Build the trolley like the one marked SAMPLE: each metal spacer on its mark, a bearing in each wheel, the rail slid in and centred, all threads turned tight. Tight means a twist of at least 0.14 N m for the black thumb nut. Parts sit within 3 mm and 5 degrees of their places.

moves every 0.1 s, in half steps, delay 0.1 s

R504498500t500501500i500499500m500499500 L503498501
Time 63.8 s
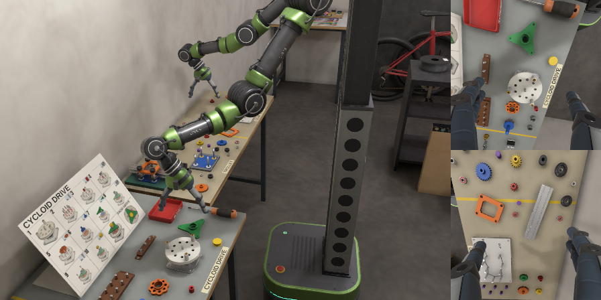C531 R461712747500600500402500521126t500425646i512574647m488574647e520626723 L454712518500600500598500479126t500575645i512426647m488426647e511636562

R502498504497496503500t500509500i500491500m500491500 L506496495499498503500
R499496507495488509500t500512500i500488500m500488500 L514492483496496506500
R497492512491474519500t500511499i500489499m500489499 L529486463494490511500
R496484520489458529500t500510499i500490499m500490499 L545478444490484518500
R503470527487438539500t500511500i500489500m500489500 L567466426484478523500
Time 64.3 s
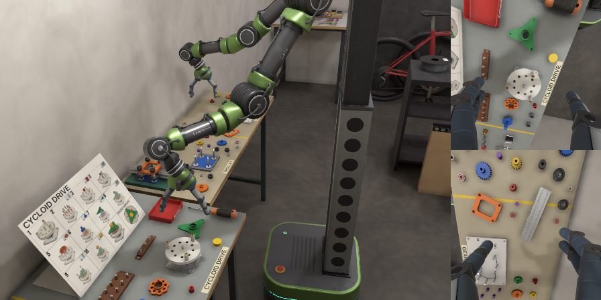C531 R460711748496600498401496515108t500437646i512562647m488562647e522628723 L455711516498600499598502481126t500575645i512426647m488426647e513637562

R519454531489418544500t500512500i500488500m500488500 L587454412480472529500
R545438532493404543500t500512500i500488500m500488500 L608440409476470530500
R572424529500396539500t500512500i500488500m500488500 L621430414475468531500
R599416525507396530500t500506500i500496500m500496500 L630422428472468530500
R620410522514398522500t500518498i500486499m500486499 L634416442471468528500
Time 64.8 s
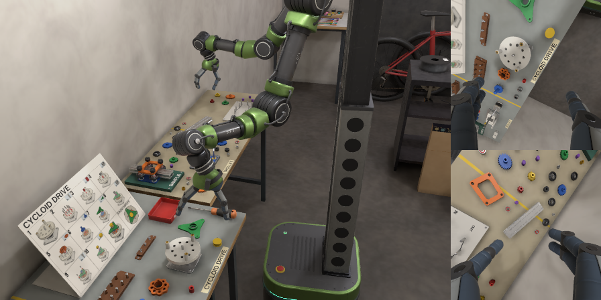C531 R465701754473594480416467457070t500456645i512543647m488543647e540642720 L474701497479596482598521500126t500575645i512426647m488426647e531647564

R634408518521404512500t500506500i500496500m500496500 L635410459472470526500
R643408514527412505500t500517497i500486498m500486498 L636406471471470524500
R646410513530420498500t500493501i500504501m500504501 L638402484472472521500
R649412509531428490500i500505501m500505501 L636400495472472520500
R648414507531436486500i500507501m500507501 L633396508471472518500
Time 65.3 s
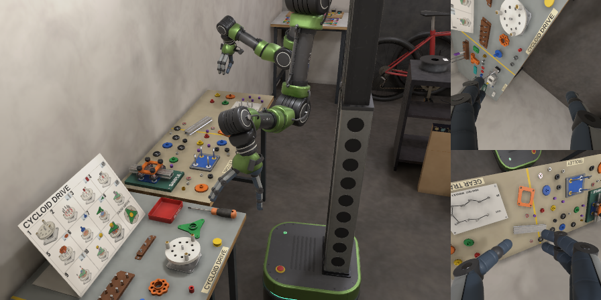C531 R492682758480596479461473412052t500466645i512535646m488535646e563653712 L501682489469585458591540514126t500575645i512426647m488426647e550654575

R645414505530442484500 L629396518472474515500
R635420502529450482500 L619402525474476514500
R619428501527458481500 L605412529477480513500
R597442500521470484500 L582428526480484509500
R572456498516478486500 L558446522485488507500
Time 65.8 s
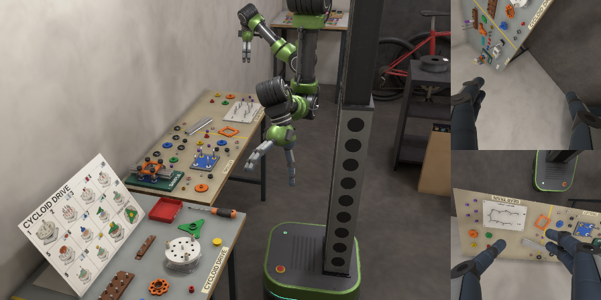C531 R519666759495600495494495400063t500459646i512539647m488539647e579656702 L525662493469572439583553519126t500575645i512426647m488426647e561656589

R546472499 L535466515
L519482507496494502500
hold
R504498500502498499500
hold
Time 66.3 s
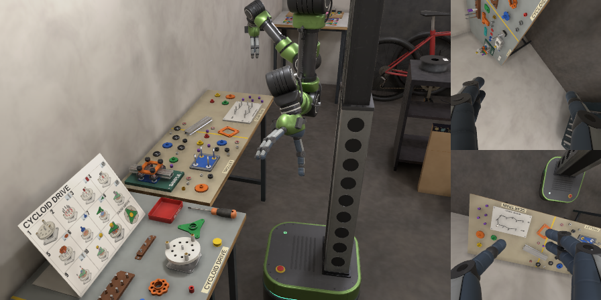C531 R527662759500600500502500400063t500459646i512539647m488539647e583656700 L531656495470568433581555521126t500575645i512426647m488426647e563656594

L503500501
hold
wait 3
L504500500
hold
hold
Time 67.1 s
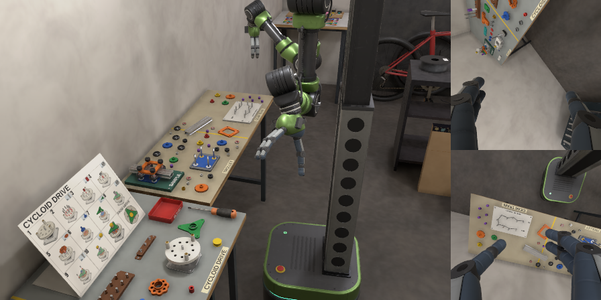C531 R527662759500600501502501400063t500459646i512539647m488539647e583656699 L531657495470568433581555521126t500575645i512426647m488426647e563656594

hold
L502498499
B502500505
B507501517
B513501534
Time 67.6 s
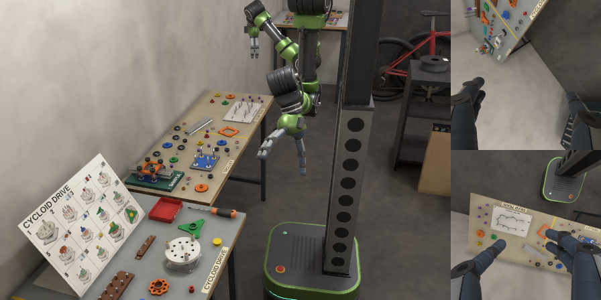C531 R525662759500600501503501400063t500459646i512539647m488539647e583656699 L533656494471568433580555522126t500575645i512426647m488426647e563656594

R497500499 B519502549
B524502559
B527503566
B527503568
B525504566
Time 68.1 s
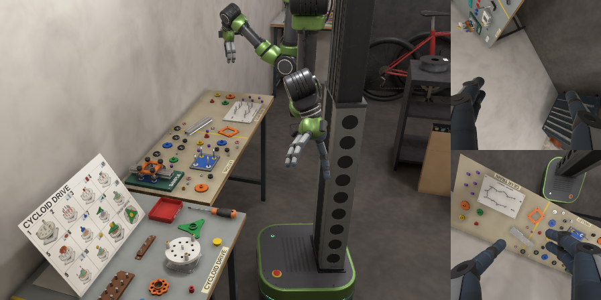C531 R490662743500600501524501403063t500459646i512539647m488539647e562656697 L552656486485568429574555538126t500575645i512426647m488426647e562656590

B522503558
B518502547
B512501532
B506501515
hold
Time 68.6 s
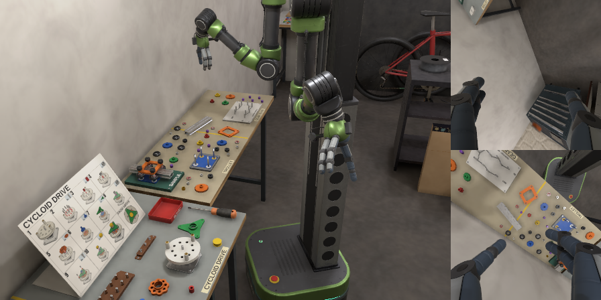C531 R464662723500600501540501409063t500459646i512539647m488539647e540656690 L569657481498569427567555550126t500575645i512426647m488426647e561656585

hold
hold
hold
hold
hold
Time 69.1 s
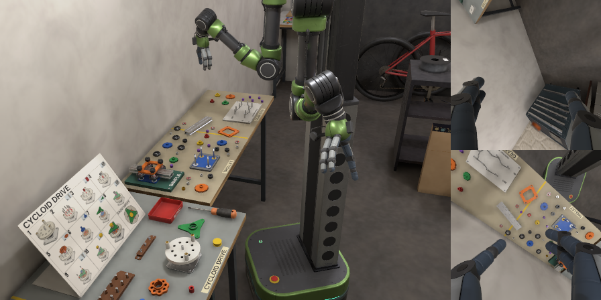C531 R465662724500600501540501408063t500459646i512539647m488539647e540656690 L570656482498568427566555550126t500575645i512426647m488426647e561656585

hold
hold
hold
R504502502 L504502502
R502512502e500514500 L502512502e500514500
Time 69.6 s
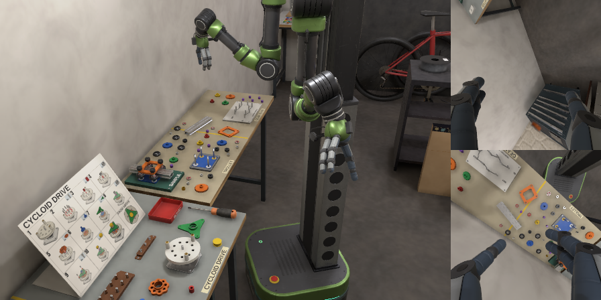C531 R464662724500600501540501408063t500459646i512539647m488539647e540656690 L569656481498568427567555550126t500575645i512426647m488426647e561656585

R502530500e500532500 L502530500e500532500
R502550500e502548500 L500550500e500548502
R502562500e506554498 L502562500e500554506
R502566500e506556498 L502566502e500556508
R502562502e504556500 L502562502e500556504
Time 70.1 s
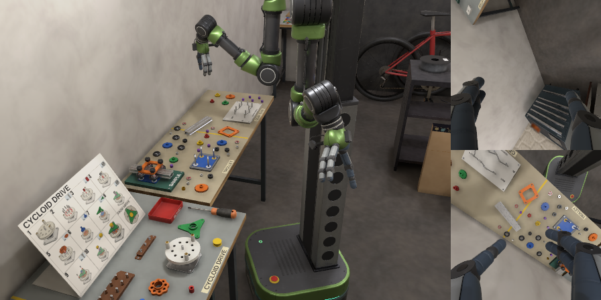C531 R464670724500600501540501408063t500459646i512539647m488539647e540662690 L569665481498568427567555550126t500575645i512426647m488426647e561662585

R502558502e500556500 L502558502e500556502
R502550502e496556500 L502550500e500556496
R502536500e490550502 L502536500e500550490
hold
hold
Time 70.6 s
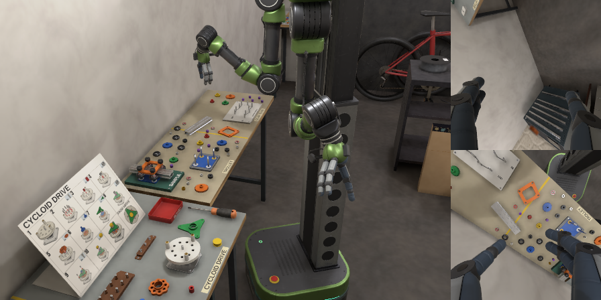C531 R464680724500600501540501408063t500459646i512539647m488539647e540673690 L569675481498568427567555550126t500575645i512426647m488426647e561673586

hold
hold
R499510484500494500500t500503500i500497500m500497500
R495522464500484500500t500512500i500488500m500488500
R486540428500470500500t500512500i500488500m500488500
R481556397500458500500t500512500i500488500m500488500
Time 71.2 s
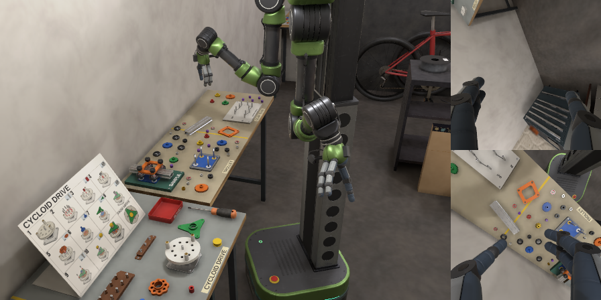C531 R464681723500600501542501409060t500460646i512538647m488538647e541675690 L569675481498568427567555550126t500575645i512426647m488426647e561675585

R476570371500448500500t500509500i500491500m500491500
R473580357498442500500t500510497i500492498m500492498
R473584351498440500500t500503500i500497500m500497500
R471586347496440502500t500507498i500494499m500494499
R473586347496440502500t500518493i500486495m500486495
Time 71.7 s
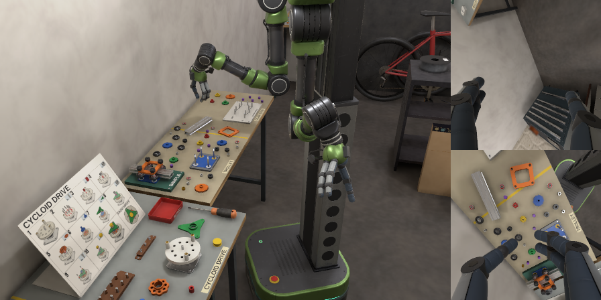C531 R459695697501600502571501429026t500478644i512522646m488522646e550675690 L570676481498569427567555550126t500575645i512426647m488426647e561675585

R471586347496442502500t500502500i500498500m500498500
R471586345498444500500t500510497i500491498m500491498
R471586345498446500500t500491504i500506503m500506503
R471586345498448500500i500505502m500505502
R471584345496450500500
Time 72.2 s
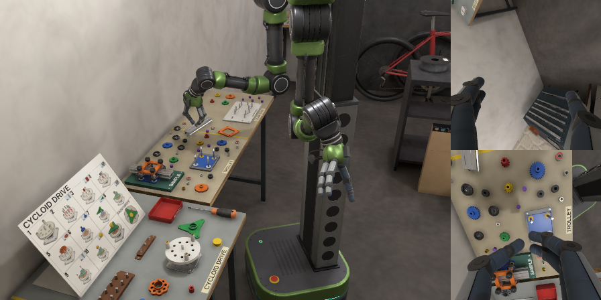C531 R453713667500600502593500462007t500489642i512513645m488513645e547675692 L569676481498568427567555550126t500575645i512426647m488426647e561675585

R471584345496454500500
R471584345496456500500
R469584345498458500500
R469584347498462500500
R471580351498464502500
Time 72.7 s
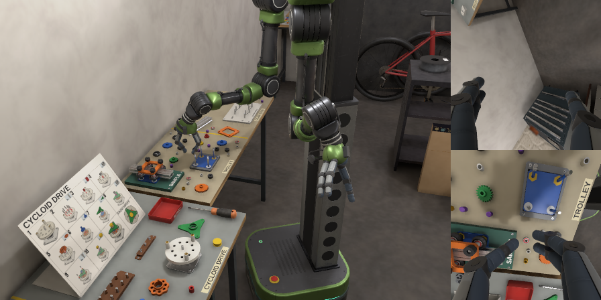C531 R447730636500600501600500494021t500480645i512519647m488519647e534675685 L569676481498569427567555550126t500575645i512426647m488426647e561675585

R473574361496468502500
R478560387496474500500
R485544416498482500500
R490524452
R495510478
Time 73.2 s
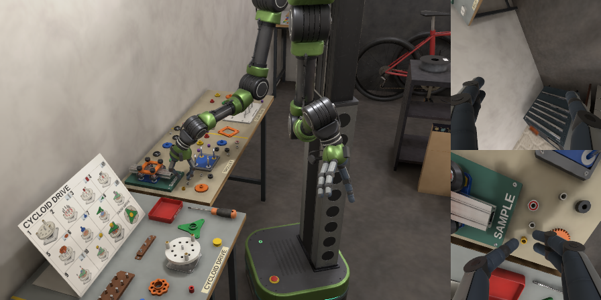C531 R443744611500600501599499514022t500480645i512519647m488519647e521671670 L569676481498569427567555550126t500575645i512426647m488426647e561675585

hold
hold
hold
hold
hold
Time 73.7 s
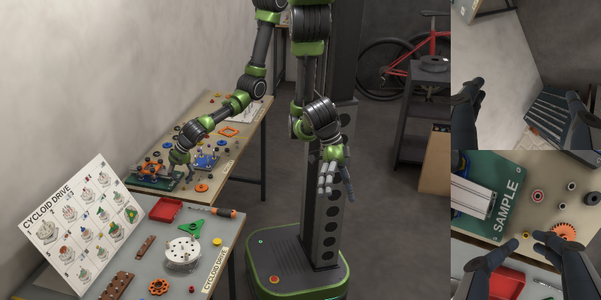C531 R442746607500600501599500516022t500480645i512519647m488519647e519670668 L569676481498569427567555550126t500575645i512426647m488426647e561675585

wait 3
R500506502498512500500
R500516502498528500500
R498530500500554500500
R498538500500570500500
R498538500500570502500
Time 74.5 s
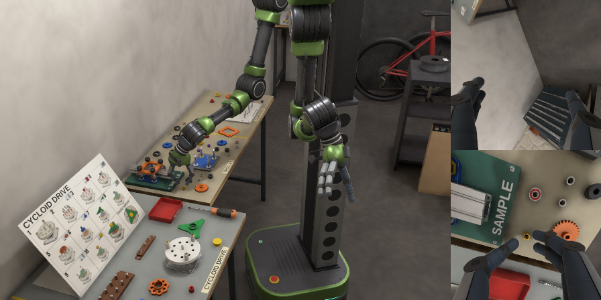C531 R441748607501600500600499504022t500480645i512519647m488519647e517669666 L569676481498569427567555550126t500575645i512426647m488426647e561675585

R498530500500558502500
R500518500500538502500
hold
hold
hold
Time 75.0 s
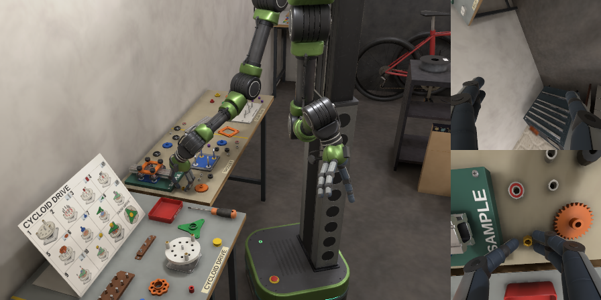C531 R441754606500600500595500468022t500480645i512519647m488519647e512665659 L569676481498569427567555550126t500575645i512426647m488426647e561675585

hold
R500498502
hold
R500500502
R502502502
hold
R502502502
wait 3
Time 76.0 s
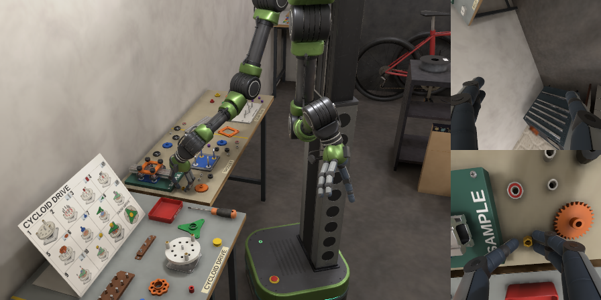C531 R441755606500600500594500467021t500480645i512519646m488519646e512665659 L569676481498569427567555550126t500575645i512426647m488426647e561675585

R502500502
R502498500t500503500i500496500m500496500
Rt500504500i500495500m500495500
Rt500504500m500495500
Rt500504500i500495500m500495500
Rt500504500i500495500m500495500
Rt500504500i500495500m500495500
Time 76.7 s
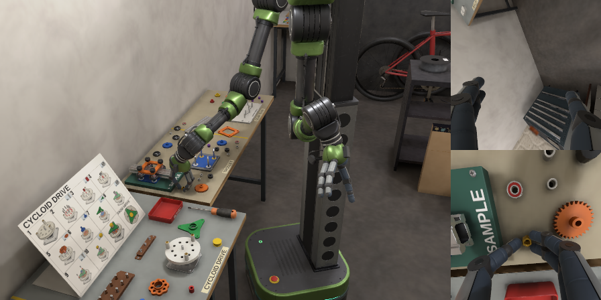C531 R441755606500600500594500467011t500485645i512513647m488513647e512665659 L569676481498569427567555550126t500575645i512426647m488426647e561675585

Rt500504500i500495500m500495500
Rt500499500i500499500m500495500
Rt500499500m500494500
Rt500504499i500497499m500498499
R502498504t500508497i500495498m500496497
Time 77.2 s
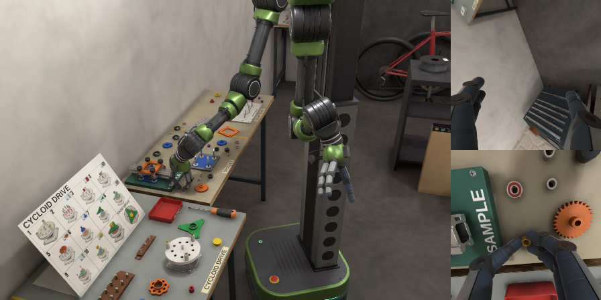C531 R441754606500600500594500467006t500485646i512510647m488508648e512665659 L569676481498569427567555550126t500575645i512426647m488426647e561675585

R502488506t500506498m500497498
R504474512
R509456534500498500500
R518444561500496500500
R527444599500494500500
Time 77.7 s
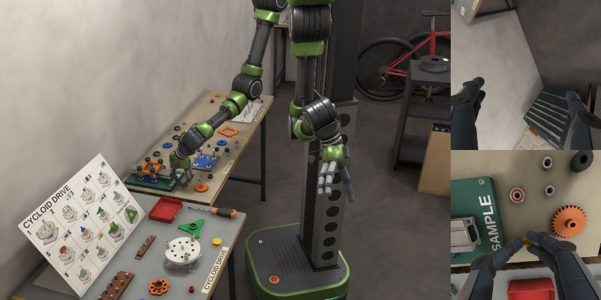C531 R442750609500600500594500467004t500488645i512509647m488508647e514667661 L569676481498569427567555550126t500575645i512426647m488426647e561675585

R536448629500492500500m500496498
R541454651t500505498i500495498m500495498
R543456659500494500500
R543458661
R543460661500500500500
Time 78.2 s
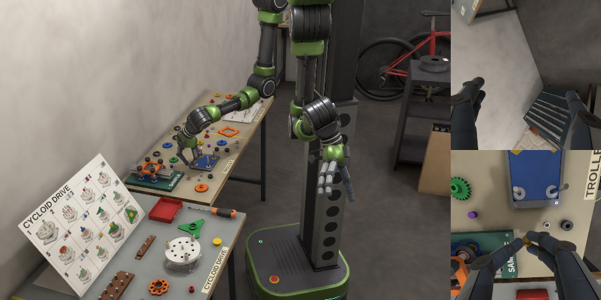C531 R448740635500600500596500471003t500488645i512509647m488508647e531674681 L569676481498569427567555550126t500575645i512426647m488426647e561675585

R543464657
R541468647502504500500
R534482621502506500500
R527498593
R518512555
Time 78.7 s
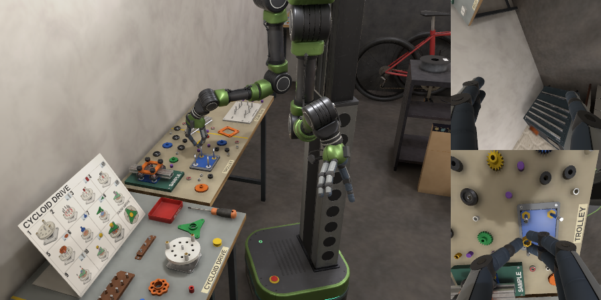C531 R456734664500600499595500470003t500488645i512509647m488508647e550675694 L570676481498568427567555550126t500575645i512426647m488426647e561675585

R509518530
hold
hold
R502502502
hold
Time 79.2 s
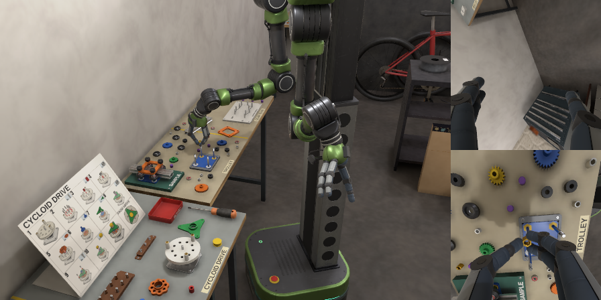C531 R457737669500600500595500469003t500488645i512509647m488508647e554674695 L569676481498569427567555550126t500575645i512426647m488426647e561675585

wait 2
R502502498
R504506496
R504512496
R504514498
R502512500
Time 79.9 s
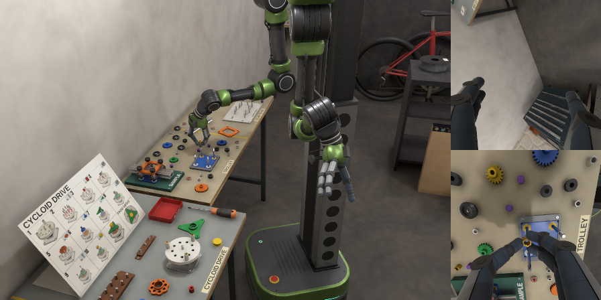C531 R457738668500600500595500469003t500488645i512509647m488508647e554674695 L569676481498569427567555550126t500575645i512426647m488426647e561675585

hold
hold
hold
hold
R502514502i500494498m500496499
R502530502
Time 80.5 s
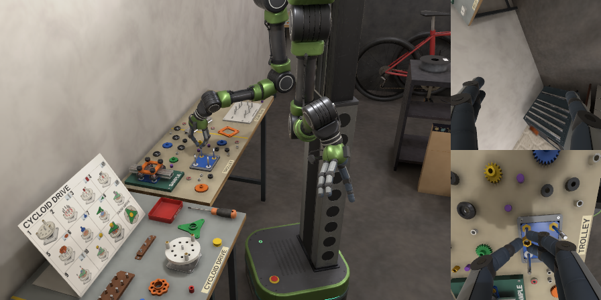C531 R457739668500600500595500469003t500488645i512509647m488508647e554674695 L569676481498569427567555550126t500575645i512426647m488426647e561675585

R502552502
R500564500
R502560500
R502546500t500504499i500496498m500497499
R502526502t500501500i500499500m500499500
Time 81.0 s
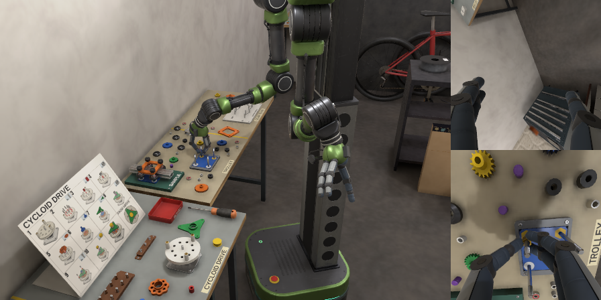C531 R457750668500600500595500469003t500488645i512509647m488508647e552674694 L569676481498569427567555550126t500575645i512426647m488426647e561675585

Rt500499500i500501500m500501500
R500504502t500498500i500502500m500502500
Rt500497500i500503500m500504500
Rt500497500i500504500m500504500
hold
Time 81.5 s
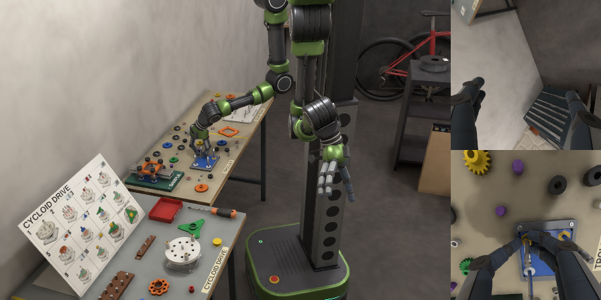C531 R457752668500600500595500469009t500485646i512511647m488511647e551674694 L569676481498569427567555550126t500575645i512426647m488426647e561675585

Rt500501500
R502496500
R502484500
R502464500t500500499i500501500m500503500
R502430502t500499500
R498402502
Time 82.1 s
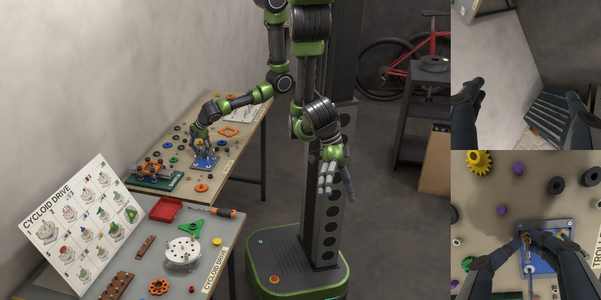C531 R457751668500600500595500469011t500485646i512514647m488513647e552674694 L569676481498569427567555550126t500575645i512426647m488426647e561675585

R486392500
R468402497t500496500i500504499m500503499
R432440490t500496500i500504500m500504500
R395480485500498500500m500503500
R363518483500496500500i500502500
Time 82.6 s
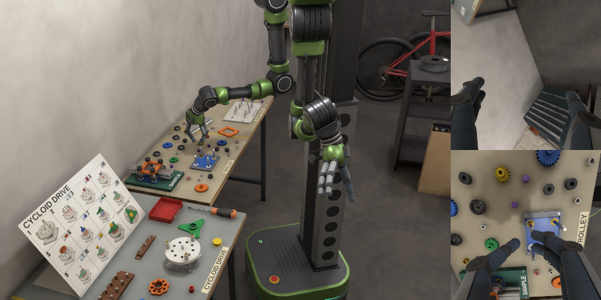C531 R453732668500600500595500469018t500482645i512517646m488517647e550675693 L570676481498568427567555550126t500575645i512426647m488426647e561675585

R343538481500494500500t500499500
R333550480
R333552480500494500500
R337552479500494502500
R347548481500494502500
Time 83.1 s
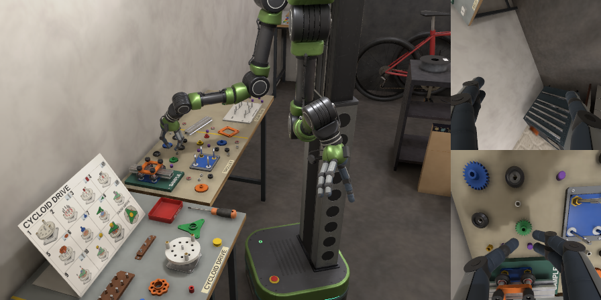C531 R422739663501600500596499472022t500480646i512519646m488519647e521673684 L569676481498569427567555550126t500575645i512426647m488426647e561675585

R377538484
R410528489498496502500
R448516494
hold
hold
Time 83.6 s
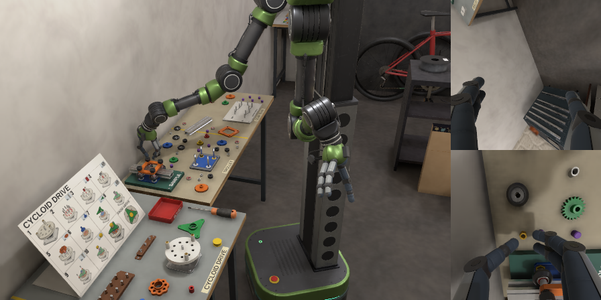C531 R399747660501600500597499475022t500480646i512519646m488519647e494662677 L569676481498569427567555550126t500575645i512426647m488426647e561675585

R500498500500500502500
hold
hold
hold
R500506502500488500500t500501500i500499500m500498500
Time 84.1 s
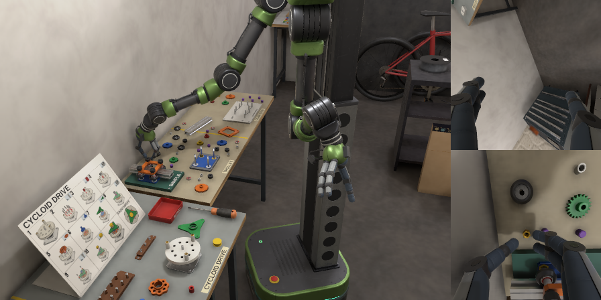C531 R397747660500600500597500475022t500480646i512519646m488519647e493661677 L569676481498568427567555550126t500575645i512426647m488426647e561675585

R500514502500476500500t500505498i500497499m500496498
R500528502500470500500t500501500i500499500m500499500
R500538502500472502500t500503499i500498499m500497499
R500536502t500504499i500497499m500497499
R502528500500490500500t500503501i500496501m500496501
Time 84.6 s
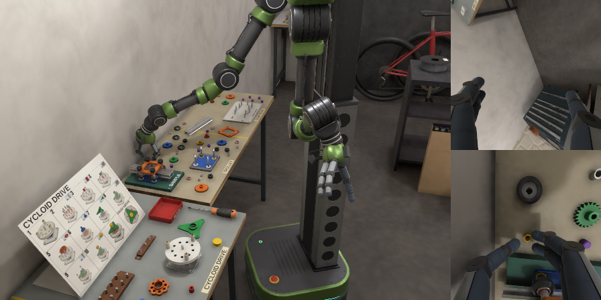C531 R397751660500600500599500488017t500482645i512517646m488516646e491660677 L569676481498569427567555550126t500575645i512426647m488426647e561675585

R500514500t500502501m500497501
Rt500503501i500497501m500497501
Rt500504500i500495500m500495500
Rt500505500i500494500m500495500
Rt500500501i500494500m500494500
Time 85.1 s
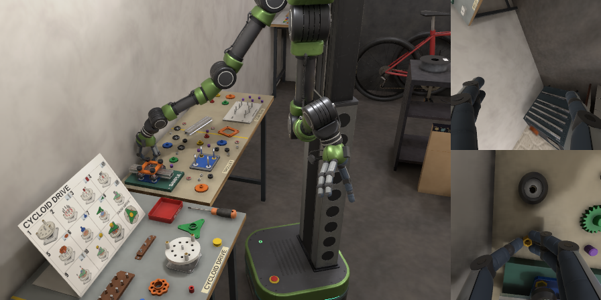C531 R397754660500600500600500493007t500487645i512513647m488511647e489658677 L569676481498569427567555550126t500575645i512426647m488426647e561675585

Rt500499500i500500499m500494500
Rt500504498i500497498m500497498
Rt500508497i500496498m500497498
hold
R504498502
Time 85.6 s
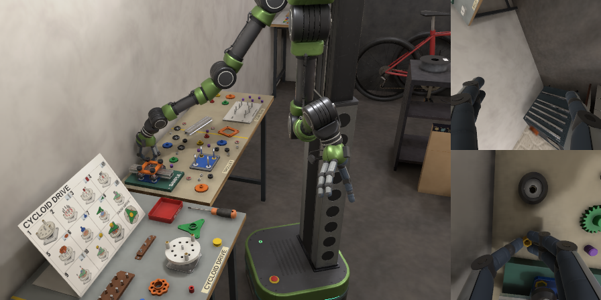C531 R397755660500600500600500493004t500489645i512510647m488509647e489658677 L569676481498569427567555550126t500575645i512426647m488426647e561675585

R508488502500502500500t500505498i500495498m500496498
R514474502500506500500
R538458501500518500500
R568448504500534500500
R610450506500556500500
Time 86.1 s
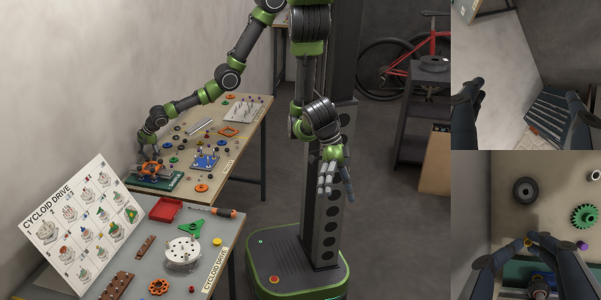C531 R399751660500600500599500489003t500489645i512510647m488509647e493661678 L569676481498569427567555550126t500575645i512426647m488426647e561675585

R640456507500572500500
R660462509500582500500
R668466508500588500500
R672468510500588500500
R672470510500588500500
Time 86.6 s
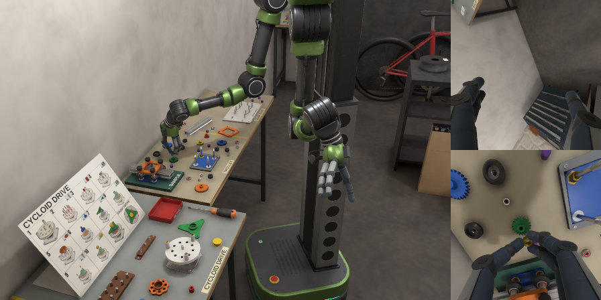C531 R429742661500600499581500441003t500489645i512510647m488509647e520672682 L570676481498568427567555550126t500575645i512426647m488426647e561675585

R674470510502586500500
R670472510502584498500
R658478509502576498500
R638484507500566498500
R602494507500548498500
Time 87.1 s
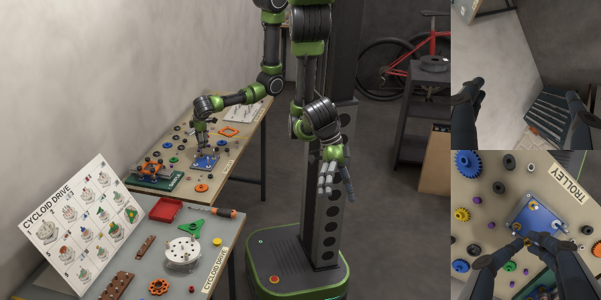C531 R462737663499600500536500407003t500489645i512510647m488509647e541675690 L569676481498569427567555550126t500575645i512426647m488426647e561675585

R566502506500532498500
R534504505
hold
hold
R504500500
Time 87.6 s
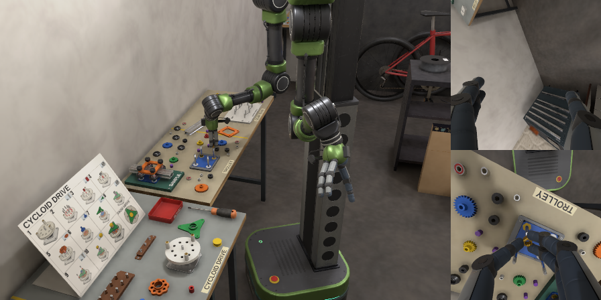C531 R473737664499600500519500402003t500489645i512510647m488509647e548675694 L569676481498569427567555550126t500575645i512426647m488426647e561675585

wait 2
R502504500
R502506500
R502512500
R502514502
R502512502
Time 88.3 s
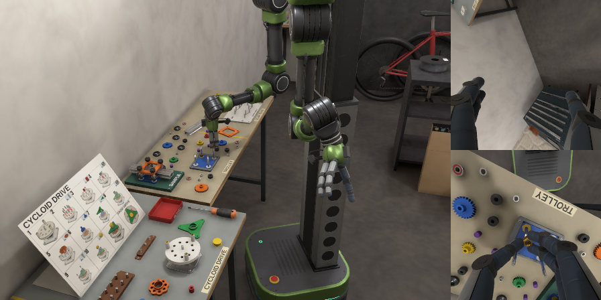C531 R473738663500600500519500402003t500489645i512510647m488509647e548675694 L569676481498569427567555550126t500575645i512426647m488426647e561675585

hold
hold
hold
hold
R502514502
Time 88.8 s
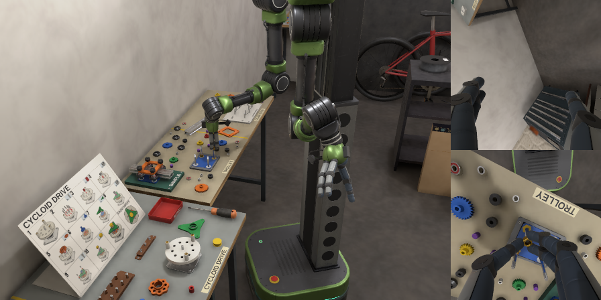C531 R473739664500600500519500402003t500489645i512510647m488509647e548675694 L569676481498569427567555550126t500575645i512426647m488426647e561675585

R502530502
R500552500
R502566500
R502560500
R502546500t500504498i500497499m500497499
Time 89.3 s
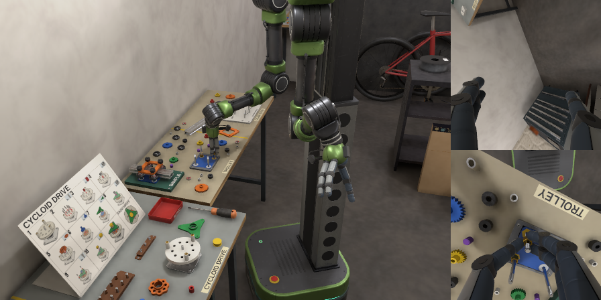C531 R473748664500600500519500402003t500489645i512510646m488509647e547675694 L569676481498569427567555550126t500575645i512426647m488426647e561675585

R502526500t500501500i500499500m500499500
Rt500499500i500501500m500501500
Rt500498500i500502500m500502500
Rt500497500i500504500m500504500
R502500502t500497500i500504500m500504500
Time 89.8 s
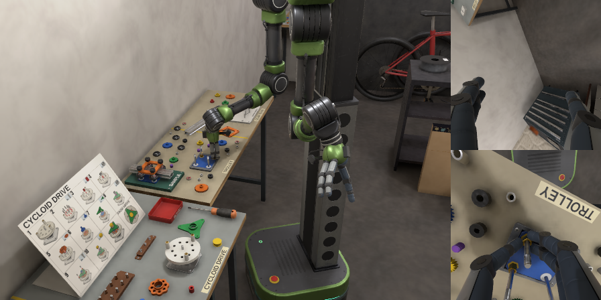C531 R473752663500600500519500402007t500487646i512511647m488510647e546675693 L569676481498569427567555550126t500575645i512426647m488426647e561675585

hold
Rt500498500
R500498502
R500484502
R500466502
R502434502500498500500m500501500
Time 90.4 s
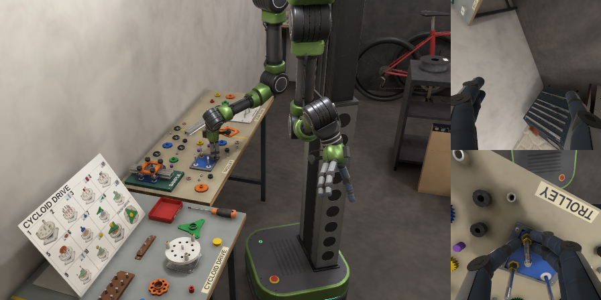C531 R473751663500600500519500402013t500484645i512515647m488514647e546675693 L569676481498569427567555550126t500575645i512426647m488426647e561675585

R504414502500494500500t500496500i500504500m500505500
R514416506500476500500m500505500
R528440513500452500500
R547482520500420500500
R559518526500394500500
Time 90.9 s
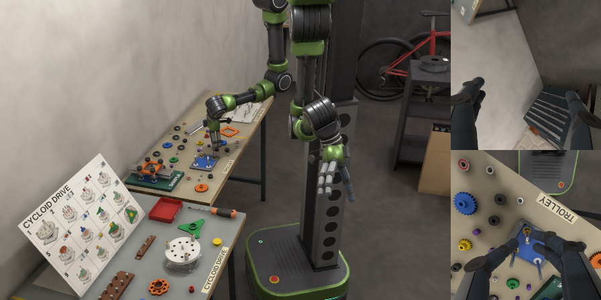C531 R475737664500600500534500406021t500480646i512518647m488518647e550674696 L569676481498569427567555550126t500575645i512426647m488426647e561675585

R567544528500380500500
R567552528500380502500
R557546524500400502500
R543534517498426502500
R524520509498456502500
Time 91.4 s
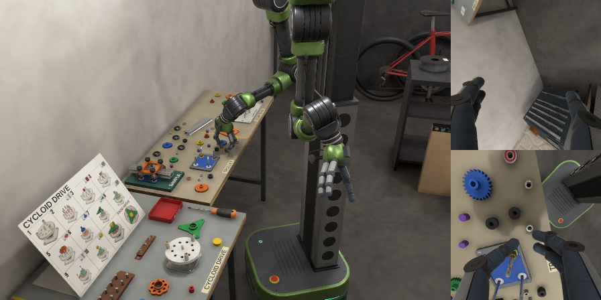C531 R487745670500600500590500455022t500480646i512519647m488519647e569668711 L570675481498568427567555550126t500575645i512426647m488426647e561675585

hold
hold
R502502502500498500500
hold
hold
R500508502
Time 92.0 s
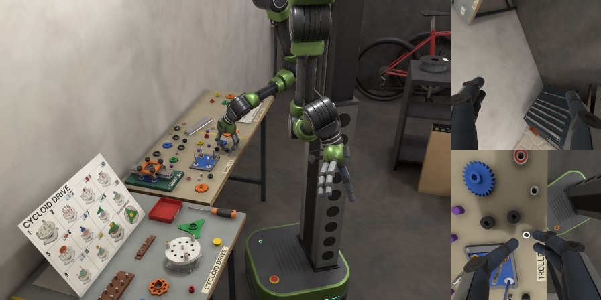C531 R490747670500600500595500468022t500480646i512519647m488519647e573666713 L570676481498568427567555550126t500575645i512426647m488426647e561675585

R498518502
R498532502
R498540502
R500536502
R500526500t500504500i500496500m500495500
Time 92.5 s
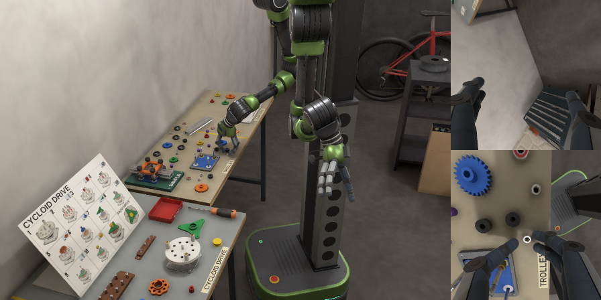C531 R489751671500600500595500468022t500480646i512519647m488519647e572667712 L570676481498568427567555550126t500575645i512426647m488426647e561675585

R500514500t500505500i500495500
Rt500505500i500495500m500495500
Rt500505500i500495500m500494500
Rt500505500i500495500
Rt500505500i500495500m500494500
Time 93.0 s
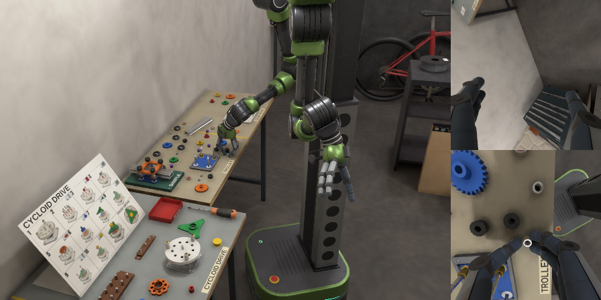C531 R489754671500600500595500468011t500485646i512513647m488513647e571667711 L570676481498568427567555550126t500575645i512426647m488426647e561675585

Rt500505500i500495500m500494500
Rt500500499i500499500m500494500
Rt500503499i500497499m500498499
Rt500507497i500495498m500496498
R500500502m500497498
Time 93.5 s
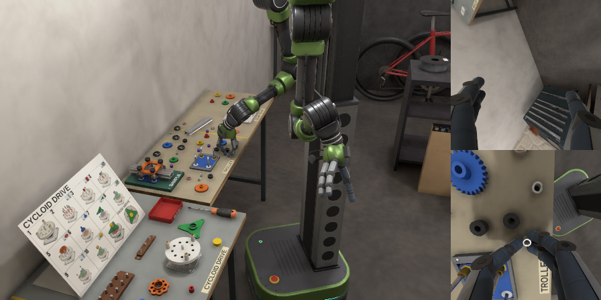C531 R489754671500600500595500468004t500488646i512510647m488508647e571667712 L570676481498569427567555550126t500575645i512426647m488426647e561675585

R500486502i500495498m500496498
R500464502
R496432500
R490406496
R467406483500498500500
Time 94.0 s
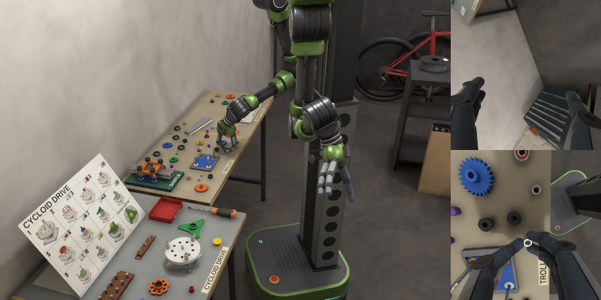C531 R489748671500600500595500468003t500489645i512510647m488508647e573667712 L570676481498568427567555550126t500575645i512426647m488426647e561675585

R439420468500496500500
R400452449500492498500
R370478434500492500500
R353496427500492500500
R353502427500492500500
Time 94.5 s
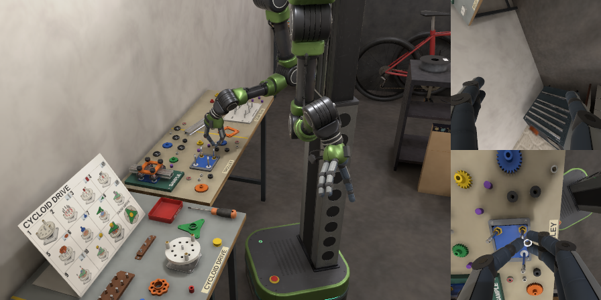C531 R473736662500600500596500472003t500489645i512510647m488508647e564671705 L570676481498568427567555550126t500575645i512426647m488426647e561675585

R378504438
R410502455
R449500474
R476498489
hold
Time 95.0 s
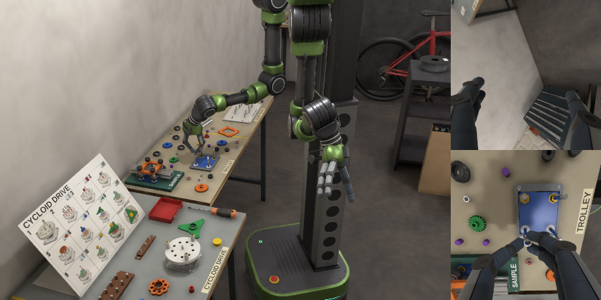C531 R452737651501600500597500475003t500489645i512510647m488508647e543675691 L569676481498569427567555550126t500575645i512426647m488426647e561675585

hold
hold
hold
R500502500
R500506500
R500512500
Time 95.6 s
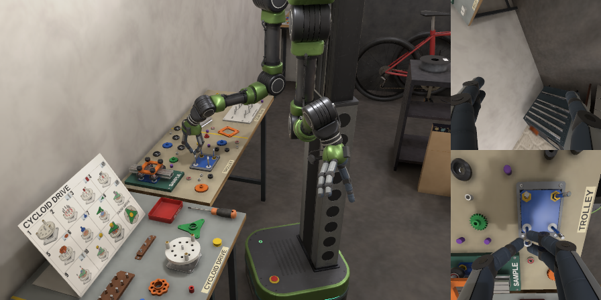C531 R451737651500600500597500475003t500489645i512510647m488508647e542675691 L569676481498569427567555550126t500575645i512426647m488426647e561675585

R500514502
R500512502
hold
hold
hold
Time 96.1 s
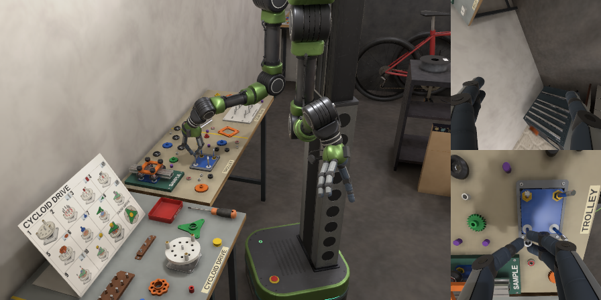C531 R451739651500600500597500475002t500489645i512509647m488508647e542675690 L569676481498569427567555550126t500575645i512426647m488426647e561675585

R502514502
R502530502
R502552500
R500564500
R500560502
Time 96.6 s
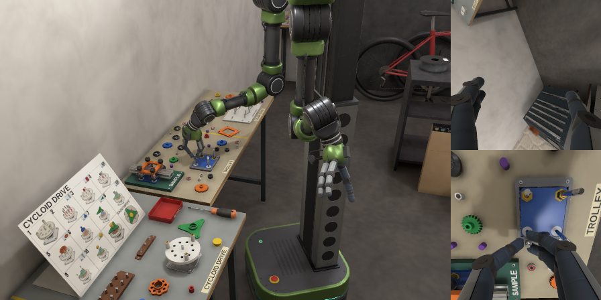C531 R451743651500600500597500475002t500489645i512509647m488508647e542675690 L569676481498569427567555550126t500575645i512426647m488426647e561675585

R502546502t500504499m500496499
R502528502t500501500i500499500m500499500
Rt500499500i500501500m500501500
Rt500498500i500502500m500502500
Rt500497500i500503500m500503500
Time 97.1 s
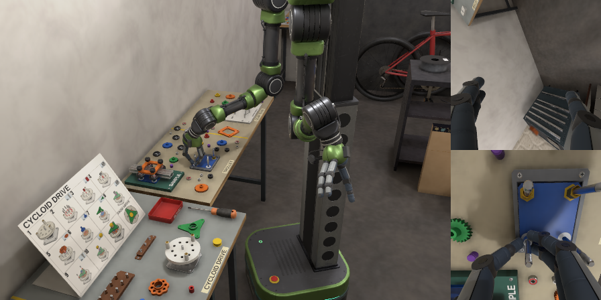C531 R451752651500600500597500475004t500488646i512510647m488509647e540675689 L569676481498569427567555550126t500575645i512426647m488426647e561675585

Rt500496500i500505500m500505500
Rt500493500i500507500m500509500
Rt500493500i500507500m500508500
Rt500494500m500507500
Rt500499500
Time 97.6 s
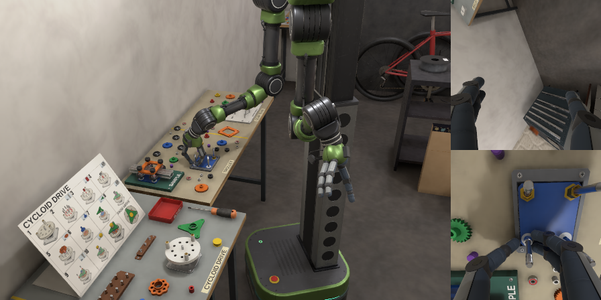C531 R451752651500600500597500475019t500481646i512517647m488517647e540675689 L569676481498569427567555550126t500575645i512426647m488426647e561675585

R502496502t500502500i500502500m500503500
R502484502
R502464502i500499500m500499500
R502434502i500498500m500497500
R508412506t500498500i500500499m500499500
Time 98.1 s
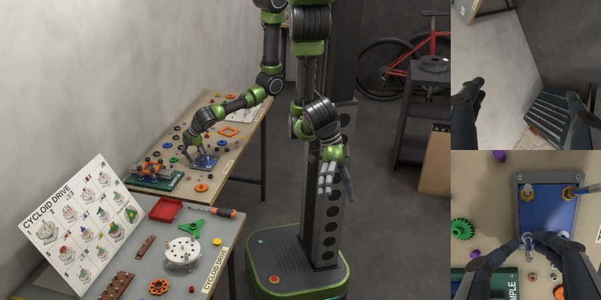C531 R451749651500600500597500475021t500482645i512519647m488520647e540675690 L569676481498569427567555550126t500575645i512426647m488426647e561675585

R527410519500504500500i500501500
R549426536500508500500i500501500
R582462561500514500500
R609492580500520500500
R629516594500526500500
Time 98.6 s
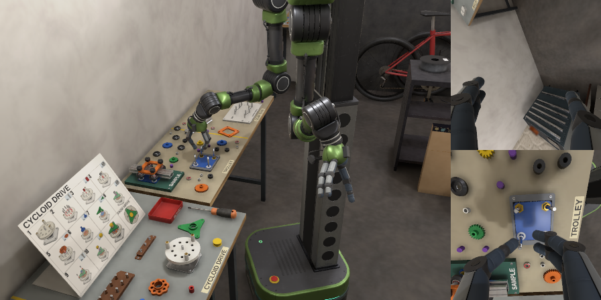C531 R457736656500600500596500471022t500480646i512519646m488519647e549675694 L569676481498569427567555550126t500575645i512426647m488426647e561675585

R635526600500530500500
R639532601500536500500
R637534601500540500500
R629536596500544500500
R613536584500542498500
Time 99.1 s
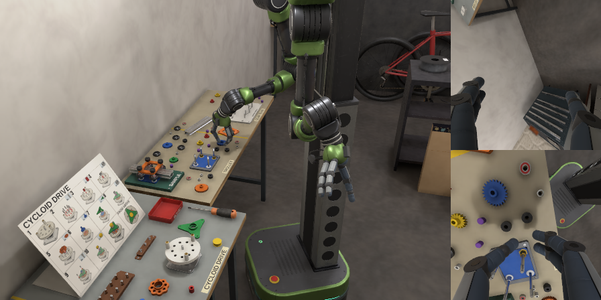C531 R486741677499600499586500449022t500480646i512519646m488519647e573667708 L570676481498568427567555550126t500575645i512426647m488426647e561675585

R584534561502534498500
R555530540502524498500
R529520521
hold
R504504504500502500500
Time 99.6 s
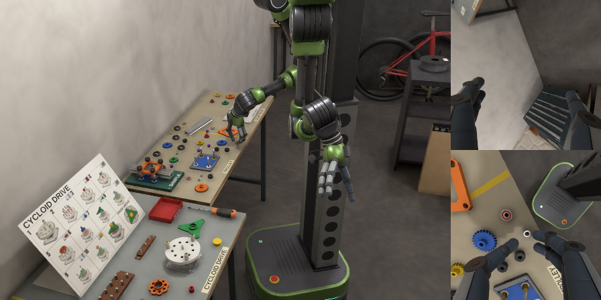C531 R500747688500600500574500433022t500480646i512519646m488519647e585661712 L570676481498568427567555550126t500575645i512426647m488426647e561675585

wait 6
R498500500
hold
hold
R500500500
hold
hold
R500510500
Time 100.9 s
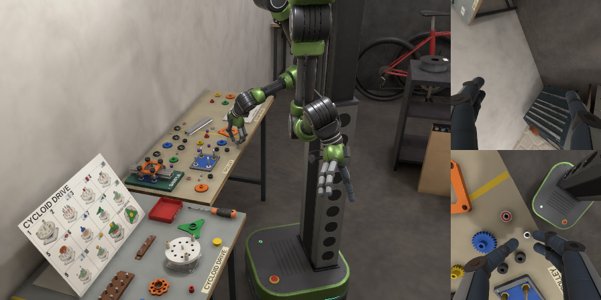C531 R500747688500600500574500433022t500480646i512519646m488519647e585661712 L570676481498568427567555550126t500575645i512426647m488426647e561675585

R500520500
R500532500
R500540500
R500536500
R500526500t500504500i500496500m500496500
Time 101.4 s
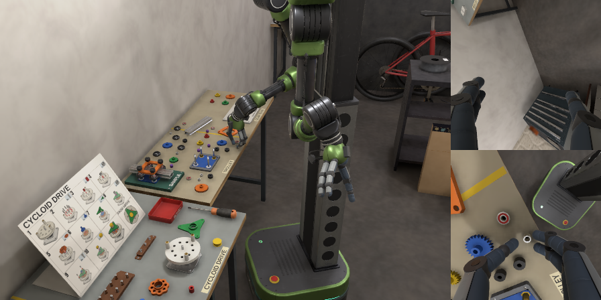C531 R500751688500600500574500433022t500480646i512519646m488519647e584662711 L570676481498568427567555550126t500575645i512426647m488426647e561675585

Rt500505500m500495500
Rt500505500i500495500m500495500
Rt500505500i500495500m500495500
Rt500505500i500495500m500495500
Rt500505500i500495500m500495500
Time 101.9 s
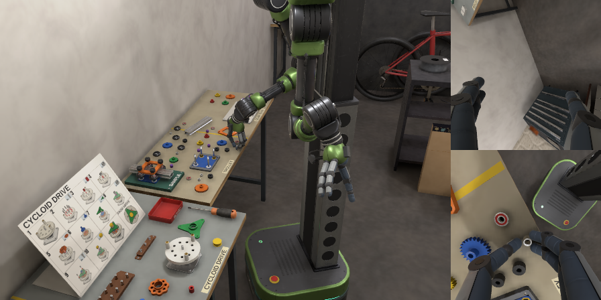C531 R500754688500600500574500433010t500486646i512513646m488513647e583662711 L570676481498568427567555550126t500575645i512426647m488426647e561675585

Rt500505500i500495500m500494500
Rt500501500i500500499m500494500
Rt500502499i500499499m500497499
Rt500505498i500496499
R502502500t500507497i500494498m500497498
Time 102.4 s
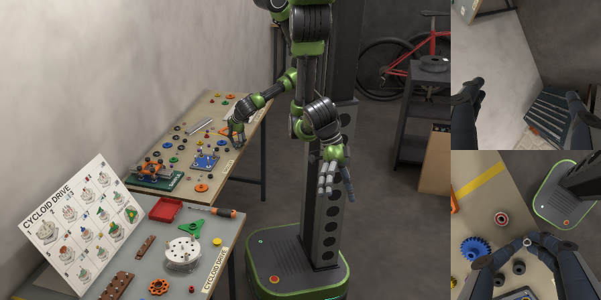C531 R500754688500600500574500433005t500487646i512511646m488508647e583662711 L570676481498568427567555550126t500575645i512426647m488426647e561675585

R500490498500498500500
R496474492500494500500
R479454475500480500500i500496499m500496498
R458440449500464500500
R433438420500444500500
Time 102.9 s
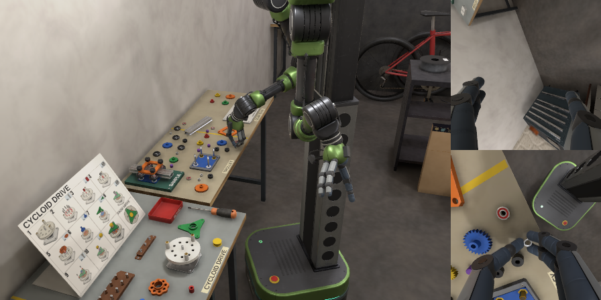C531 R499750685500600500578500437003t500489645i512510647m488508646e583662712 L570676481498568427567555550126t500575645i512426647m488426647e561675585

R412442395500432500500
R400446379500430500500
R394448371500432500500
R396452371500438500500
R402458379498446500500
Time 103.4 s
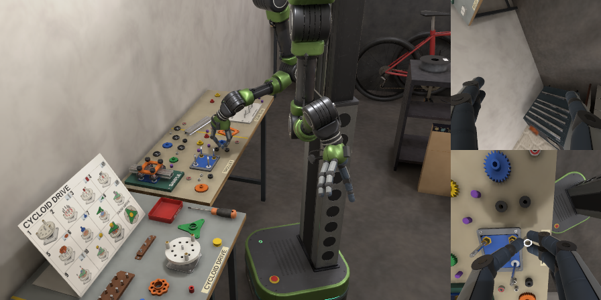C531 R481739664500600501597500477003t500489645i512510647m488508646e569668710 L570675481498568427567555550126t500575645i512426647m488426647e561675585

R419474399498458500500
R437490424498470500500
R462506453498482500500
R481514477498490502500
hold
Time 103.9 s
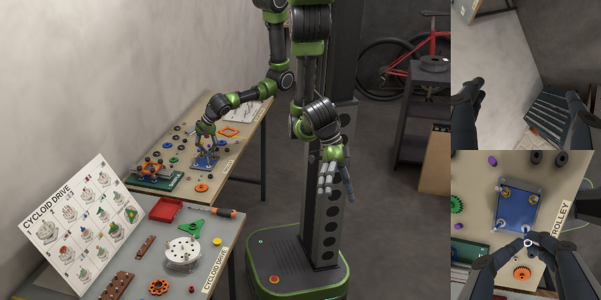C531 R467736646501600500600499502003t500489645i512510647m488508646e553674699 L569676481498569427567555550126t500575645i512426647m488426647e561675585

hold
R502502502500500500500
hold
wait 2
R500502502
R500504502t500505499i500495498
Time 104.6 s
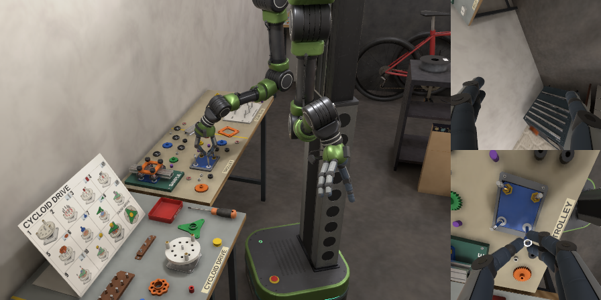C531 R466737645500600500600500503003t500489645i512510647m488508646e552674698 L569676481498569427567555550126t500575645i512426647m488426647e561675585

R502510502
R502514502
hold
hold
hold
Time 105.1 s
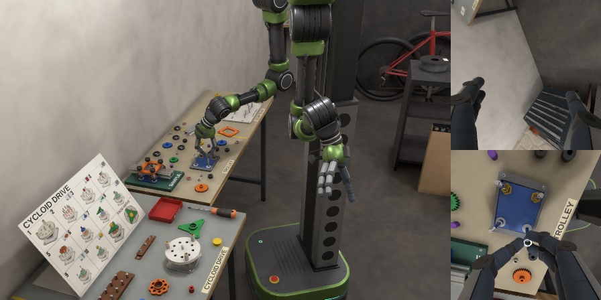C531 R466739646500600500600500503003t500489646i512510647m488508646e552674698 L569676481498569427567555550126t500575645i512426647m488426647e561675585

hold
R500514500
R500532500
R502552500
R502566502
R502560502
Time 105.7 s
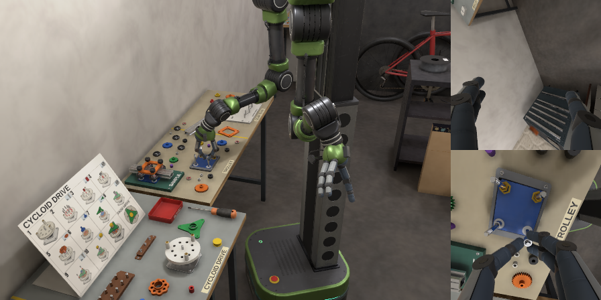C531 R466743646500600500600500503003t500489646i512510647m488508646e551674698 L570676481498569427567555550126t500575645i512426647m488426647e561675585

R500546502t500504498i500496498m500497499
R500526502t500501500i500499500m500499500
Rt500499500i500501500m500501500
Rt500498500i500502500m500502500
Rt500497500i500503500m500503500
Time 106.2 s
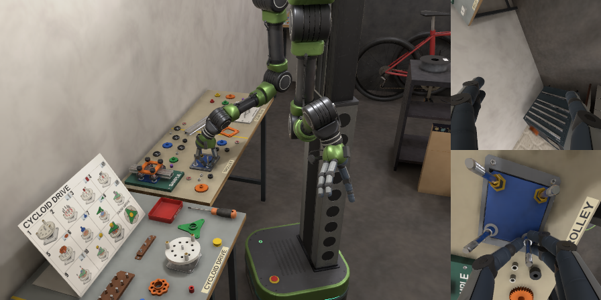C531 R466752646500600500600500503004t500488646i512511647m488509647e550674697 L569676481498569427567555550126t500575645i512426647m488426647e561675585

Rt500495500i500504500m500504500
Rt500493500i500507500m500507500
R502500500t500494500i500504500
Rt500495500
Rm500501500
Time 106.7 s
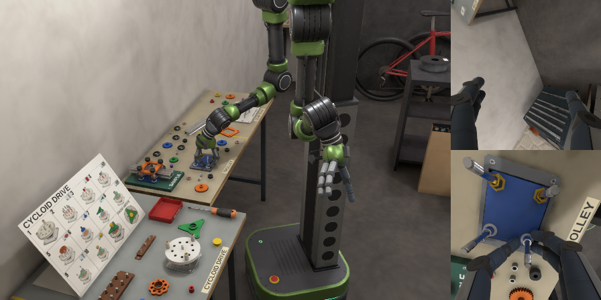C531 R466752646500600500600500503017t500482646i512517647m488516647e550674697 L569676481498569427567555550126t500575645i512426647m488426647e561675585

R500496502
R500484502
R500464502t500501500
R502432502t500502500
R500404502
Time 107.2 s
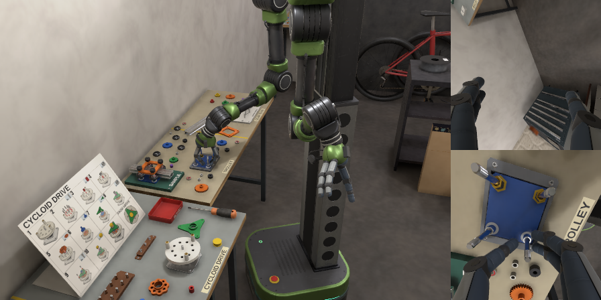C531 R466750646500600500600500503021t500479646i512517647m488517647e550674697 L569676481498569427567555550126t500575645i512426647m488426647e561675585

R494394510500506500500t500502500
R483402525500514500500t500497500i500504500m500505500
R462438553500528500500t500488500i500513500m500513500
R441478582500542500500t500487500i500513500m500513500
R422516607500554500500
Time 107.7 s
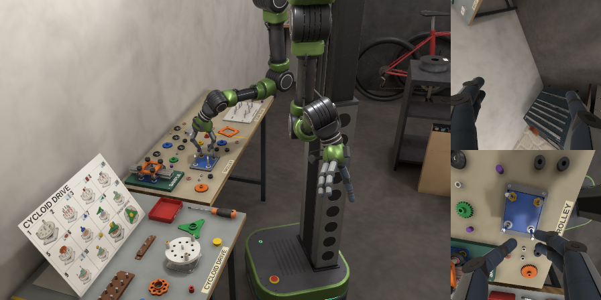C531 R462732650500600500600500493033t500474646i512524647m488525647e552674698 L570676481498568427567555550126t500575645i512426647m488426647e561675585

R408540623500562500500
R402552631502564500500
R400556635502562500500
R404556633502558502500
R410552625502554502500
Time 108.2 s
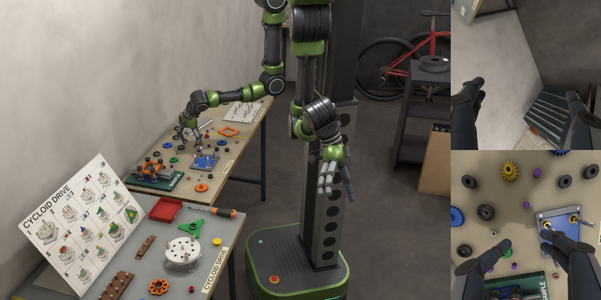C531 R446739672501600499590499457045t500468646i512531647m488531647e543675691 L569676481498569427567555550126t500575645i512426647m488426647e561675585

R427542602502544502500
R446530574502532502500
R469518545
hold
R496502508
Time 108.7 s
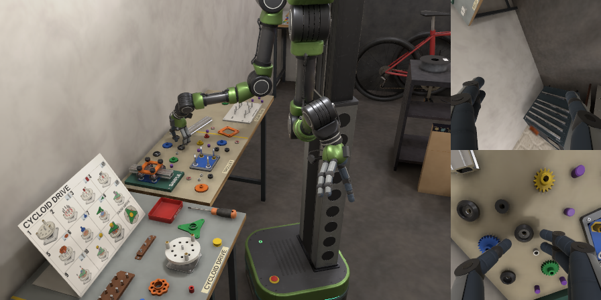C531 R431747691500600500574500433046t500468646i512531647m488531647e529674688 L569676481498568427567555550126t500575645i512426647m488426647e561675585

R500500502500502500500
hold
hold
hold
R500508502
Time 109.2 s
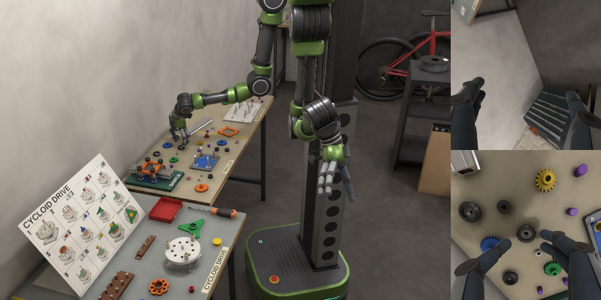C531 R431748692500600500574500432046t500468646i512531647m488531647e528674688 L569676481498568427567555550126t500575645i512426647m488426647e561675585

R502518502
R502530502
R502538500
R500534500
R500524500t500505500i500495500m500495500
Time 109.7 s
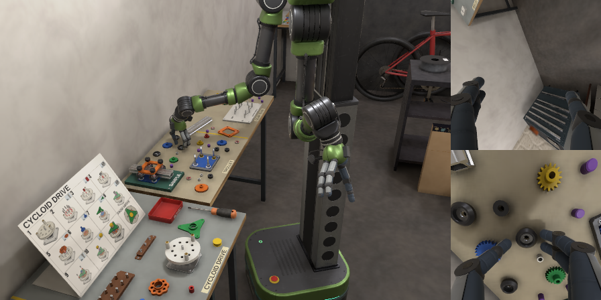C531 R431752692500600500574500432046t500468646i512531647m488531647e527674688 L569676481498569427567555550126t500575645i512426647m488426647e561675585

hold
R502506502t500505500i500494500m500495500
Rt500505500i500494500m500495500
Rt500505500i500494500m500495500
Rt500501500i500499500m500495500
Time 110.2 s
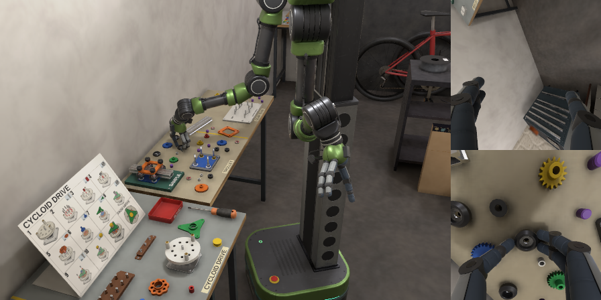C531 R431754692500600500574500432034t500474646i512525647m488524647e526674688 L570676481498568427567555550126t500575645i512426647m488426647e561675585

Rt500502499i500498499m500498499
Rt500505499i500496499m500497499
R502502502t500505499
R502496502
R504490498
R510472488500502500500
R517454471500508500500
R532440441500516500500
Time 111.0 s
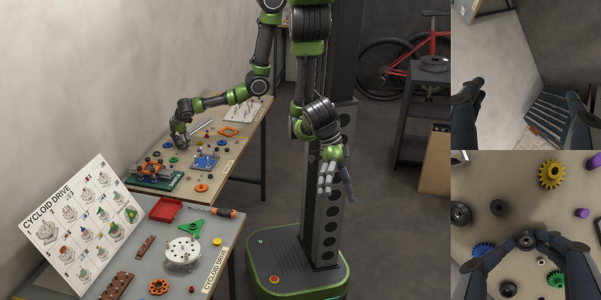C531 R431753691500600500573500432033t500474646i512525647m488524647e526674688 L569676481498569427567555550126t500575645i512426647m488426647e561675585

R547432410500524500500
R560434384500530500500
R570438368500534500500
R571444362500534500500
R572450366500532500500
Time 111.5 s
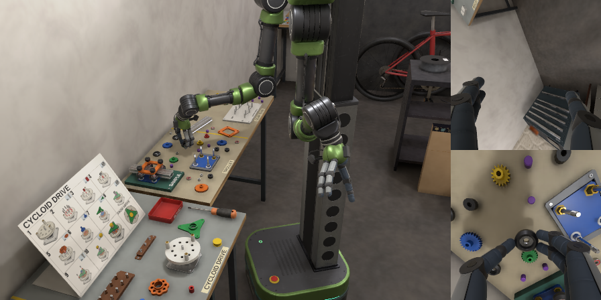C531 R440741674500600500562500421033t500474646i512525647m488524647e532675687 L569676481498568427567555550126t500575645i512426647m488426647e561675585

R560468386498526498500
R547486412498520498500
R530504447
R517512473
R508512490
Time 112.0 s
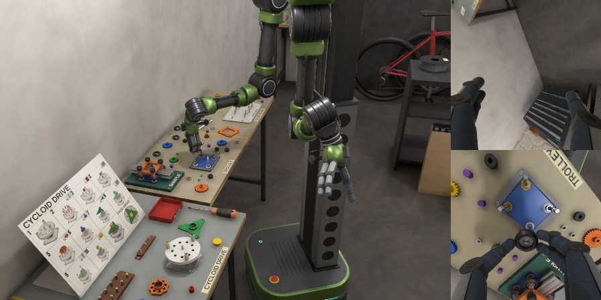C531 R451735652500600500547501412033t500474646i512525647m488524647e532674684 L569676481498569427567555550126t500575645i512426647m488426647e561675585

hold
hold
hold
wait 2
R502498502500502500500
R502498504
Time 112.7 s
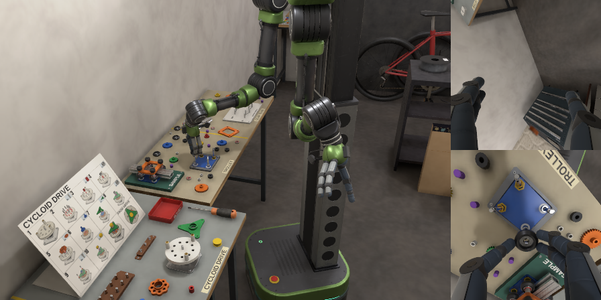C531 R452737651500600500547500412033t500474646i512525647m488524647e531674683 L569676481498569427567555550126t500575645i512426647m488426647e561675585

hold
hold
hold
R500502502
R500504504
R498510504
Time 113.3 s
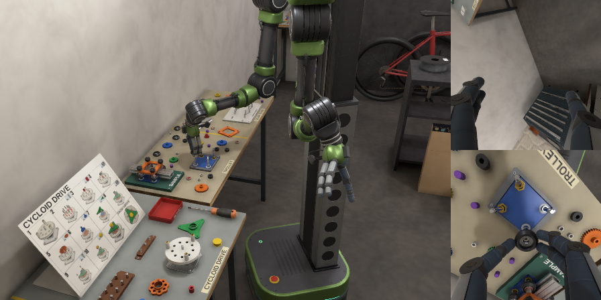C531 R452737651500600500546500411033t500474646i512525647m488524647e531674683 L569676481498569427567555550126t500575645i512426647m488426647e561675585

R500512502
R500510502
R502506502
hold
hold
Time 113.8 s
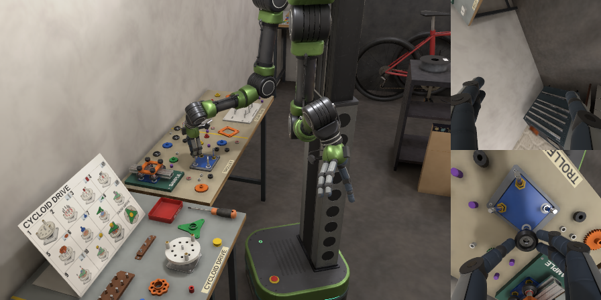C531 R451739651500600500546500411033t500474646i512525647m488524647e531674683 L569676481498569427567555550126t500575645i512426647m488426647e561675585

hold
R502510502
R502522502
R502540502
R502550502
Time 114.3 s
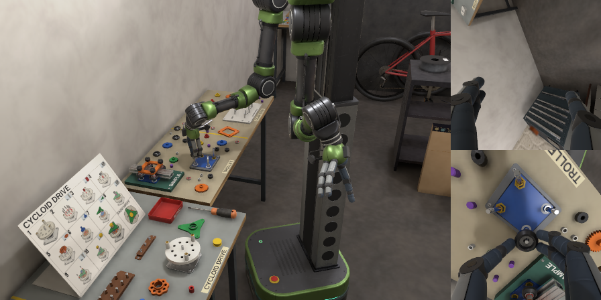C531 R451741651500600500546500411033t500474646i512525647m488524647e531674683 L569676481498569427567555550126t500575645i512426647m488426647e561675585

R502546502
R502536502t500503499i500497499m500498499
Rt500501500i500499500m500499500
Rt500499500i500501500m500501500
Rt500498500i500502500m500502500
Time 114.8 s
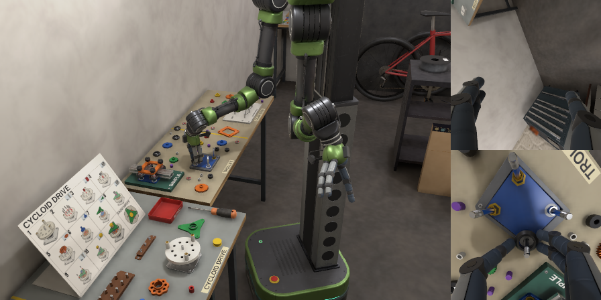C531 R451749651500600500546500411033t500474646i512525647m488524647e530674682 L569676481498569427567555550126t500575645i512426647m488426647e561675585

Rt500497500i500504500m500504500
Rt500496500i500504500m500504500
Rm500504500
hold
R502496500
R502484500
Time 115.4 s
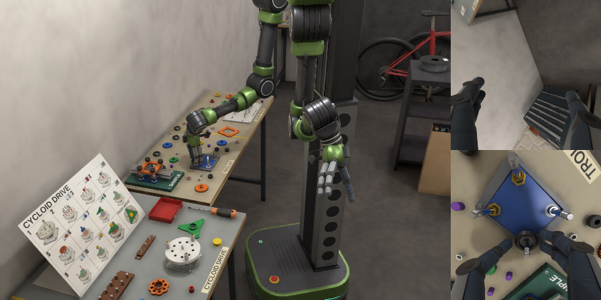C531 R451749651500600500546500411043t500469646i512530647m488530647e530674682 L569676481498569427567555550126t500575645i512426647m488426647e561675585

R500464502
R496438504
R486422510t500499500i500501500m500501500
R461430525500498500500
R431454544
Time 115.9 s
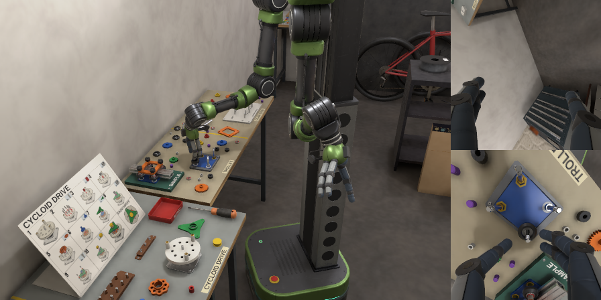C531 R451741652500600500546500411044t500469646i512530647m488530647e530674683 L569676481498569427567555550126t500575645i512426647m488426647e561675585

R396490564500494500500
R372518576500492500500
R359536585500490502500
R353542587500488502500
R357542587500486502500
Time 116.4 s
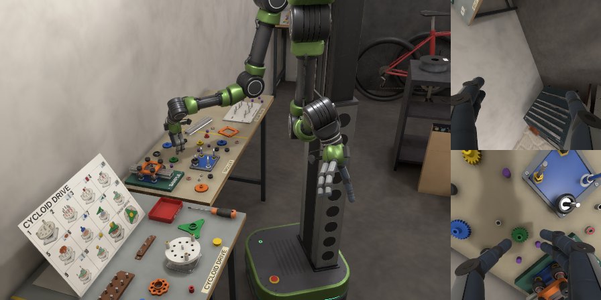C531 R430739663501600500549499413045t500468646i512531647m488531647e518672680 L569676481498569427567555550126t500575645i512426647m488426647e561675585

R365540581500486502500
R392532566500488502500
R422522549500490502500
R455512530
hold
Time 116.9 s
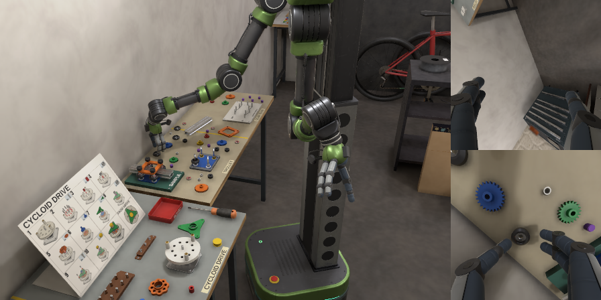C531 R404747678501600499557499418045t500468646i512531647m488531647e495663680 L569676481498568427567555550126t500575645i512426647m488426647e561675585

hold
hold
hold
hold
R500508502
R500520502
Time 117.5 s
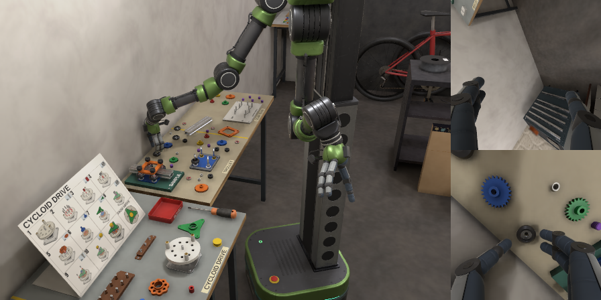C531 R402747679500600500558500418045t500468646i512531647m488531647e492661680 L569676481498568427567555550126t500575645i512426647m488426647e561675585

R500532502
R502538500
R502534500
R502524500t500505500i500495500m500495500
Rt500506500i500494500
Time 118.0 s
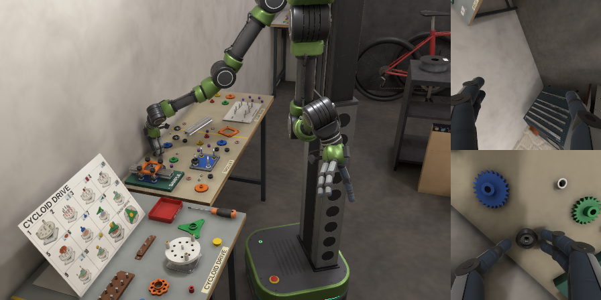C531 R402752679500600500558500418045t500468646i512531647m488531647e488658680 L569676481498569427567555550126t500575645i512426647m488426647e561675585

Rt500506500i500494500m500494500
R502502502t500506500i500494500m500494500
Rt500506500i500494500m500494500
Rt500502499i500498499m500499499
Rt500505498i500496498m500497498
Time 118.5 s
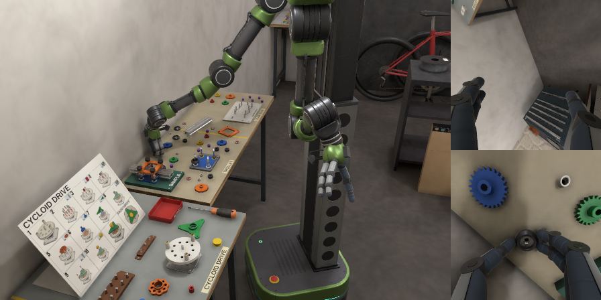C531 R402754679500600500558500418033t500475646i512525647m488524647e487657679 L570676481498568427567555550126t500575645i512426647m488426647e561675585

hold
Ri500496499m500496499
R504496500
R506488500
R518472497
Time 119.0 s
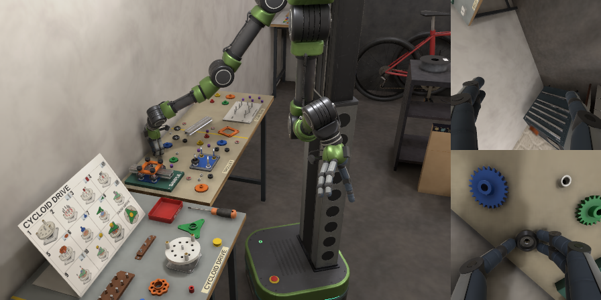C531 R402755679500600500558500418032t500475645i512525646m488524646e487657679 L569676481498569427567555550126t500575645i512426647m488426647e561675585

R536454495500502500500
R576446487500506500500
R609444480500510500500
R643448473500512500500
R661452471500514500500
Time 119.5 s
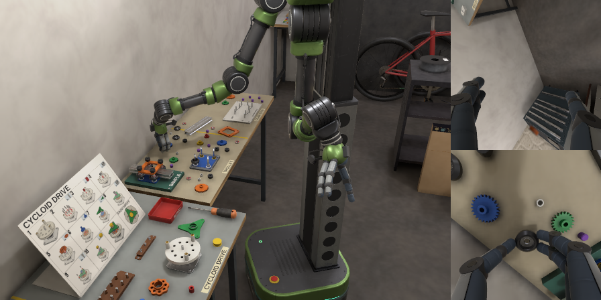C531 R414746677500600500555500416032t500475645i512525646m488524646e502666681 L569676481498568427567555550126t500575645i512426647m488426647e561675585

R671456468500514500500
R671460470500512498500
R659466473500510498500
R641474475500508498500
R605486482
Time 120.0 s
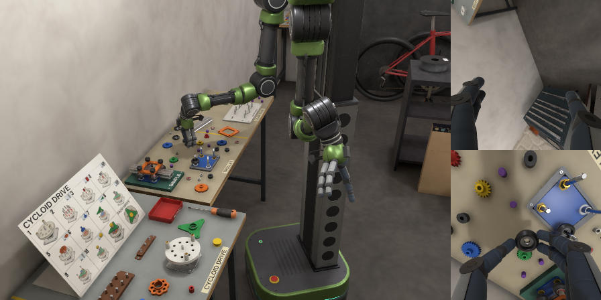C531 R446738671499600500548501412032t500475645i512525646m488524646e533675687 L570676481498569427567555550126t500575645i512426647m488426647e561675585

R570496490
hold
hold
R506502500
hold
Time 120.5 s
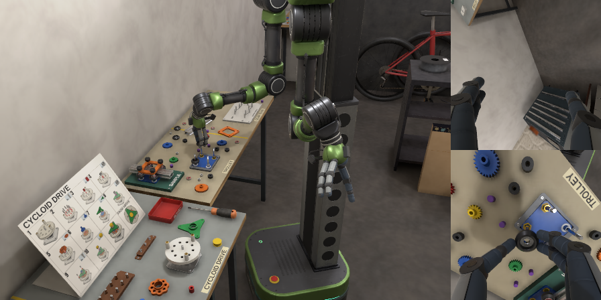C531 R457737669500600500547500411032t500475645i512525646m488524646e543675691 L569676481498569427567555550126t500575645i512426647m488426647e561675585

hold
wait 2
R502500500
R502504500
R504510500
R502514502
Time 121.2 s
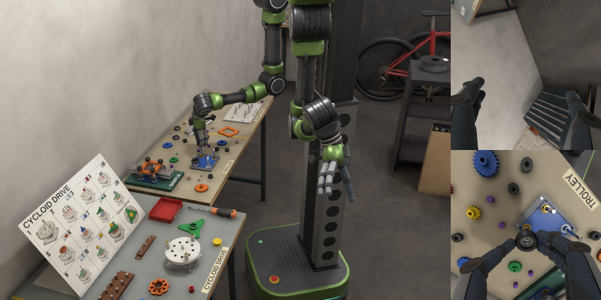C531 R458737669500600500547500411032t500475645i512525646m488524646e543675691 L569676481498569427567555550126t500575645i512426647m488426647e561675585

R502512502
hold
hold
hold
hold
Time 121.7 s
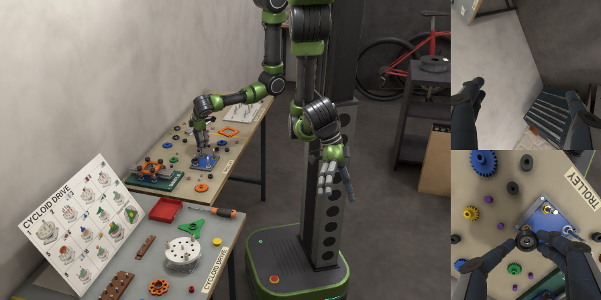C531 R458739669500600500547500411032t500475645i512525646m488524646e543675691 L569676481498569427567555550126t500575645i512426647m488426647e561675585

R502510502
R502522502
R502540500
R502550500
R502546500
R502534502t500503500i500497500m500497500
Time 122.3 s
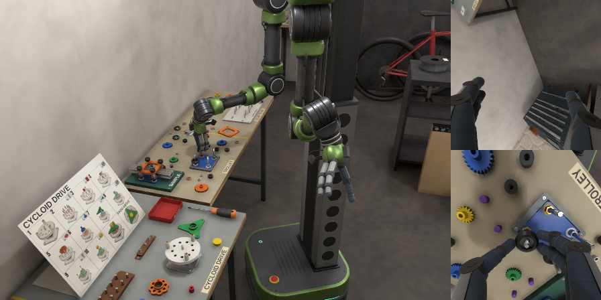C531 R458744669500600500546500411032t500475645i512525646m488524646e542675691 L569676481498569427567555550126t500575645i512426647m488426647e561675585

R502520502t500501500i500499500m500499500
Rt500499500i500501500m500501500
Rt500498500i500502500m500502500
Rt500497500i500504500m500504500
Rt500497500
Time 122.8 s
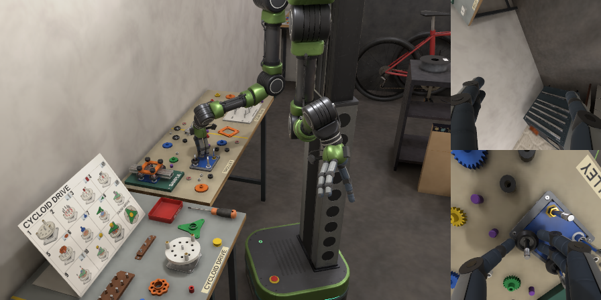C531 R458749669500600500547500411035t500474646i512526647m488526647e542675690 L569676481498569427567555550126t500575645i512426647m488426647e561675585

Rt500497500
hold
R500496500m500501500
R502480500
R500462502
R496436508
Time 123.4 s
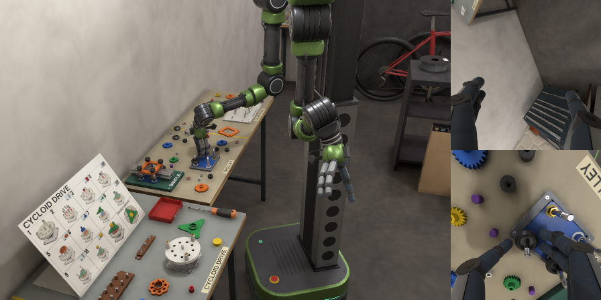C531 R458748669500600500546500411042t500470646i512530647m488529647e542675690 L569676481498569427567555550126t500575645i512426647m488426647e561675585

R489420520500498500500t500498500i500501500m500502500
R470430547500494500500
R447458580500490500500
R424494611500484500500
R406520631500480500500
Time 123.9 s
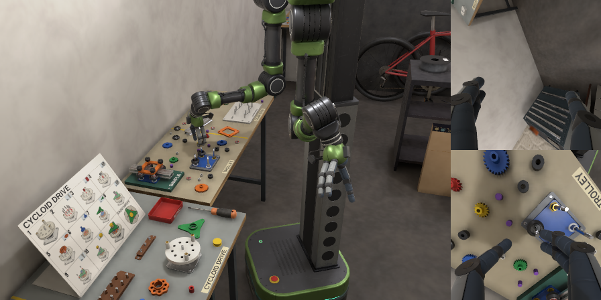C531 R455737673500600500548500412045t500468646i512530647m488531647e542675690 L570676481498569427567555550126t500575645i512426647m488426647e561675585

R399536643500474500500
R397542648500470502500
R399542647502468502500
R405540641502468502500
R422532617502472502500
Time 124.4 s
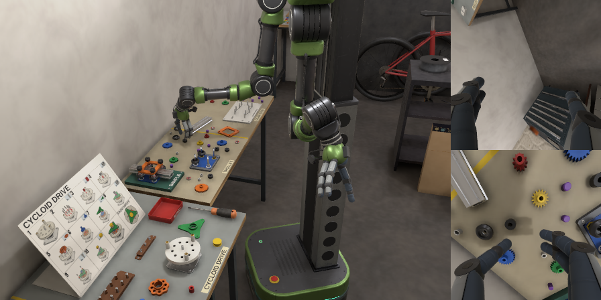C531 R434742701501600499563499423046t500468646i512530647m488531647e530674690 L569676481498569427567555550126t500575645i512426647m488426647e561675585

R441524588502478504500
R466514551
hold
R496502508
hold
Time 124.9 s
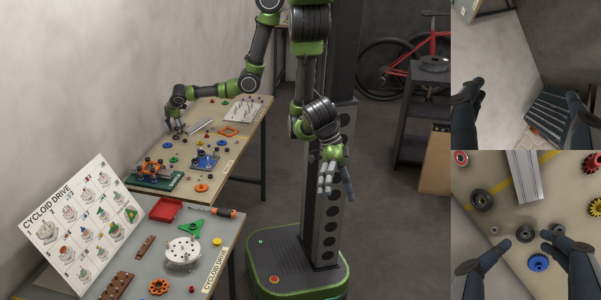C531 R422747718500600500573500432046t500468646i512530647m488531647e518672693 L569675481498568427567555550126t500575645i512426647m488426647e561675585

R500500502500500500500
hold
hold
R502508498500494500500
R502518498500490500500
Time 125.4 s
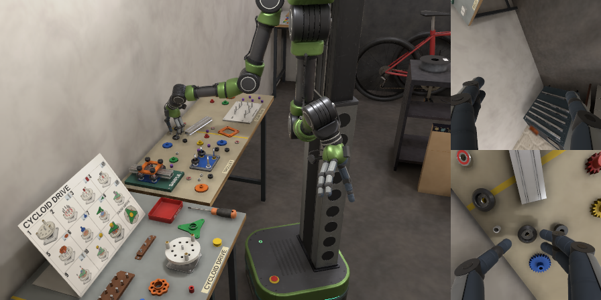C531 R421747718500600500574500432046t500468646i512530647m488531647e518672693 L569676481498568427567555550126t500575645i512426647m488426647e561675585

R502530496500488500500
R502538498500490500500
R502534500
R502526500500496500500t500505500i500495500m500495500
Ri500494500
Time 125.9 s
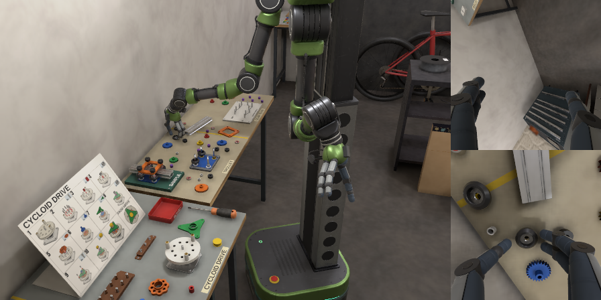C531 R421752718500600500578500437046t500468646i512530647m488531647e517672694 L569676481498568427567555550126t500575645i512426647m488426647e561675585

Rt500505500i500494500m500495500
Rt500505500i500494500m500495500
Rt500505500i500494500m500495500
Rt500501500i500498500m500495500
Rt500502499i500498499m500499499
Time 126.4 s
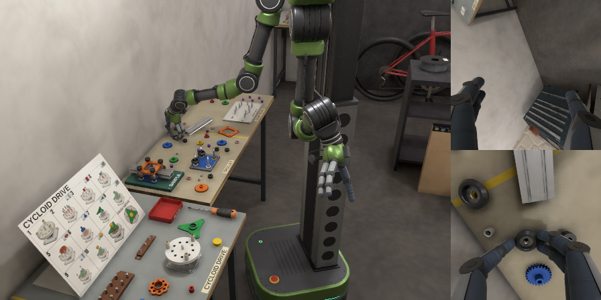C531 R422754718500600500578500438033t500474646i512525647m488524647e516672694 L570676481498568427567555550126t500575645i512426647m488426647e561675585

Rt500505499i500495499m500497499
Rt500505499
R502496500i500496499
R502488500
R506470496
R512448486500496502500
R527438461500492500500
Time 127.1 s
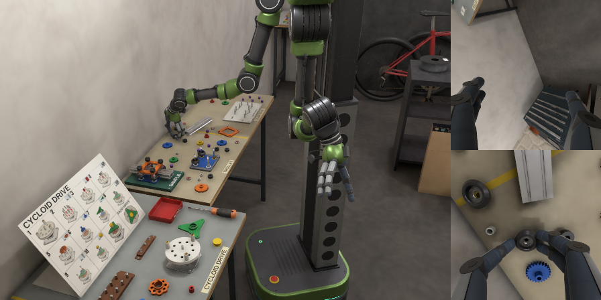C531 R422752717500600500578500438032t500475646i512525647m488524647e517672694 L569675481498568427567555550126t500575645i512426647m488426647e561675585

R544436433500484500500
R563448400500478500500
R578460375500470500500
R587468361498466500500
R591472357498462500500
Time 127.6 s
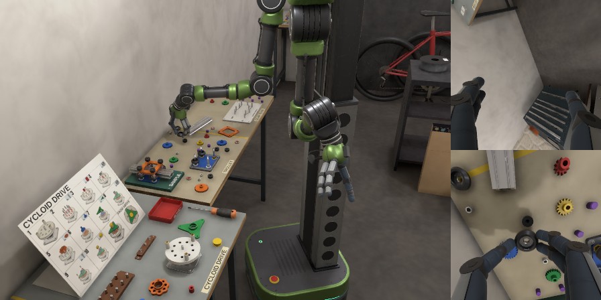C531 R432742701500600501586501449032t500475646i512524647m488524647e531675690 L569676481498568427567555550126t500575645i512426647m488426647e561675585

R593474355498458498500
R593474353498454498500
R593474353498452498500
R591474355498450500500
R589478359498450500500
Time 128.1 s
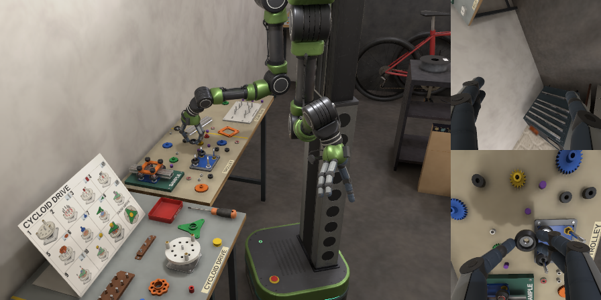C531 R450736671500600501597500477032t500475646i512524647m488524647e549675692 L569676481498568427567555550126t500575645i512426647m488426647e561675585

R586482365498450500500
R572494386498458498500
R555508412498466498500
R534518447
R519520473498488500500
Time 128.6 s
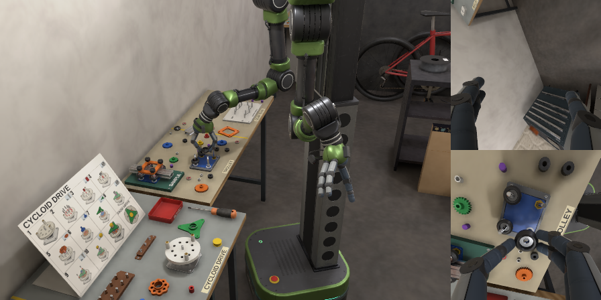C531 R465734648500600501600500506032t500475646i512524647m488524647e553674698 L570676481498569427567555550126t500575645i512426647m488426647e561675585

R508514490
hold
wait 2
R500500500
hold
R500502500
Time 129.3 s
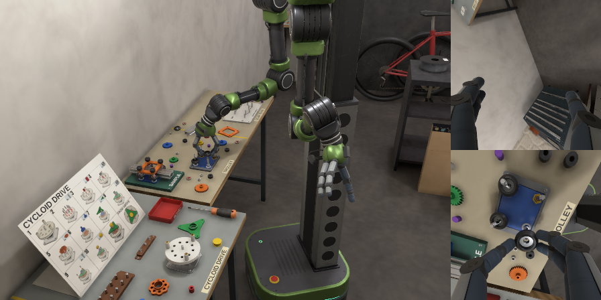C531 R467737646500600500600500510032t500475646i512524647m488524647e553674699 L569676481498569427567555550126t500575645i512426647m488426647e561675585

R500504500
R500508500
R502512500
R502514500
hold
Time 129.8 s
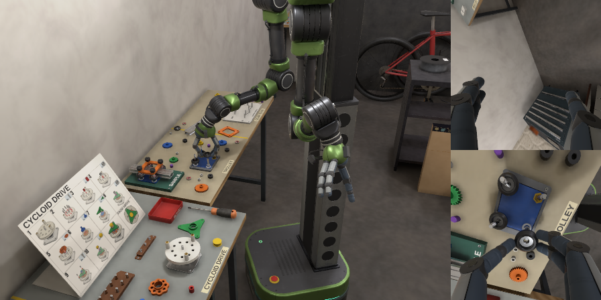C531 R466738645500600500600500510032t500475646i512524647m488524647e553674699 L569676481498569427567555550126t500575645i512426647m488426647e561675585

hold
hold
hold
R500510502
R502522502
R500540502
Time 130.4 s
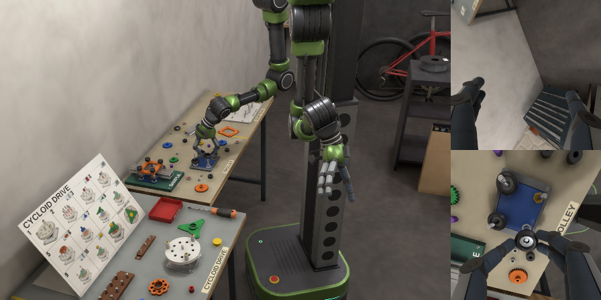C531 R467740645500600500600500510032t500475646i512525647m488524647e553674699 L569676481498569427567555550126t500575645i512426647m488426647e561675585

R502550502
R502548502
R502536502t500503499i500497499
Rt500501500i500499500m500499500
Rt500499500i500501500m500501500
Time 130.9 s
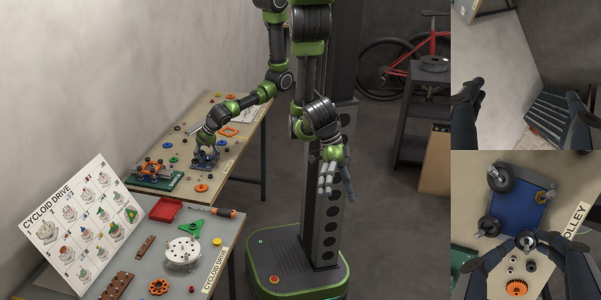C531 R467748645500600500600500510032t500475646i512525647m488524647e552674698 L569676481498569427567555550126t500575645i512426647m488426647e561675585

R500502500t500498500i500502500m500502500
Rt500497500i500504500m500504500
Rt500496500i500504500m500505500
hold
hold
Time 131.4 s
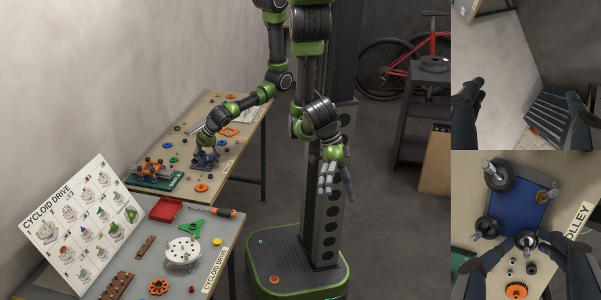C531 R467749645500600500600500510038t500472646i512528647m488527647e551674698 L569676481498569427567555550126t500575645i512426647m488426647e561675585

R502496502
R502484502
R502468502
R498442506500502500500
R496422514500506498500t500499500i500501500m500501500
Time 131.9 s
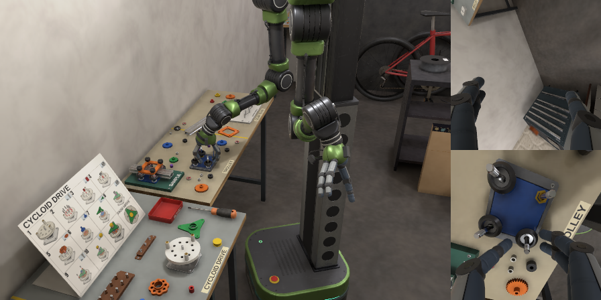C531 R467746645499600500600501510043t500469646i512530647m488530647e552674698 L569676481498569427567555550126t500575645i512426647m488426647e561675585

R485424539500518498500
R472440567500532500500
R455470602500548500500
R442494628500560500500
R435512644500566500500
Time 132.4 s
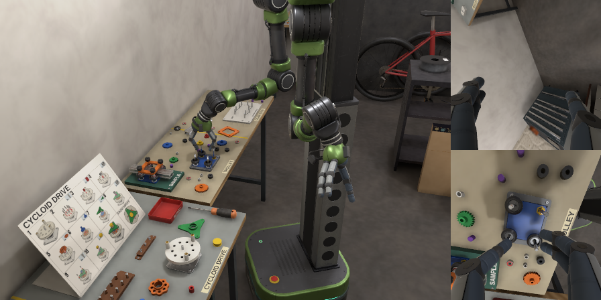C531 R461735657500600499600500491045t500469646i512530647m488531647e554674698 L570676481498569427567555550126t500575645i512426647m488426647e561675585

R431520652502568500500
R431524656502568500500
R429522658502568500500
R429524658502566500500
R429524658502562502500
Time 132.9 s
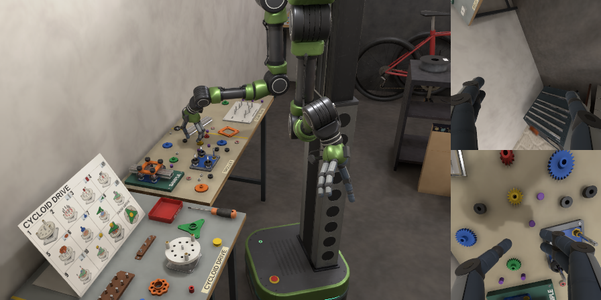C531 R447739687501600499585499447045t500469646i512530647m488531647e548675691 L569676481498569427567555550126t500575645i512426647m488426647e561675585

R431524658502560502500
R431524658502556500500
R431522658502554500500
R431522656504552500500
R433522650504548500500
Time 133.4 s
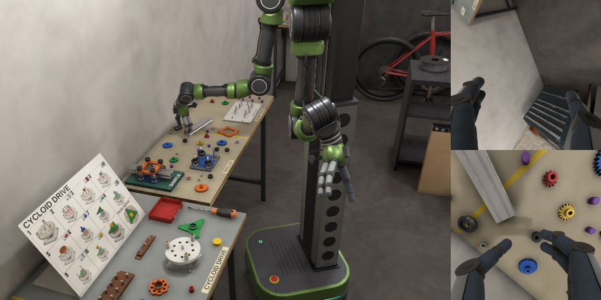C531 R433744718500600499557499418045t500469646i512530647m488531647e529674691 L569676481498569427567555550126t500575645i512426647m488426647e561675585

R439520640502542500500
R450514614502532502500
R465510583502524502500
R480504549
R491500524
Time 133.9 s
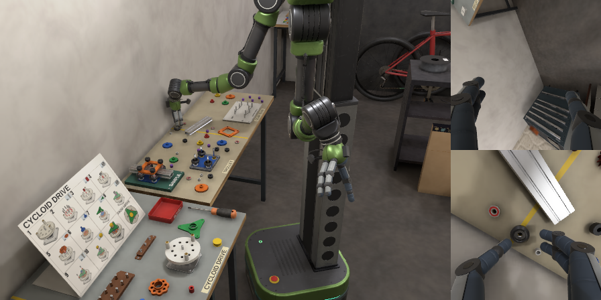C531 R422747740500600499536499407045t500468646i512530647m488531647e508669700 L569675481498568427567555550126t500575645i512426647m488426647e561675585

hold
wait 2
Rt500499500
hold
R502500500
R502508500
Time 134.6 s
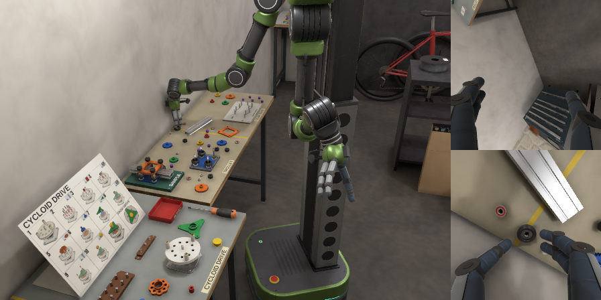C531 R421747743500600500533500406045t500468646i512530647m488531647e506668701 L569675481498568427567555550126t500575645i512426647m488426647e561675585

R502518500
R502532500t500499499
R502538500
R502534500
R500526500t500504500i500495500m500495500
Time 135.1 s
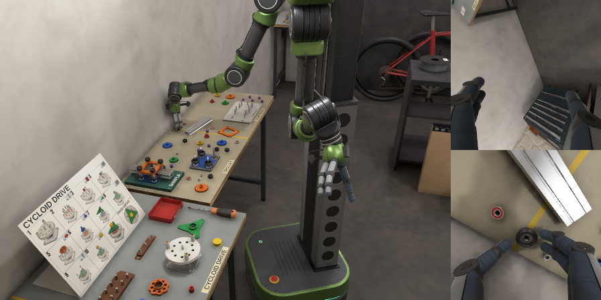C531 R421752743500600500533500406046t500468645i512530647m488531647e505667701 L569676481498568427567555550126t500575645i512426647m488426647e561675585

Ri500494500
Ri500494500m500494500
Rt500504501i500494500m500494500
Rt500504501i500494500m500494500
Rt500505500i500494500m500494500
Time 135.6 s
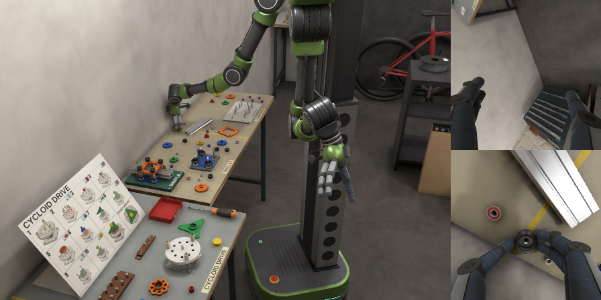C531 R421754743500600500533500406035t500473646i512525647m488524647e503666702 L570676481498568427567555550126t500575645i512426647m488426647e561675585

Rt500502499i500498499m500498499
Rt500504499i500497499m500497499
hold
R504498500t500505499i500496499m500496499
R506490498
R512476490
R519460473
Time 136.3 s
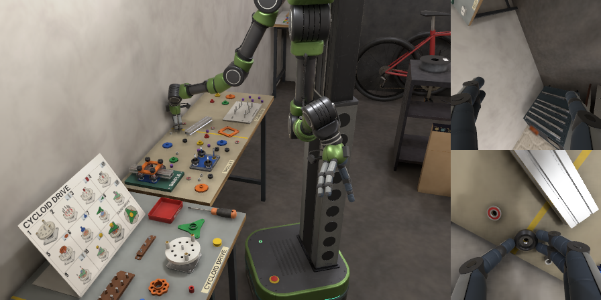C531 R421754743500600500534500406033t500474646i512524647m488523647e503666702 L569676481498568427567555550126t500575645i512426647m488426647e561675585

R538454445
R557454414500498500500
R576460385500496500500
R586466369500492500500
R591472361498490498500
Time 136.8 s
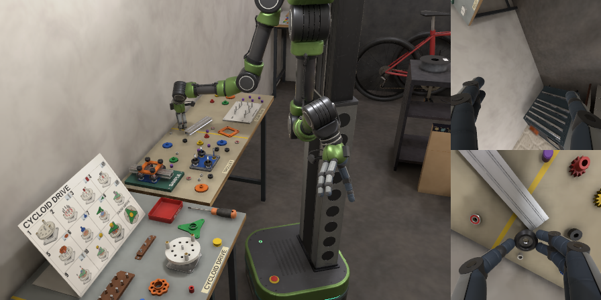C531 R428746731500600500534501406033t500474646i512524647m488523647e517672695 L569675481498568427567555550126t500575645i512426647m488426647e561675585

R593476357498488498500
R595476357498484498500
R595478355498482500500
R595478357498478500500
R595478357498474500500
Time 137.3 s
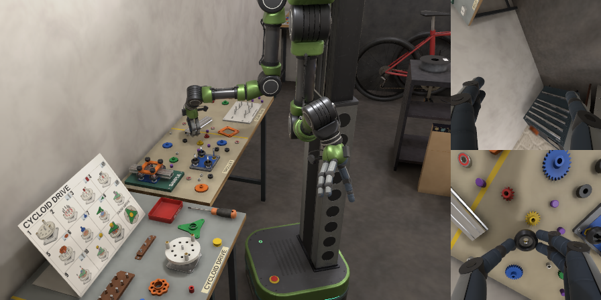C531 R449741700500600501544501410033t500474646i512524647m488523647e540675690 L569676481498568427567555550126t500575645i512426647m488426647e561675585

R595476357498470498500
R593478359498466498500
R586482369498466498500
R574490387498468498500
R555498418498476500500
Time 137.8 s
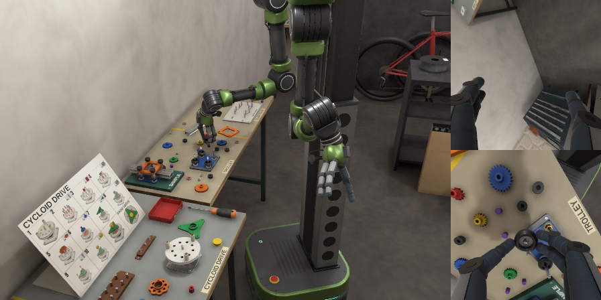C531 R467736672500600501562501421033t500474646i512524647m488523647e554674696 L570676481498568427567555550126t500575645i512426647m488426647e561675585

R534504447498484500500
R519506471
hold
hold
hold
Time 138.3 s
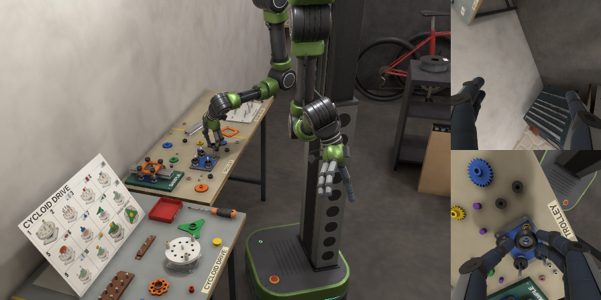C531 R473737663500600500569501427033t500474646i512524647m488523647e555673700 L569676481498569427567555550126t500575645i512426647m488426647e561675585

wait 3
R500502500
R500506500
R500510500
R502514500
hold
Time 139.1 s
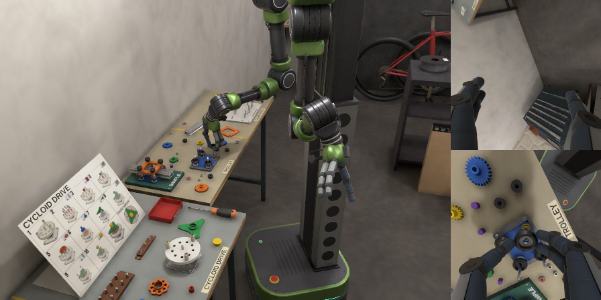C531 R473738663500600500569500427033t500474646i512524647m488523647e555673700 L569676481498569427567555550126t500575645i512426647m488426647e561675585

hold
R500502502
hold
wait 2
R502510500
R502522500
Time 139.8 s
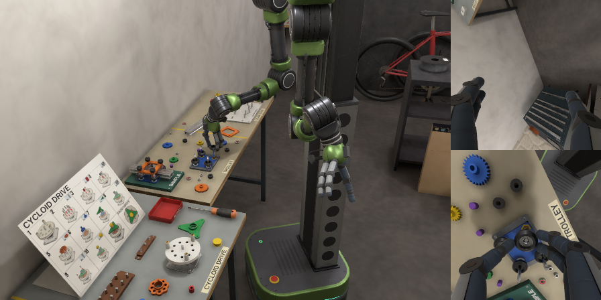C531 R473739663500600500569500427033t500474646i512524647m488523647e555673700 L569676481498569427567555550126t500575645i512426647m488426647e561675585

R502540500
R502550502
R500548502
R500536502t500504499i500497499m500497499
Rt500501500i500499500m500499500
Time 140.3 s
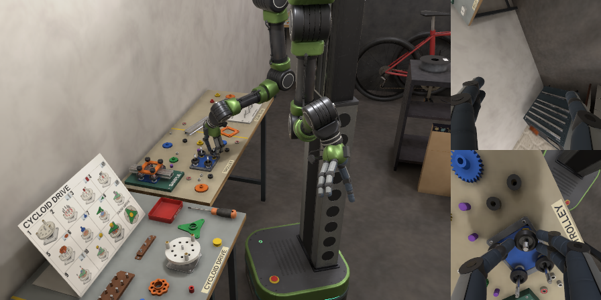C531 R473747663500600500569500427033t500474646i512524647m488523647e554674699 L569676481498569427567555550126t500575645i512426647m488426647e561675585

Rt500499500i500501500m500501500
Rt500498500i500502500m500502500
Rt500497500i500504500m500504500
Rt500496500i500504500m500504500
Rt500498500m500505500
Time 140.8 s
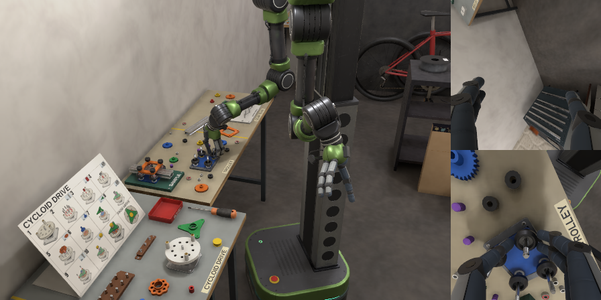C531 R473749663500600500569500427037t500471646i512526647m488525647e553674699 L569676481498569427567555550126t500575645i512426647m488426647e561675585

hold
R502498500
R502488500
R502472502
R502450502
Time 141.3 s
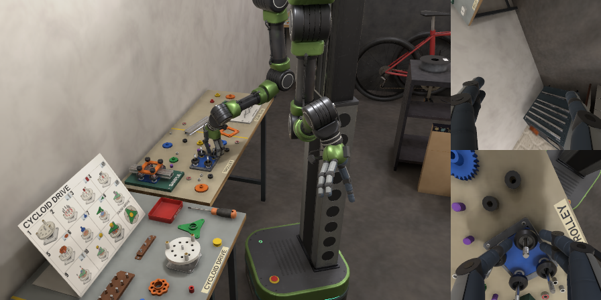C531 R473749663500600500569500427043t500469646i512529647m488530647e554674699 L569676481498569427567555550126t500575645i512426647m488426647e561675585

R500434502
R500436500
R502446502
R502466502
hold
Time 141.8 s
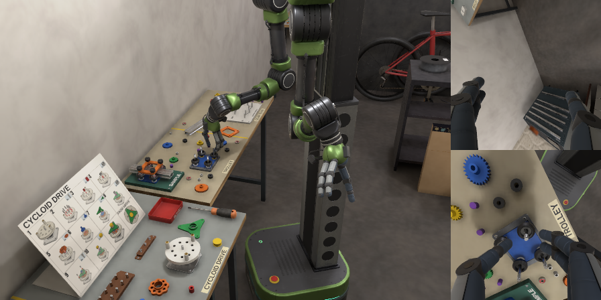C531 R473738663500600500569500427043t500469646i512529647m488530647e555673700 L570676481498568427567555550126t500575645i512426647m488426647e561675585

hold
hold
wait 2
Rt500493502i500507502m500506502
Rt500479503i500521503m500520503
Rt500469502i500533502m500535501
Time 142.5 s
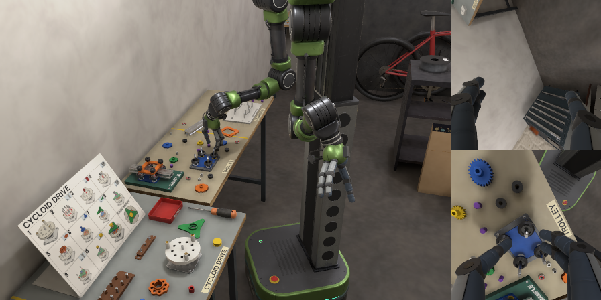C531 R473736663500600500569500427046t500468646i512531647m488531647e555673700 L569676481498569427567555550126t500575645i512426647m488426647e561675585

Rt500465498i500532499m500535498
Rt500475496i500525496m500525496
hold
hold
hold
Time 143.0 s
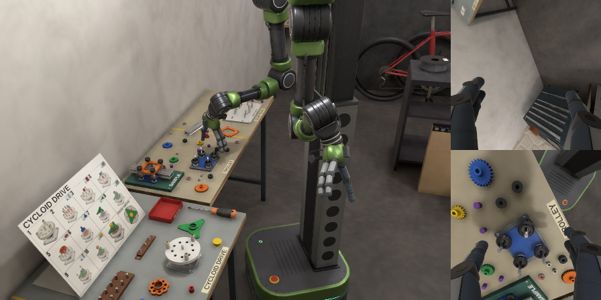C531 R473736663500600500569500427126t500427646i512572647m488572647e555673700 L569676481498569427567555550126t500575645i512426647m488426647e561675585

R489500484500506500500t500504500i500496500m500496500
R475502465500514500500t500512500i500488500m500488500
R450504432500530500500t500512500i500488500m500488500
R429506402500544500500t500511500i500489500m500489500
R410506377500556500500t500511500i500489500m500489500
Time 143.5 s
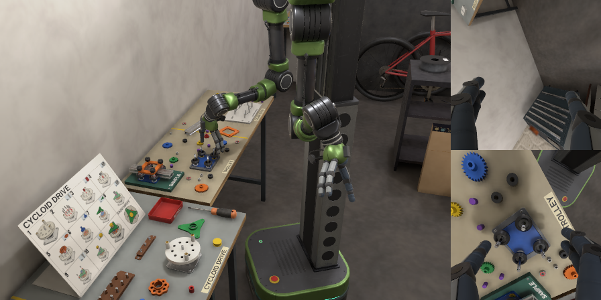C531 R471736660500600500565500424114t500434646i512565647m488565647e549674696 L570675481498568427567555550126t500575645i512426647m488426647e561675585

R401506365500564500500t500512500i500489500m500489500
R404512367500564498500t500511500i500489500m500489500
R414522379500560500500t500511497i500489497m500489497
R437540410500546500500t500511492i500489493m500489493
R460558443500532500500t500513487i500488487m500487487
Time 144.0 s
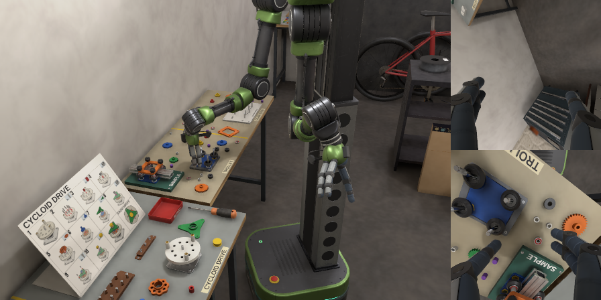C531 R451739632500600500527500404076t500453645i512546646m488546646e520671672 L569676481498569427567555550126t500575645i512426647m488426647e561675585

R481562473t500512487i500488487m500488487
R492552490498508500500t500511491i500489491m500489491
R498534498t500510496i500490496m500490496
Rt500500498i500500498m500500498
R502506502t500503500i500497500m500497500
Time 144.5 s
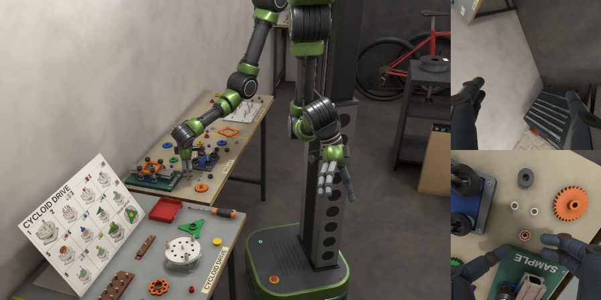C531 R446750625500600500513500401038t500472630i512527631m488527631e509665661 L569676481498569427567555550126t500575645i512426647m488426647e561675585

Rt500502499i500498499m500498499
Rt500504499
Rt500503500i500497500m500497500
Rt500501500i500499500m500499500
Rt500501501i500499501m500499501
Rt500502500i500499500m500499500
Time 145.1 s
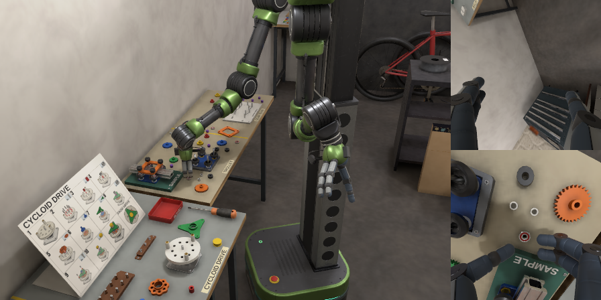C531 R446750625500600500513500401030t500476629i512523631m488523631e508665661 L569676481498569427567555550126t500575645i512426647m488426647e561675585

Rt500499500i500500501m500500501
Rt500499500i500499500
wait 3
Rm500499499
hold
hold
R502508504
R502518504
R502530504
R502538504
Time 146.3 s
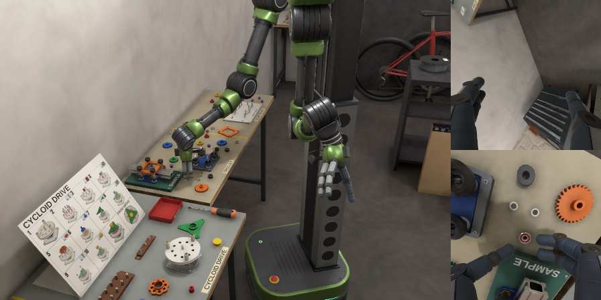C531 R446752625500600500513500401030t500475629i512523631m488523630e508664661 L569676481498569427567555550126t500575645i512426647m488426647e561675585

R502534504
R500524504
hold
hold
hold
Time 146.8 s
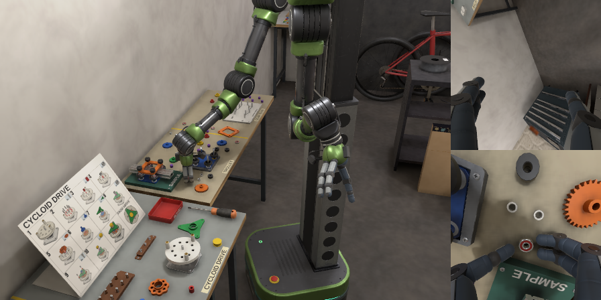C531 R446758625500600500513500401030t500475629i512523631m488523630e506663659 L569676481498569427567555550126t500575645i512426647m488426647e561675585

Rt500504500i500496500m500496500
Rt500505500i500495500m500495500
Ri500495500
Rt500505500i500495500m500495500
Rt500505500i500495500m500495500
Rt500505500i500495500m500495500
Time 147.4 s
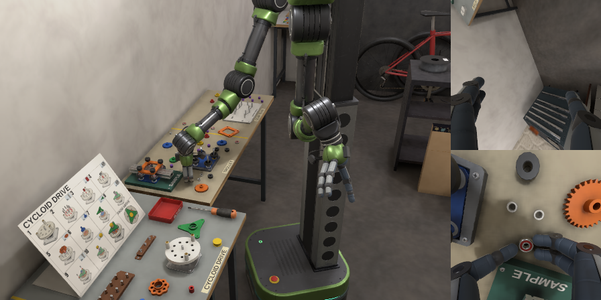C531 R446758625500600500513500401020t500481629i512517631m488518630e506663659 L569676481498569427567555550126t500575645i512426647m488426647e561675585

R502500502t500505500i500495500m500495500
Rt500505500i500495500m500495500
Rt500501500i500499499m500499500
Rt500502499i500498498m500499499
R502500502t500503497i500497497m500497497
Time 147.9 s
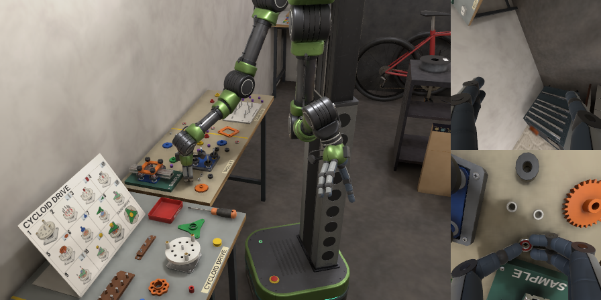C531 R446758625500600500513500401010t500486630i512513632m488513631e506663659 L570676481498569427567555550126t500575645i512426647m488426647e561675585

R502496502i500496498m500497498
R502488504t500505498i500495498m500496498
R504470512t500505498
R507452526500498500500
R516434554500496500500
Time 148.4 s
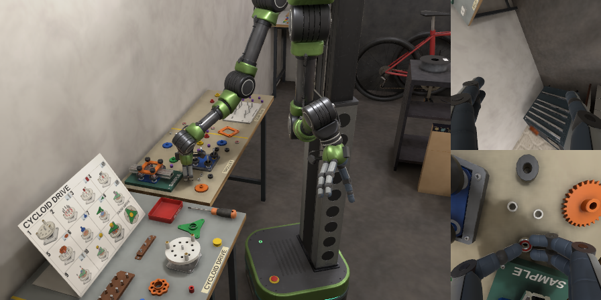C531 R446756625500600500513500401010t500486629i512513631m488513630e507663660 L569676481498569427567555550126t500575645i512426647m488426647e561675585

R523420581500492500500
R528418605500492500500
R530426615500492500500
R527448603500492500500
R523472579
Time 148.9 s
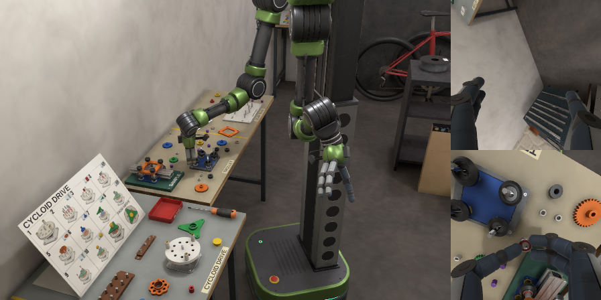C531 R449743638500600500517500401010t500486629i512513631m488513630e520672674 L569676481498569427567555550126t500575645i512426647m488426647e561675585

R514496550
R507508526
R504510510
R502506504
hold
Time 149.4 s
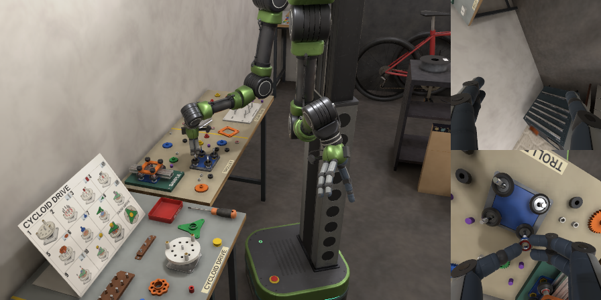C531 R452740651500600500520500402010t500486629i512513631m488513630e527674681 L569676481498569427567555550126t500575645i512426647m488426647e561675585

R502500502
hold
hold
R502502502
R502506502
R502510502
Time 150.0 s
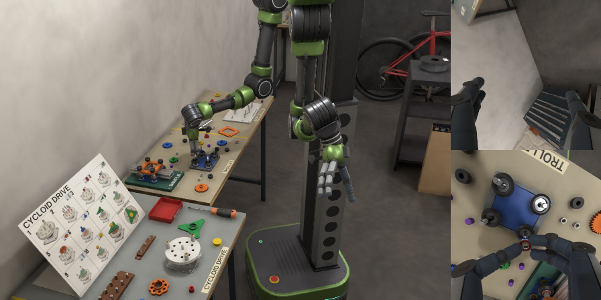C531 R452740651500600500520500402010t500486629i512513631m488513630e527674681 L569676481498569427567555550126t500575645i512426647m488426647e561675585

R502514502
hold
hold
hold
R500500502
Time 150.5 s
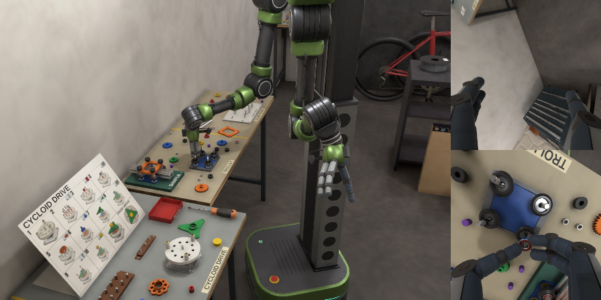C531 R452742651500600500520500402010t500486629i512513631m488513630e527674681 L569676481498569427567555550126t500575645i512426647m488426647e561675585

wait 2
R502508502
R502518502
R502532502
R502538502
R502536502
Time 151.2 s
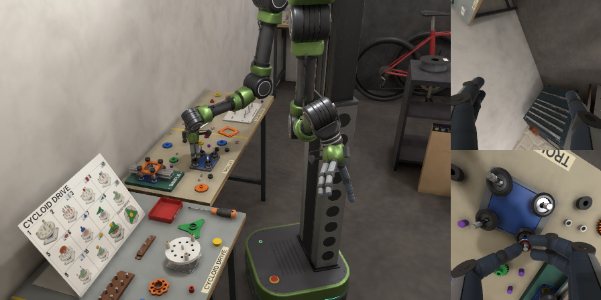C531 R452746651500600500520500402010t500486629i512513631m488513630e526673680 L569676481498569427567555550126t500575645i512426647m488426647e561675585

R502526502i500496498m500498499
Rt500501499i500499499m500499500
Rt500499500i500501500m500501500
Rt500497500i500502500m500502500
Rt500496500i500504500m500504500
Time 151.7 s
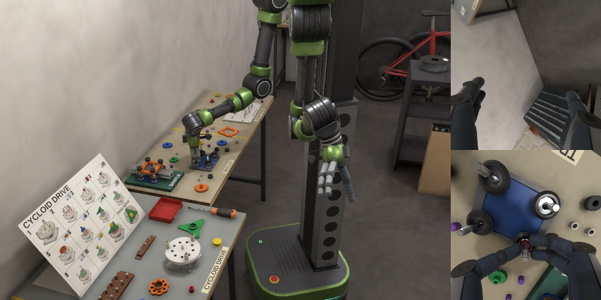C531 R452750651500600500520500402010t500486629i512513631m488513630e525673680 L569676481498569427567555550126t500575645i512426647m488426647e561675585

Rt500495500i500505500m500505500
Rt500496500
Rt500497500
R502498502i500502500
R502484502t500500501i500501500m500501500
R502466504
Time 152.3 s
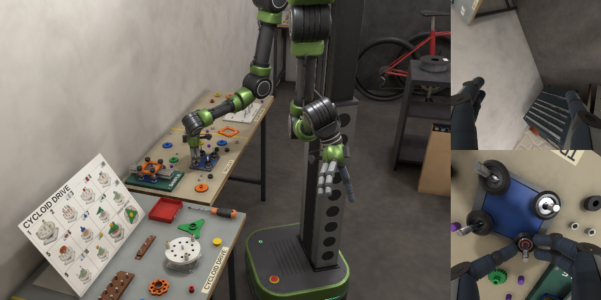C531 R452750651500600500520500402021t500480629i512518631m488518630e525673680 L569676481498569427567555550126t500575645i512426647m488426647e561675585

R510444510500496500500
R523432523500492500500t500496500i500504500m500504500
R548444546500484500500
R572466574500478500500
R597492599500472500500
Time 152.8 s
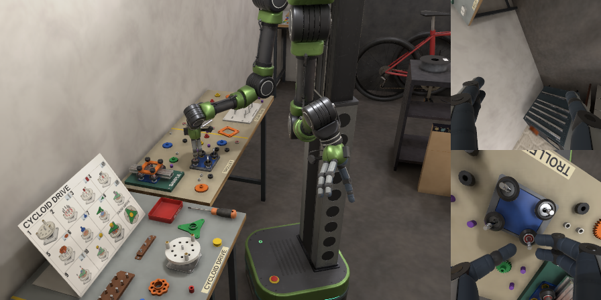C531 R455740654500600500524500403027t500477630i512522631m488521631e531674683 L569676481498569427567555550126t500575645i512426647m488426647e561675585

R614510614500470500500
R622520620500472500500
R624526622502476500500
R624526624
R624528622
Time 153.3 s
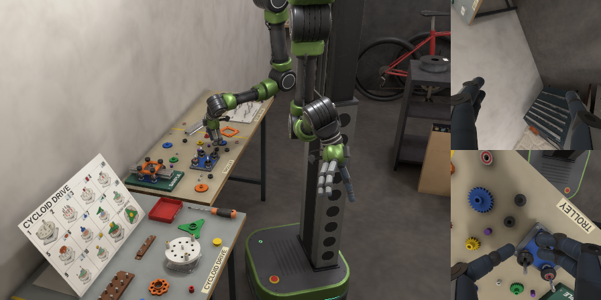C531 R476742676500600500542499409030t500476630i512523631m488523631e559673699 L570676481498568427567555550126t500575645i512426647m488426647e561675585

R616530612500502502500
R603532599500506502500
R576532573500508500500
R550528548500508500500
R525520525
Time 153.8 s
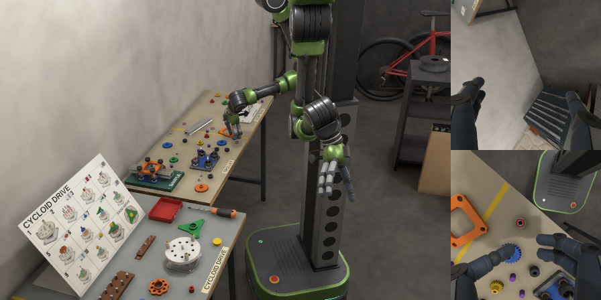C531 R498748698500600499542500409030t500476630i512523631m488523631e584664699 L570675481498568427566555550126t500575645i512426647m488426647e561675585

hold
hold
hold
hold
hold
hold
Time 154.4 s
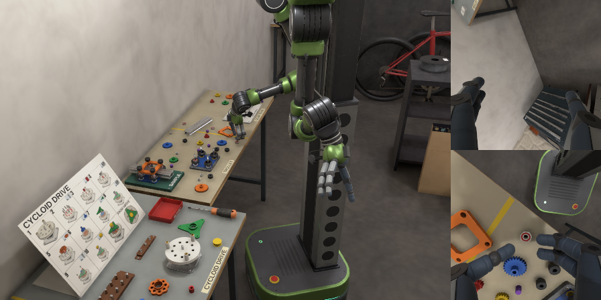C531 R501750701500600500540500408030t500476630i512523631m488523631e587663697 L570676481498568427567555550126t500575645i512426647m488426647e561675585

hold
R498500500
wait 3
R500508500
R502520500
R502532500
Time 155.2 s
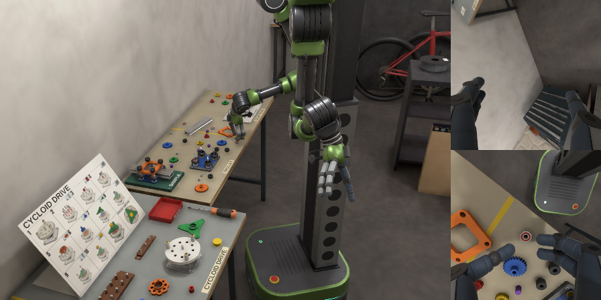C531 R501751701500600500540500408030t500476630i512523631m488523631e587663697 L570676481498568427567555550126t500575645i512426647m488426647e561675585

R502540500
R500534500
R500526502t500504500i500495500m500496500
Rt500505500m500495500
Rt500505500i500494500m500495500
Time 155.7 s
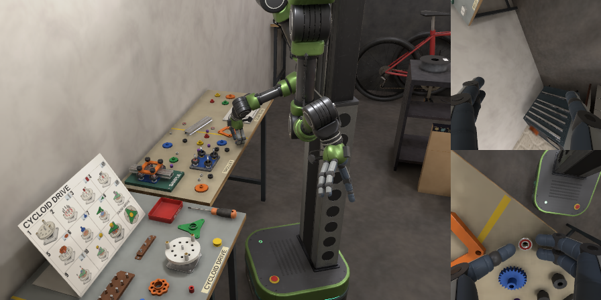C531 R501757700500600500540500408028t500477630i512522631m488522631e584664697 L570676481498569427567555550126t500575645i512426647m488426647e561675585

Rt500505500i500494500m500495500
Rt500505500i500494500m500495500
Rt500505500i500494499m500495500
Rt500505500i500494499m500495500
Rt500499500i500499499m500498500
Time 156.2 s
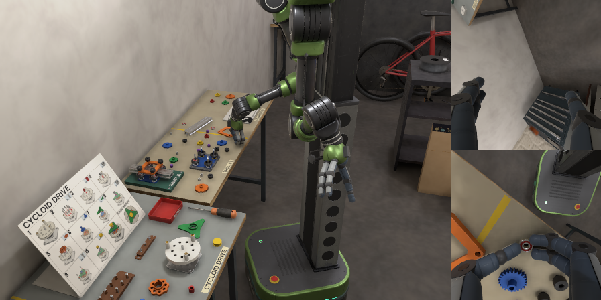C531 R501758701500600500540500408011t500485630i512513631m488514631e584664696 L570676481498568427567555550126t500575645i512426647m488426647e561675585

Rt500502499i500498499m500499499
Rt500503498i500497498m500498498
Rt500504498
R500496500t500504498m500497498
R498490498i500496498
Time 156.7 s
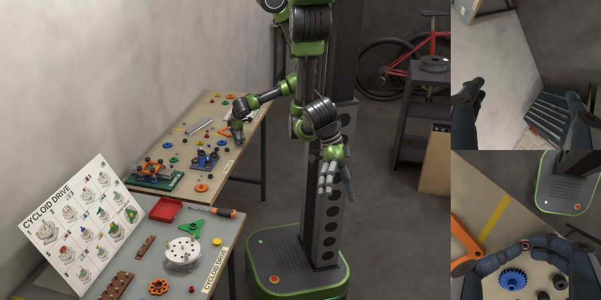C531 R501758701500600500540500408010t500486629i512513631m488513631e584664696 L570676481498568427567555550126t500575645i512426647m488426647e561675585

R490474492500496500500t500504498m500496498
R475458483500490500500t500505497i500496498
R449448462500482500500
R420446441500476500500
R393450422500474500500
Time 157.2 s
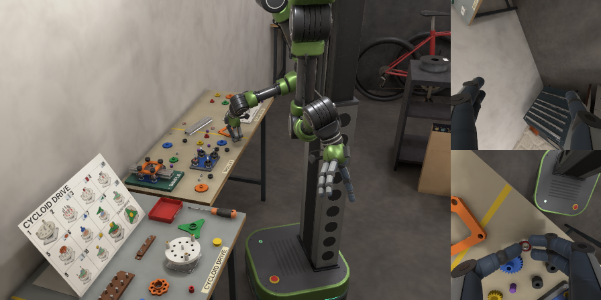C531 R496751697500600500545500411010t500486629i512512631m488513630e583664698 L570676481498568427566555550126t500575645i512426647m488426647e561675585

R377454410500476500500
R369458402500482500500
R367460402500486500500
R377466408
R393472420
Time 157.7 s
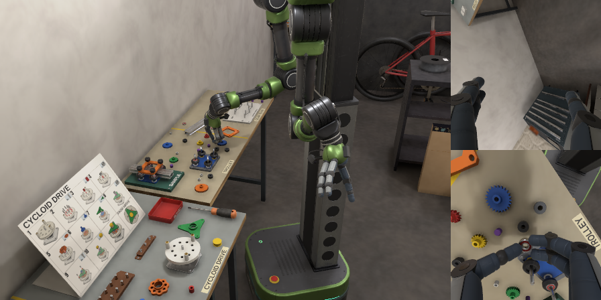C531 R471742679500600500558500418010t500486629i512512631m488513630e562672699 L569676481498568427567555550126t500575645i512426647m488426647e561675585

R424484443
R453494464
R477500483
hold
hold
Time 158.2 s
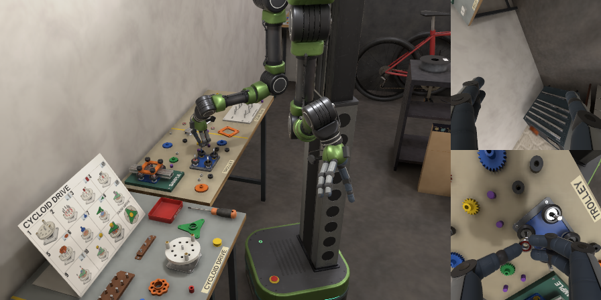C531 R458740669500600500558500419010t500486629i512512631m488513630e546675692 L569676481498569427567555550126t500575645i512426647m488426647e561675585

hold
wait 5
R504502502
R506504502
R506510502
R504514500
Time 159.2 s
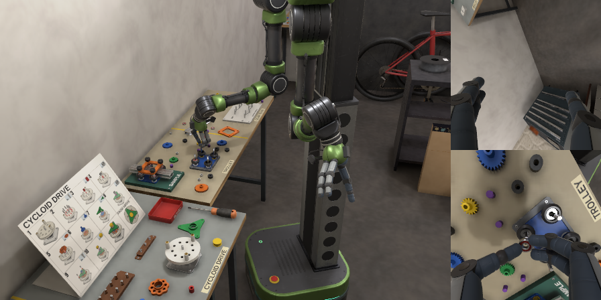C531 R458741669500600500558500419010t500486629i512512631m488513630e545675692 L569676481498569427567555550126t500575645i512426647m488426647e561675585

R502512500
hold
hold
hold
hold
R502508502
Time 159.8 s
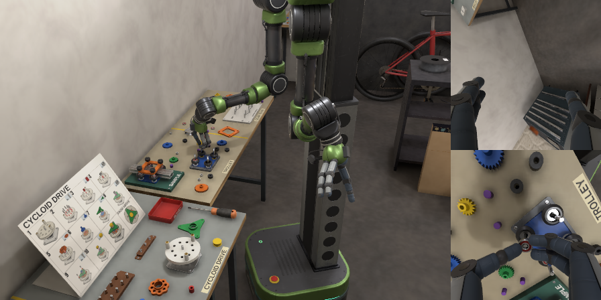C531 R458743668500600500558500419009t500486629i512512631m488513630e545675692 L569676481498569427567555550126t500575645i512426647m488426647e561675585

R502518502
R502530502
R502538502
R502536502
R502526502t500504498i500497499m500497499
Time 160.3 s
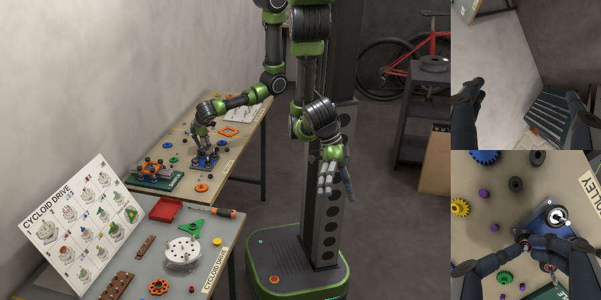C531 R458747669500600500558500419009t500486629i512512631m488514631e545675692 L569676481498569427567555550126t500575645i512426647m488426647e561675585

R502514502t500501500i500499500m500499500
Rt500499500i500501500m500501500
Rt500497500i500503500m500502500
Rt500496500i500504500m500504500
Rt500495500i500505500m500505500
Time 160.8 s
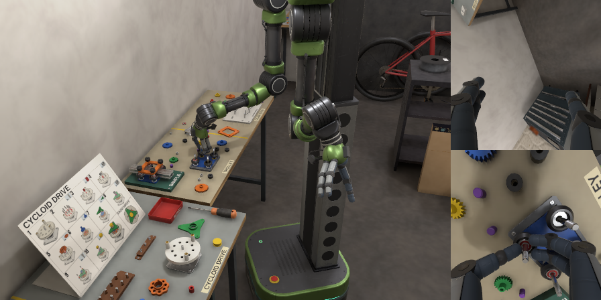C531 R459750669500600500558500419012t500485629i512513631m488515631e544675691 L569676481498569427567555550126t500575645i512426647m488426647e561675585

Rt500496500
R500500500t500496500
R500498500t500499501i500503500
R500484500i500502500
R502466504
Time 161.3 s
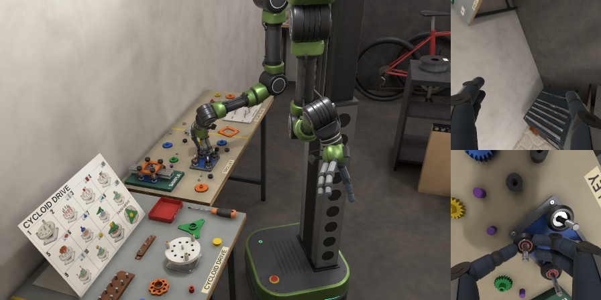C531 R458750669500600500558500419022t500480629i512518631m488519631e544675691 L569676481498569427567555550126t500575645i512426647m488426647e561675585

R504444514500502500500
R507434530500504500500t500496500i500504500m500504500
R512446564500508500500
R517468599500514500500
R522496633500520500500
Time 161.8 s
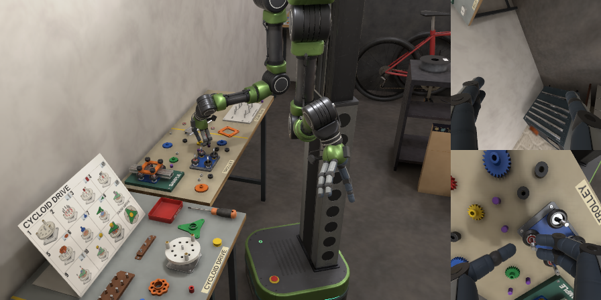C531 R459740674500600500556500417028t500477630i512522631m488522631e548675693 L569676481498569427567555550126t500575645i512426647m488426647e561675585

R525516655500522500500
R528526667500524500500
R528532671502526500500
R530534671502526500500
R530534671502526500500
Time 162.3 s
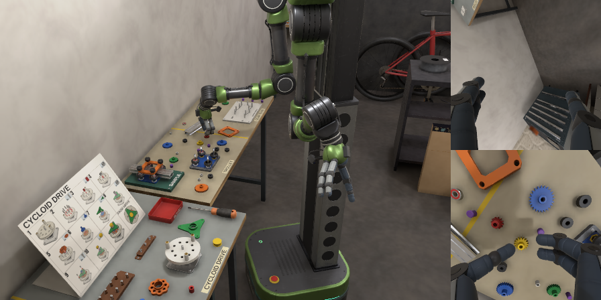C531 R463743702500600499544499410030t500476630i512523631m488523631e556674690 L570676481498568427567555550126t500575645i512426647m488426647e561675585

R528532667502524500500
R525530657502520502500
R522526627504516502500
R517518595504512500500
R512512556
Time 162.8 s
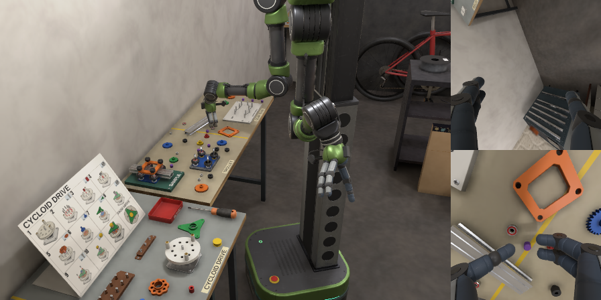C531 R468749736500600499529499404030t500476630i512523631m488523631e551674686 L569676481498568427567555550126t500575645i512426647m488426647e561675585

R505504528
hold
hold
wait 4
R500500500
hold
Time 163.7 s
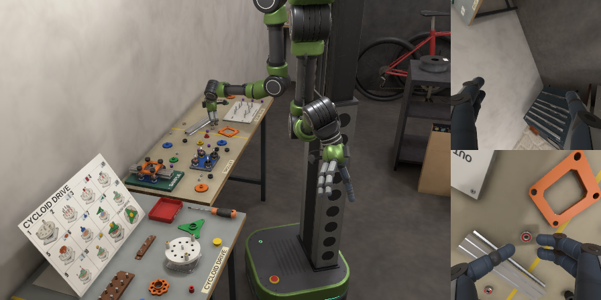C531 R469750741500600500527500404030t500476630i512523631m488523631e548675686 L569676481498568427567555550126t500575645i512426647m488426647e561675585

hold
R500508500
R502518500
R502532498
R500540498
R500536498
R500526500t500504500i500495500m500495500
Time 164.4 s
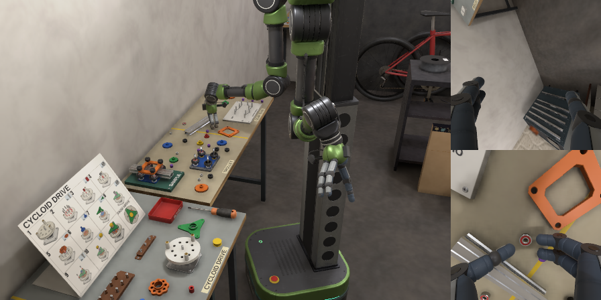C531 R469755740501600500527500404030t500476630i512523631m488523631e547675686 L569676481498568427567555550126t500575645i512426647m488426647e561675585

Rt500505500
Rt500505500i500495500m500495500
Rt500505500i500495500m500495500
Rt500505500i500495500m500495500
Rt500505500i500495500m500495500
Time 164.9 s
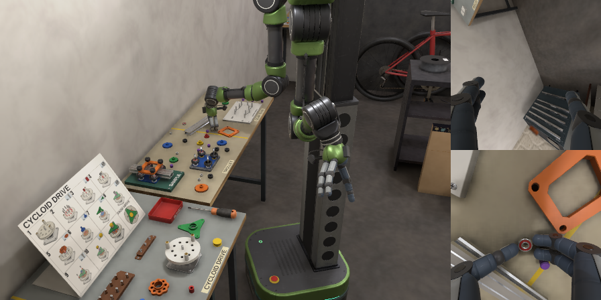C531 R469758740500600500527500404018t500482630i512517631m488517631e546675687 L569676481498568427567555550126t500575645i512426647m488426647e561675585

Rt500505500i500495500m500495500
Rt500499500i500500499m500495500
Rt500501500i500498499m500499500
Rt500503498i500497498m500498498
Rt500505497i500496498
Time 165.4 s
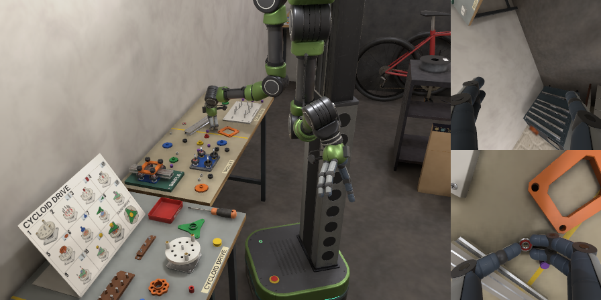C531 R469758740500600500527500404011t500485630i512514631m488512632e546675687 L569676481498568427567555550126t500575645i512426647m488426647e561675585

R502496500t500504498m500498498
R502490498t500504498
R502474488498494502500i500495498m500497498
R499460470500488502500
R500454436500476500500
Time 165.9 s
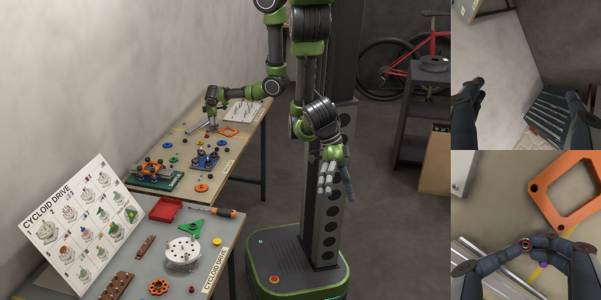C531 R469756740500600500527500404009t500486629i512514631m488512630e547675687 L569676481498568427567555550126t500575645i512426647m488426647e561675585

R499456400500464500500t500505498m500497499
R498462368500450500500
R497470346498442500500t500506497i500495497
R497474336498434500500
R498476332498430500500
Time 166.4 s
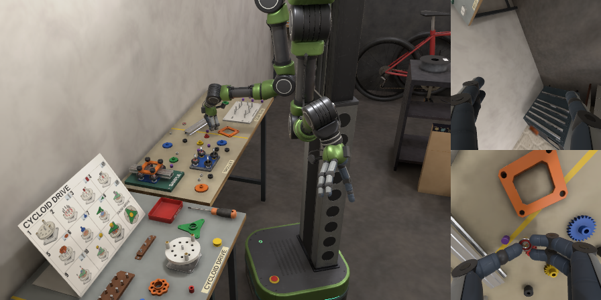C531 R468748720500600501551501414009t500487629i512514631m488512631e559673686 L569676481498568427567555550126t500575645i512426647m488426647e561675585

R498476330498426500500
R498478328498426500500
R496478328498424500500
R496478328496426500500
R496476328496428500500
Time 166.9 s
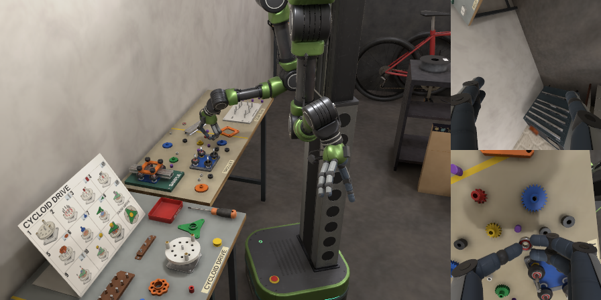C531 R468744690500600501583501444009t500487629i512514631m488512631e565672695 L570676481498568427567555550126t500575645i512426647m488426647e561675585

R496478330496430500500
R497482344498438500500
R499490364498448500500
R499496400498462500500
R500502434498476498500
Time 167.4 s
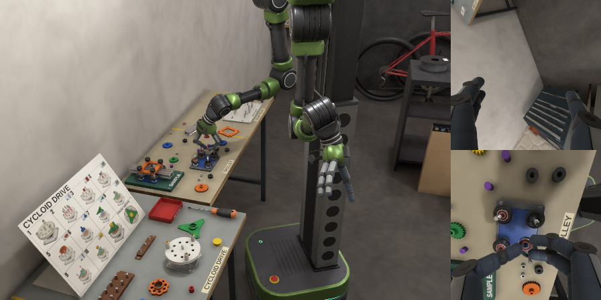C531 R467740657500600501599501489009t500487629i512514631m488512631e556673700 L569676481498568427567555550126t500575645i512426647m488426647e561675585

R501504468498488498500
hold
R500500496498498500500
hold
hold
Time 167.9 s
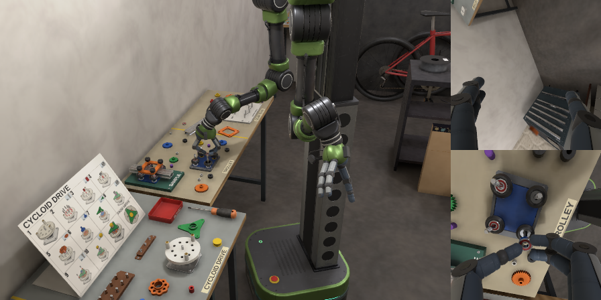C531 R467740646500600500600500503009t500487629i512514631m488512631e552674699 L569676481498569427567555550126t500575645i512426647m488426647e561675585

R502500502
hold
hold
R502500504
hold
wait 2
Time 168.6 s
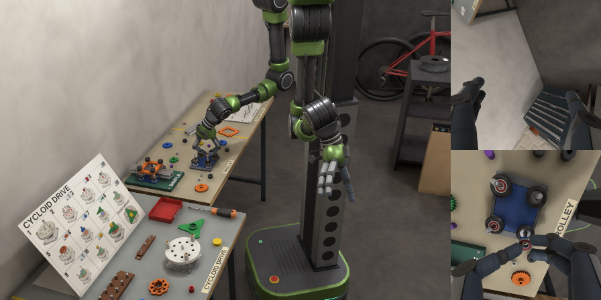C531 R467740646500600500600500503009t500487629i512514631m488512631e552674699 L569676481498569427567555550126t500575645i512426647m488426647e561675585

hold
R500502500
R500504498
R500510498
R500514498
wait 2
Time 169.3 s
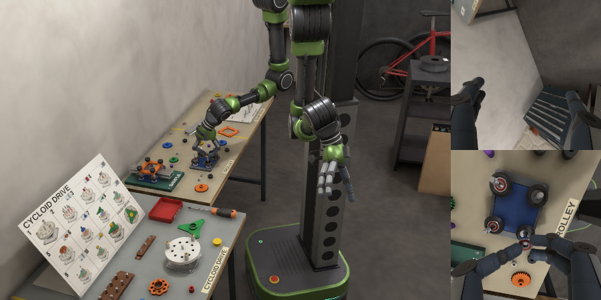C531 R467742645500600500600500503009t500487629i512514631m488512631e552674698 L569676481498569427567555550126t500575645i512426647m488426647e561675585

hold
R502500502
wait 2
R502508502
R502518502
R502532502
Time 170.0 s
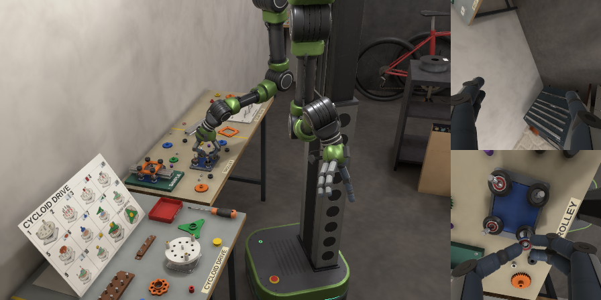C531 R467743645500600500600500503009t500487629i512514631m488512631e552674698 L569676481498569427567555550126t500575645i512426647m488426647e561675585

R500540502
R500536502
R500526500t500505497i500496498m500498499
Rt500501499i500499499m500499499
Rt500499500i500501500m500501500
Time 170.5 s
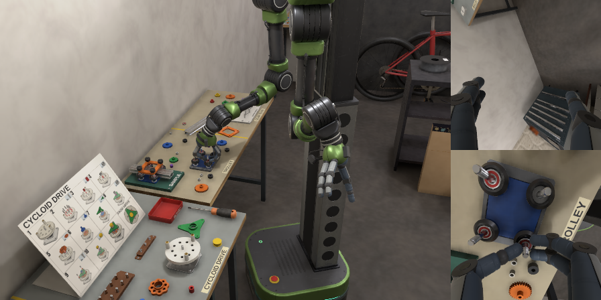C531 R467749646500600500600500503009t500487629i512514631m488512631e551674698 L569676481498569427567555550126t500575645i512426647m488426647e561675585

Rt500497500i500502500m500502500
Rt500496500i500504500m500504500
Rt500495500i500505500m500505500
R502500502t500495501i500503500m500505500
Rt500495501
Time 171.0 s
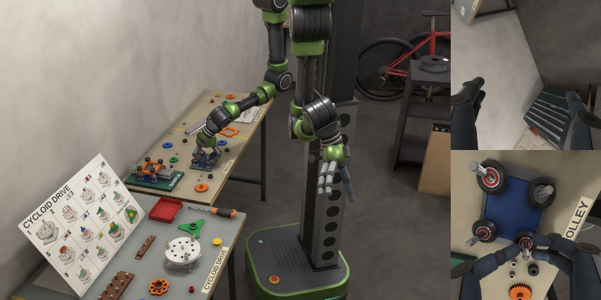C531 R467750645500600500600500503016t500483629i512518631m488516631e551674697 L569676481498569427567555550126t500575645i512426647m488426647e561675585

R502498502t500498501
R500484502
R500466504
R496444514500504500500
R493430530500512500500t500497500i500504500m500504500
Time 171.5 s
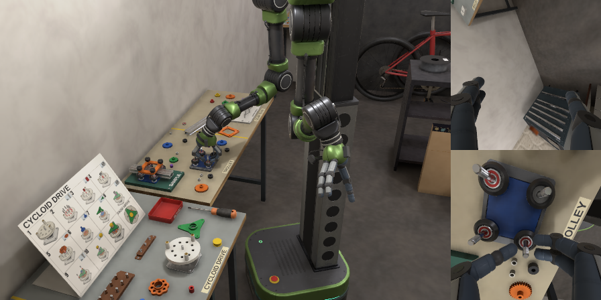C531 R467749645500600500600500503022t500479630i512519631m488519631e551674698 L569676481498569427567555550126t500575645i512426647m488426647e561675585

R480440565500526500500
R469462599500540500500
R458488631500552500500
R451506652500560500500
R447516664502564500500
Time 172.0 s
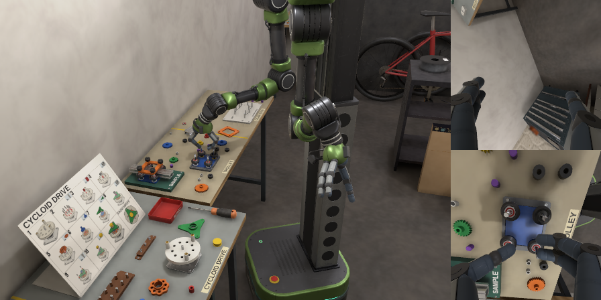C531 R463739656500600500599500488029t500477630i512522631m488522631e555674697 L570676481498569427567555550126t500575645i512426647m488426647e561675585

R446520670502564500500
R446520672502564502500
R448522672502562502500
R446520672502560502500
R446522672502556500500
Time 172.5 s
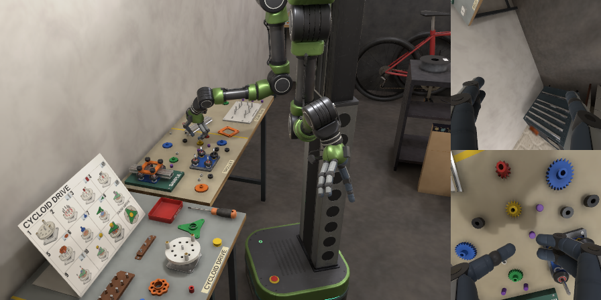C531 R451742692500600499582499443029t500476630i512523631m488523631e551675691 L569676481498569427567555550126t500575645i512426647m488426647e561675585

R446520672502552500500
R446522672502550500500
R446520672502548500500
R446520672504544500500
R448518666504540500500
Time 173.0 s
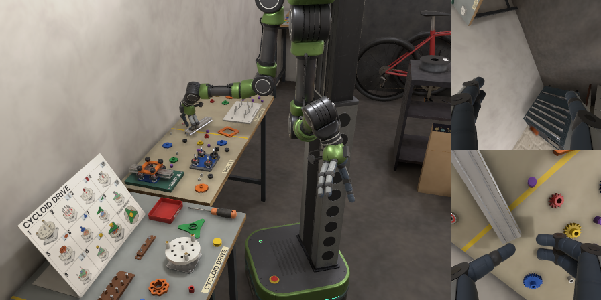C531 R440747725500600498557499418029t500476630i512523631m488523631e532675692 L569676481498569427567555550126t500575645i512426647m488426647e561675585

R451518656502536500500
R462514627502528500500
R473508595502520502500
R486504555502512502500
R493500526
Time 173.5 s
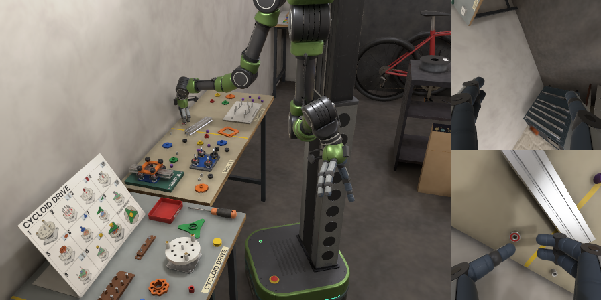C531 R430750754500600499536499407029t500476630i512523631m488523631e512669703 L569675481498568427567555550126t500575645i512426647m488426647e561675585

hold
hold
L502500500
hold
hold
hold
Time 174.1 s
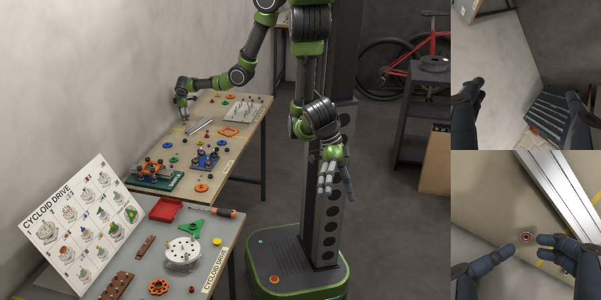C531 R429750757500600500533500406029t500476630i512523631m488523631e509668705 L569675481498568427567555550126t500575645i512426647m488426647e561675585

R502498498
R502498496
hold
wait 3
R502506500
R502516500
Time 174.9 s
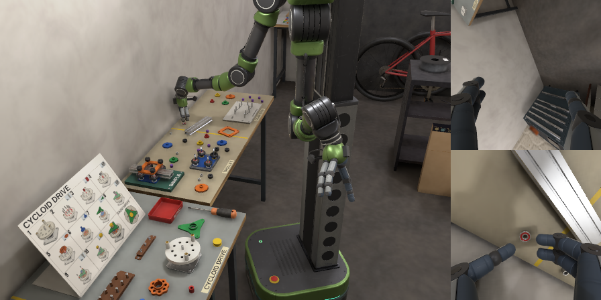C531 R429750757500600500533500406029t500476630i512523631m488523631e509668705 L569675481498568427567555550126t500575645i512426647m488426647e561675585

R502530502
R500538502
R500534502
R500524502t500505500i500495500m500496500
R502512500t500506500m500495500
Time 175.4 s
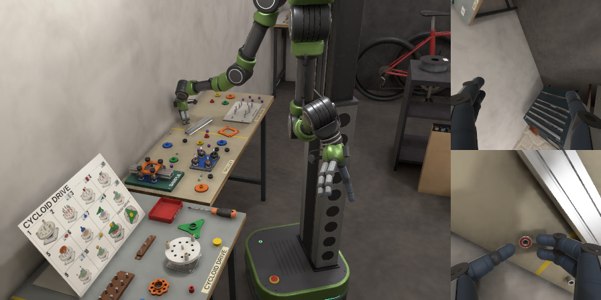C531 R429756757500600500533500406029t500476630i512523631m488523631e507667706 L569675481498568427567555550126t500575645i512426647m488426647e561675585

Rt500506500i500494500m500495500
Rt500506500i500494500m500495500
Rt500506500i500494500m500495500
Rt500506500i500494500m500495500
Rt500501500i500499500m500495500
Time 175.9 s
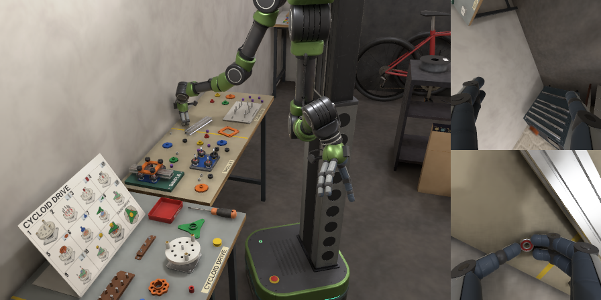C531 R429758757500600500533500406014t500484630i512515631m488516631e506667706 L569675481498568427567555550126t500575645i512426647m488426647e561675585

R502500500t500502498i500498498m500499499
Rt500503498i500497498m500498498
Rt500505498i500496498m500497498
Rt500504498m500497498
R502494500
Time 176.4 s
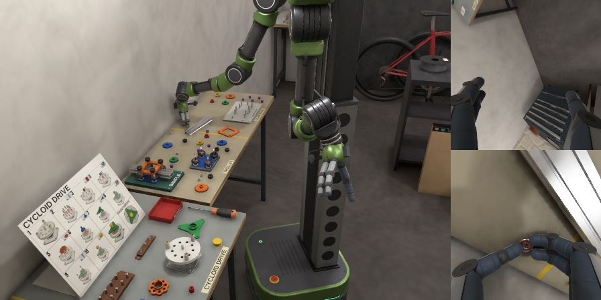C531 R429758757500600500534500406010t500487629i512514631m488514631e506667706 L569675481498568427567555550126t500575645i512426647m488426647e561675585

R504486498t500505497i500495498m500496498
R509470484500496500500
R519458463500490500500
R534454427500482500500
R550456392500472500500
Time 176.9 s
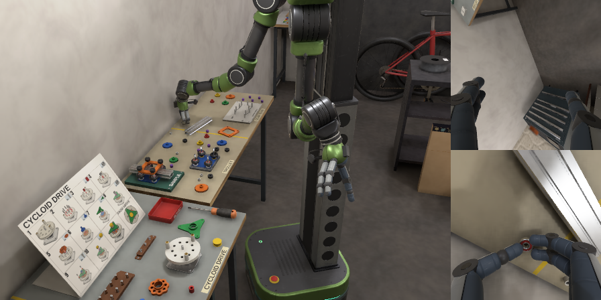C531 R430754755500600500535500406009t500487629i512513631m488514631e510669704 L569675482498568427567555550126t500575645i512426647m488426647e561675585

R565464364500464500500i500495497
R573468345500456500500
R577474337500450500500
R579476335498446500500
R579478335498442498500
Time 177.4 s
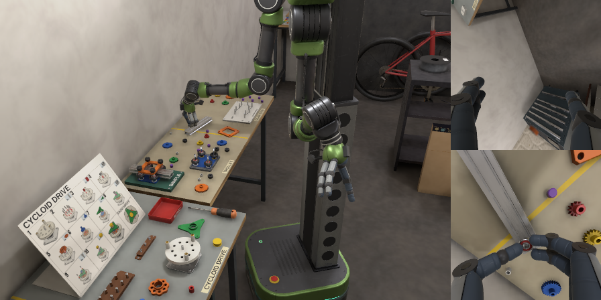C531 R440747733500600501554501416009t500487629i512513631m488514631e534675692 L569675481498568427567555550126t500575645i512426647m488426647e561675585

R579478335498440498500
R579478335498436500500
R579478335498430500500
R578478333498426500500
R577478335498424500500
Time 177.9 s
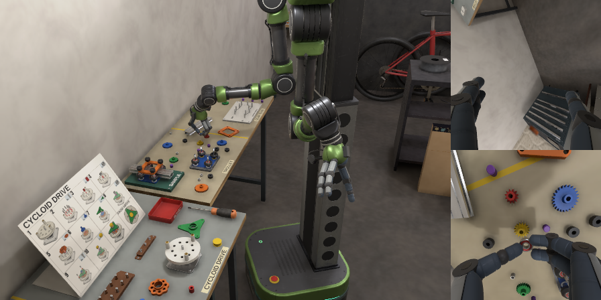C531 R457742696500600501586501449009t500487629i512513631m488514631e558674690 L569676481498568427567555550126t500575645i512426647m488426647e561675585

R573482347498426500500
R564490366498432498500
R549498400496448498500
R532504433496464498500
R517506463
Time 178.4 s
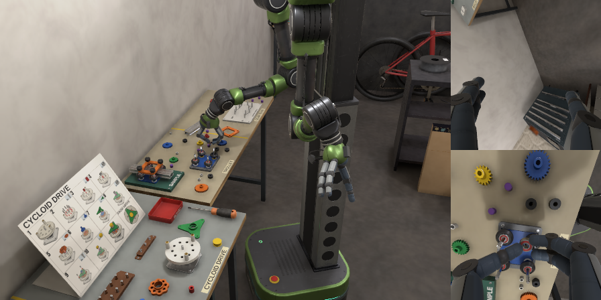C531 R471739668500600501600500494009t500487629i512513631m488514631e566671701 L570676481498568427567555550126t500575645i512426647m488426647e561675585

hold
hold
hold
hold
hold
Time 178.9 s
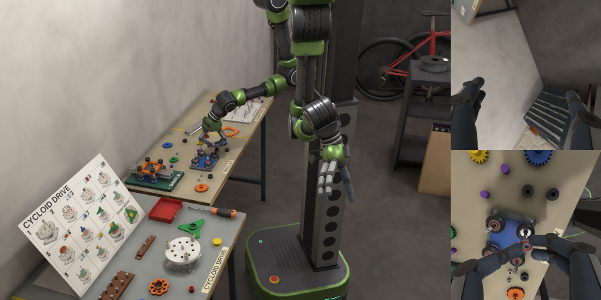C531 R473740663500600500600500502009t500487629i512513631m488514631e566671703 L570676481498568427567555550126t500575645i512426647m488426647e561675585

hold
hold
R500500502
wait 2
R500502504
R500506506
R500512504
R500516504
R500512502
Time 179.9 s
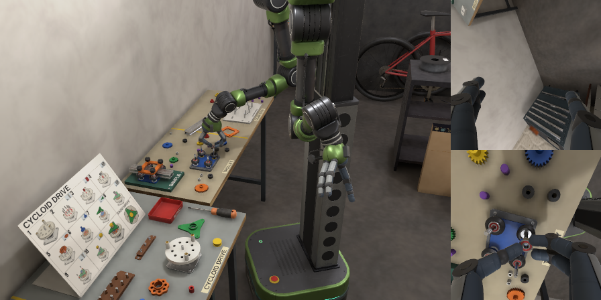C531 R473741663500600500600500502009t500487629i512513631m488514631e566671703 L570676481498568427567555550126t500575645i512426647m488426647e561675585

hold
hold
hold
hold
R500508500t500506496i500496499
R500518500
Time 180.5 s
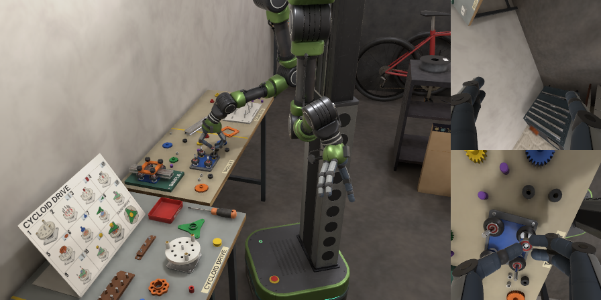C531 R473743664500600500600500502009t500487629i512513630m488514631e566671702 L570676481498568427567555550126t500575645i512426647m488426647e561675585

R500532500
R500540500
R502536502
R502526500t500504498i500497498m500496498
R500514502500500502500t500501499i500499499m500499499
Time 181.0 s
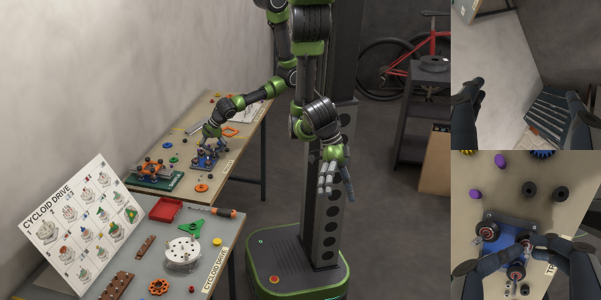C531 R473749663501600500600499502009t500487629i512513631m488515631e565671702 L569676481498569427567555550126t500575645i512426647m488426647e561675585

Rt500499500i500501500m500501500
Rt500498500i500502500m500502500
Rt500496500i500504500m500504500
R502500500t500495500i500505500m500505500
Rt500493501i500505500
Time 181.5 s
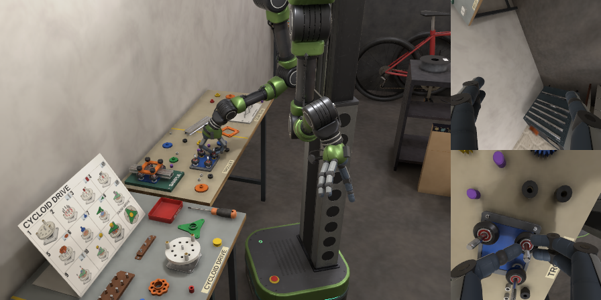C531 R473750664500600500600500502014t500485628i512516631m488517631e564671702 L570676481498568427567555550126t500575645i512426647m488426647e561675585

Rt500494501i500503500
R500498502t500497501
R500486502
R500470502m500499500
R492448504500504500500t500501500
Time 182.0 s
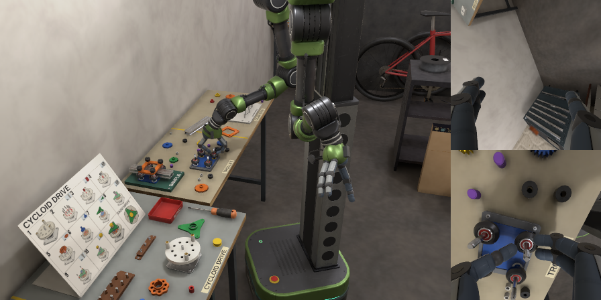C531 R473749664500600500600500502023t500479630i512519631m488520631e565671702 L569676481498569427567555550126t500575645i512426647m488426647e561675585

R480436509500510500500
R451446518500522500500
R421466529500534500500
R389494540500546500500
R368516548500554500500
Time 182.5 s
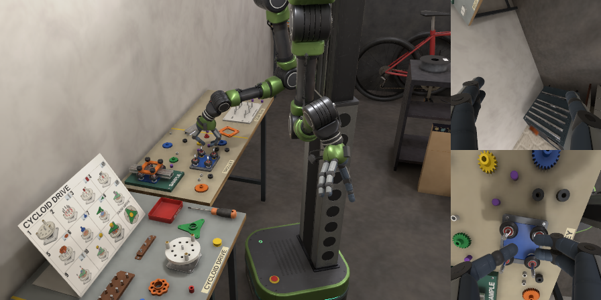C531 R464740666500600500599500489022t500480629i512519631m488519631e562672699 L570676481498568427567555550126t500575645i512426647m488426647e561675585

R354530553500558500500
R350536555500558500500
R362540551502552500500
R381540544502542500500
R415536533502530502500
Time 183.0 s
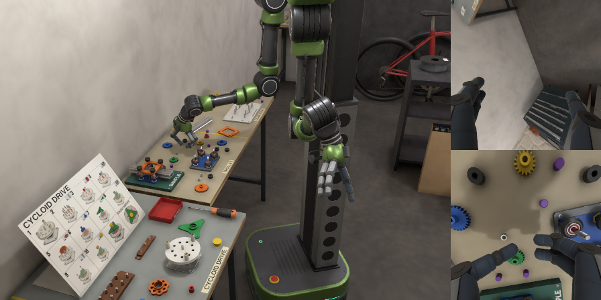C531 R436746676501600499588499453022t500480629i512519631m488519631e537675689 L569676481498569427567555550126t500575645i512426647m488426647e561675585

R447528522500520502500
R474516513
R490508506
hold
hold
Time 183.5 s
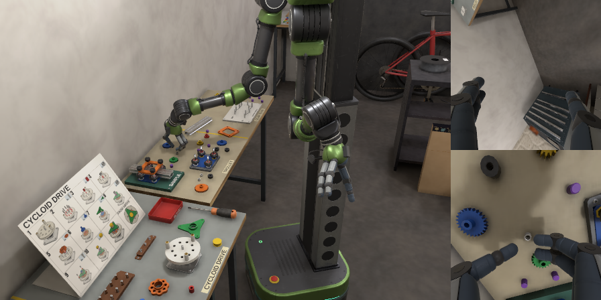C531 R426751680500600500582500443022t500480629i512519631m488519631e523673686 L569676481498568427567555550126t500575645i512426647m488426647e561675585

hold
R502508500
R502518500
R504532500
R504538500
R504534500
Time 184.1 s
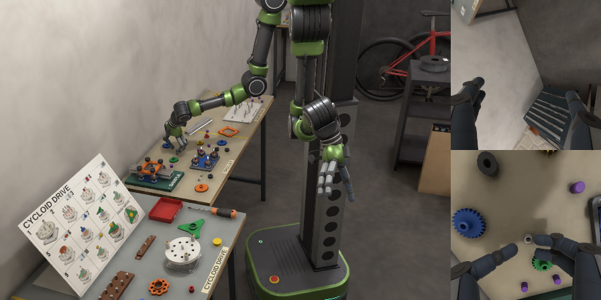C531 R426754679500600500582500443022t500480629i512519631m488519631e522673686 L569676481498569427567555550126t500575645i512426647m488426647e561675585

R502524500t500504500i500495500m500496500
Rt500505500m500495500
R500506502t500505500i500495500m500495500
R502502502t500505500i500494500m500495500
Rt500505500i500495500m500495500
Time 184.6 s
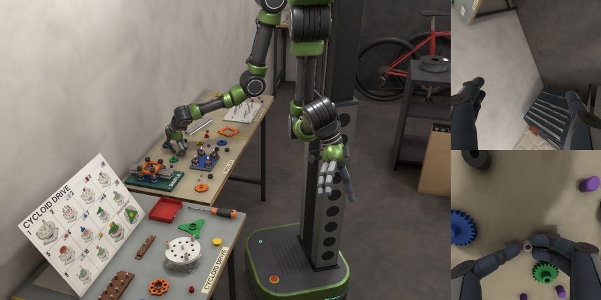C531 R427759679500600500582500443013t500485629i512515631m488515631e521673686 L569676481498569427567555550126t500575645i512426647m488426647e561675585

Rt500505500i500494500m500495500
Rt500505500i500494499m500495499
Rt500501500i500499499m500499499
Rt500502498i500499498m500499498
Ri500498498m500498498
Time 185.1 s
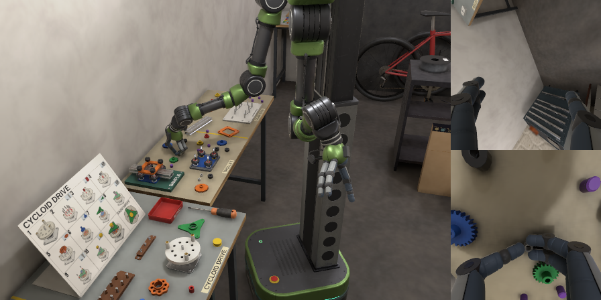C531 R427758679500600500582500443003t500490630i512509631m488510631e521673686 L569676481498568427567555550126t500575645i512426647m488426647e561675585

R502498500m500498499
R504484498500498500500t500503499
R510468490500496500500m500498500
R527448469500490500500
R548432442500482500500t500501499
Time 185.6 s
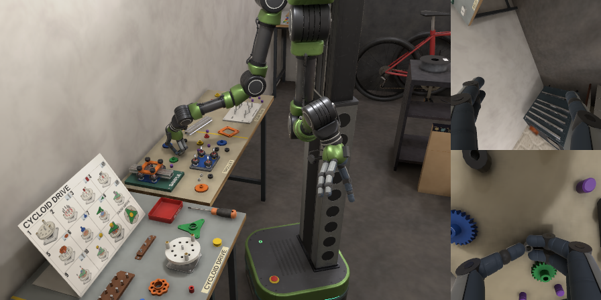C531 R427757679500600500583500444002t500490629i512509630m488510630e522673686 L569676481498569427567555550126t500575645i512426647m488426647e561675585

R577430411500470500500
R596432391500462500500
R602444387500458500500t500502499m500498499
R595456395500460500500t500503499
R571472420500470498500
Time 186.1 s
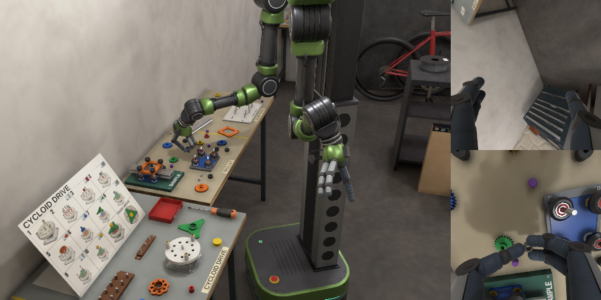C531 R439745665500600500591500458002t500490629i512509630m488510631e537675688 L569676481498568427567555550126t500575645i512426647m488426647e561675585

R546486446498480498500
R525496473m500497499
R512500490498494500500
hold
hold
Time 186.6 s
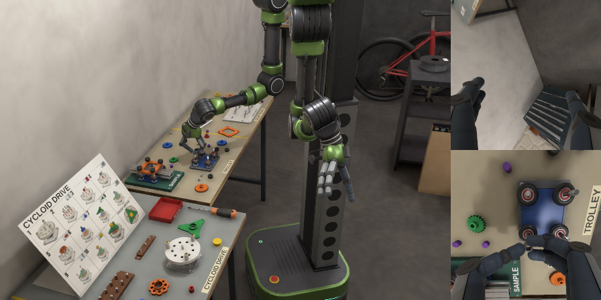C531 R451741651500600500597500474002t500490629i512509630m488509631e542675690 L569676481498569427567555550126t500575645i512426647m488426647e561675585

hold
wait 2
R502502502
R502506502
R502510502
R502514502
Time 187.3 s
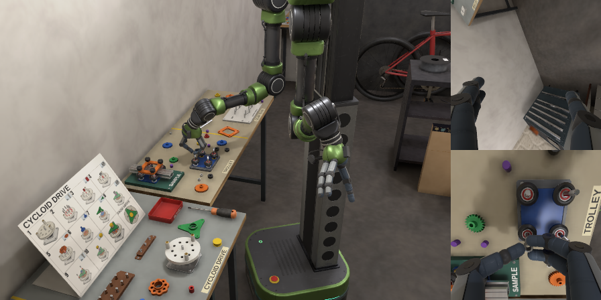C531 R451741651500600500597500475002t500490629i512509630m488509631e542675691 L569676481498569427567555550126t500575645i512426647m488426647e561675585

hold
R500506502
hold
hold
hold
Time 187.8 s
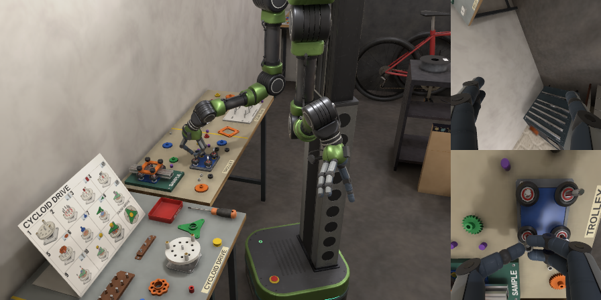C531 R451743651500600500597500475002t500490629i512509630m488509631e542675690 L569676481498569427567555550126t500575645i512426647m488426647e561675585

R502514500
R502528500
R502536500
R502532502t500502499i500498500m500498499
R502522502t500501500i500499500m500499500
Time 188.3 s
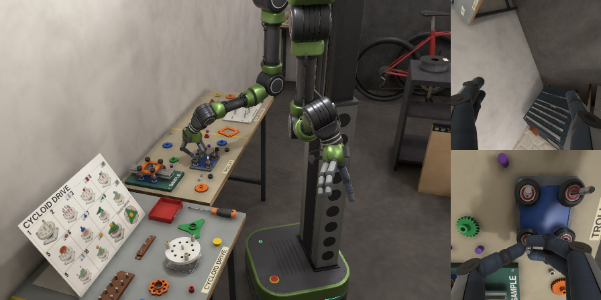C531 R451747651500600500597500475002t500490629i512509630m488509631e541675690 L569676481498569427567555550126t500575645i512426647m488426647e561675585

Rt500499500i500501500m500501500
Rt500498500i500502500m500502500
Rt500497499i500504499m500504499
Rt500496500i500505500m500505500
Rt500494500i500506500m500506500
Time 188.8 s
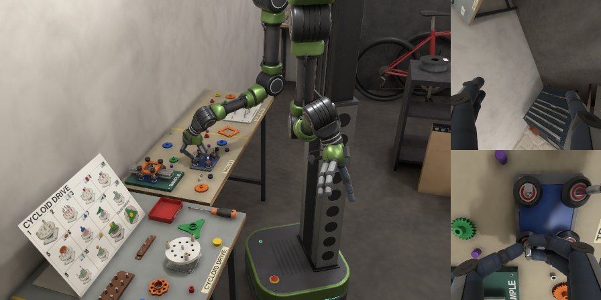C531 R451750651500600500597500475007t500487629i512512630m488512631e541675690 L569676481498569427567555550126t500575645i512426647m488426647e561675585

Ri500504500
hold
hold
R500496500
R502482500
R500462502
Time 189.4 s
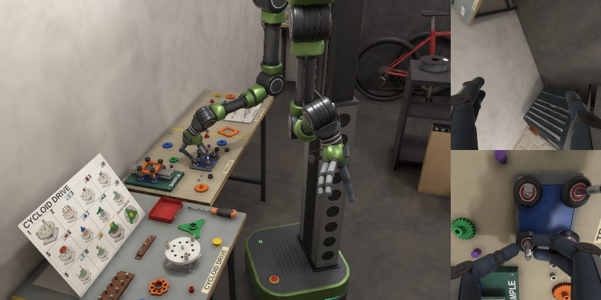C531 R451750651500600500597500475018t500482629i512517630m488517631e541675690 L569676481498569427567555550126t500575645i512426647m488426647e561675585

R498432506500504500500
R495412516500508500500t500498500i500502500m500502500
R481418545500522500500
R469444577498538500500
R450482614498556500500
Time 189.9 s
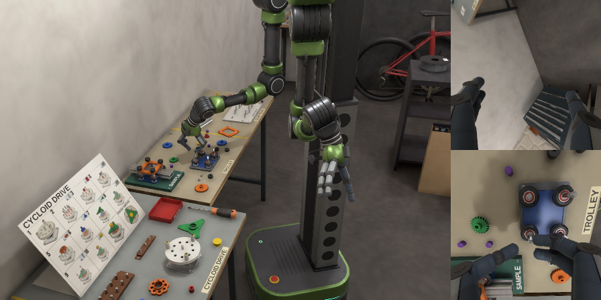C531 R450737654499600500596500471020t500481629i512518631m488518631e542675691 L569676481498569427567555550126t500575645i512426647m488426647e561675585

R437512642498570500500
R429530658498578502500
R426538667500580502500
R426540669500578502500
R426540669500576502500
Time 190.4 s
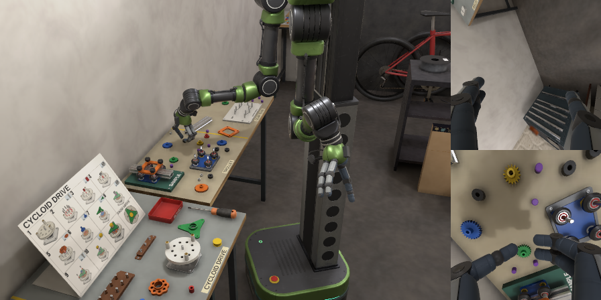C531 R437738680499600498573499432022t500480629i512519631m488519631e535675688 L569676481498569427567555550126t500575645i512426647m488426647e561675585

R426540669500574504500
R426540669502572504500
R427540665502566504500
R433536656502560504500
R446528628502548504500
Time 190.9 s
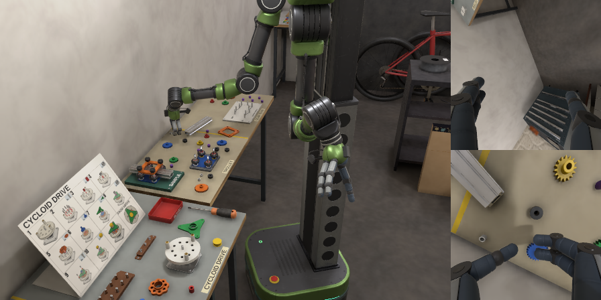C531 R422747713497600498531499405022t500480629i512519631m488519631e513671692 L569676481498569427567555550126t500575645i512426647m488426647e561675585

R461520595502536502500
R478512557502522502500
hold
hold
hold
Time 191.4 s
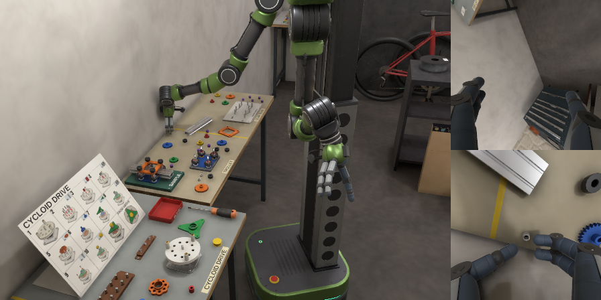C531 R413751731495600500507500400022t500480629i512519631m488519631e496664698 L569675482498568427567555550126t500575645i512426647m488426647e561675585

R502498500500500500500
hold
R500504500
R502512500
R502524500
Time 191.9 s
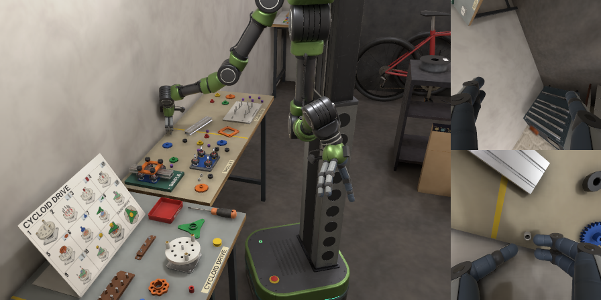C531 R413751732495600500506500400022t500480629i512519631m488519631e496663699 L569675481498568427567555550126t500575645i512426647m488426647e561675585

R502536500
R502538500
R502528500
R502518500t500505500i500495500m500495500
hold
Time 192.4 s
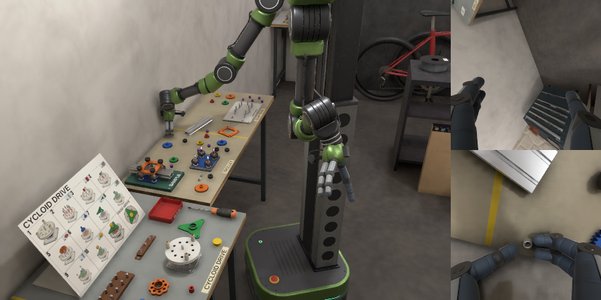C531 R413757731495600500506500400022t500480629i512519631m488519631e492661699 L569675481498568427567555550126t500575645i512426647m488426647e561675585

R502502500t500505500i500495500m500495500
Rt500505500i500495500m500495500
Rt500505500i500495500m500495500
Rt500505500i500495500m500495500
Rt500505501i500495500m500494500
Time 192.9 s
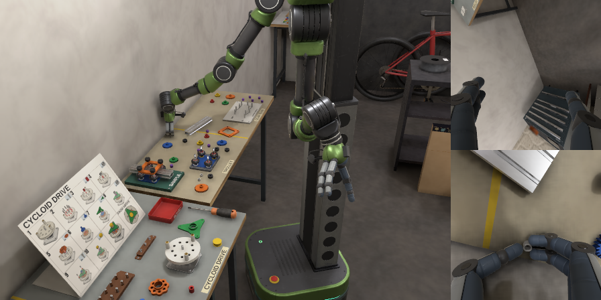C531 R413759732495600500506500400008t500487629i512512631m488512631e491660700 L569675481498568427567555550126t500575645i512426647m488426647e561675585

Rt500499500i500495499m500499499
Rt500501499i500499499m500499499
Rt500503498i500498498m500497498
Rt500505497
Rt500504498
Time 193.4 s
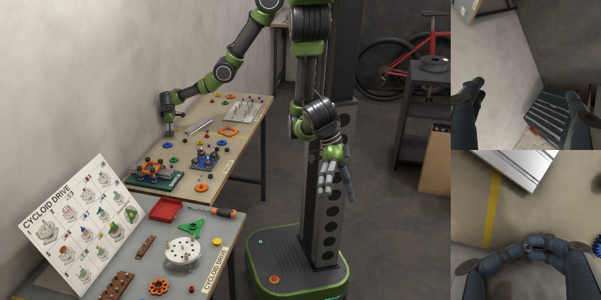C531 R413759731495600500506500400003t500489629i512509631m488509631e491660699 L569676481498568427567555550126t500575645i512426647m488426647e561675585

R504492498
R506478496
R513464482500496500500
R529450459500492500500
R552450428500488498500
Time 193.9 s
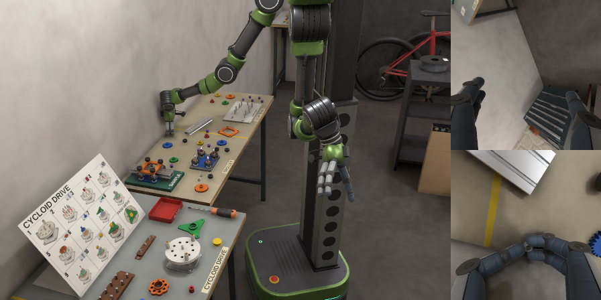C531 R414756731495600500507500400001t500490629i512509631m488509631e494662699 L569675481498568427567555550126t500575645i512426647m488426647e561675585

R575454397500482498500
R590460375500476496500
R597466363500472496500
R601468359500468496500
R601470359500466496500
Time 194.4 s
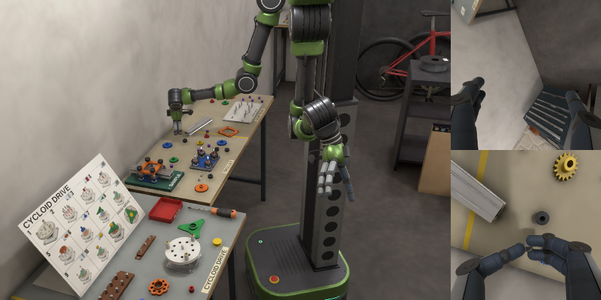C531 R426748714496600500517500402001t500490629i512509631m488509631e517672691 L569675481498568427567555550126t500575645i512426647m488426647e561675585

R601470359500462496500
R601472359500458496500
R598474365500458496500
R590480377500460496500
R573490402500466498500
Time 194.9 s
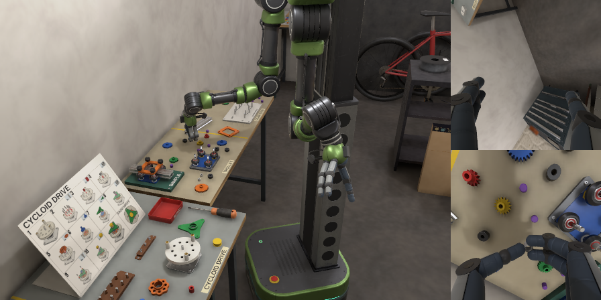C531 R448742683499600500544501410001t500490629i512509631m488509631e539675689 L569676481498568427567555550126t500575645i512426647m488426647e561675585

R550498432498476498500
R529504461498486498500
hold
R508502494
hold
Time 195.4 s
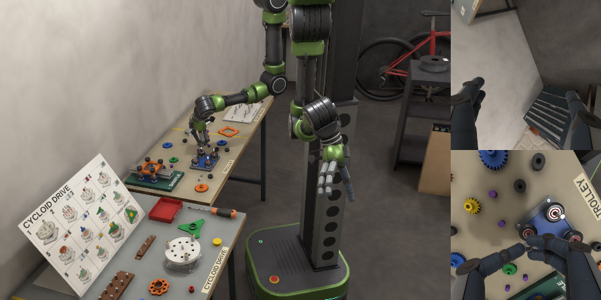C531 R457741669500600500558500418001t500490629i512509631m488509631e545675692 L569676481498569427567555550126t500575645i512426647m488426647e561675585

hold
hold
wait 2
R500504502
R498506502
R498512502
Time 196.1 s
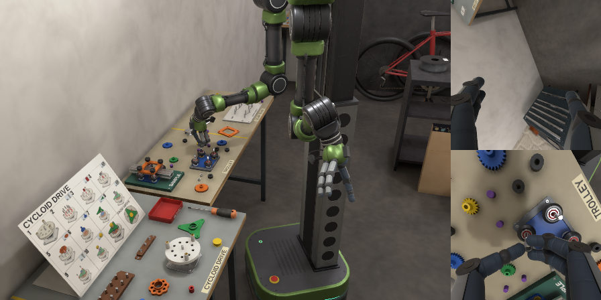C531 R458741669500600500558500419001t500490629i512509631m488509631e545675692 L569676481498569427567555550126t500575645i512426647m488426647e561675585

R498514502
hold
hold
R502502500
hold
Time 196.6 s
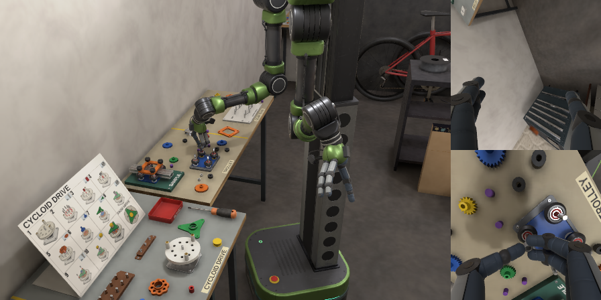C531 R457743669500600500558500419001t500490629i512509631m488509631e545675692 L569676481498569427567555550126t500575645i512426647m488426647e561675585

hold
hold
R502514502
R502528502
R502536502
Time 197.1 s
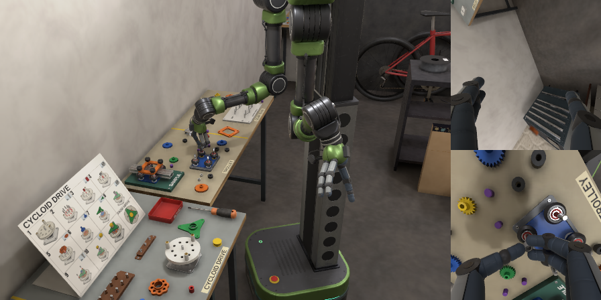C531 R457744669500600500558500419001t500490629i512509631m488509631e544675692 L569676481498569427567555550126t500575645i512426647m488426647e561675585

R500532500i500497499
R500522500t500500499i500500499m500500499
Rt500495500i500505499m500504499
Rt500492501i500508500m500508500
Rt500493501
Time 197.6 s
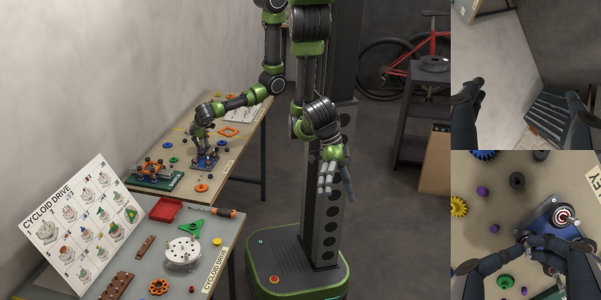C531 R457749669500600500558500419004t500489629i512510630m488510630e543675691 L569676481498569427567555550126t500575645i512426647m488426647e561675585

R502500502
hold
hold
R502496502
R502486502
R502470498500502502500t500498500i500502500m500502500
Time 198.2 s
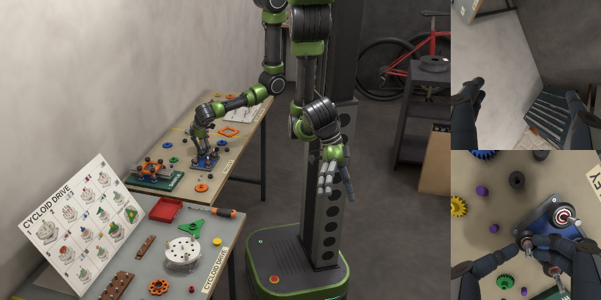C531 R457750669500600500558500419018t500482630i512517631m488517631e543675691 L569676481498569427567555550126t500575645i512426647m488426647e561675585

R498454488498516506500
R493442474494536510500
R488444454487564516500
R488454436479590523500
R493466424469610525500
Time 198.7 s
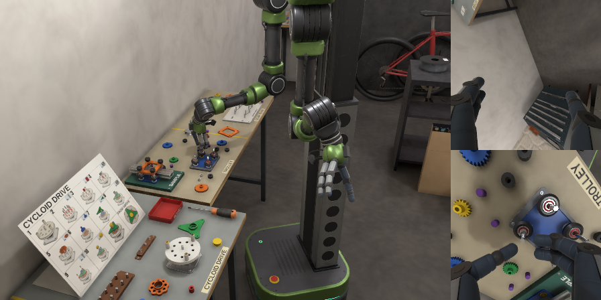C531 R456741665495600498544500410022t500480630i512519631m488519631e543675691 L569676481498568427567555550126t500575645i512426647m488426647e561675585

R499474420461620525500
R509480422455624520500
R516486427450622512500
R518492429450618502500
R516500433450614494500
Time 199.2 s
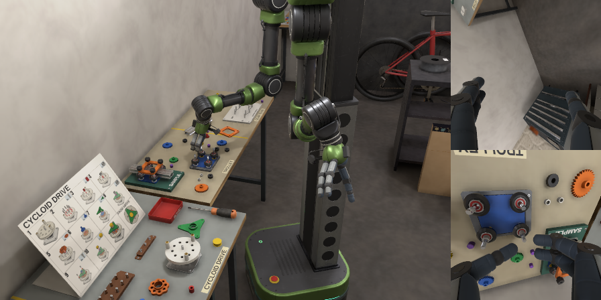C531 R456736649472595485468476408022t500480630i512519631m488519631e539675688 L569676481498569427567555550126t500575645i512426647m488426647e561675585

R512510432455610483500
R506522432461608473500
R502536428473610461500
R498550428484612450500
R496558428498612444500
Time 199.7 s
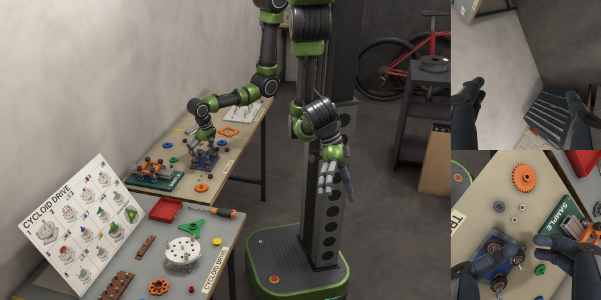C531 R458738636467593481417462459022t500480630i512519631m488519631e533675685 L569676481498569427567555550126t500575645i512426647m488426647e561675585

R496562432506606442500
R498552446510586452500
R501538462511564464500
R501522478507538480500
hold
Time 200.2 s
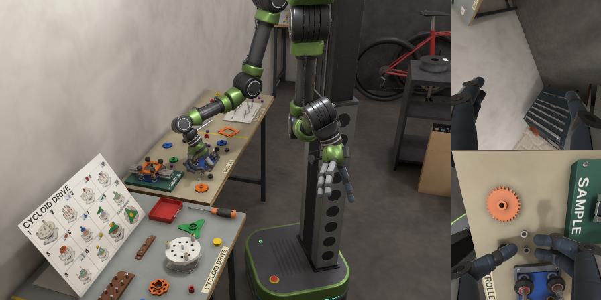C531 R458750623496600499405497530022t500480630i512519631m488519631e514669673 L569676481498569427567555550126t500575645i512426647m488426647e561675585

R502502498
hold
hold
hold
R502508502
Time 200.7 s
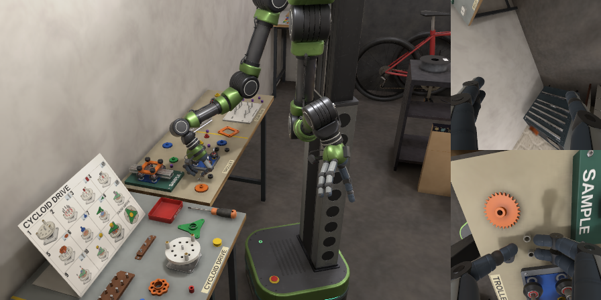C531 R458751621500600500408500538022t500480630i512519631m488519631e511668671 L570676481498569427567555550126t500575645i512426647m488426647e561675585

R502518502
R504532504
R504538504
R504536504
R502524502t500505500i500496500m500495500
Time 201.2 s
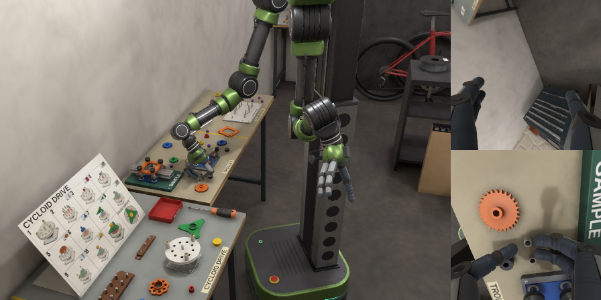C531 R458756621500600500408500538022t500480630i512519631m488519631e510668671 L569676481498569427567555550126t500575645i512426647m488426647e561675585

R502512502i500495500
Rt500505500i500495500m500494500
R502502502t500505500i500495500m500494500
Rt500505500i500495500m500494500
Rt500505500i500495500m500494500
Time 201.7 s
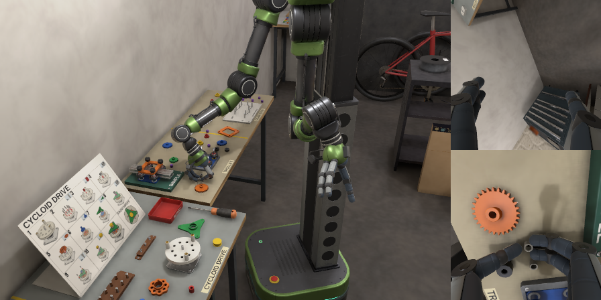C531 R458759621500600500408500538008t500487629i512513631m488511631e509667670 L570676481498569427567555550126t500575645i512426647m488426647e561675585

Rt500505501i500495500m500494500
Rt500501500i500499499m500499499
Rt500502498i500498498m500498498
Rm500498497
R500498504t500503498i500497498m500497498
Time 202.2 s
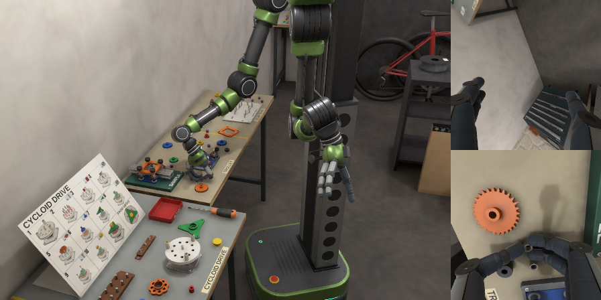C531 R458759621500600500408500538002t500490629i512510631m488508631e509667670 L569676481498569427567555550126t500575645i512426647m488426647e561675585

R502484506500502500500i500497499
R506466512500506500500
R515442534500518500500
R524422559498534500500
R535412593498552500500
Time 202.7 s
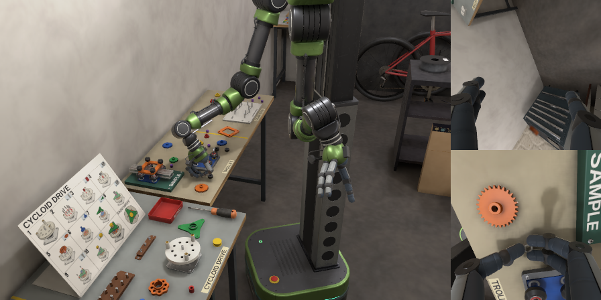C531 R459753624500600500410500543002t500490628i512510631m488508630e512669672 L569676481498569427567555550126t500575645i512426647m488426647e561675585

R544412613500564500500
R544434609500562500500
R537460587500552500500
R524488555500534500500
R513504530
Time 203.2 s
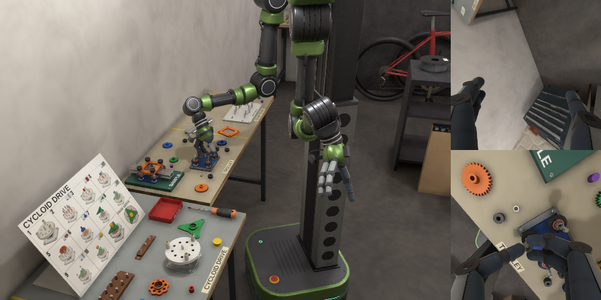C531 R466740643500600500432500574002t500490628i512510631m488508630e533675687 L570675481498568427567555550126t500575645i512426647m488426647e561675585

R506510512
R502506506
hold
hold
hold
hold
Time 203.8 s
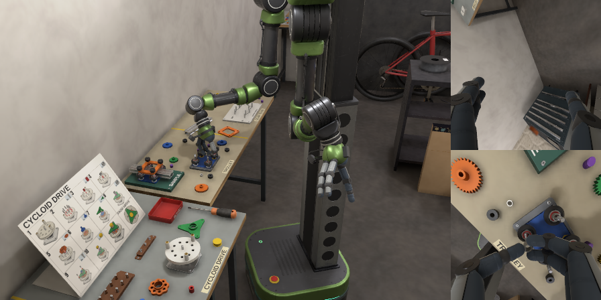C531 R467741645500600500436500577002t500490628i512510631m488508630e537675688 L569676481498569427567555550126t500575645i512426647m488426647e561675585

hold
R502502500
R504506500
R504512500
R504514502
hold
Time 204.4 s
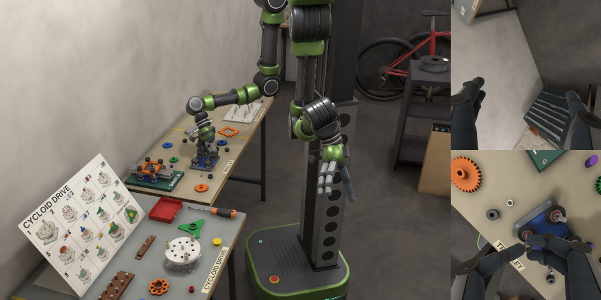C531 R468742645500600500436500577002t500490628i512510631m488508630e537675688 L569676481498569427567555550126t500575645i512426647m488426647e561675585

R502506502
hold
hold
hold
hold
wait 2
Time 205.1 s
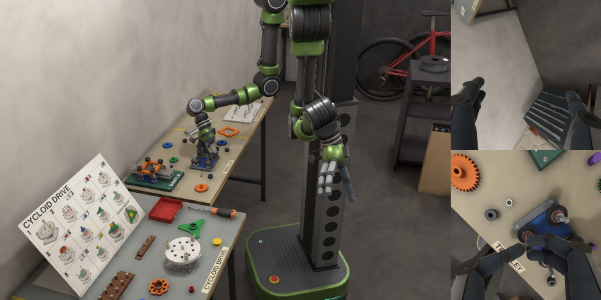C531 R468743645500600500436500577002t500490628i512510631m488508630e537675688 L569676481498569427567555550126t500575645i512426647m488426647e561675585

R504498502
hold
hold
Rt500502499i500497498m500499500
hold
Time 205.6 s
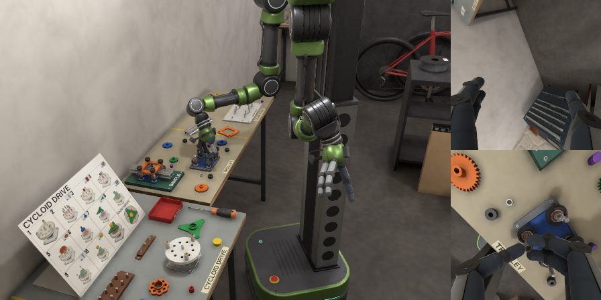C531 R468743645500600500436500577002t500490628i512510631m488508630e537675688 L569676481498569427567555550126t500575645i512426647m488426647e561675585

Rt500502500
R502502500
R502514500i500498499
R502528502
R502534502
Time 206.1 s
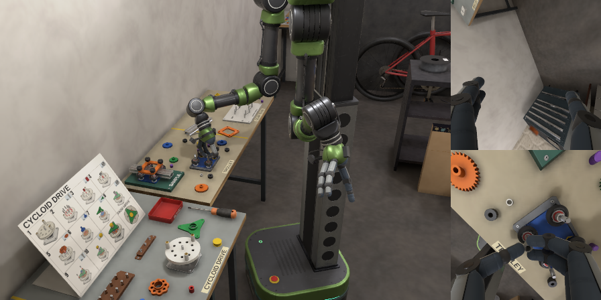C531 R468744645500600500436500577002t500490629i512509630m488508631e537675688 L569676481498569427567555550126t500575645i512426647m488426647e561675585

R502532502t500502499
R502522502t500501500i500499500m500499500
Rt500499500i500501500m500501500
Rt500498500i500502500m500502500
Rt500496500i500503500m500504500
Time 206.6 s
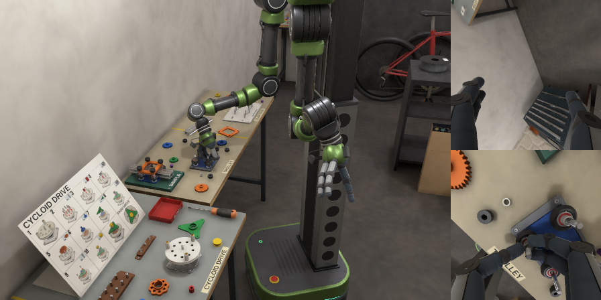C531 R468749645500600500436500577003t500489630i512510631m488509631e536675688 L569676481498569427567555550126t500575645i512426647m488426647e561675585

Rt500495500i500504500m500505500
Rt500494500i500507500m500507500
Rt500496500
Ri500502500
hold
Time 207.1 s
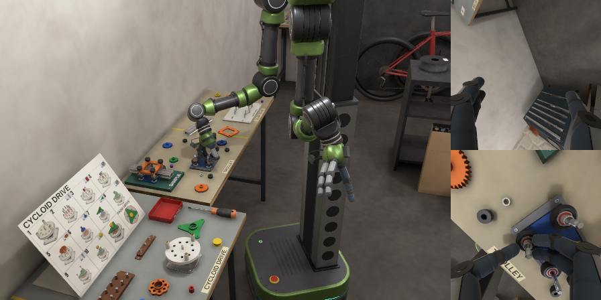C531 R468750645500600500436500577018t500482630i512518631m488517631e536675688 L569676481498569427567555550126t500575645i512426647m488426647e561675585

R500496500
R500484500
R496468496500496500500t500501500
R479452485500480502500
R457446469498458506500
R422458445498428510500m500499499
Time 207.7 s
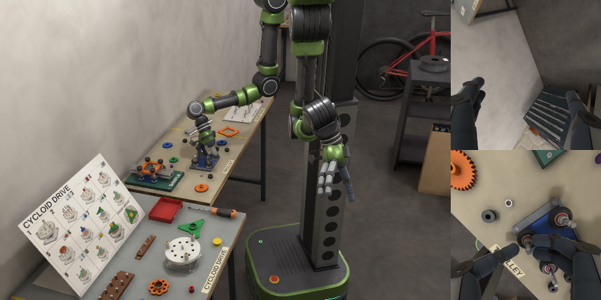C531 R467746645500600500434500575017t500482630i512517631m488517631e535675688 L569676481498568427567555550126t500575645i512426647m488426647e561675585

R395476423498402514500
R379490408499382518500
R381498404501370520500
R399502413503362520500
R428506428507358518500
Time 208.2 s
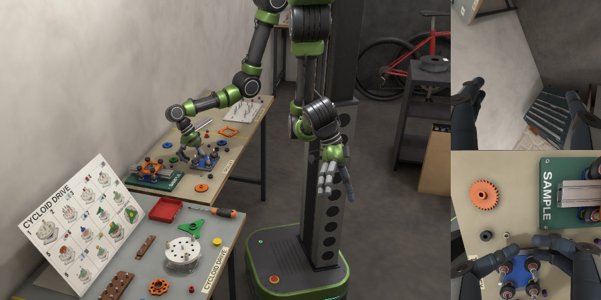C531 R447741630490599496402491519017t500483630i512517631m488516630e511669674 L569676481498569427567555550126t500575645i512426647m488426647e561675585

R464510451510356514500
R499516474516354509500
R540524503518354503500
R571530528522354499500
R598534547522358493500
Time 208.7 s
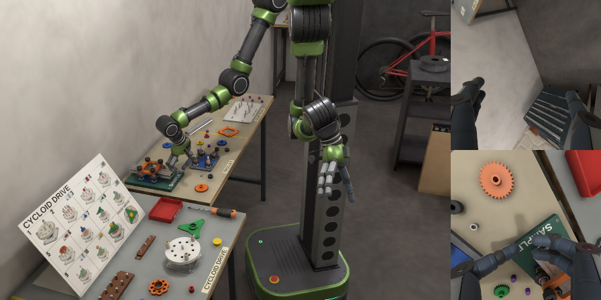C531 R439744620488599491432485428017t500483630i512517631m488516630e501661661 L569676481498569427567555550126t500575645i512426647m488426647e561675585

R608534558522368489500
R594528555518392489500
R571520544514420492500
R541512527508452496500
R520506513504476498500
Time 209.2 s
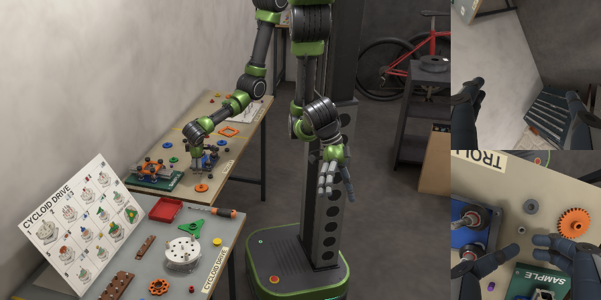C531 R457750629499600498510498400017t500483630i512517631m488516630e520671670 L570676481498569427566555550126t500575645i512426647m488426647e561675585

hold
R504500502
hold
hold
R502508502t500497500i500502500m500503500
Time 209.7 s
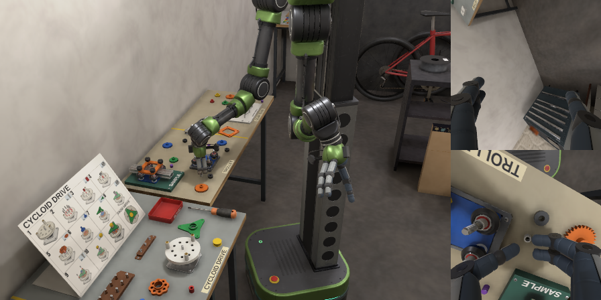C531 R460751631500600500520500402017t500483630i512517631m488516630e523672672 L569676481498569427567555550126t500575645i512426647m488426647e561675585

R500518502
R500532500
R498538500
R500534500
R500524502
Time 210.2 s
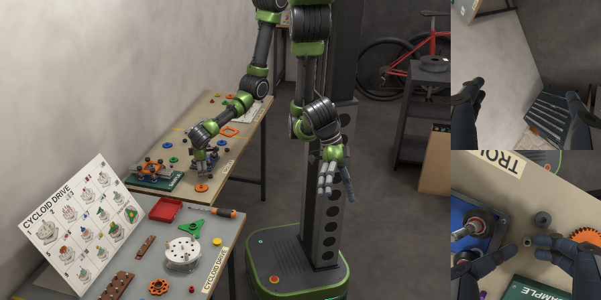C531 R460755631500600500520500402022t500480630i512519631m488519630e521671671 L569676481498569427567555550126t500575645i512426647m488426647e561675585

hold
hold
hold
Rt500504500i500496500m500496500
Rt500505500i500495500m500495500
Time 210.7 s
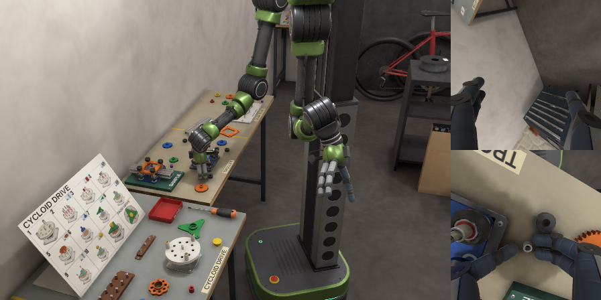C531 R460758631500600500520500402022t500480630i512519631m488519630e520671670 L570676481498569427567555550126t500575645i512426647m488426647e561675585

Rt500505500i500495500m500495500
Rt500505500i500495500m500495500
R502500502t500505500i500495500m500495500
Rt500505500i500495500m500495500
Rt500505500i500495500m500495500
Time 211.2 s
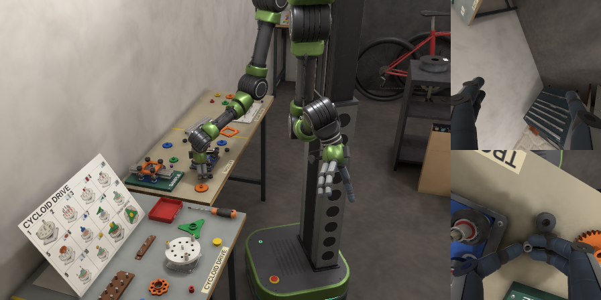C531 R459759631500600500520500402007t500487629i512512631m488512631e520671670 L569676481498569427567555550126t500575645i512426647m488426647e561675585

Rt500499500i500497500m500495500
Rt500501500i500499500m500499500
Rt500503498i500498498m500499498
R502498502t500505498i500497498m500499498
R502486502
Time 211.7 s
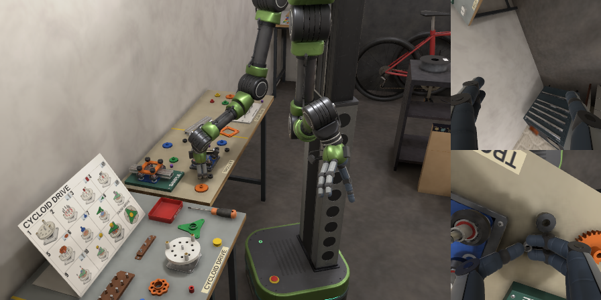C531 R460759631500600500520500402002t500490629i512509631m488509631e520671670 L569676481498569427567555550126t500575645i512426647m488426647e561675585

R502472502t500503498m500497499
R500460502
R502456502
R502466502
hold
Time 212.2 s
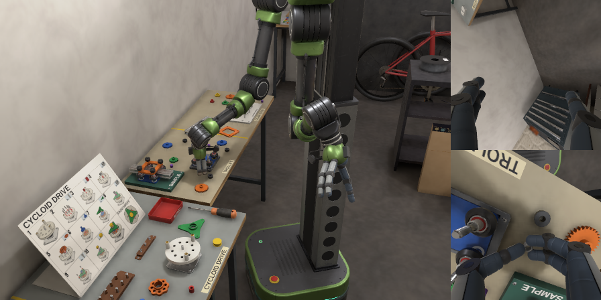C531 R460753631500600500520500402001t500490629i512509631m488509631e522671671 L569676481498569427567555550126t500575645i512426647m488426647e561675585

hold
hold
hold
R500486504
R504474510
R513456528500498500500
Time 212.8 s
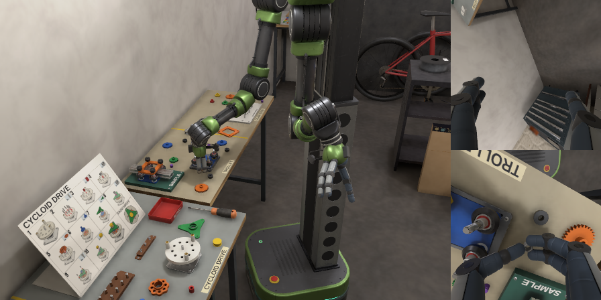C531 R460751631500600500520500402001t500490629i512509631m488509631e523672672 L569676481498569427567555550126t500575645i512426647m488426647e561675585

R524448553
R539446587
R550452614500498500500
R556460630
R556470632500500500500
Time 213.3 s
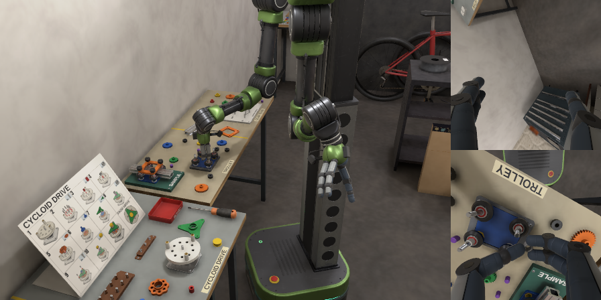C531 R464741642500600500521500402001t500490629i512509631m488509631e532674682 L569676481498569427567555550126t500575645i512426647m488426647e561675585

R548486610502502500500
R537502583
R524514549502502500500
R513518526
hold
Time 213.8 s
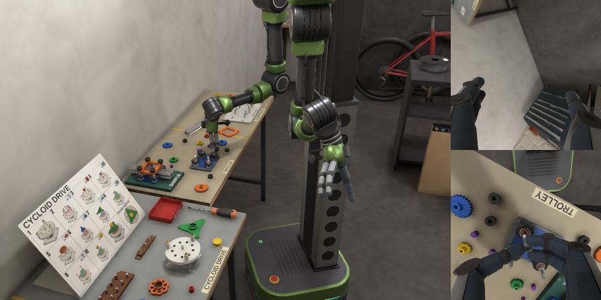C531 R473739663500600500520500402001t500490629i512509631m488509631e547675694 L570676481498568427567555550126t500575645i512426647m488426647e561675585

R502508504
hold
hold
hold
R500502502
R500506502
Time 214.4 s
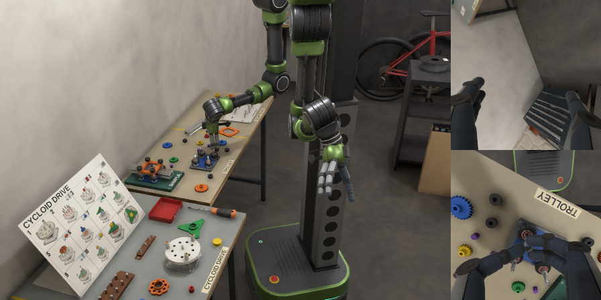C531 R473741664500600500520500402001t500490629i512509631m488509631e548675694 L569676481498569427567555550126t500575645i512426647m488426647e561675585

R500510502
R500514502
hold
hold
R502502500
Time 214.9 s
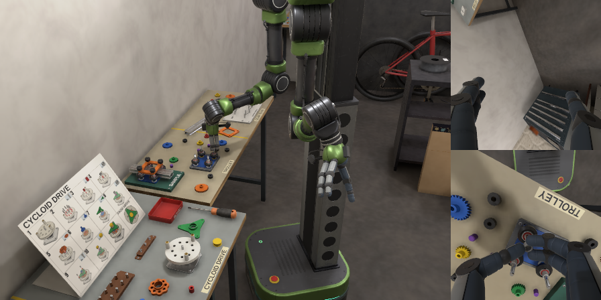C531 R473743664500600500520500402001t500490629i512509631m488509631e547675694 L569676481498569427567555550126t500575645i512426647m488426647e561675585

hold
hold
hold
R502514502
R500528502
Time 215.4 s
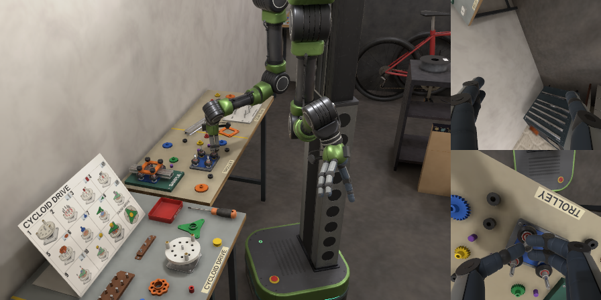C531 R473743664500600500520500402001t500490629i512509631m488509631e547675694 L569676481498569427567555550126t500575645i512426647m488426647e561675585

R500536502
R502534500t500502500m500498499
R502522500t500501500i500499500m500499500
Rt500499500i500501500m500501500
R500504502t500498499i500502500m500502500
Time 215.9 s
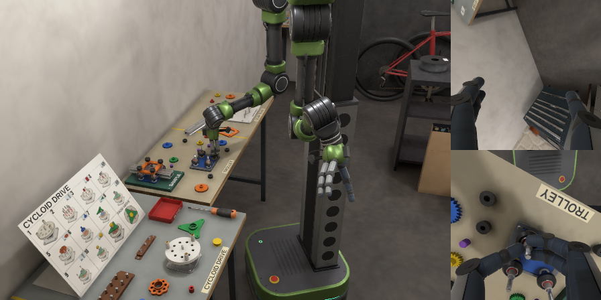C531 R473749664500600500520500402002t500490630i512509631m488509631e546675694 L569676481498569427567555550126t500575645i512426647m488426647e561675585

Rt500497499i500504500m500504500
Rt500496500i500505500m500505500
Rt500495501i500507500m500507500
Rm500504500
Rt500497500i500503500
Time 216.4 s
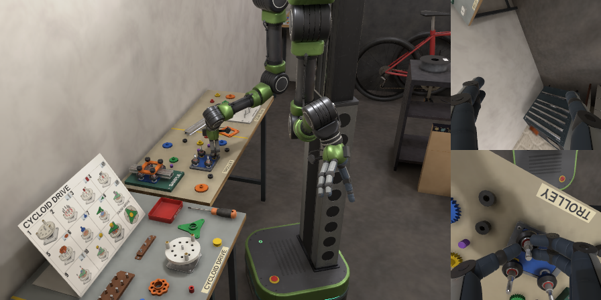C531 R473750664500600500520500402014t500484629i512515631m488516631e546675694 L569676481498569427567555550126t500575645i512426647m488426647e561675585

hold
R502496500
R502486500
R502470500
R502450502
R502434502
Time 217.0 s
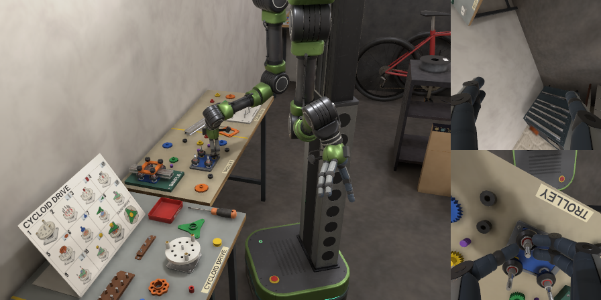C531 R473748664500600500520500402018t500482629i512517631m488517631e547675694 L569676481498569427567555550126t500575645i512426647m488426647e561675585

R502434502
R502444502
R502464502
hold
hold
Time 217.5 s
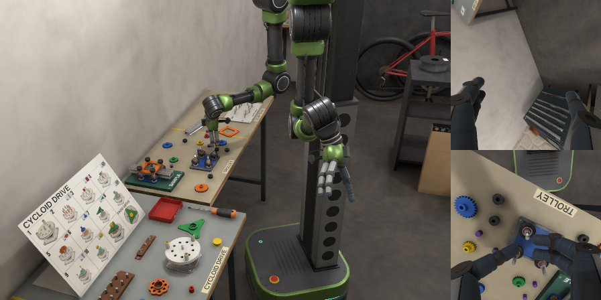C531 R473736664500600500520500402018t500482629i512517631m488517631e548675695 L569676481498568427567555550126t500575645i512426647m488426647e561675585

hold
hold
Rt500498503i500502502m500503502
Rt500485512i500514511m500514511
Rt500465518i500534517m500535517
Rt500453513i500544513m500544513
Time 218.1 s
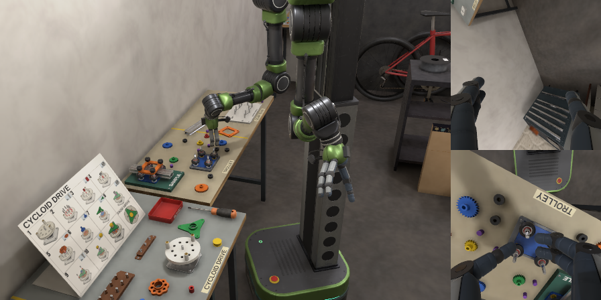C531 R473736664500600500520500402026t500477634i512521635m488521635e548675695 L569676481498569427567555550126t500575645i512426647m488426647e561675585

Rt500460504i500538505m500538505
hold
Rt500490498i500513498m500513498
hold
hold
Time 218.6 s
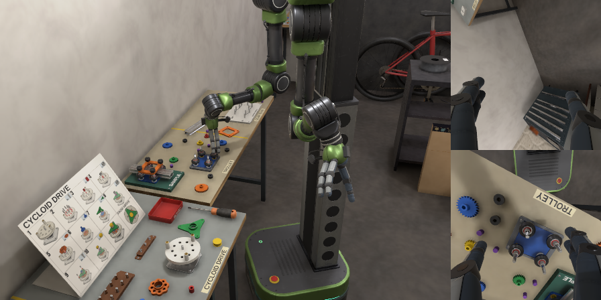C531 R473736664500600500520500402126t500426646i512571648m488571648e548675695 L569676481498569427567555550126t500575645i512426647m488426647e561675585

R504494510500502500500
R507490522500508500500t500504500i500496500m500496500
R514492550500518500500t500512500i500488500m500488500
R523498581500528500500
R532510615500542500500t500510499i500490499m500490499
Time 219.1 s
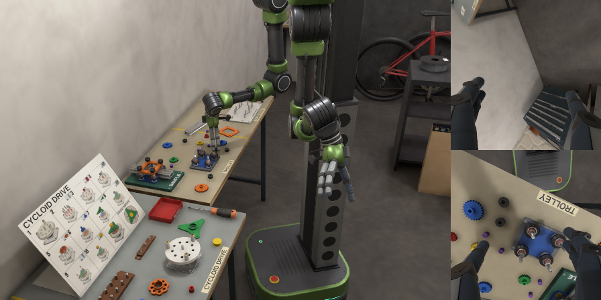C531 R474735667500600500517500401121t500430646i512568647m488568647e550675695 L569676481498569427567555550126t500575645i512426647m488426647e561675585

R539522639500552500500t500510499i500490499m500491499
R543532653500562500500t500502500i500499500m500498500
R543536659500566500500t500502500i500498500m500498500
R545538661502570500500t500503500i500498500m500498500
R545538659502572500500t500507500i500494500m500494500
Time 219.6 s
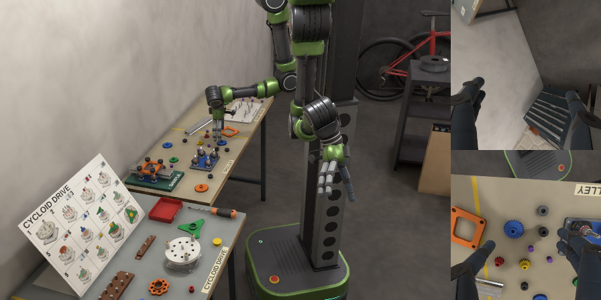C531 R481740696500600499477499403099t500441646i512557647m488557647e561673694 L570675481498568427567555550126t500575645i512426647m488426647e561675585

R543536655502570500500t500501500i500499500m500499500
R541534643502564500500t500504500i500497500m500496500
R534528617504550500500t500499500i500499500m500501500
R525520587504536500500i500499500m500501500
R514512552i500501500m500501500
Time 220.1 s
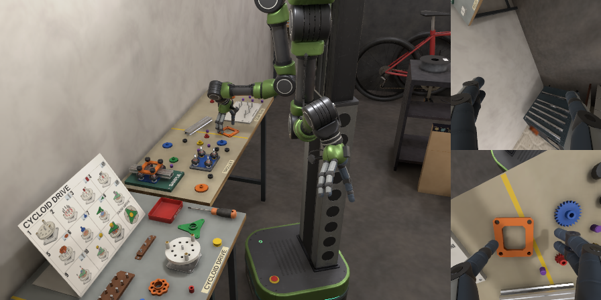C531 R489746724500600499438499422090t500446646i512553647m488553647e558673684 L569676481498569427567555550126t500575645i512426647m488426647e561675585

R507506526502510500500
hold
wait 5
R500500500
hold
hold
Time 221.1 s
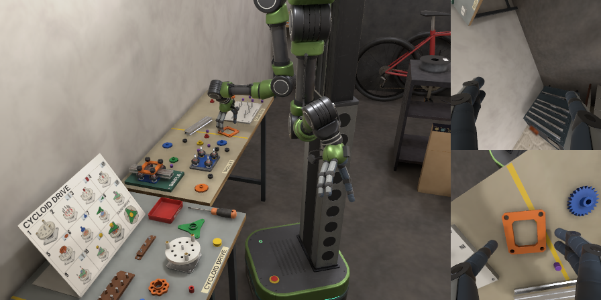C531 R490748729500600500433500426092t500445646i512554647m488554647e556674684 L569676481498568427567555550126t500575645i512426647m488426647e561675585

R500508500
R502518502
R502532502
R502538502
R502536502
R502526502t500504500i500496500m500496500
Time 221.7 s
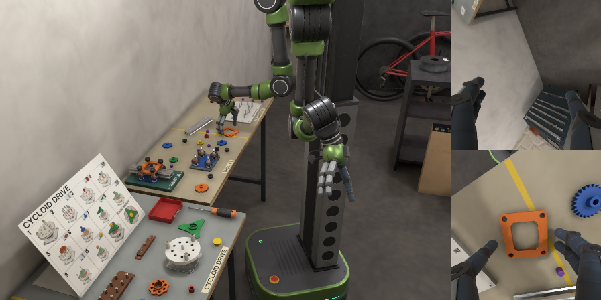C531 R490752729500600500433500426092t500445646i512554647m488554647e555674684 L570676481498568427567555550126t500575645i512426647m488426647e561675585

Rt500505500i500495500m500495500
Rm500495500
Rt500505500i500495500m500495500
Rt500505500i500495500m500495500
Rt500505500i500495500m500495500
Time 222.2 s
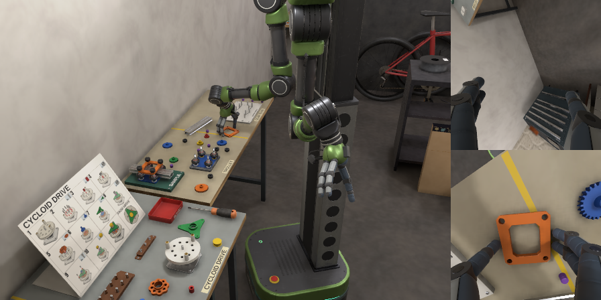C531 R490755729500600500433500426082t500451646i512550646m488549646e554674684 L570676481498568427567555550126t500575645i512426647m488426647e561675585

Rt500505500i500495500m500495500
Rt500499500i500494500m500499500
Rt500501500i500498500m500498500
Rt500505500i500497500m500496500
Rt500506500
R502496500t500506500
R502488498500498500500i500496500m500495500
R496472486500488500500
R489456470500474500500
R476448435500446500500
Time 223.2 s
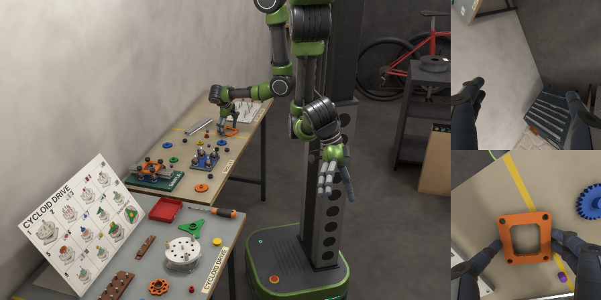C531 R490753729500600500434500425077t500453645i512547646m488547646e555674684 L569675481498568427567555550126t500575645i512426647m488426647e561675585

R463446401500416500500
R452452372500390500500
R443456354500374500500
R439462344498366500500
R439464338498364500500
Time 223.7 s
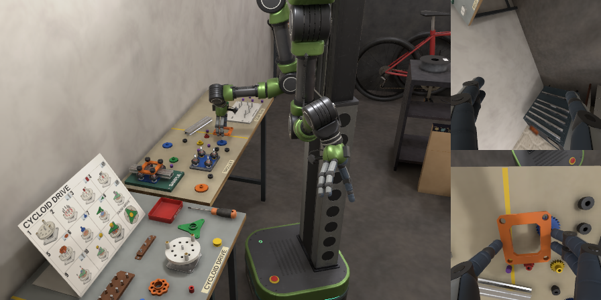C531 R482743709500600501485501401077t500453645i512547646m488547646e564672689 L570676481498568427567555550126t500575645i512426647m488426647e561675585

R436464336498366500500
R436464336498370500500
R437466338498378500500
R441470344498388500500
R450484368496408502500
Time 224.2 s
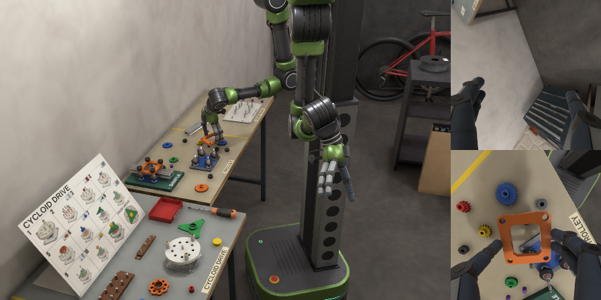C531 R471737680501600501562500422077t500453645i512547646m488547646e560673698 L570675481498568427567555550126t500575645i512426647m488426647e561675585

R463500399496430502500
R476512437496456502500
R487516466
R496514488
hold
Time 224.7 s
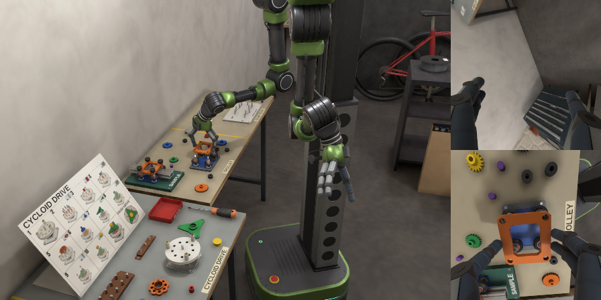C531 R463736658500600500594500466077t500453645i512547646m488547646e552674697 L569676481498569427567555550126t500575645i512426647m488426647e561675585

hold
hold
hold
R502502500
R502506500
R502512500
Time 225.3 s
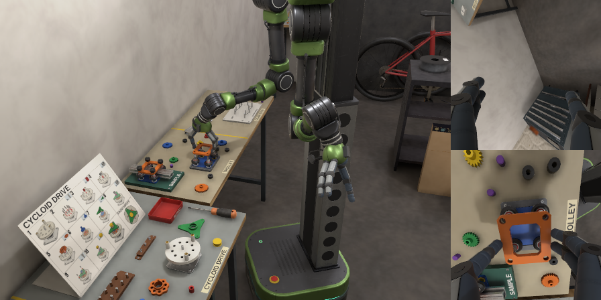C531 R462737657500600500594500467077t500453645i512547646m488547646e552674697 L569676481498569427567555550126t500575645i512426647m488426647e561675585

R502514500
R502512500
hold
hold
hold
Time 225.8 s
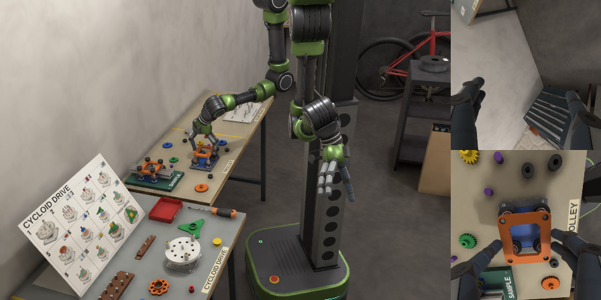C531 R462740657500600500594500467077t500453645i512547646m488547646e552674697 L569676481498569427567555550126t500575645i512426647m488426647e561675585

hold
R500502502
R500506502
R500512502
R502518502
R502518500
R502514500t500504500i500497500m500497500
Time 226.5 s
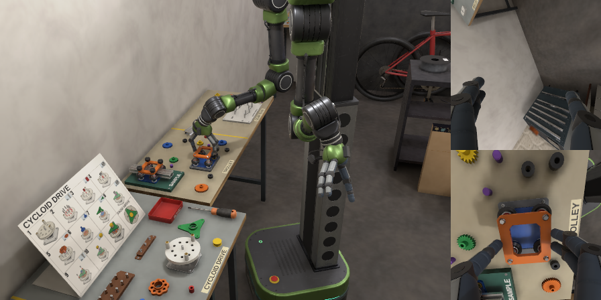C531 R462741657500600500594500467077t500453645i512547646m488547646e552674697 L569676481498569427567555550126t500575645i512426647m488426647e561675585

R500508500t500501500i500499500m500499500
Rt500499500i500501500m500501500
Rt500498500i500502500m500502500
R502500502t500497500i500504500m500504500
Rt500496500i500505500m500505500
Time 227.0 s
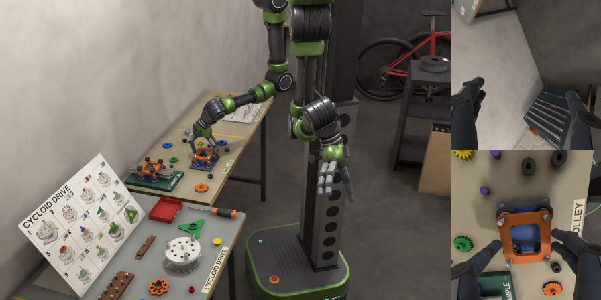C531 R462743657500600500594500467080t500451645i512549646m488549646e551674696 L569676481498569427567555550126t500575645i512426647m488426647e561675585

Rt500496500i500503500m500503500
hold
R502498502
R502488504500502500500
R506478512500508500500t500504500i500495500m500495500
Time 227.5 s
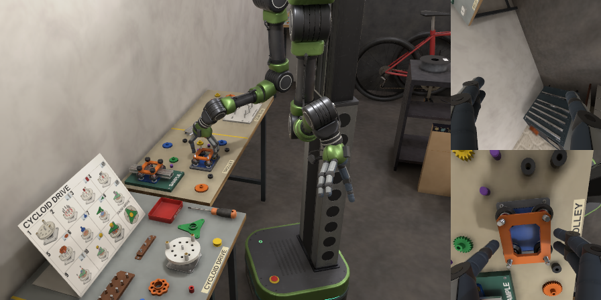C531 R462743657500600500594500467088t500447645i512552646m488552646e552674696 L569676481498569427567555550126t500575645i512426647m488426647e561675585

R517470535500526500500t500512500i500487500m500487500
R532470565500548500500t500512500i500487500m500487500
R549484598500576498500t500512500i500487500m500487500
R560500620500596500500t500512500i500488500m500488500
R560522618502596500500t500512500i500488500m500488500
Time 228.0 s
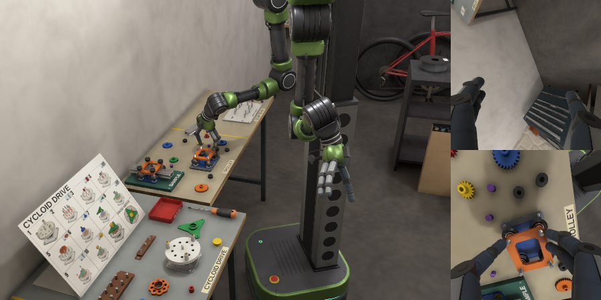C531 R468739668500600499581499441059t500461646i512537646m488537646e556673698 L569676481498569427567555550126t500575645i512426647m488426647e561675585

R549538600502582500500t500512500i500488500m500488500
R532546567502554500500t500502500i500498500m500498500
R517542537502530500500t500505499i500496500m500497500
R509528516t500501500i500499500
Rt500504499i500497499m500496499
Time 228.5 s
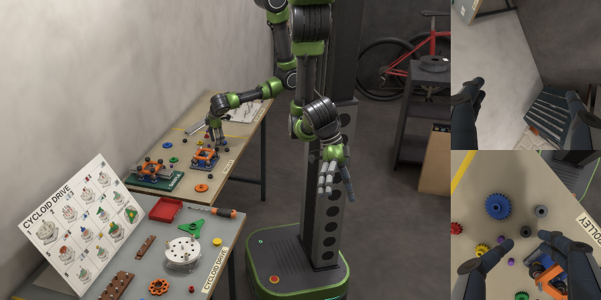C531 R475746683500600499548500412037t500473645i512526646m488528647e563672698 L570676481498568427567555550126t500575645i512426647m488426647e561675585

Rt500502500i500497500m500497500
Ri500499500m500499500
Rt500503499i500498500m500498500
Rt500500501i500500501m500500501
Rt500503500i500498500m500497500
Rt500499500i500499500m500498500
Rt500499500
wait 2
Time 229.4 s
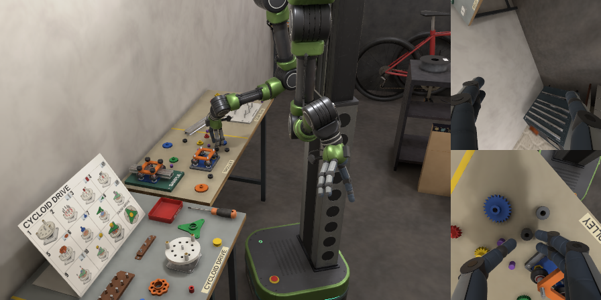C531 R475747684500600500547500412030t500476645i512523646m488523647e562672698 L569676481498568427567555550126t500575645i512426647m488426647e561675585

R500508502
R500518502
R500532502
R500538502500502500500
R500534500
R500524500t500504500i500496500m500496500
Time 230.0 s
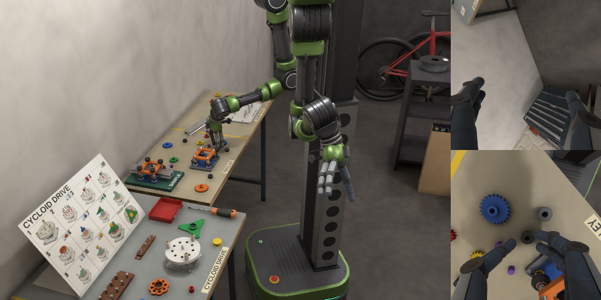C531 R475750684500600500547500412030t500476645i512523646m488523647e561672697 L570676481498569427567555550126t500575645i512426647m488426647e561675585

R500514500500500500500m500495500
Rt500504500i500496500m500495500
Rt500504500i500496500m500495500
Rt500504500i500496500m500495500
Rt500504500i500496500m500495500
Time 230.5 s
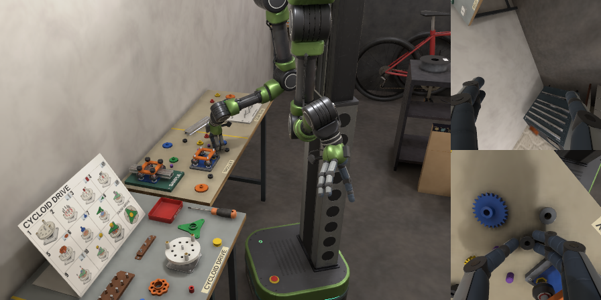C531 R475754684500600500546500411021t500480645i512519646m488518647e560673697 L569676481498568427567555550126t500575645i512426647m488426647e561675585

Rt500499500i500495500m500498500
Rt500503499i500498499m500498499
Rt500508497i500496498m500495498
Rt500511496i500495498m500494498
R502496502t500507497i500496498m500495498
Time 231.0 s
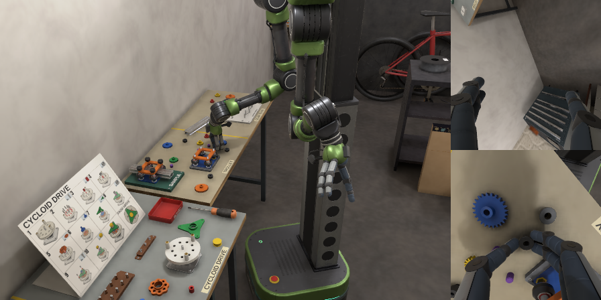C531 R475754684500600500546500411016t500482645i512516646m488515647e560673697 L570676481498568427567555550126t500575645i512426647m488426647e561675585

R502486502t500507498i500494498m500494498
R500470500500498500500
R496446496500494500500
R492428486500484500500
R479424469500462500500i500493498
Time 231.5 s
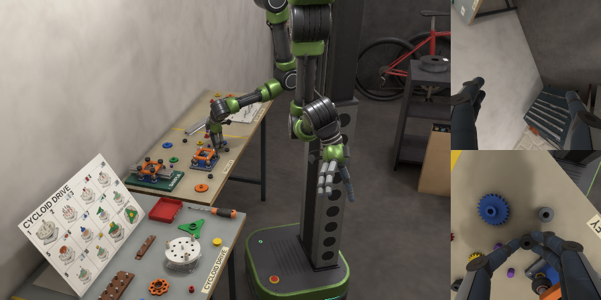C531 R475750684500600500547500412015t500484645i512516646m488515647e561673697 L569676481498568427567555550126t500575645i512426647m488426647e561675585

R464434449500436500500m500493498
R445452426500410500500
R433468408500390500500t500508497
R425476396498378500500
R420482393498374500500t500509496i500492497m500493497
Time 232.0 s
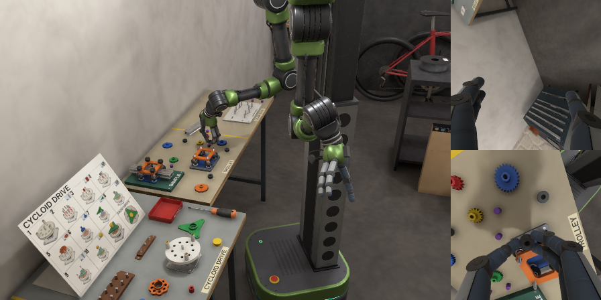C531 R469739675501600500576500435015t500483645i512516646m488514647e559673698 L570676481498568427567555550126t500575645i512426647m488426647e561675585

R425486400498384502500m500492497
R433492414498400502500t500509497
R452498438498428504500
R469504459498454502500
R485506480498476502500
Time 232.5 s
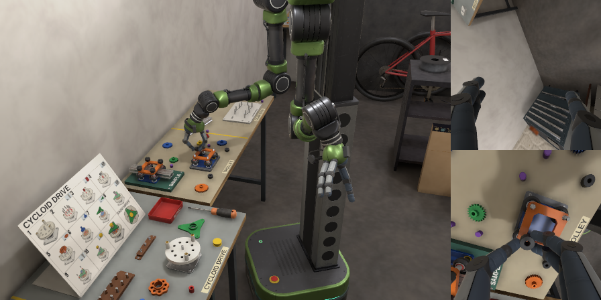C531 R454736655501600501600499508014t500484645i512516646m488514646e548675693 L569676481498569427567555550126t500575645i512426647m488426647e561675585

R494502492
hold
hold
hold
hold
hold
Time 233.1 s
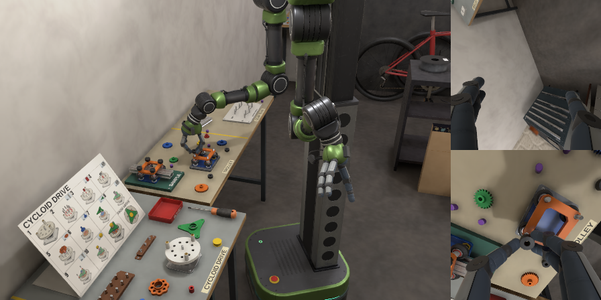C531 R451737651500600500597500523014t500484645i512516646m488514646e546675692 L569676481498569427567555550126t500575645i512426647m488426647e561675585

hold
R504500502
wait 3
R500500502
R500504500
R500510500
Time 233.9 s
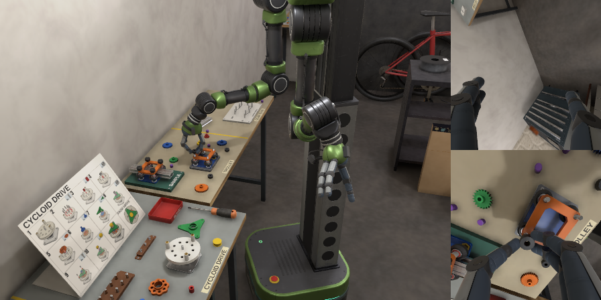C531 R452737651500600500597500523014t500484645i512516646m488514646e546675692 L569676481498569427567555550126t500575645i512426647m488426647e561675585

R500514500
hold
hold
R502502502
hold
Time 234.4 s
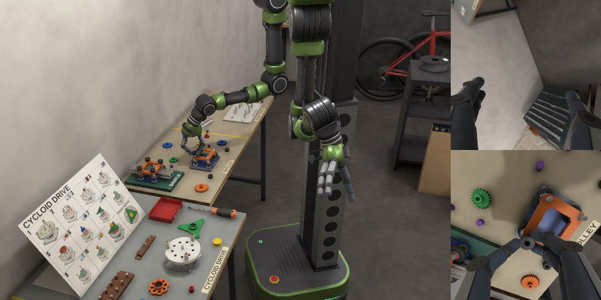C531 R451739651500600500597500523014t500484645i512516646m488514646e546675692 L569676481498569427567555550126t500575645i512426647m488426647e561675585

hold
R502504502
R502506502500506500500
R502506502500538500500
R502504502500574500500
R502502504500608500500
R502502504500632500500
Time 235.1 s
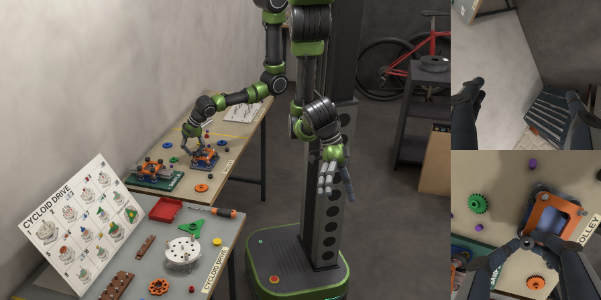C531 R451740651500600500600500507014t500483645i512515646m488514646e545675692 L569676481498569427567555550126t500575645i512426647m488426647e561675585

R502502504500648500500
R502500504502658502500
R502500504502662502500
R504500504504662500500
R504500504504640500500
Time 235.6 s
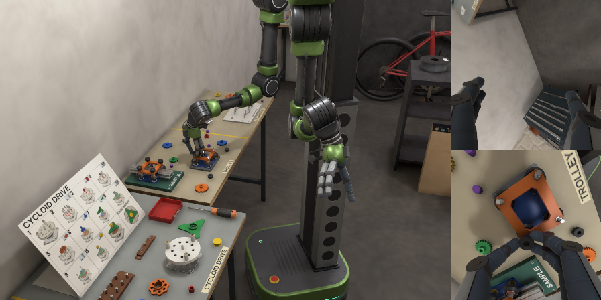C531 R452740651501600499569499428014t500483645i512515646m488514646e534675685 L569676481498569427567555550126t500575645i512426647m488426647e561675585

R502500502504592498500
R502500502
hold
hold
hold
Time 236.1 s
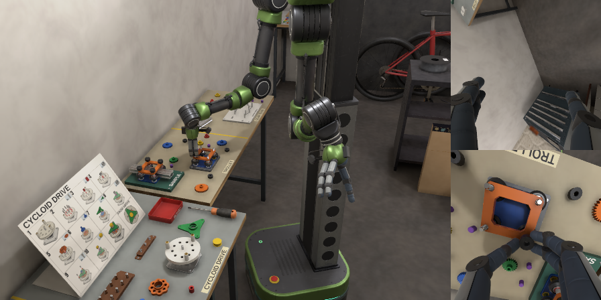C531 R452740651500600500504500400014t500483645i512515646m488514646e525673680 L569676481498569427567555550126t500575645i512426647m488426647e561675585

Rt500508497i500494498m500495498
Rt500503499i500498499m500498499
Rt500499500i500501500m500501500
Rt500498500i500502500m500502500
Rt500497500i500503500m500503500
R502500502t500497500i500503500m500503500
Rm500503500
hold
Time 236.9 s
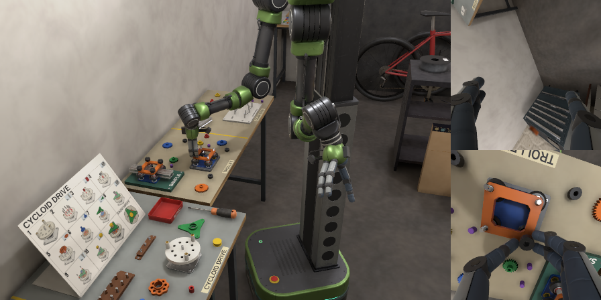C531 R452740652501600500503500400021t500480645i512519646m488517646e524673679 L569676481498569427567555550126t500575645i512426647m488426647e561675585

R502496502t500499500i500501500m500503500
R502486502i500501500
R502474500t500498500i500503500m500503500
R506462494500488500500t500498500m500503500
R512458486500472500500
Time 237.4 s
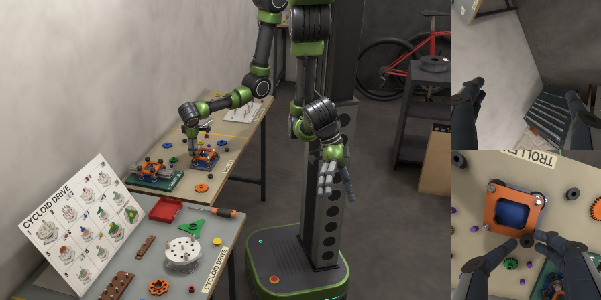C531 R452739652500600500503500400026t500478645i512521646m488521646e525673680 L569676481498569427567555550126t500575645i512426647m488426647e561675585

R523472469498444500500
R533494457498420500500
R542516443500396500500
R546532436500382502500
R548542430500376502500
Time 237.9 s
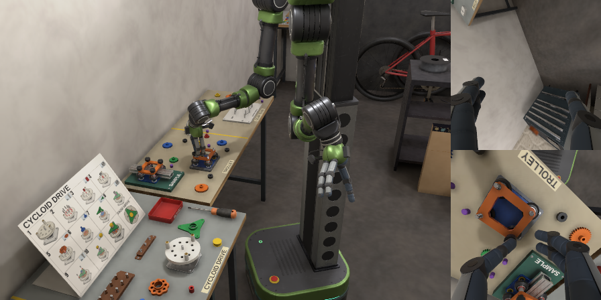C531 R457735644501600500549500413029t500476645i512523646m488523646e531674682 L569676481498569427567555550126t500575645i512426647m488426647e561675585

R548544430498374500500
R546544432498378500500
R544542438498384500500
R536534449498406502500
R527526463498430502500
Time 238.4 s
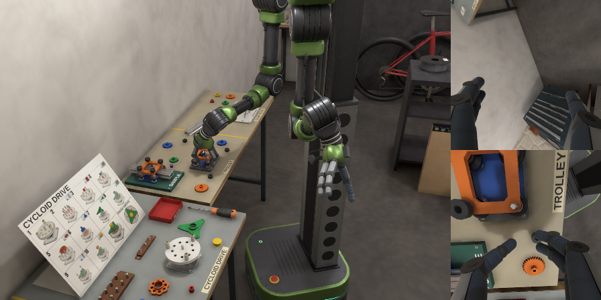C531 R466744630501600501598499478030t500476645i512523646m488523646e540675688 L569676481498569427567555550126t500575645i512426647m488426647e561675585

R517516477498458500500
hold
hold
R502500500498498500500
hold
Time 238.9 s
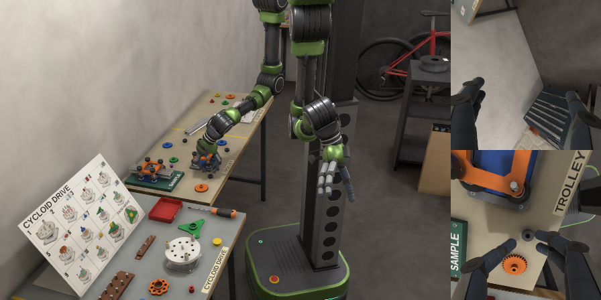C531 R469747626500600501600500503030t500476645i512523646m488523646e541675691 L569676481498569427567555550126t500575645i512426647m488426647e561675585

R502498502
R502502502
R502512502
R502524500
R504534498
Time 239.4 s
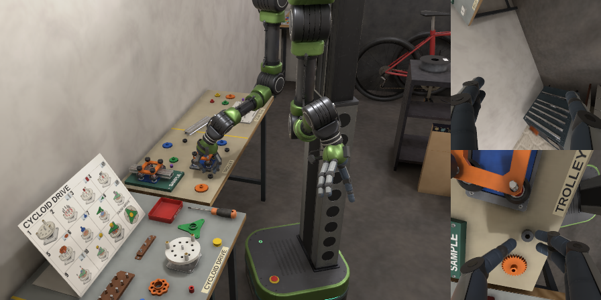C531 R469748626500600500600500503030t500476645i512523646m488523646e542675691 L569676481498569427567555550126t500575645i512426647m488426647e561675585

R504536498
R504530498
R502520500t500504500i500496500m500496500
hold
Rt500504500m500496500
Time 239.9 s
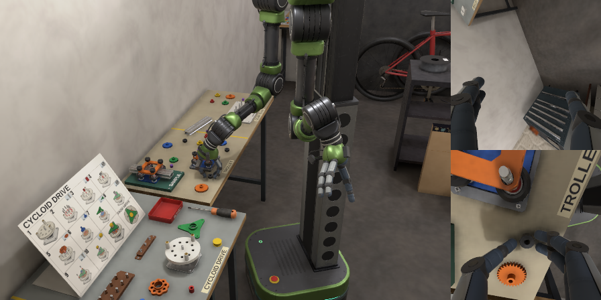C531 R469754625500600500600500503028t500477645i512522646m488522646e541675689 L569676481498569427567555550126t500575645i512426647m488426647e561675585

Rt500504500i500496500m500496500
Rt500504500m500496500
Rt500504500i500496500m500496500
Rt500499500i500501500m500496500
Rm500499500
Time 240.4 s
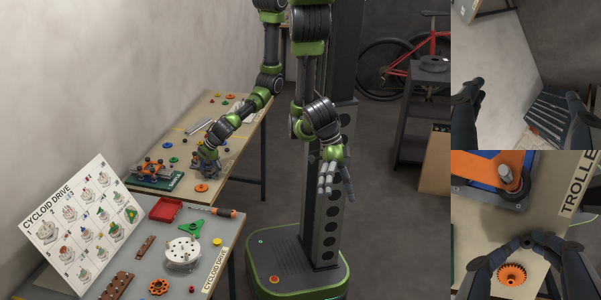C531 R469754625500600500600500503017t500483645i512517646m488517646e540675689 L569676481498569427567555550126t500575645i512426647m488426647e561675585

Rt500504498i500497499m500498499
Rt500509497i500494498m500497498
R502494502t500506499i500496500m500497499
R502478502t500505499i500496499m500496499
R500458506t500505498i500494498m500495498
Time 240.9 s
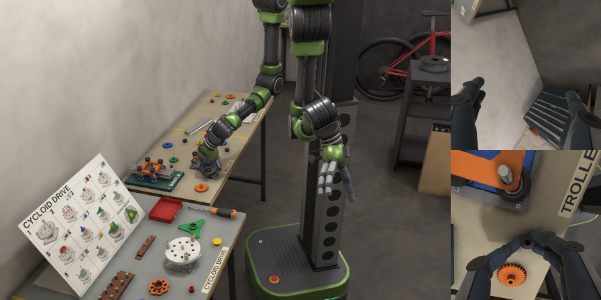C531 R469754626500600500600500503016t500484645i512518647m488516646e540675689 L569676481498569427567555550126t500575645i512426647m488426647e561675585

R498432514t500506498m500494498
R491420536i500494498
R482420569500498500500t500507498i500494498
R473434605i500493498
R466448635t500508497m500494498
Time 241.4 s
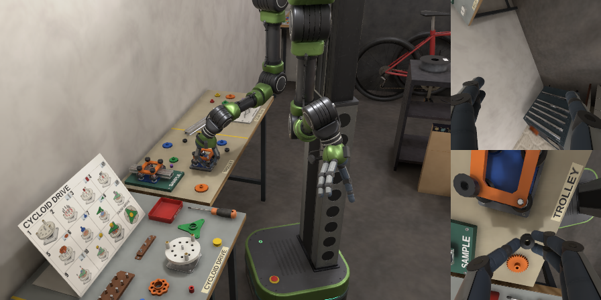C531 R468742630500600500600500503015t500484645i512517646m488515646e544675693 L569676481498569427567555550126t500575645i512426647m488426647e561675585

R463462651t500509497i500492498
R461470655m500493498
R465482641500502502500i500491497
R472496615
R481508581
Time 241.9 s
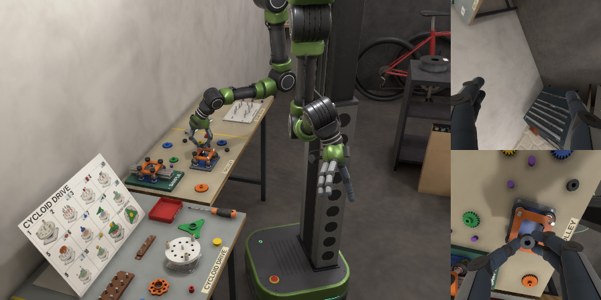C531 R460734661501600499600499503014t500484645i512517646m488515646e555674697 L570675481498568427567555550126t500575645i512426647m488426647e561675585

R490516548
R495518524
hold
hold
hold
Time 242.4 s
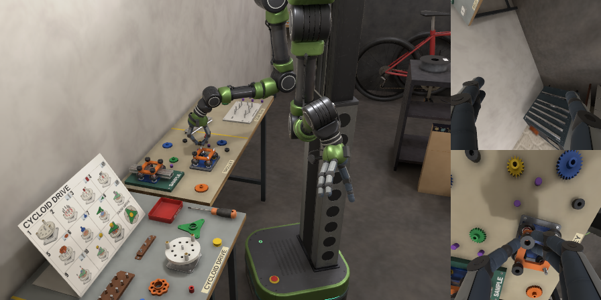C531 R457737669500600499600500503014t500484645i512517646m488515646e557674695 L569676481498569427567555550126t500575645i512426647m488426647e561675585

R502500500
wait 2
R502502500
R502506498
R502512498
R502514498
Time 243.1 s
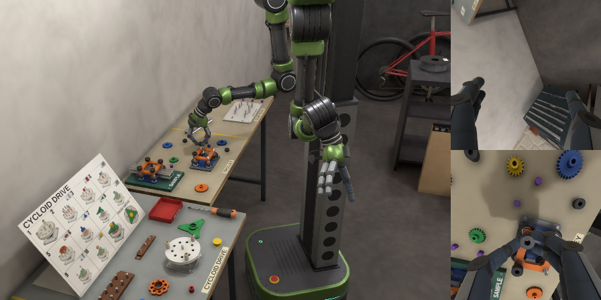C531 R457737668500600500600500503014t500484645i512517646m488515646e557674695 L569676481498569427567555550126t500575645i512426647m488426647e561675585

R502512500
hold
hold
hold
R502504500
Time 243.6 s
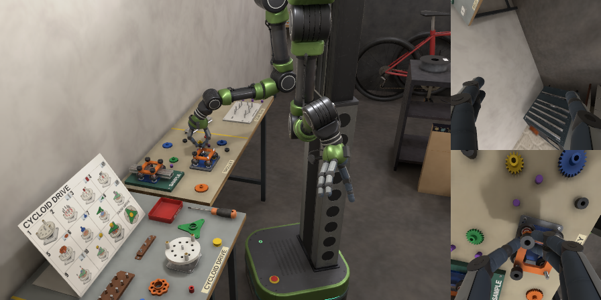C531 R457739668500600500600500503014t500484645i512517646m488515646e557674695 L569676481498569427567555550126t500575645i512426647m488426647e561675585

R502506500500506500500
R502506502500538500500
R502504502500576500500
R500504502500610500500
R500504504502632500500
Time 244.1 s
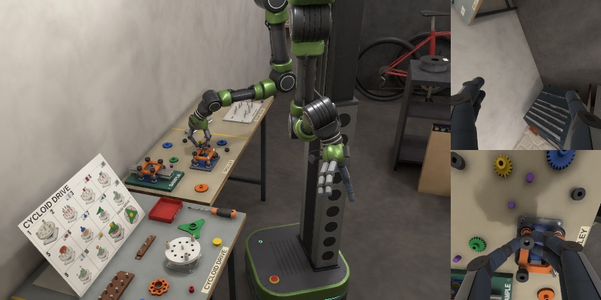C531 R458740668501600499598499480014t500484645i512516646m488514646e555674695 L570675481498568427567555550126t500575645i512426647m488426647e561675585

R500504504502644500500t500510496m500496498
R500502504502650500500
R502502504502652502500
R502502504502650500500
R502502504504622500500
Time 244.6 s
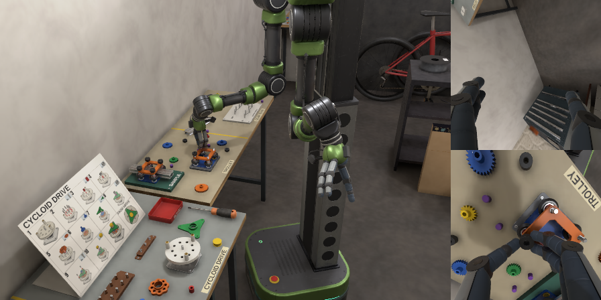C531 R458740669500600499537499407014t500484645i512516646m488514645e543675691 L569676481498569427567555550126t500575645i512426647m488426647e561675585

R502502502504578498500
R502502502
hold
R502502502500504500500
hold
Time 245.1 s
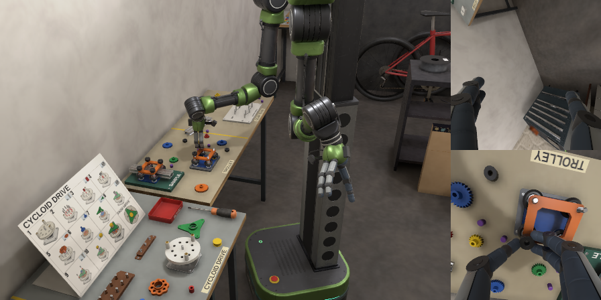C531 R458740669500600500494500400014t500484645i512516646m488514645e535675687 L569676481498569427567555550126t500575645i512426647m488426647e561675585

Rt500507498i500494498m500497499
Rt500502500i500498500m500499500
Rt500499500i500501500m500501500
Rt500498500i500502500m500502500
Rt500497500i500503500m500503500
Ri500503500m500503500
hold
Rt500498500m500502500
R502494500i500501500m500503501
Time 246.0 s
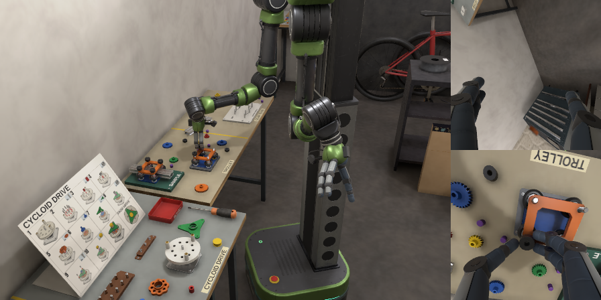C531 R458740669500600500494500400021t500480645i512519646m488518646e535675687 L569676481498569427567555550126t500575645i512426647m488426647e561675585

R502480502t500498500
R508466504500494500500t500497500i500503501m500504501
R524460511500476500500
R547470520500452500500
R579500531498418500500i500501500
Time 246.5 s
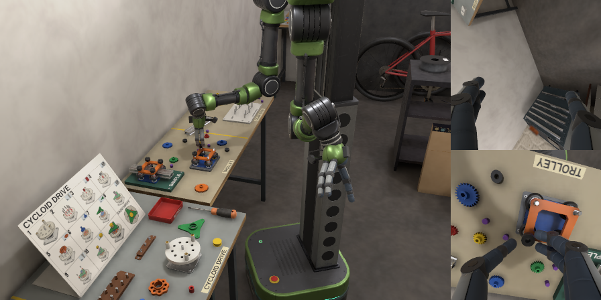C531 R459736670500600500501500400029t500476645i512522647m488522647e536675688 L569676481498569427567555550126t500575645i512426647m488426647e561675585

R605530542500390500500
R624552550500374500500
R624560550500374502500
R603552543500394502500
R575538530500422502500
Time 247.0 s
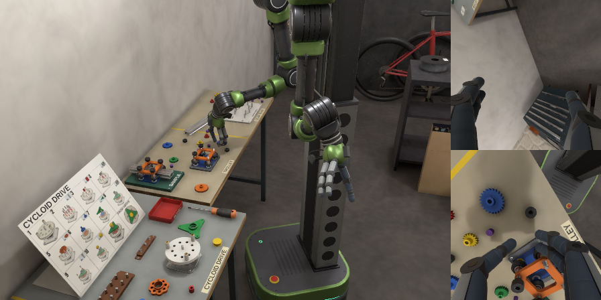C531 R480743678501600500569500428030t500476645i512523647m488523647e565671702 L570675481498568427567555550126t500575645i512426647m488426647e561675585

R543522517498454502500
hold
hold
R502502502500498500500
hold
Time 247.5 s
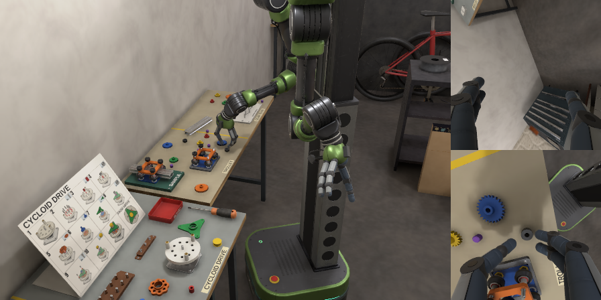C531 R488747681500600500586500449030t500476645i512523647m488523647e578666707 L570676481498568427567555550126t500575645i512426647m488426647e561675585

hold
R502506500
R500514500
R500526500
R500538500
R500538502
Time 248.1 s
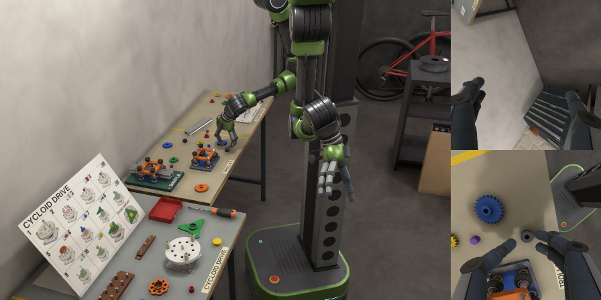C531 R488749681500600500586500449030t500476645i512523647m488523647e577666707 L570676481498568427567555550126t500575645i512426647m488426647e561675585

R502530502i500499500m500499500
R500518502t500504500i500495500m500495500
hold
R500504500t500504500i500495500m500495500
Rt500504500i500495500m500495500
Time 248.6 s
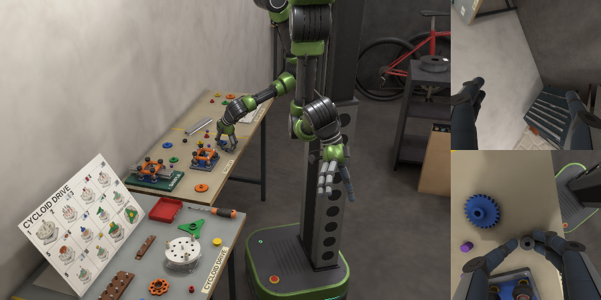C531 R488754681500600500586500449024t500479645i512520647m488519647e576667706 L570676481498568427567555550126t500575645i512426647m488426647e561675585

Rt500504500i500495500m500495500
Rt500504500i500495500m500495500
Rt500501500i500499500m500499500
Rt500505498i500496498m500496498
Rt500509496i500494497m500493497
Rt500511496i500492497m500491497
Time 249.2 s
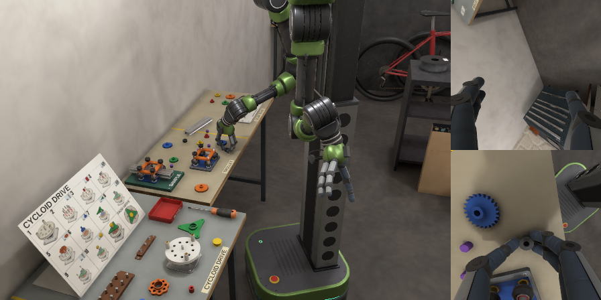C531 R488754681500600500586500449017t500482646i512515647m488515647e576667706 L570676481498568427567555550126t500575645i512426647m488426647e561675585

R500490500
R500474500m500491497
R498450494500494500500i500492497
R492426486500486500500
R477420461500468500500
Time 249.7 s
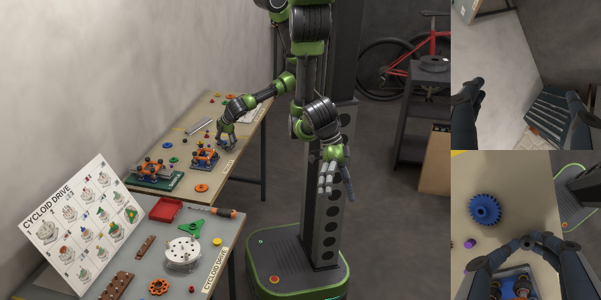C531 R488751681500600500586500450014t500483645i512514646m488515647e577666706 L570676481498568427567555550126t500575645i512426647m488426647e561675585

R458428427500444500500
R436446394500424500500
R422462371500410500500t500508497i500494498m500492497
R417474365500410500500t500506498m500493497
R424484372498416500500t500508498m500492497
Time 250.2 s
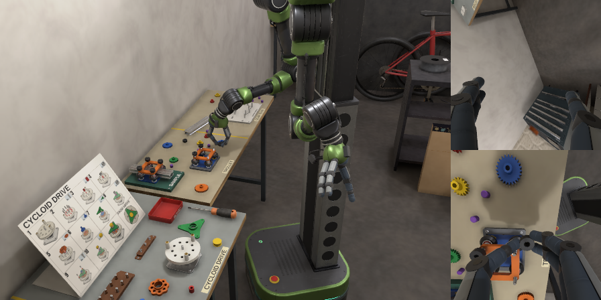C531 R479738666500600501599500486014t500483645i512514646m488515647e569669707 L570675481498568427566555550126t500575645i512426647m488426647e561675585

R439492398498434500500t500509497i500493498m500491497
R458500429498456500500
R477504461498476500500t500510496
hold
R498500494i500492497
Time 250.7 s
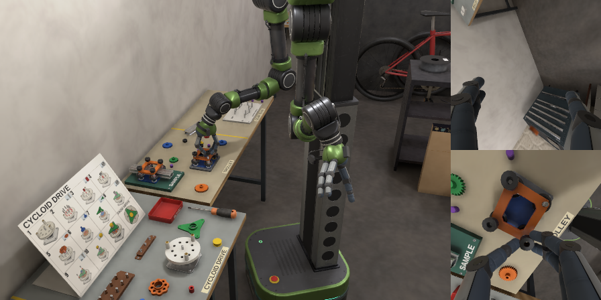C531 R468737647501600501596499527014t500483645i512514647m488515647e555673699 L569676481498569427567555550126t500575645i512426647m488426647e561675585

hold
hold
R500502502
R500506502
R500512502
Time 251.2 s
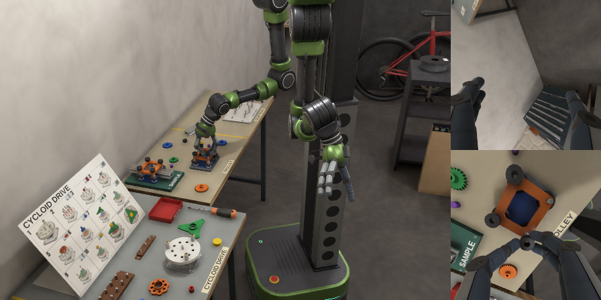C531 R467737646500600500595500530014t500483645i512514647m488515647e555674699 L569676481498569427567555550126t500575645i512426647m488426647e561675585

R500514500
R500512500
hold
Rt500505498i500495498m500493497
hold
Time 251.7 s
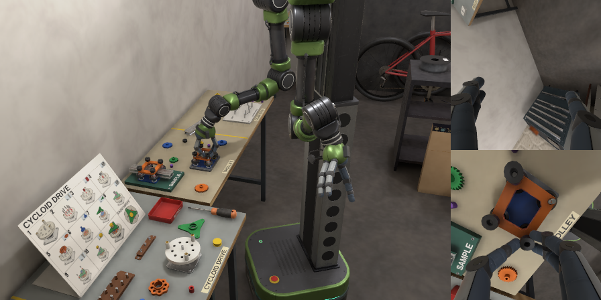C531 R467739646500600500596500530014t500483645i512514647m488515647e554674699 L570676481498568427567555550126t500575645i512426647m488426647e561675585

hold
Rt500506498
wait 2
R500504502
R502506502500504500500
R502506502500536500500
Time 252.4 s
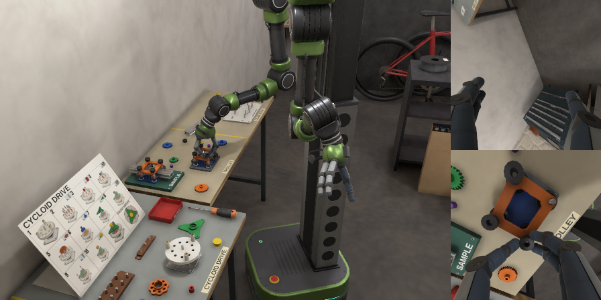C531 R467740646500600500596500530015t500483645i512514646m488515646e554674699 L570676481498568427567555550126t500575645i512426647m488426647e561675585

R502504502500574500500
R502502502500610500500
R502502502500630502500t500508498
R502502502502642502500t500510497i500495498m500493498
R500500502502648502500i500494498m500492497
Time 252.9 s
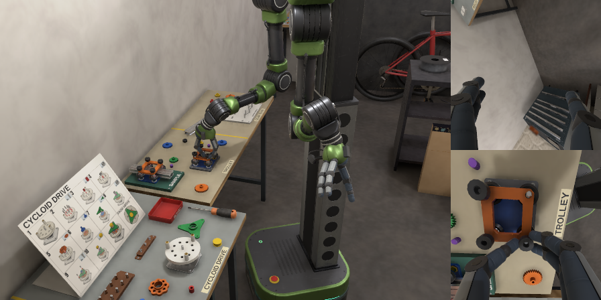C531 R467740646501600499596499471015t500482645i512514646m488514646e550674697 L569676481498568427567555550126t500575645i512426647m488426647e561675585

R502500502502650502500
R502500502502650500500
R502500502502622500500
R502500502502578498500
hold
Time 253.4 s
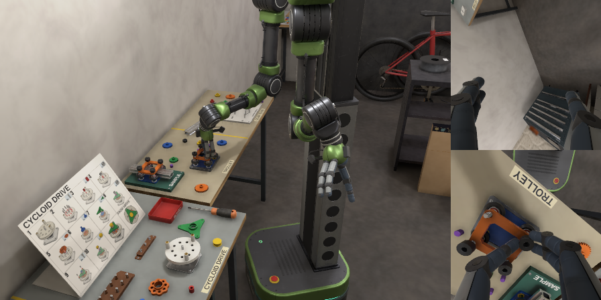C531 R467740646499600499532499405014t500483645i512514646m488514646e538675687 L569676481498569427567555550126t500575645i512426647m488426647e561675585

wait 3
Rt500506498i500497499m500495499
Rt500502500i500499500m500498500
Rt500499500i500501500m500501500
Rt500498500i500502500m500502500
Rt500497500i500503500m500503500
Rt500497500i500503500m500503500
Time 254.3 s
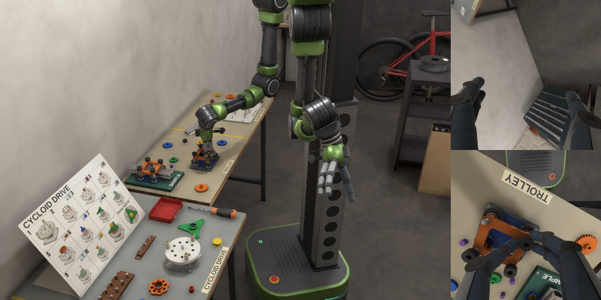C531 R467740646500600500522500402017t500481645i512515646m488516646e535675685 L569676481498569427567555550126t500575645i512426647m488426647e561675585

hold
Rt500499500i500503500m500502500
R500496502i500503500m500502500
R500482502i500503500m500502500
R500464504t500499500
R496440510m500501500
R491428524500496500500t500498500i500502500m500502500
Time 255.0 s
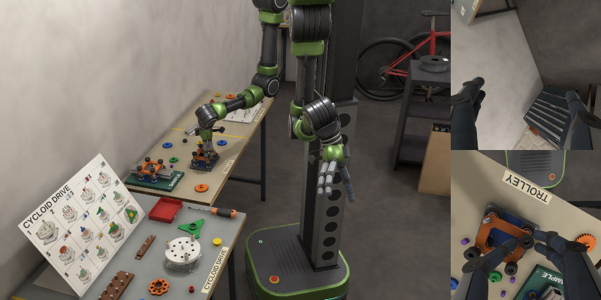C531 R467738646500600500522500402026t500478645i512521646m488521646e536675685 L569676481498569427567555550126t500575645i512426647m488426647e561675585

R476442553500492500500
R461472583500486500500
R444506614500480500500
R431530636502476502500
R425544649502474502500
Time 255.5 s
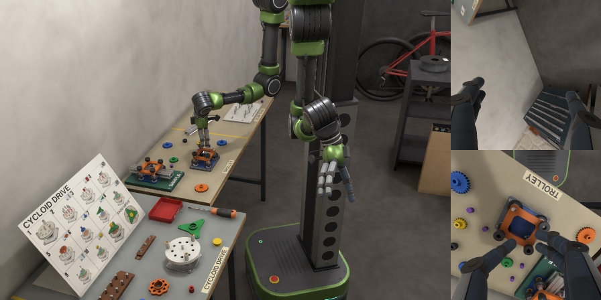C531 R461729657501600499528499404029t500476645i512523646m488523647e538675688 L569676481498569427567555550126t500575645i512426647m488426647e561675585

R423552653502470502500
R423554653502468502500
R425552653502466502500
R427550649500464502500
R433548638500464502500
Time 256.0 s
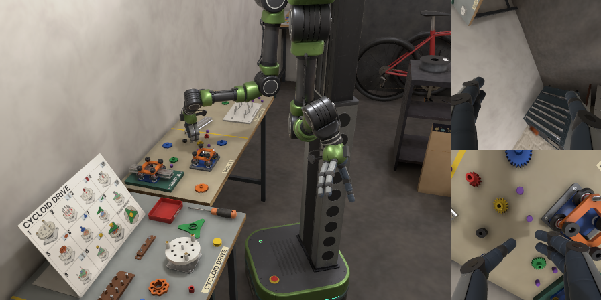C531 R445739686501600499547499412029t500476645i512523646m488523647e537675689 L569676481498569427567555550126t500575645i512426647m488426647e561675585

R444538612502470504500
R461528581502478504500
R478514547
R491506522
hold
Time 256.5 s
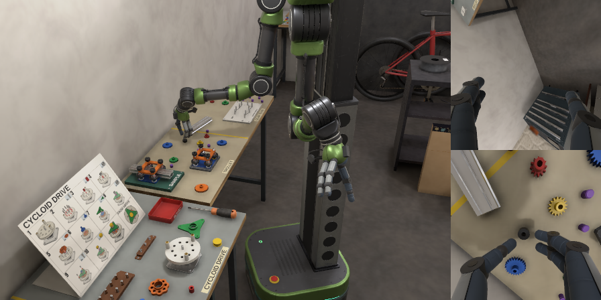C531 R434747707501600500563499422029t500476645i512523646m488523647e530674690 L569675481498568427567555550126t500575645i512426647m488426647e561675585

R500500502
hold
hold
hold
R502508500
R502518500
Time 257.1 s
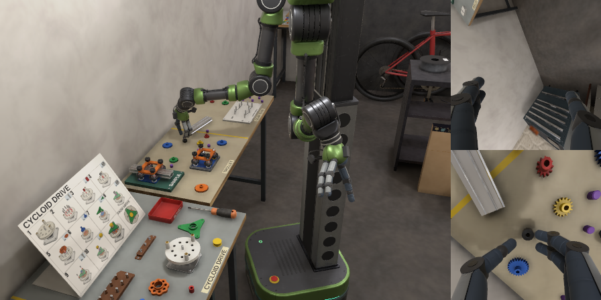C531 R434747708500600500563500423029t500476645i512523646m488523647e530674690 L569676481498568427567555550126t500575645i512426647m488426647e561675585

R504530498
R502538498
R502534498
R502524500t500504500i500496500m500496500
Rm500495500
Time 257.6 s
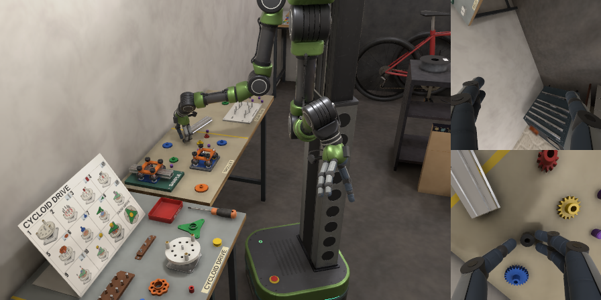C531 R434753708500600500563500423029t500476645i512523646m488523647e528674690 L569676481498569427567555550126t500575645i512426647m488426647e561675585

R504506502t500505500i500496500m500495500
Rt500505500i500496500m500495500
Rt500505500i500496500m500495500
Rt500502500i500496500m500495500
Ri500499499m500499499
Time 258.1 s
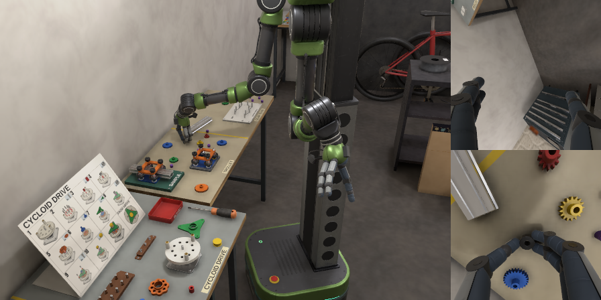C531 R434754708500600500563500423017t500482646i512517647m488516647e528674690 L569675481498568427567555550126t500575645i512426647m488426647e561675585

Rt500506497i500496498m500496498
Rt500510496i500494498m500494497
Rt500511496i500493498m500492498
R502496500t500509497
R504484496500498500500i500492497m500492497
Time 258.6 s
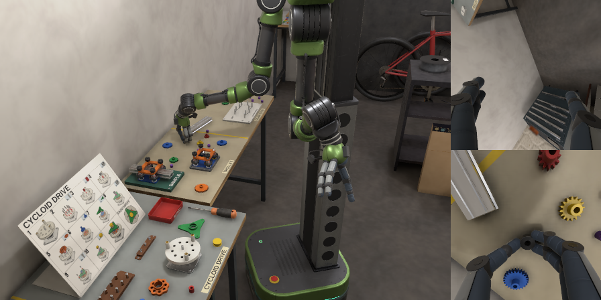C531 R434754708500600500563500423015t500484645i512517646m488515646e528674690 L569676481498569427567555550126t500575645i512426647m488426647e561675585

R510470490500494500500t500505498i500494498m500495498
R529452469500482500500
R550440442500466500500
R577438411500448500500
R596442389500432500500t500507498i500494498m500494498
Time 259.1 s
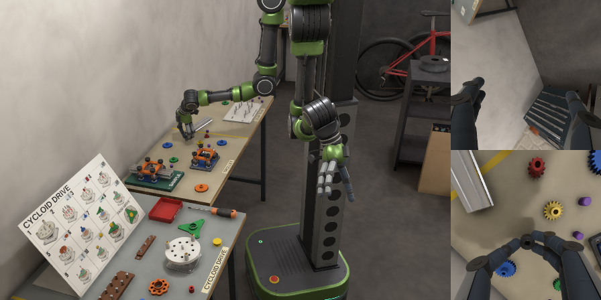C531 R439747702500600500572500431015t500484645i512517646m488515646e534675690 L569675481498568427567555550126t500575645i512426647m488426647e561675585

R610448374498420500500t500508498i500493498
R614452368498412500500t500509497i500492497m500493497
R614454368498408500500
R612460372498408500500
R594474391498420500500
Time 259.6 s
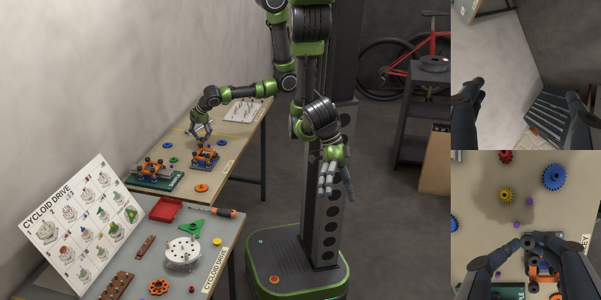C531 R460737677500600501598501480014t500484645i512517646m488515646e559673694 L570676481498568427567555550126t500575645i512426647m488426647e561675585

R575492415498434498500
R548508446498458498500
R525516471
R512516488t500507497i500494498m500494498
R504510496498496500500t500506498i500495499m500496499
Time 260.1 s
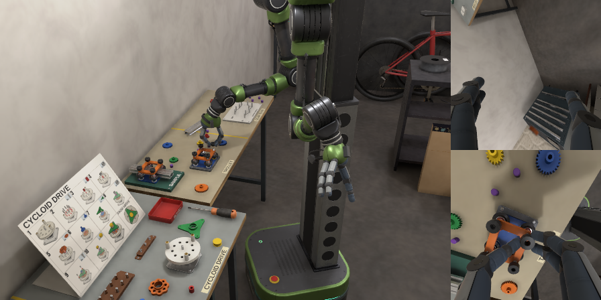C531 R472736664500600501599500515014t500484645i512517646m488515646e567670702 L570676481498568427567555550126t500575645i512426647m488426647e561675585

hold
hold
Ri500494498m500495498
hold
hold
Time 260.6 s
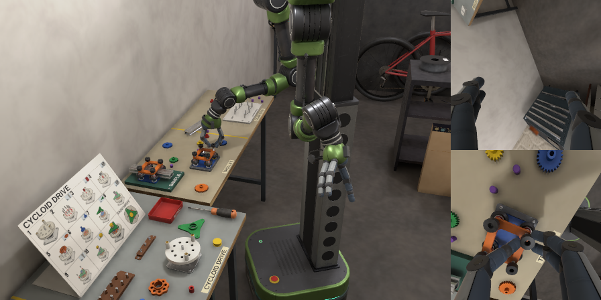C531 R473737663500600500599500517015t500484645i512517646m488515646e568670702 L570676481498568427567555550126t500575645i512426647m488426647e561675585

hold
R498500500
hold
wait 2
R502502500
R502504500
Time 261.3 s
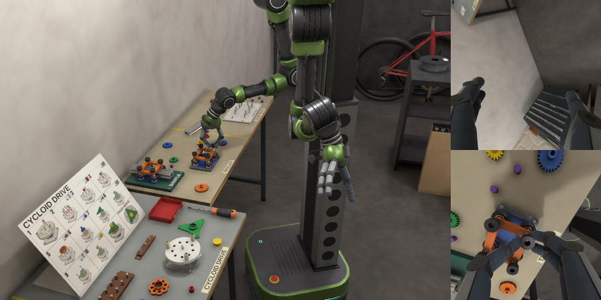C531 R472737663500600500599500517015t500484645i512517646m488515646e567670702 L570676481498568427567555550126t500575645i512426647m488426647e561675585

R502510500
R500514500
R500512500
hold
hold
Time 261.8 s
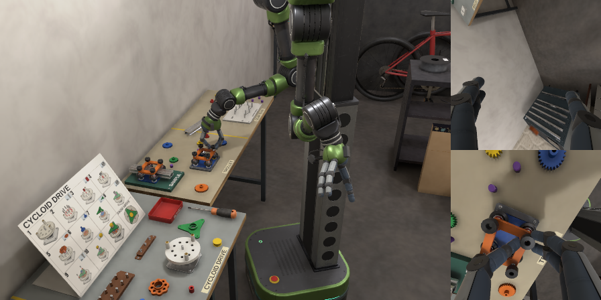C531 R472739663500600500599500517015t500484645i512517646m488515646e567671702 L570676481498569427567555550126t500575645i512426647m488426647e561675585

hold
R502504502
R502508502500506500500
R502508502500536498500
R500504502500572500500
R500502502500604500500i500493498
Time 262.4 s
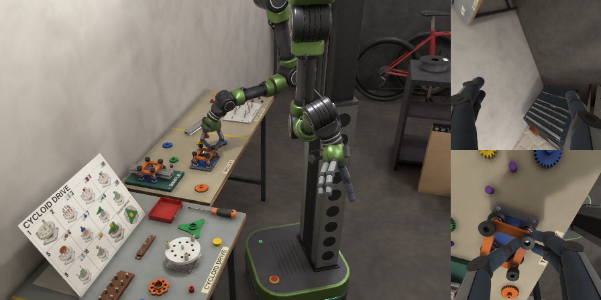C531 R473740663501600500600499507015t500484645i512517646m488515646e566671702 L570676481498568427567555550126t500575645i512426647m488426647e561675585

R500502504500626502500t500508497m500494498
R500502504502640502500t500510496i500493497
R500502504502648502500
R500502504502650500500i500493498
R502500502502650500500t500509497
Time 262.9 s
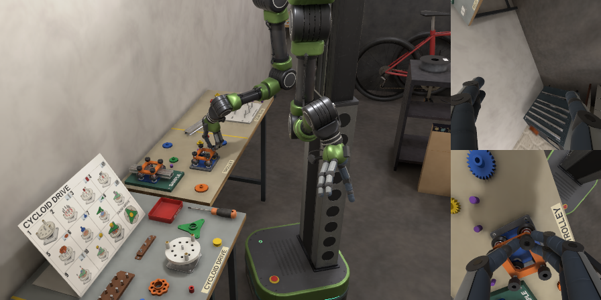C531 R473740663500600499576499435014t500484645i512516645m488514646e556673700 L569676481498568427567555550126t500575645i512426647m488426647e561675585

R502500502502624500500
R502500502502580500500
R502500502502540498500
hold
hold
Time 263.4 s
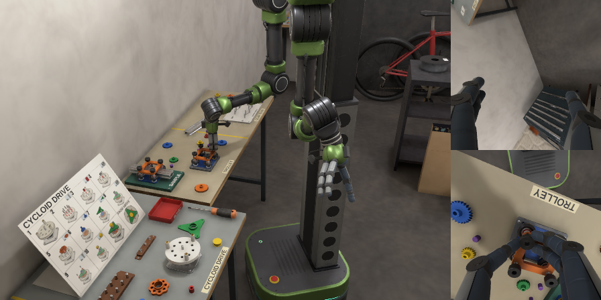C531 R473740664499600500512500401014t500484645i512516646m488514646e547675694 L569676481498569427567555550126t500575645i512426647m488426647e561675585

hold
Rt500507498i500494498m500496499
Rt500502499i500498499m500498499
Rt500499500i500501500m500501500
Rt500498500i500502500m500502500
Rt500497500i500503500m500503500
Ri500503500m500503500
R500500500
Rt500499500i500501500m500503500
R500498500t500498500
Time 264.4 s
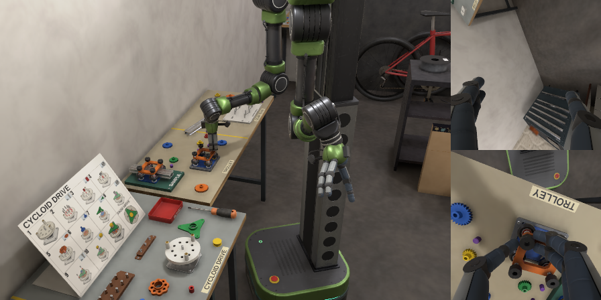C531 R473740663500600500509500400022t500480645i512520646m488518646e546675693 L569676481498569427567555550126t500575645i512426647m488426647e561675585

R502488502
R502476502i500501501m500502501
R502462502t500499501
R502454502
R502452502
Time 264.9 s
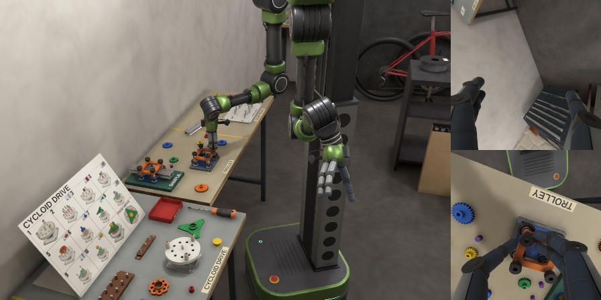C531 R473738663500600500509500400026t500478645i512521646m488521646e546675693 L569676481498569427567555550126t500575645i512426647m488426647e561675585

R502458500
hold
R500486500
hold
hold
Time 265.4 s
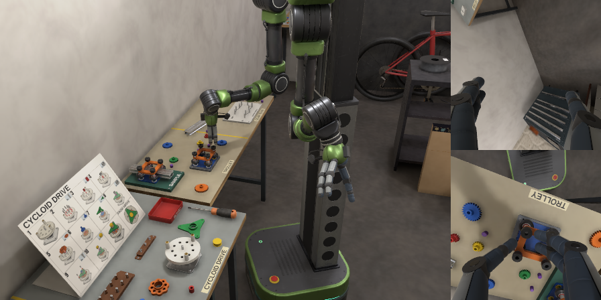C531 R473730663500600500509500400027t500477646i512522647m488522647e546675693 L569676481498569427567555550126t500575645i512426647m488426647e561675585

hold
R502498502 L502498502
R502490502e502490502 L502490502e500490500
R502474502e502474502 L502474502e500474500
R502454502e500458500 L502454502e500458498
R502440502e500448500 L502438502e500448494
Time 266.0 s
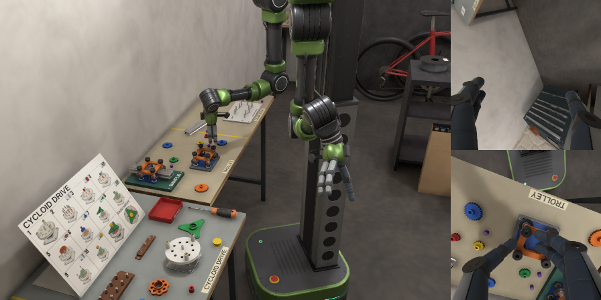C531 R473728663500600500509500400027t500477646i512522647m488522647e546674693 L569674481498569427567555550126t500575645i512426647m488426647e561674585

R502434502e500444500 L502432502e500444492
R502438502e500444500 L502436502e500444494
R502442500e500444500 L502442502e500444498
R500454500e500444500 L502454502e500444506
R500470500e500458500 L502470502e500456510
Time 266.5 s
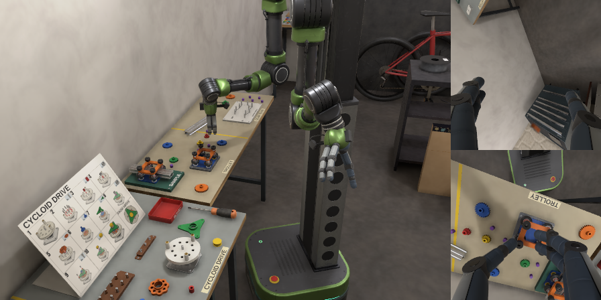C531 R473716663500600500509500400027t500477646i512522647m488522647e546663693 L569662481498569427567555550126t500575645i512426647m488426647e561663584

hold
hold
hold
R502498502
hold
hold
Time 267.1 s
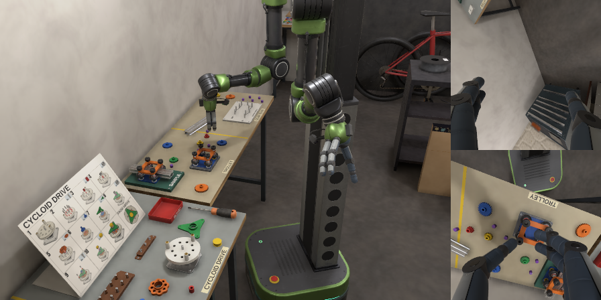C531 R473713663500600500509500400027t500477646i512522647m488522647e546658693 L570658481498569427567555550126t500575645i512426647m488426647e561658585

B497498500
B487493500
B473486500
B461479500
B455475500
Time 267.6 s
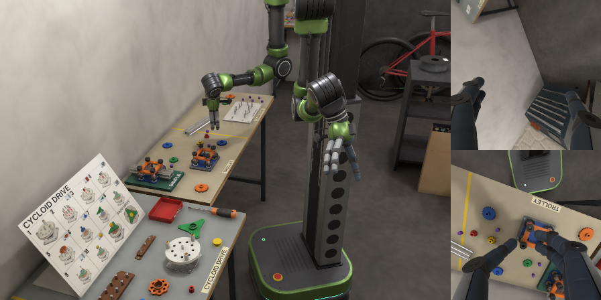C531 R478713668501600501509500400027t500477646i512522647m488522647e551658697 L575659485499569428567554550126t500575645i512426647m488426647e566658589

B454474500
B460478500
B471484501
B486492501
hold
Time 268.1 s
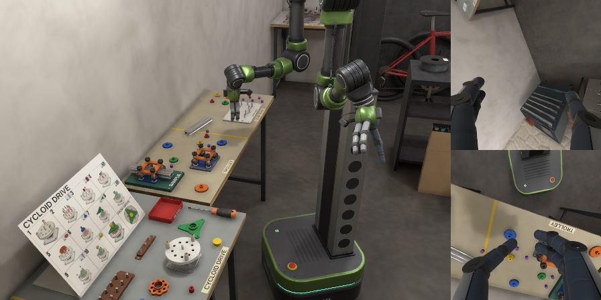C531 R499712685500600499509499400027t500477646i512522647m488522647e570658713 L597657504498568427566556550126t500575645i512426647m488426647e585658605

L486506486
hold
hold
hold
hold
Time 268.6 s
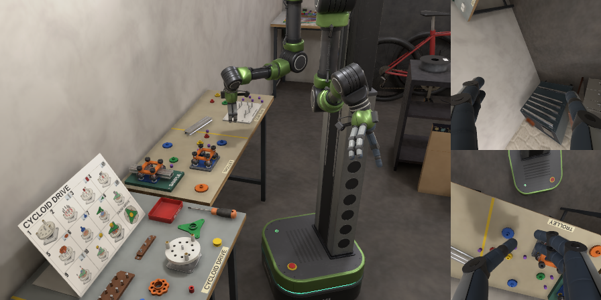C531 R496713683501600500509500400027t500477646i512522647m488522647e570658713 L593659501499569427567555551126t500575645i512426647m488426647e586658605

hold
hold
hold
hold
hold
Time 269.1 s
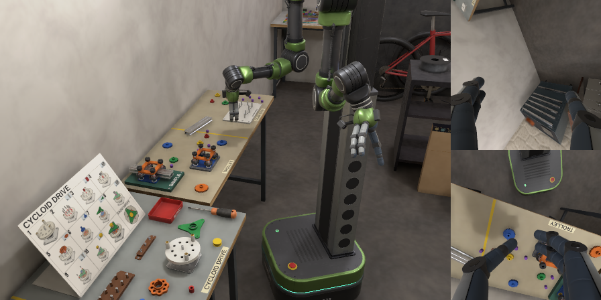C531 R497713684500600500509500400027t500477646i512522647m488522647e571658714 L594658502498569427566555550126t500575645i512426647m488426647e586658605

hold
hold
R495506520500496500500t500495500i500505500m500505500
R483516539500492500500t500487500i500512500m500512500
R468530573500486500500
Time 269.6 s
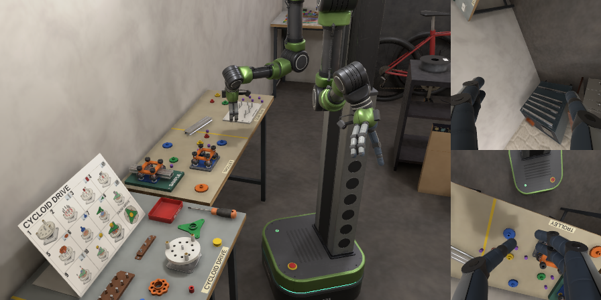C531 R497713684500600500510500400029t500476646i512522647m488523647e571658714 L595658502498568427566555550126t500575645i512426647m488426647e586658605

R453544604500480500500
R444554630500472502500
R439560646500466502500
R435564654500462502500
R433564656502458502500
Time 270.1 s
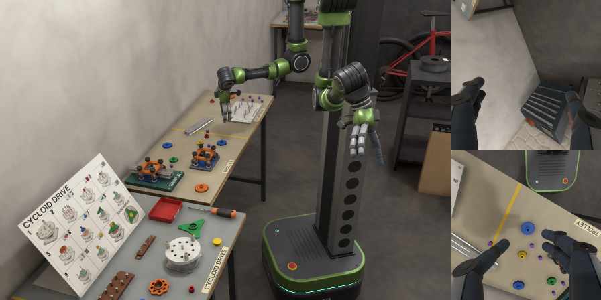C531 R486723706501600499527499404052t500465646i512533647m488533647e573657712 L594658502498569427566555550126t500575645i512426647m488426647e586658605

R433566656502454502500
R433564656502450504500
R433566656502446504500
R431564656502444504500
R433562652502442504500
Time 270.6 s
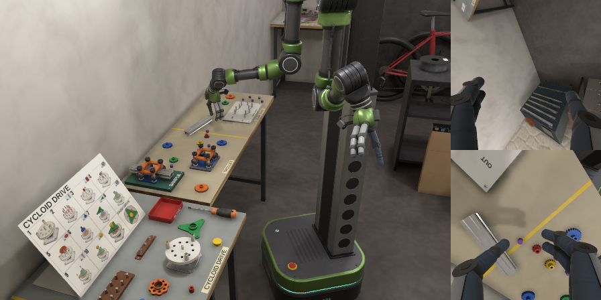C531 R472736737501600498557498418052t500465646i512533647m488534647e565658710 L594658502498569427566555550126t500575645i512426647m488426647e586658605

R439556644502444504500
R450544620504454504500
R463532591504466504500
R480518555502478502500
hold
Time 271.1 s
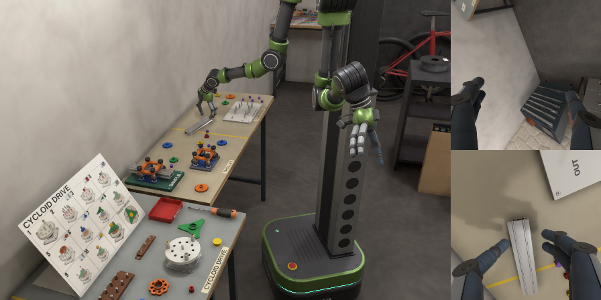C531 R461746761501600499580499441052t500465646i512533647m488534647e548656718 L594658502498568427567555550126t500575645i512426647m488426647e586658605

R498500510
hold
hold
hold
R502508500
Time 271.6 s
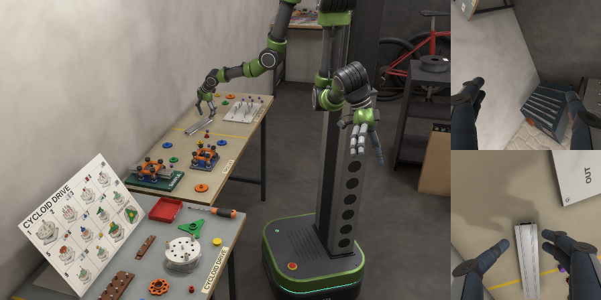C531 R460747763500600500582499443052t500465646i512533647m488534647e545655720 L594658502498568427566555550126t500575645i512426647m488426647e586658605

R502518498
R502530498
R502538498500502502500
R502534500
R504524500
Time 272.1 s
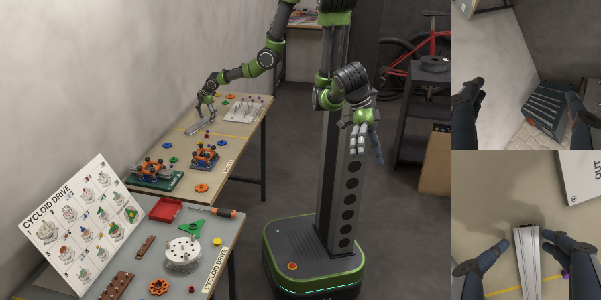C531 R460752763500600500582500443052t500465646i512533647m488534647e543655721 L594658502498568427566555550126t500575645i512426647m488426647e586658605

R502512500
hold
hold
Rt500505500i500495500m500495500
hold
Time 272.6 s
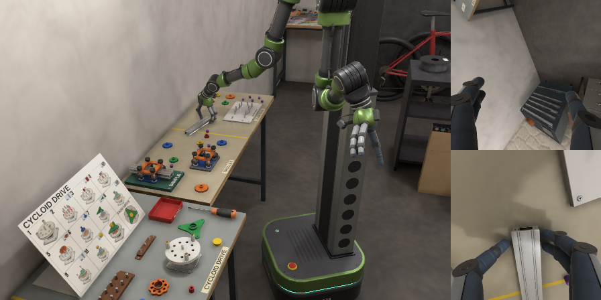C531 R460754763500600500582500443052t500465646i512533647m488534647e542654721 L594658502498568427566555550126t500575645i512426647m488426647e586658605

Rt500506500i500494500m500494500
Rt500506500i500494500m500494500
Rt500506500i500494500m500494500
Rt500506500i500494500m500494500
Rt500506500i500494500m500494500
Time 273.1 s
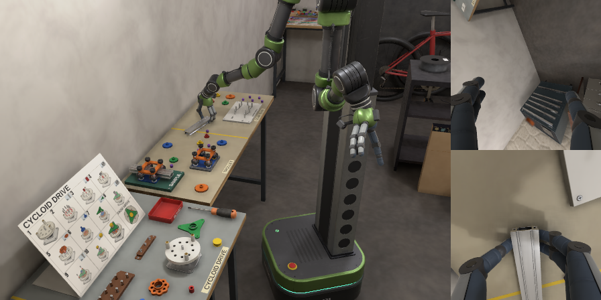C531 R460754763500600500582500443035t500474646i512525647m488525647e542654721 L594658502498568427566555550126t500575645i512426647m488426647e586658605

Rt500507497i500495498m500494498
Rt500520492i500485495m500485495
Rt500532484i500476490m500476490
R502498500t500533483i500473489m500473489
R502490500
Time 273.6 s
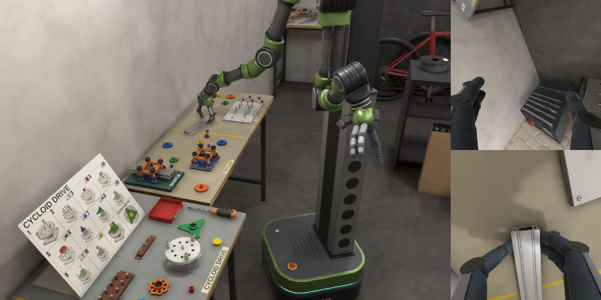C531 R460754763500600500582500443029t500478644i512523647m488523647e542654721 L594658502498568427566555550126t500575645i512426647m488426647e586658605

R502476500t500531485i500472488m500472488
R502450500
R502420500
R502394500
R502378500
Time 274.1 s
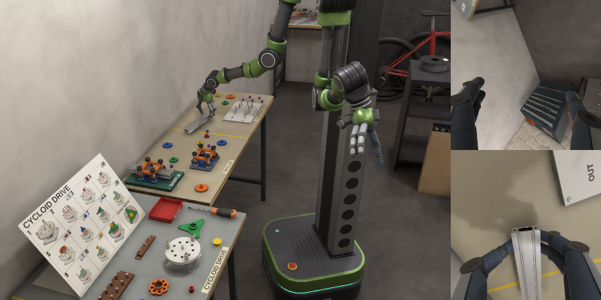C531 R460746763500600500582500443028t500478644i512523646m488523647e545655720 L594658502498568427567555550126t500575645i512426647m488426647e586658605

R502390500
R502412500
R502446500
hold
hold
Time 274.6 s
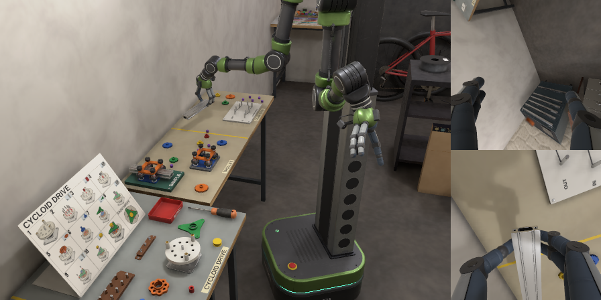C531 R460729763500600500582500443028t500478644i512523646m488523647e551656717 L594658502498568427566555550126t500575645i512426647m488426647e586658605

hold
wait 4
R504498498t500530486
hold
hold
hold
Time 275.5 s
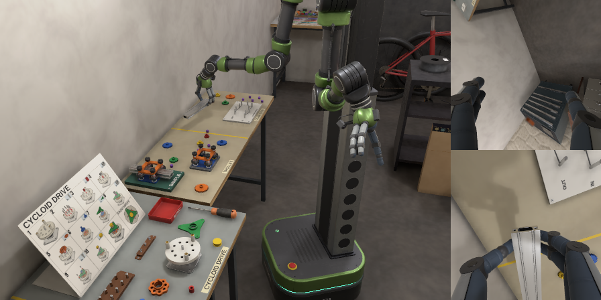C531 R460728763500600500582500443028t500478644i512523646m488523647e552657716 L594658502498568427566555550126t500575645i512426647m488426647e586658605

hold
B501502500
B502509499
B505520497
B507531495
R502492490 B510540494
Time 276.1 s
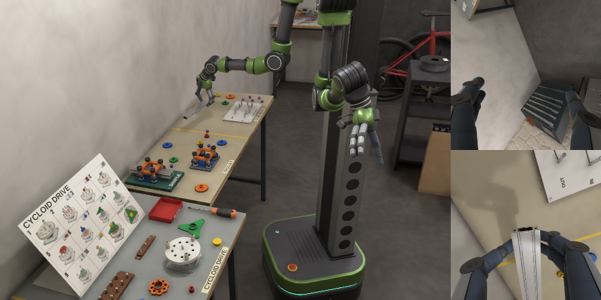C531 R461729761500600499582500442028t500478644i512523646m488523647e552657712 L593657499498568427567556550126t500575645i512426647m488426647e585658601

B512548493
B514554492
B514559492
B515562491
Rt500530487m500471487 B516564491
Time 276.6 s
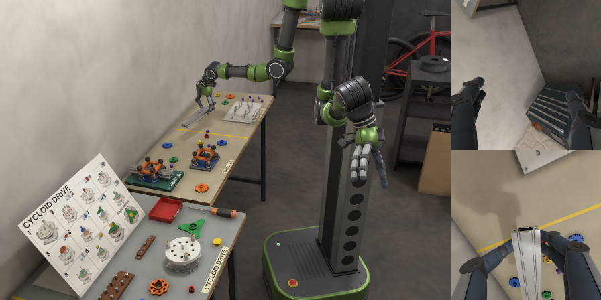C531 R462728735500600500580500440028t500478644i512523646m488523647e552657686 L587658470496568427568555548126t500575645i512426647m488426647e582658574

B516563490
B515561491
B514558492
B513553493
B511545493
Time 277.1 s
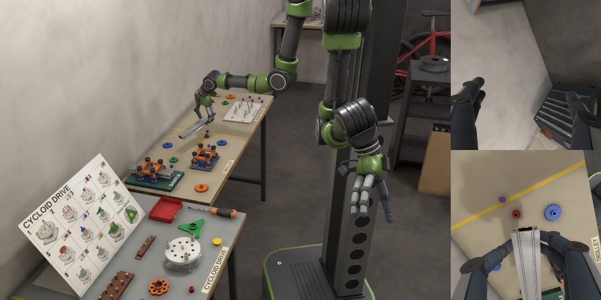C531 R462728705500600500578500438028t500478644i512523646m488523647e550657653 L579658436494569428570555546126t500575645i512426647m488426647e577658540

B509537494
B507528496
B505518497
B502508499
hold
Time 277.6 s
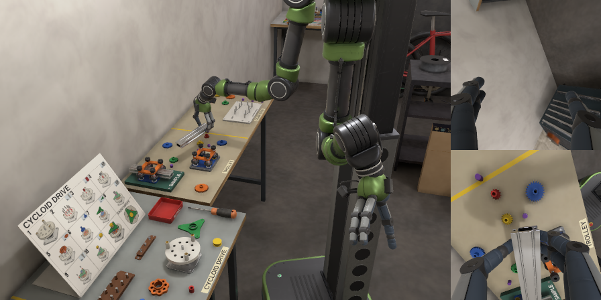C531 R462728689500600500577500436028t500478644i512523646m488523647e549657635 L573659417492569428570555545126t500575645i512426647m488426647e573658522

hold
hold
hold
hold
R516496484498510500500
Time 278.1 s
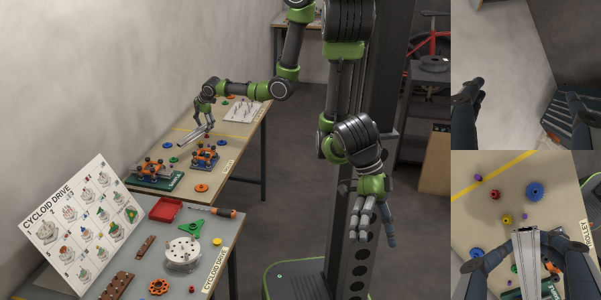C531 R462728689500600500577500436028t500478644i512523646m488523647e549657635 L573658418492568427570555544126t500575645i512426647m488426647e574658521

R535498470498522500500
R566502444496542500500
R592502423496560502500
R614504404494574503500
R626502393494582503500
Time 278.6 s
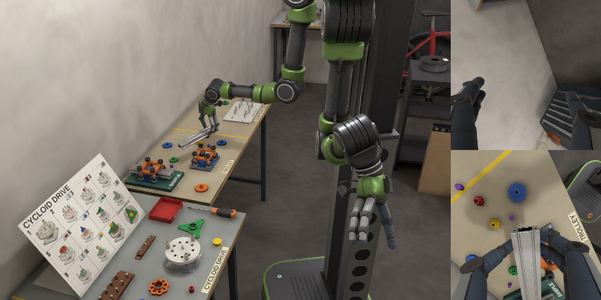C531 R468729683500600499567499426028t500477644i512523646m488523647e557658630 L573658417492568428571555545126t500575645i512426647m488426647e573658521

R632504386494584503500
R632504386496584502500
R634504386496582502500
R634506388496578504500
R630510390495572505500
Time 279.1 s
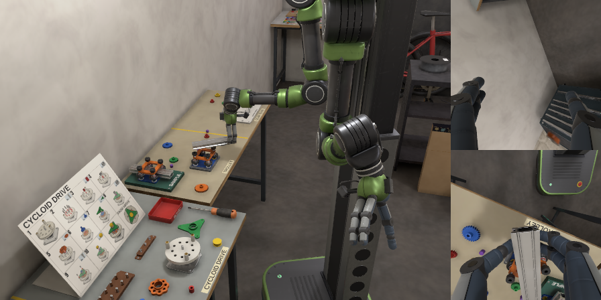C531 R496730659497600497512497401028t500477644i512523646m488523647e581656622 L573658417492569428570555545126t500575645i512426647m488426647e573658521

R625516395495562505500
R603534414496548502500
R579554436496534502500
R548578462498522500500
R524590479
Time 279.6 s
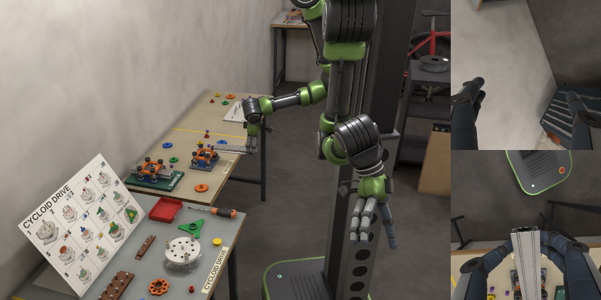C531 R519735640493600497472495404028t500477644i512523646m488523647e599650630 L574658417492568428570555545126t500575645i512426647m488426647e573658521

R507580491498504500500
R502562498
R500536500
hold
R502504500t500530487i500473489m500471486
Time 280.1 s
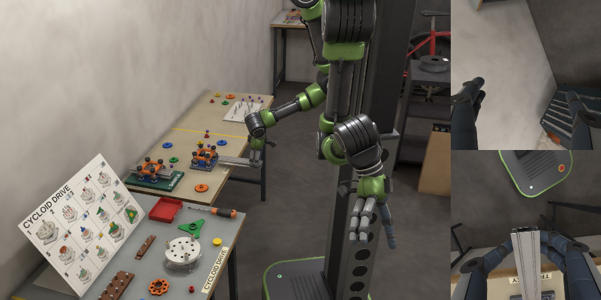C531 R521749637493600496467494406028t500477644i512523646m488523647e595652631 L573658417492568428570555545126t500575645i512426647m488426647e573658521

hold
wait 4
R500498502
R500498502502500502500
hold
hold
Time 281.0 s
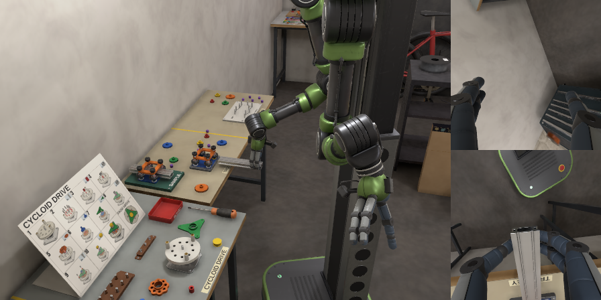C531 R522750637493600496468494406028t500477644i512523646m488522646e595652631 L573658417492568428570555545126t500575645i512426647m488426647e573658521

hold
R492498503
R484498504
R475498507
R469498508
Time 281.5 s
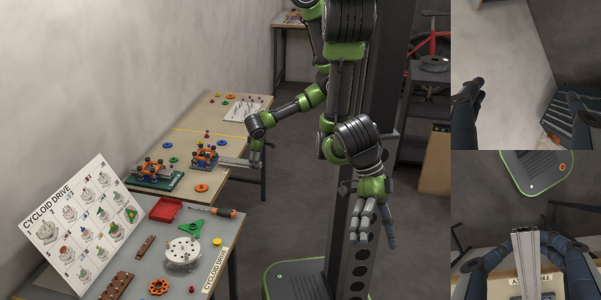C531 R521750638493600497468495406028t500477644i512523646m488522646e594652631 L573658417492568428570555545126t500575645i512426647m488426647e573658521

R465498510502500502500
R465498510
R465498512
R469498512
R473498511500500502500
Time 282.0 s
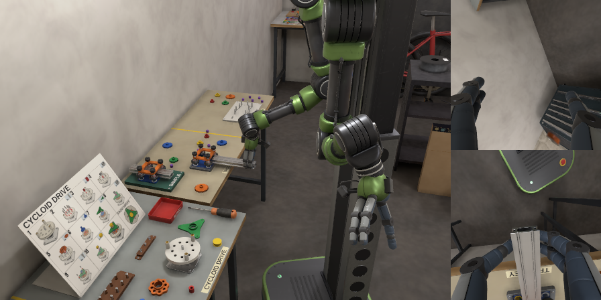C531 R514750639492600497468495406028t500477644i512523646m488522646e589654629 L573658417492568428570555545126t500575645i512426647m488426647e573658521

R479498508
hold
hold
hold
hold
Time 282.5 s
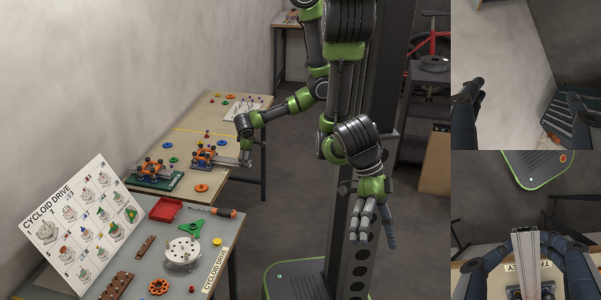C531 R510750641492600497467495406028t500477644i512523646m488522646e585655628 L573658417492568428570555545126t500575645i512426647m488426647e573658521

hold
R487498506
R473498509
R451500516500502502500
R438500521
R432498524
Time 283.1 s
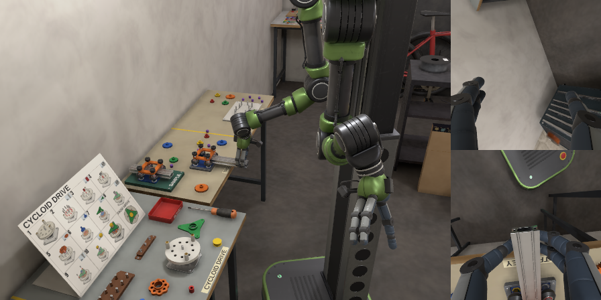C531 R505750642492600497467495406028t500477644i512523646m488522646e582656628 L573658417492568428570555545126t500575645i512426647m488426647e573658521

R434498524
R433498526
R429498528t500529487m500470485
R425496531
R425496529
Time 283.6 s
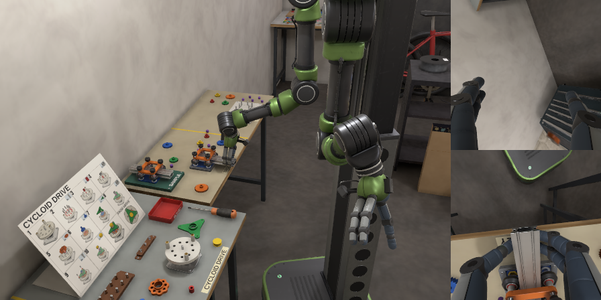C531 R491750647492600497467495406028t500477644i512522646m488522646e569657627 L573658417492569428570555545126t500575645i512426647m488426647e573658521

R440496523
R458498517
hold
hold
R500496502
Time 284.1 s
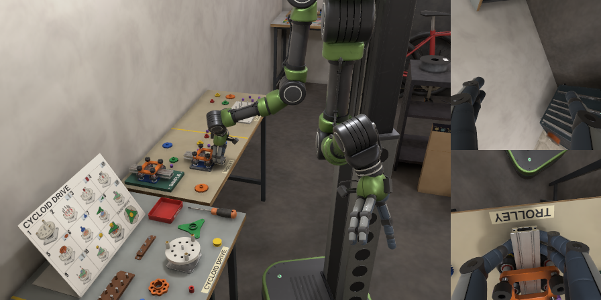C531 R480750651492600497467495406028t500477644i512522646m488522646e557658628 L573658417492568428571555545126t500575645i512426647m488426647e573658521

hold
hold
hold
R500500500500500500500t500516495i500486496m500484494
Rt500501500i500499500m500499500
Rt500499500i500501500m500501500
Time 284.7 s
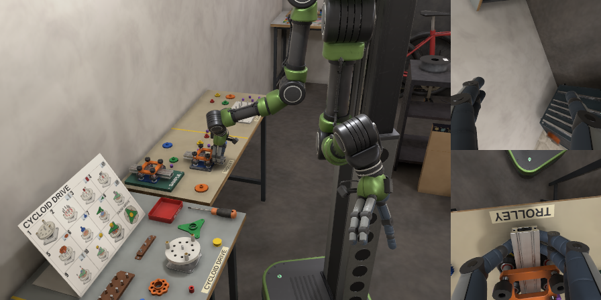C531 R480750651492600497467495406029t500477644i512523646m488522646e557658628 L573658417492568428570555545126t500575645i512426647m488426647e573658521

Rt500498500i500502500m500502500
Rt500497500i500503500m500503500
Rt500495500i500506500m500506499
Rt500494500i500506500m500507499
Rt500496500m500504499
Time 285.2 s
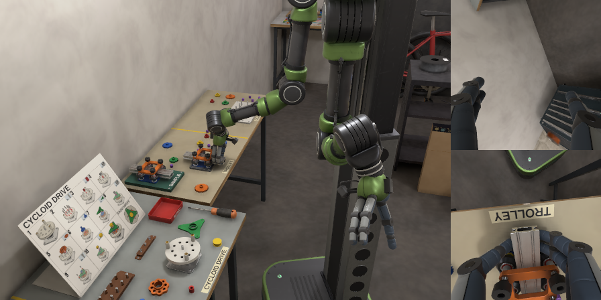C531 R480750651492600497467495406038t500472645i512527646m488527647e556658628 L573658417492568428570555545126t500575645i512426647m488426647e573658521

Ri500502500m500502500
hold
R502490500
R502474500
R502452502500496500500
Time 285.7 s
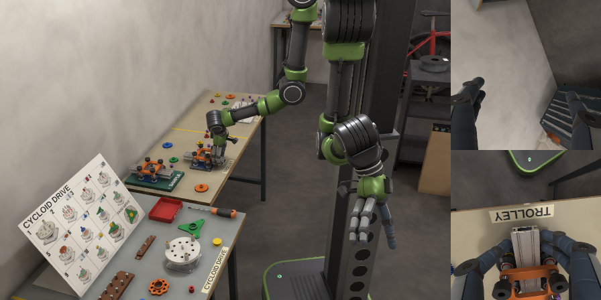C531 R480750651492600498467495406046t500468645i512531646m488532646e557658628 L573658417492568428570555545126t500575645i512426647m488426647e573658521

R501430506500486500500
R495424513502466498500t500504500i500496500m500496500
R489432523502436496500
R482452532504406496500t500504500i500496500m500496500
R479472541505384493500t500504500i500496500m500496500
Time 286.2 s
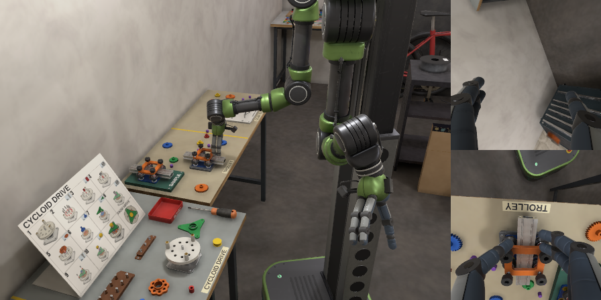C531 R479737653494600496488495401040t500471645i512528646m488528646e562658627 L573658417492568428570555545126t500575645i512426647m488426647e573658521

R477486543507372495500t500504500i500496500m500496500
R477494545510370497500i500496500m500496500
R479502543510380499500t500502500i500498500m500498500
R482512536508402501500t500512497i500491498m500491498
R487520528506430503500t500503500i500498500m500498500
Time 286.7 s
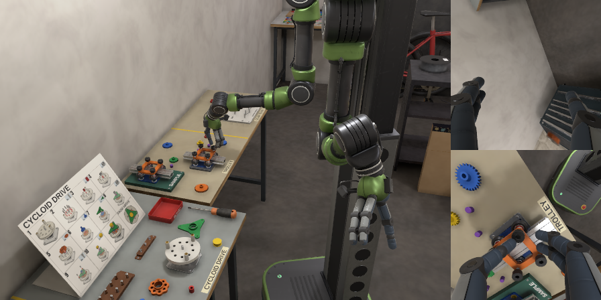C531 R474735661501600498567498426030t500476645i512523646m488523646e566658626 L573658417492568428570555545126t500575645i512426647m488426647e573658521

R492526517504458504500t500510497i500491498m500491498
R497522508t500494502i500503501m500503501
R500514504
Ri500506501
Ri500503501
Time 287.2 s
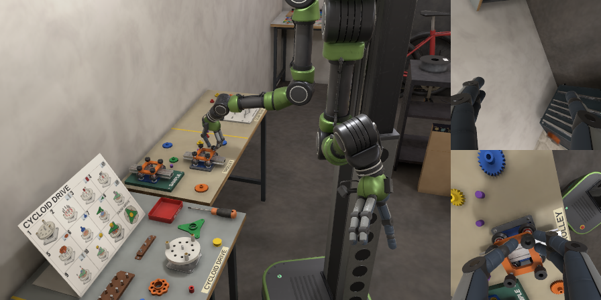C531 R472739663500600500583500444026t500478645i512521646m488521646e565658626 L573658417492568428570555545126t500575645i512426647m488426647e573658521

R502500500
hold
hold
Ri500499500
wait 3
R504500500
R504500498500498500500t500504500i500496500m500497500
Rt500505500i500495500m500496500
Rt500505500i500495500m500496500
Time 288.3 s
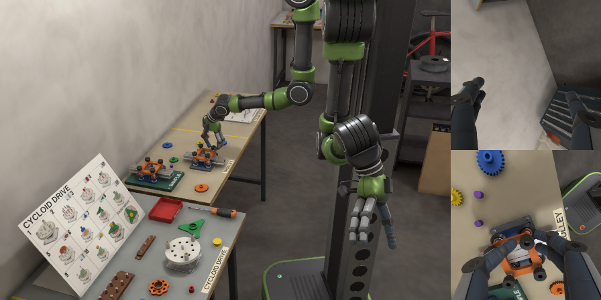C531 R473740663500600500583500444028t500477646i512522647m488522646e565658626 L573658417492568428570555545126t500575645i512426647m488426647e573658521

Rt500505500i500495500m500496500
Rt500505500i500495500m500496500
Rt500500499i500494500m500496501
Rt500499499i500500499m500496500
Rt500502499i500498499m500499500
Rt500508498i500495498m500498499
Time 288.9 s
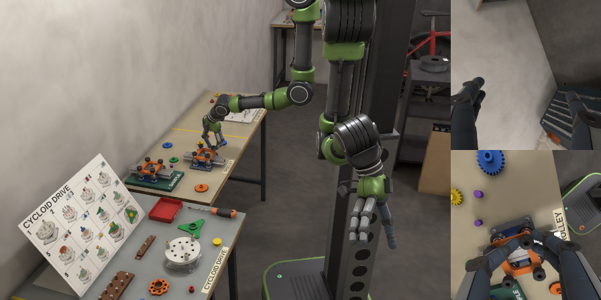C531 R473740663500600500583500445017t500481646i512516648m488516647e565658626 L573658417492568428570555545126t500575645i512426647m488426647e573658521

Rt500511497i500492498m500496498
R502500502500506500500
R504500500500534498500m500495498
R504500500500566500500
R504500500500594500500
R504500502500620500500t500510497m500494498
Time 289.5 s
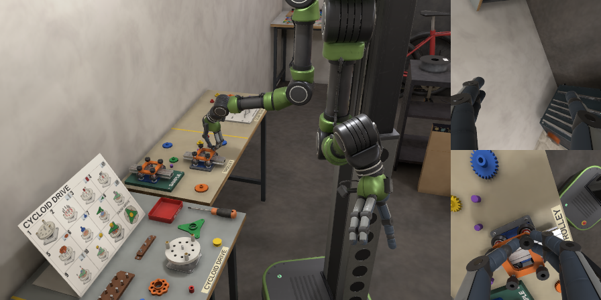C531 R473740663500600500575499433015t500483645i512515647m488515646e564658627 L573658417492568428570555545126t500575645i512426647m488426647e573658521

R504500502500640500500t500511496i500492497
R504498502502654500500t500512496i500492497m500493498
R504498500504660500500
R504498500504662498500
R504498500502664498500m500493497
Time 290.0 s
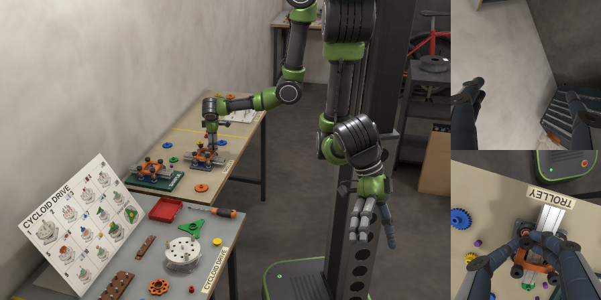C531 R473740663499600499491499400014t500483645i512514647m488515646e552657629 L573658417492568428570555545126t500575645i512426647m488426647e573658521

R504500500500664498500
R504498500500664498500
R504498500500662498500
R504498500498662496500
R502498500498662498500
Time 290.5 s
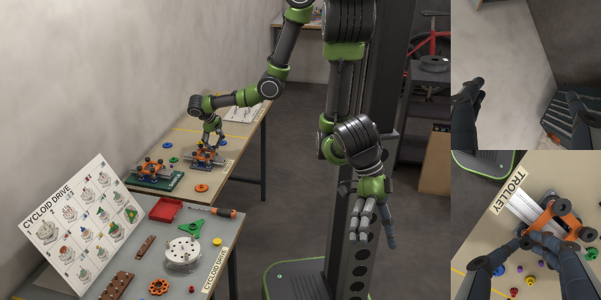C531 R473740663498600501406498465014t500483645i512514647m488515646e536654635 L573658417492568428570555545126t500575645i512426647m488426647e574658521

R502498500498664498500
R502498500498664498500
R502498500496664498500
R502500500496664500500
R502498500496664500500
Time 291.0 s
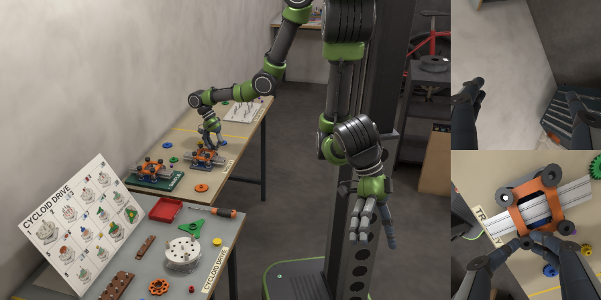C531 R473740663499600502420498561014t500483645i512514647m488515646e534653640 L573658417492568428570555545126t500575645i512426647m488426647e574658521

R502498498496664502500
R502498500498664502500
R502500500498664502500
R502500500498664502500
R502500500498664502500
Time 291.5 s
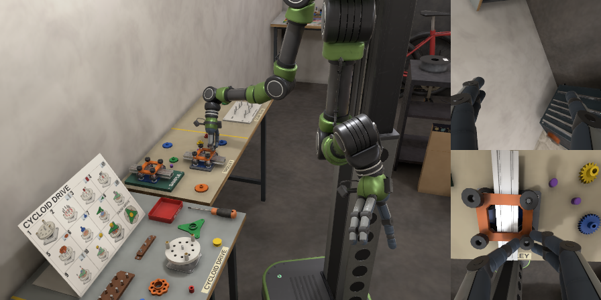C531 R473740663501600502531498595014t500483645i512515647m488515646e548656636 L573658417492568428570555545126t500575645i512426647m488426647e573658521

R502498500498662504500
R502498500498650504500
R504500500500634504500
R502498500501614506500
R502498500501576506500
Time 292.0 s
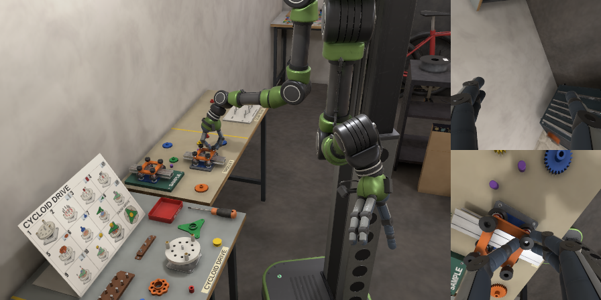C531 R473740663502600500598498519014t500483646i512514647m488515646e562658628 L573658417492568428570555545126t500575645i512426647m488426647e573658521

R500498498500542504500
hold
hold
hold
hold
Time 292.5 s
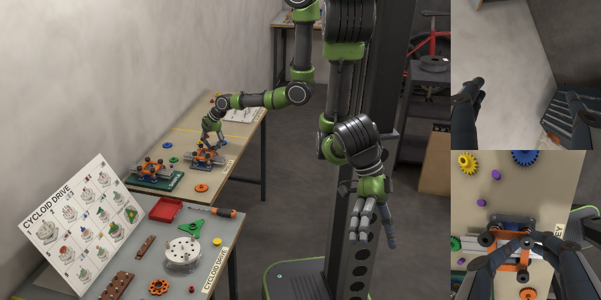C531 R473740663500600500599500485014t500483645i512515647m488515646e565658626 L573658417492568428570555545126t500575645i512426647m488426647e573658521

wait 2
Rt500505498i500496499m500497499
R502498500500494500500t500499500i500501500m500501500
R504500500500466500500t500498500i500501500m500502500
R504500500500432500500t500497500i500503500m500503500
R502500500500402500500t500497500i500504500m500504500
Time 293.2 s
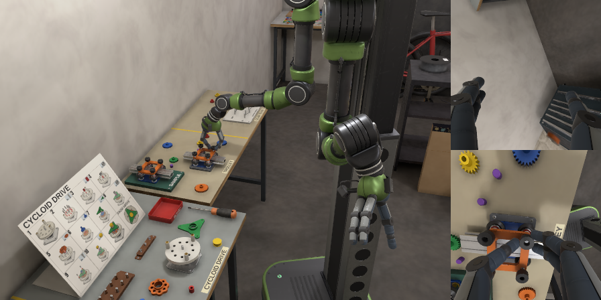C531 R473740663501600500599499490018t500481646i512516647m488516646e564658626 L573658417492568428570555545126t500575645i512426647m488426647e574658521

R502500500500376502500t500496500i500506500m500504500
R498498500498358502500m500503500
R498496500498346502500i500502499m500502500
R498496500498340502500
R500496500498338500500
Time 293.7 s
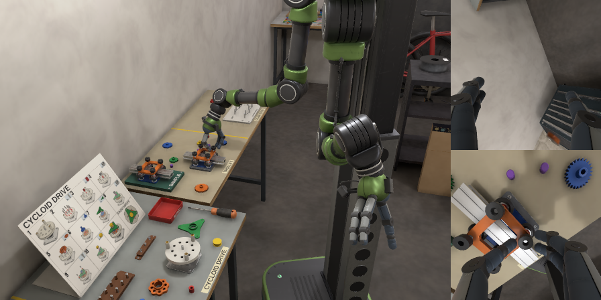C531 R473740663501600501575498566028t500477646i512522647m488521646e556657631 L573658417492569428570555545126t500575645i512426647m488426647e574658521

R502498500498338500500
R502496500498338498500
R504496500498338498500
R504496500500338496500
R504498502500338496500
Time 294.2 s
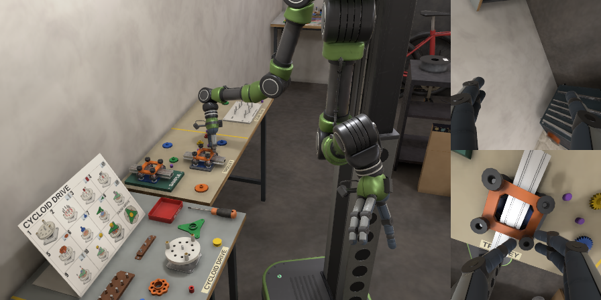C531 R473740663499600501472499596028t500476646i512522646m488521646e540654640 L573658417492568428570555545126t500575645i512426647m488426647e573658521

R504498502500338496500
R502498500500338496500
R502496500500338498500
R504498500500338498500
R504498500502338498500
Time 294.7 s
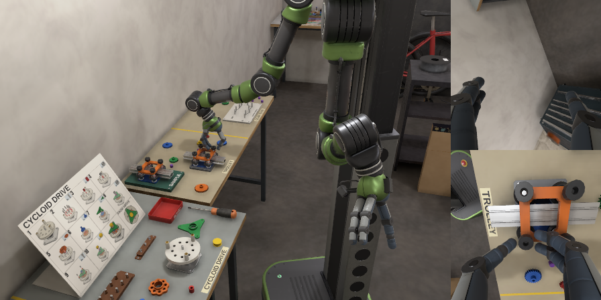C531 R473740663499600500401499516028t500476646i512522646m488521646e532652638 L573658417492568428570555545126t500575645i512426647m488426647e573658521

R502496502502338498500
R502498502502338498500
R502498502502338498500
R502498502502338500500
R502498502502338500500
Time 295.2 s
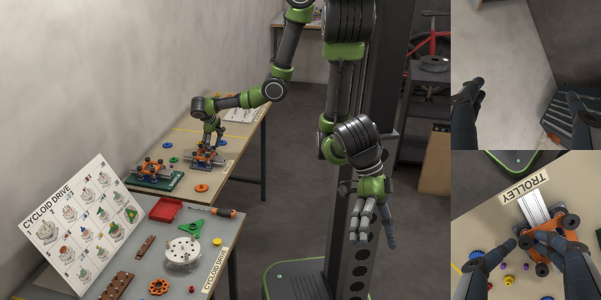C531 R473740663500600499443499418028t500476646i512522646m488521646e543656632 L573658417492568428570555545126t500575645i512426647m488426647e574658521

R502498500502338502500
R502498500502342502500t500506499i500496500m500496500
R502498500502356504500
R500498502502372504500t500505500i500496501m500496501
R500496502500392504500t500499500i500496500m500496500
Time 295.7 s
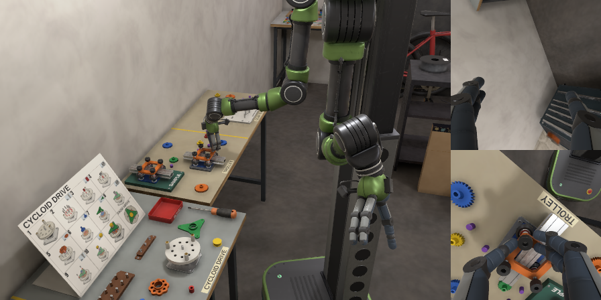C531 R473740663502600499547498412022t500480645i512519646m488519646e560658628 L573658417492568428570555545126t500575645i512426647m488426647e573658521

R500498502500428504500t500499500i500495500m500495500
R500498502500470504500i500495500m500495500
R502500502500522502500i500495500m500495500
R500498502500564502500t500503499i500498499m500499499
R500500502500594500500t500507498i500496498m500496498
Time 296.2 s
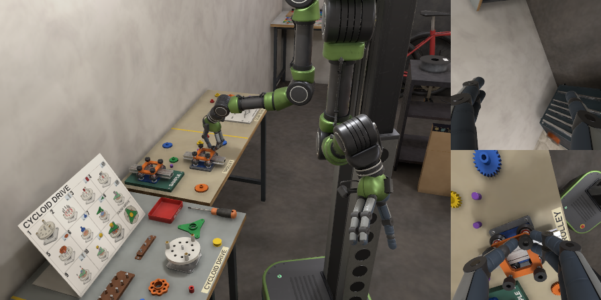C531 R473740663500600500580500440018t500479646i512514647m488514647e565658626 L573658417492568428570555545126t500575645i512426647m488426647e573658521

R500500502500620500500t500511496i500494497m500493497
R500498504502642500500t500511496m500492497
R500498504502656502500i500494498
R502498502504660500500
R502498502502662500500m500492497
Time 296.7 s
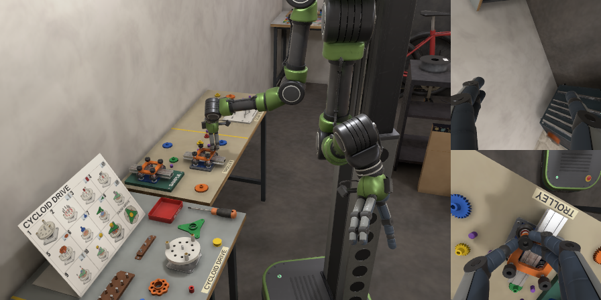C531 R473740663501600498522498402015t500481645i512513646m488513646e555658629 L573658417492568428570555545126t500575645i512426647m488426647e573658521

R504498502502662498500
R504498502500662498500
R504498502500662498500
R504498500500662498500
R504498500500662496500
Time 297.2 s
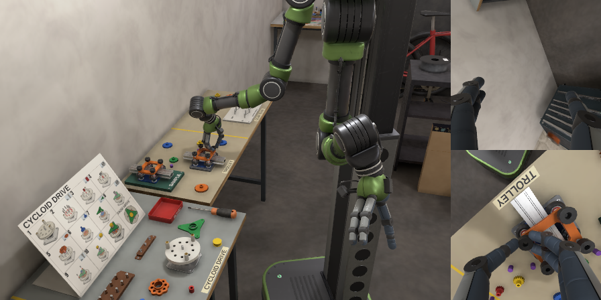C531 R473740663498600500415498447014t500481645i512513646m488513646e538654634 L573658417492568428570555545126t500575645i512426647m488426647e573658521

R504498500500662496500
R504498500498662498500
R504498500498662498500
R504498498498662500500
R504498498498662500500
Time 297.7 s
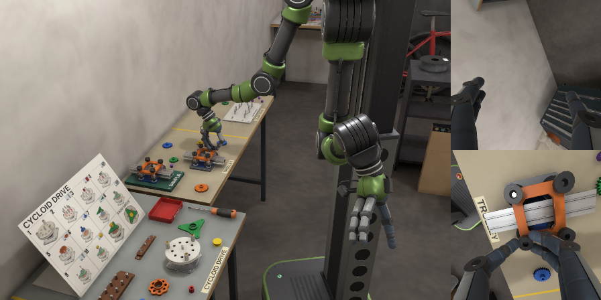C531 R473740663499600501410499544014t500482644i512513646m488513646e533652640 L573658417492568428570555545126t500575645i512426647m488426647e573658521

R502498498498662500500
R502498498496662500500
R502498498498662500500
R500498498498662502500
R500498498498662502500
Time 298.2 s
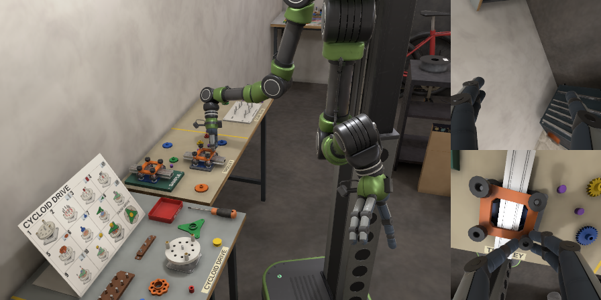C531 R473740663501600501512499599014t500482644i512513646m488513646e545656638 L573658418492568428570555545126t500575645i512426647m488426647e573658521

R500498498500662504500
R500498500500660504500
R500498500500646504500
R500498500500630504500
R500498500502608504500
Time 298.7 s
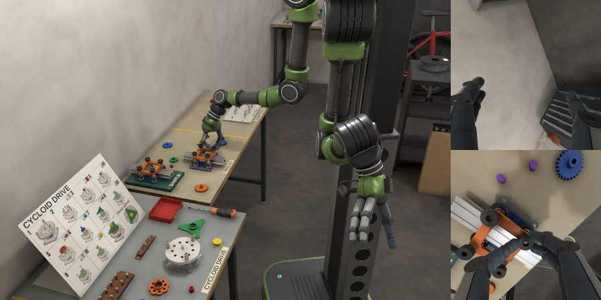C531 R473740663502600500594498534014t500482644i512513646m488513646e560658629 L573658417492568428570555545126t500575645i512426647m488426647e573658521

R498496500502572504500
R498496500
hold
hold
hold
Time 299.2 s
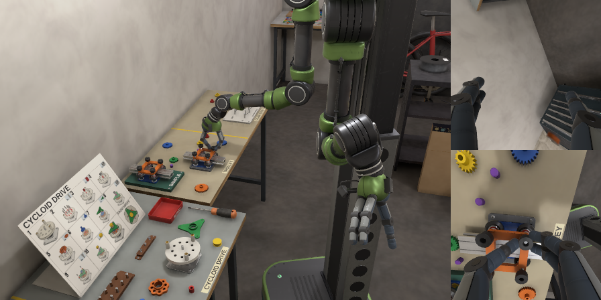C531 R473740663501600499599499486014t500482644i512513646m488513646e564658626 L573658417492568428570555545126t500575645i512426647m488426647e573658521

R500498500502500502500
hold
hold
Rt500508498
R500496502500496500500t500503499i500497499m500496499
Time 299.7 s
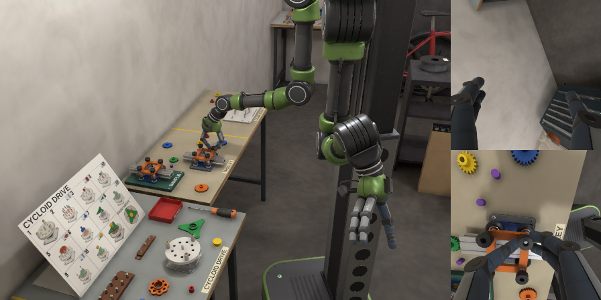C531 R473740663500600500599500485014t500482644i512513646m488513646e565658626 L573658417492568428570555545126t500575645i512426647m488426647e574658521

R500498502500466500500t500499500i500501500m500501500
R500498500500434500500t500498500i500502500m500502500
R500498500500402500500t500498500i500503500m500503500
R500498500500378500500t500497500i500503500m500504500
R500498500500358502500
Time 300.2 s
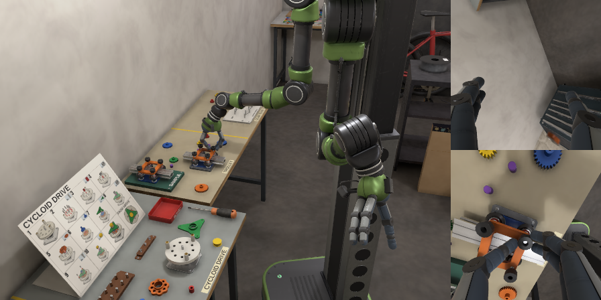C531 R473740663501600500599499514019t500479645i512516646m488515646e563658627 L573658417492568428570555545126t500575645i512426647m488426647e574658521

R500498500498344502500i500504500m500505500
R500498500498340502500t500501500i500504500
R500496500498338500500t500501500
R502498500498338498500t500500501i500502500
R502496500498338498500m500501500
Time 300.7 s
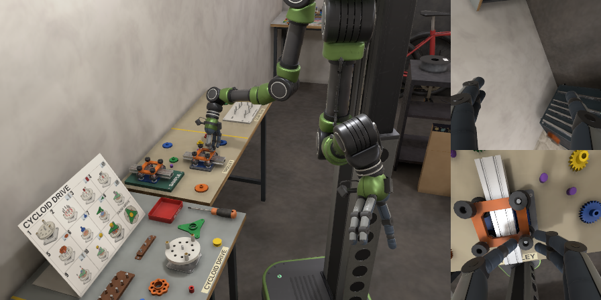C531 R473740663499600502528499596026t500478645i512521647m488521647e549657635 L573658417492568428570555545126t500575645i512426647m488426647e573658521

R504498500498338496500t500499500
R504498500500338496500
R504498500500338496500
R504496500500338496500
R504496500500338496500
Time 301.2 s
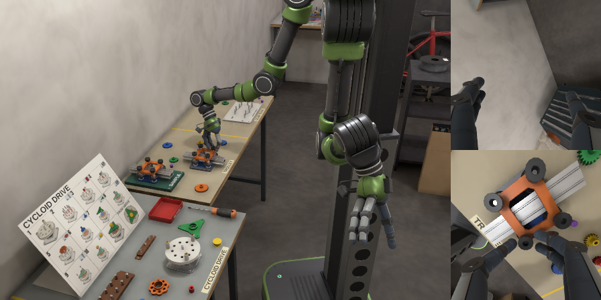C531 R473740663499600501425499567028t500477645i512522647m488522647e534653641 L573658417492568428570555545126t500575645i512426647m488426647e573658521

R504496500500338498500
R504498500500338498500
R504498500502338498500
R502498502502338498500
R504498502502338498500
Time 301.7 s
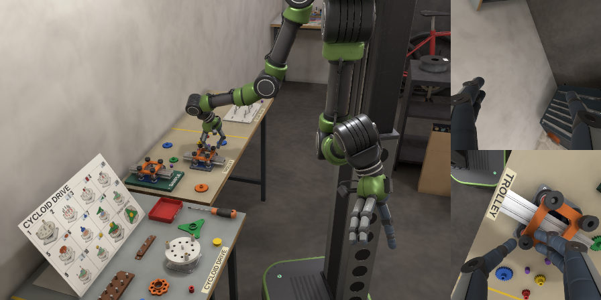C531 R473740663499600500408499462028t500477645i512522647m488522647e534653636 L573658417492568428570555545126t500575645i512426647m488426647e574658521

R502498502502338498500
R502498502502338500500
R502498502502338500500
R502498502502338502500
R502498500502342502500t500504500i500495500m500495500
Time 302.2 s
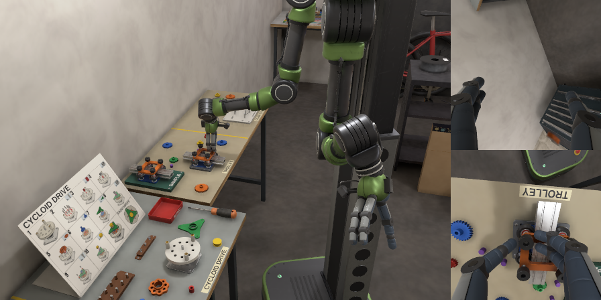C531 R473740663501600499495499400028t500477645i512522647m488522647e550657630 L573658417492568428570555545126t500575645i512426647m488426647e573658521

R502498500502356504500
R500498500502372504500t500504500i500495500m500495500
R500498502500392504500t500502500i500495500m500495500
R498498504502428504500t500499500i500495500m500495500
R498496504502470504500t500500499i500495500m500495500
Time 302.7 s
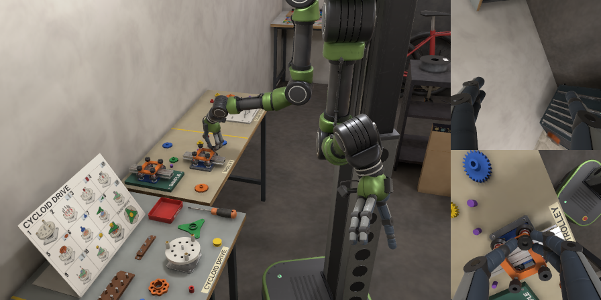C531 R473740663501600499577499436019t500479646i512515647m488516647e563658627 L573658417492568428570555545126t500575645i512426647m488426647e573658521

R502498502500522502500t500501500i500499500m500499500
R502498502500564500500t500506498i500496498m500497498
R502500502500594500500t500509497i500493497m500494497
R500500502500620500500t500511496i500492497m500492497
R500498504502642502500i500493497
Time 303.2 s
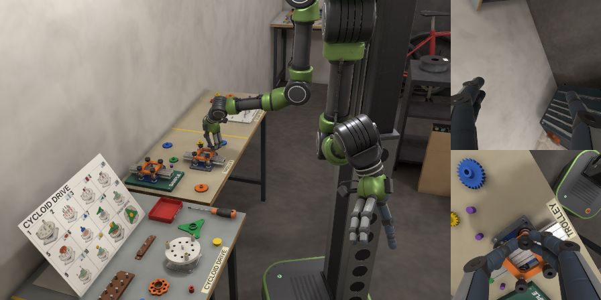C531 R473740663501600499558499418015t500481645i512513646m488514646e563658627 L573658417492568428570555545126t500575645i512426647m488426647e574658521

R502498504502656502500
R502498504504660500500
R502498502502662500500m500492497
R502498502502662498500
R504498502500662498500
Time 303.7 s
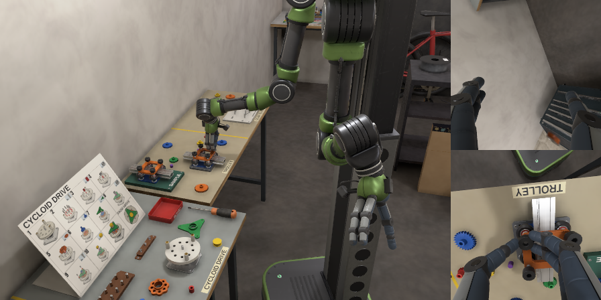C531 R473740663499600499456499410014t500482644i512513646m488514646e548657630 L573658417492569428570555545126t500575645i512426647m488426647e573658521

R504498502500662498500
R504498500500662498500
R504498500498662498500
R504498500498662498500
R504498500498662498500
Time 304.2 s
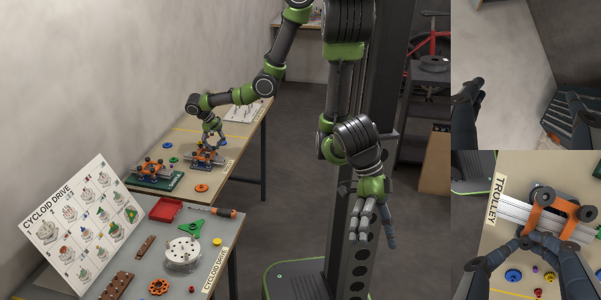C531 R473740663499600501401499489014t500482644i512513646m488514646e533653636 L573658417492568428570555545126t500575645i512426647m488426647e573658521

R502498500498662498500
R502498500498662498500
R502498498498662500500
R502498498498662500500
R502498498498662500500
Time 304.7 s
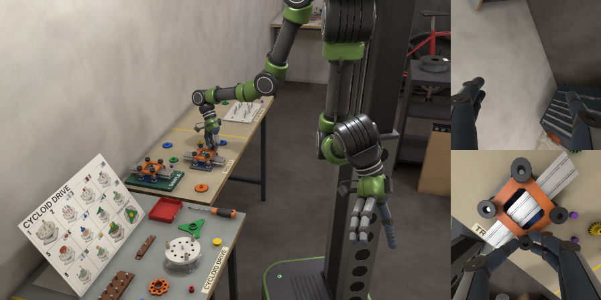C531 R473741663500600501457499590014t500482644i512513646m488514646e536653641 L573658417492568428570555545126t500575645i512426647m488426647e573658521

R500498498498662502500
R500498498498662502500
R500498500498662502500
R502498500498662502500
R500498500498658504500
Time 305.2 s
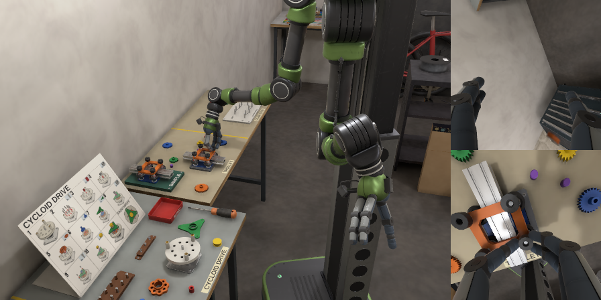C531 R473741663501600501563498578014t500482644i512513646m488514646e551657634 L573658417492568428570555545126t500575645i512426647m488426647e574658521

R500498500498646504500
R502498500500630504500
R500498500500608504500
R500498500502572504500
hold
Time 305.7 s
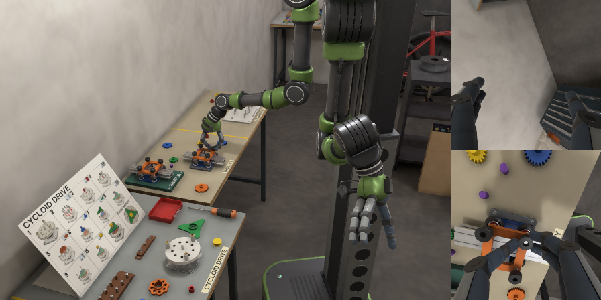C531 R473741663501600500600499496014t500482644i512513646m488514646e563658627 L573658417492568428570555545126t500575645i512426647m488426647e573658521

hold
hold
hold
hold
Rt500508497i500494498m500493497
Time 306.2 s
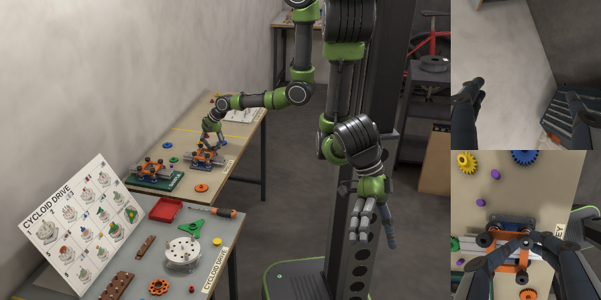C531 R473741663500600500599500485014t500482644i512513646m488514646e565658626 L573658417492568428570555545126t500575645i512426647m488426647e573658521

Rt500504499i500497499m500497499
Rt500499500i500501500m500501500
Rt500498500i500501500m500501500
Rt500497500i500502500m500502500
Rt500497500i500503500m500503500
Rt500498500
Rt500501500
Rt500501500i500504500m500504500
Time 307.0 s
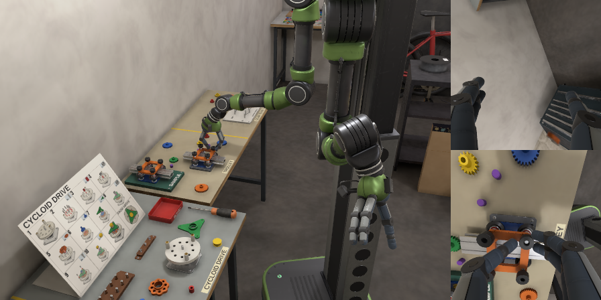C531 R473740663500600501599500485023t500478645i512518647m488518647e565658626 L573658417492568428570555545126t500575645i512426647m488426647e573658521

R502500500500476500500t500500501
R502500500500442500500t500498501i500503500
R502498500498412500500
R502498500498384500500i500501500
R500498500498362500500
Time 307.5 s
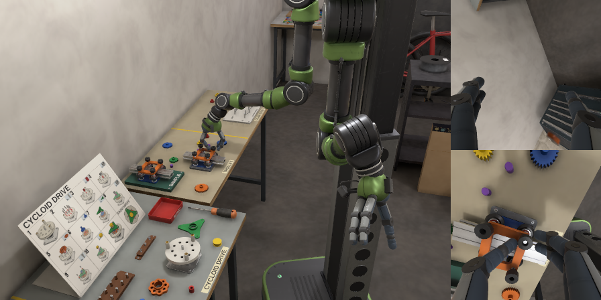C531 R473741663501600500599499516027t500477645i512521647m488522647e563658627 L573658417492569428570555545126t500575645i512426647m488426647e573658521

R498498500498348502500
R498496500498340502500
R498496500498338502500
R500496500498338500500
R502498500498338498500
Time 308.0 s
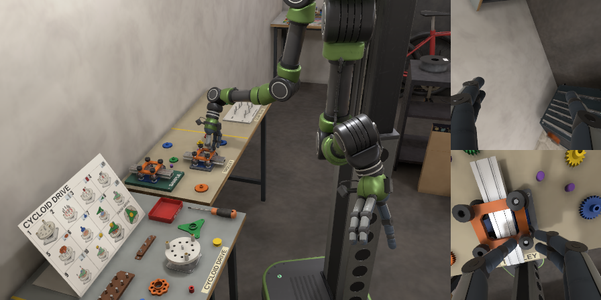C531 R473741663500600501534499594027t500477645i512522647m488522647e550657635 L573658417492568428570555545126t500575645i512426647m488426647e573658521

R504498500498338498500
R504498500500338496500
R504496500500338496500
R504496500500338496500
R504496500500338496500
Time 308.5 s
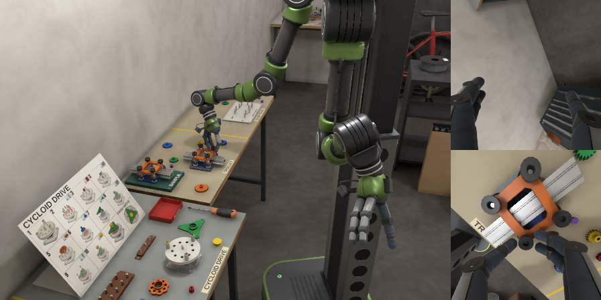C531 R473741663499600501430499571027t500477645i512522647m488522647e535653641 L573658417492568428570555545126t500575645i512426647m488426647e573658521

R502498500500338498500
R504498500500338498500
R504498500500338498500
R504498502502338498500
R502498502502338498500
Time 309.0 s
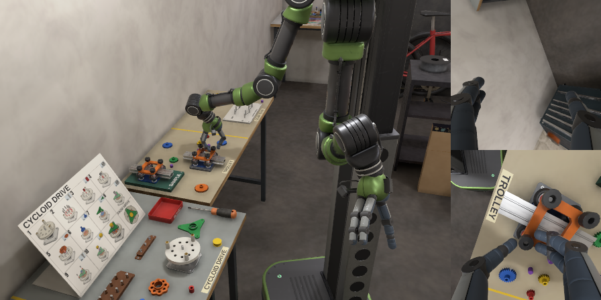C531 R473741663499600499405499468027t500477645i512522647m488522647e534653636 L573658417492568428570555545126t500575645i512426647m488426647e573658521

R502498502502338498500
R502498502502338500500
R502498502502338500500
R502498500502338502500
R502498500502340502500t500503500i500497500m500497500
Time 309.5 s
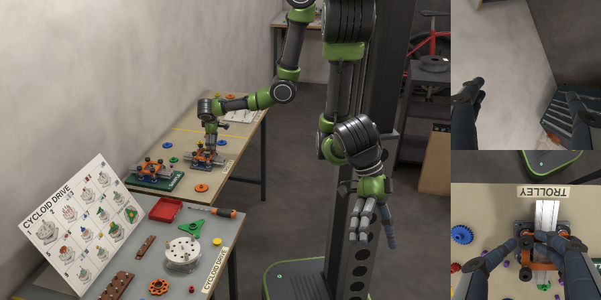C531 R473741663500600499477499403027t500477645i512522647m488522647e549657630 L573658417492568428570555545126t500575645i512426647m488426647e573658521

R500496502502352502500t500505500i500495500m500495500
R500496502502368504500t500505500i500495500m500495500
R500498502502384504500t500499500i500495500m500495500
R498498502502416504500t500499500i500495500m500495500
R498498502502454504500i500495500m500495500
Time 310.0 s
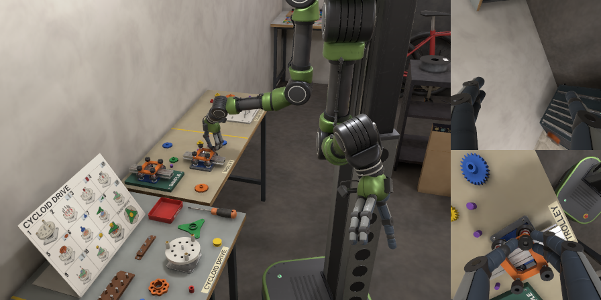C531 R473741663502600500575499433020t500479646i512516647m488516647e563658627 L573658417492568428570555545126t500575645i512426647m488426647e573658521

R500498502500506502500i500495500m500499500
R502500502500552502500t500504499i500498499m500498499
R502500502500586500500t500508498i500495498m500495498
R502500502500614500500t500511496i500493497m500492497
R500498504500636502500t500508497i500495498m500495498
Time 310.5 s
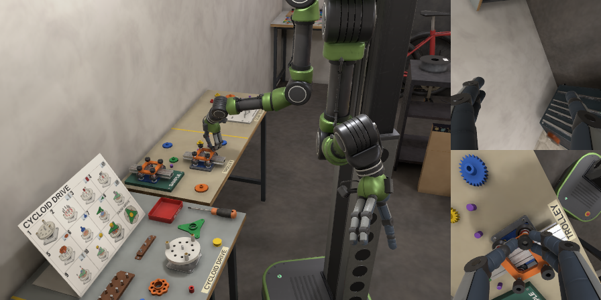C531 R473741663501600499562499421016t500480646i512513647m488514646e563658627 L573658417492568428570555545126t500575645i512426647m488426647e574658521

R500498504502652502500
R502498504502660502500
R502498502502662500500t500506498
R502498502502662498500t500507498i500494498m500494498
R502498502502662498500t500508497i500493497m500493497
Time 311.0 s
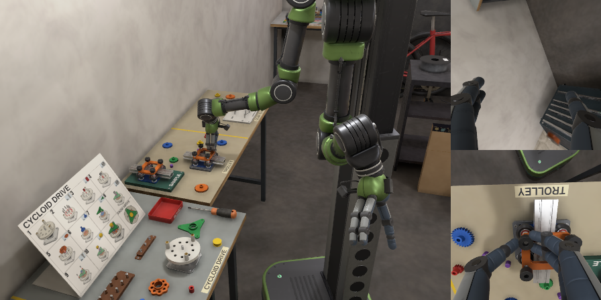C531 R473741663499600499463499407015t500481645i512513647m488514646e549657630 L573658417492569428570555545126t500575645i512426647m488426647e573658521

R504498502500662498500t500509497i500492497m500492497
R504498500500662498500
R504496500498662498500
R504498500498662498500
R504498500498662498500t500506498i500495498m500495498
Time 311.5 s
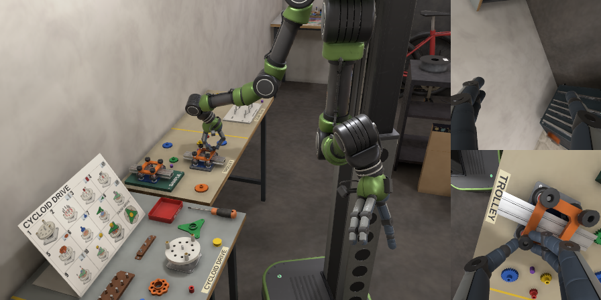C531 R473741663498600501402499483014t500481645i512513646m488513646e534653636 L573658417492568428570555545126t500575645i512426647m488426647e573658521

R502498498498662498500
R502498498498662498500
R502498498498662500500
R502498498498662500500
R500496498498662500500
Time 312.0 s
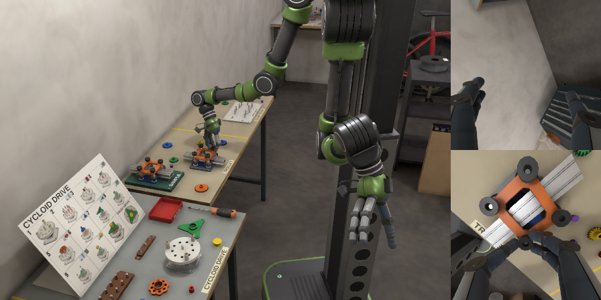C531 R473741663500600502451498587015t500481645i512513646m488513646e535653641 L573658417492568428570555545126t500575645i512426647m488426647e573658521

R500496498496662502500
R500498498496662502500
R500498498498662502500
R500498500498662502500t500507498m500494498
R500498500500662502500
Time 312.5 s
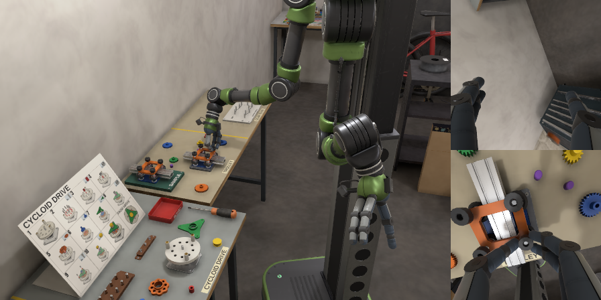C531 R473741663501600501558499582015t500481645i512513646m488514646e550657635 L573658417492568428570555545126t500575645i512426647m488426647e574658521

R500498500500650504500
R500498500500634504500
R500498500500618504500t500508498i500494498m500494498
R498496500500584504500t500509497i500493498m500493498
Rt500506498i500495498m500495498
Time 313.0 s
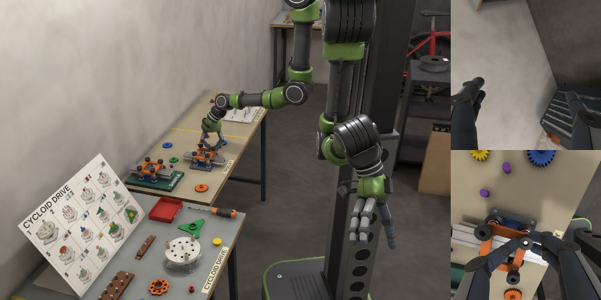C531 R473741663502600500600498506015t500481645i512513646m488513646e563658627 L573658417492568428570555545126t500575645i512426647m488426647e573658521

R498498500500520504500
hold
R500498500
Rt500507498i500493498m500494498
Rt500504499i500496499m500496499
Rt500501500i500499500m500499500
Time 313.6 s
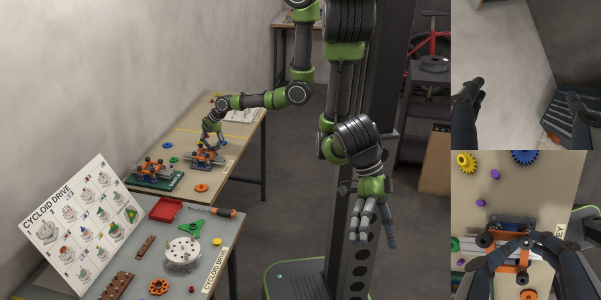C531 R473741663500600500599500485016t500482645i512514647m488514647e565658626 L573658417492568428570555545126t500575645i512426647m488426647e573658521

Rt500498500i500501500m500501500
Rt500497500i500503500m500502500
Rt500496500i500504500m500503500
Rm500503500
Rt500500499i500502499m500503499
Rt500501500i500504500m500504500
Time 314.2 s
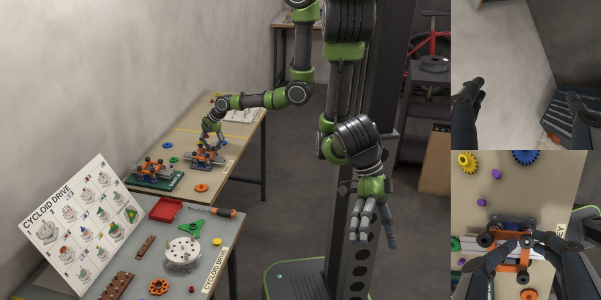C531 R472741663500600500599500485023t500478645i512518647m488518647e564658626 L573658417492568428570555545126t500575645i512426647m488426647e574658521

Rt500499500i500503500m500503500
hold
R504498500500484500500
R504500500500452498500m500501500
R502498500500420500500
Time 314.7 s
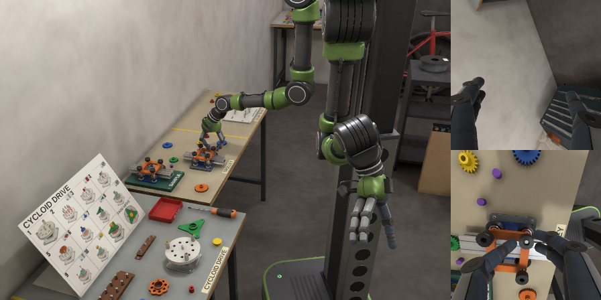C531 R473741663500600500599500489027t500477645i512521647m488521647e564658626 L573658417492568428570555545126t500575645i512426647m488426647e573658521

R500500500500392500500
R498498500498368502500
R498498500498352502500
R498496500498342502500
R500496500498338502500
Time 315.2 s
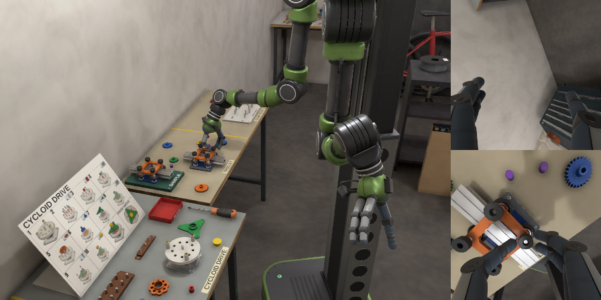C531 R473741663501600501576499565028t500477645i512521647m488522647e557658630 L573658417492568428570555545126t500575645i512426647m488426647e573658521

R502496500498338500500
R502498500498338498500
R504498500498338498500
R504498502500338498500
R504496500500338496500
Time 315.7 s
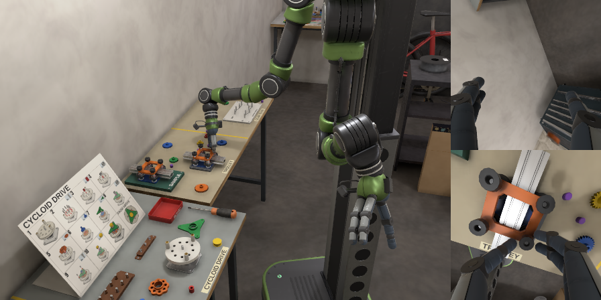C531 R473741663499600501474499597028t500477645i512522647m488522647e541655639 L573658417492568428570555545126t500575645i512426647m488426647e573658521

R504496500500338496500
R502496500500338496500
R502496500500338498500
R504498500500338498500
R504498500502338498500
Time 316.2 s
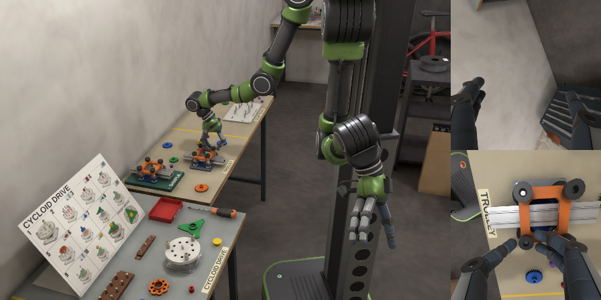C531 R473741663499600500402499519028t500477645i512522647m488522647e531652639 L573658417492568428570555545126t500575645i512426647m488426647e573658521

R504498502502338498500
R502498502502338498500
R502498502502338498500
R502498502502338498500
R502498502502338500500
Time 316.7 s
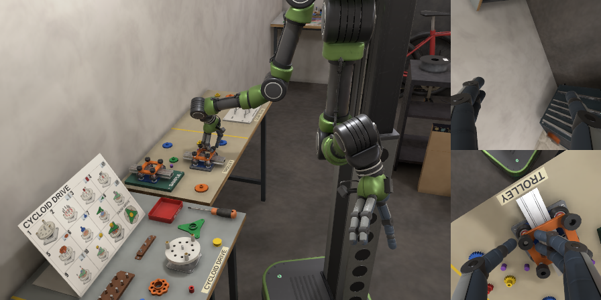C531 R473741663500600499441499419028t500477645i512522647m488522647e540655632 L573658417492568428570555545126t500575645i512426647m488426647e574658521

R502498502502338500500
R502498500502338502500
R502498500502348502500t500504500i500495500m500495500
R500498500502364504500
R500496502500378504500t500504500i500495500m500495500
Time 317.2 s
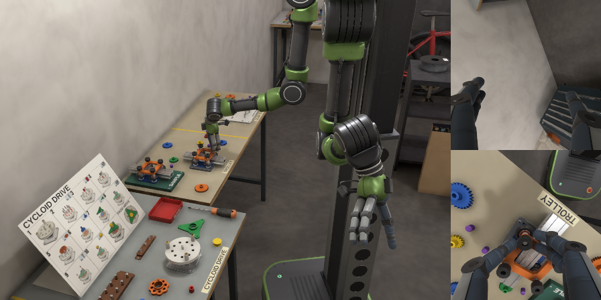C531 R473741663502600499545498411024t500478645i512519647m488520647e558658628 L573658417492568428570555545126t500575645i512426647m488426647e573658521

R498496502500406504500t500499500i500494500m500495500
R498498504502442504500i500495500m500495500
R498498504502490504500i500494500m500495500
R502500502500538502500t500504499i500496498m500497499
R502500502500576502500t500513496i500490496m500491496
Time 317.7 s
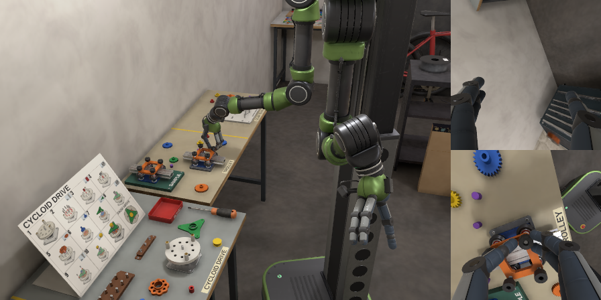C531 R473741663500600500580500441019t500478645i512514648m488514647e564658627 L573658417492568428570555545126t500575645i512426647m488426647e573658521

R500500502500602500500t500520492i500485493m500486493
R500498504500618500500t500521491i500484493m500485493
R500498504502624500500i500483493m500485494
R502498502502628502500i500484493
R500496502502628502500m500484493
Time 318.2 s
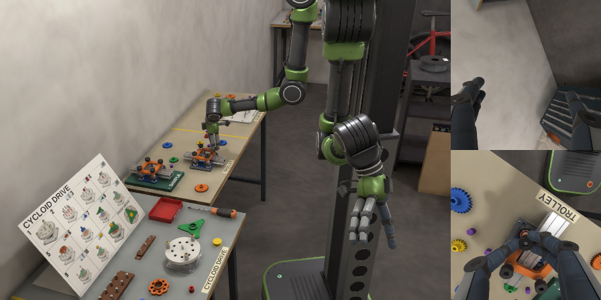C531 R473741663501600499521499402013t500482644i512511646m488513646e558658628 L573658417492568428570555545126t500575645i512426647m488426647e573658521

R500496502502620500500i500486494m500483493
R498496504502584500500
R498496504502548498500
R498498502t500519492i500490495m500479491
hold
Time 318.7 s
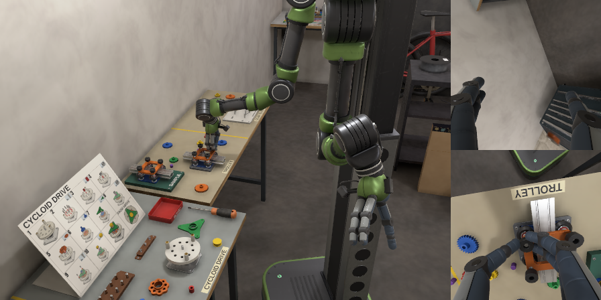C531 R474741663500600500461500408011t500483644i512507645m488516647e547656630 L573658417492569428570555545126t500575645i512426647m488426647e574658521

hold
Rt500517493i500492497m500479491
Rt500508497i500496498m500489496
R496498502500494500500t500499500i500501500m500500501
R494498503500454500500t500498500i500501500m500501500
R494500503498408500500t500498500i500502500m500502500
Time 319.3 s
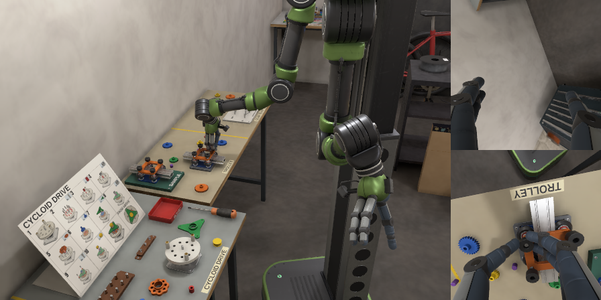C531 R474741663500600500459501409013t500482644i512508645m488517647e546656631 L573658417492569428570555545126t500575645i512426647m488426647e574658521

R496500500498372500500t500497500i500503499m500504499
R496498502500356502500t500497501i500498501m500494499
R496496502500358502500i500502501m500494500
R498496502502364504500t500498501i500502501m500495500
R498498502502396504500m500495500
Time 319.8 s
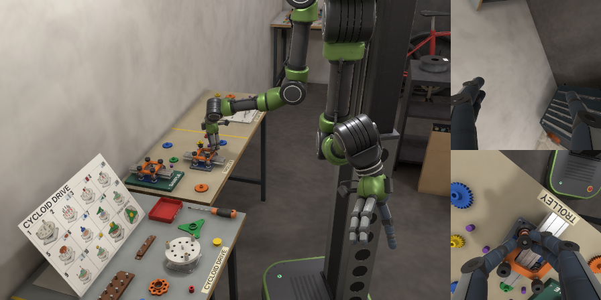C531 R473741663501600499544498410020t500477645i512514647m488514647e558658628 L573658417492568428570555545126t500575645i512426647m488426647e573658521

R500498504502436504500m500495500
R500498504502494502500m500495500
R502500504500550502500t500506499i500493498m500496498
R502500502500592500500t500516494i500486494m500488494
R502500504500618500500t500523490i500480491m500482491
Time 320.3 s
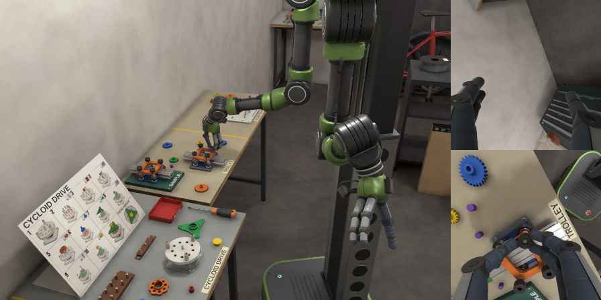C531 R473741663500600500566500425019t500477645i512515647m488511647e563658627 L573658417492569428570555545126t500575645i512426647m488426647e573658521

R500498504502612502500t500522490i500482492m500482491
R500496504504578502500t500522490i500482492m500480490
hold
Rt500521491
Ri500483493
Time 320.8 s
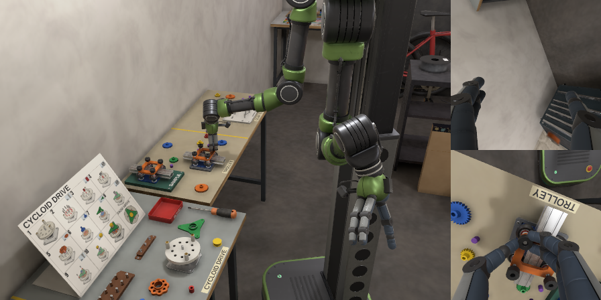C531 R473741663500600500510500400012t500481644i512511646m488511646e555657629 L573658417492569428571555545126t500575645i512426647m488426647e573658521

hold
R500498502500506500500
R500498502498544500500
R500498502498586500500
R500496502500586500500
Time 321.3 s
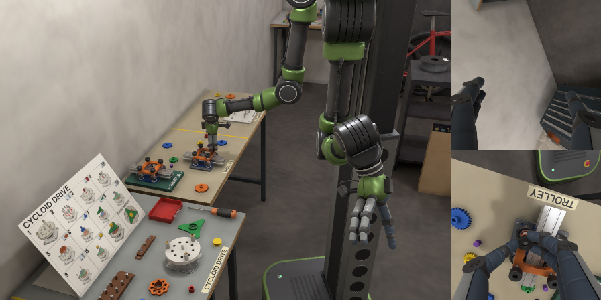C531 R473741663500600500498500400012t500481644i512509646m488512647e554657629 L573658417492568428570555545126t500575645i512426647m488426647e574658521

R498496502502558500500i500487494m500477489
Ri500490495m500475488
Ri500492496m500473487
hold
hold
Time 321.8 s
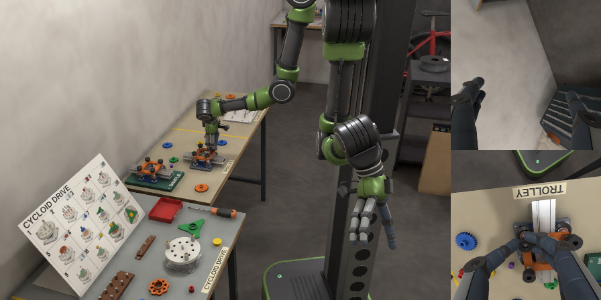C531 R473741663500600500466500406010t500482644i512505644m488514647e547657630 L573658417492569428570555545126t500575645i512426647m488426647e574658521

Rt500511496i500496498m500484494
Rt500501500i500499500m500498500
Rt500499500i500501500m500501500
Rt500498500i500503500m500502500
Rt500497500i500504500m500503500
Rt500494500i500509500m500507499
Rt500495501i500516501m500507499
Rt500498501i500518502m500507499
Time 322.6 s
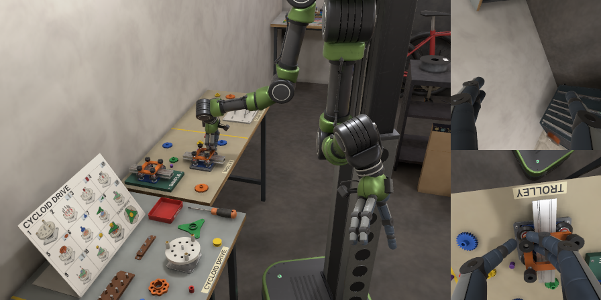C531 R473741663500600501466501406022t500476644i512511644m488520647e547657630 L573658417492568428570555545126t500575645i512426647m488426647e573658521

R500494500t500501501i500515501m500502499
R502480500i500504501m500499500
R502464496500490500500i500498500
R499450488500470500500i500496500
R495452476500442500500i500497500
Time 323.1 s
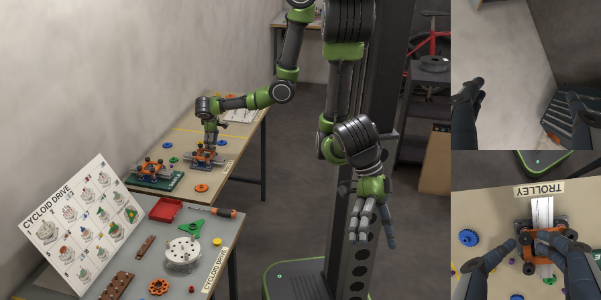C531 R473738663500600500467500406031t500476645i512525646m488523647e548657630 L573658417492568428570555545126t500575645i512426647m488426647e573658521

R488468463500410500500
R485486453500384500500
R482498448500368500500
R482504446500362500500
R482508448500362502500
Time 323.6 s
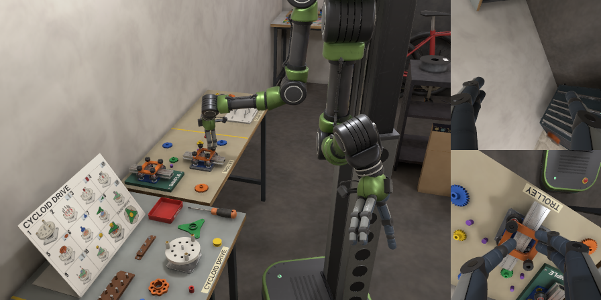C531 R470733655501600500536500407029t500476645i512523646m488523647e558658628 L573658417492569428570555545126t500575645i512426647m488426647e573658521

R482514452500374502500
R483524462500396504500
R487530473500426504500
R494532485498458502500
R499526494498480502500
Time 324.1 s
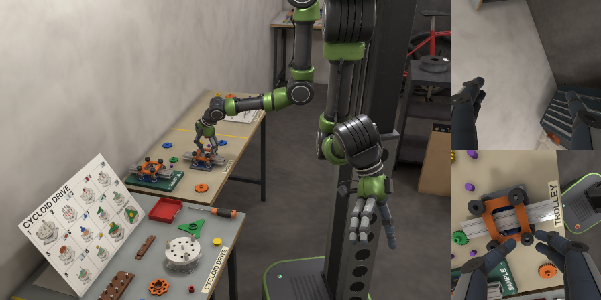C531 R466737646501600501590500456029t500476645i512522646m488523647e564658627 L573658417492568428570555545126t500575645i512426647m488426647e574658521

hold
hold
R502502500
R502500500500500500500
hold
hold
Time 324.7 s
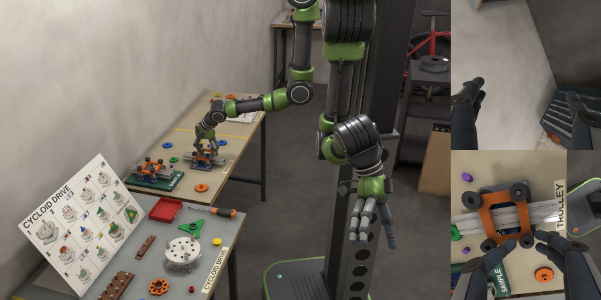C531 R466739646500600500592500461029t500476645i512522646m488523647e564658627 L573658417492568428570555545126t500575645i512426647m488426647e573658521

R502500502
Rt500503500i500497500m500497500
Rt500504500i500496500m500495500
R502500502t500504500i500496500m500495500
Rt500504500i500496500m500495500
Rt500504500i500496500m500495500
Rt500504500i500496500m500495500
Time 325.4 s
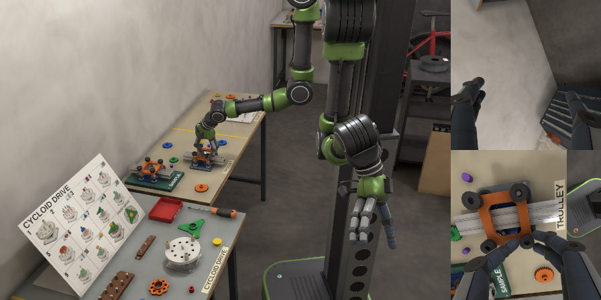C531 R466740646500600500592500461021t500480645i512519646m488518647e564658627 L573658417492568428570555545126t500575645i512426647m488426647e573658521

Rt500499500i500501500m500498500
Rt500503499i500497499m500497499
Rt500507497i500494498m500494497
Rt500509497i500493498m500493497
R502500502500504500500
R502500502500530500500t500508497i500493498m500493498
R504498502500564500500t500508497
R504498502500594500500t500509497
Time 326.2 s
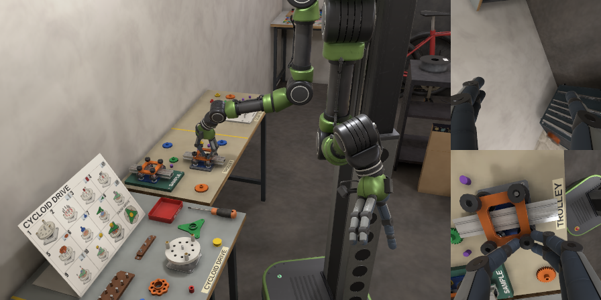C531 R466740646500600500589500454015t500483645i512516646m488515646e564658627 L573658417492568428570555545126t500575645i512426647m488426647e573658521

R502498502500620500500
R500500502500642502500t500510496m500493497
R502500502502656502500
R502498502504660500500
R502498500502662500500
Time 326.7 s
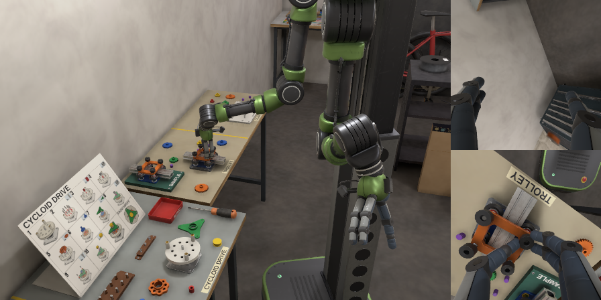C531 R467740646500600499521499402014t500483645i512515646m488514646e555657628 L573658417492568428570555545126t500575645i512426647m488426647e573658521

R502498500502662498500
R502498500500664498500
R504498500500662498500
R504498500500662498500
R502498498498662498500
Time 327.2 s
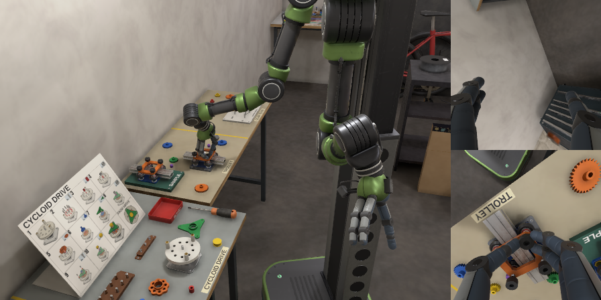C531 R467740646498600500421499439014t500483645i512515646m488514646e536654629 L573658417492569428570555545126t500575645i512426647m488426647e573658521

R502498498498662498500
R502498498496662498500
R500498498496664498500
R500498498496664500500
R498498498496664500500
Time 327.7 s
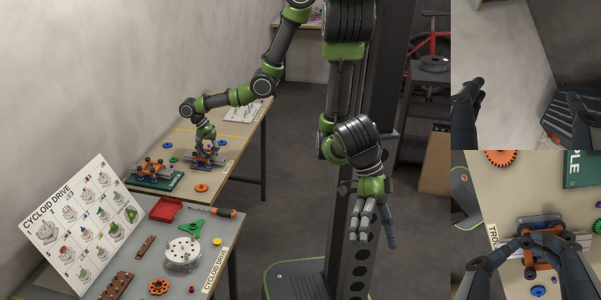C531 R467740646499600502411499545014t500483645i512515646m488514646e530652634 L573658417492568428570555545126t500575645i512426647m488426647e574658521

R500498498496664500500
R498498500496664500500
R498498500496664502500
R498498500498664502500
R498498500498664504500
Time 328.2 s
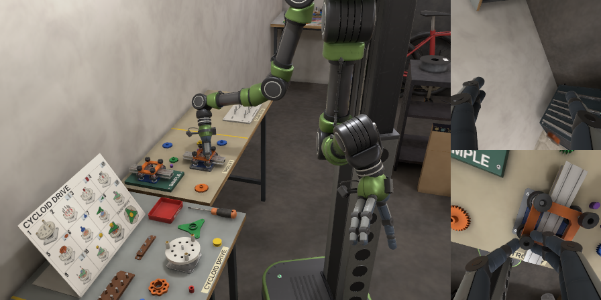C531 R467740645501600501502498600014t500483645i512515646m488514646e541655635 L573658417492569428570555545126t500575645i512426647m488426647e574658521

R498498502498664504500
R498498502498662504500
R498498502499648506500
R500498502501632506500
R500498502501612506500
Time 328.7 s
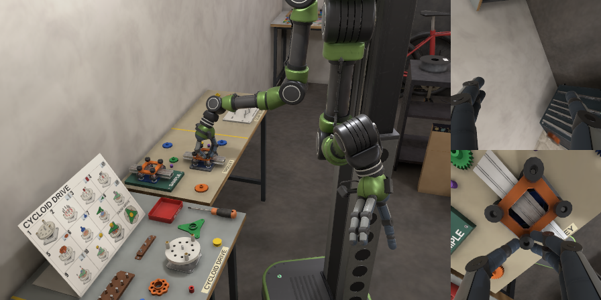C531 R467740646502600500589498545014t500483645i512515646m488514646e558658629 L573658417492569428570555545126t500575645i512426647m488426647e573658521

R498498502501576506500
hold
hold
R500498502500506502500
Rt500509497i500493497
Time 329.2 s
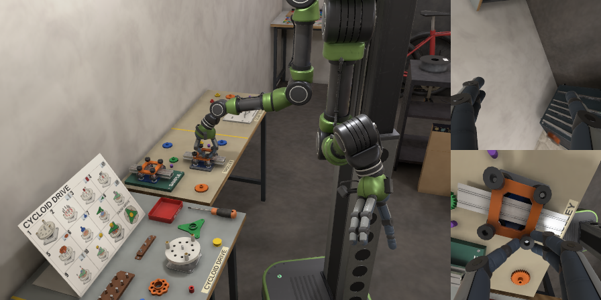C531 R467740646500600500600500505014t500483644i512516646m488514646e564658627 L573658417492569428570555545126t500575645i512426647m488426647e573658521

hold
Rm500493498
Rt500504499i500497499m500497499
Rt500499500i500500501m500500499
Rt500498500i500501500m500501500
R500498500t500497500i500503500m500502500
Rt500497500i500504500m500503500
Ri500503500m500503500
Rt500499500
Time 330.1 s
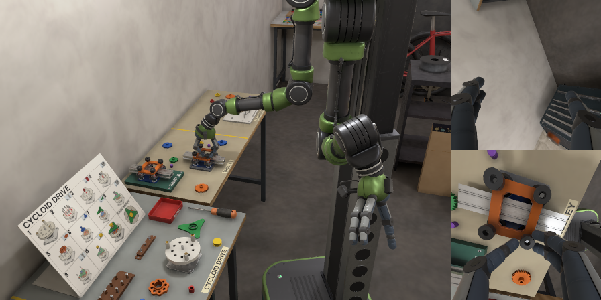C531 R466740646500600500600500504021t500480645i512519647m488518646e564658627 L573658417492568428570555545126t500575645i512426647m488426647e573658521

Rt500499500i500502500m500503500
R504500502500478500500
R504500502500446500500t500498500m500502500
R502500500500414500500
R500498500500386500500t500499501
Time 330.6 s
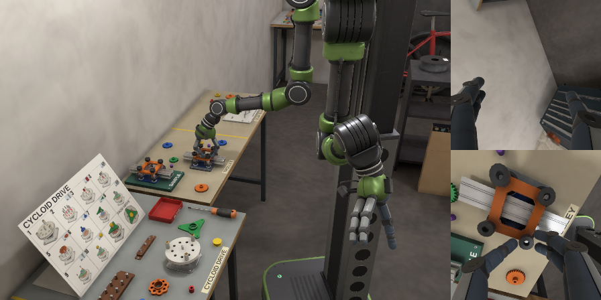C531 R467740646501600500598499520027t500478645i512522647m488521646e563658627 L573658417492569428570555545126t500575645i512426647m488426647e573658521

R498498498500364500500
R500498500498350502500
R500496500498342502500
R500496500496338500500
R502496500498338500500
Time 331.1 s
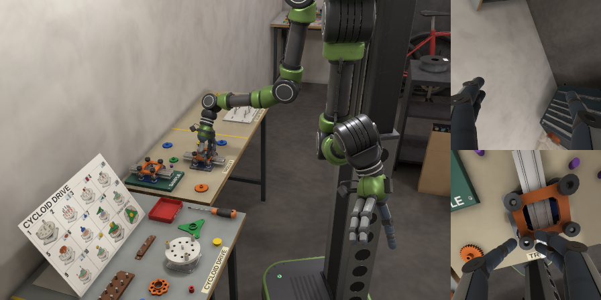C531 R467740646500600502550498587027t500477646i512522647m488522646e552657631 L573658417492568428570555545126t500575645i512426647m488426647e573658521

R502498500498338498500
R504498500498338498500
R504498500500338496500
R504496502500338496500
R504496502502338496500
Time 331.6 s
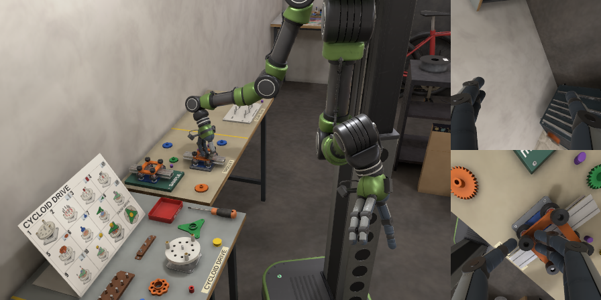C531 R467740646499600501443499582027t500477646i512522647m488522646e535653636 L573658417492568428570555545126t500575645i512426647m488426647e573658521

R504496500500338498500
R504498500500338498500
R502498500500338498500
R502498502502338498500
R502498502502338498500
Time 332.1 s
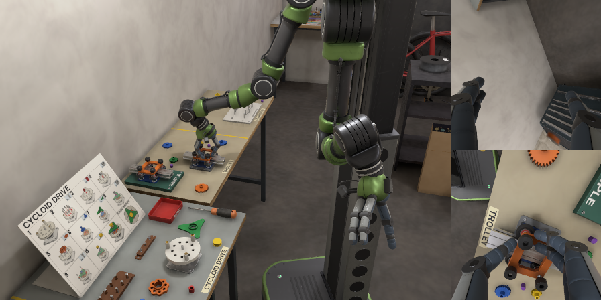C531 R467740646499600499401498484027t500477646i512522647m488522646e530652632 L573658417492568428570555545126t500575645i512426647m488426647e574658521

R502498502504338498500
R502498502504338500500
R502498502502338500500
R502498502502338500500
R502498502502338500500
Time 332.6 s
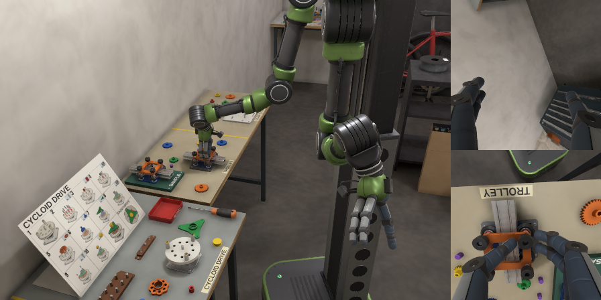C531 R467740646500600499482499402027t500477646i512522647m488522646e543656628 L573658417492569428570555545126t500575645i512426647m488426647e574658521

R502498500502338502500t500502500i500498500m500499500
R502498502502350502500t500506500i500495500m500495500
R500498500500366504500i500495500
R500496502500382504500t500503500i500495500m500495500
R498496502500414504500t500500499i500495500m500495500
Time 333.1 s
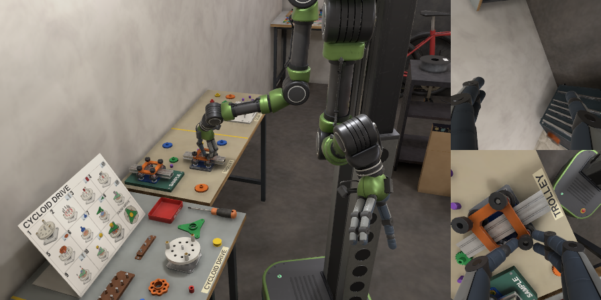C531 R467740646502600500576498436020t500481646i512517647m488518647e560658627 L573658417492568428570555545126t500575645i512426647m488426647e573658521

R498498502500450504500i500495500m500495500
R500498502500500502500i500495500m500499500
R502500502500548502500t500505499i500497499m500498499
R502500502500584502500t500509497i500494497m500495497
R500500502500612502500t500513496i500492496m500492497
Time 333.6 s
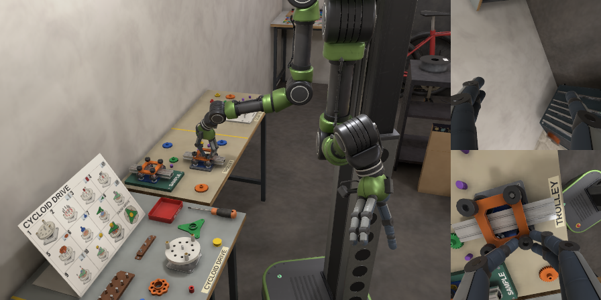C531 R467740646501600500588499452017t500481645i512514647m488515647e563658627 L573658417492569428570555545126t500575645i512426647m488426647e574658521

R500498504500634502500t500512496i500493497
R500498504502650500500
R502498502502660500500
R502498502502662500500
R502498502502662500500
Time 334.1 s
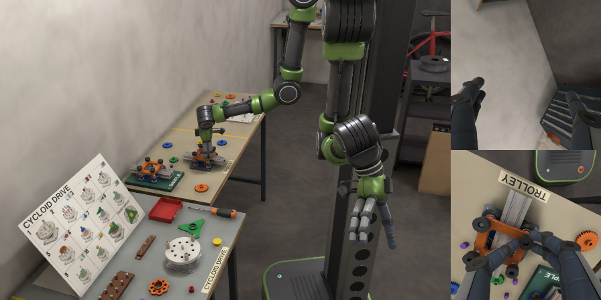C531 R467740646500600499505499400014t500483645i512514646m488514646e552657628 L573658417492568428570555545126t500575645i512426647m488426647e573658521

R502498502502662498500
R502498500502662498500
R502498500500662498500
R502498500500662498500
R502498500498662498500
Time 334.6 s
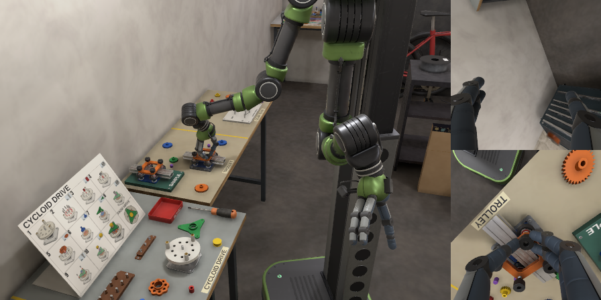C531 R467740646499600501412499452014t500483645i512514646m488514646e534653629 L573658417492569428570555545126t500575645i512426647m488426647e573658521

R502498500498662498500
R502498500498662500500
R502498500498664500500
R502498500498664500500
R500498500496664500500
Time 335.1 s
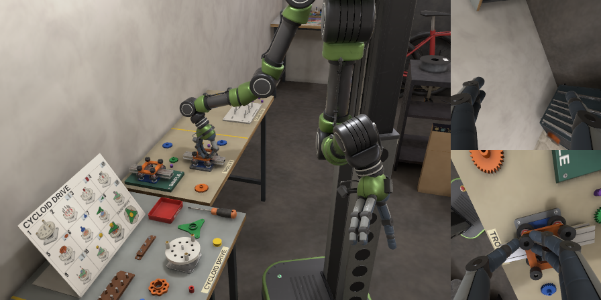C531 R467740646500600502419499558014t500483645i512514646m488514646e530652635 L573658417492568428570555545126t500575645i512426647m488426647e573658521

R500498500496664502500
R500498500496664502500
R500498500498664504500
R500498500498664504500
R500498500498664504500
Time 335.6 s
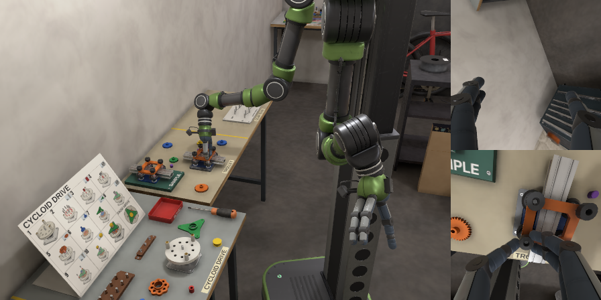C531 R467740646501600501506499600014t500483645i512514646m488514646e544656634 L573658417492568428570555545126t500575645i512426647m488426647e573658521

R500498500498664504500
R498498500498654504500
R500498502501638506500
R500498502501622506500
R498498500501588506500
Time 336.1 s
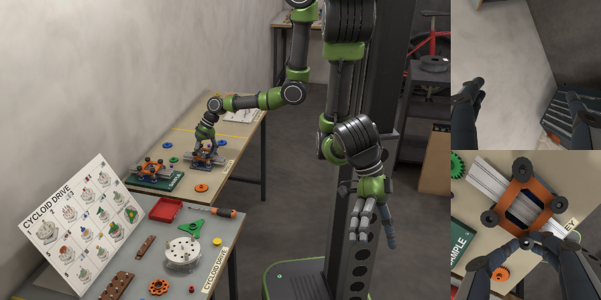C531 R467740646503600500591497542014t500483645i512514646m488514646e560658628 L573658417492568428570555545126t500575645i512426647m488426647e573658521

R498498500501552506500
hold
hold
hold
hold
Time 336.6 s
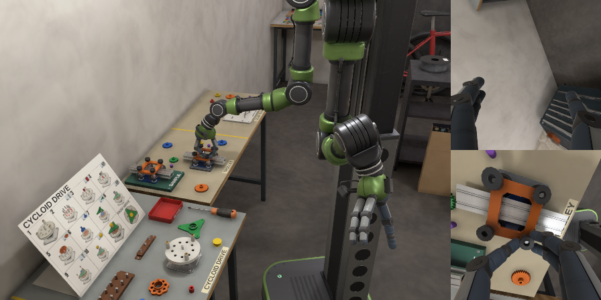C531 R467740646500600500600500504014t500483645i512515646m488515646e564658627 L573658417492568428570555545126t500575645i512426647m488426647e573658521

hold
hold
R500498502
hold
R500496502
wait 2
R500498502t500509497i500494498m500493497
Rt500503499i500497499m500497499
Rt500499500i500501500m500501500
Rt500498500i500502500m500501500
Rt500497500i500503500m500502500
Rt500496500i500503500m500503500
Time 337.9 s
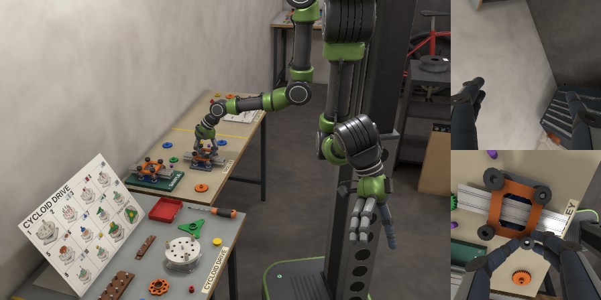C531 R466740646500600500600500504018t500482645i512517647m488517647e564658627 L573658417492568428570555545126t500575645i512426647m488426647e574658521

Rt500497500i500503500m500503500
Rt500499500m500503500
Rt500499500i500503500m500503500
hold
R502498500500498500500
R502500500500472500500
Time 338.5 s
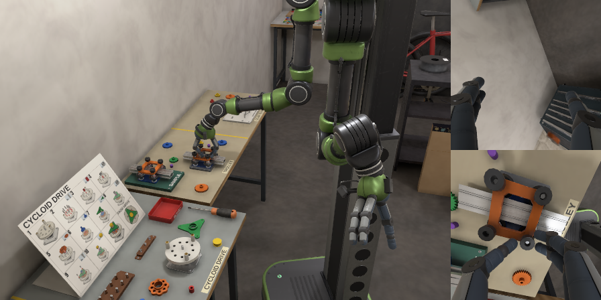C531 R466740646500600500600500504027t500478645i512522647m488522647e564658627 L573658417492568428570555545126t500575645i512426647m488426647e573658521

R502500500500438500500
R502500500500408500500
R500498500500382500500
R500498500500360500500
R500496500498346502500
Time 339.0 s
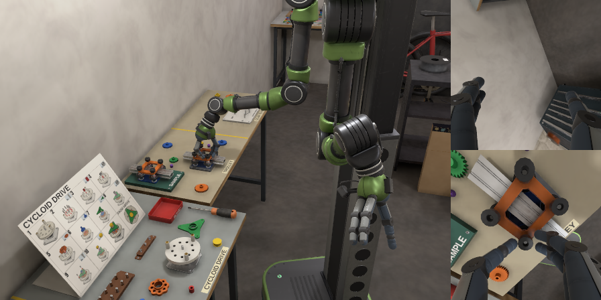C531 R467740646501600501590498544027t500478645i512522647m488522647e560658628 L573658417492569428570555545126t500575645i512426647m488426647e573658521

R500496500496340502500
R500496500496338500500
R502498500498338498500
R502498500498338498500
R504498500500338498500
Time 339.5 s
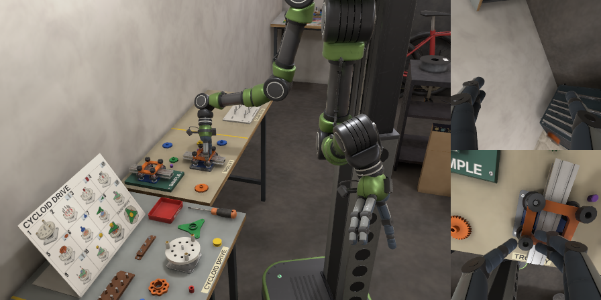C531 R467740646499600501491499600027t500478645i512522647m488522647e544656634 L573658417492568428570555545126t500575645i512426647m488426647e573658521

R504496500500338498500
R504496502500338496500
R504496502500338496500
R504498500502338496500
R504498500502338498500
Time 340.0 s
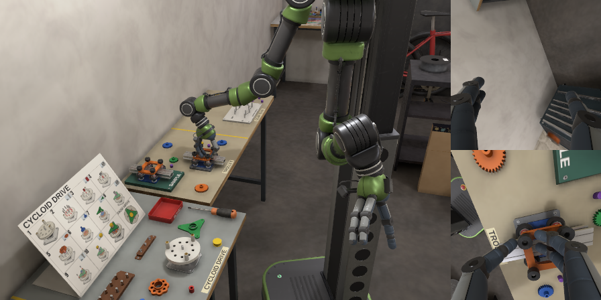C531 R467740646499600500406499535027t500478645i512522647m488522647e530652635 L573658417492568428570555545126t500575645i512426647m488426647e573658521

R502498500502338498500
R502496502502338498500
R502498502502338498500
R502498502502338498500
R502498502502338498500
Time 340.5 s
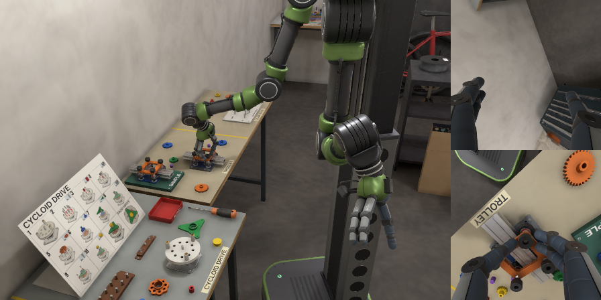C531 R466740646499600499421499439027t500478645i512522647m488522647e534653630 L573658417492568428570555545126t500575645i512426647m488426647e573658521

R502498502502338500500
R502498502502338500500
R502498500502338502500
R502498500502340502500t500502501i500496500m500496500
R502498502502354504500t500504501i500494500m500494500
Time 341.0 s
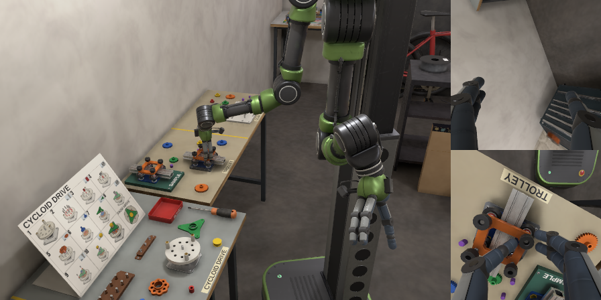C531 R466740646501600499532499405027t500478645i512522647m488522647e551657628 L573658417492569428570555545126t500575645i512426647m488426647e573658521

R500498502500370504500t500505500
R498498502500388504500t500506500i500494500m500494500
R498496502500420504500t500501500i500494500m500494500
R500498502500458504500i500497499m500494499
R500498502500510502500t500505498i500496498m500497498
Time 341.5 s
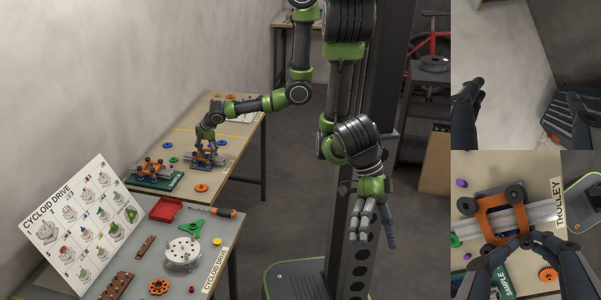C531 R467740646501600500590499457017t500481646i512515648m488515648e563658627 L573658417492568428570555545126t500575645i512426647m488426647e573658521

R500498504500556500500t500510496i500493497m500495497
R500498504500590500500t500513495i500491496m500492496
R500498504500618500500m500492497
R500498504502638502500
R502498502504652502500
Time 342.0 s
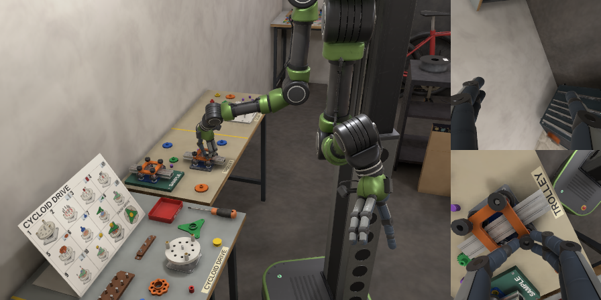C531 R467740646501600499561498421014t500483645i512515646m488514646e560658627 L573658417492568428570555545126t500575645i512426647m488426647e573658521

R502498502504660502500i500491497
R502496502502662500500
R502496502502662500500
R502496500500662498500
R502498500500662498500
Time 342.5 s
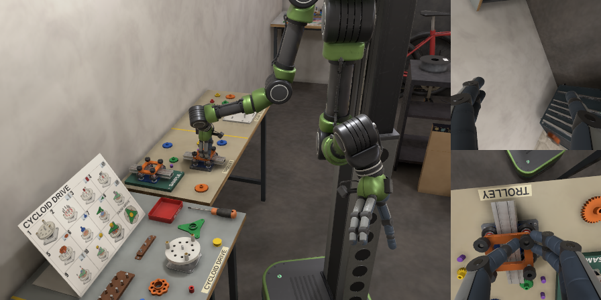C531 R467740646499600499468499405014t500483645i512515647m488514646e543656628 L573658417492568428570555545126t500575645i512426647m488426647e573658521

R502498500500662498500
R502496500500662498500
R502496500498662498500
R500496500498662498500
R500498500498664500500
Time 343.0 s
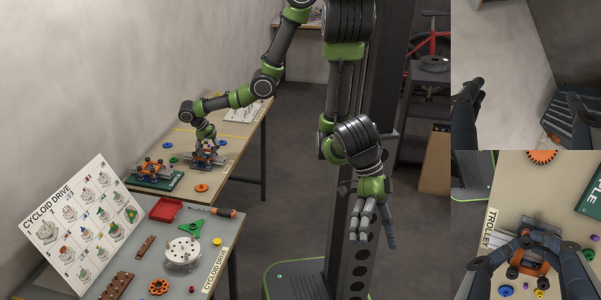C531 R467740646499600501400499499014t500483645i512515647m488514646e529652632 L573658417492568428570555545126t500575645i512426647m488426647e573658521

R500498500498664500500
R500498500496664502500
R498498498496664502500
R498498498496664502500
R498498500496664502500
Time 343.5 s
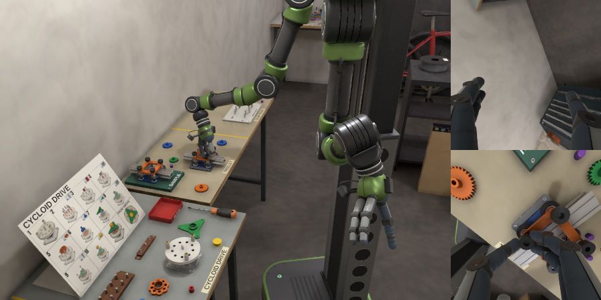C531 R467741646500600502446499584014t500483645i512515647m488514646e534653636 L573658417492568428570555545126t500575645i512426647m488426647e573658521

R496496500496664504500
R498496500498664504500
R498496500498664504500
R498498502498662504500
R498498502498650504500
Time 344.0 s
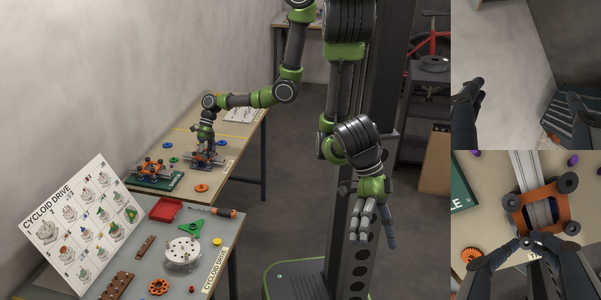C531 R467741646502600501562498578014t500483645i512515647m488514646e552657631 L573658417492569428570555545126t500575645i512426647m488426647e573658521

R498498502498634504500
R498496502500614504500
R498496502500580504500
hold
hold
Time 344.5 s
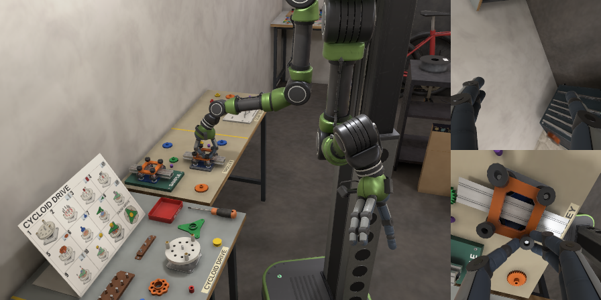C531 R466741646501600500600499508014t500483645i512515647m488514646e563658627 L573658417492569428570555545126t500575645i512426647m488426647e573658521

hold
hold
hold
hold
hold
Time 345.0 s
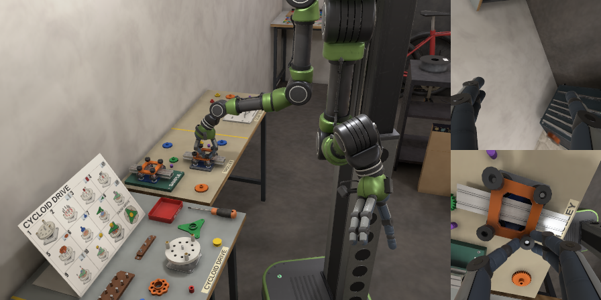C531 R466741646500600500600500504014t500484645i512515647m488515646e563658627 L573658417492569428570555545126t500575645i512426647m488426647e573658521

Rt500505498i500495498m500496498
Rt500499500i500499500m500499500
Rt500498500i500501500m500501500
Rt500497500i500502500m500502500
Rt500497500i500503500m500503500
Rt500496500i500506499m500505499
Rm500505499
Ri500503500
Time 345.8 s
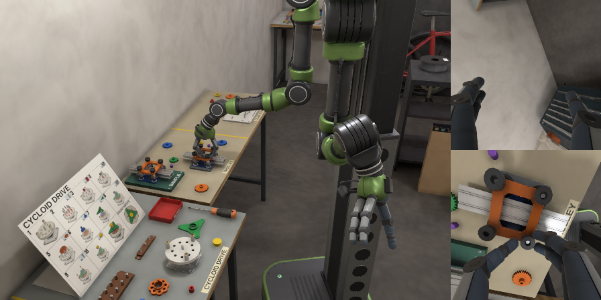C531 R466740646500600500600500504023t500479645i512519647m488519647e563658627 L573658417492568428570555545126t500575645i512426647m488426647e573658521

Rt500499500m500501500
hold
R504500500500482500500
R504500500500448500500
R502500498500418500500
R500498500500390500500
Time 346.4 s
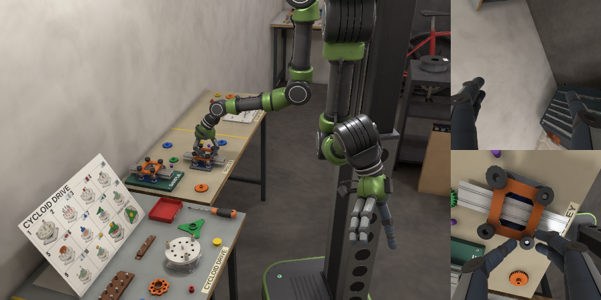C531 R467740646501600500599499513028t500477645i512523647m488522646e563658627 L573658417492569428570555545126t500575645i512426647m488426647e573658521

R500498498498366500500
R500498500498350500500
R498498500496342502500
R500496500496338502500
R502496500496338500500
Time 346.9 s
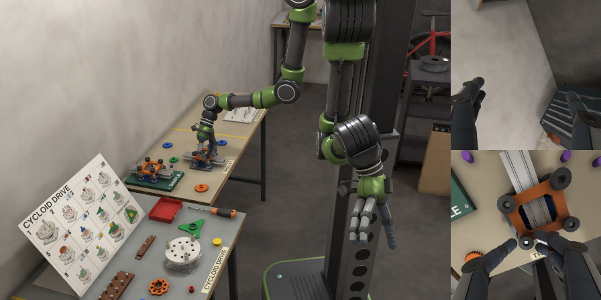C531 R467741646501600502552498585028t500477645i512523647m488522646e552657631 L573658417492568428570555545126t500575645i512426647m488426647e573658521

R504496500498338498500
R504498500500338498500
R504498500500338496500
R504498500500338496500
R504496500500338496500
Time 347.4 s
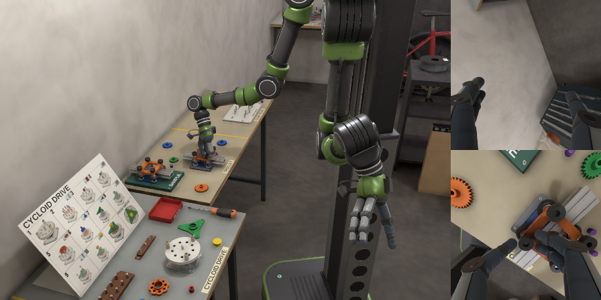C531 R467741646499600501445499584028t500477645i512523647m488522646e535653636 L573658417492568428570555545126t500575645i512426647m488426647e573658521

R504496502500338498500
R504496502502338498500
R502498502502338498500
R502498500502338498500
R502498500502338498500
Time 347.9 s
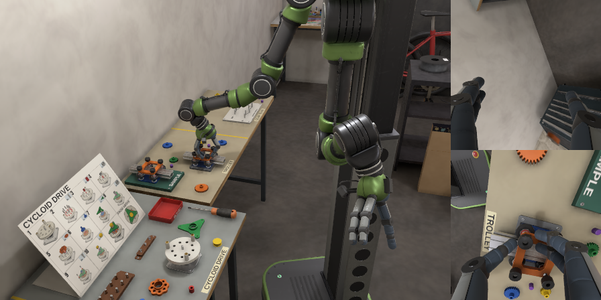C531 R467740646499600500401499487028t500477645i512523647m488522646e529652632 L573658417492568428570555545126t500575645i512426647m488426647e574658521

R504498502502338498500
R502498502502338498500
R502498502502338500500
R502498502502338500500
R502498502502338502500
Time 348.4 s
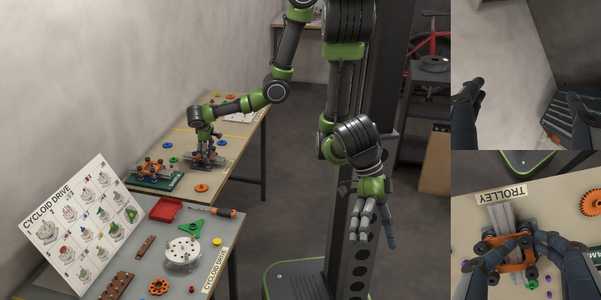C531 R466740646500600499459499409028t500477645i512523647m488522646e542656628 L573658417492569428570555545126t500575645i512426647m488426647e574658521

R502498502502338502500i500498499
R502498502502348502500t500505500i500494499m500496500
R500498500502366504500i500495500
R500498500500380504500i500496500m500496500
R498498502500410504500t500499500i500496500m500496500
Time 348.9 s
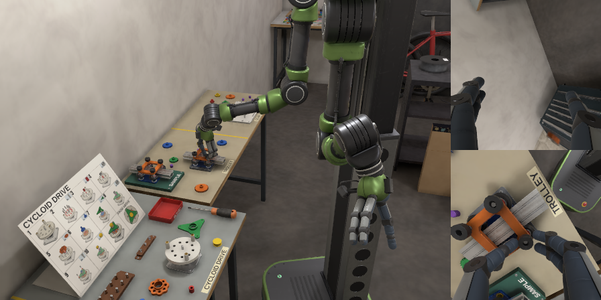C531 R467740646502600500569498428022t500480645i512518646m488520646e560658628 L573658417492568428570555545126t500575645i512426647m488426647e573658521

R498498502500446504500i500495500m500496500
R500498502500496502500i500495500m500496500
R502498502500544502500i500500499m500496500
R500498502500580502500t500501500i500498499m500499500
R500498504500608502500t500506498i500495498m500497499
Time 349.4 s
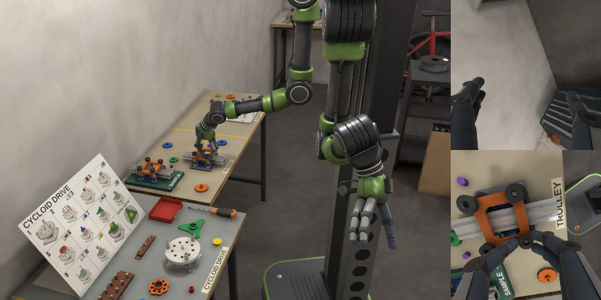C531 R467740646501600500588499452019t500479645i512516647m488515647e563658627 L573658417492568428570555545126t500575645i512426647m488426647e573658521

R500498504500632502500t500509497i500493498m500495498
R500500504502648500500t500510496i500492497m500494497
R500498502502658500500
R500498502502662500500t500509497i500492498m500494498
R502498502502664500500
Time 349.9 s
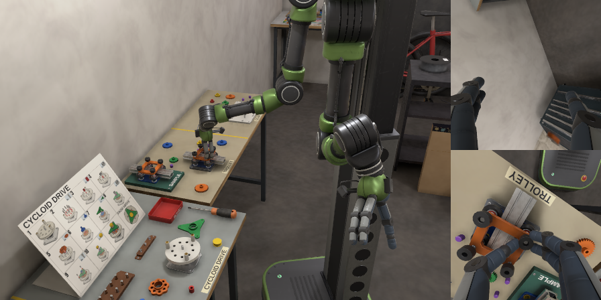C531 R467741646500600499519499402015t500482644i512514646m488514646e552657628 L573658417492568428570555545126t500575645i512426647m488426647e573658521

R502498502502664498500
R502498500502662498500i500492497
R502498500500662496500
R504498500500662496500
R504498500498662498500
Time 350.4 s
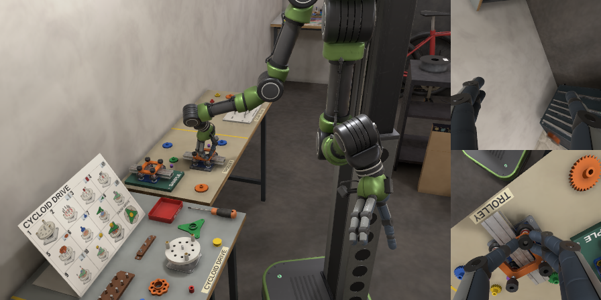C531 R467741646498600500419499441015t500481645i512513646m488513646e534653629 L573658417492569428570555545126t500575645i512426647m488426647e573658521

R502498500498662498500
R502498498496662498500
R502498498496662498500
R502498498496662500500
R502498498498662500500t500508497i500494498m500496498
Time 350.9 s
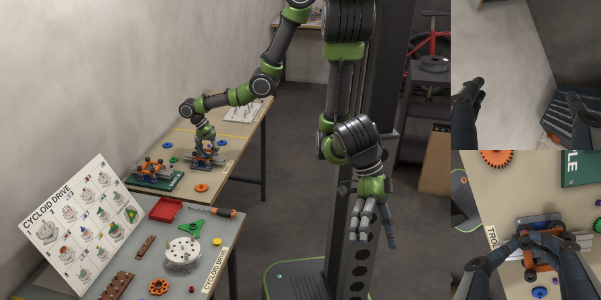C531 R467741646499600501412499547015t500481645i512513646m488513646e529652635 L573658417492568428570555545126t500575645i512426647m488426647e573658521

R500498498498664500500t500507498i500495499m500497499
R500498498498664500500i500496499
R500498500498662500500t500506498
R500498500498662502500t500507498i500494498m500495498
R500498500498662502500t500508498m500494498
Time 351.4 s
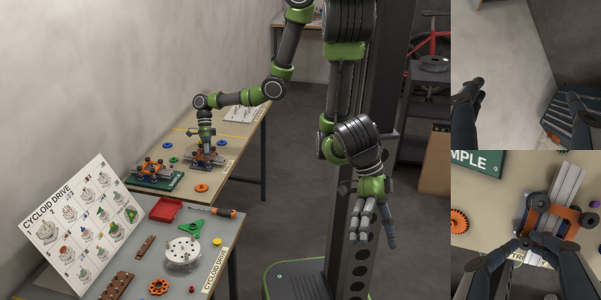C531 R467741646500600502505498600015t500481645i512513646m488514646e543656634 L573658417492568428570555545126t500575645i512426647m488426647e574658521

R500498500498662502500t500506498i500495498m500496498
R498498500498652504500
R498498500498638504500i500494498
R498498502500622504500i500495498m500496499
R498498500500590504500
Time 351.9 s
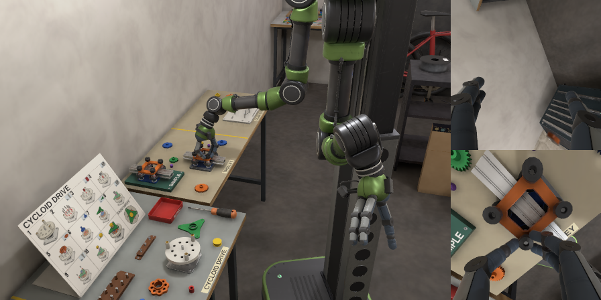C531 R467741646502600501590498543015t500482645i512514646m488514646e559658628 L573658417492569428570555545126t500575645i512426647m488426647e574658521

R498498500500554504500
hold
Ri500493497m500494498
Rt500507498i500491497m500493498
Rt500508498m500492497
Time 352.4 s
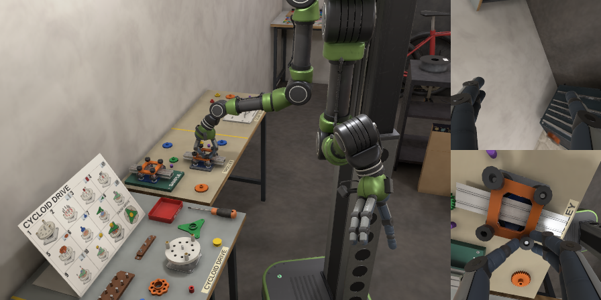C531 R467741646501600500600499504015t500482644i512515646m488515646e563658627 L573658417492568428570555545126t500575645i512426647m488426647e573658521

hold
Rt500505498i500494498m500495498
R498498502t500501500i500498500m500499500
R498498502500490500500t500499500i500501500m500501500
R500498502500460500500t500497500i500502500m500502500
R500500502500426500500t500496499i500503499m500503499
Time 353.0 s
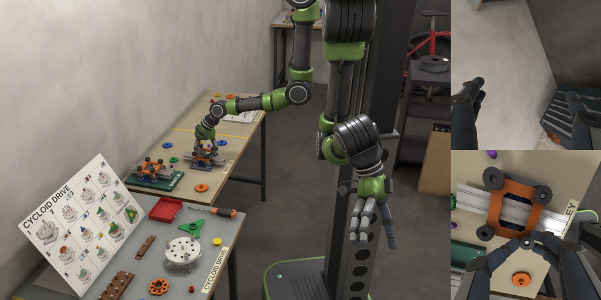C531 R466741646500600501600500504017t500482645i512516647m488516647e563658627 L573658417492568428570555545126t500575645i512426647m488426647e573658521

R500500500498398500500t500496500m500503500
R500500500498374500500t500499500
R500498498498356500500i500503500m500503500
R500496498498344502500t500500501i500503500
R500496498496340500500m500502500
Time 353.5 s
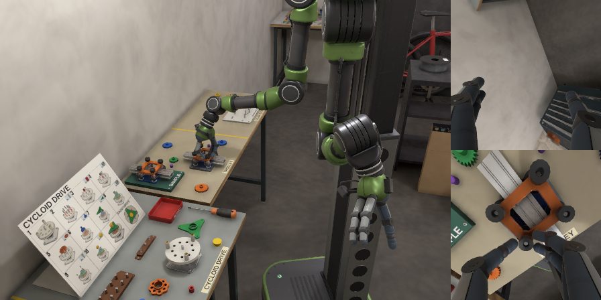C531 R467741646501600502575498566024t500478645i512519646m488520646e556658629 L573658417492568428570555545126t500575645i512426647m488426647e573658521

R502498498496340500500t500499500
R502498500496340498500t500499500
R504498500498340498500
R504496502500340496500
R504496500500340496500
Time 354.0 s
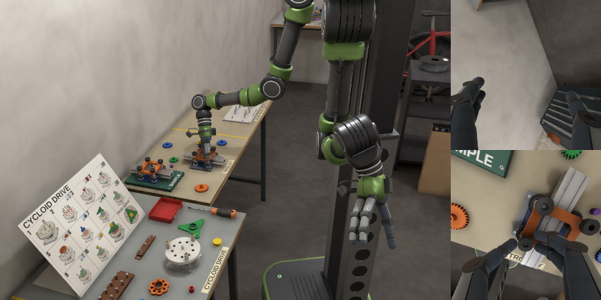C531 R466741646499600501474499597027t500478645i512521646m488521646e539654636 L573658417492568428570555545126t500575645i512426647m488426647e573658521

R504496500500340496500m500501500
R504498500500340496500
R504498500500340498500
R504498502500340498500
R504496502502340498500
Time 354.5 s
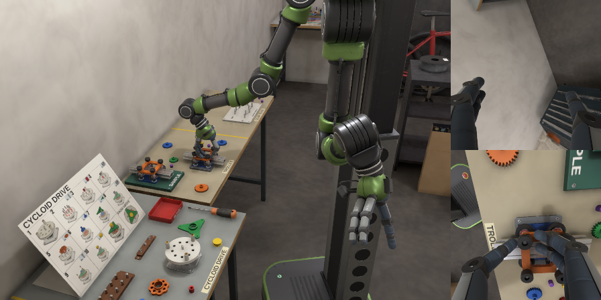C531 R466741646499600500402499519027t500477645i512521646m488522646e528651634 L573658417492568428570555545126t500575645i512426647m488426647e573658521

R502496502502340498500
R502498502502340498500t500505500i500496500m500496500
R502498502502340498500
R504498502504358498500t500505500i500496500m500496500
R504498502504404500500t500499500i500496500m500495500
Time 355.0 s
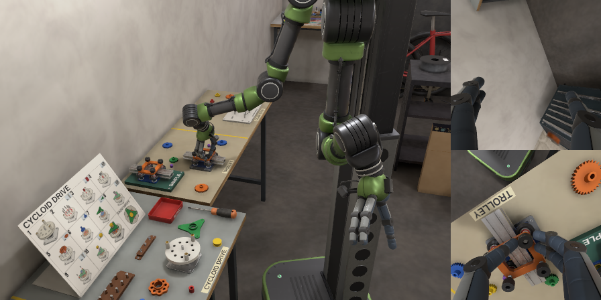C531 R466741646500600499439499421022t500480645i512519646m488520646e537654629 L573658417492568428570555545126t500575645i512426647m488426647e574658521

R502498502502464500500t500499500i500496500
R502500502500532500500i500501500m500495500
R502500502500582502500i500501500m500495500
R502500502500610502500t500501500i500499500m500499500
R504500500500622500500t500507497i500493498m500496498
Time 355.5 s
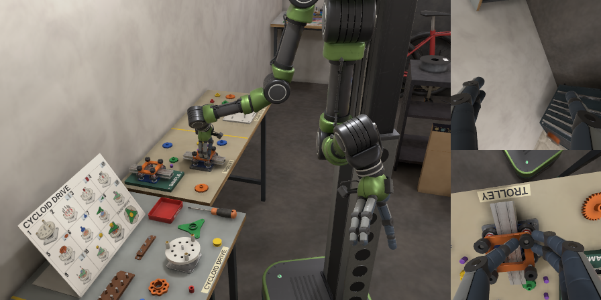C531 R467741646500600500464500407019t500480646i512518647m488515647e540655628 L573658417492569428570555545126t500575645i512426647m488426647e574658521

R504498500500624498500t500513495i500489496m500491496
R504496500500624498500t500511496i500492497m500493497
R504496500500624498500t500512496i500490497m500493497
R502496500500610498500t500514495i500489496m500492497
R502496500500576498500i500488496m500491497
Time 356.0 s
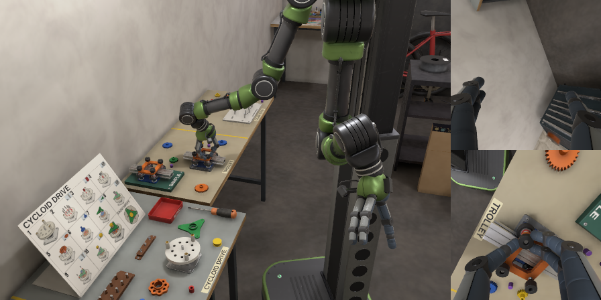C531 R467741646499600500404500473014t500483645i512515646m488512646e529652631 L573658417492568428570555545126t500575645i512426647m488426647e573658521

Rt500516493i500487495m500489496
Rt500518492i500485494m500488495
Rt500520491i500484494m500487494
hold
R502496498500504502500i500484493m500486494
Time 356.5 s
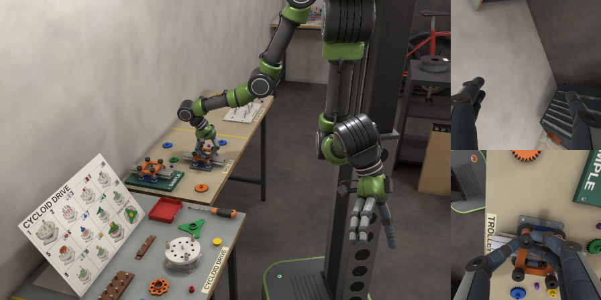C531 R467741646501600500400501506013t500483644i512515646m488512646e527651633 L573658417492568428570555545126t500575645i512426647m488426647e573658521

R500496498500538502500t500520491i500483493
R500496498500582502500
R500496498500586500500
R500496500500560500500
R500496500
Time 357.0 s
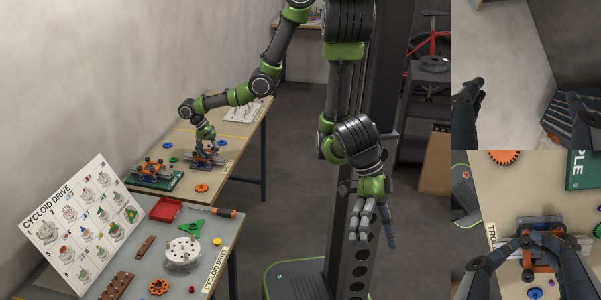C531 R467741646500600501407500536013t500483644i512513646m488512646e528651635 L573658417492568428570555545126t500575645i512426647m488426647e573658521

hold
Rt500521490i500486494m500485493
hold
hold
R500496500500540502500
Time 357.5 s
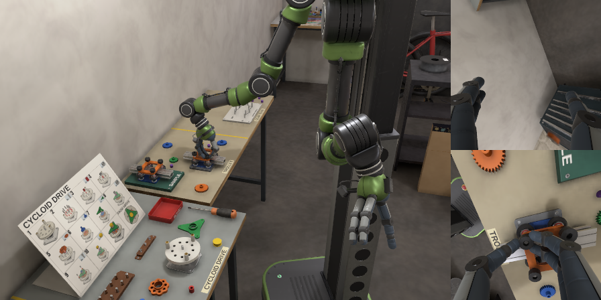C531 R467741646500600501412500547012t500483644i512513646m488512646e529651635 L573658417492568428570555545126t500575645i512426647m488426647e573658521

R500498500500572502500
R500496500498572500500
R500496500498546500500
hold
Rt500520491i500488494m500482492
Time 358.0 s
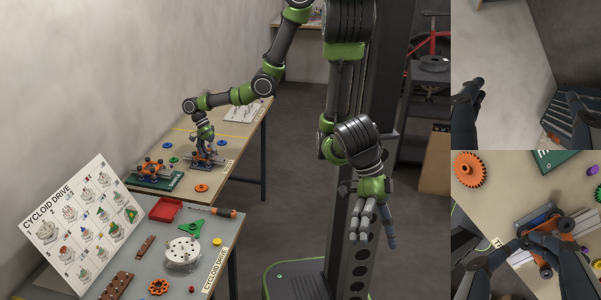C531 R467741645500600500431500572012t500483644i512512645m488514646e531652636 L573658417492568428570555545126t500575645i512426647m488426647e574658521

hold
hold
Rt500510496i500494497m500490496
Rt500501500i500500501m500499500
Rt500499500i500502500m500501500
Rt500498500i500503500m500503500
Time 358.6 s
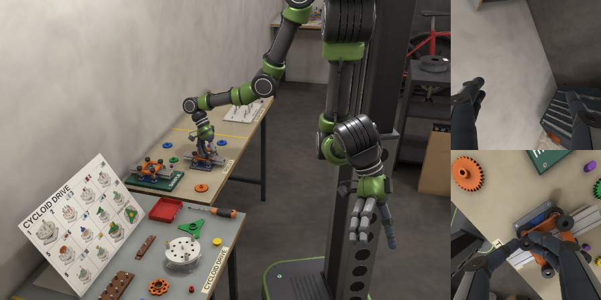C531 R467741645500600500433500574015t500482645i512513646m488515647e532652636 L573658417492568428570555545126t500575645i512426647m488426647e573658521

Rt500497500i500504500m500504500
hold
Rt500498500i500503500
R502500500
Rt500499500i500504500m500503500
Ri500504500
R502498500500476500500i500504501
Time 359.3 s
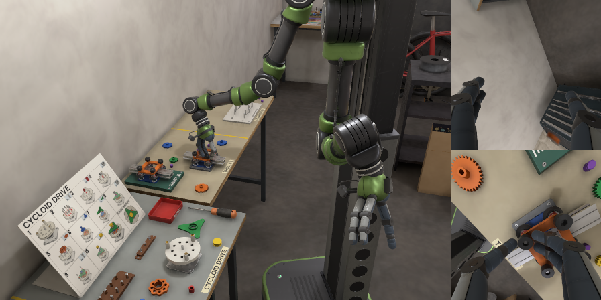C531 R467741646500600500433500575024t500478645i512518646m488520647e532652636 L573658417492568428570555545126t500575645i512426647m488426647e573658521

R502498502500434500500t500499501
R502498502500394500500m500501500
R502498502500370500500
R502496500502360500500
R502496500502356498500
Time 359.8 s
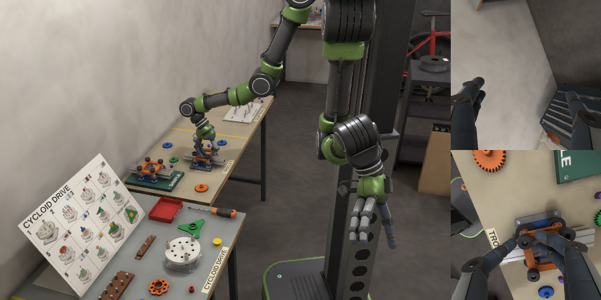C531 R467741646499600500407499537029t500476646i512522647m488522647e528651635 L573658417492568428570555545126t500575645i512426647m488426647e574658521

R504496500502354498500
R504496502502354498500
R504492504502376498500
R502482504502414498500
R496474504502438498500
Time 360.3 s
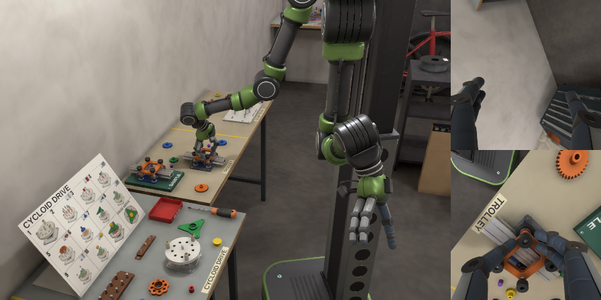C531 R467740646499600500418499443029t500476646i512522647m488522647e533653630 L573658417492568428570555545126t500575645i512426647m488426647e573658521

R487470506500438500500
R481474506500418500500
R473480509500394500500
R469488512500378500500
R467492514500368500500
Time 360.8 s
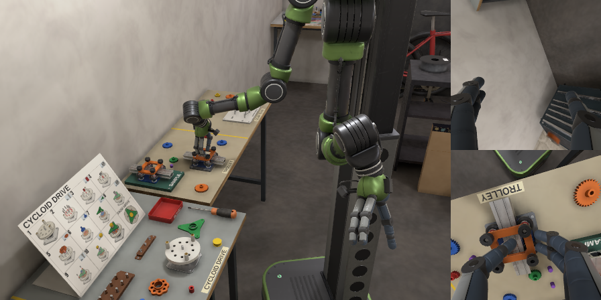C531 R463735647500600500459500409029t500476646i512522647m488522647e539655628 L573658417492568428570555545126t500575645i512426647m488426647e573658521

R465494514502364500500
R463496514502362502500
R465498514502364502500
R465500514500368502500
R469506514500384504500
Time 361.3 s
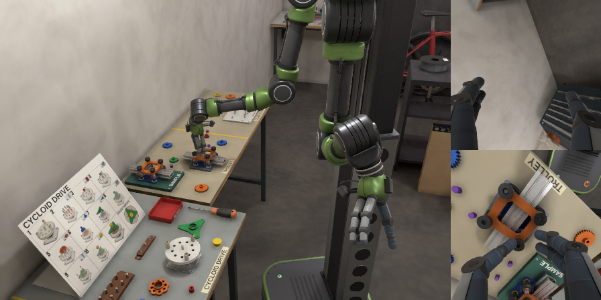C531 R456735649501600500549499413029t500476646i512522647m488522647e547657628 L573658417492568428570555545126t500575645i512426647m488426647e573658521

R473514513500408504500
R481522510500438504500
R491524507500464504500
R496520504
R502512502
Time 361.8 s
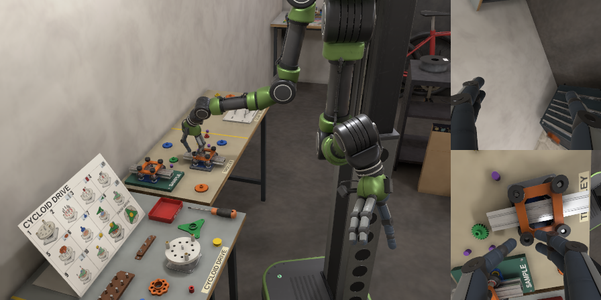C531 R451738651501600500590500457029t500476646i512522647m488522647e548657630 L573658417492568428570555545126t500575645i512426647m488426647e573658521

R502506502500498500500
hold
R502500500
hold
hold
hold
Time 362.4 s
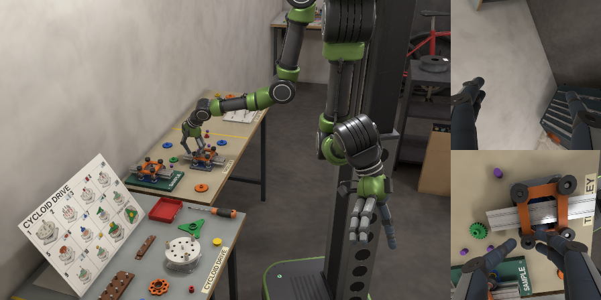C531 R451740651500600500591500459029t500476646i512522647m488522647e548657630 L573658417492568428570555545126t500575645i512426647m488426647e573658521

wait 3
R504500500
Rt500505500i500495500m500496500
R504500498t500506500m500495500
R504498500t500506500i500495500m500495500
Rt500506500i500495500m500495500
Rt500501500i500494500m500495500
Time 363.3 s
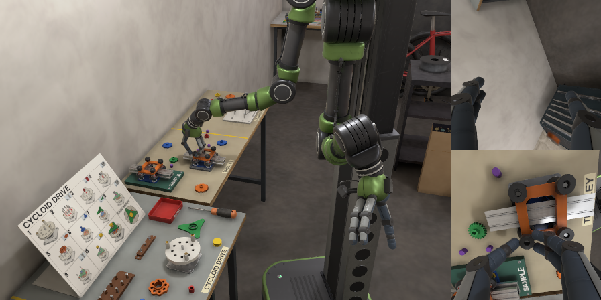C531 R451740651500600500591500459019t500482646i512518647m488518647e548657630 L573658417492568428570555545126t500575645i512426647m488426647e573658521

Ri500499500m500495500
Rt500505498i500497499m500498499
Rt500510497i500495498m500497498
Rt500513495i500492497m500494497
Rt500510496i500493497m500495498
R502498500500506500500
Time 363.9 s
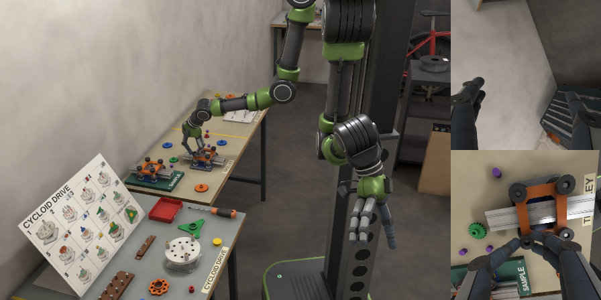C531 R451740651500600500591500459015t500484646i512516647m488515646e548657630 L573658417492568428570555545126t500575645i512426647m488426647e573658521

R504498500500534500500
R504498500500568500500t500509497
R504498502500598500500
R502500502500622500500t500510497m500494498
R502498502502642502500t500511496i500492497m500493498
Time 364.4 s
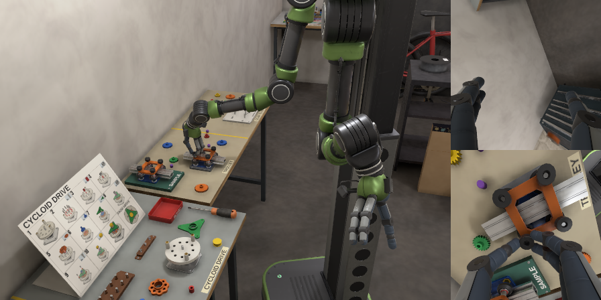C531 R452740651501600499571499429015t500483646i512515647m488515646e546656629 L573658417492568428570555545126t500575645i512426647m488426647e573658521

R504498502502654502500t500512495i500491497
R504498502502660500500
R504498502502664500500
R504498500502664498500
R504498500502664496500
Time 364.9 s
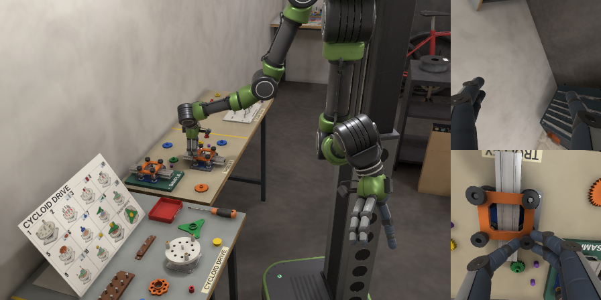C531 R452740651499600499472499404014t500484645i512515647m488515646e530652629 L573658417492568428570555545126t500575645i512426647m488426647e573658521

R504498498500662496500
R502498498500662496500
R502498498498662498500
R502496498498662498500
R502498498498664498500
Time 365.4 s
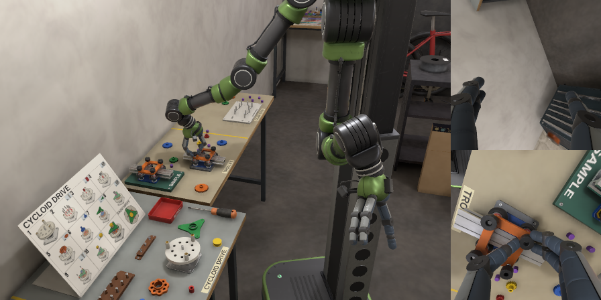C531 R452740651499600501401499483014t500483645i512515646m488514646e511642635 L573658417492568428570555545126t500575645i512426647m488426647e574658521

R502498498498664498500
R500498498496664500500
R500498498496664500500
R500498498496662502500
R500498498496664502500
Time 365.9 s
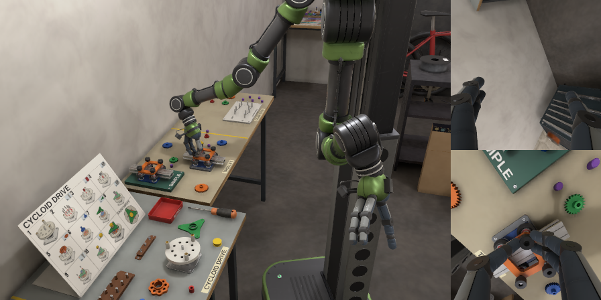C531 R452740651500600502442498582014t500484645i512515646m488514646e514643642 L573658417492568428570555545126t500575645i512426647m488426647e573658521

R500498500496664502500
R500498500496664502500
R500498500496664504500
R500498500498664504500
R500498502498660504500
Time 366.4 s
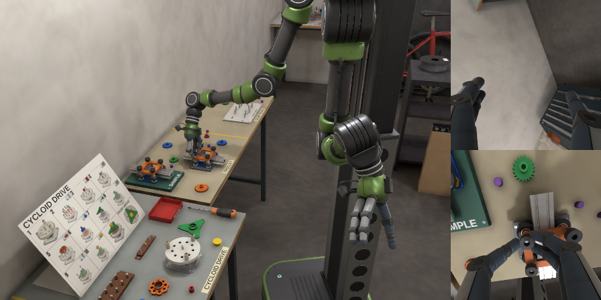C531 R452740651502600501549498587014t500484645i512515646m488514646e533653638 L573658417492568428570555545126t500575645i512426647m488426647e573658521

R500498502498646504500
R500498502501632506500
R500498502501610506500
R500498500501574506500
hold
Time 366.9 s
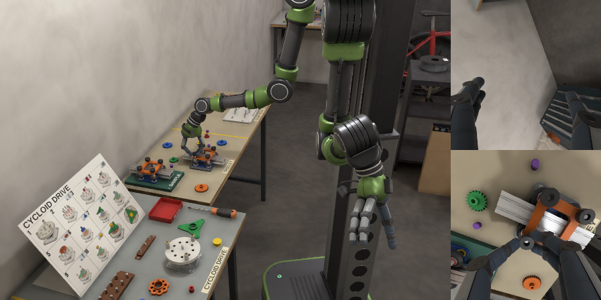C531 R452740651502600500599498513014t500483645i512515646m488514646e547656632 L573658417492569428570555545126t500575645i512426647m488426647e573658521

hold
hold
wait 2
Rt500510497i500492498
Rt500505499i500496499m500497499
Rt500499500i500500499m500501500
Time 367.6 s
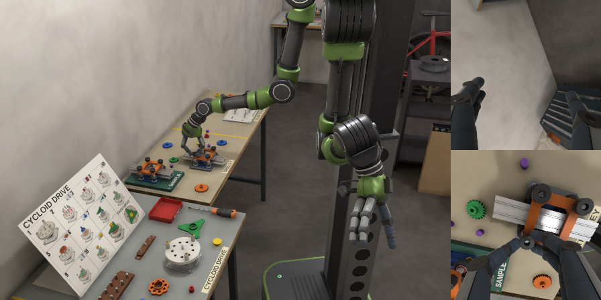C531 R452740651500600500600500502014t500484645i512515647m488514646e548657631 L573658417492568428570555545126t500575645i512426647m488426647e573658521

Rt500498500i500501500m500502500
R500498502t500497500i500503500m500503500
Rt500496500i500504500m500504500
Rt500496500i500505500m500506500
R502498500
Rm500502500
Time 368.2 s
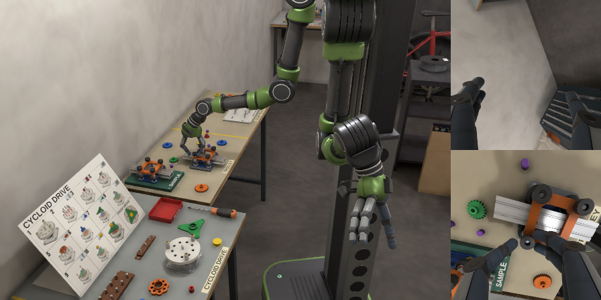C531 R451740651500600500600500502024t500478646i512520647m488520647e548657631 L573658417492568428570555545126t500575645i512426647m488426647e574658521

hold
R502498500500498500500
R502498500500476500500
R502500500500442500500
R502500500500412500500
R502500500500384500500
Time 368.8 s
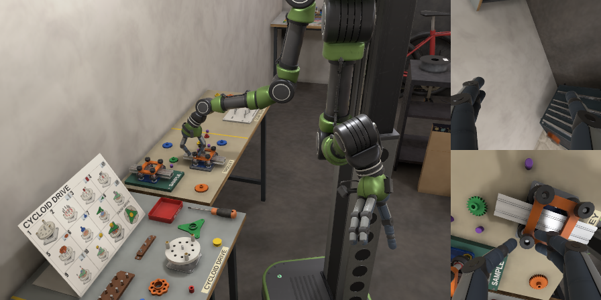C531 R452740651501600500599499513028t500477646i512522647m488522647e548657631 L573658417492568428570555545126t500575645i512426647m488426647e573658521

R502498500498362500500
R500496500498348502500
R500496500496340502500
R500496500496338502500
R502496500498338500500
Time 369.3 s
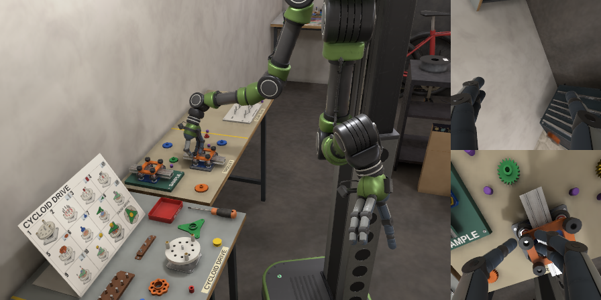C531 R452740651501600501559498581028t500477646i512522647m488522647e536654637 L573658417492568428570555545126t500575645i512426647m488426647e573658521

R502496500498338498500
R504496500500338498500
R504496500500338496500
R506496499500338496500
R504496500500338496500
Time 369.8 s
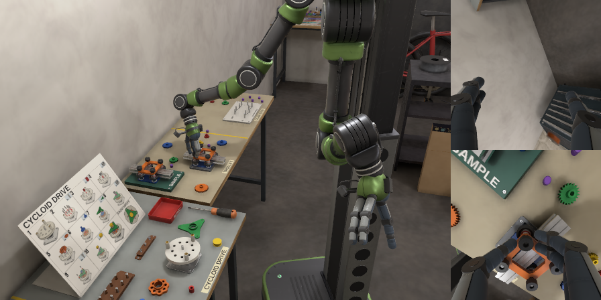C531 R452740651498600501443499582028t500477646i512522647m488522647e516645642 L573658417492568428570555545126t500575645i512426647m488426647e573658521

R504496502502338498500
R504496502502338498500
R504496502502338498500
R502496500502338498500
R502498500502338498500
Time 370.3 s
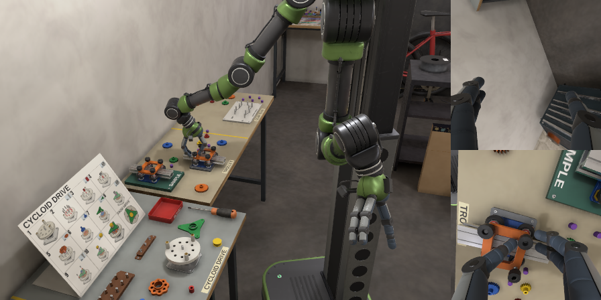C531 R452740651499600500400499496028t500477646i512522647m488522647e510641636 L573658417492568428570555545126t500575645i512426647m488426647e573658521

R502498500502338500500
R502498502502338500500
R504498502502338500500
R502498502504338500500
R502498502502338502500
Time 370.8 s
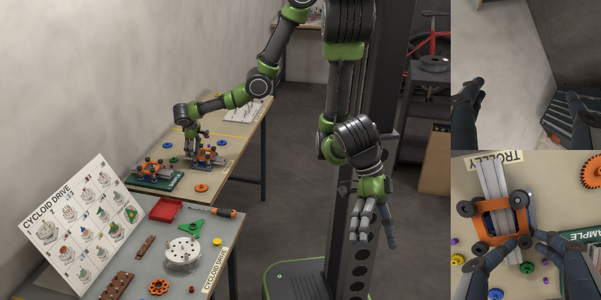C531 R452740651500600498471499404028t500477646i512522647m488522647e526651630 L573658417492569428570555545126t500575645i512426647m488426647e573658521

R502498500502338502500t500503500i500497500m500498500
R500498502502350504500t500505500i500494500m500495500
R500498502500366504500t500505500
R498496502500382504500t500500499i500494500m500495500
R498496502500418504500t500499500i500494500m500495500
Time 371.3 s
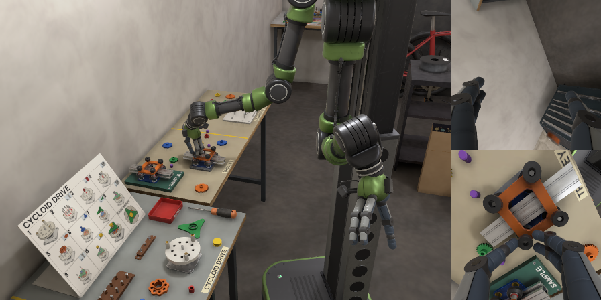C531 R452740651502600500571498429021t500480646i512518647m488518647e544656629 L573658417492568428570555545126t500575645i512426647m488426647e573658521

R498496502500456504500t500499500i500494500m500495500
R502498502500512502500t500501500i500498499m500499500
R502500502500558502500t500506498i500495497m500497498
R502500502500592502500t500510496i500492496m500494497
R502500502500620502500t500511496i500492497m500493497
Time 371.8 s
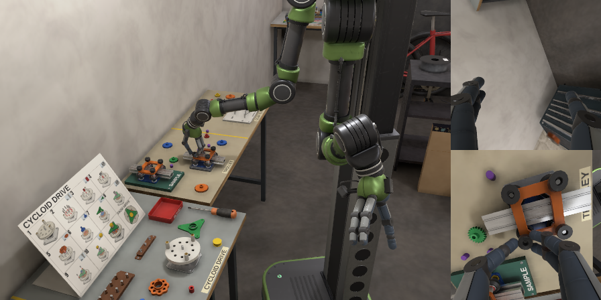C531 R452740651501600500588499452018t500480646i512514647m488515647e547657630 L573658417492569428570555545126t500575645i512426647m488426647e574658521

R502498504502640500500
R500496504502654500500
R502496504504660500500t500506498i500495498m500497499
R502496502504662500500
R502498502502662500500t500507498i500494498m500496499
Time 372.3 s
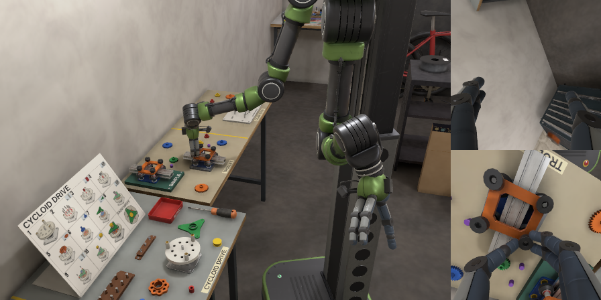C531 R452740651500600499508498400015t500481645i512513646m488513646e534653629 L573658417492568428570555545126t500575645i512426647m488426647e573658521

R502498502502662500500t500508498i500493498m500495499
R504496502500662498500t500509497i500492497m500494498
R504496500500662498500
R504496500500662498500
R504496500500662498500t500508497i500493497m500495498
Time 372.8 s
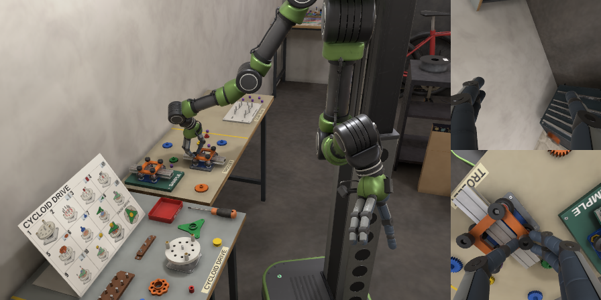C531 R452740651498600500414499450015t500482645i512513646m488513646e514644633 L573658417492568428570555545126t500575645i512426647m488426647e573658521

R504498500498662498500t500506498i500495498m500497499
R502498500498662498500
R502496500498662498500
R502498498498662500500t500507498i500494498m500496498
R502498498498662500500
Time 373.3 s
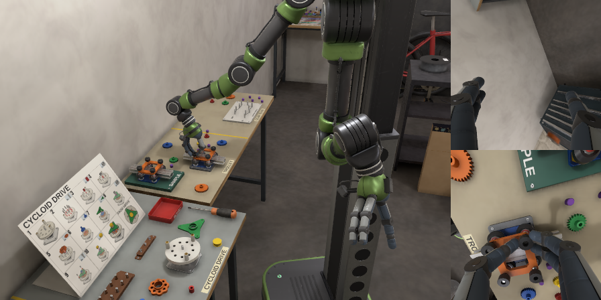C531 R452740651499600501417499556015t500481645i512514646m488514646e510641641 L573658417492568428570555545126t500575645i512426647m488426647e573658521

R502498498498662500500
R502498498496662500500t500508498i500493498m500495499
R502498498496662502500t500507498i500494498m500496499
R502498500498662502500
R502498500498662502500t500508497i500493498m500494498
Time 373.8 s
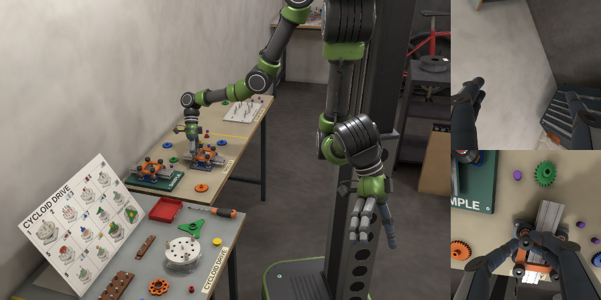C531 R452740651500600501515499599015t500482645i512514646m488514646e529651640 L573658417492568428570555545126t500575645i512426647m488426647e573658521

R500498500498660502500t500509497
R500498500498648504500i500492497
R500498500500632504500m500494498
R500498500500612504500
R500498500500576504500t500508497i500493498m500495498
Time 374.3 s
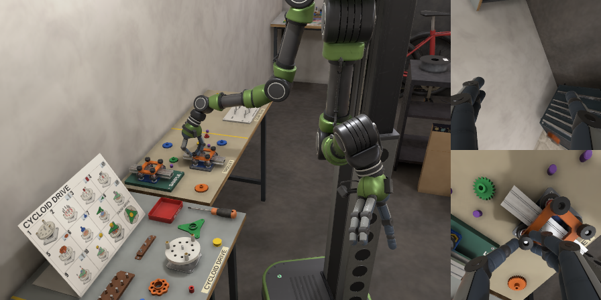C531 R452740651502600500594498534015t500482645i512513646m488513646e545656633 L573658417492569428570555545126t500575645i512426647m488426647e573658521

Rt500509497
Rt500506498i500494498m500497499
Rm500496499
hold
Ri500494498
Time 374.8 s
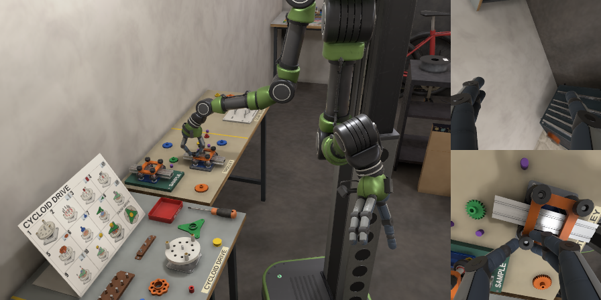C531 R452740651500600500600500502015t500482645i512514647m488514646e548657631 L573658417492568428570555545126t500575645i512426647m488426647e573658521

R500498500t500503499i500497499m500498499
R500496500t500499500i500501500m500500499
Rt500498500i500501500m500502500
Rt500497500i500502500m500503500
Rt500496500i500503500m500503500
Rt500498500i500503500m500503500
Ri500503499
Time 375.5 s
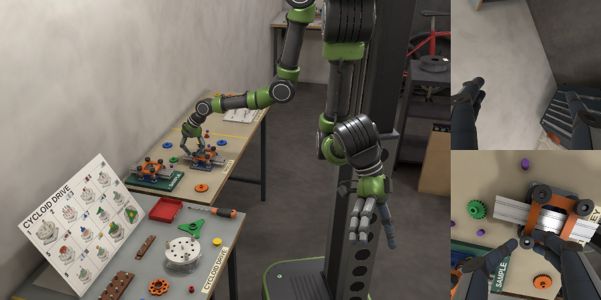C531 R451740651500600500600500502022t500479645i512517647m488517646e548657631 L573658417492568428570555545126t500575645i512426647m488426647e573658521

Rt500501500
R502500502500478500500t500500501i500503500m500502500
R502500502500446500500m500502500
R502500500500414500500t500499500i500502500m500502500
R502500500500388500500
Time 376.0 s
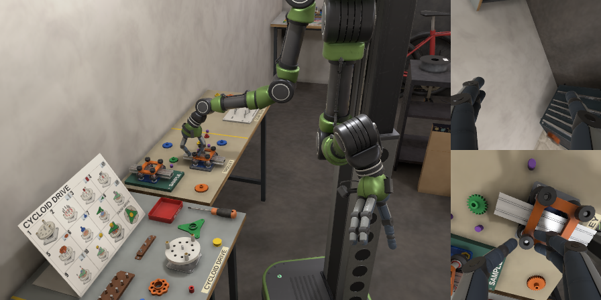C531 R452740651501600501598499518026t500478646i512521647m488521646e548657631 L573658417492568428570555545126t500575645i512426647m488426647e573658521

R500498498498364500500
R500496500498350500500
R500496500496340502500
R500496500496338502500
R502496500498338500500
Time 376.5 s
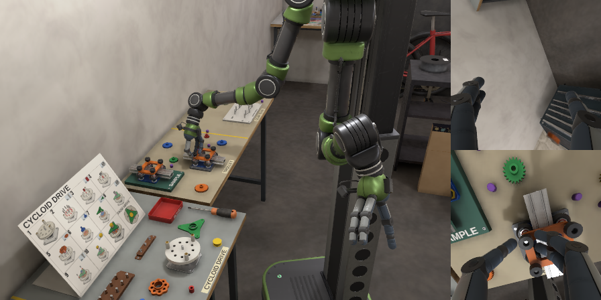C531 R452740651500600501542499591028t500477645i512522647m488522646e536654637 L573658417492568428570555545126t500575645i512426647m488426647e573658521

R502496500498338498500
R504496500500338498500
R504496500500338496500
R506496499500338496500
R504496500500338496500
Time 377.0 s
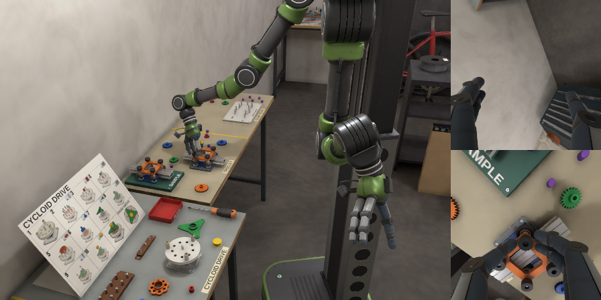C531 R452740651499600501436499577028t500477645i512522647m488522646e516644642 L573658417492568428570555545126t500575645i512426647m488426647e573658521

R504496500500338498500
R504496500502338498500
R504496502502338498500
R504498502502338498500
R502498502502338498500
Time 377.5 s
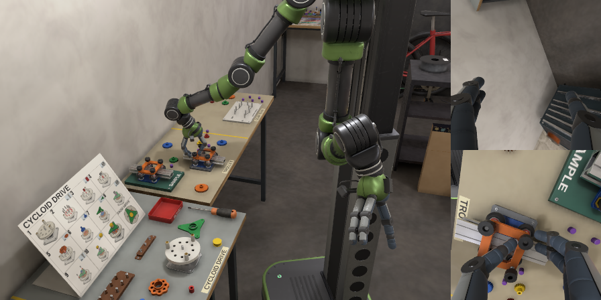C531 R452740651499600500403499476028t500477645i512522647m488522646e509641636 L573658417492568428570555545126t500575645i512426647m488426647e573658521

R502498500502338498500
R502498502502338500500
R502498502502338500500
R502498502502338502500
R502496502502338502500
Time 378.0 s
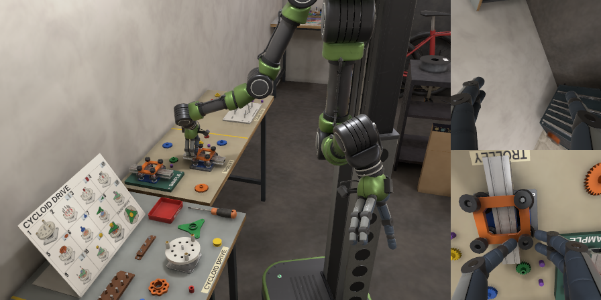C531 R451740651501600499480499402028t500477645i512522647m488522646e525650630 L573658417492569428570555545126t500575645i512426647m488426647e573658521

R502498500502338502500t500501500i500499500m500499500
R502496500502348504500t500504500i500495500m500495500
R500498500500364504500
R498498502500380504500t500504500i500495500m500495500
R498498502500414504500t500499500i500495500m500495500
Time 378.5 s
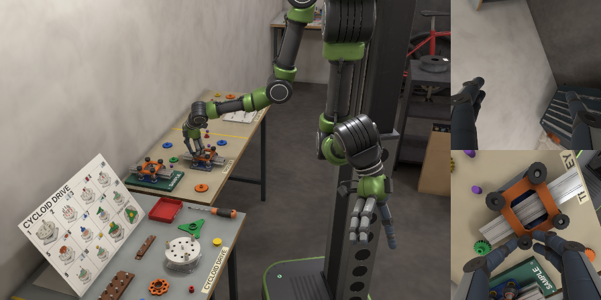C531 R452740651502600499575498434021t500479645i512518647m488518646e544656629 L573658417492568428570555545126t500575645i512426647m488426647e573658521

Rt500499500i500495500m500495500
R500498502500506504500i500495500m500501500
R502498504500554502500t500504499i500498499m500498499
R502498504500590502500t500508498i500495498m500495498
R500498502500618500500t500510497i500494497m500493498
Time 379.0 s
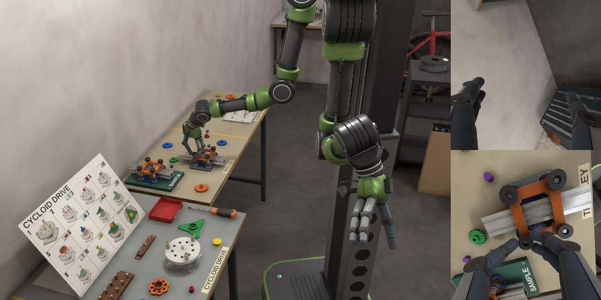C531 R452740651501600500582499443017t500480645i512514647m488515646e547657630 L573658417492569428570555545126t500575645i512426647m488426647e574658521

R500498502502638500500t500508497i500496498m500495498
R500498502502652502500m500495498
R502496502504660502500t500508497i500496498m500494498
R502496502504662500500t500508497i500494498m500493498
R502496502502664498500t500509497
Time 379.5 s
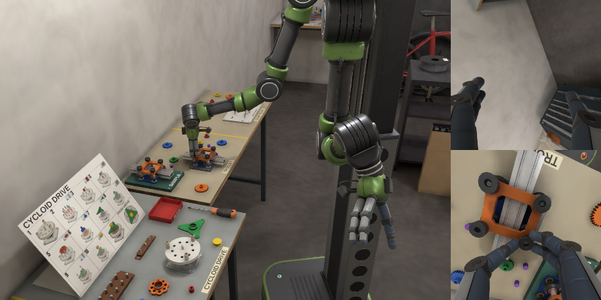C531 R452740651499600499499499400015t500482645i512514646m488514646e534654629 L573658417492568428570555545126t500575645i512426647m488426647e573658521

R502496502502662498500m500492497
R502496502500662498500
R502496500500662498500
R502496500498664498500
R502496500498664498500
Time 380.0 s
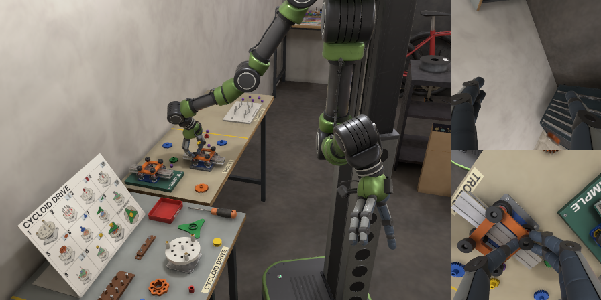C531 R452741651499600501410499457014t500482645i512513646m488514646e514644633 L573658417492569428570555545126t500575645i512426647m488426647e573658521

R504496500498664498500
R502496500498664498500
R502498500496664498500
R502498500496664500500
R502496500496662502500
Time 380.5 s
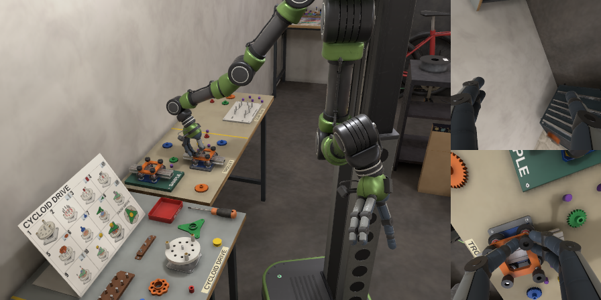C531 R452741651500600502416499554014t500482645i512513646m488514646e509641641 L573658417492568428570555545126t500575645i512426647m488426647e573658521

R502496500496664502500
R500498498496664502500
R500498498496664502500
R500496498496664504500
R500496498498664504500
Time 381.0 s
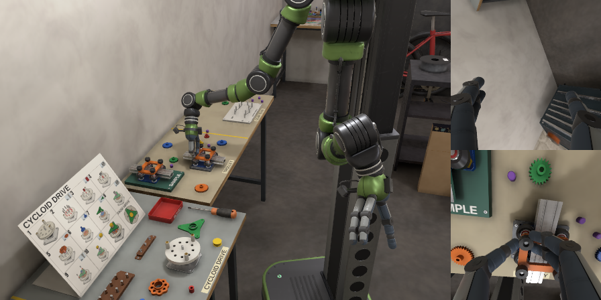C531 R452741651502600502523498597014t500482645i512513646m488514646e528650640 L573658417492568428570555545126t500575645i512426647m488426647e573658521

R500496498498662504500
R500496498499650506500
R500496500499634506500
R500496500501616506500
R498496500501582506500
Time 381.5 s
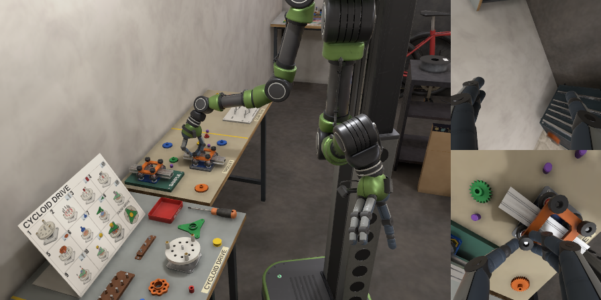C531 R452741651502600500596498529014t500482645i512513646m488514646e545656633 L573658417492568428570555545126t500575645i512426647m488426647e573658521

hold
Rt500507498i500496499m500494498
Rt500508497i500495498m500492497
Rt500505499i500497499m500494498
hold
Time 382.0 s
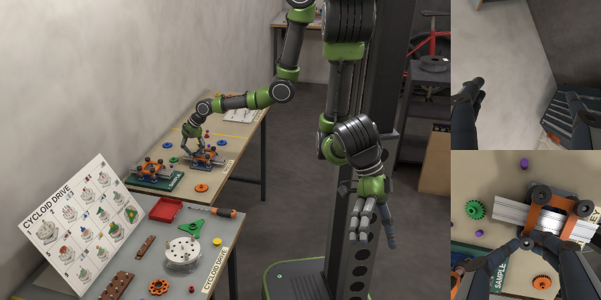C531 R452741651501600500600499502015t500482645i512514646m488514646e548657631 L573658417492568428570555545126t500575645i512426647m488426647e573658521

hold
Rt500503499i500498499m500497499
Rt500500499i500499500m500499500
Rt500498500i500501500m500501500
Rt500497500i500502500m500502500
Rt500496500i500504499m500503499
Rt500498500
Rm500502500
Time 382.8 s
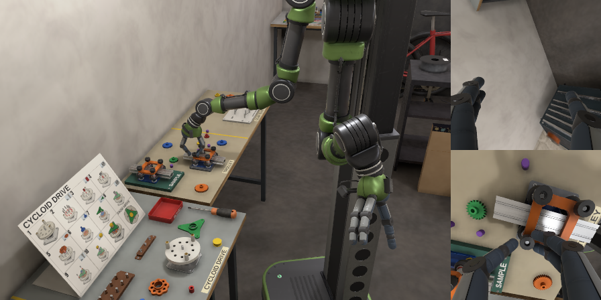C531 R451740651500600500600500502022t500478645i512518646m488518646e548657631 L573658417492568428570555545126t500575645i512426647m488426647e574658521

Rt500501500i500501500
R504500500500482500500t500500501i500503500m500503500
R504500500500448500500t500499500
R502500500500418500500t500499500m500502500
R500498500500390500500t500499500
R500498498498366500500
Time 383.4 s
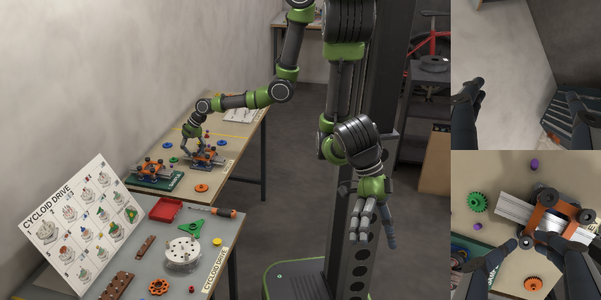C531 R452740651501600501597499523026t500478645i512521646m488521646e547656632 L573658417492568428570555545126t500575645i512426647m488426647e573658521

R498496500498350502500
R500496500496342502500
R500496500496338500500
R502496500498338500500
R504496500498338498500
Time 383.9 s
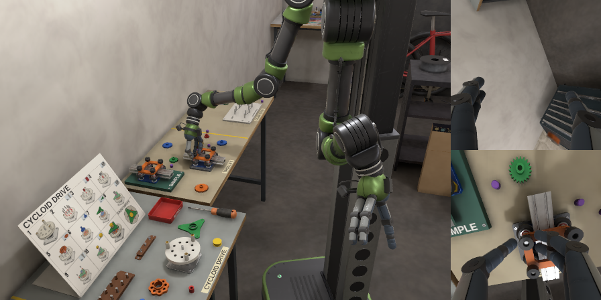C531 R452741651500600501533499594027t500477645i512522646m488522646e532652639 L573658417492568428570555545126t500575645i512426647m488426647e573658521

R504496500498338498500
R504496500500338498500
R504496500500338498500
R504496500502338496500
R504496500502338496500
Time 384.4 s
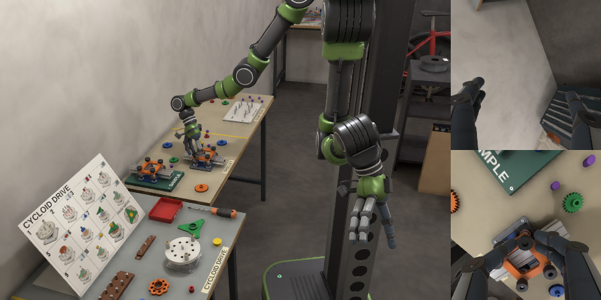C531 R452741651498600500429499571027t500477645i512522646m488522646e513643642 L573658417492568428570555545126t500575645i512426647m488426647e573658521

R504496500502338498500
R504496500502338498500
R504498502502338498500
R502498502502338498500
R502498502502338498500
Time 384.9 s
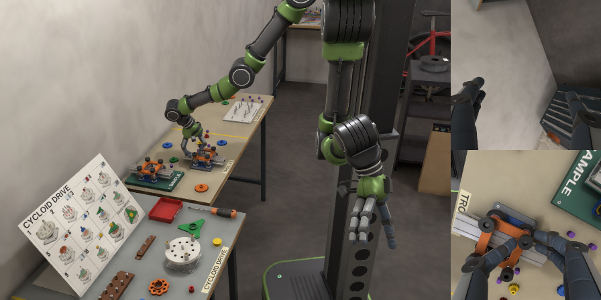C531 R452740651499600500406499467027t500477645i512522646m488522646e510642635 L573658417492568428570555545126t500575645i512426647m488426647e573658521

R502498502502338498500
R502498502502338500500
R502498502502338500500
R502498502502338502500
R502498500502338502500i500501500
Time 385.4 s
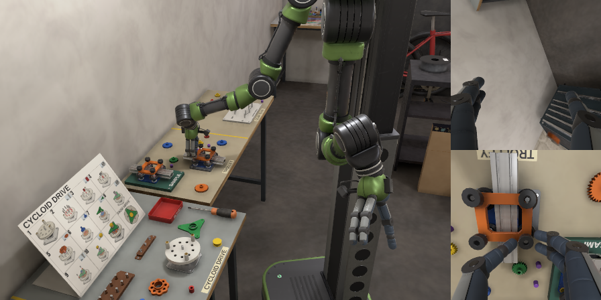C531 R451741651501600499489499401027t500477645i512522646m488522646e529652629 L573658417492569428570555545126t500575645i512426647m488426647e573658521

R502496500502346504500t500504500i500497500m500496500
R500496500500362504500
R500496502500378504500t500505500m500496500
R498498502500410504500t500499500i500497501m500496500
R498498502t500499500i500497501m500496500
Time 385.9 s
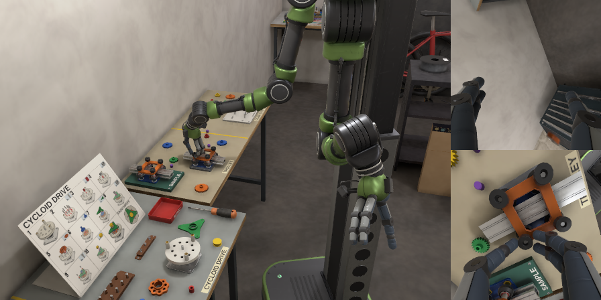C531 R452740651502600500579498439022t500480646i512519646m488518646e546656630 L573658417492568428570555545126t500575645i512426647m488426647e573658521

R500498502500500504500i500496500m500496500
R502498502500550502500i500495500m500501500
R502498502500586502500t500501500i500499500m500499500
R500498502500616502500t500505499i500497499m500497499
R500500504500638502500t500509497i500495498m500493498
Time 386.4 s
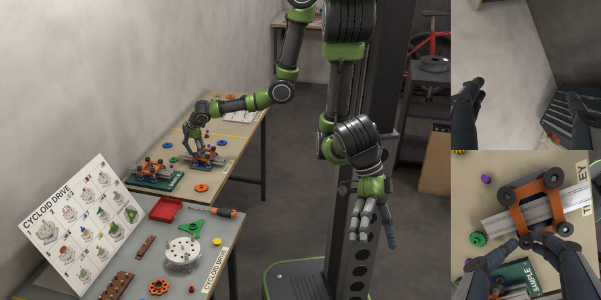C531 R452740651501600500579499439019t500479646i512515647m488516647e546656630 L573658417492568428570555545126t500575645i512426647m488426647e574658521

R500498504502652500500t500509496i500494497m500493497
R500498504502660500500t500508497i500495498m500494498
R502496502504662500500t500509497i500493498m500493498
R502496502504662500500m500492498
R502496502502662498500
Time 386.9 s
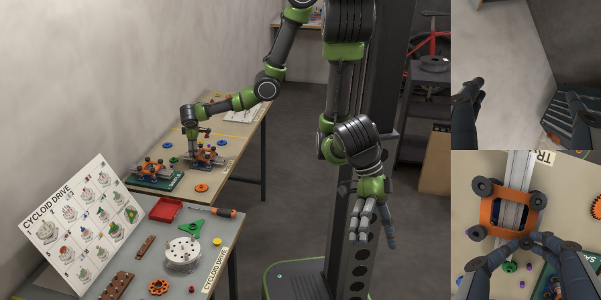C531 R452741651500600498501498400015t500482644i512514646m488514646e530652629 L573658417492568428570555545126t500575645i512426647m488426647e573658521

R502496502500662498500t500509497
R502496502500662498500
R502496500500662498500
R502496500498662498500
R502496500498662498500
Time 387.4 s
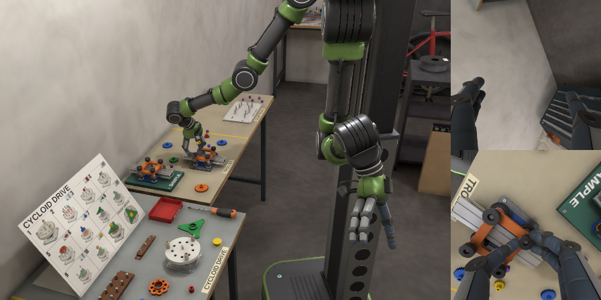C531 R452741651499600501406499466014t500482645i512514646m488513646e510642634 L573658417492568428570555545126t500575645i512426647m488426647e573658521

R502498500498664500500
R502498498498664500500
R502498498496664500500
R500498498496664502500
R500498498496664502500
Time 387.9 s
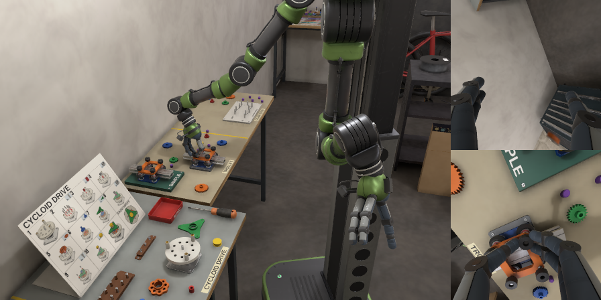C531 R452741651500600502429499570014t500482645i512514646m488513646e512642642 L573658417492568428570555545126t500575645i512426647m488426647e573658521

R500496498496662502500
R500496498496662502500
R500498500498662502500t500507498i500495498m500495498
R500498500498662502500t500506498
R500498500498662502500i500496498
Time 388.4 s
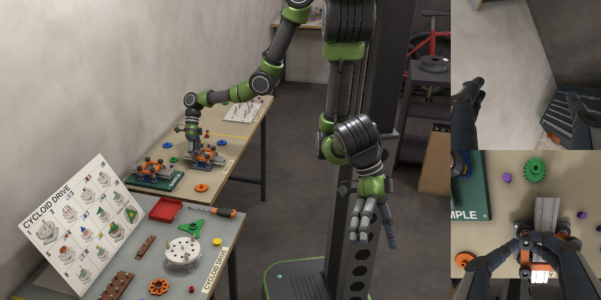C531 R452741651501600501533498594015t500482645i512514646m488513646e532652639 L573658417492568428570555545126t500575645i512426647m488426647e573658521

R500498500498650504500m500495498
R500496500498634504500
R500498500500618504500
R498498500500584504500
hold
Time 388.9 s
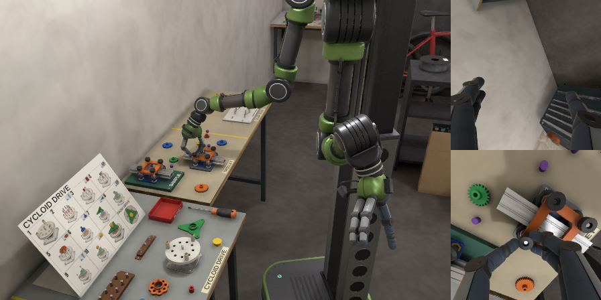C531 R452741651502600500597498523015t500481645i512514646m488513646e546656632 L573658417492569428570555545126t500575645i512426647m488426647e573658521

hold
hold
hold
Rt500507498i500493498m500493498
R500496500t500504499i500496499m500496499
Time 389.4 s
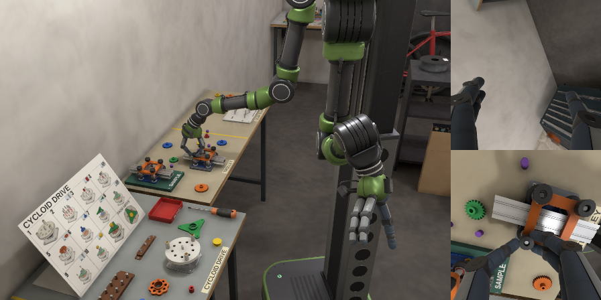C531 R451741651500600500600500502015t500483645i512515646m488515647e548657631 L573658417492568428570555545126t500575645i512426647m488426647e573658521

Rt500500499i500499500m500499500
R500496502500486500500t500498500i500501500m500501500
R500498500500454500500t500497500i500502500m500502500
R502498500498422500500t500496500i500503499m500503499
R502498500498394500500t500498500
R502498500498372500500i500502500m500502500
R500498500498356502500i500503500m500504500
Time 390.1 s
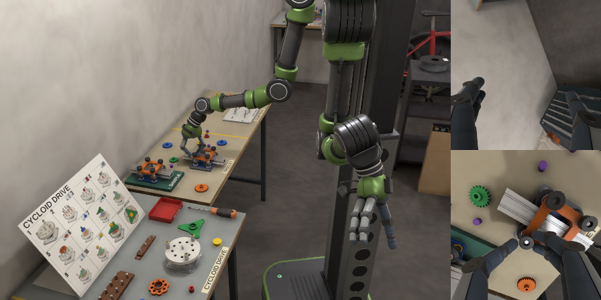C531 R451741651501600501596499528022t500479645i512518646m488517646e545656633 L573658417492569428570555545126t500575645i512426647m488426647e574658521

R500498500498348502500t500499501
R500498498498346502500i500502500
R502496500498346500500
R504496500498346498500t500499500
R504496500498346498500
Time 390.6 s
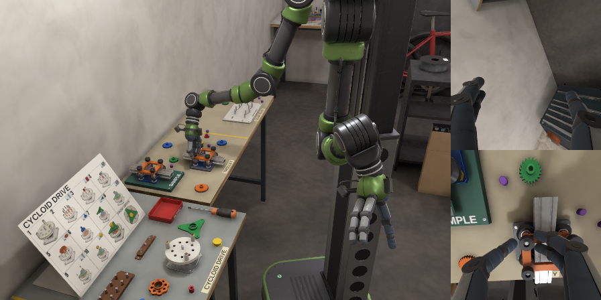C531 R451741651499600502519499598027t500477645i512521646m488521646e530651640 L573658417492568428570555545126t500575645i512426647m488426647e573658521

R504496500498346496500
R504496500500346496500t500501500
R504496500500346498500t500505500i500496500m500496500
R506496499500348498500
R506496499500376498500t500505500m500496500
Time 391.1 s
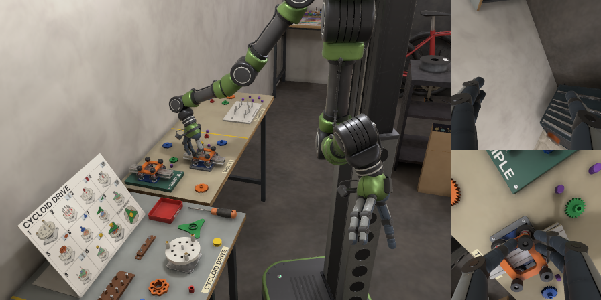C531 R451741651499600500430499571027t500477645i512521646m488522646e510641642 L573658417492568428570555545126t500575645i512426647m488426647e573658521

R504496500500422498500t500499500i500496501m500496501
R504498500500492498500m500496501
R502498500500562498500i500496500m500495500
R502500500500614500500i500494500m500497500
R502500500500640500500t500502499i500498499m500497499
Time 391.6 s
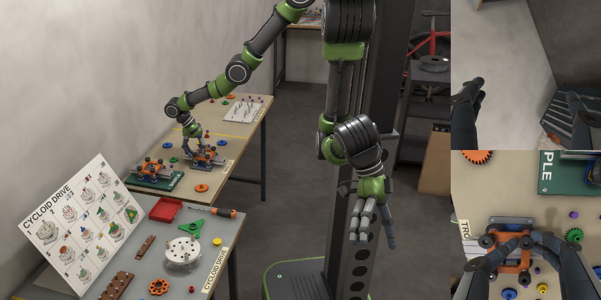C531 R452741651500600500404500527019t500479646i512515647m488516647e507639640 L573658417492569428570555545126t500575645i512426647m488426647e573658521

R504500500500650500500t500511496i500493497m500491496
R504498500498652500500t500519493i500489495m500485494
R504496498498624500500t500522490i500485493m500483492
R504494498496580500500t500520491
Rm500482492
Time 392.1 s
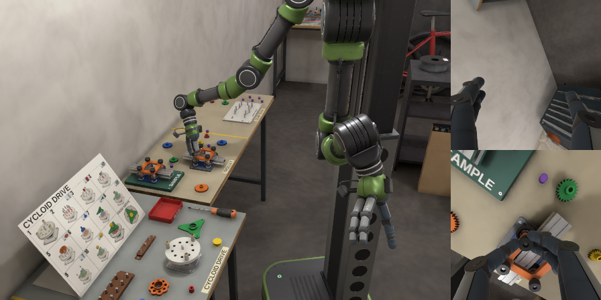C531 R451741651500600501467499594013t500482644i512511646m488514646e519646642 L573658417492568428570555545126t500575645i512426647m488426647e573658521

R502496500498516500500
Rm500481492
hold
hold
hold
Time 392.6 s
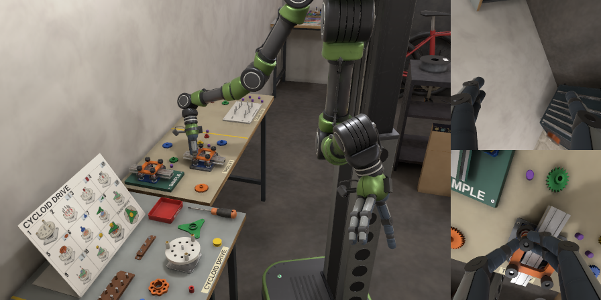C531 R452741651500600500483500599012t500483644i512511645m488514646e522648642 L573658418492568428570555545126t500575645i512426647m488426647e573658521

R502496498500508500500
R502498500500544500500
R502498500500578500500
R502496500500574500500
R504494498498548502500
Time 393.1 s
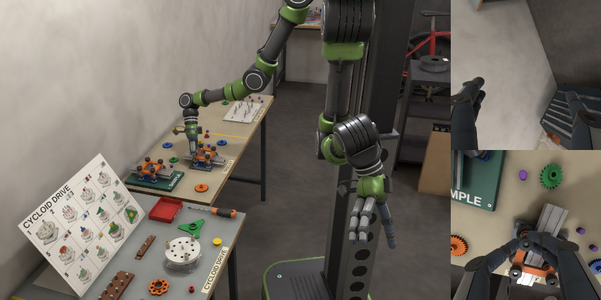C531 R451741651500600501494499600012t500483644i512510645m488514647e525649641 L573658417492568428570555545126t500575645i512426647m488426647e573658521

R504496498t500520491m500480491
hold
R502498498500504500500
hold
hold
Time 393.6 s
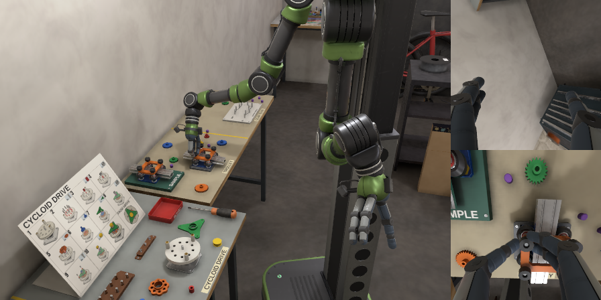C531 R451741651500600500521500598012t500483644i512510645m488515647e530651640 L573658417492568428570555545126t500575645i512426647m488426647e574658521

hold
R502498500500544500500
R502498500500580500500i500488495m500478490
R502496500498578502500
R504496498498550502500t500519492i500492497m500476490
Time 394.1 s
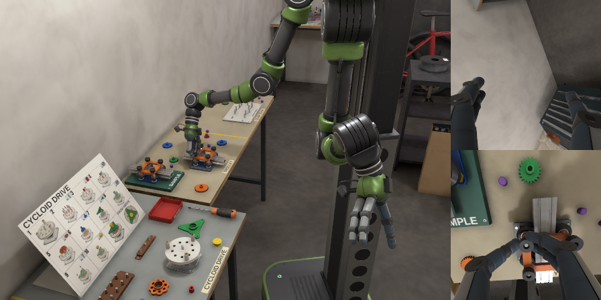C531 R451741651500600501531499595011t500483644i512508644m488516647e532652639 L573658417492568428570555545126t500575645i512426647m488426647e573658521

hold
R504498498i500494497m500475489
hold
hold
Rt500509497i500497499m500486495
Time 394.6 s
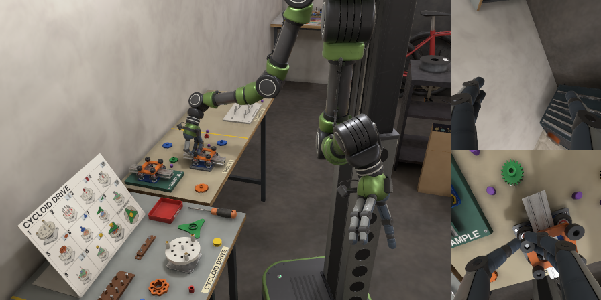C531 R451741651500600500556500583010t500484644i512506644m488517647e537654637 L573658418492568428570555545126t500575645i512426647m488426647e573658521

Rt500499500i500499500m500499500
Rt500499500i500501500m500501500
Rt500498500i500502500m500502500
Rt500497500i500504500m500503500
Rt500494500i500511500m500505499
Rt500495501i500514501m500504499
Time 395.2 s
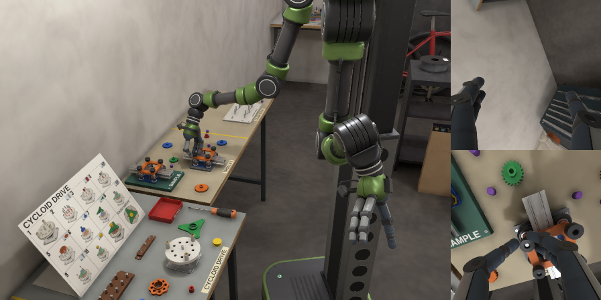C531 R451740651500600500556500583018t500480644i512511645m488521648e537654637 L573658417492568428570555545126t500575645i512426647m488426647e573658521

Rt500498501i500514501m500502499
Ri500508501
Ri500502501m500499500
R500500502500476500500i500499500
R502500502500432500500i500498500
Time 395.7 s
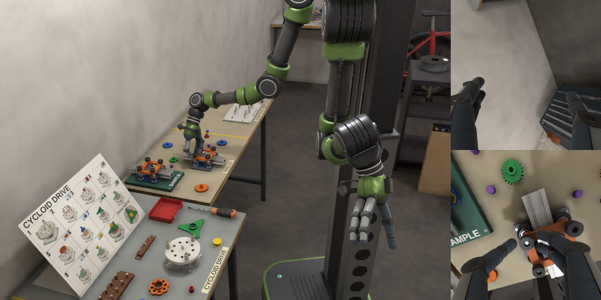C531 R451741651500600500556500583030t500477645i512524647m488523647e537654637 L573658417492568428570555545126t500575645i512426647m488426647e573658521

R502498502502390500500t500499500
R502496500500364500500
R502496500500354498500
R504496500498350498500
R504496498498350498500
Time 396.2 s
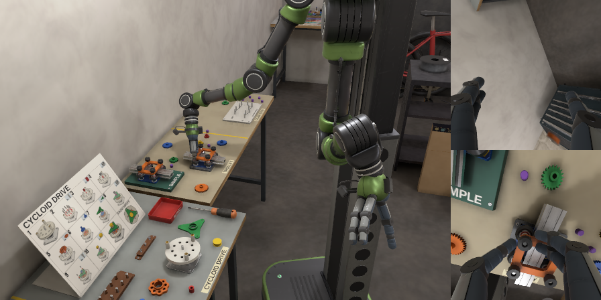C531 R452741651499600501481499598029t500476645i512523646m488523647e524649641 L573658417492568428570555545126t500575645i512426647m488426647e573658521

R504494498498350498500
R504494498500350498500
R504494500500350498500
R504496500502350498500
R504496500502350498500
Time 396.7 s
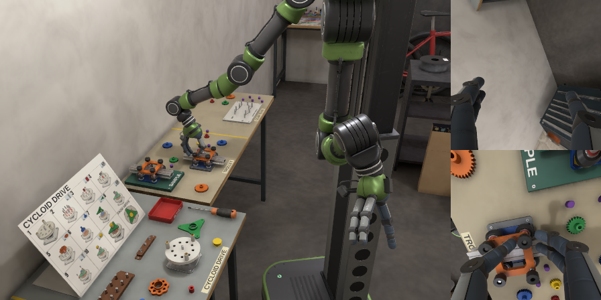C531 R452741651499600500405499533029t500476645i512523646m488523647e509640641 L573658417492568428570555545126t500575645i512426647m488426647e573658521

R504496500502350498500
R504496502502350498500
R504490504502374498500
R504480504502416498500
R505470507502444498500
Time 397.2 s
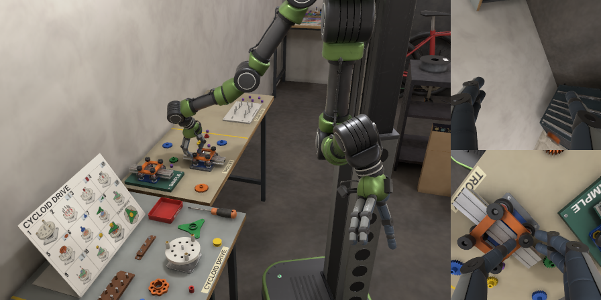C531 R452740651500600500420499439029t500476645i512523646m488523647e514644633 L573658417492568428570555545126t500575645i512426647m488426647e573658521

R506464513502448500500
R509468523500430500500
R514478531500404500500
R517486538500386500500
R519494542502374500500
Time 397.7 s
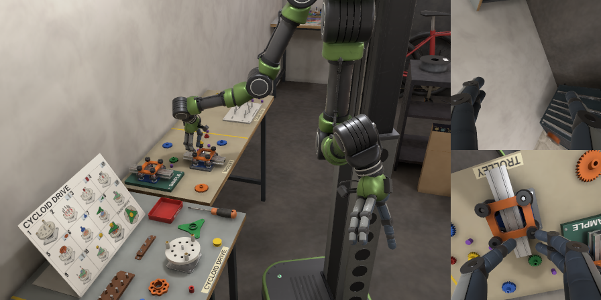C531 R453734655500600499459499409029t500476645i512523646m488523647e525650631 L573658417492568428570555545126t500575645i512426647m488426647e573658521

R519496544502370502500
R517498544502368502500
R517500544502370502500
R515502543502374502500
R515510539502390502500
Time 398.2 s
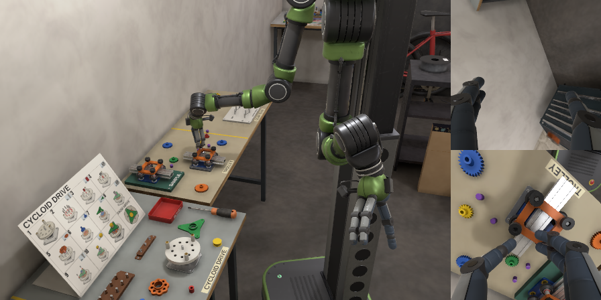C531 R456734663501600499546499411029t500476645i512523646m488523647e544656631 L573658417492568428570555545126t500575645i512426647m488426647e573658521

R510518533502412504500
R507524523502440504500
R504526516502466502500
R505522505
hold
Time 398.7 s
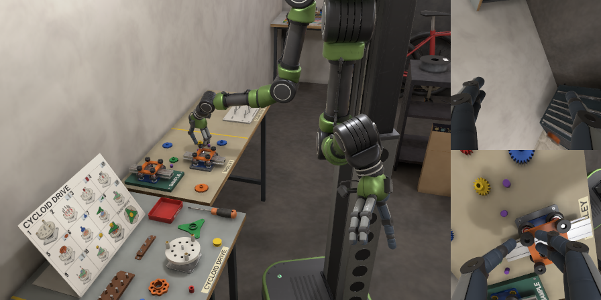C531 R457738668500600500583500444029t500476645i512523646m488523647e550657631 L573658417492568428570555545126t500575645i512426647m488426647e573658521

hold
hold
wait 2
R502500500t500504500i500496500m500495500
Ri500495500m500494500
Rt500504500i500495500m500494500
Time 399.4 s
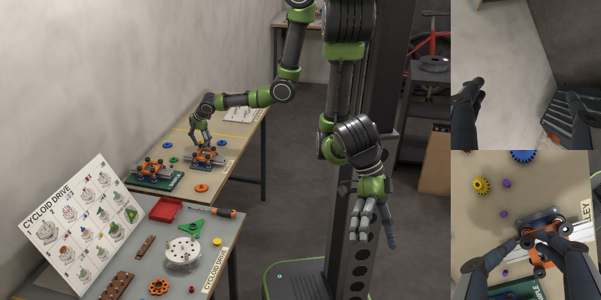C531 R458739668500600500583500445028t500477645i512522646m488522647e550657632 L573658417492568428570555545126t500575645i512426647m488426647e573658521

Rt500504500i500495500m500494500
Rt500504500i500495500m500497499
Rt500504500i500495500m500499499
Rt500501500i500499500m500497499
Rt500505498i500497498m500493498
R502498500498506500500t500507497i500495498m500491498
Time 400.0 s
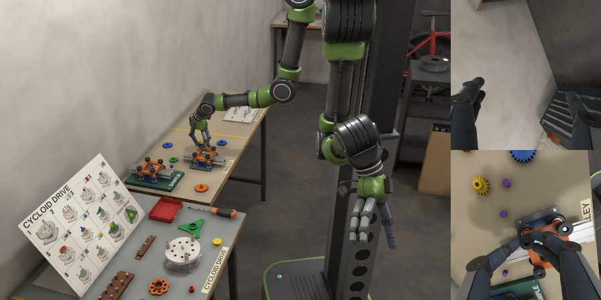C531 R458739668500600500583500445017t500482646i512516647m488517647e550657632 L573658417492568428570555545126t500575645i512426647m488426647e573658521

R502500500498534500500m500492498
R502498502500568500500i500494498
R502498502500596500500
R502498502502622500500t500508497
R502498502502642502500
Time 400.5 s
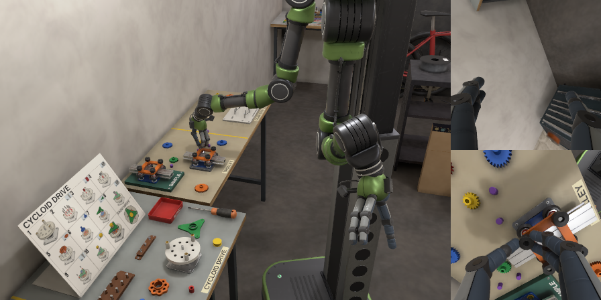C531 R458740668501600499558499419015t500482645i512514646m488515647e547656632 L573658417492568428570555545126t500575645i512426647m488426647e573658521

R502498502502656502500
R502498502502660502500t500509497m500493497
R502498502502662500500t500510497i500494498m500492497
R502498500502662498500t500511496i500493498
R502498500500664498500
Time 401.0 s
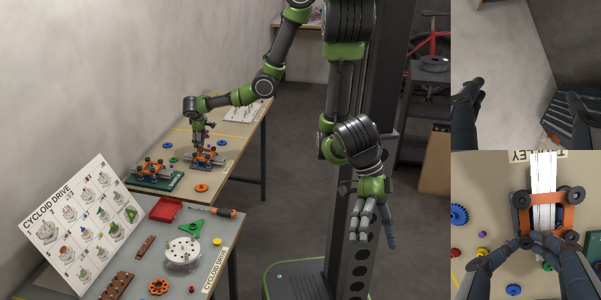C531 R458740668499600499457499410014t500483645i512514646m488515647e531652634 L573658417492568428570555545126t500575645i512426647m488426647e573658521

R502498500500662498500t500510496m500492497
R502498500498662498500
R502498500498662498500
R502498498498664498500
R502498498496664498500
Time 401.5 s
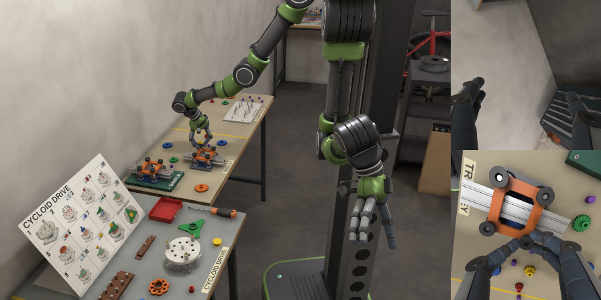C531 R458740668499600501400499499014t500483645i512514646m488514646e514643643 L573658417492568428570555545126t500575645i512426647m488426647e573658521

R502498498496664500500
R502498500496664500500
R500498500496664500500
R500498500496664502500
R500498498496664502500
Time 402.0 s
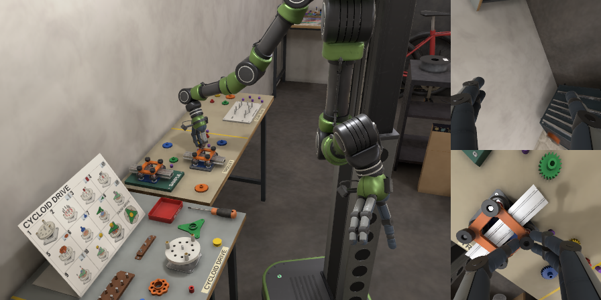C531 R458740668501600502456499590014t500483645i512514646m488514647e518644649 L573658417492568428570555545126t500575645i512426647m488426647e573658521

R500498498498664504500
R500498498498664504500
R500498500498664504500
R500498500498664504500
R500498500499662506500
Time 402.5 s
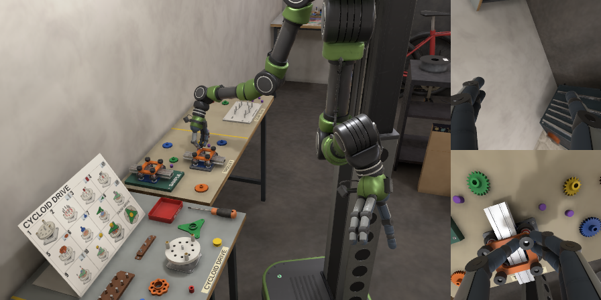C531 R458740668502600501562497579014t500483645i512514646m488514646e536653642 L573658417492568428570555545126t500575645i512426647m488426647e573658521

R500498500499648506500
R500498500501632506500
R500498500501610506500
R500498500501574506500
hold
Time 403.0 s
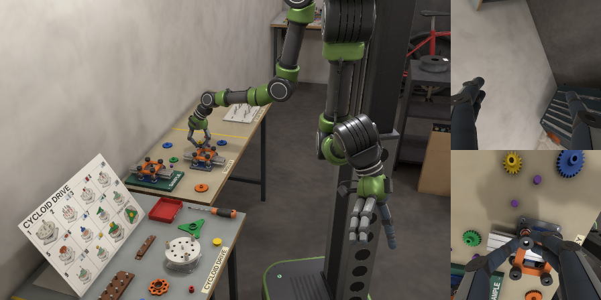C531 R458740668502600500600498497014t500482645i512514646m488514646e548657634 L573658417492568428570555545126t500575645i512426647m488426647e573658521

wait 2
R500496500t500508498i500495498m500495499
Rt500507498m500496499
Ri500496498
R500498500t500503499i500498499m500498499
Rt500499500i500499500m500500499
R502498500500476500500t500498500i500501500m500501500
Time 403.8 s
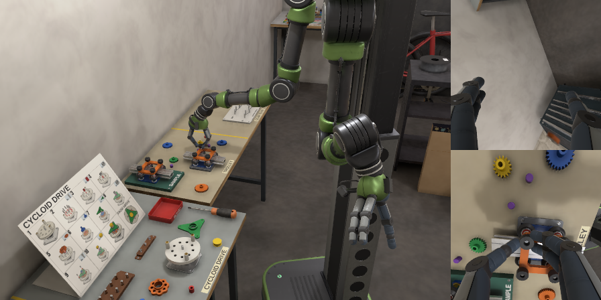C531 R458740668500600500599500486015t500483645i512515646m488515647e550657633 L573658417492568428570555545126t500575645i512426647m488426647e574658521

R502498500500442500500t500497500i500502500m500502500
R502498500500412500500t500496500i500504500m500503500
R500498498500384502500m500503500
R500498500500362502500i500504500m500504500
R500498500498348502500i500503500
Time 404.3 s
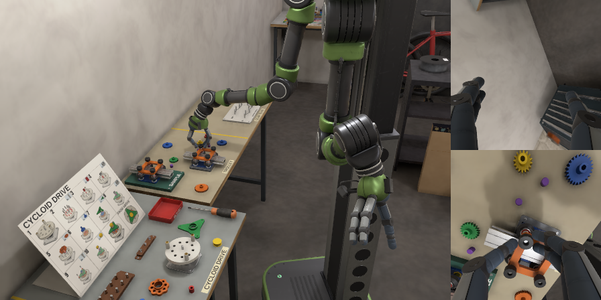C531 R458740668502600500597498525024t500478645i512519647m488518647e547656635 L573658417492568428570555545126t500575645i512426647m488426647e574658521

R500498500498340502500
R500496500496338502500
R502496500498338500500m500501500
R502496500498338498500
R504496498498338498500
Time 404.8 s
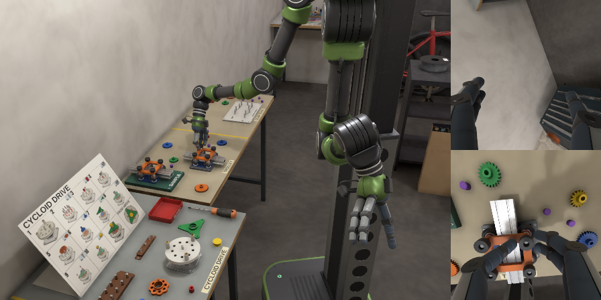C531 R458740668499600501523499597027t500477645i512522647m488521647e531651645 L573658417492568428570555545126t500575645i512426647m488426647e573658521

R504496500498338498500
R506496497500338498500
R506496499500338498500
R504496500502338498500
R504496500502338496500
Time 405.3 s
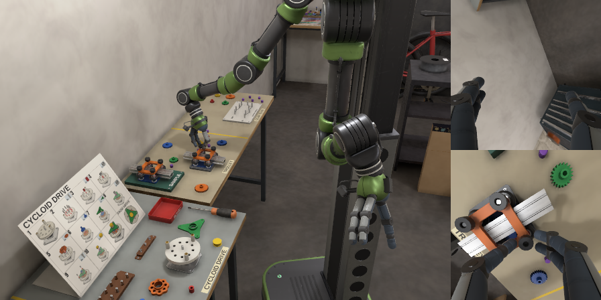C531 R458740668498600500430499571027t500477645i512522647m488522647e515642648 L573658418492568427570555545126t500575645i512426647m488426647e573658521

R502496500502338498500
R502498500502338498500
R502498500502338498500
R504498500502338498500
R504498502502338500500
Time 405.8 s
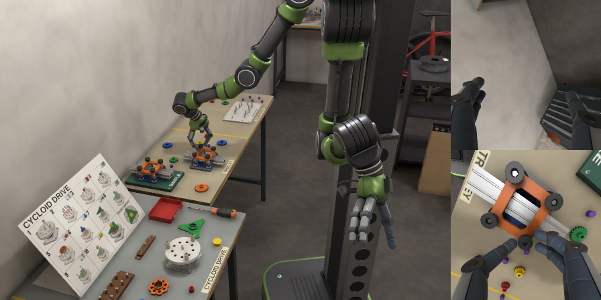C531 R458740668499600499405499467027t500477645i512522647m488522647e517645640 L573658417492568428570555545126t500575645i512426647m488426647e573658521

R502498502502338500500
R502498502502338500500
R502498502502338502500
R502498500502338502500t500502501i500497500m500497500
R500496502502350504500t500504501i500495500m500494500
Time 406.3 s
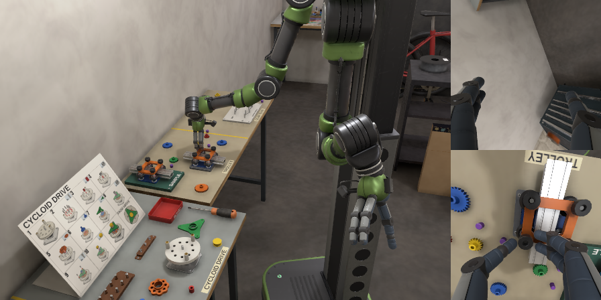C531 R458740668501600498489498401027t500477645i512522647m488522647e536654633 L573658417492568428570555545126t500575645i512426647m488426647e574658521

R500496500502366504500t500505500i500495500
R498496502501384506500t500506500i500495500m500494500
R498498502503418506500t500501500i500495500m500494500
R500498502502456504500i500495500m500494500
R502498502502510502500t500503499i500499500m500498499
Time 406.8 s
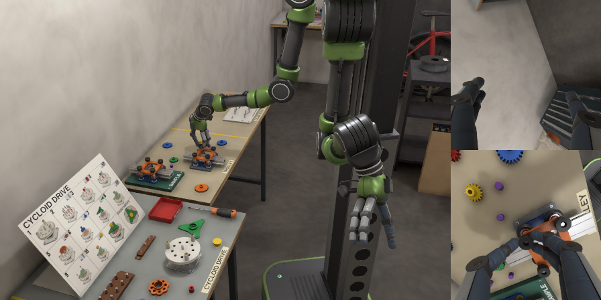C531 R458740668501600499578499438017t500481646i512516647m488515647e549657632 L573658417492568428570555545126t500575645i512426647m488426647e573658521

R502498502500558500500t500508497i500496498m500496498
R502500502500592500500t500512496i500494497m500494497
R502500502500620500500t500512496i500494497m500493497
R502498502502642502500t500513495i500493497m500492497
R502498502502656502500
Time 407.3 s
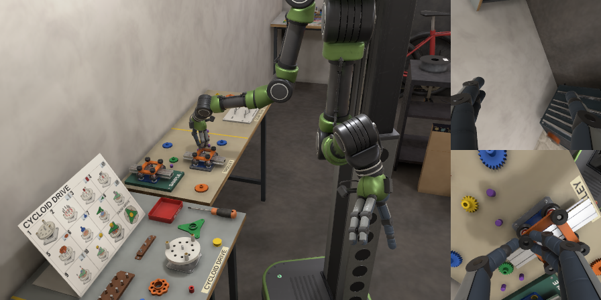C531 R458740668501600499553499415015t500482646i512514646m488513647e546656632 L573658417492568428570555545126t500575645i512426647m488426647e573658521

R504498502504662500500
R504498502502662498500t500512496i500492497
R504496500502662498500
R504496500500662498500
R504496500500664496500
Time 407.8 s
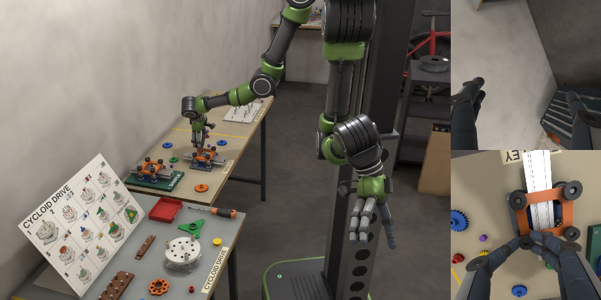C531 R458740668498600499449499414014t500482645i512514646m488513647e527651635 L573658417492568428570555545126t500575645i512426647m488426647e573658521

R504498500500664496500
R504496500498664496500
R504496498498662496500
R502496498498662498500
R502498498496662498500
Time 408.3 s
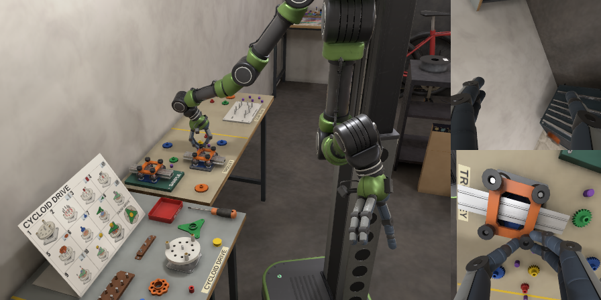C531 R458740668499600501400499509014t500483645i512514646m488513647e513642645 L573658417492568428570555545126t500575645i512426647m488426647e573658521

R502498498496664500500
R502498498496664500500
R502498498496664500500
R500498498496664500500
R500498498496664502500
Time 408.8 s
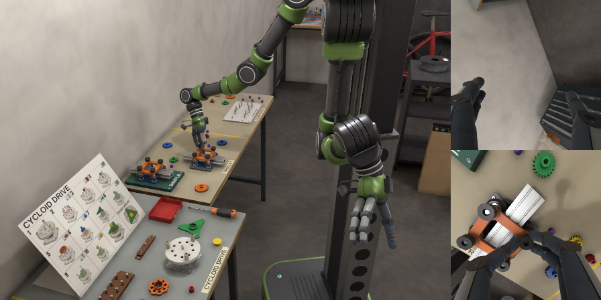C531 R458740668500600502464498593014t500483645i512514646m488513646e520645649 L573658417492568428570555545126t500575645i512426647m488426647e573658521

R500498500498664502500
R500498500498664504500
R500498500498664504500
R500496500498662504500
R500496500498648504500
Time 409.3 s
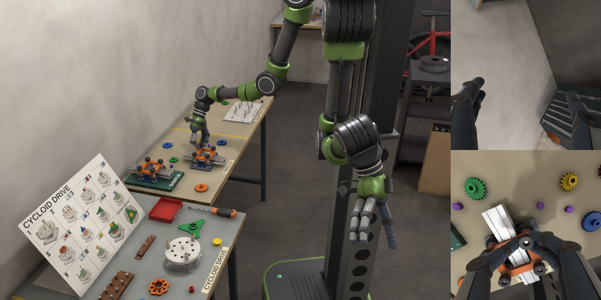C531 R458740668502600501569498572014t500483645i512514646m488513647e539654640 L573658417492568428570555545126t500575645i512426647m488426647e573658521

R500498500501632506500
R500498500501612506500
R500496500501576506500
R500496500500542504500
hold
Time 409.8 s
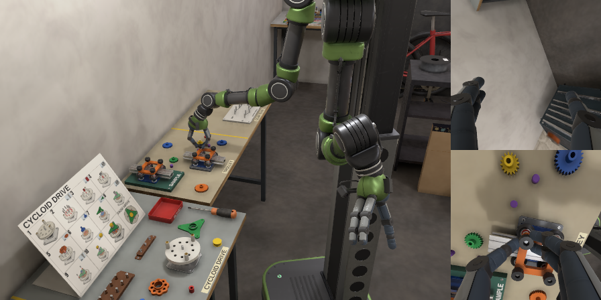C531 R458740668501600500600499498014t500482645i512514646m488513646e549657633 L573658417492568428570555545126t500575645i512426647m488426647e573658521

Rt500510497i500493498m500493498
Rt500508497i500494498m500495498
Rm500494498
R502498500
hold
Rt500506498i500495498m500495498
Rt500502500i500499500m500499500
Rt500499500i500501500m500501500
Rt500498500i500502500m500502500
Rt500497500i500503500m500503500
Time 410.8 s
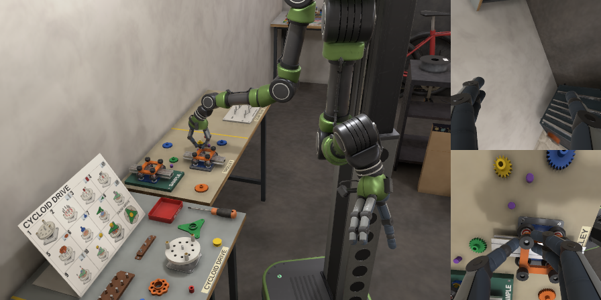C531 R458740668500600500599500486018t500481646i512517647m488515647e550657633 L573658417492568428570555545126t500575645i512426647m488426647e574658521

Rt500496500i500505500m500505500
Ri500506500m500507500
Ri500504500m500505500
Ri500501500
hold
R502498500500492500500
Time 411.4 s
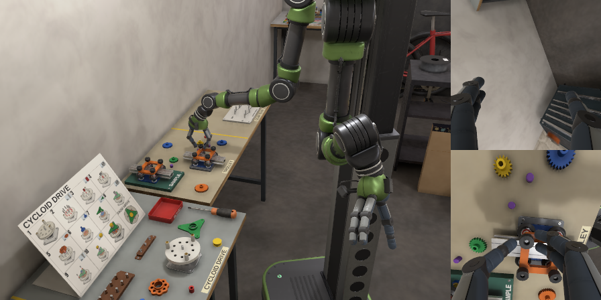C531 R457740668500600500599500486028t500477646i512522647m488522647e550657633 L573658417492568428570555545126t500575645i512426647m488426647e573658521

R502498500500464500500
R502498500500430500500
R502500500500400500500
R502500500500374502500
R500498500498356502500
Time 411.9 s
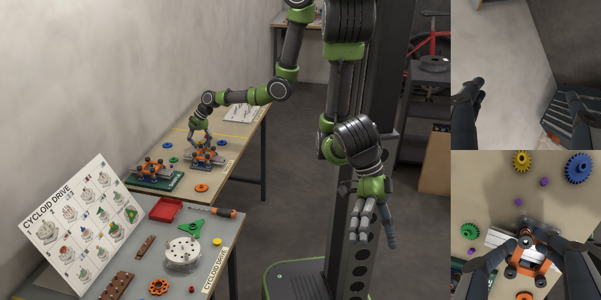C531 R458740668501600500597498524028t500477646i512522647m488522647e548656634 L573658417492568428570555545126t500575645i512426647m488426647e573658521

R498496500498344502500
R498496500498340502500
R500496500498338500500
R502496500498338500500
R504496498498338498500
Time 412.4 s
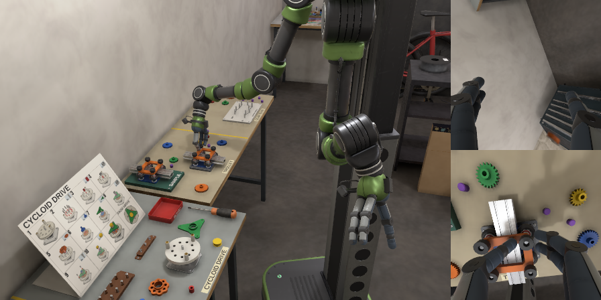C531 R458740668500600502525499597028t500477646i512522647m488522647e534652644 L573658417492568428570555545126t500575645i512426647m488426647e573658521

R506496499498338498500
R506496499498338496500
R504496500500338496500
R504496498500338498500
R504496500500338498500
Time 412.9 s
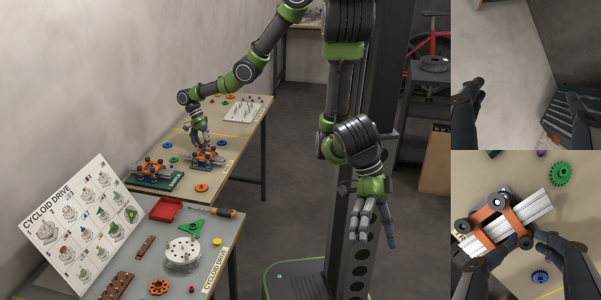C531 R458740668499600500424499565028t500477646i512522647m488522647e515642649 L573658417492568427570555545126t500575645i512426647m488426647e573658521

R504496500502338498500
R504496500502338498500
R504498500502338498500
R502498502502338498500
R502498502502338500500
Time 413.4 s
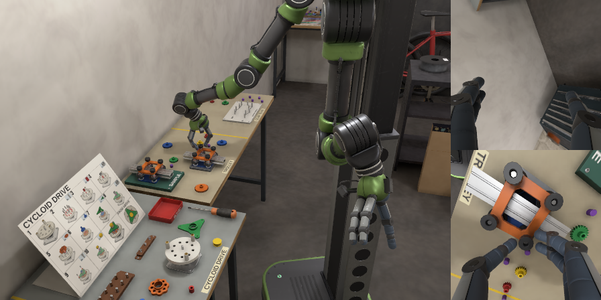C531 R458740668499600499405499470028t500477646i512522647m488522647e515644641 L573658417492568428570555545126t500575645i512426647m488426647e573658521

R502498502502338500500
R502498500502338500500
R502498500504338500500
R502498500502338502500
R502496502502342504500t500506500i500495500m500494500
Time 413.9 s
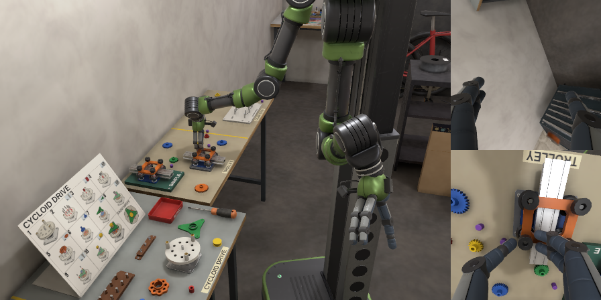C531 R458740668501600499497499400028t500477646i512522647m488522647e534653634 L573658417492568428570555545126t500575645i512426647m488426647e573658521

R500496502502356504500
R500496502502372504500t500501500i500495500m500493500
R498498502500396504500t500500499i500494500m500493499
R498498502500432504500i500494500m500493499
R500498502500478504500i500494500m500497500
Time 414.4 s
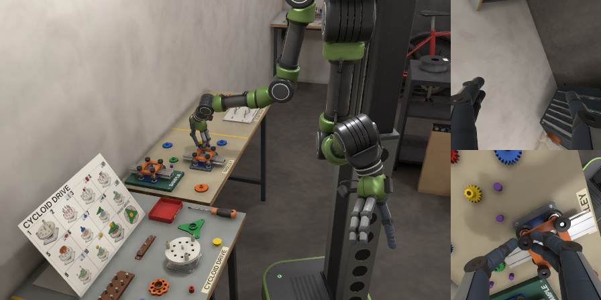C531 R458740668502600499578498437019t500479646i512515647m488515647e548657632 L573658417492568428570555545126t500575645i512426647m488426647e573658521

R500498502500530502500i500497500m500499500
R502498502500572502500t500505498i500497498m500496498
R500498502500604500500t500509497i500495497m500493497
R500500502502630500500t500509497i500495497m500493497
R500498504502648500500
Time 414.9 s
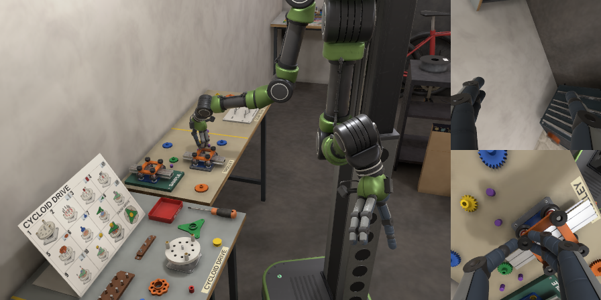C531 R458740668501600498554498416015t500480645i512512646m488513647e547656632 L573658417492568428570555545126t500575645i512426647m488426647e574658521

R502498504504658502500t500507498i500496499
R502496502504660500500
R502496502504662500500t500508498i500495498m500492497
R504498502502662498500i500494498m500491497
R504498502500662498500t500510497i500493498
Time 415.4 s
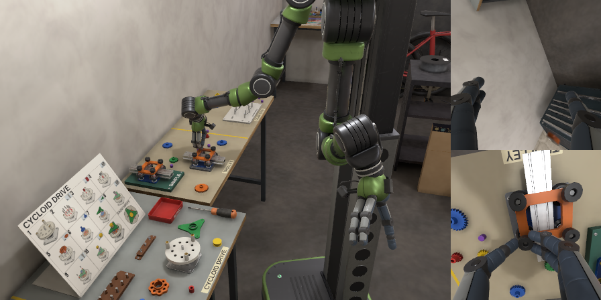C531 R458740668499600499451499413015t500481645i512512646m488513647e530652635 L573658417492569428570555545126t500575645i512426647m488426647e573658521

R504496502500662498500
R504496502498662498500i500493497m500490496
R504498502498662498500t500509497
R504498500498662498500
R504498500498664498500
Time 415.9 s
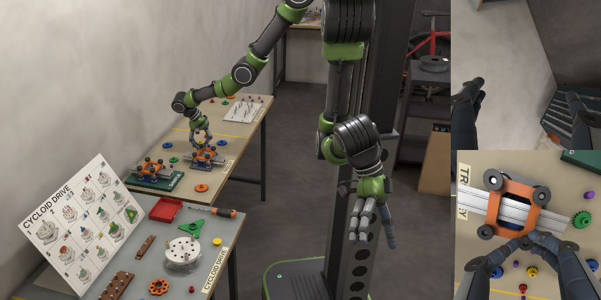C531 R458740668499600501400499506014t500482645i512512646m488513647e513642643 L573658417492568428570555545126t500575645i512426647m488426647e573658521

R504498498496664500500
R504498498496664500500
R504498498496664500500
R502498498496664502500
R502498498496664502500
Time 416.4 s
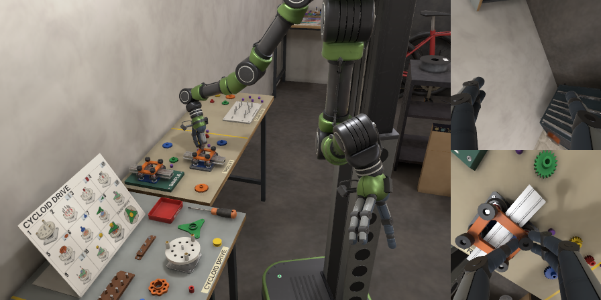C531 R458741668500600502452499588014t500482645i512512646m488513647e518644649 L573658418492568428570555545126t500575645i512426647m488426647e573658521

R502498498498664502500
R502498498498664504500
R500498498498664504500
R500498498498664504500
R500496498498658504500
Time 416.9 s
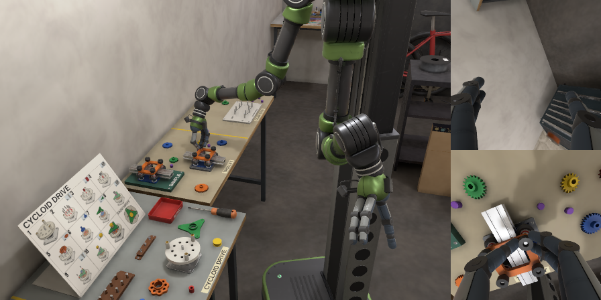C531 R458741669502600501567498574014t500482645i512512646m488513647e537653642 L573658417492568428570555545126t500575645i512426647m488426647e573658521

R500496498501642506500
R500496498503628506500
R498496498503600506500
R498496498503562506500
R498496498501530506500
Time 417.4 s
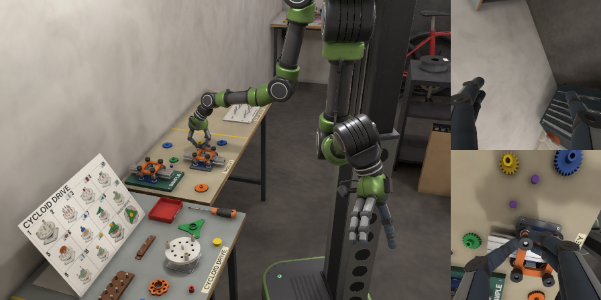C531 R458741668502600500600498499014t500481645i512512646m488513646e548657634 L573658417492568428570555545126t500575645i512426647m488426647e573658521

hold
hold
hold
Rt500507498i500495499m500493498
R498496500502494502500t500502499i500498499m500497499
R500496500502466502500t500499500i500501500m500501500
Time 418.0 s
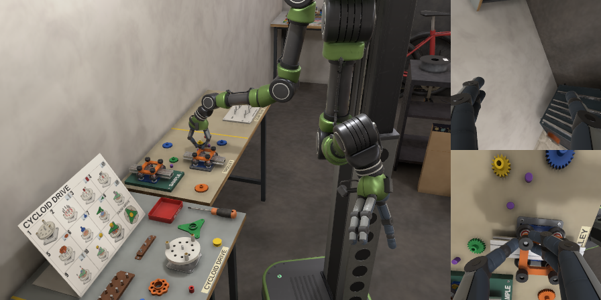C531 R458741668501600499599499486014t500481645i512512646m488513646e550657633 L573658418492568428570555545126t500575645i512426647m488426647e573658521

R500496500500432502500t500498500i500502500m500502500
R500498500500404502500t500497500i500503500m500503500
R500498500500376502500t500496500i500504500m500504500
R500498500498358502500t500497500
R498496500498346502500t500499500i500505500m500505500
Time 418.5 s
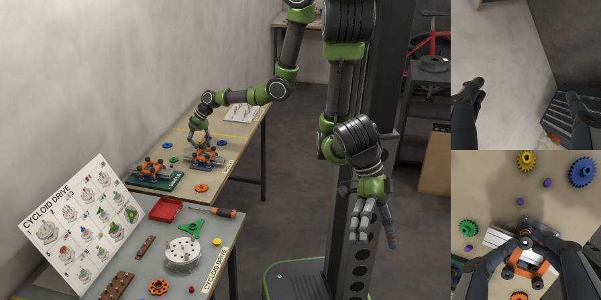C531 R458741668501600501595498531022t500477645i512516647m488517647e546656635 L573658417492568428570555545126t500575645i512426647m488426647e574658521

R498496500498340502500t500501500
R500496500498338502500i500503500
R502496500498338500500i500502500
R504496498498338498500
R504496500498338498500
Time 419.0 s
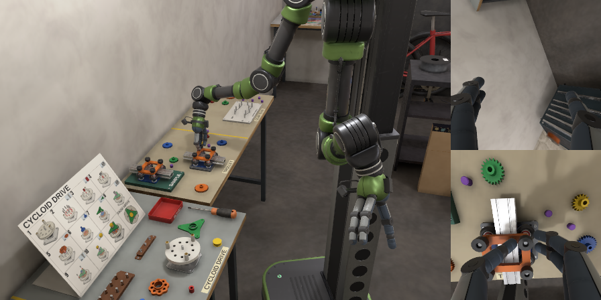C531 R458741668499600502516499599027t500477645i512521647m488521647e530650646 L573658417492568428570555545126t500575645i512426647m488426647e573658521

R504496500498338496500
R504496500500338496500
R504496500500338498500
R504496500500338498500
R504496500502338498500
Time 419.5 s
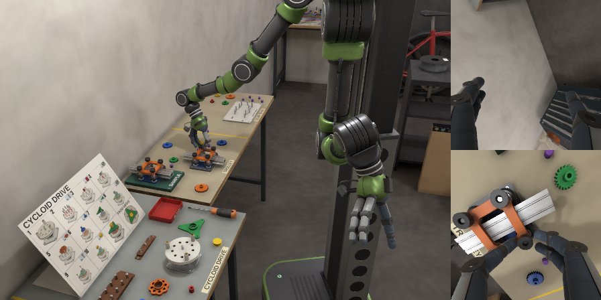C531 R458741668499600500418499557027t500477645i512522647m488522647e513641649 L573658418492568427570555545126t500575645i512426647m488426647e573658521

R504496500502338498500
R504498500502338498500
R502496500502338498500
R502498500502338498500
R502498502502338500500
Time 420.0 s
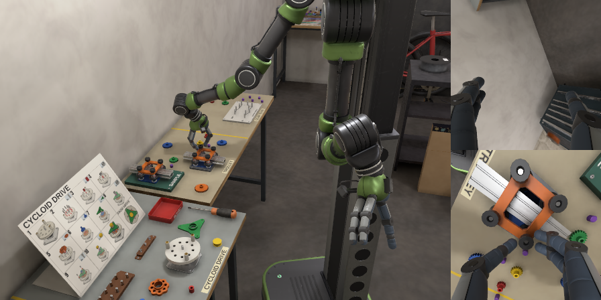C531 R458741668499600499413499451027t500477645i512522647m488522647e518646640 L573658417492568428570555545126t500575645i512426647m488426647e573658521

R502498502502338500500
R502498502502338502500
R502496500502338502500
R502496500502342504500t500504501i500495500m500494500
R500496502502354504500
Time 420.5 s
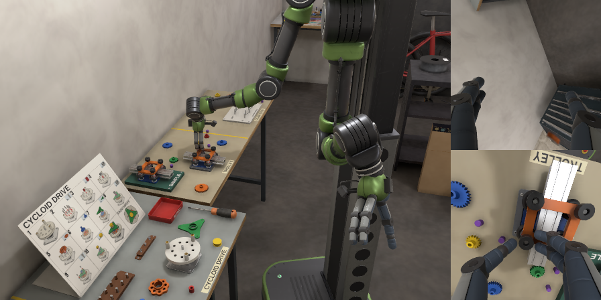C531 R458741668501600498507498400027t500477645i512522647m488522647e537654633 L573658417492568428570555545126t500575645i512426647m488426647e573658521

R500498502502370504500t500505500i500495500m500494500
R498498502502392504500t500501500i500495500m500494500
R498498502502428504500i500495500m500494500
R500498502500472504500i500495500m500497500
R500498502500526502500t500504499i500498499m500498499
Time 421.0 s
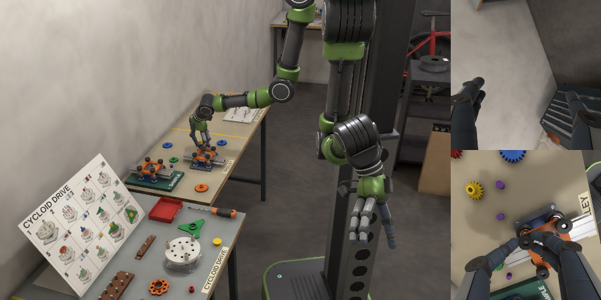C531 R458740668501600500580499440018t500480646i512515647m488514647e549657632 L573658417492568428570555545126t500575645i512426647m488426647e573658521

R502498504500570502500t500508498i500496498m500495498
R502500504500602500500t500512496i500493497m500492497
R502500504500628500500t500509497i500495498m500493497
R502498502502646500500
R502498502502656502500i500495498m500493497
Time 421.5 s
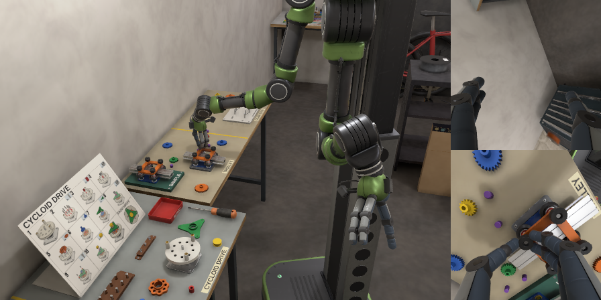C531 R458741668501600498548498412015t500482646i512514646m488513647e545656632 L573658417492568428570555545126t500575645i512426647m488426647e573658521

R502498502504660500500
R502498502502662500500t500509496
R502496502502662498500t500510496i500494498m500492497
R504496502502662498500t500511496i500493498m500491497
R504496500500662498500i500493497
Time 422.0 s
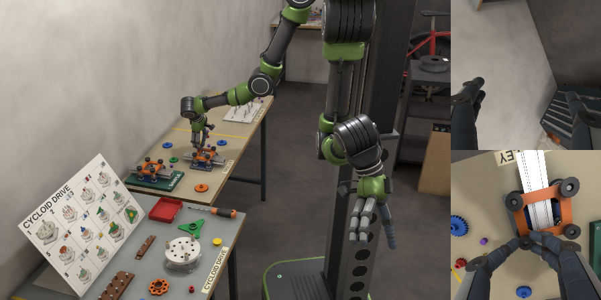C531 R458741668499600499443499418015t500482645i512514646m488513647e526650636 L573658417492568428570555545126t500575645i512426647m488426647e573658521

R504496500500662498500
R504496500498662498500
R502496500498662498500t500509497i500494498
R502496500498662498500t500508497i500495498m500493497
R502498498498662498500
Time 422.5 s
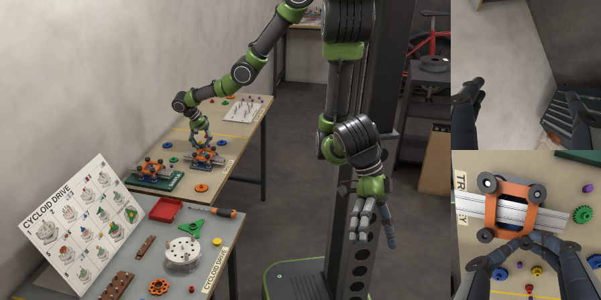C531 R458741668499600501401499515014t500482645i512514646m488513647e512641645 L573658417492568428570555545126t500575645i512426647m488426647e573658521

R502498498498662498500t500509497i500494498m500492497
R502498498498662500500i500495498
R502496498498662500500t500508498i500495499m500493498
R502496498498662502500t500509497m500492497
R502498498496662502500t500510497i500494498m500491497
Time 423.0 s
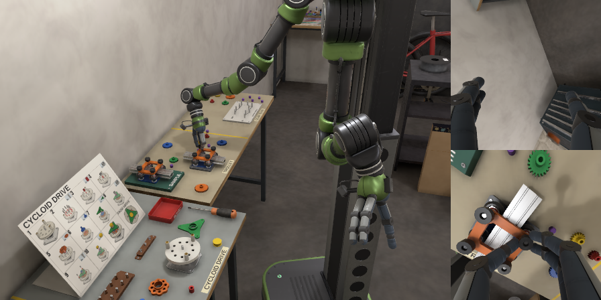C531 R458741668500600502471499596015t500482645i512514646m488513647e521646649 L573658417492568428570555545126t500575645i512426647m488426647e573658521

R502498500496662502500t500508497i500495498m500493497
R500498500498662502500m500492497
R500498500498662502500m500493497
R500498500498656502500
R500496500498642504500
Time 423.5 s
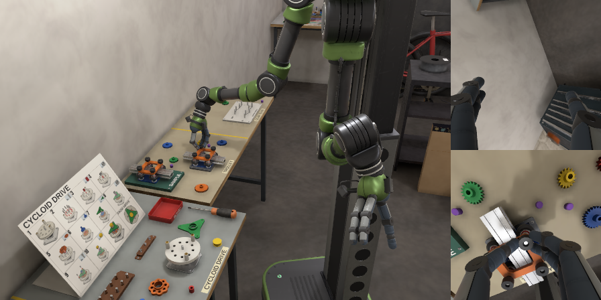C531 R458741668502600501574498567015t500482645i512514646m488513647e540654640 L573658417492568428570555545126t500575645i512426647m488426647e574658521

R500496500500628504500
R500496500500602504500
R498496500500566504500
hold
hold
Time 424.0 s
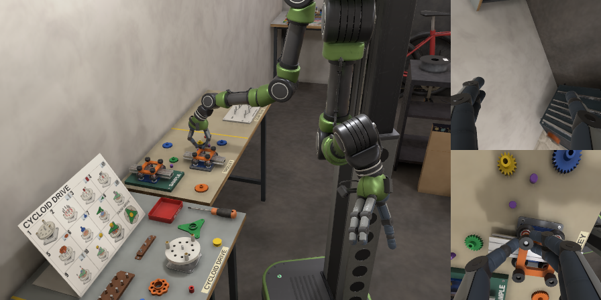C531 R458741668501600500600499491015t500482645i512514646m488514646e549657633 L573658417492568428570555545126t500575645i512426647m488426647e573658521

hold
hold
hold
Rt500506498i500495498m500494498
R500496500500494500500t500502499i500498499m500498499
R500498500500466500500t500499500i500501500m500501500
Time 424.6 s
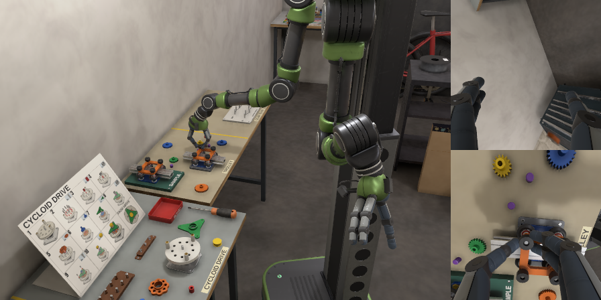C531 R458741668500600500599500486015t500482645i512515646m488514647e550657633 L573658417492568428570555545126t500575645i512426647m488426647e573658521

R502498500500432500500t500498500i500502500m500502500
R502498500500402500500t500497500i500503500m500503500
R502498498500378502500t500496500i500504500m500504500
R500498498498364502500
R500498500498356502500t500499500i500503500m500504500
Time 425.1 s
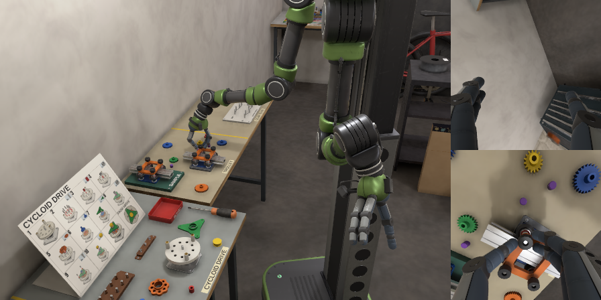C531 R458741668501600501592499540024t500478645i512519647m488518647e546656636 L573658417492568428570555545126t500575645i512426647m488426647e573658521

R500496500498354502500i500502500
R502498500498354502500i500502500
R502496498498354500500
R504496498498354498500m500501500
R504496498498354498500t500504500i500495500m500494500
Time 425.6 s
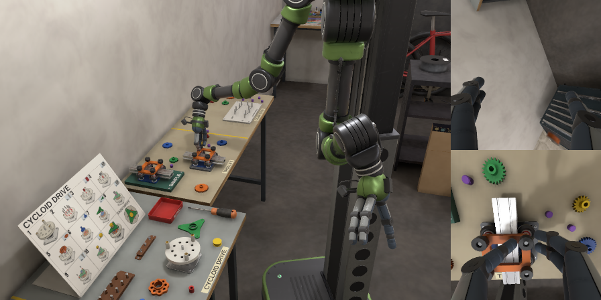C531 R458741668499600501515499599027t500477645i512522647m488521647e531651645 L573658417492568428570555545126t500575645i512426647m488426647e573658521

R504496500498354498500m500494500
R504496498498374498500t500504500i500495500m500494500
R504496498500416498500t500504500i500495500m500494500
R504498498500474498500t500499500i500495500m500494500
R502498500500538500500t500499500i500495500m500499499
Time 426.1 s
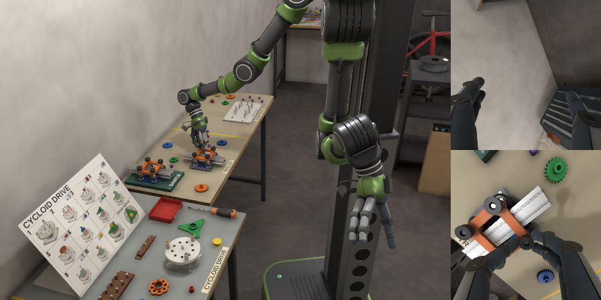C531 R458741668500600500437500578017t500481646i512516647m488516648e516643650 L573658417492568428571555545126t500575645i512426647m488426647e573658521

R502498498500584500500t500507497i500495498m500493497
R502500498500612500500t500517494i500490496m500488495
R502498498500622500500t500524489i500485493m500482492
R500498500498626500500t500522490
R500498500498626502500m500481492
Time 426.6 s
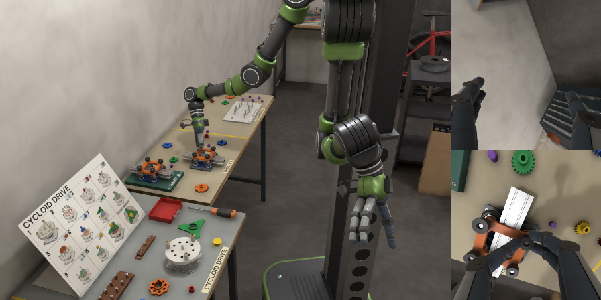C531 R458741668500600501483499598013t500483645i512513646m488514647e523647648 L573658417492568428570555545126t500575645i512426647m488426647e573658521

R500496500498626502500t500520491
R500496500498610502500
R502496498498574502500
hold
Ri500491496m500477490
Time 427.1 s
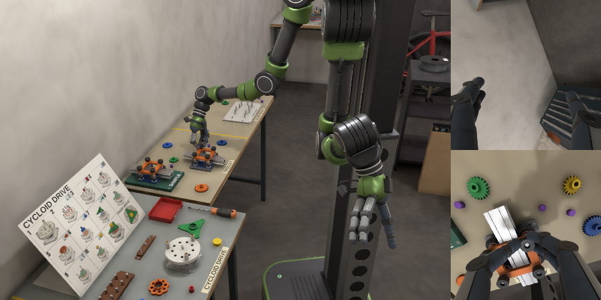C531 R457741668500600500557500582011t500484644i512510645m488517647e536653642 L573658418492568428570555545126t500575645i512426647m488426647e573658521

hold
Ri500492496m500475489
Rt500515494i500494497m500480492
Rt500506498i500498499m500492498
Rt500496502i500500502m500497499
R505500495500510500500i500498502
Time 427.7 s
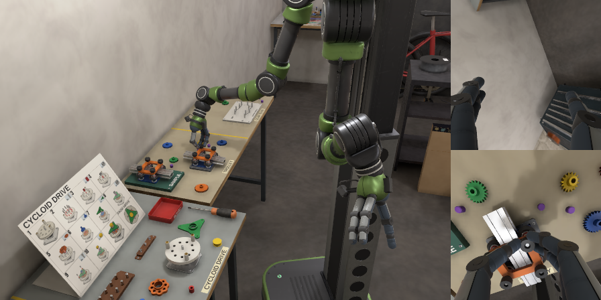C531 R457740668500600500562500578013t500484644i512510645m488518648e538654641 L573658418492568427570555545126t500575645i512426647m488426647e573658521

R505500495500522500500
R505500493500522500500t500504499i500497499m500494498
R505500493500520500500t500514494i500490495m500486495
R505500493500544500500t500522489i500484491m500479491
R505500493500580498500t500523488i500482490m500476490
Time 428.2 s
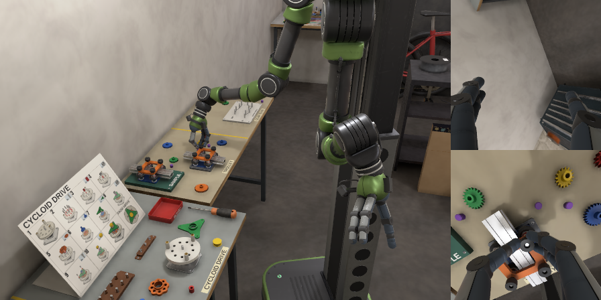C531 R457740669500600500572500570012t500484645i512508646m488518647e540654640 L573658418492568427570555545126t500575645i512426647m488426647e573658521

R505500495500610498500i500484492
R505500495500620500500t500520490i500487494m500475489
R503500494500594504500i500494497m500474488
R501498492500558504500t500520491i500497499m500473488
R501500492i500502502m500471487
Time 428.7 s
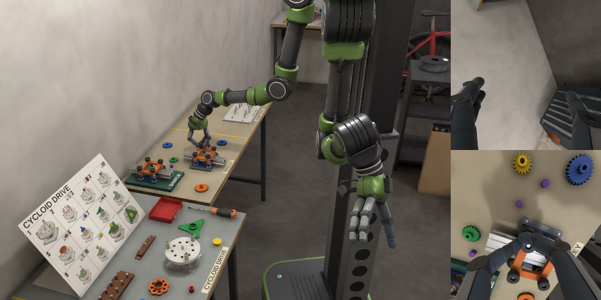C531 R457740669501600500599499514005t500487643i512497641m488519648e547656635 L573658418492568427570555545126t500575645i512426647m488426647e573658521

hold
hold
R505502493500500500500i500504502m500469486
hold
Rt500512495i500503502m500481493
Rt500502499i500501500m500496499
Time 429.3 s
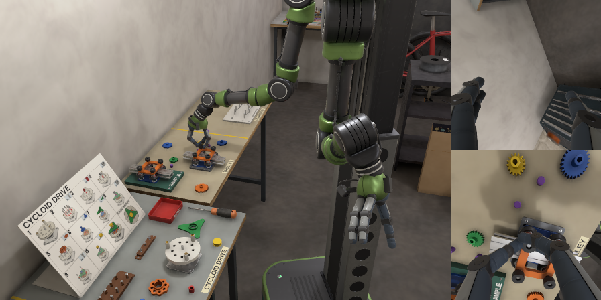C531 R457740669500600500600500503003t500488643i512497641m488520648e548657634 L573658418492568427571555545126t500575645i512426647m488426647e573658521

Rt500499500m500501500
Rt500498500i500503500m500502500
Rt500497500i500505501m500503500
Rt500494500i500512502m500505499
Rt500490501i500526505m500506499
Rt500494501i500532506
Ri500535507m500500499
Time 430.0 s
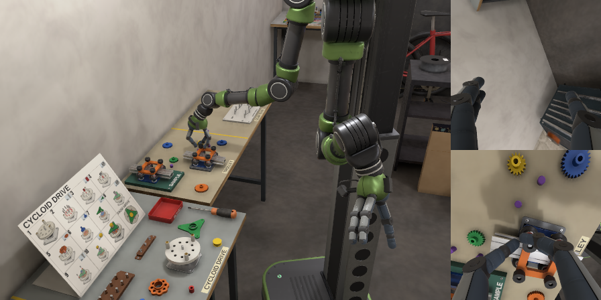C531 R457740669499600500600501503013t500481644i512499640m488525647e548657634 L573658418492568427570555545126t500575645i512426647m488426647e573658521

Rt500499501i500535506m500497500
R511506493500484498500t500499501i500526504m500496500
R502498500502448500500i500499501
R502500500500410500500i500488500
R500500500500386500500i500487500
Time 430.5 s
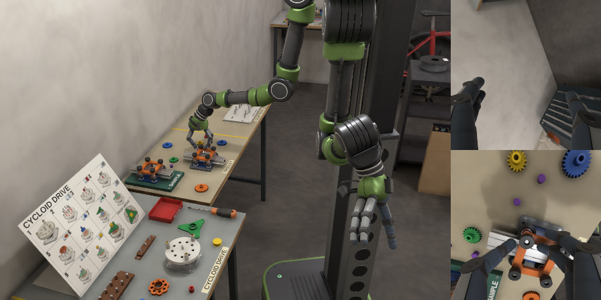C531 R458741668500600500599500512038t500476645i512537647m488524647e548657634 L574658417492569428570555545126t500575645i512426647m488426647e574658521

R500498500498374500500
R500498500498370502500i500496500
R500496500498384502500
R502496498498422502500
R502496498
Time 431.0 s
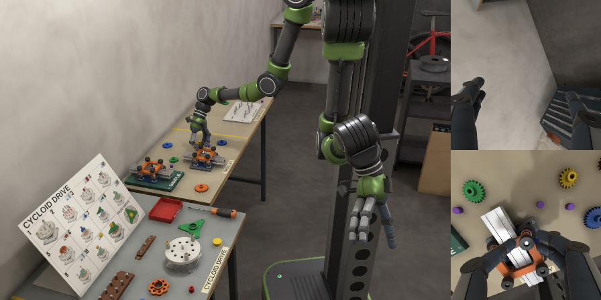C531 R458741668500600501559499581031t500476645i512524647m488524647e538653641 L573658418492568428570555545126t500575645i512426647m488426647e574658521

hold
hold
hold
R504500500
Rt500504500i500495500m500496500
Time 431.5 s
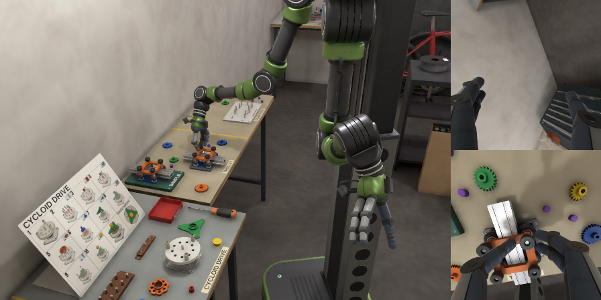C531 R458741668500600500544500590031t500476645i512524647m488524647e535652643 L573658417492568428570555545126t500575645i512426647m488426647e573658521

R506500497t500505500i500494500m500495500
Rt500505500i500494500m500495500
Rt500505500i500494500m500495500
R502498500t500505500i500494500m500495500
Rt500505500i500499499m500495500
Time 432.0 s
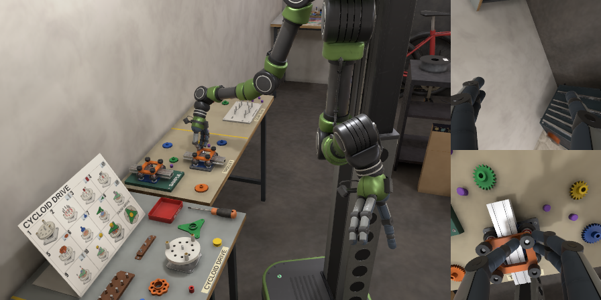C531 R458741667500600500544500590018t500482646i512518647m488518647e535653643 L573658417492568428570555545126t500575645i512426647m488426647e573658521

Rt500500499m500495500
Rt500502500i500496499m500499500
Rt500511496i500489497m500493497
Rt500520492i500482494m500486494
R502498500500508500500t500522489i500480492m500483493
R500498502500548500500t500522489
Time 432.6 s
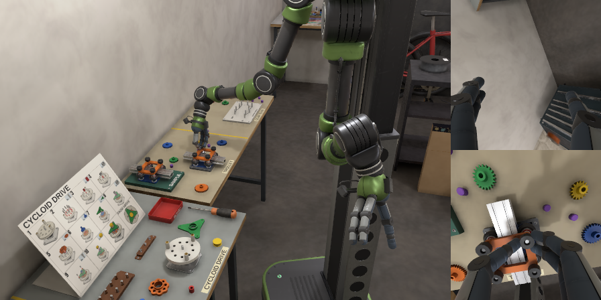C531 R458741667500600500544500590013t500485645i512516647m488513646e535653643 L573658417492568428570555545126t500575645i512426647m488426647e573658521

R500498502500586500500t500522489i500480492
R500498500500584500500t500523489i500478491m500483493
Rt500524488m500482492
Rm500481491
Ri500480491m500479490
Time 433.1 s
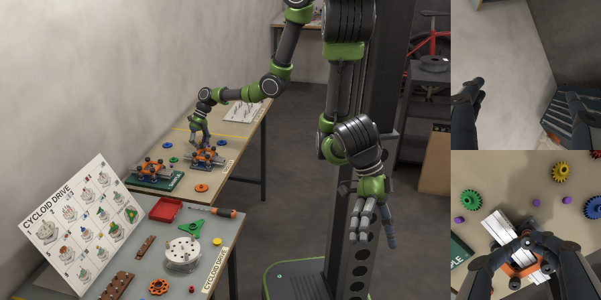C531 R458741668500600500576500565012t500485645i512514647m488515647e541655639 L573658417492568428570555545126t500575645i512426647m488426647e573658521

hold
hold
R506498497500544500500
R506498497500580500500
R506498497498578502500
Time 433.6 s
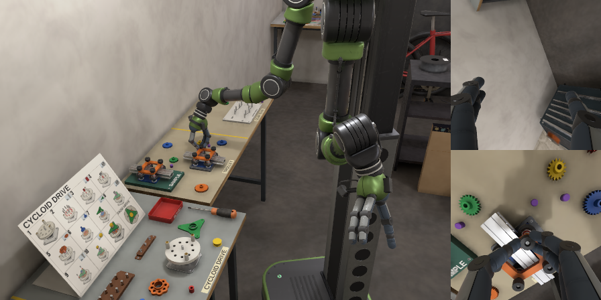C531 R457741668500600500580499560012t500485645i512514647m488515647e542655639 L573658418492568427571555545126t500575645i512426647m488426647e573658521

hold
hold
R504500498500508500500
R504500496
Ri500482493
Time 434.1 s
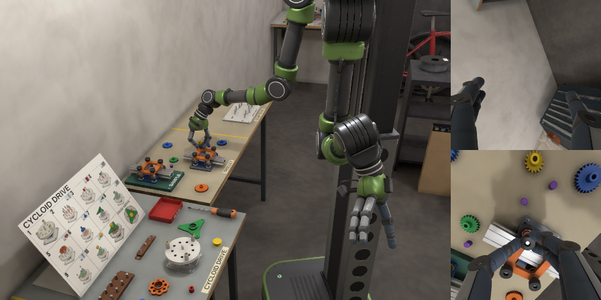C531 R458741668499600500595501530012t500485645i512514646m488515646e547656635 L573658418492568427570555545126t500575645i512426647m488426647e573658521

hold
hold
R504500498500536498500
R504500500500572498500
R502500500500578500500
R502500498498554502500
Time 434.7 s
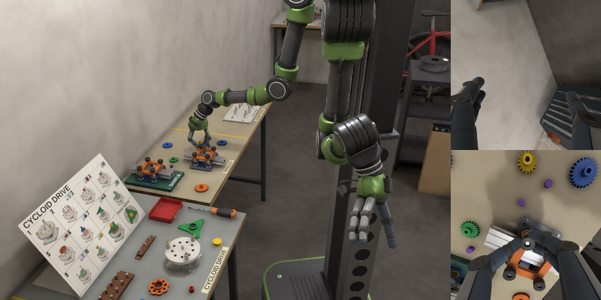C531 R457741669501600500599499515011t500485645i512512646m488516646e548656634 L573658418492568427570555545126t500575645i512426647m488426647e573658521

Ri500487494m500475489
Ri500491495
R503500494500504500500
hold
hold
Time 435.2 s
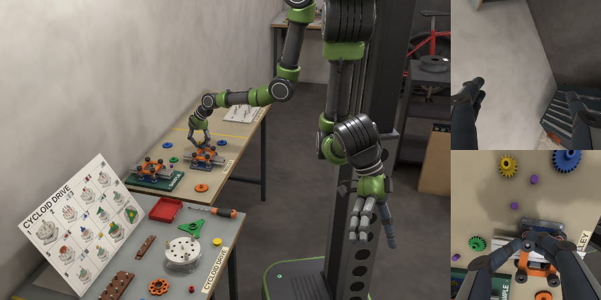C531 R457741669500600500600500492010t500485645i512508645m488517647e549657633 L573658418492568427570555545126t500575645i512426647m488426647e573658521

hold
Rt500517493i500495498m500481493
Rt500505498i500498499m500494498
Rt500499500i500501500m500501500
R505502495t500498500i500502500m500502500
Rt500497500i500503500m500503500
Rt500496500i500506500m500504500
Rt500492500i500514501m500506500
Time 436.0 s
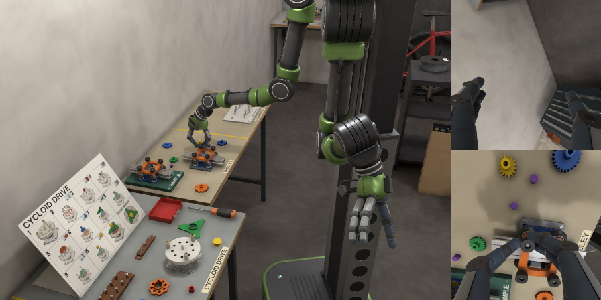C531 R457741669499600500600501491015t500483645i512509645m488520647e549657633 L573658418492568427570555545126t500575645i512426647m488426647e573658521

Rt500494500i500517501m500502499
Ri500516501
Ri500505501m500499500
R502500500500492500500i500499500
R502500500500462498500i500496500
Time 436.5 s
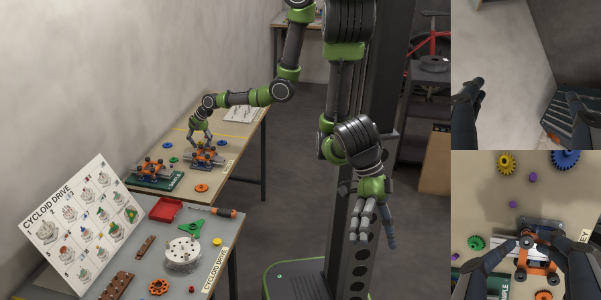C531 R457741668500600500600500491033t500475645i512527646m488524646e549657633 L573658417492568428570555545126t500575645i512426647m488426647e574658521

R502498500500428498500
R502498500500398500500
R502498500500374502500
R500498500498360502500
R500496500498350502500
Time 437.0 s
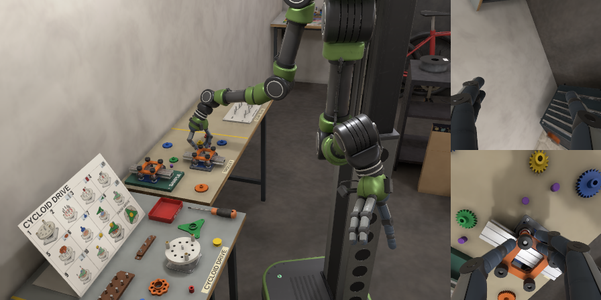C531 R458741668501600501588498547031t500475645i512523646m488524647e545656636 L573658417492568428570555545126t500575645i512426647m488426647e573658521

R500496500498348502500
R502496500498346500500
R502496500498348500500
R502494500498348498500
R504496500498348498500
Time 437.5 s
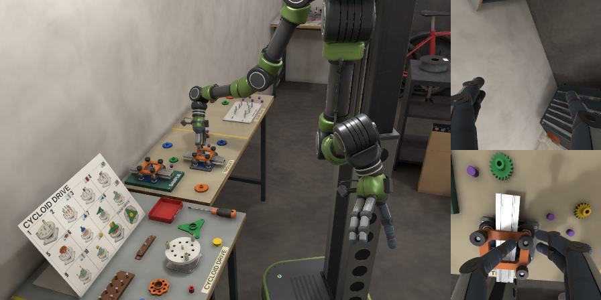C531 R458741668499600501503499600031t500475645i512523646m488524647e529650646 L573658417492568428570555545126t500575645i512426647m488426647e573658521

R504496500498346498500
R504496498500346498500
R504494498500346498500
R504496500500348498500
R504496500500348498500
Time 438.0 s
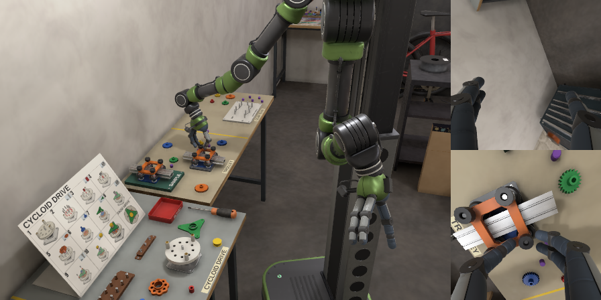C531 R458741668499600500420499560031t500475645i512523646m488524647e513641649 L573658418492568427570555545126t500575645i512426647m488426647e573658521

R504496500502348498500
R502496500502348498500
R504492500502368498500
R510484497502408498500
R521474488502442500500t500492501i500508501m500508500
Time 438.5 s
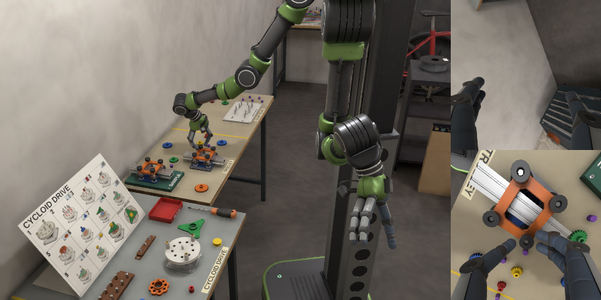C531 R458740668500600499411499455031t500475645i512523646m488524647e516645641 L573658417492568428570555545126t500575645i512426647m488426647e573658521

R541466469502454500500t500488501i500512501m500511500
R564466448500446500500t500490500i500510500m500510500
R588472427500430500500
R600482422500422500500
R596496426500426500500
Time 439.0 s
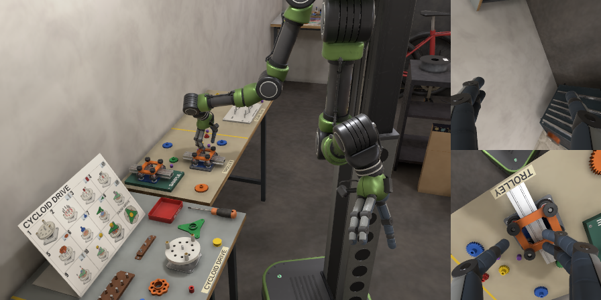C531 R468734660500600500437500423053t500464645i512534647m488534647e536654633 L573658417492568428570555545126t500575645i512426647m488426647e573658521

R578510443500440500500
R550520462500460500500
R526526481500478500500
R511530493
R504540498
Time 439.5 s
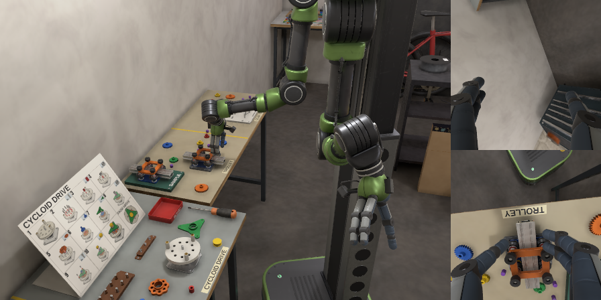C531 R480736651500600500465500406054t500464645i512535646m488535647e557658628 L574658417492569428570555545126t500575645i512426647m488426647e574658521

R502554500
R502560500
R502556500
R502542500
hold
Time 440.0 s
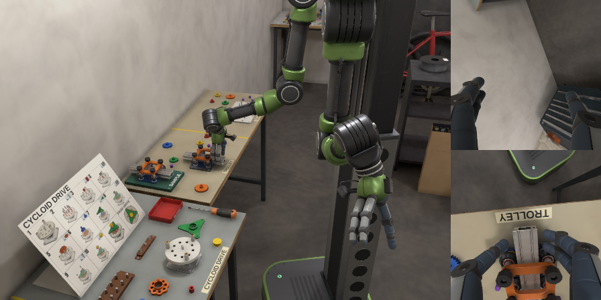C531 R481748650500600500467500406054t500464645i512535646m488535647e554657628 L573658417492569428570555545126t500575645i512426647m488426647e573658521

R502510502
hold
hold
hold
Rt500505500i500495500m500495500
hold
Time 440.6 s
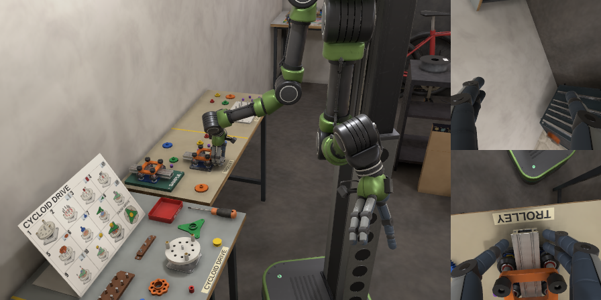C531 R481750650500600500467500406053t500464645i512535646m488535647e553657628 L573658417492568428570555545126t500575645i512426647m488426647e573658521

Rt500505500i500495500m500495500
Rt500505500i500495500m500495500
Rt500505500i500495500m500494500
Rt500505500i500495500m500495500
Rt500505500i500495500m500495500
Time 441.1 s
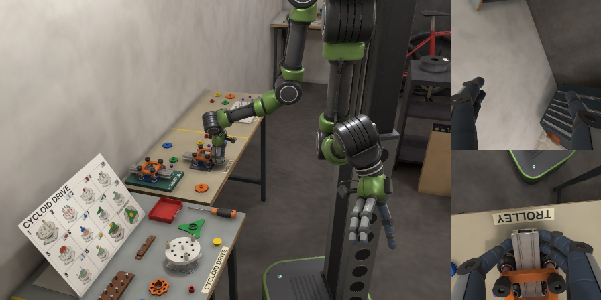C531 R481750650500600500467500406037t500472645i512527647m488526647e553657628 L573658417492568428570555545126t500575645i512426647m488426647e573658521

Rt500499500i500495500m500499500
Rt500503499i500498499m500497499
Rt500506498i500497498m500495498
Ri500498499
Rt500506499i500497500m500496499
R504498500
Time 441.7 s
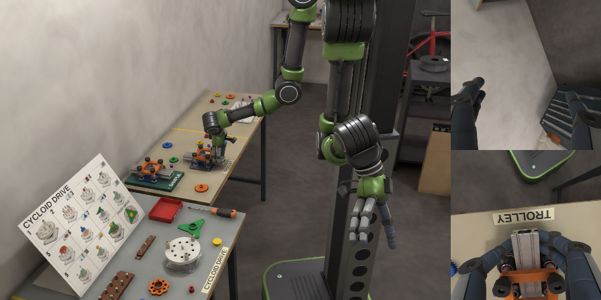C531 R481750650500600500467500406034t500474645i512525646m488524646e553657628 L573658417492568428570555545126t500575645i512426647m488426647e573658521

Ri500496499
R506498499m500495499
hold
R504500500
hold
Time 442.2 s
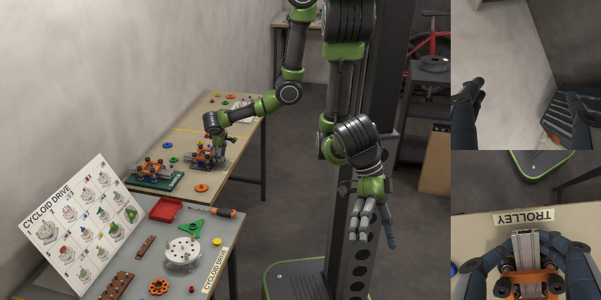C531 R481750650500600500467500406033t500474645i512524646m488524646e553657628 L573658417492568428570555545126t500575645i512426647m488426647e573658521

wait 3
R504498500
hold
Rt500504499i500498499m500497499
Rt500501500i500499500m500499500
Rt500499500i500501500m500501500
Rt500498500i500502500m500502500
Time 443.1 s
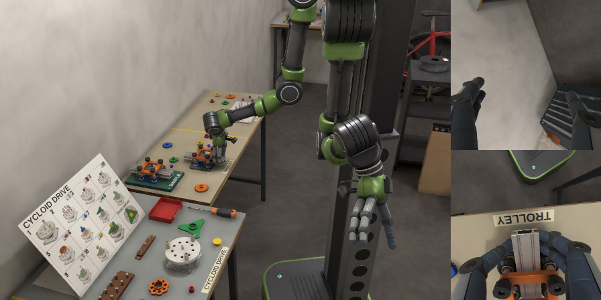C531 R481750650500600500467500406033t500474645i512525646m488525647e554657628 L573658417492568428570555545126t500575645i512426647m488426647e573658521

Rt500497500i500503500m500503500
Rt500496500i500504500m500504500
Rt500494500i500506500m500506500
hold
hold
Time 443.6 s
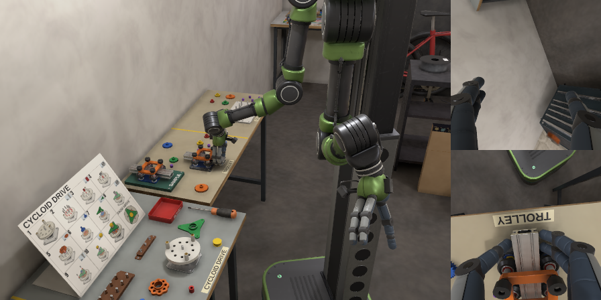C531 R482750650500600500467500406045t500468645i512530646m488530647e554657628 L573658417492568428570555545126t500575645i512426647m488426647e573658521

Rm500502500
R502496500
R504486500500498500500
R508470499500494500500t500504500i500496500m500496500
R528448495500480500500t500503500i500498500m500498500
R551428486500462500500t500506499i500496499m500495499
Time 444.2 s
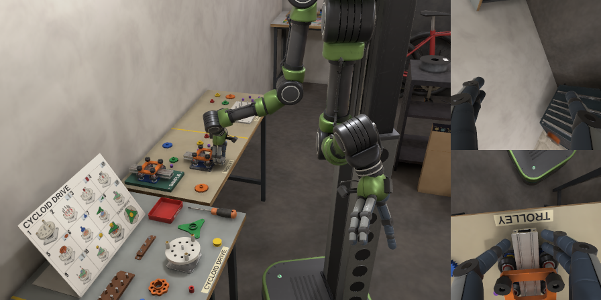C531 R482749650500600500467500406049t500466645i512532646m488533647e555657628 L573658417492568428570555545126t500575645i512426647m488426647e573658521

R584418476500438500500t500501500i500499500m500499500
R611414469498416500500t500504500i500497500m500497500
R627416465500404500500t500500501i500499501m500499501
R627420467500402500500t500503500i500498500m500498500
R605434472500418502500t500499500i500500501m500499500
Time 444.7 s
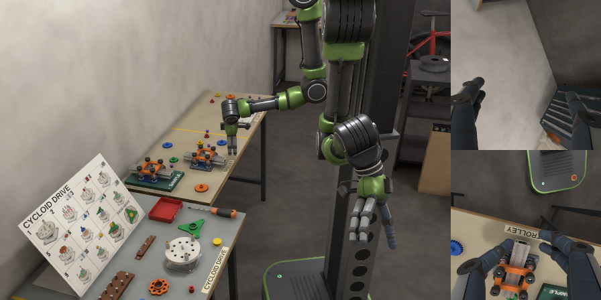C531 R498733645500600500509500400039t500472645i512528646m488528647e583655627 L573658417492568428570555545126t500575645i512426647m488426647e573658521

R578452479500438502500i500500501m500500499
R547472487500462500500i500501500m500501500
R522486495i500500499m500501500
hold
hold
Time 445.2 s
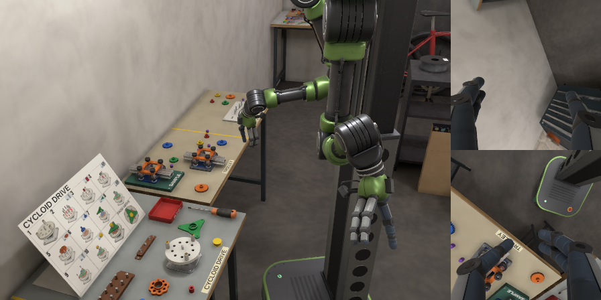C531 R513723641500600500548500413040t500471645i512528647m488528646e605647629 L574658417492568428570555545126t500575645i512426647m488426647e574658521

R500500500
hold
hold
hold
hold
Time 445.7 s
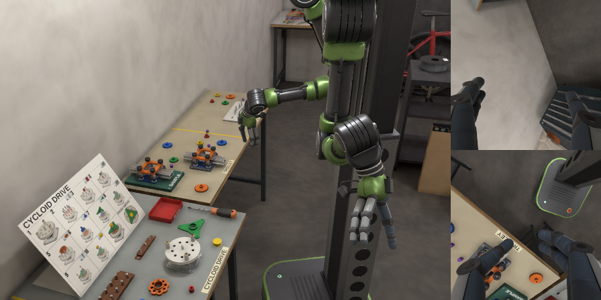C531 R513723641500600500549500413040t500471645i512528646m488528646e605647629 L573658417492568428570555545126t500575645i512426647m488426647e573658521

hold
hold
hold
hold
hold
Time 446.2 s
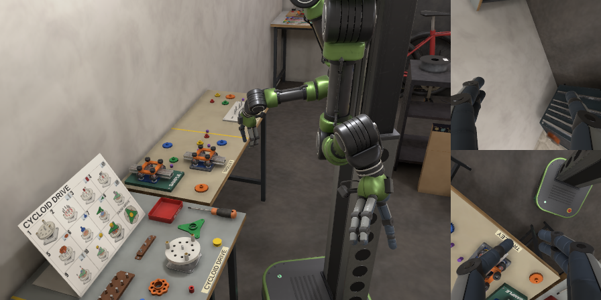C531 R513723641500600500549500413040t500471645i512528646m488528646e605647629 L573658417492568428570555545126t500575645i512426647m488426647e573658521

done
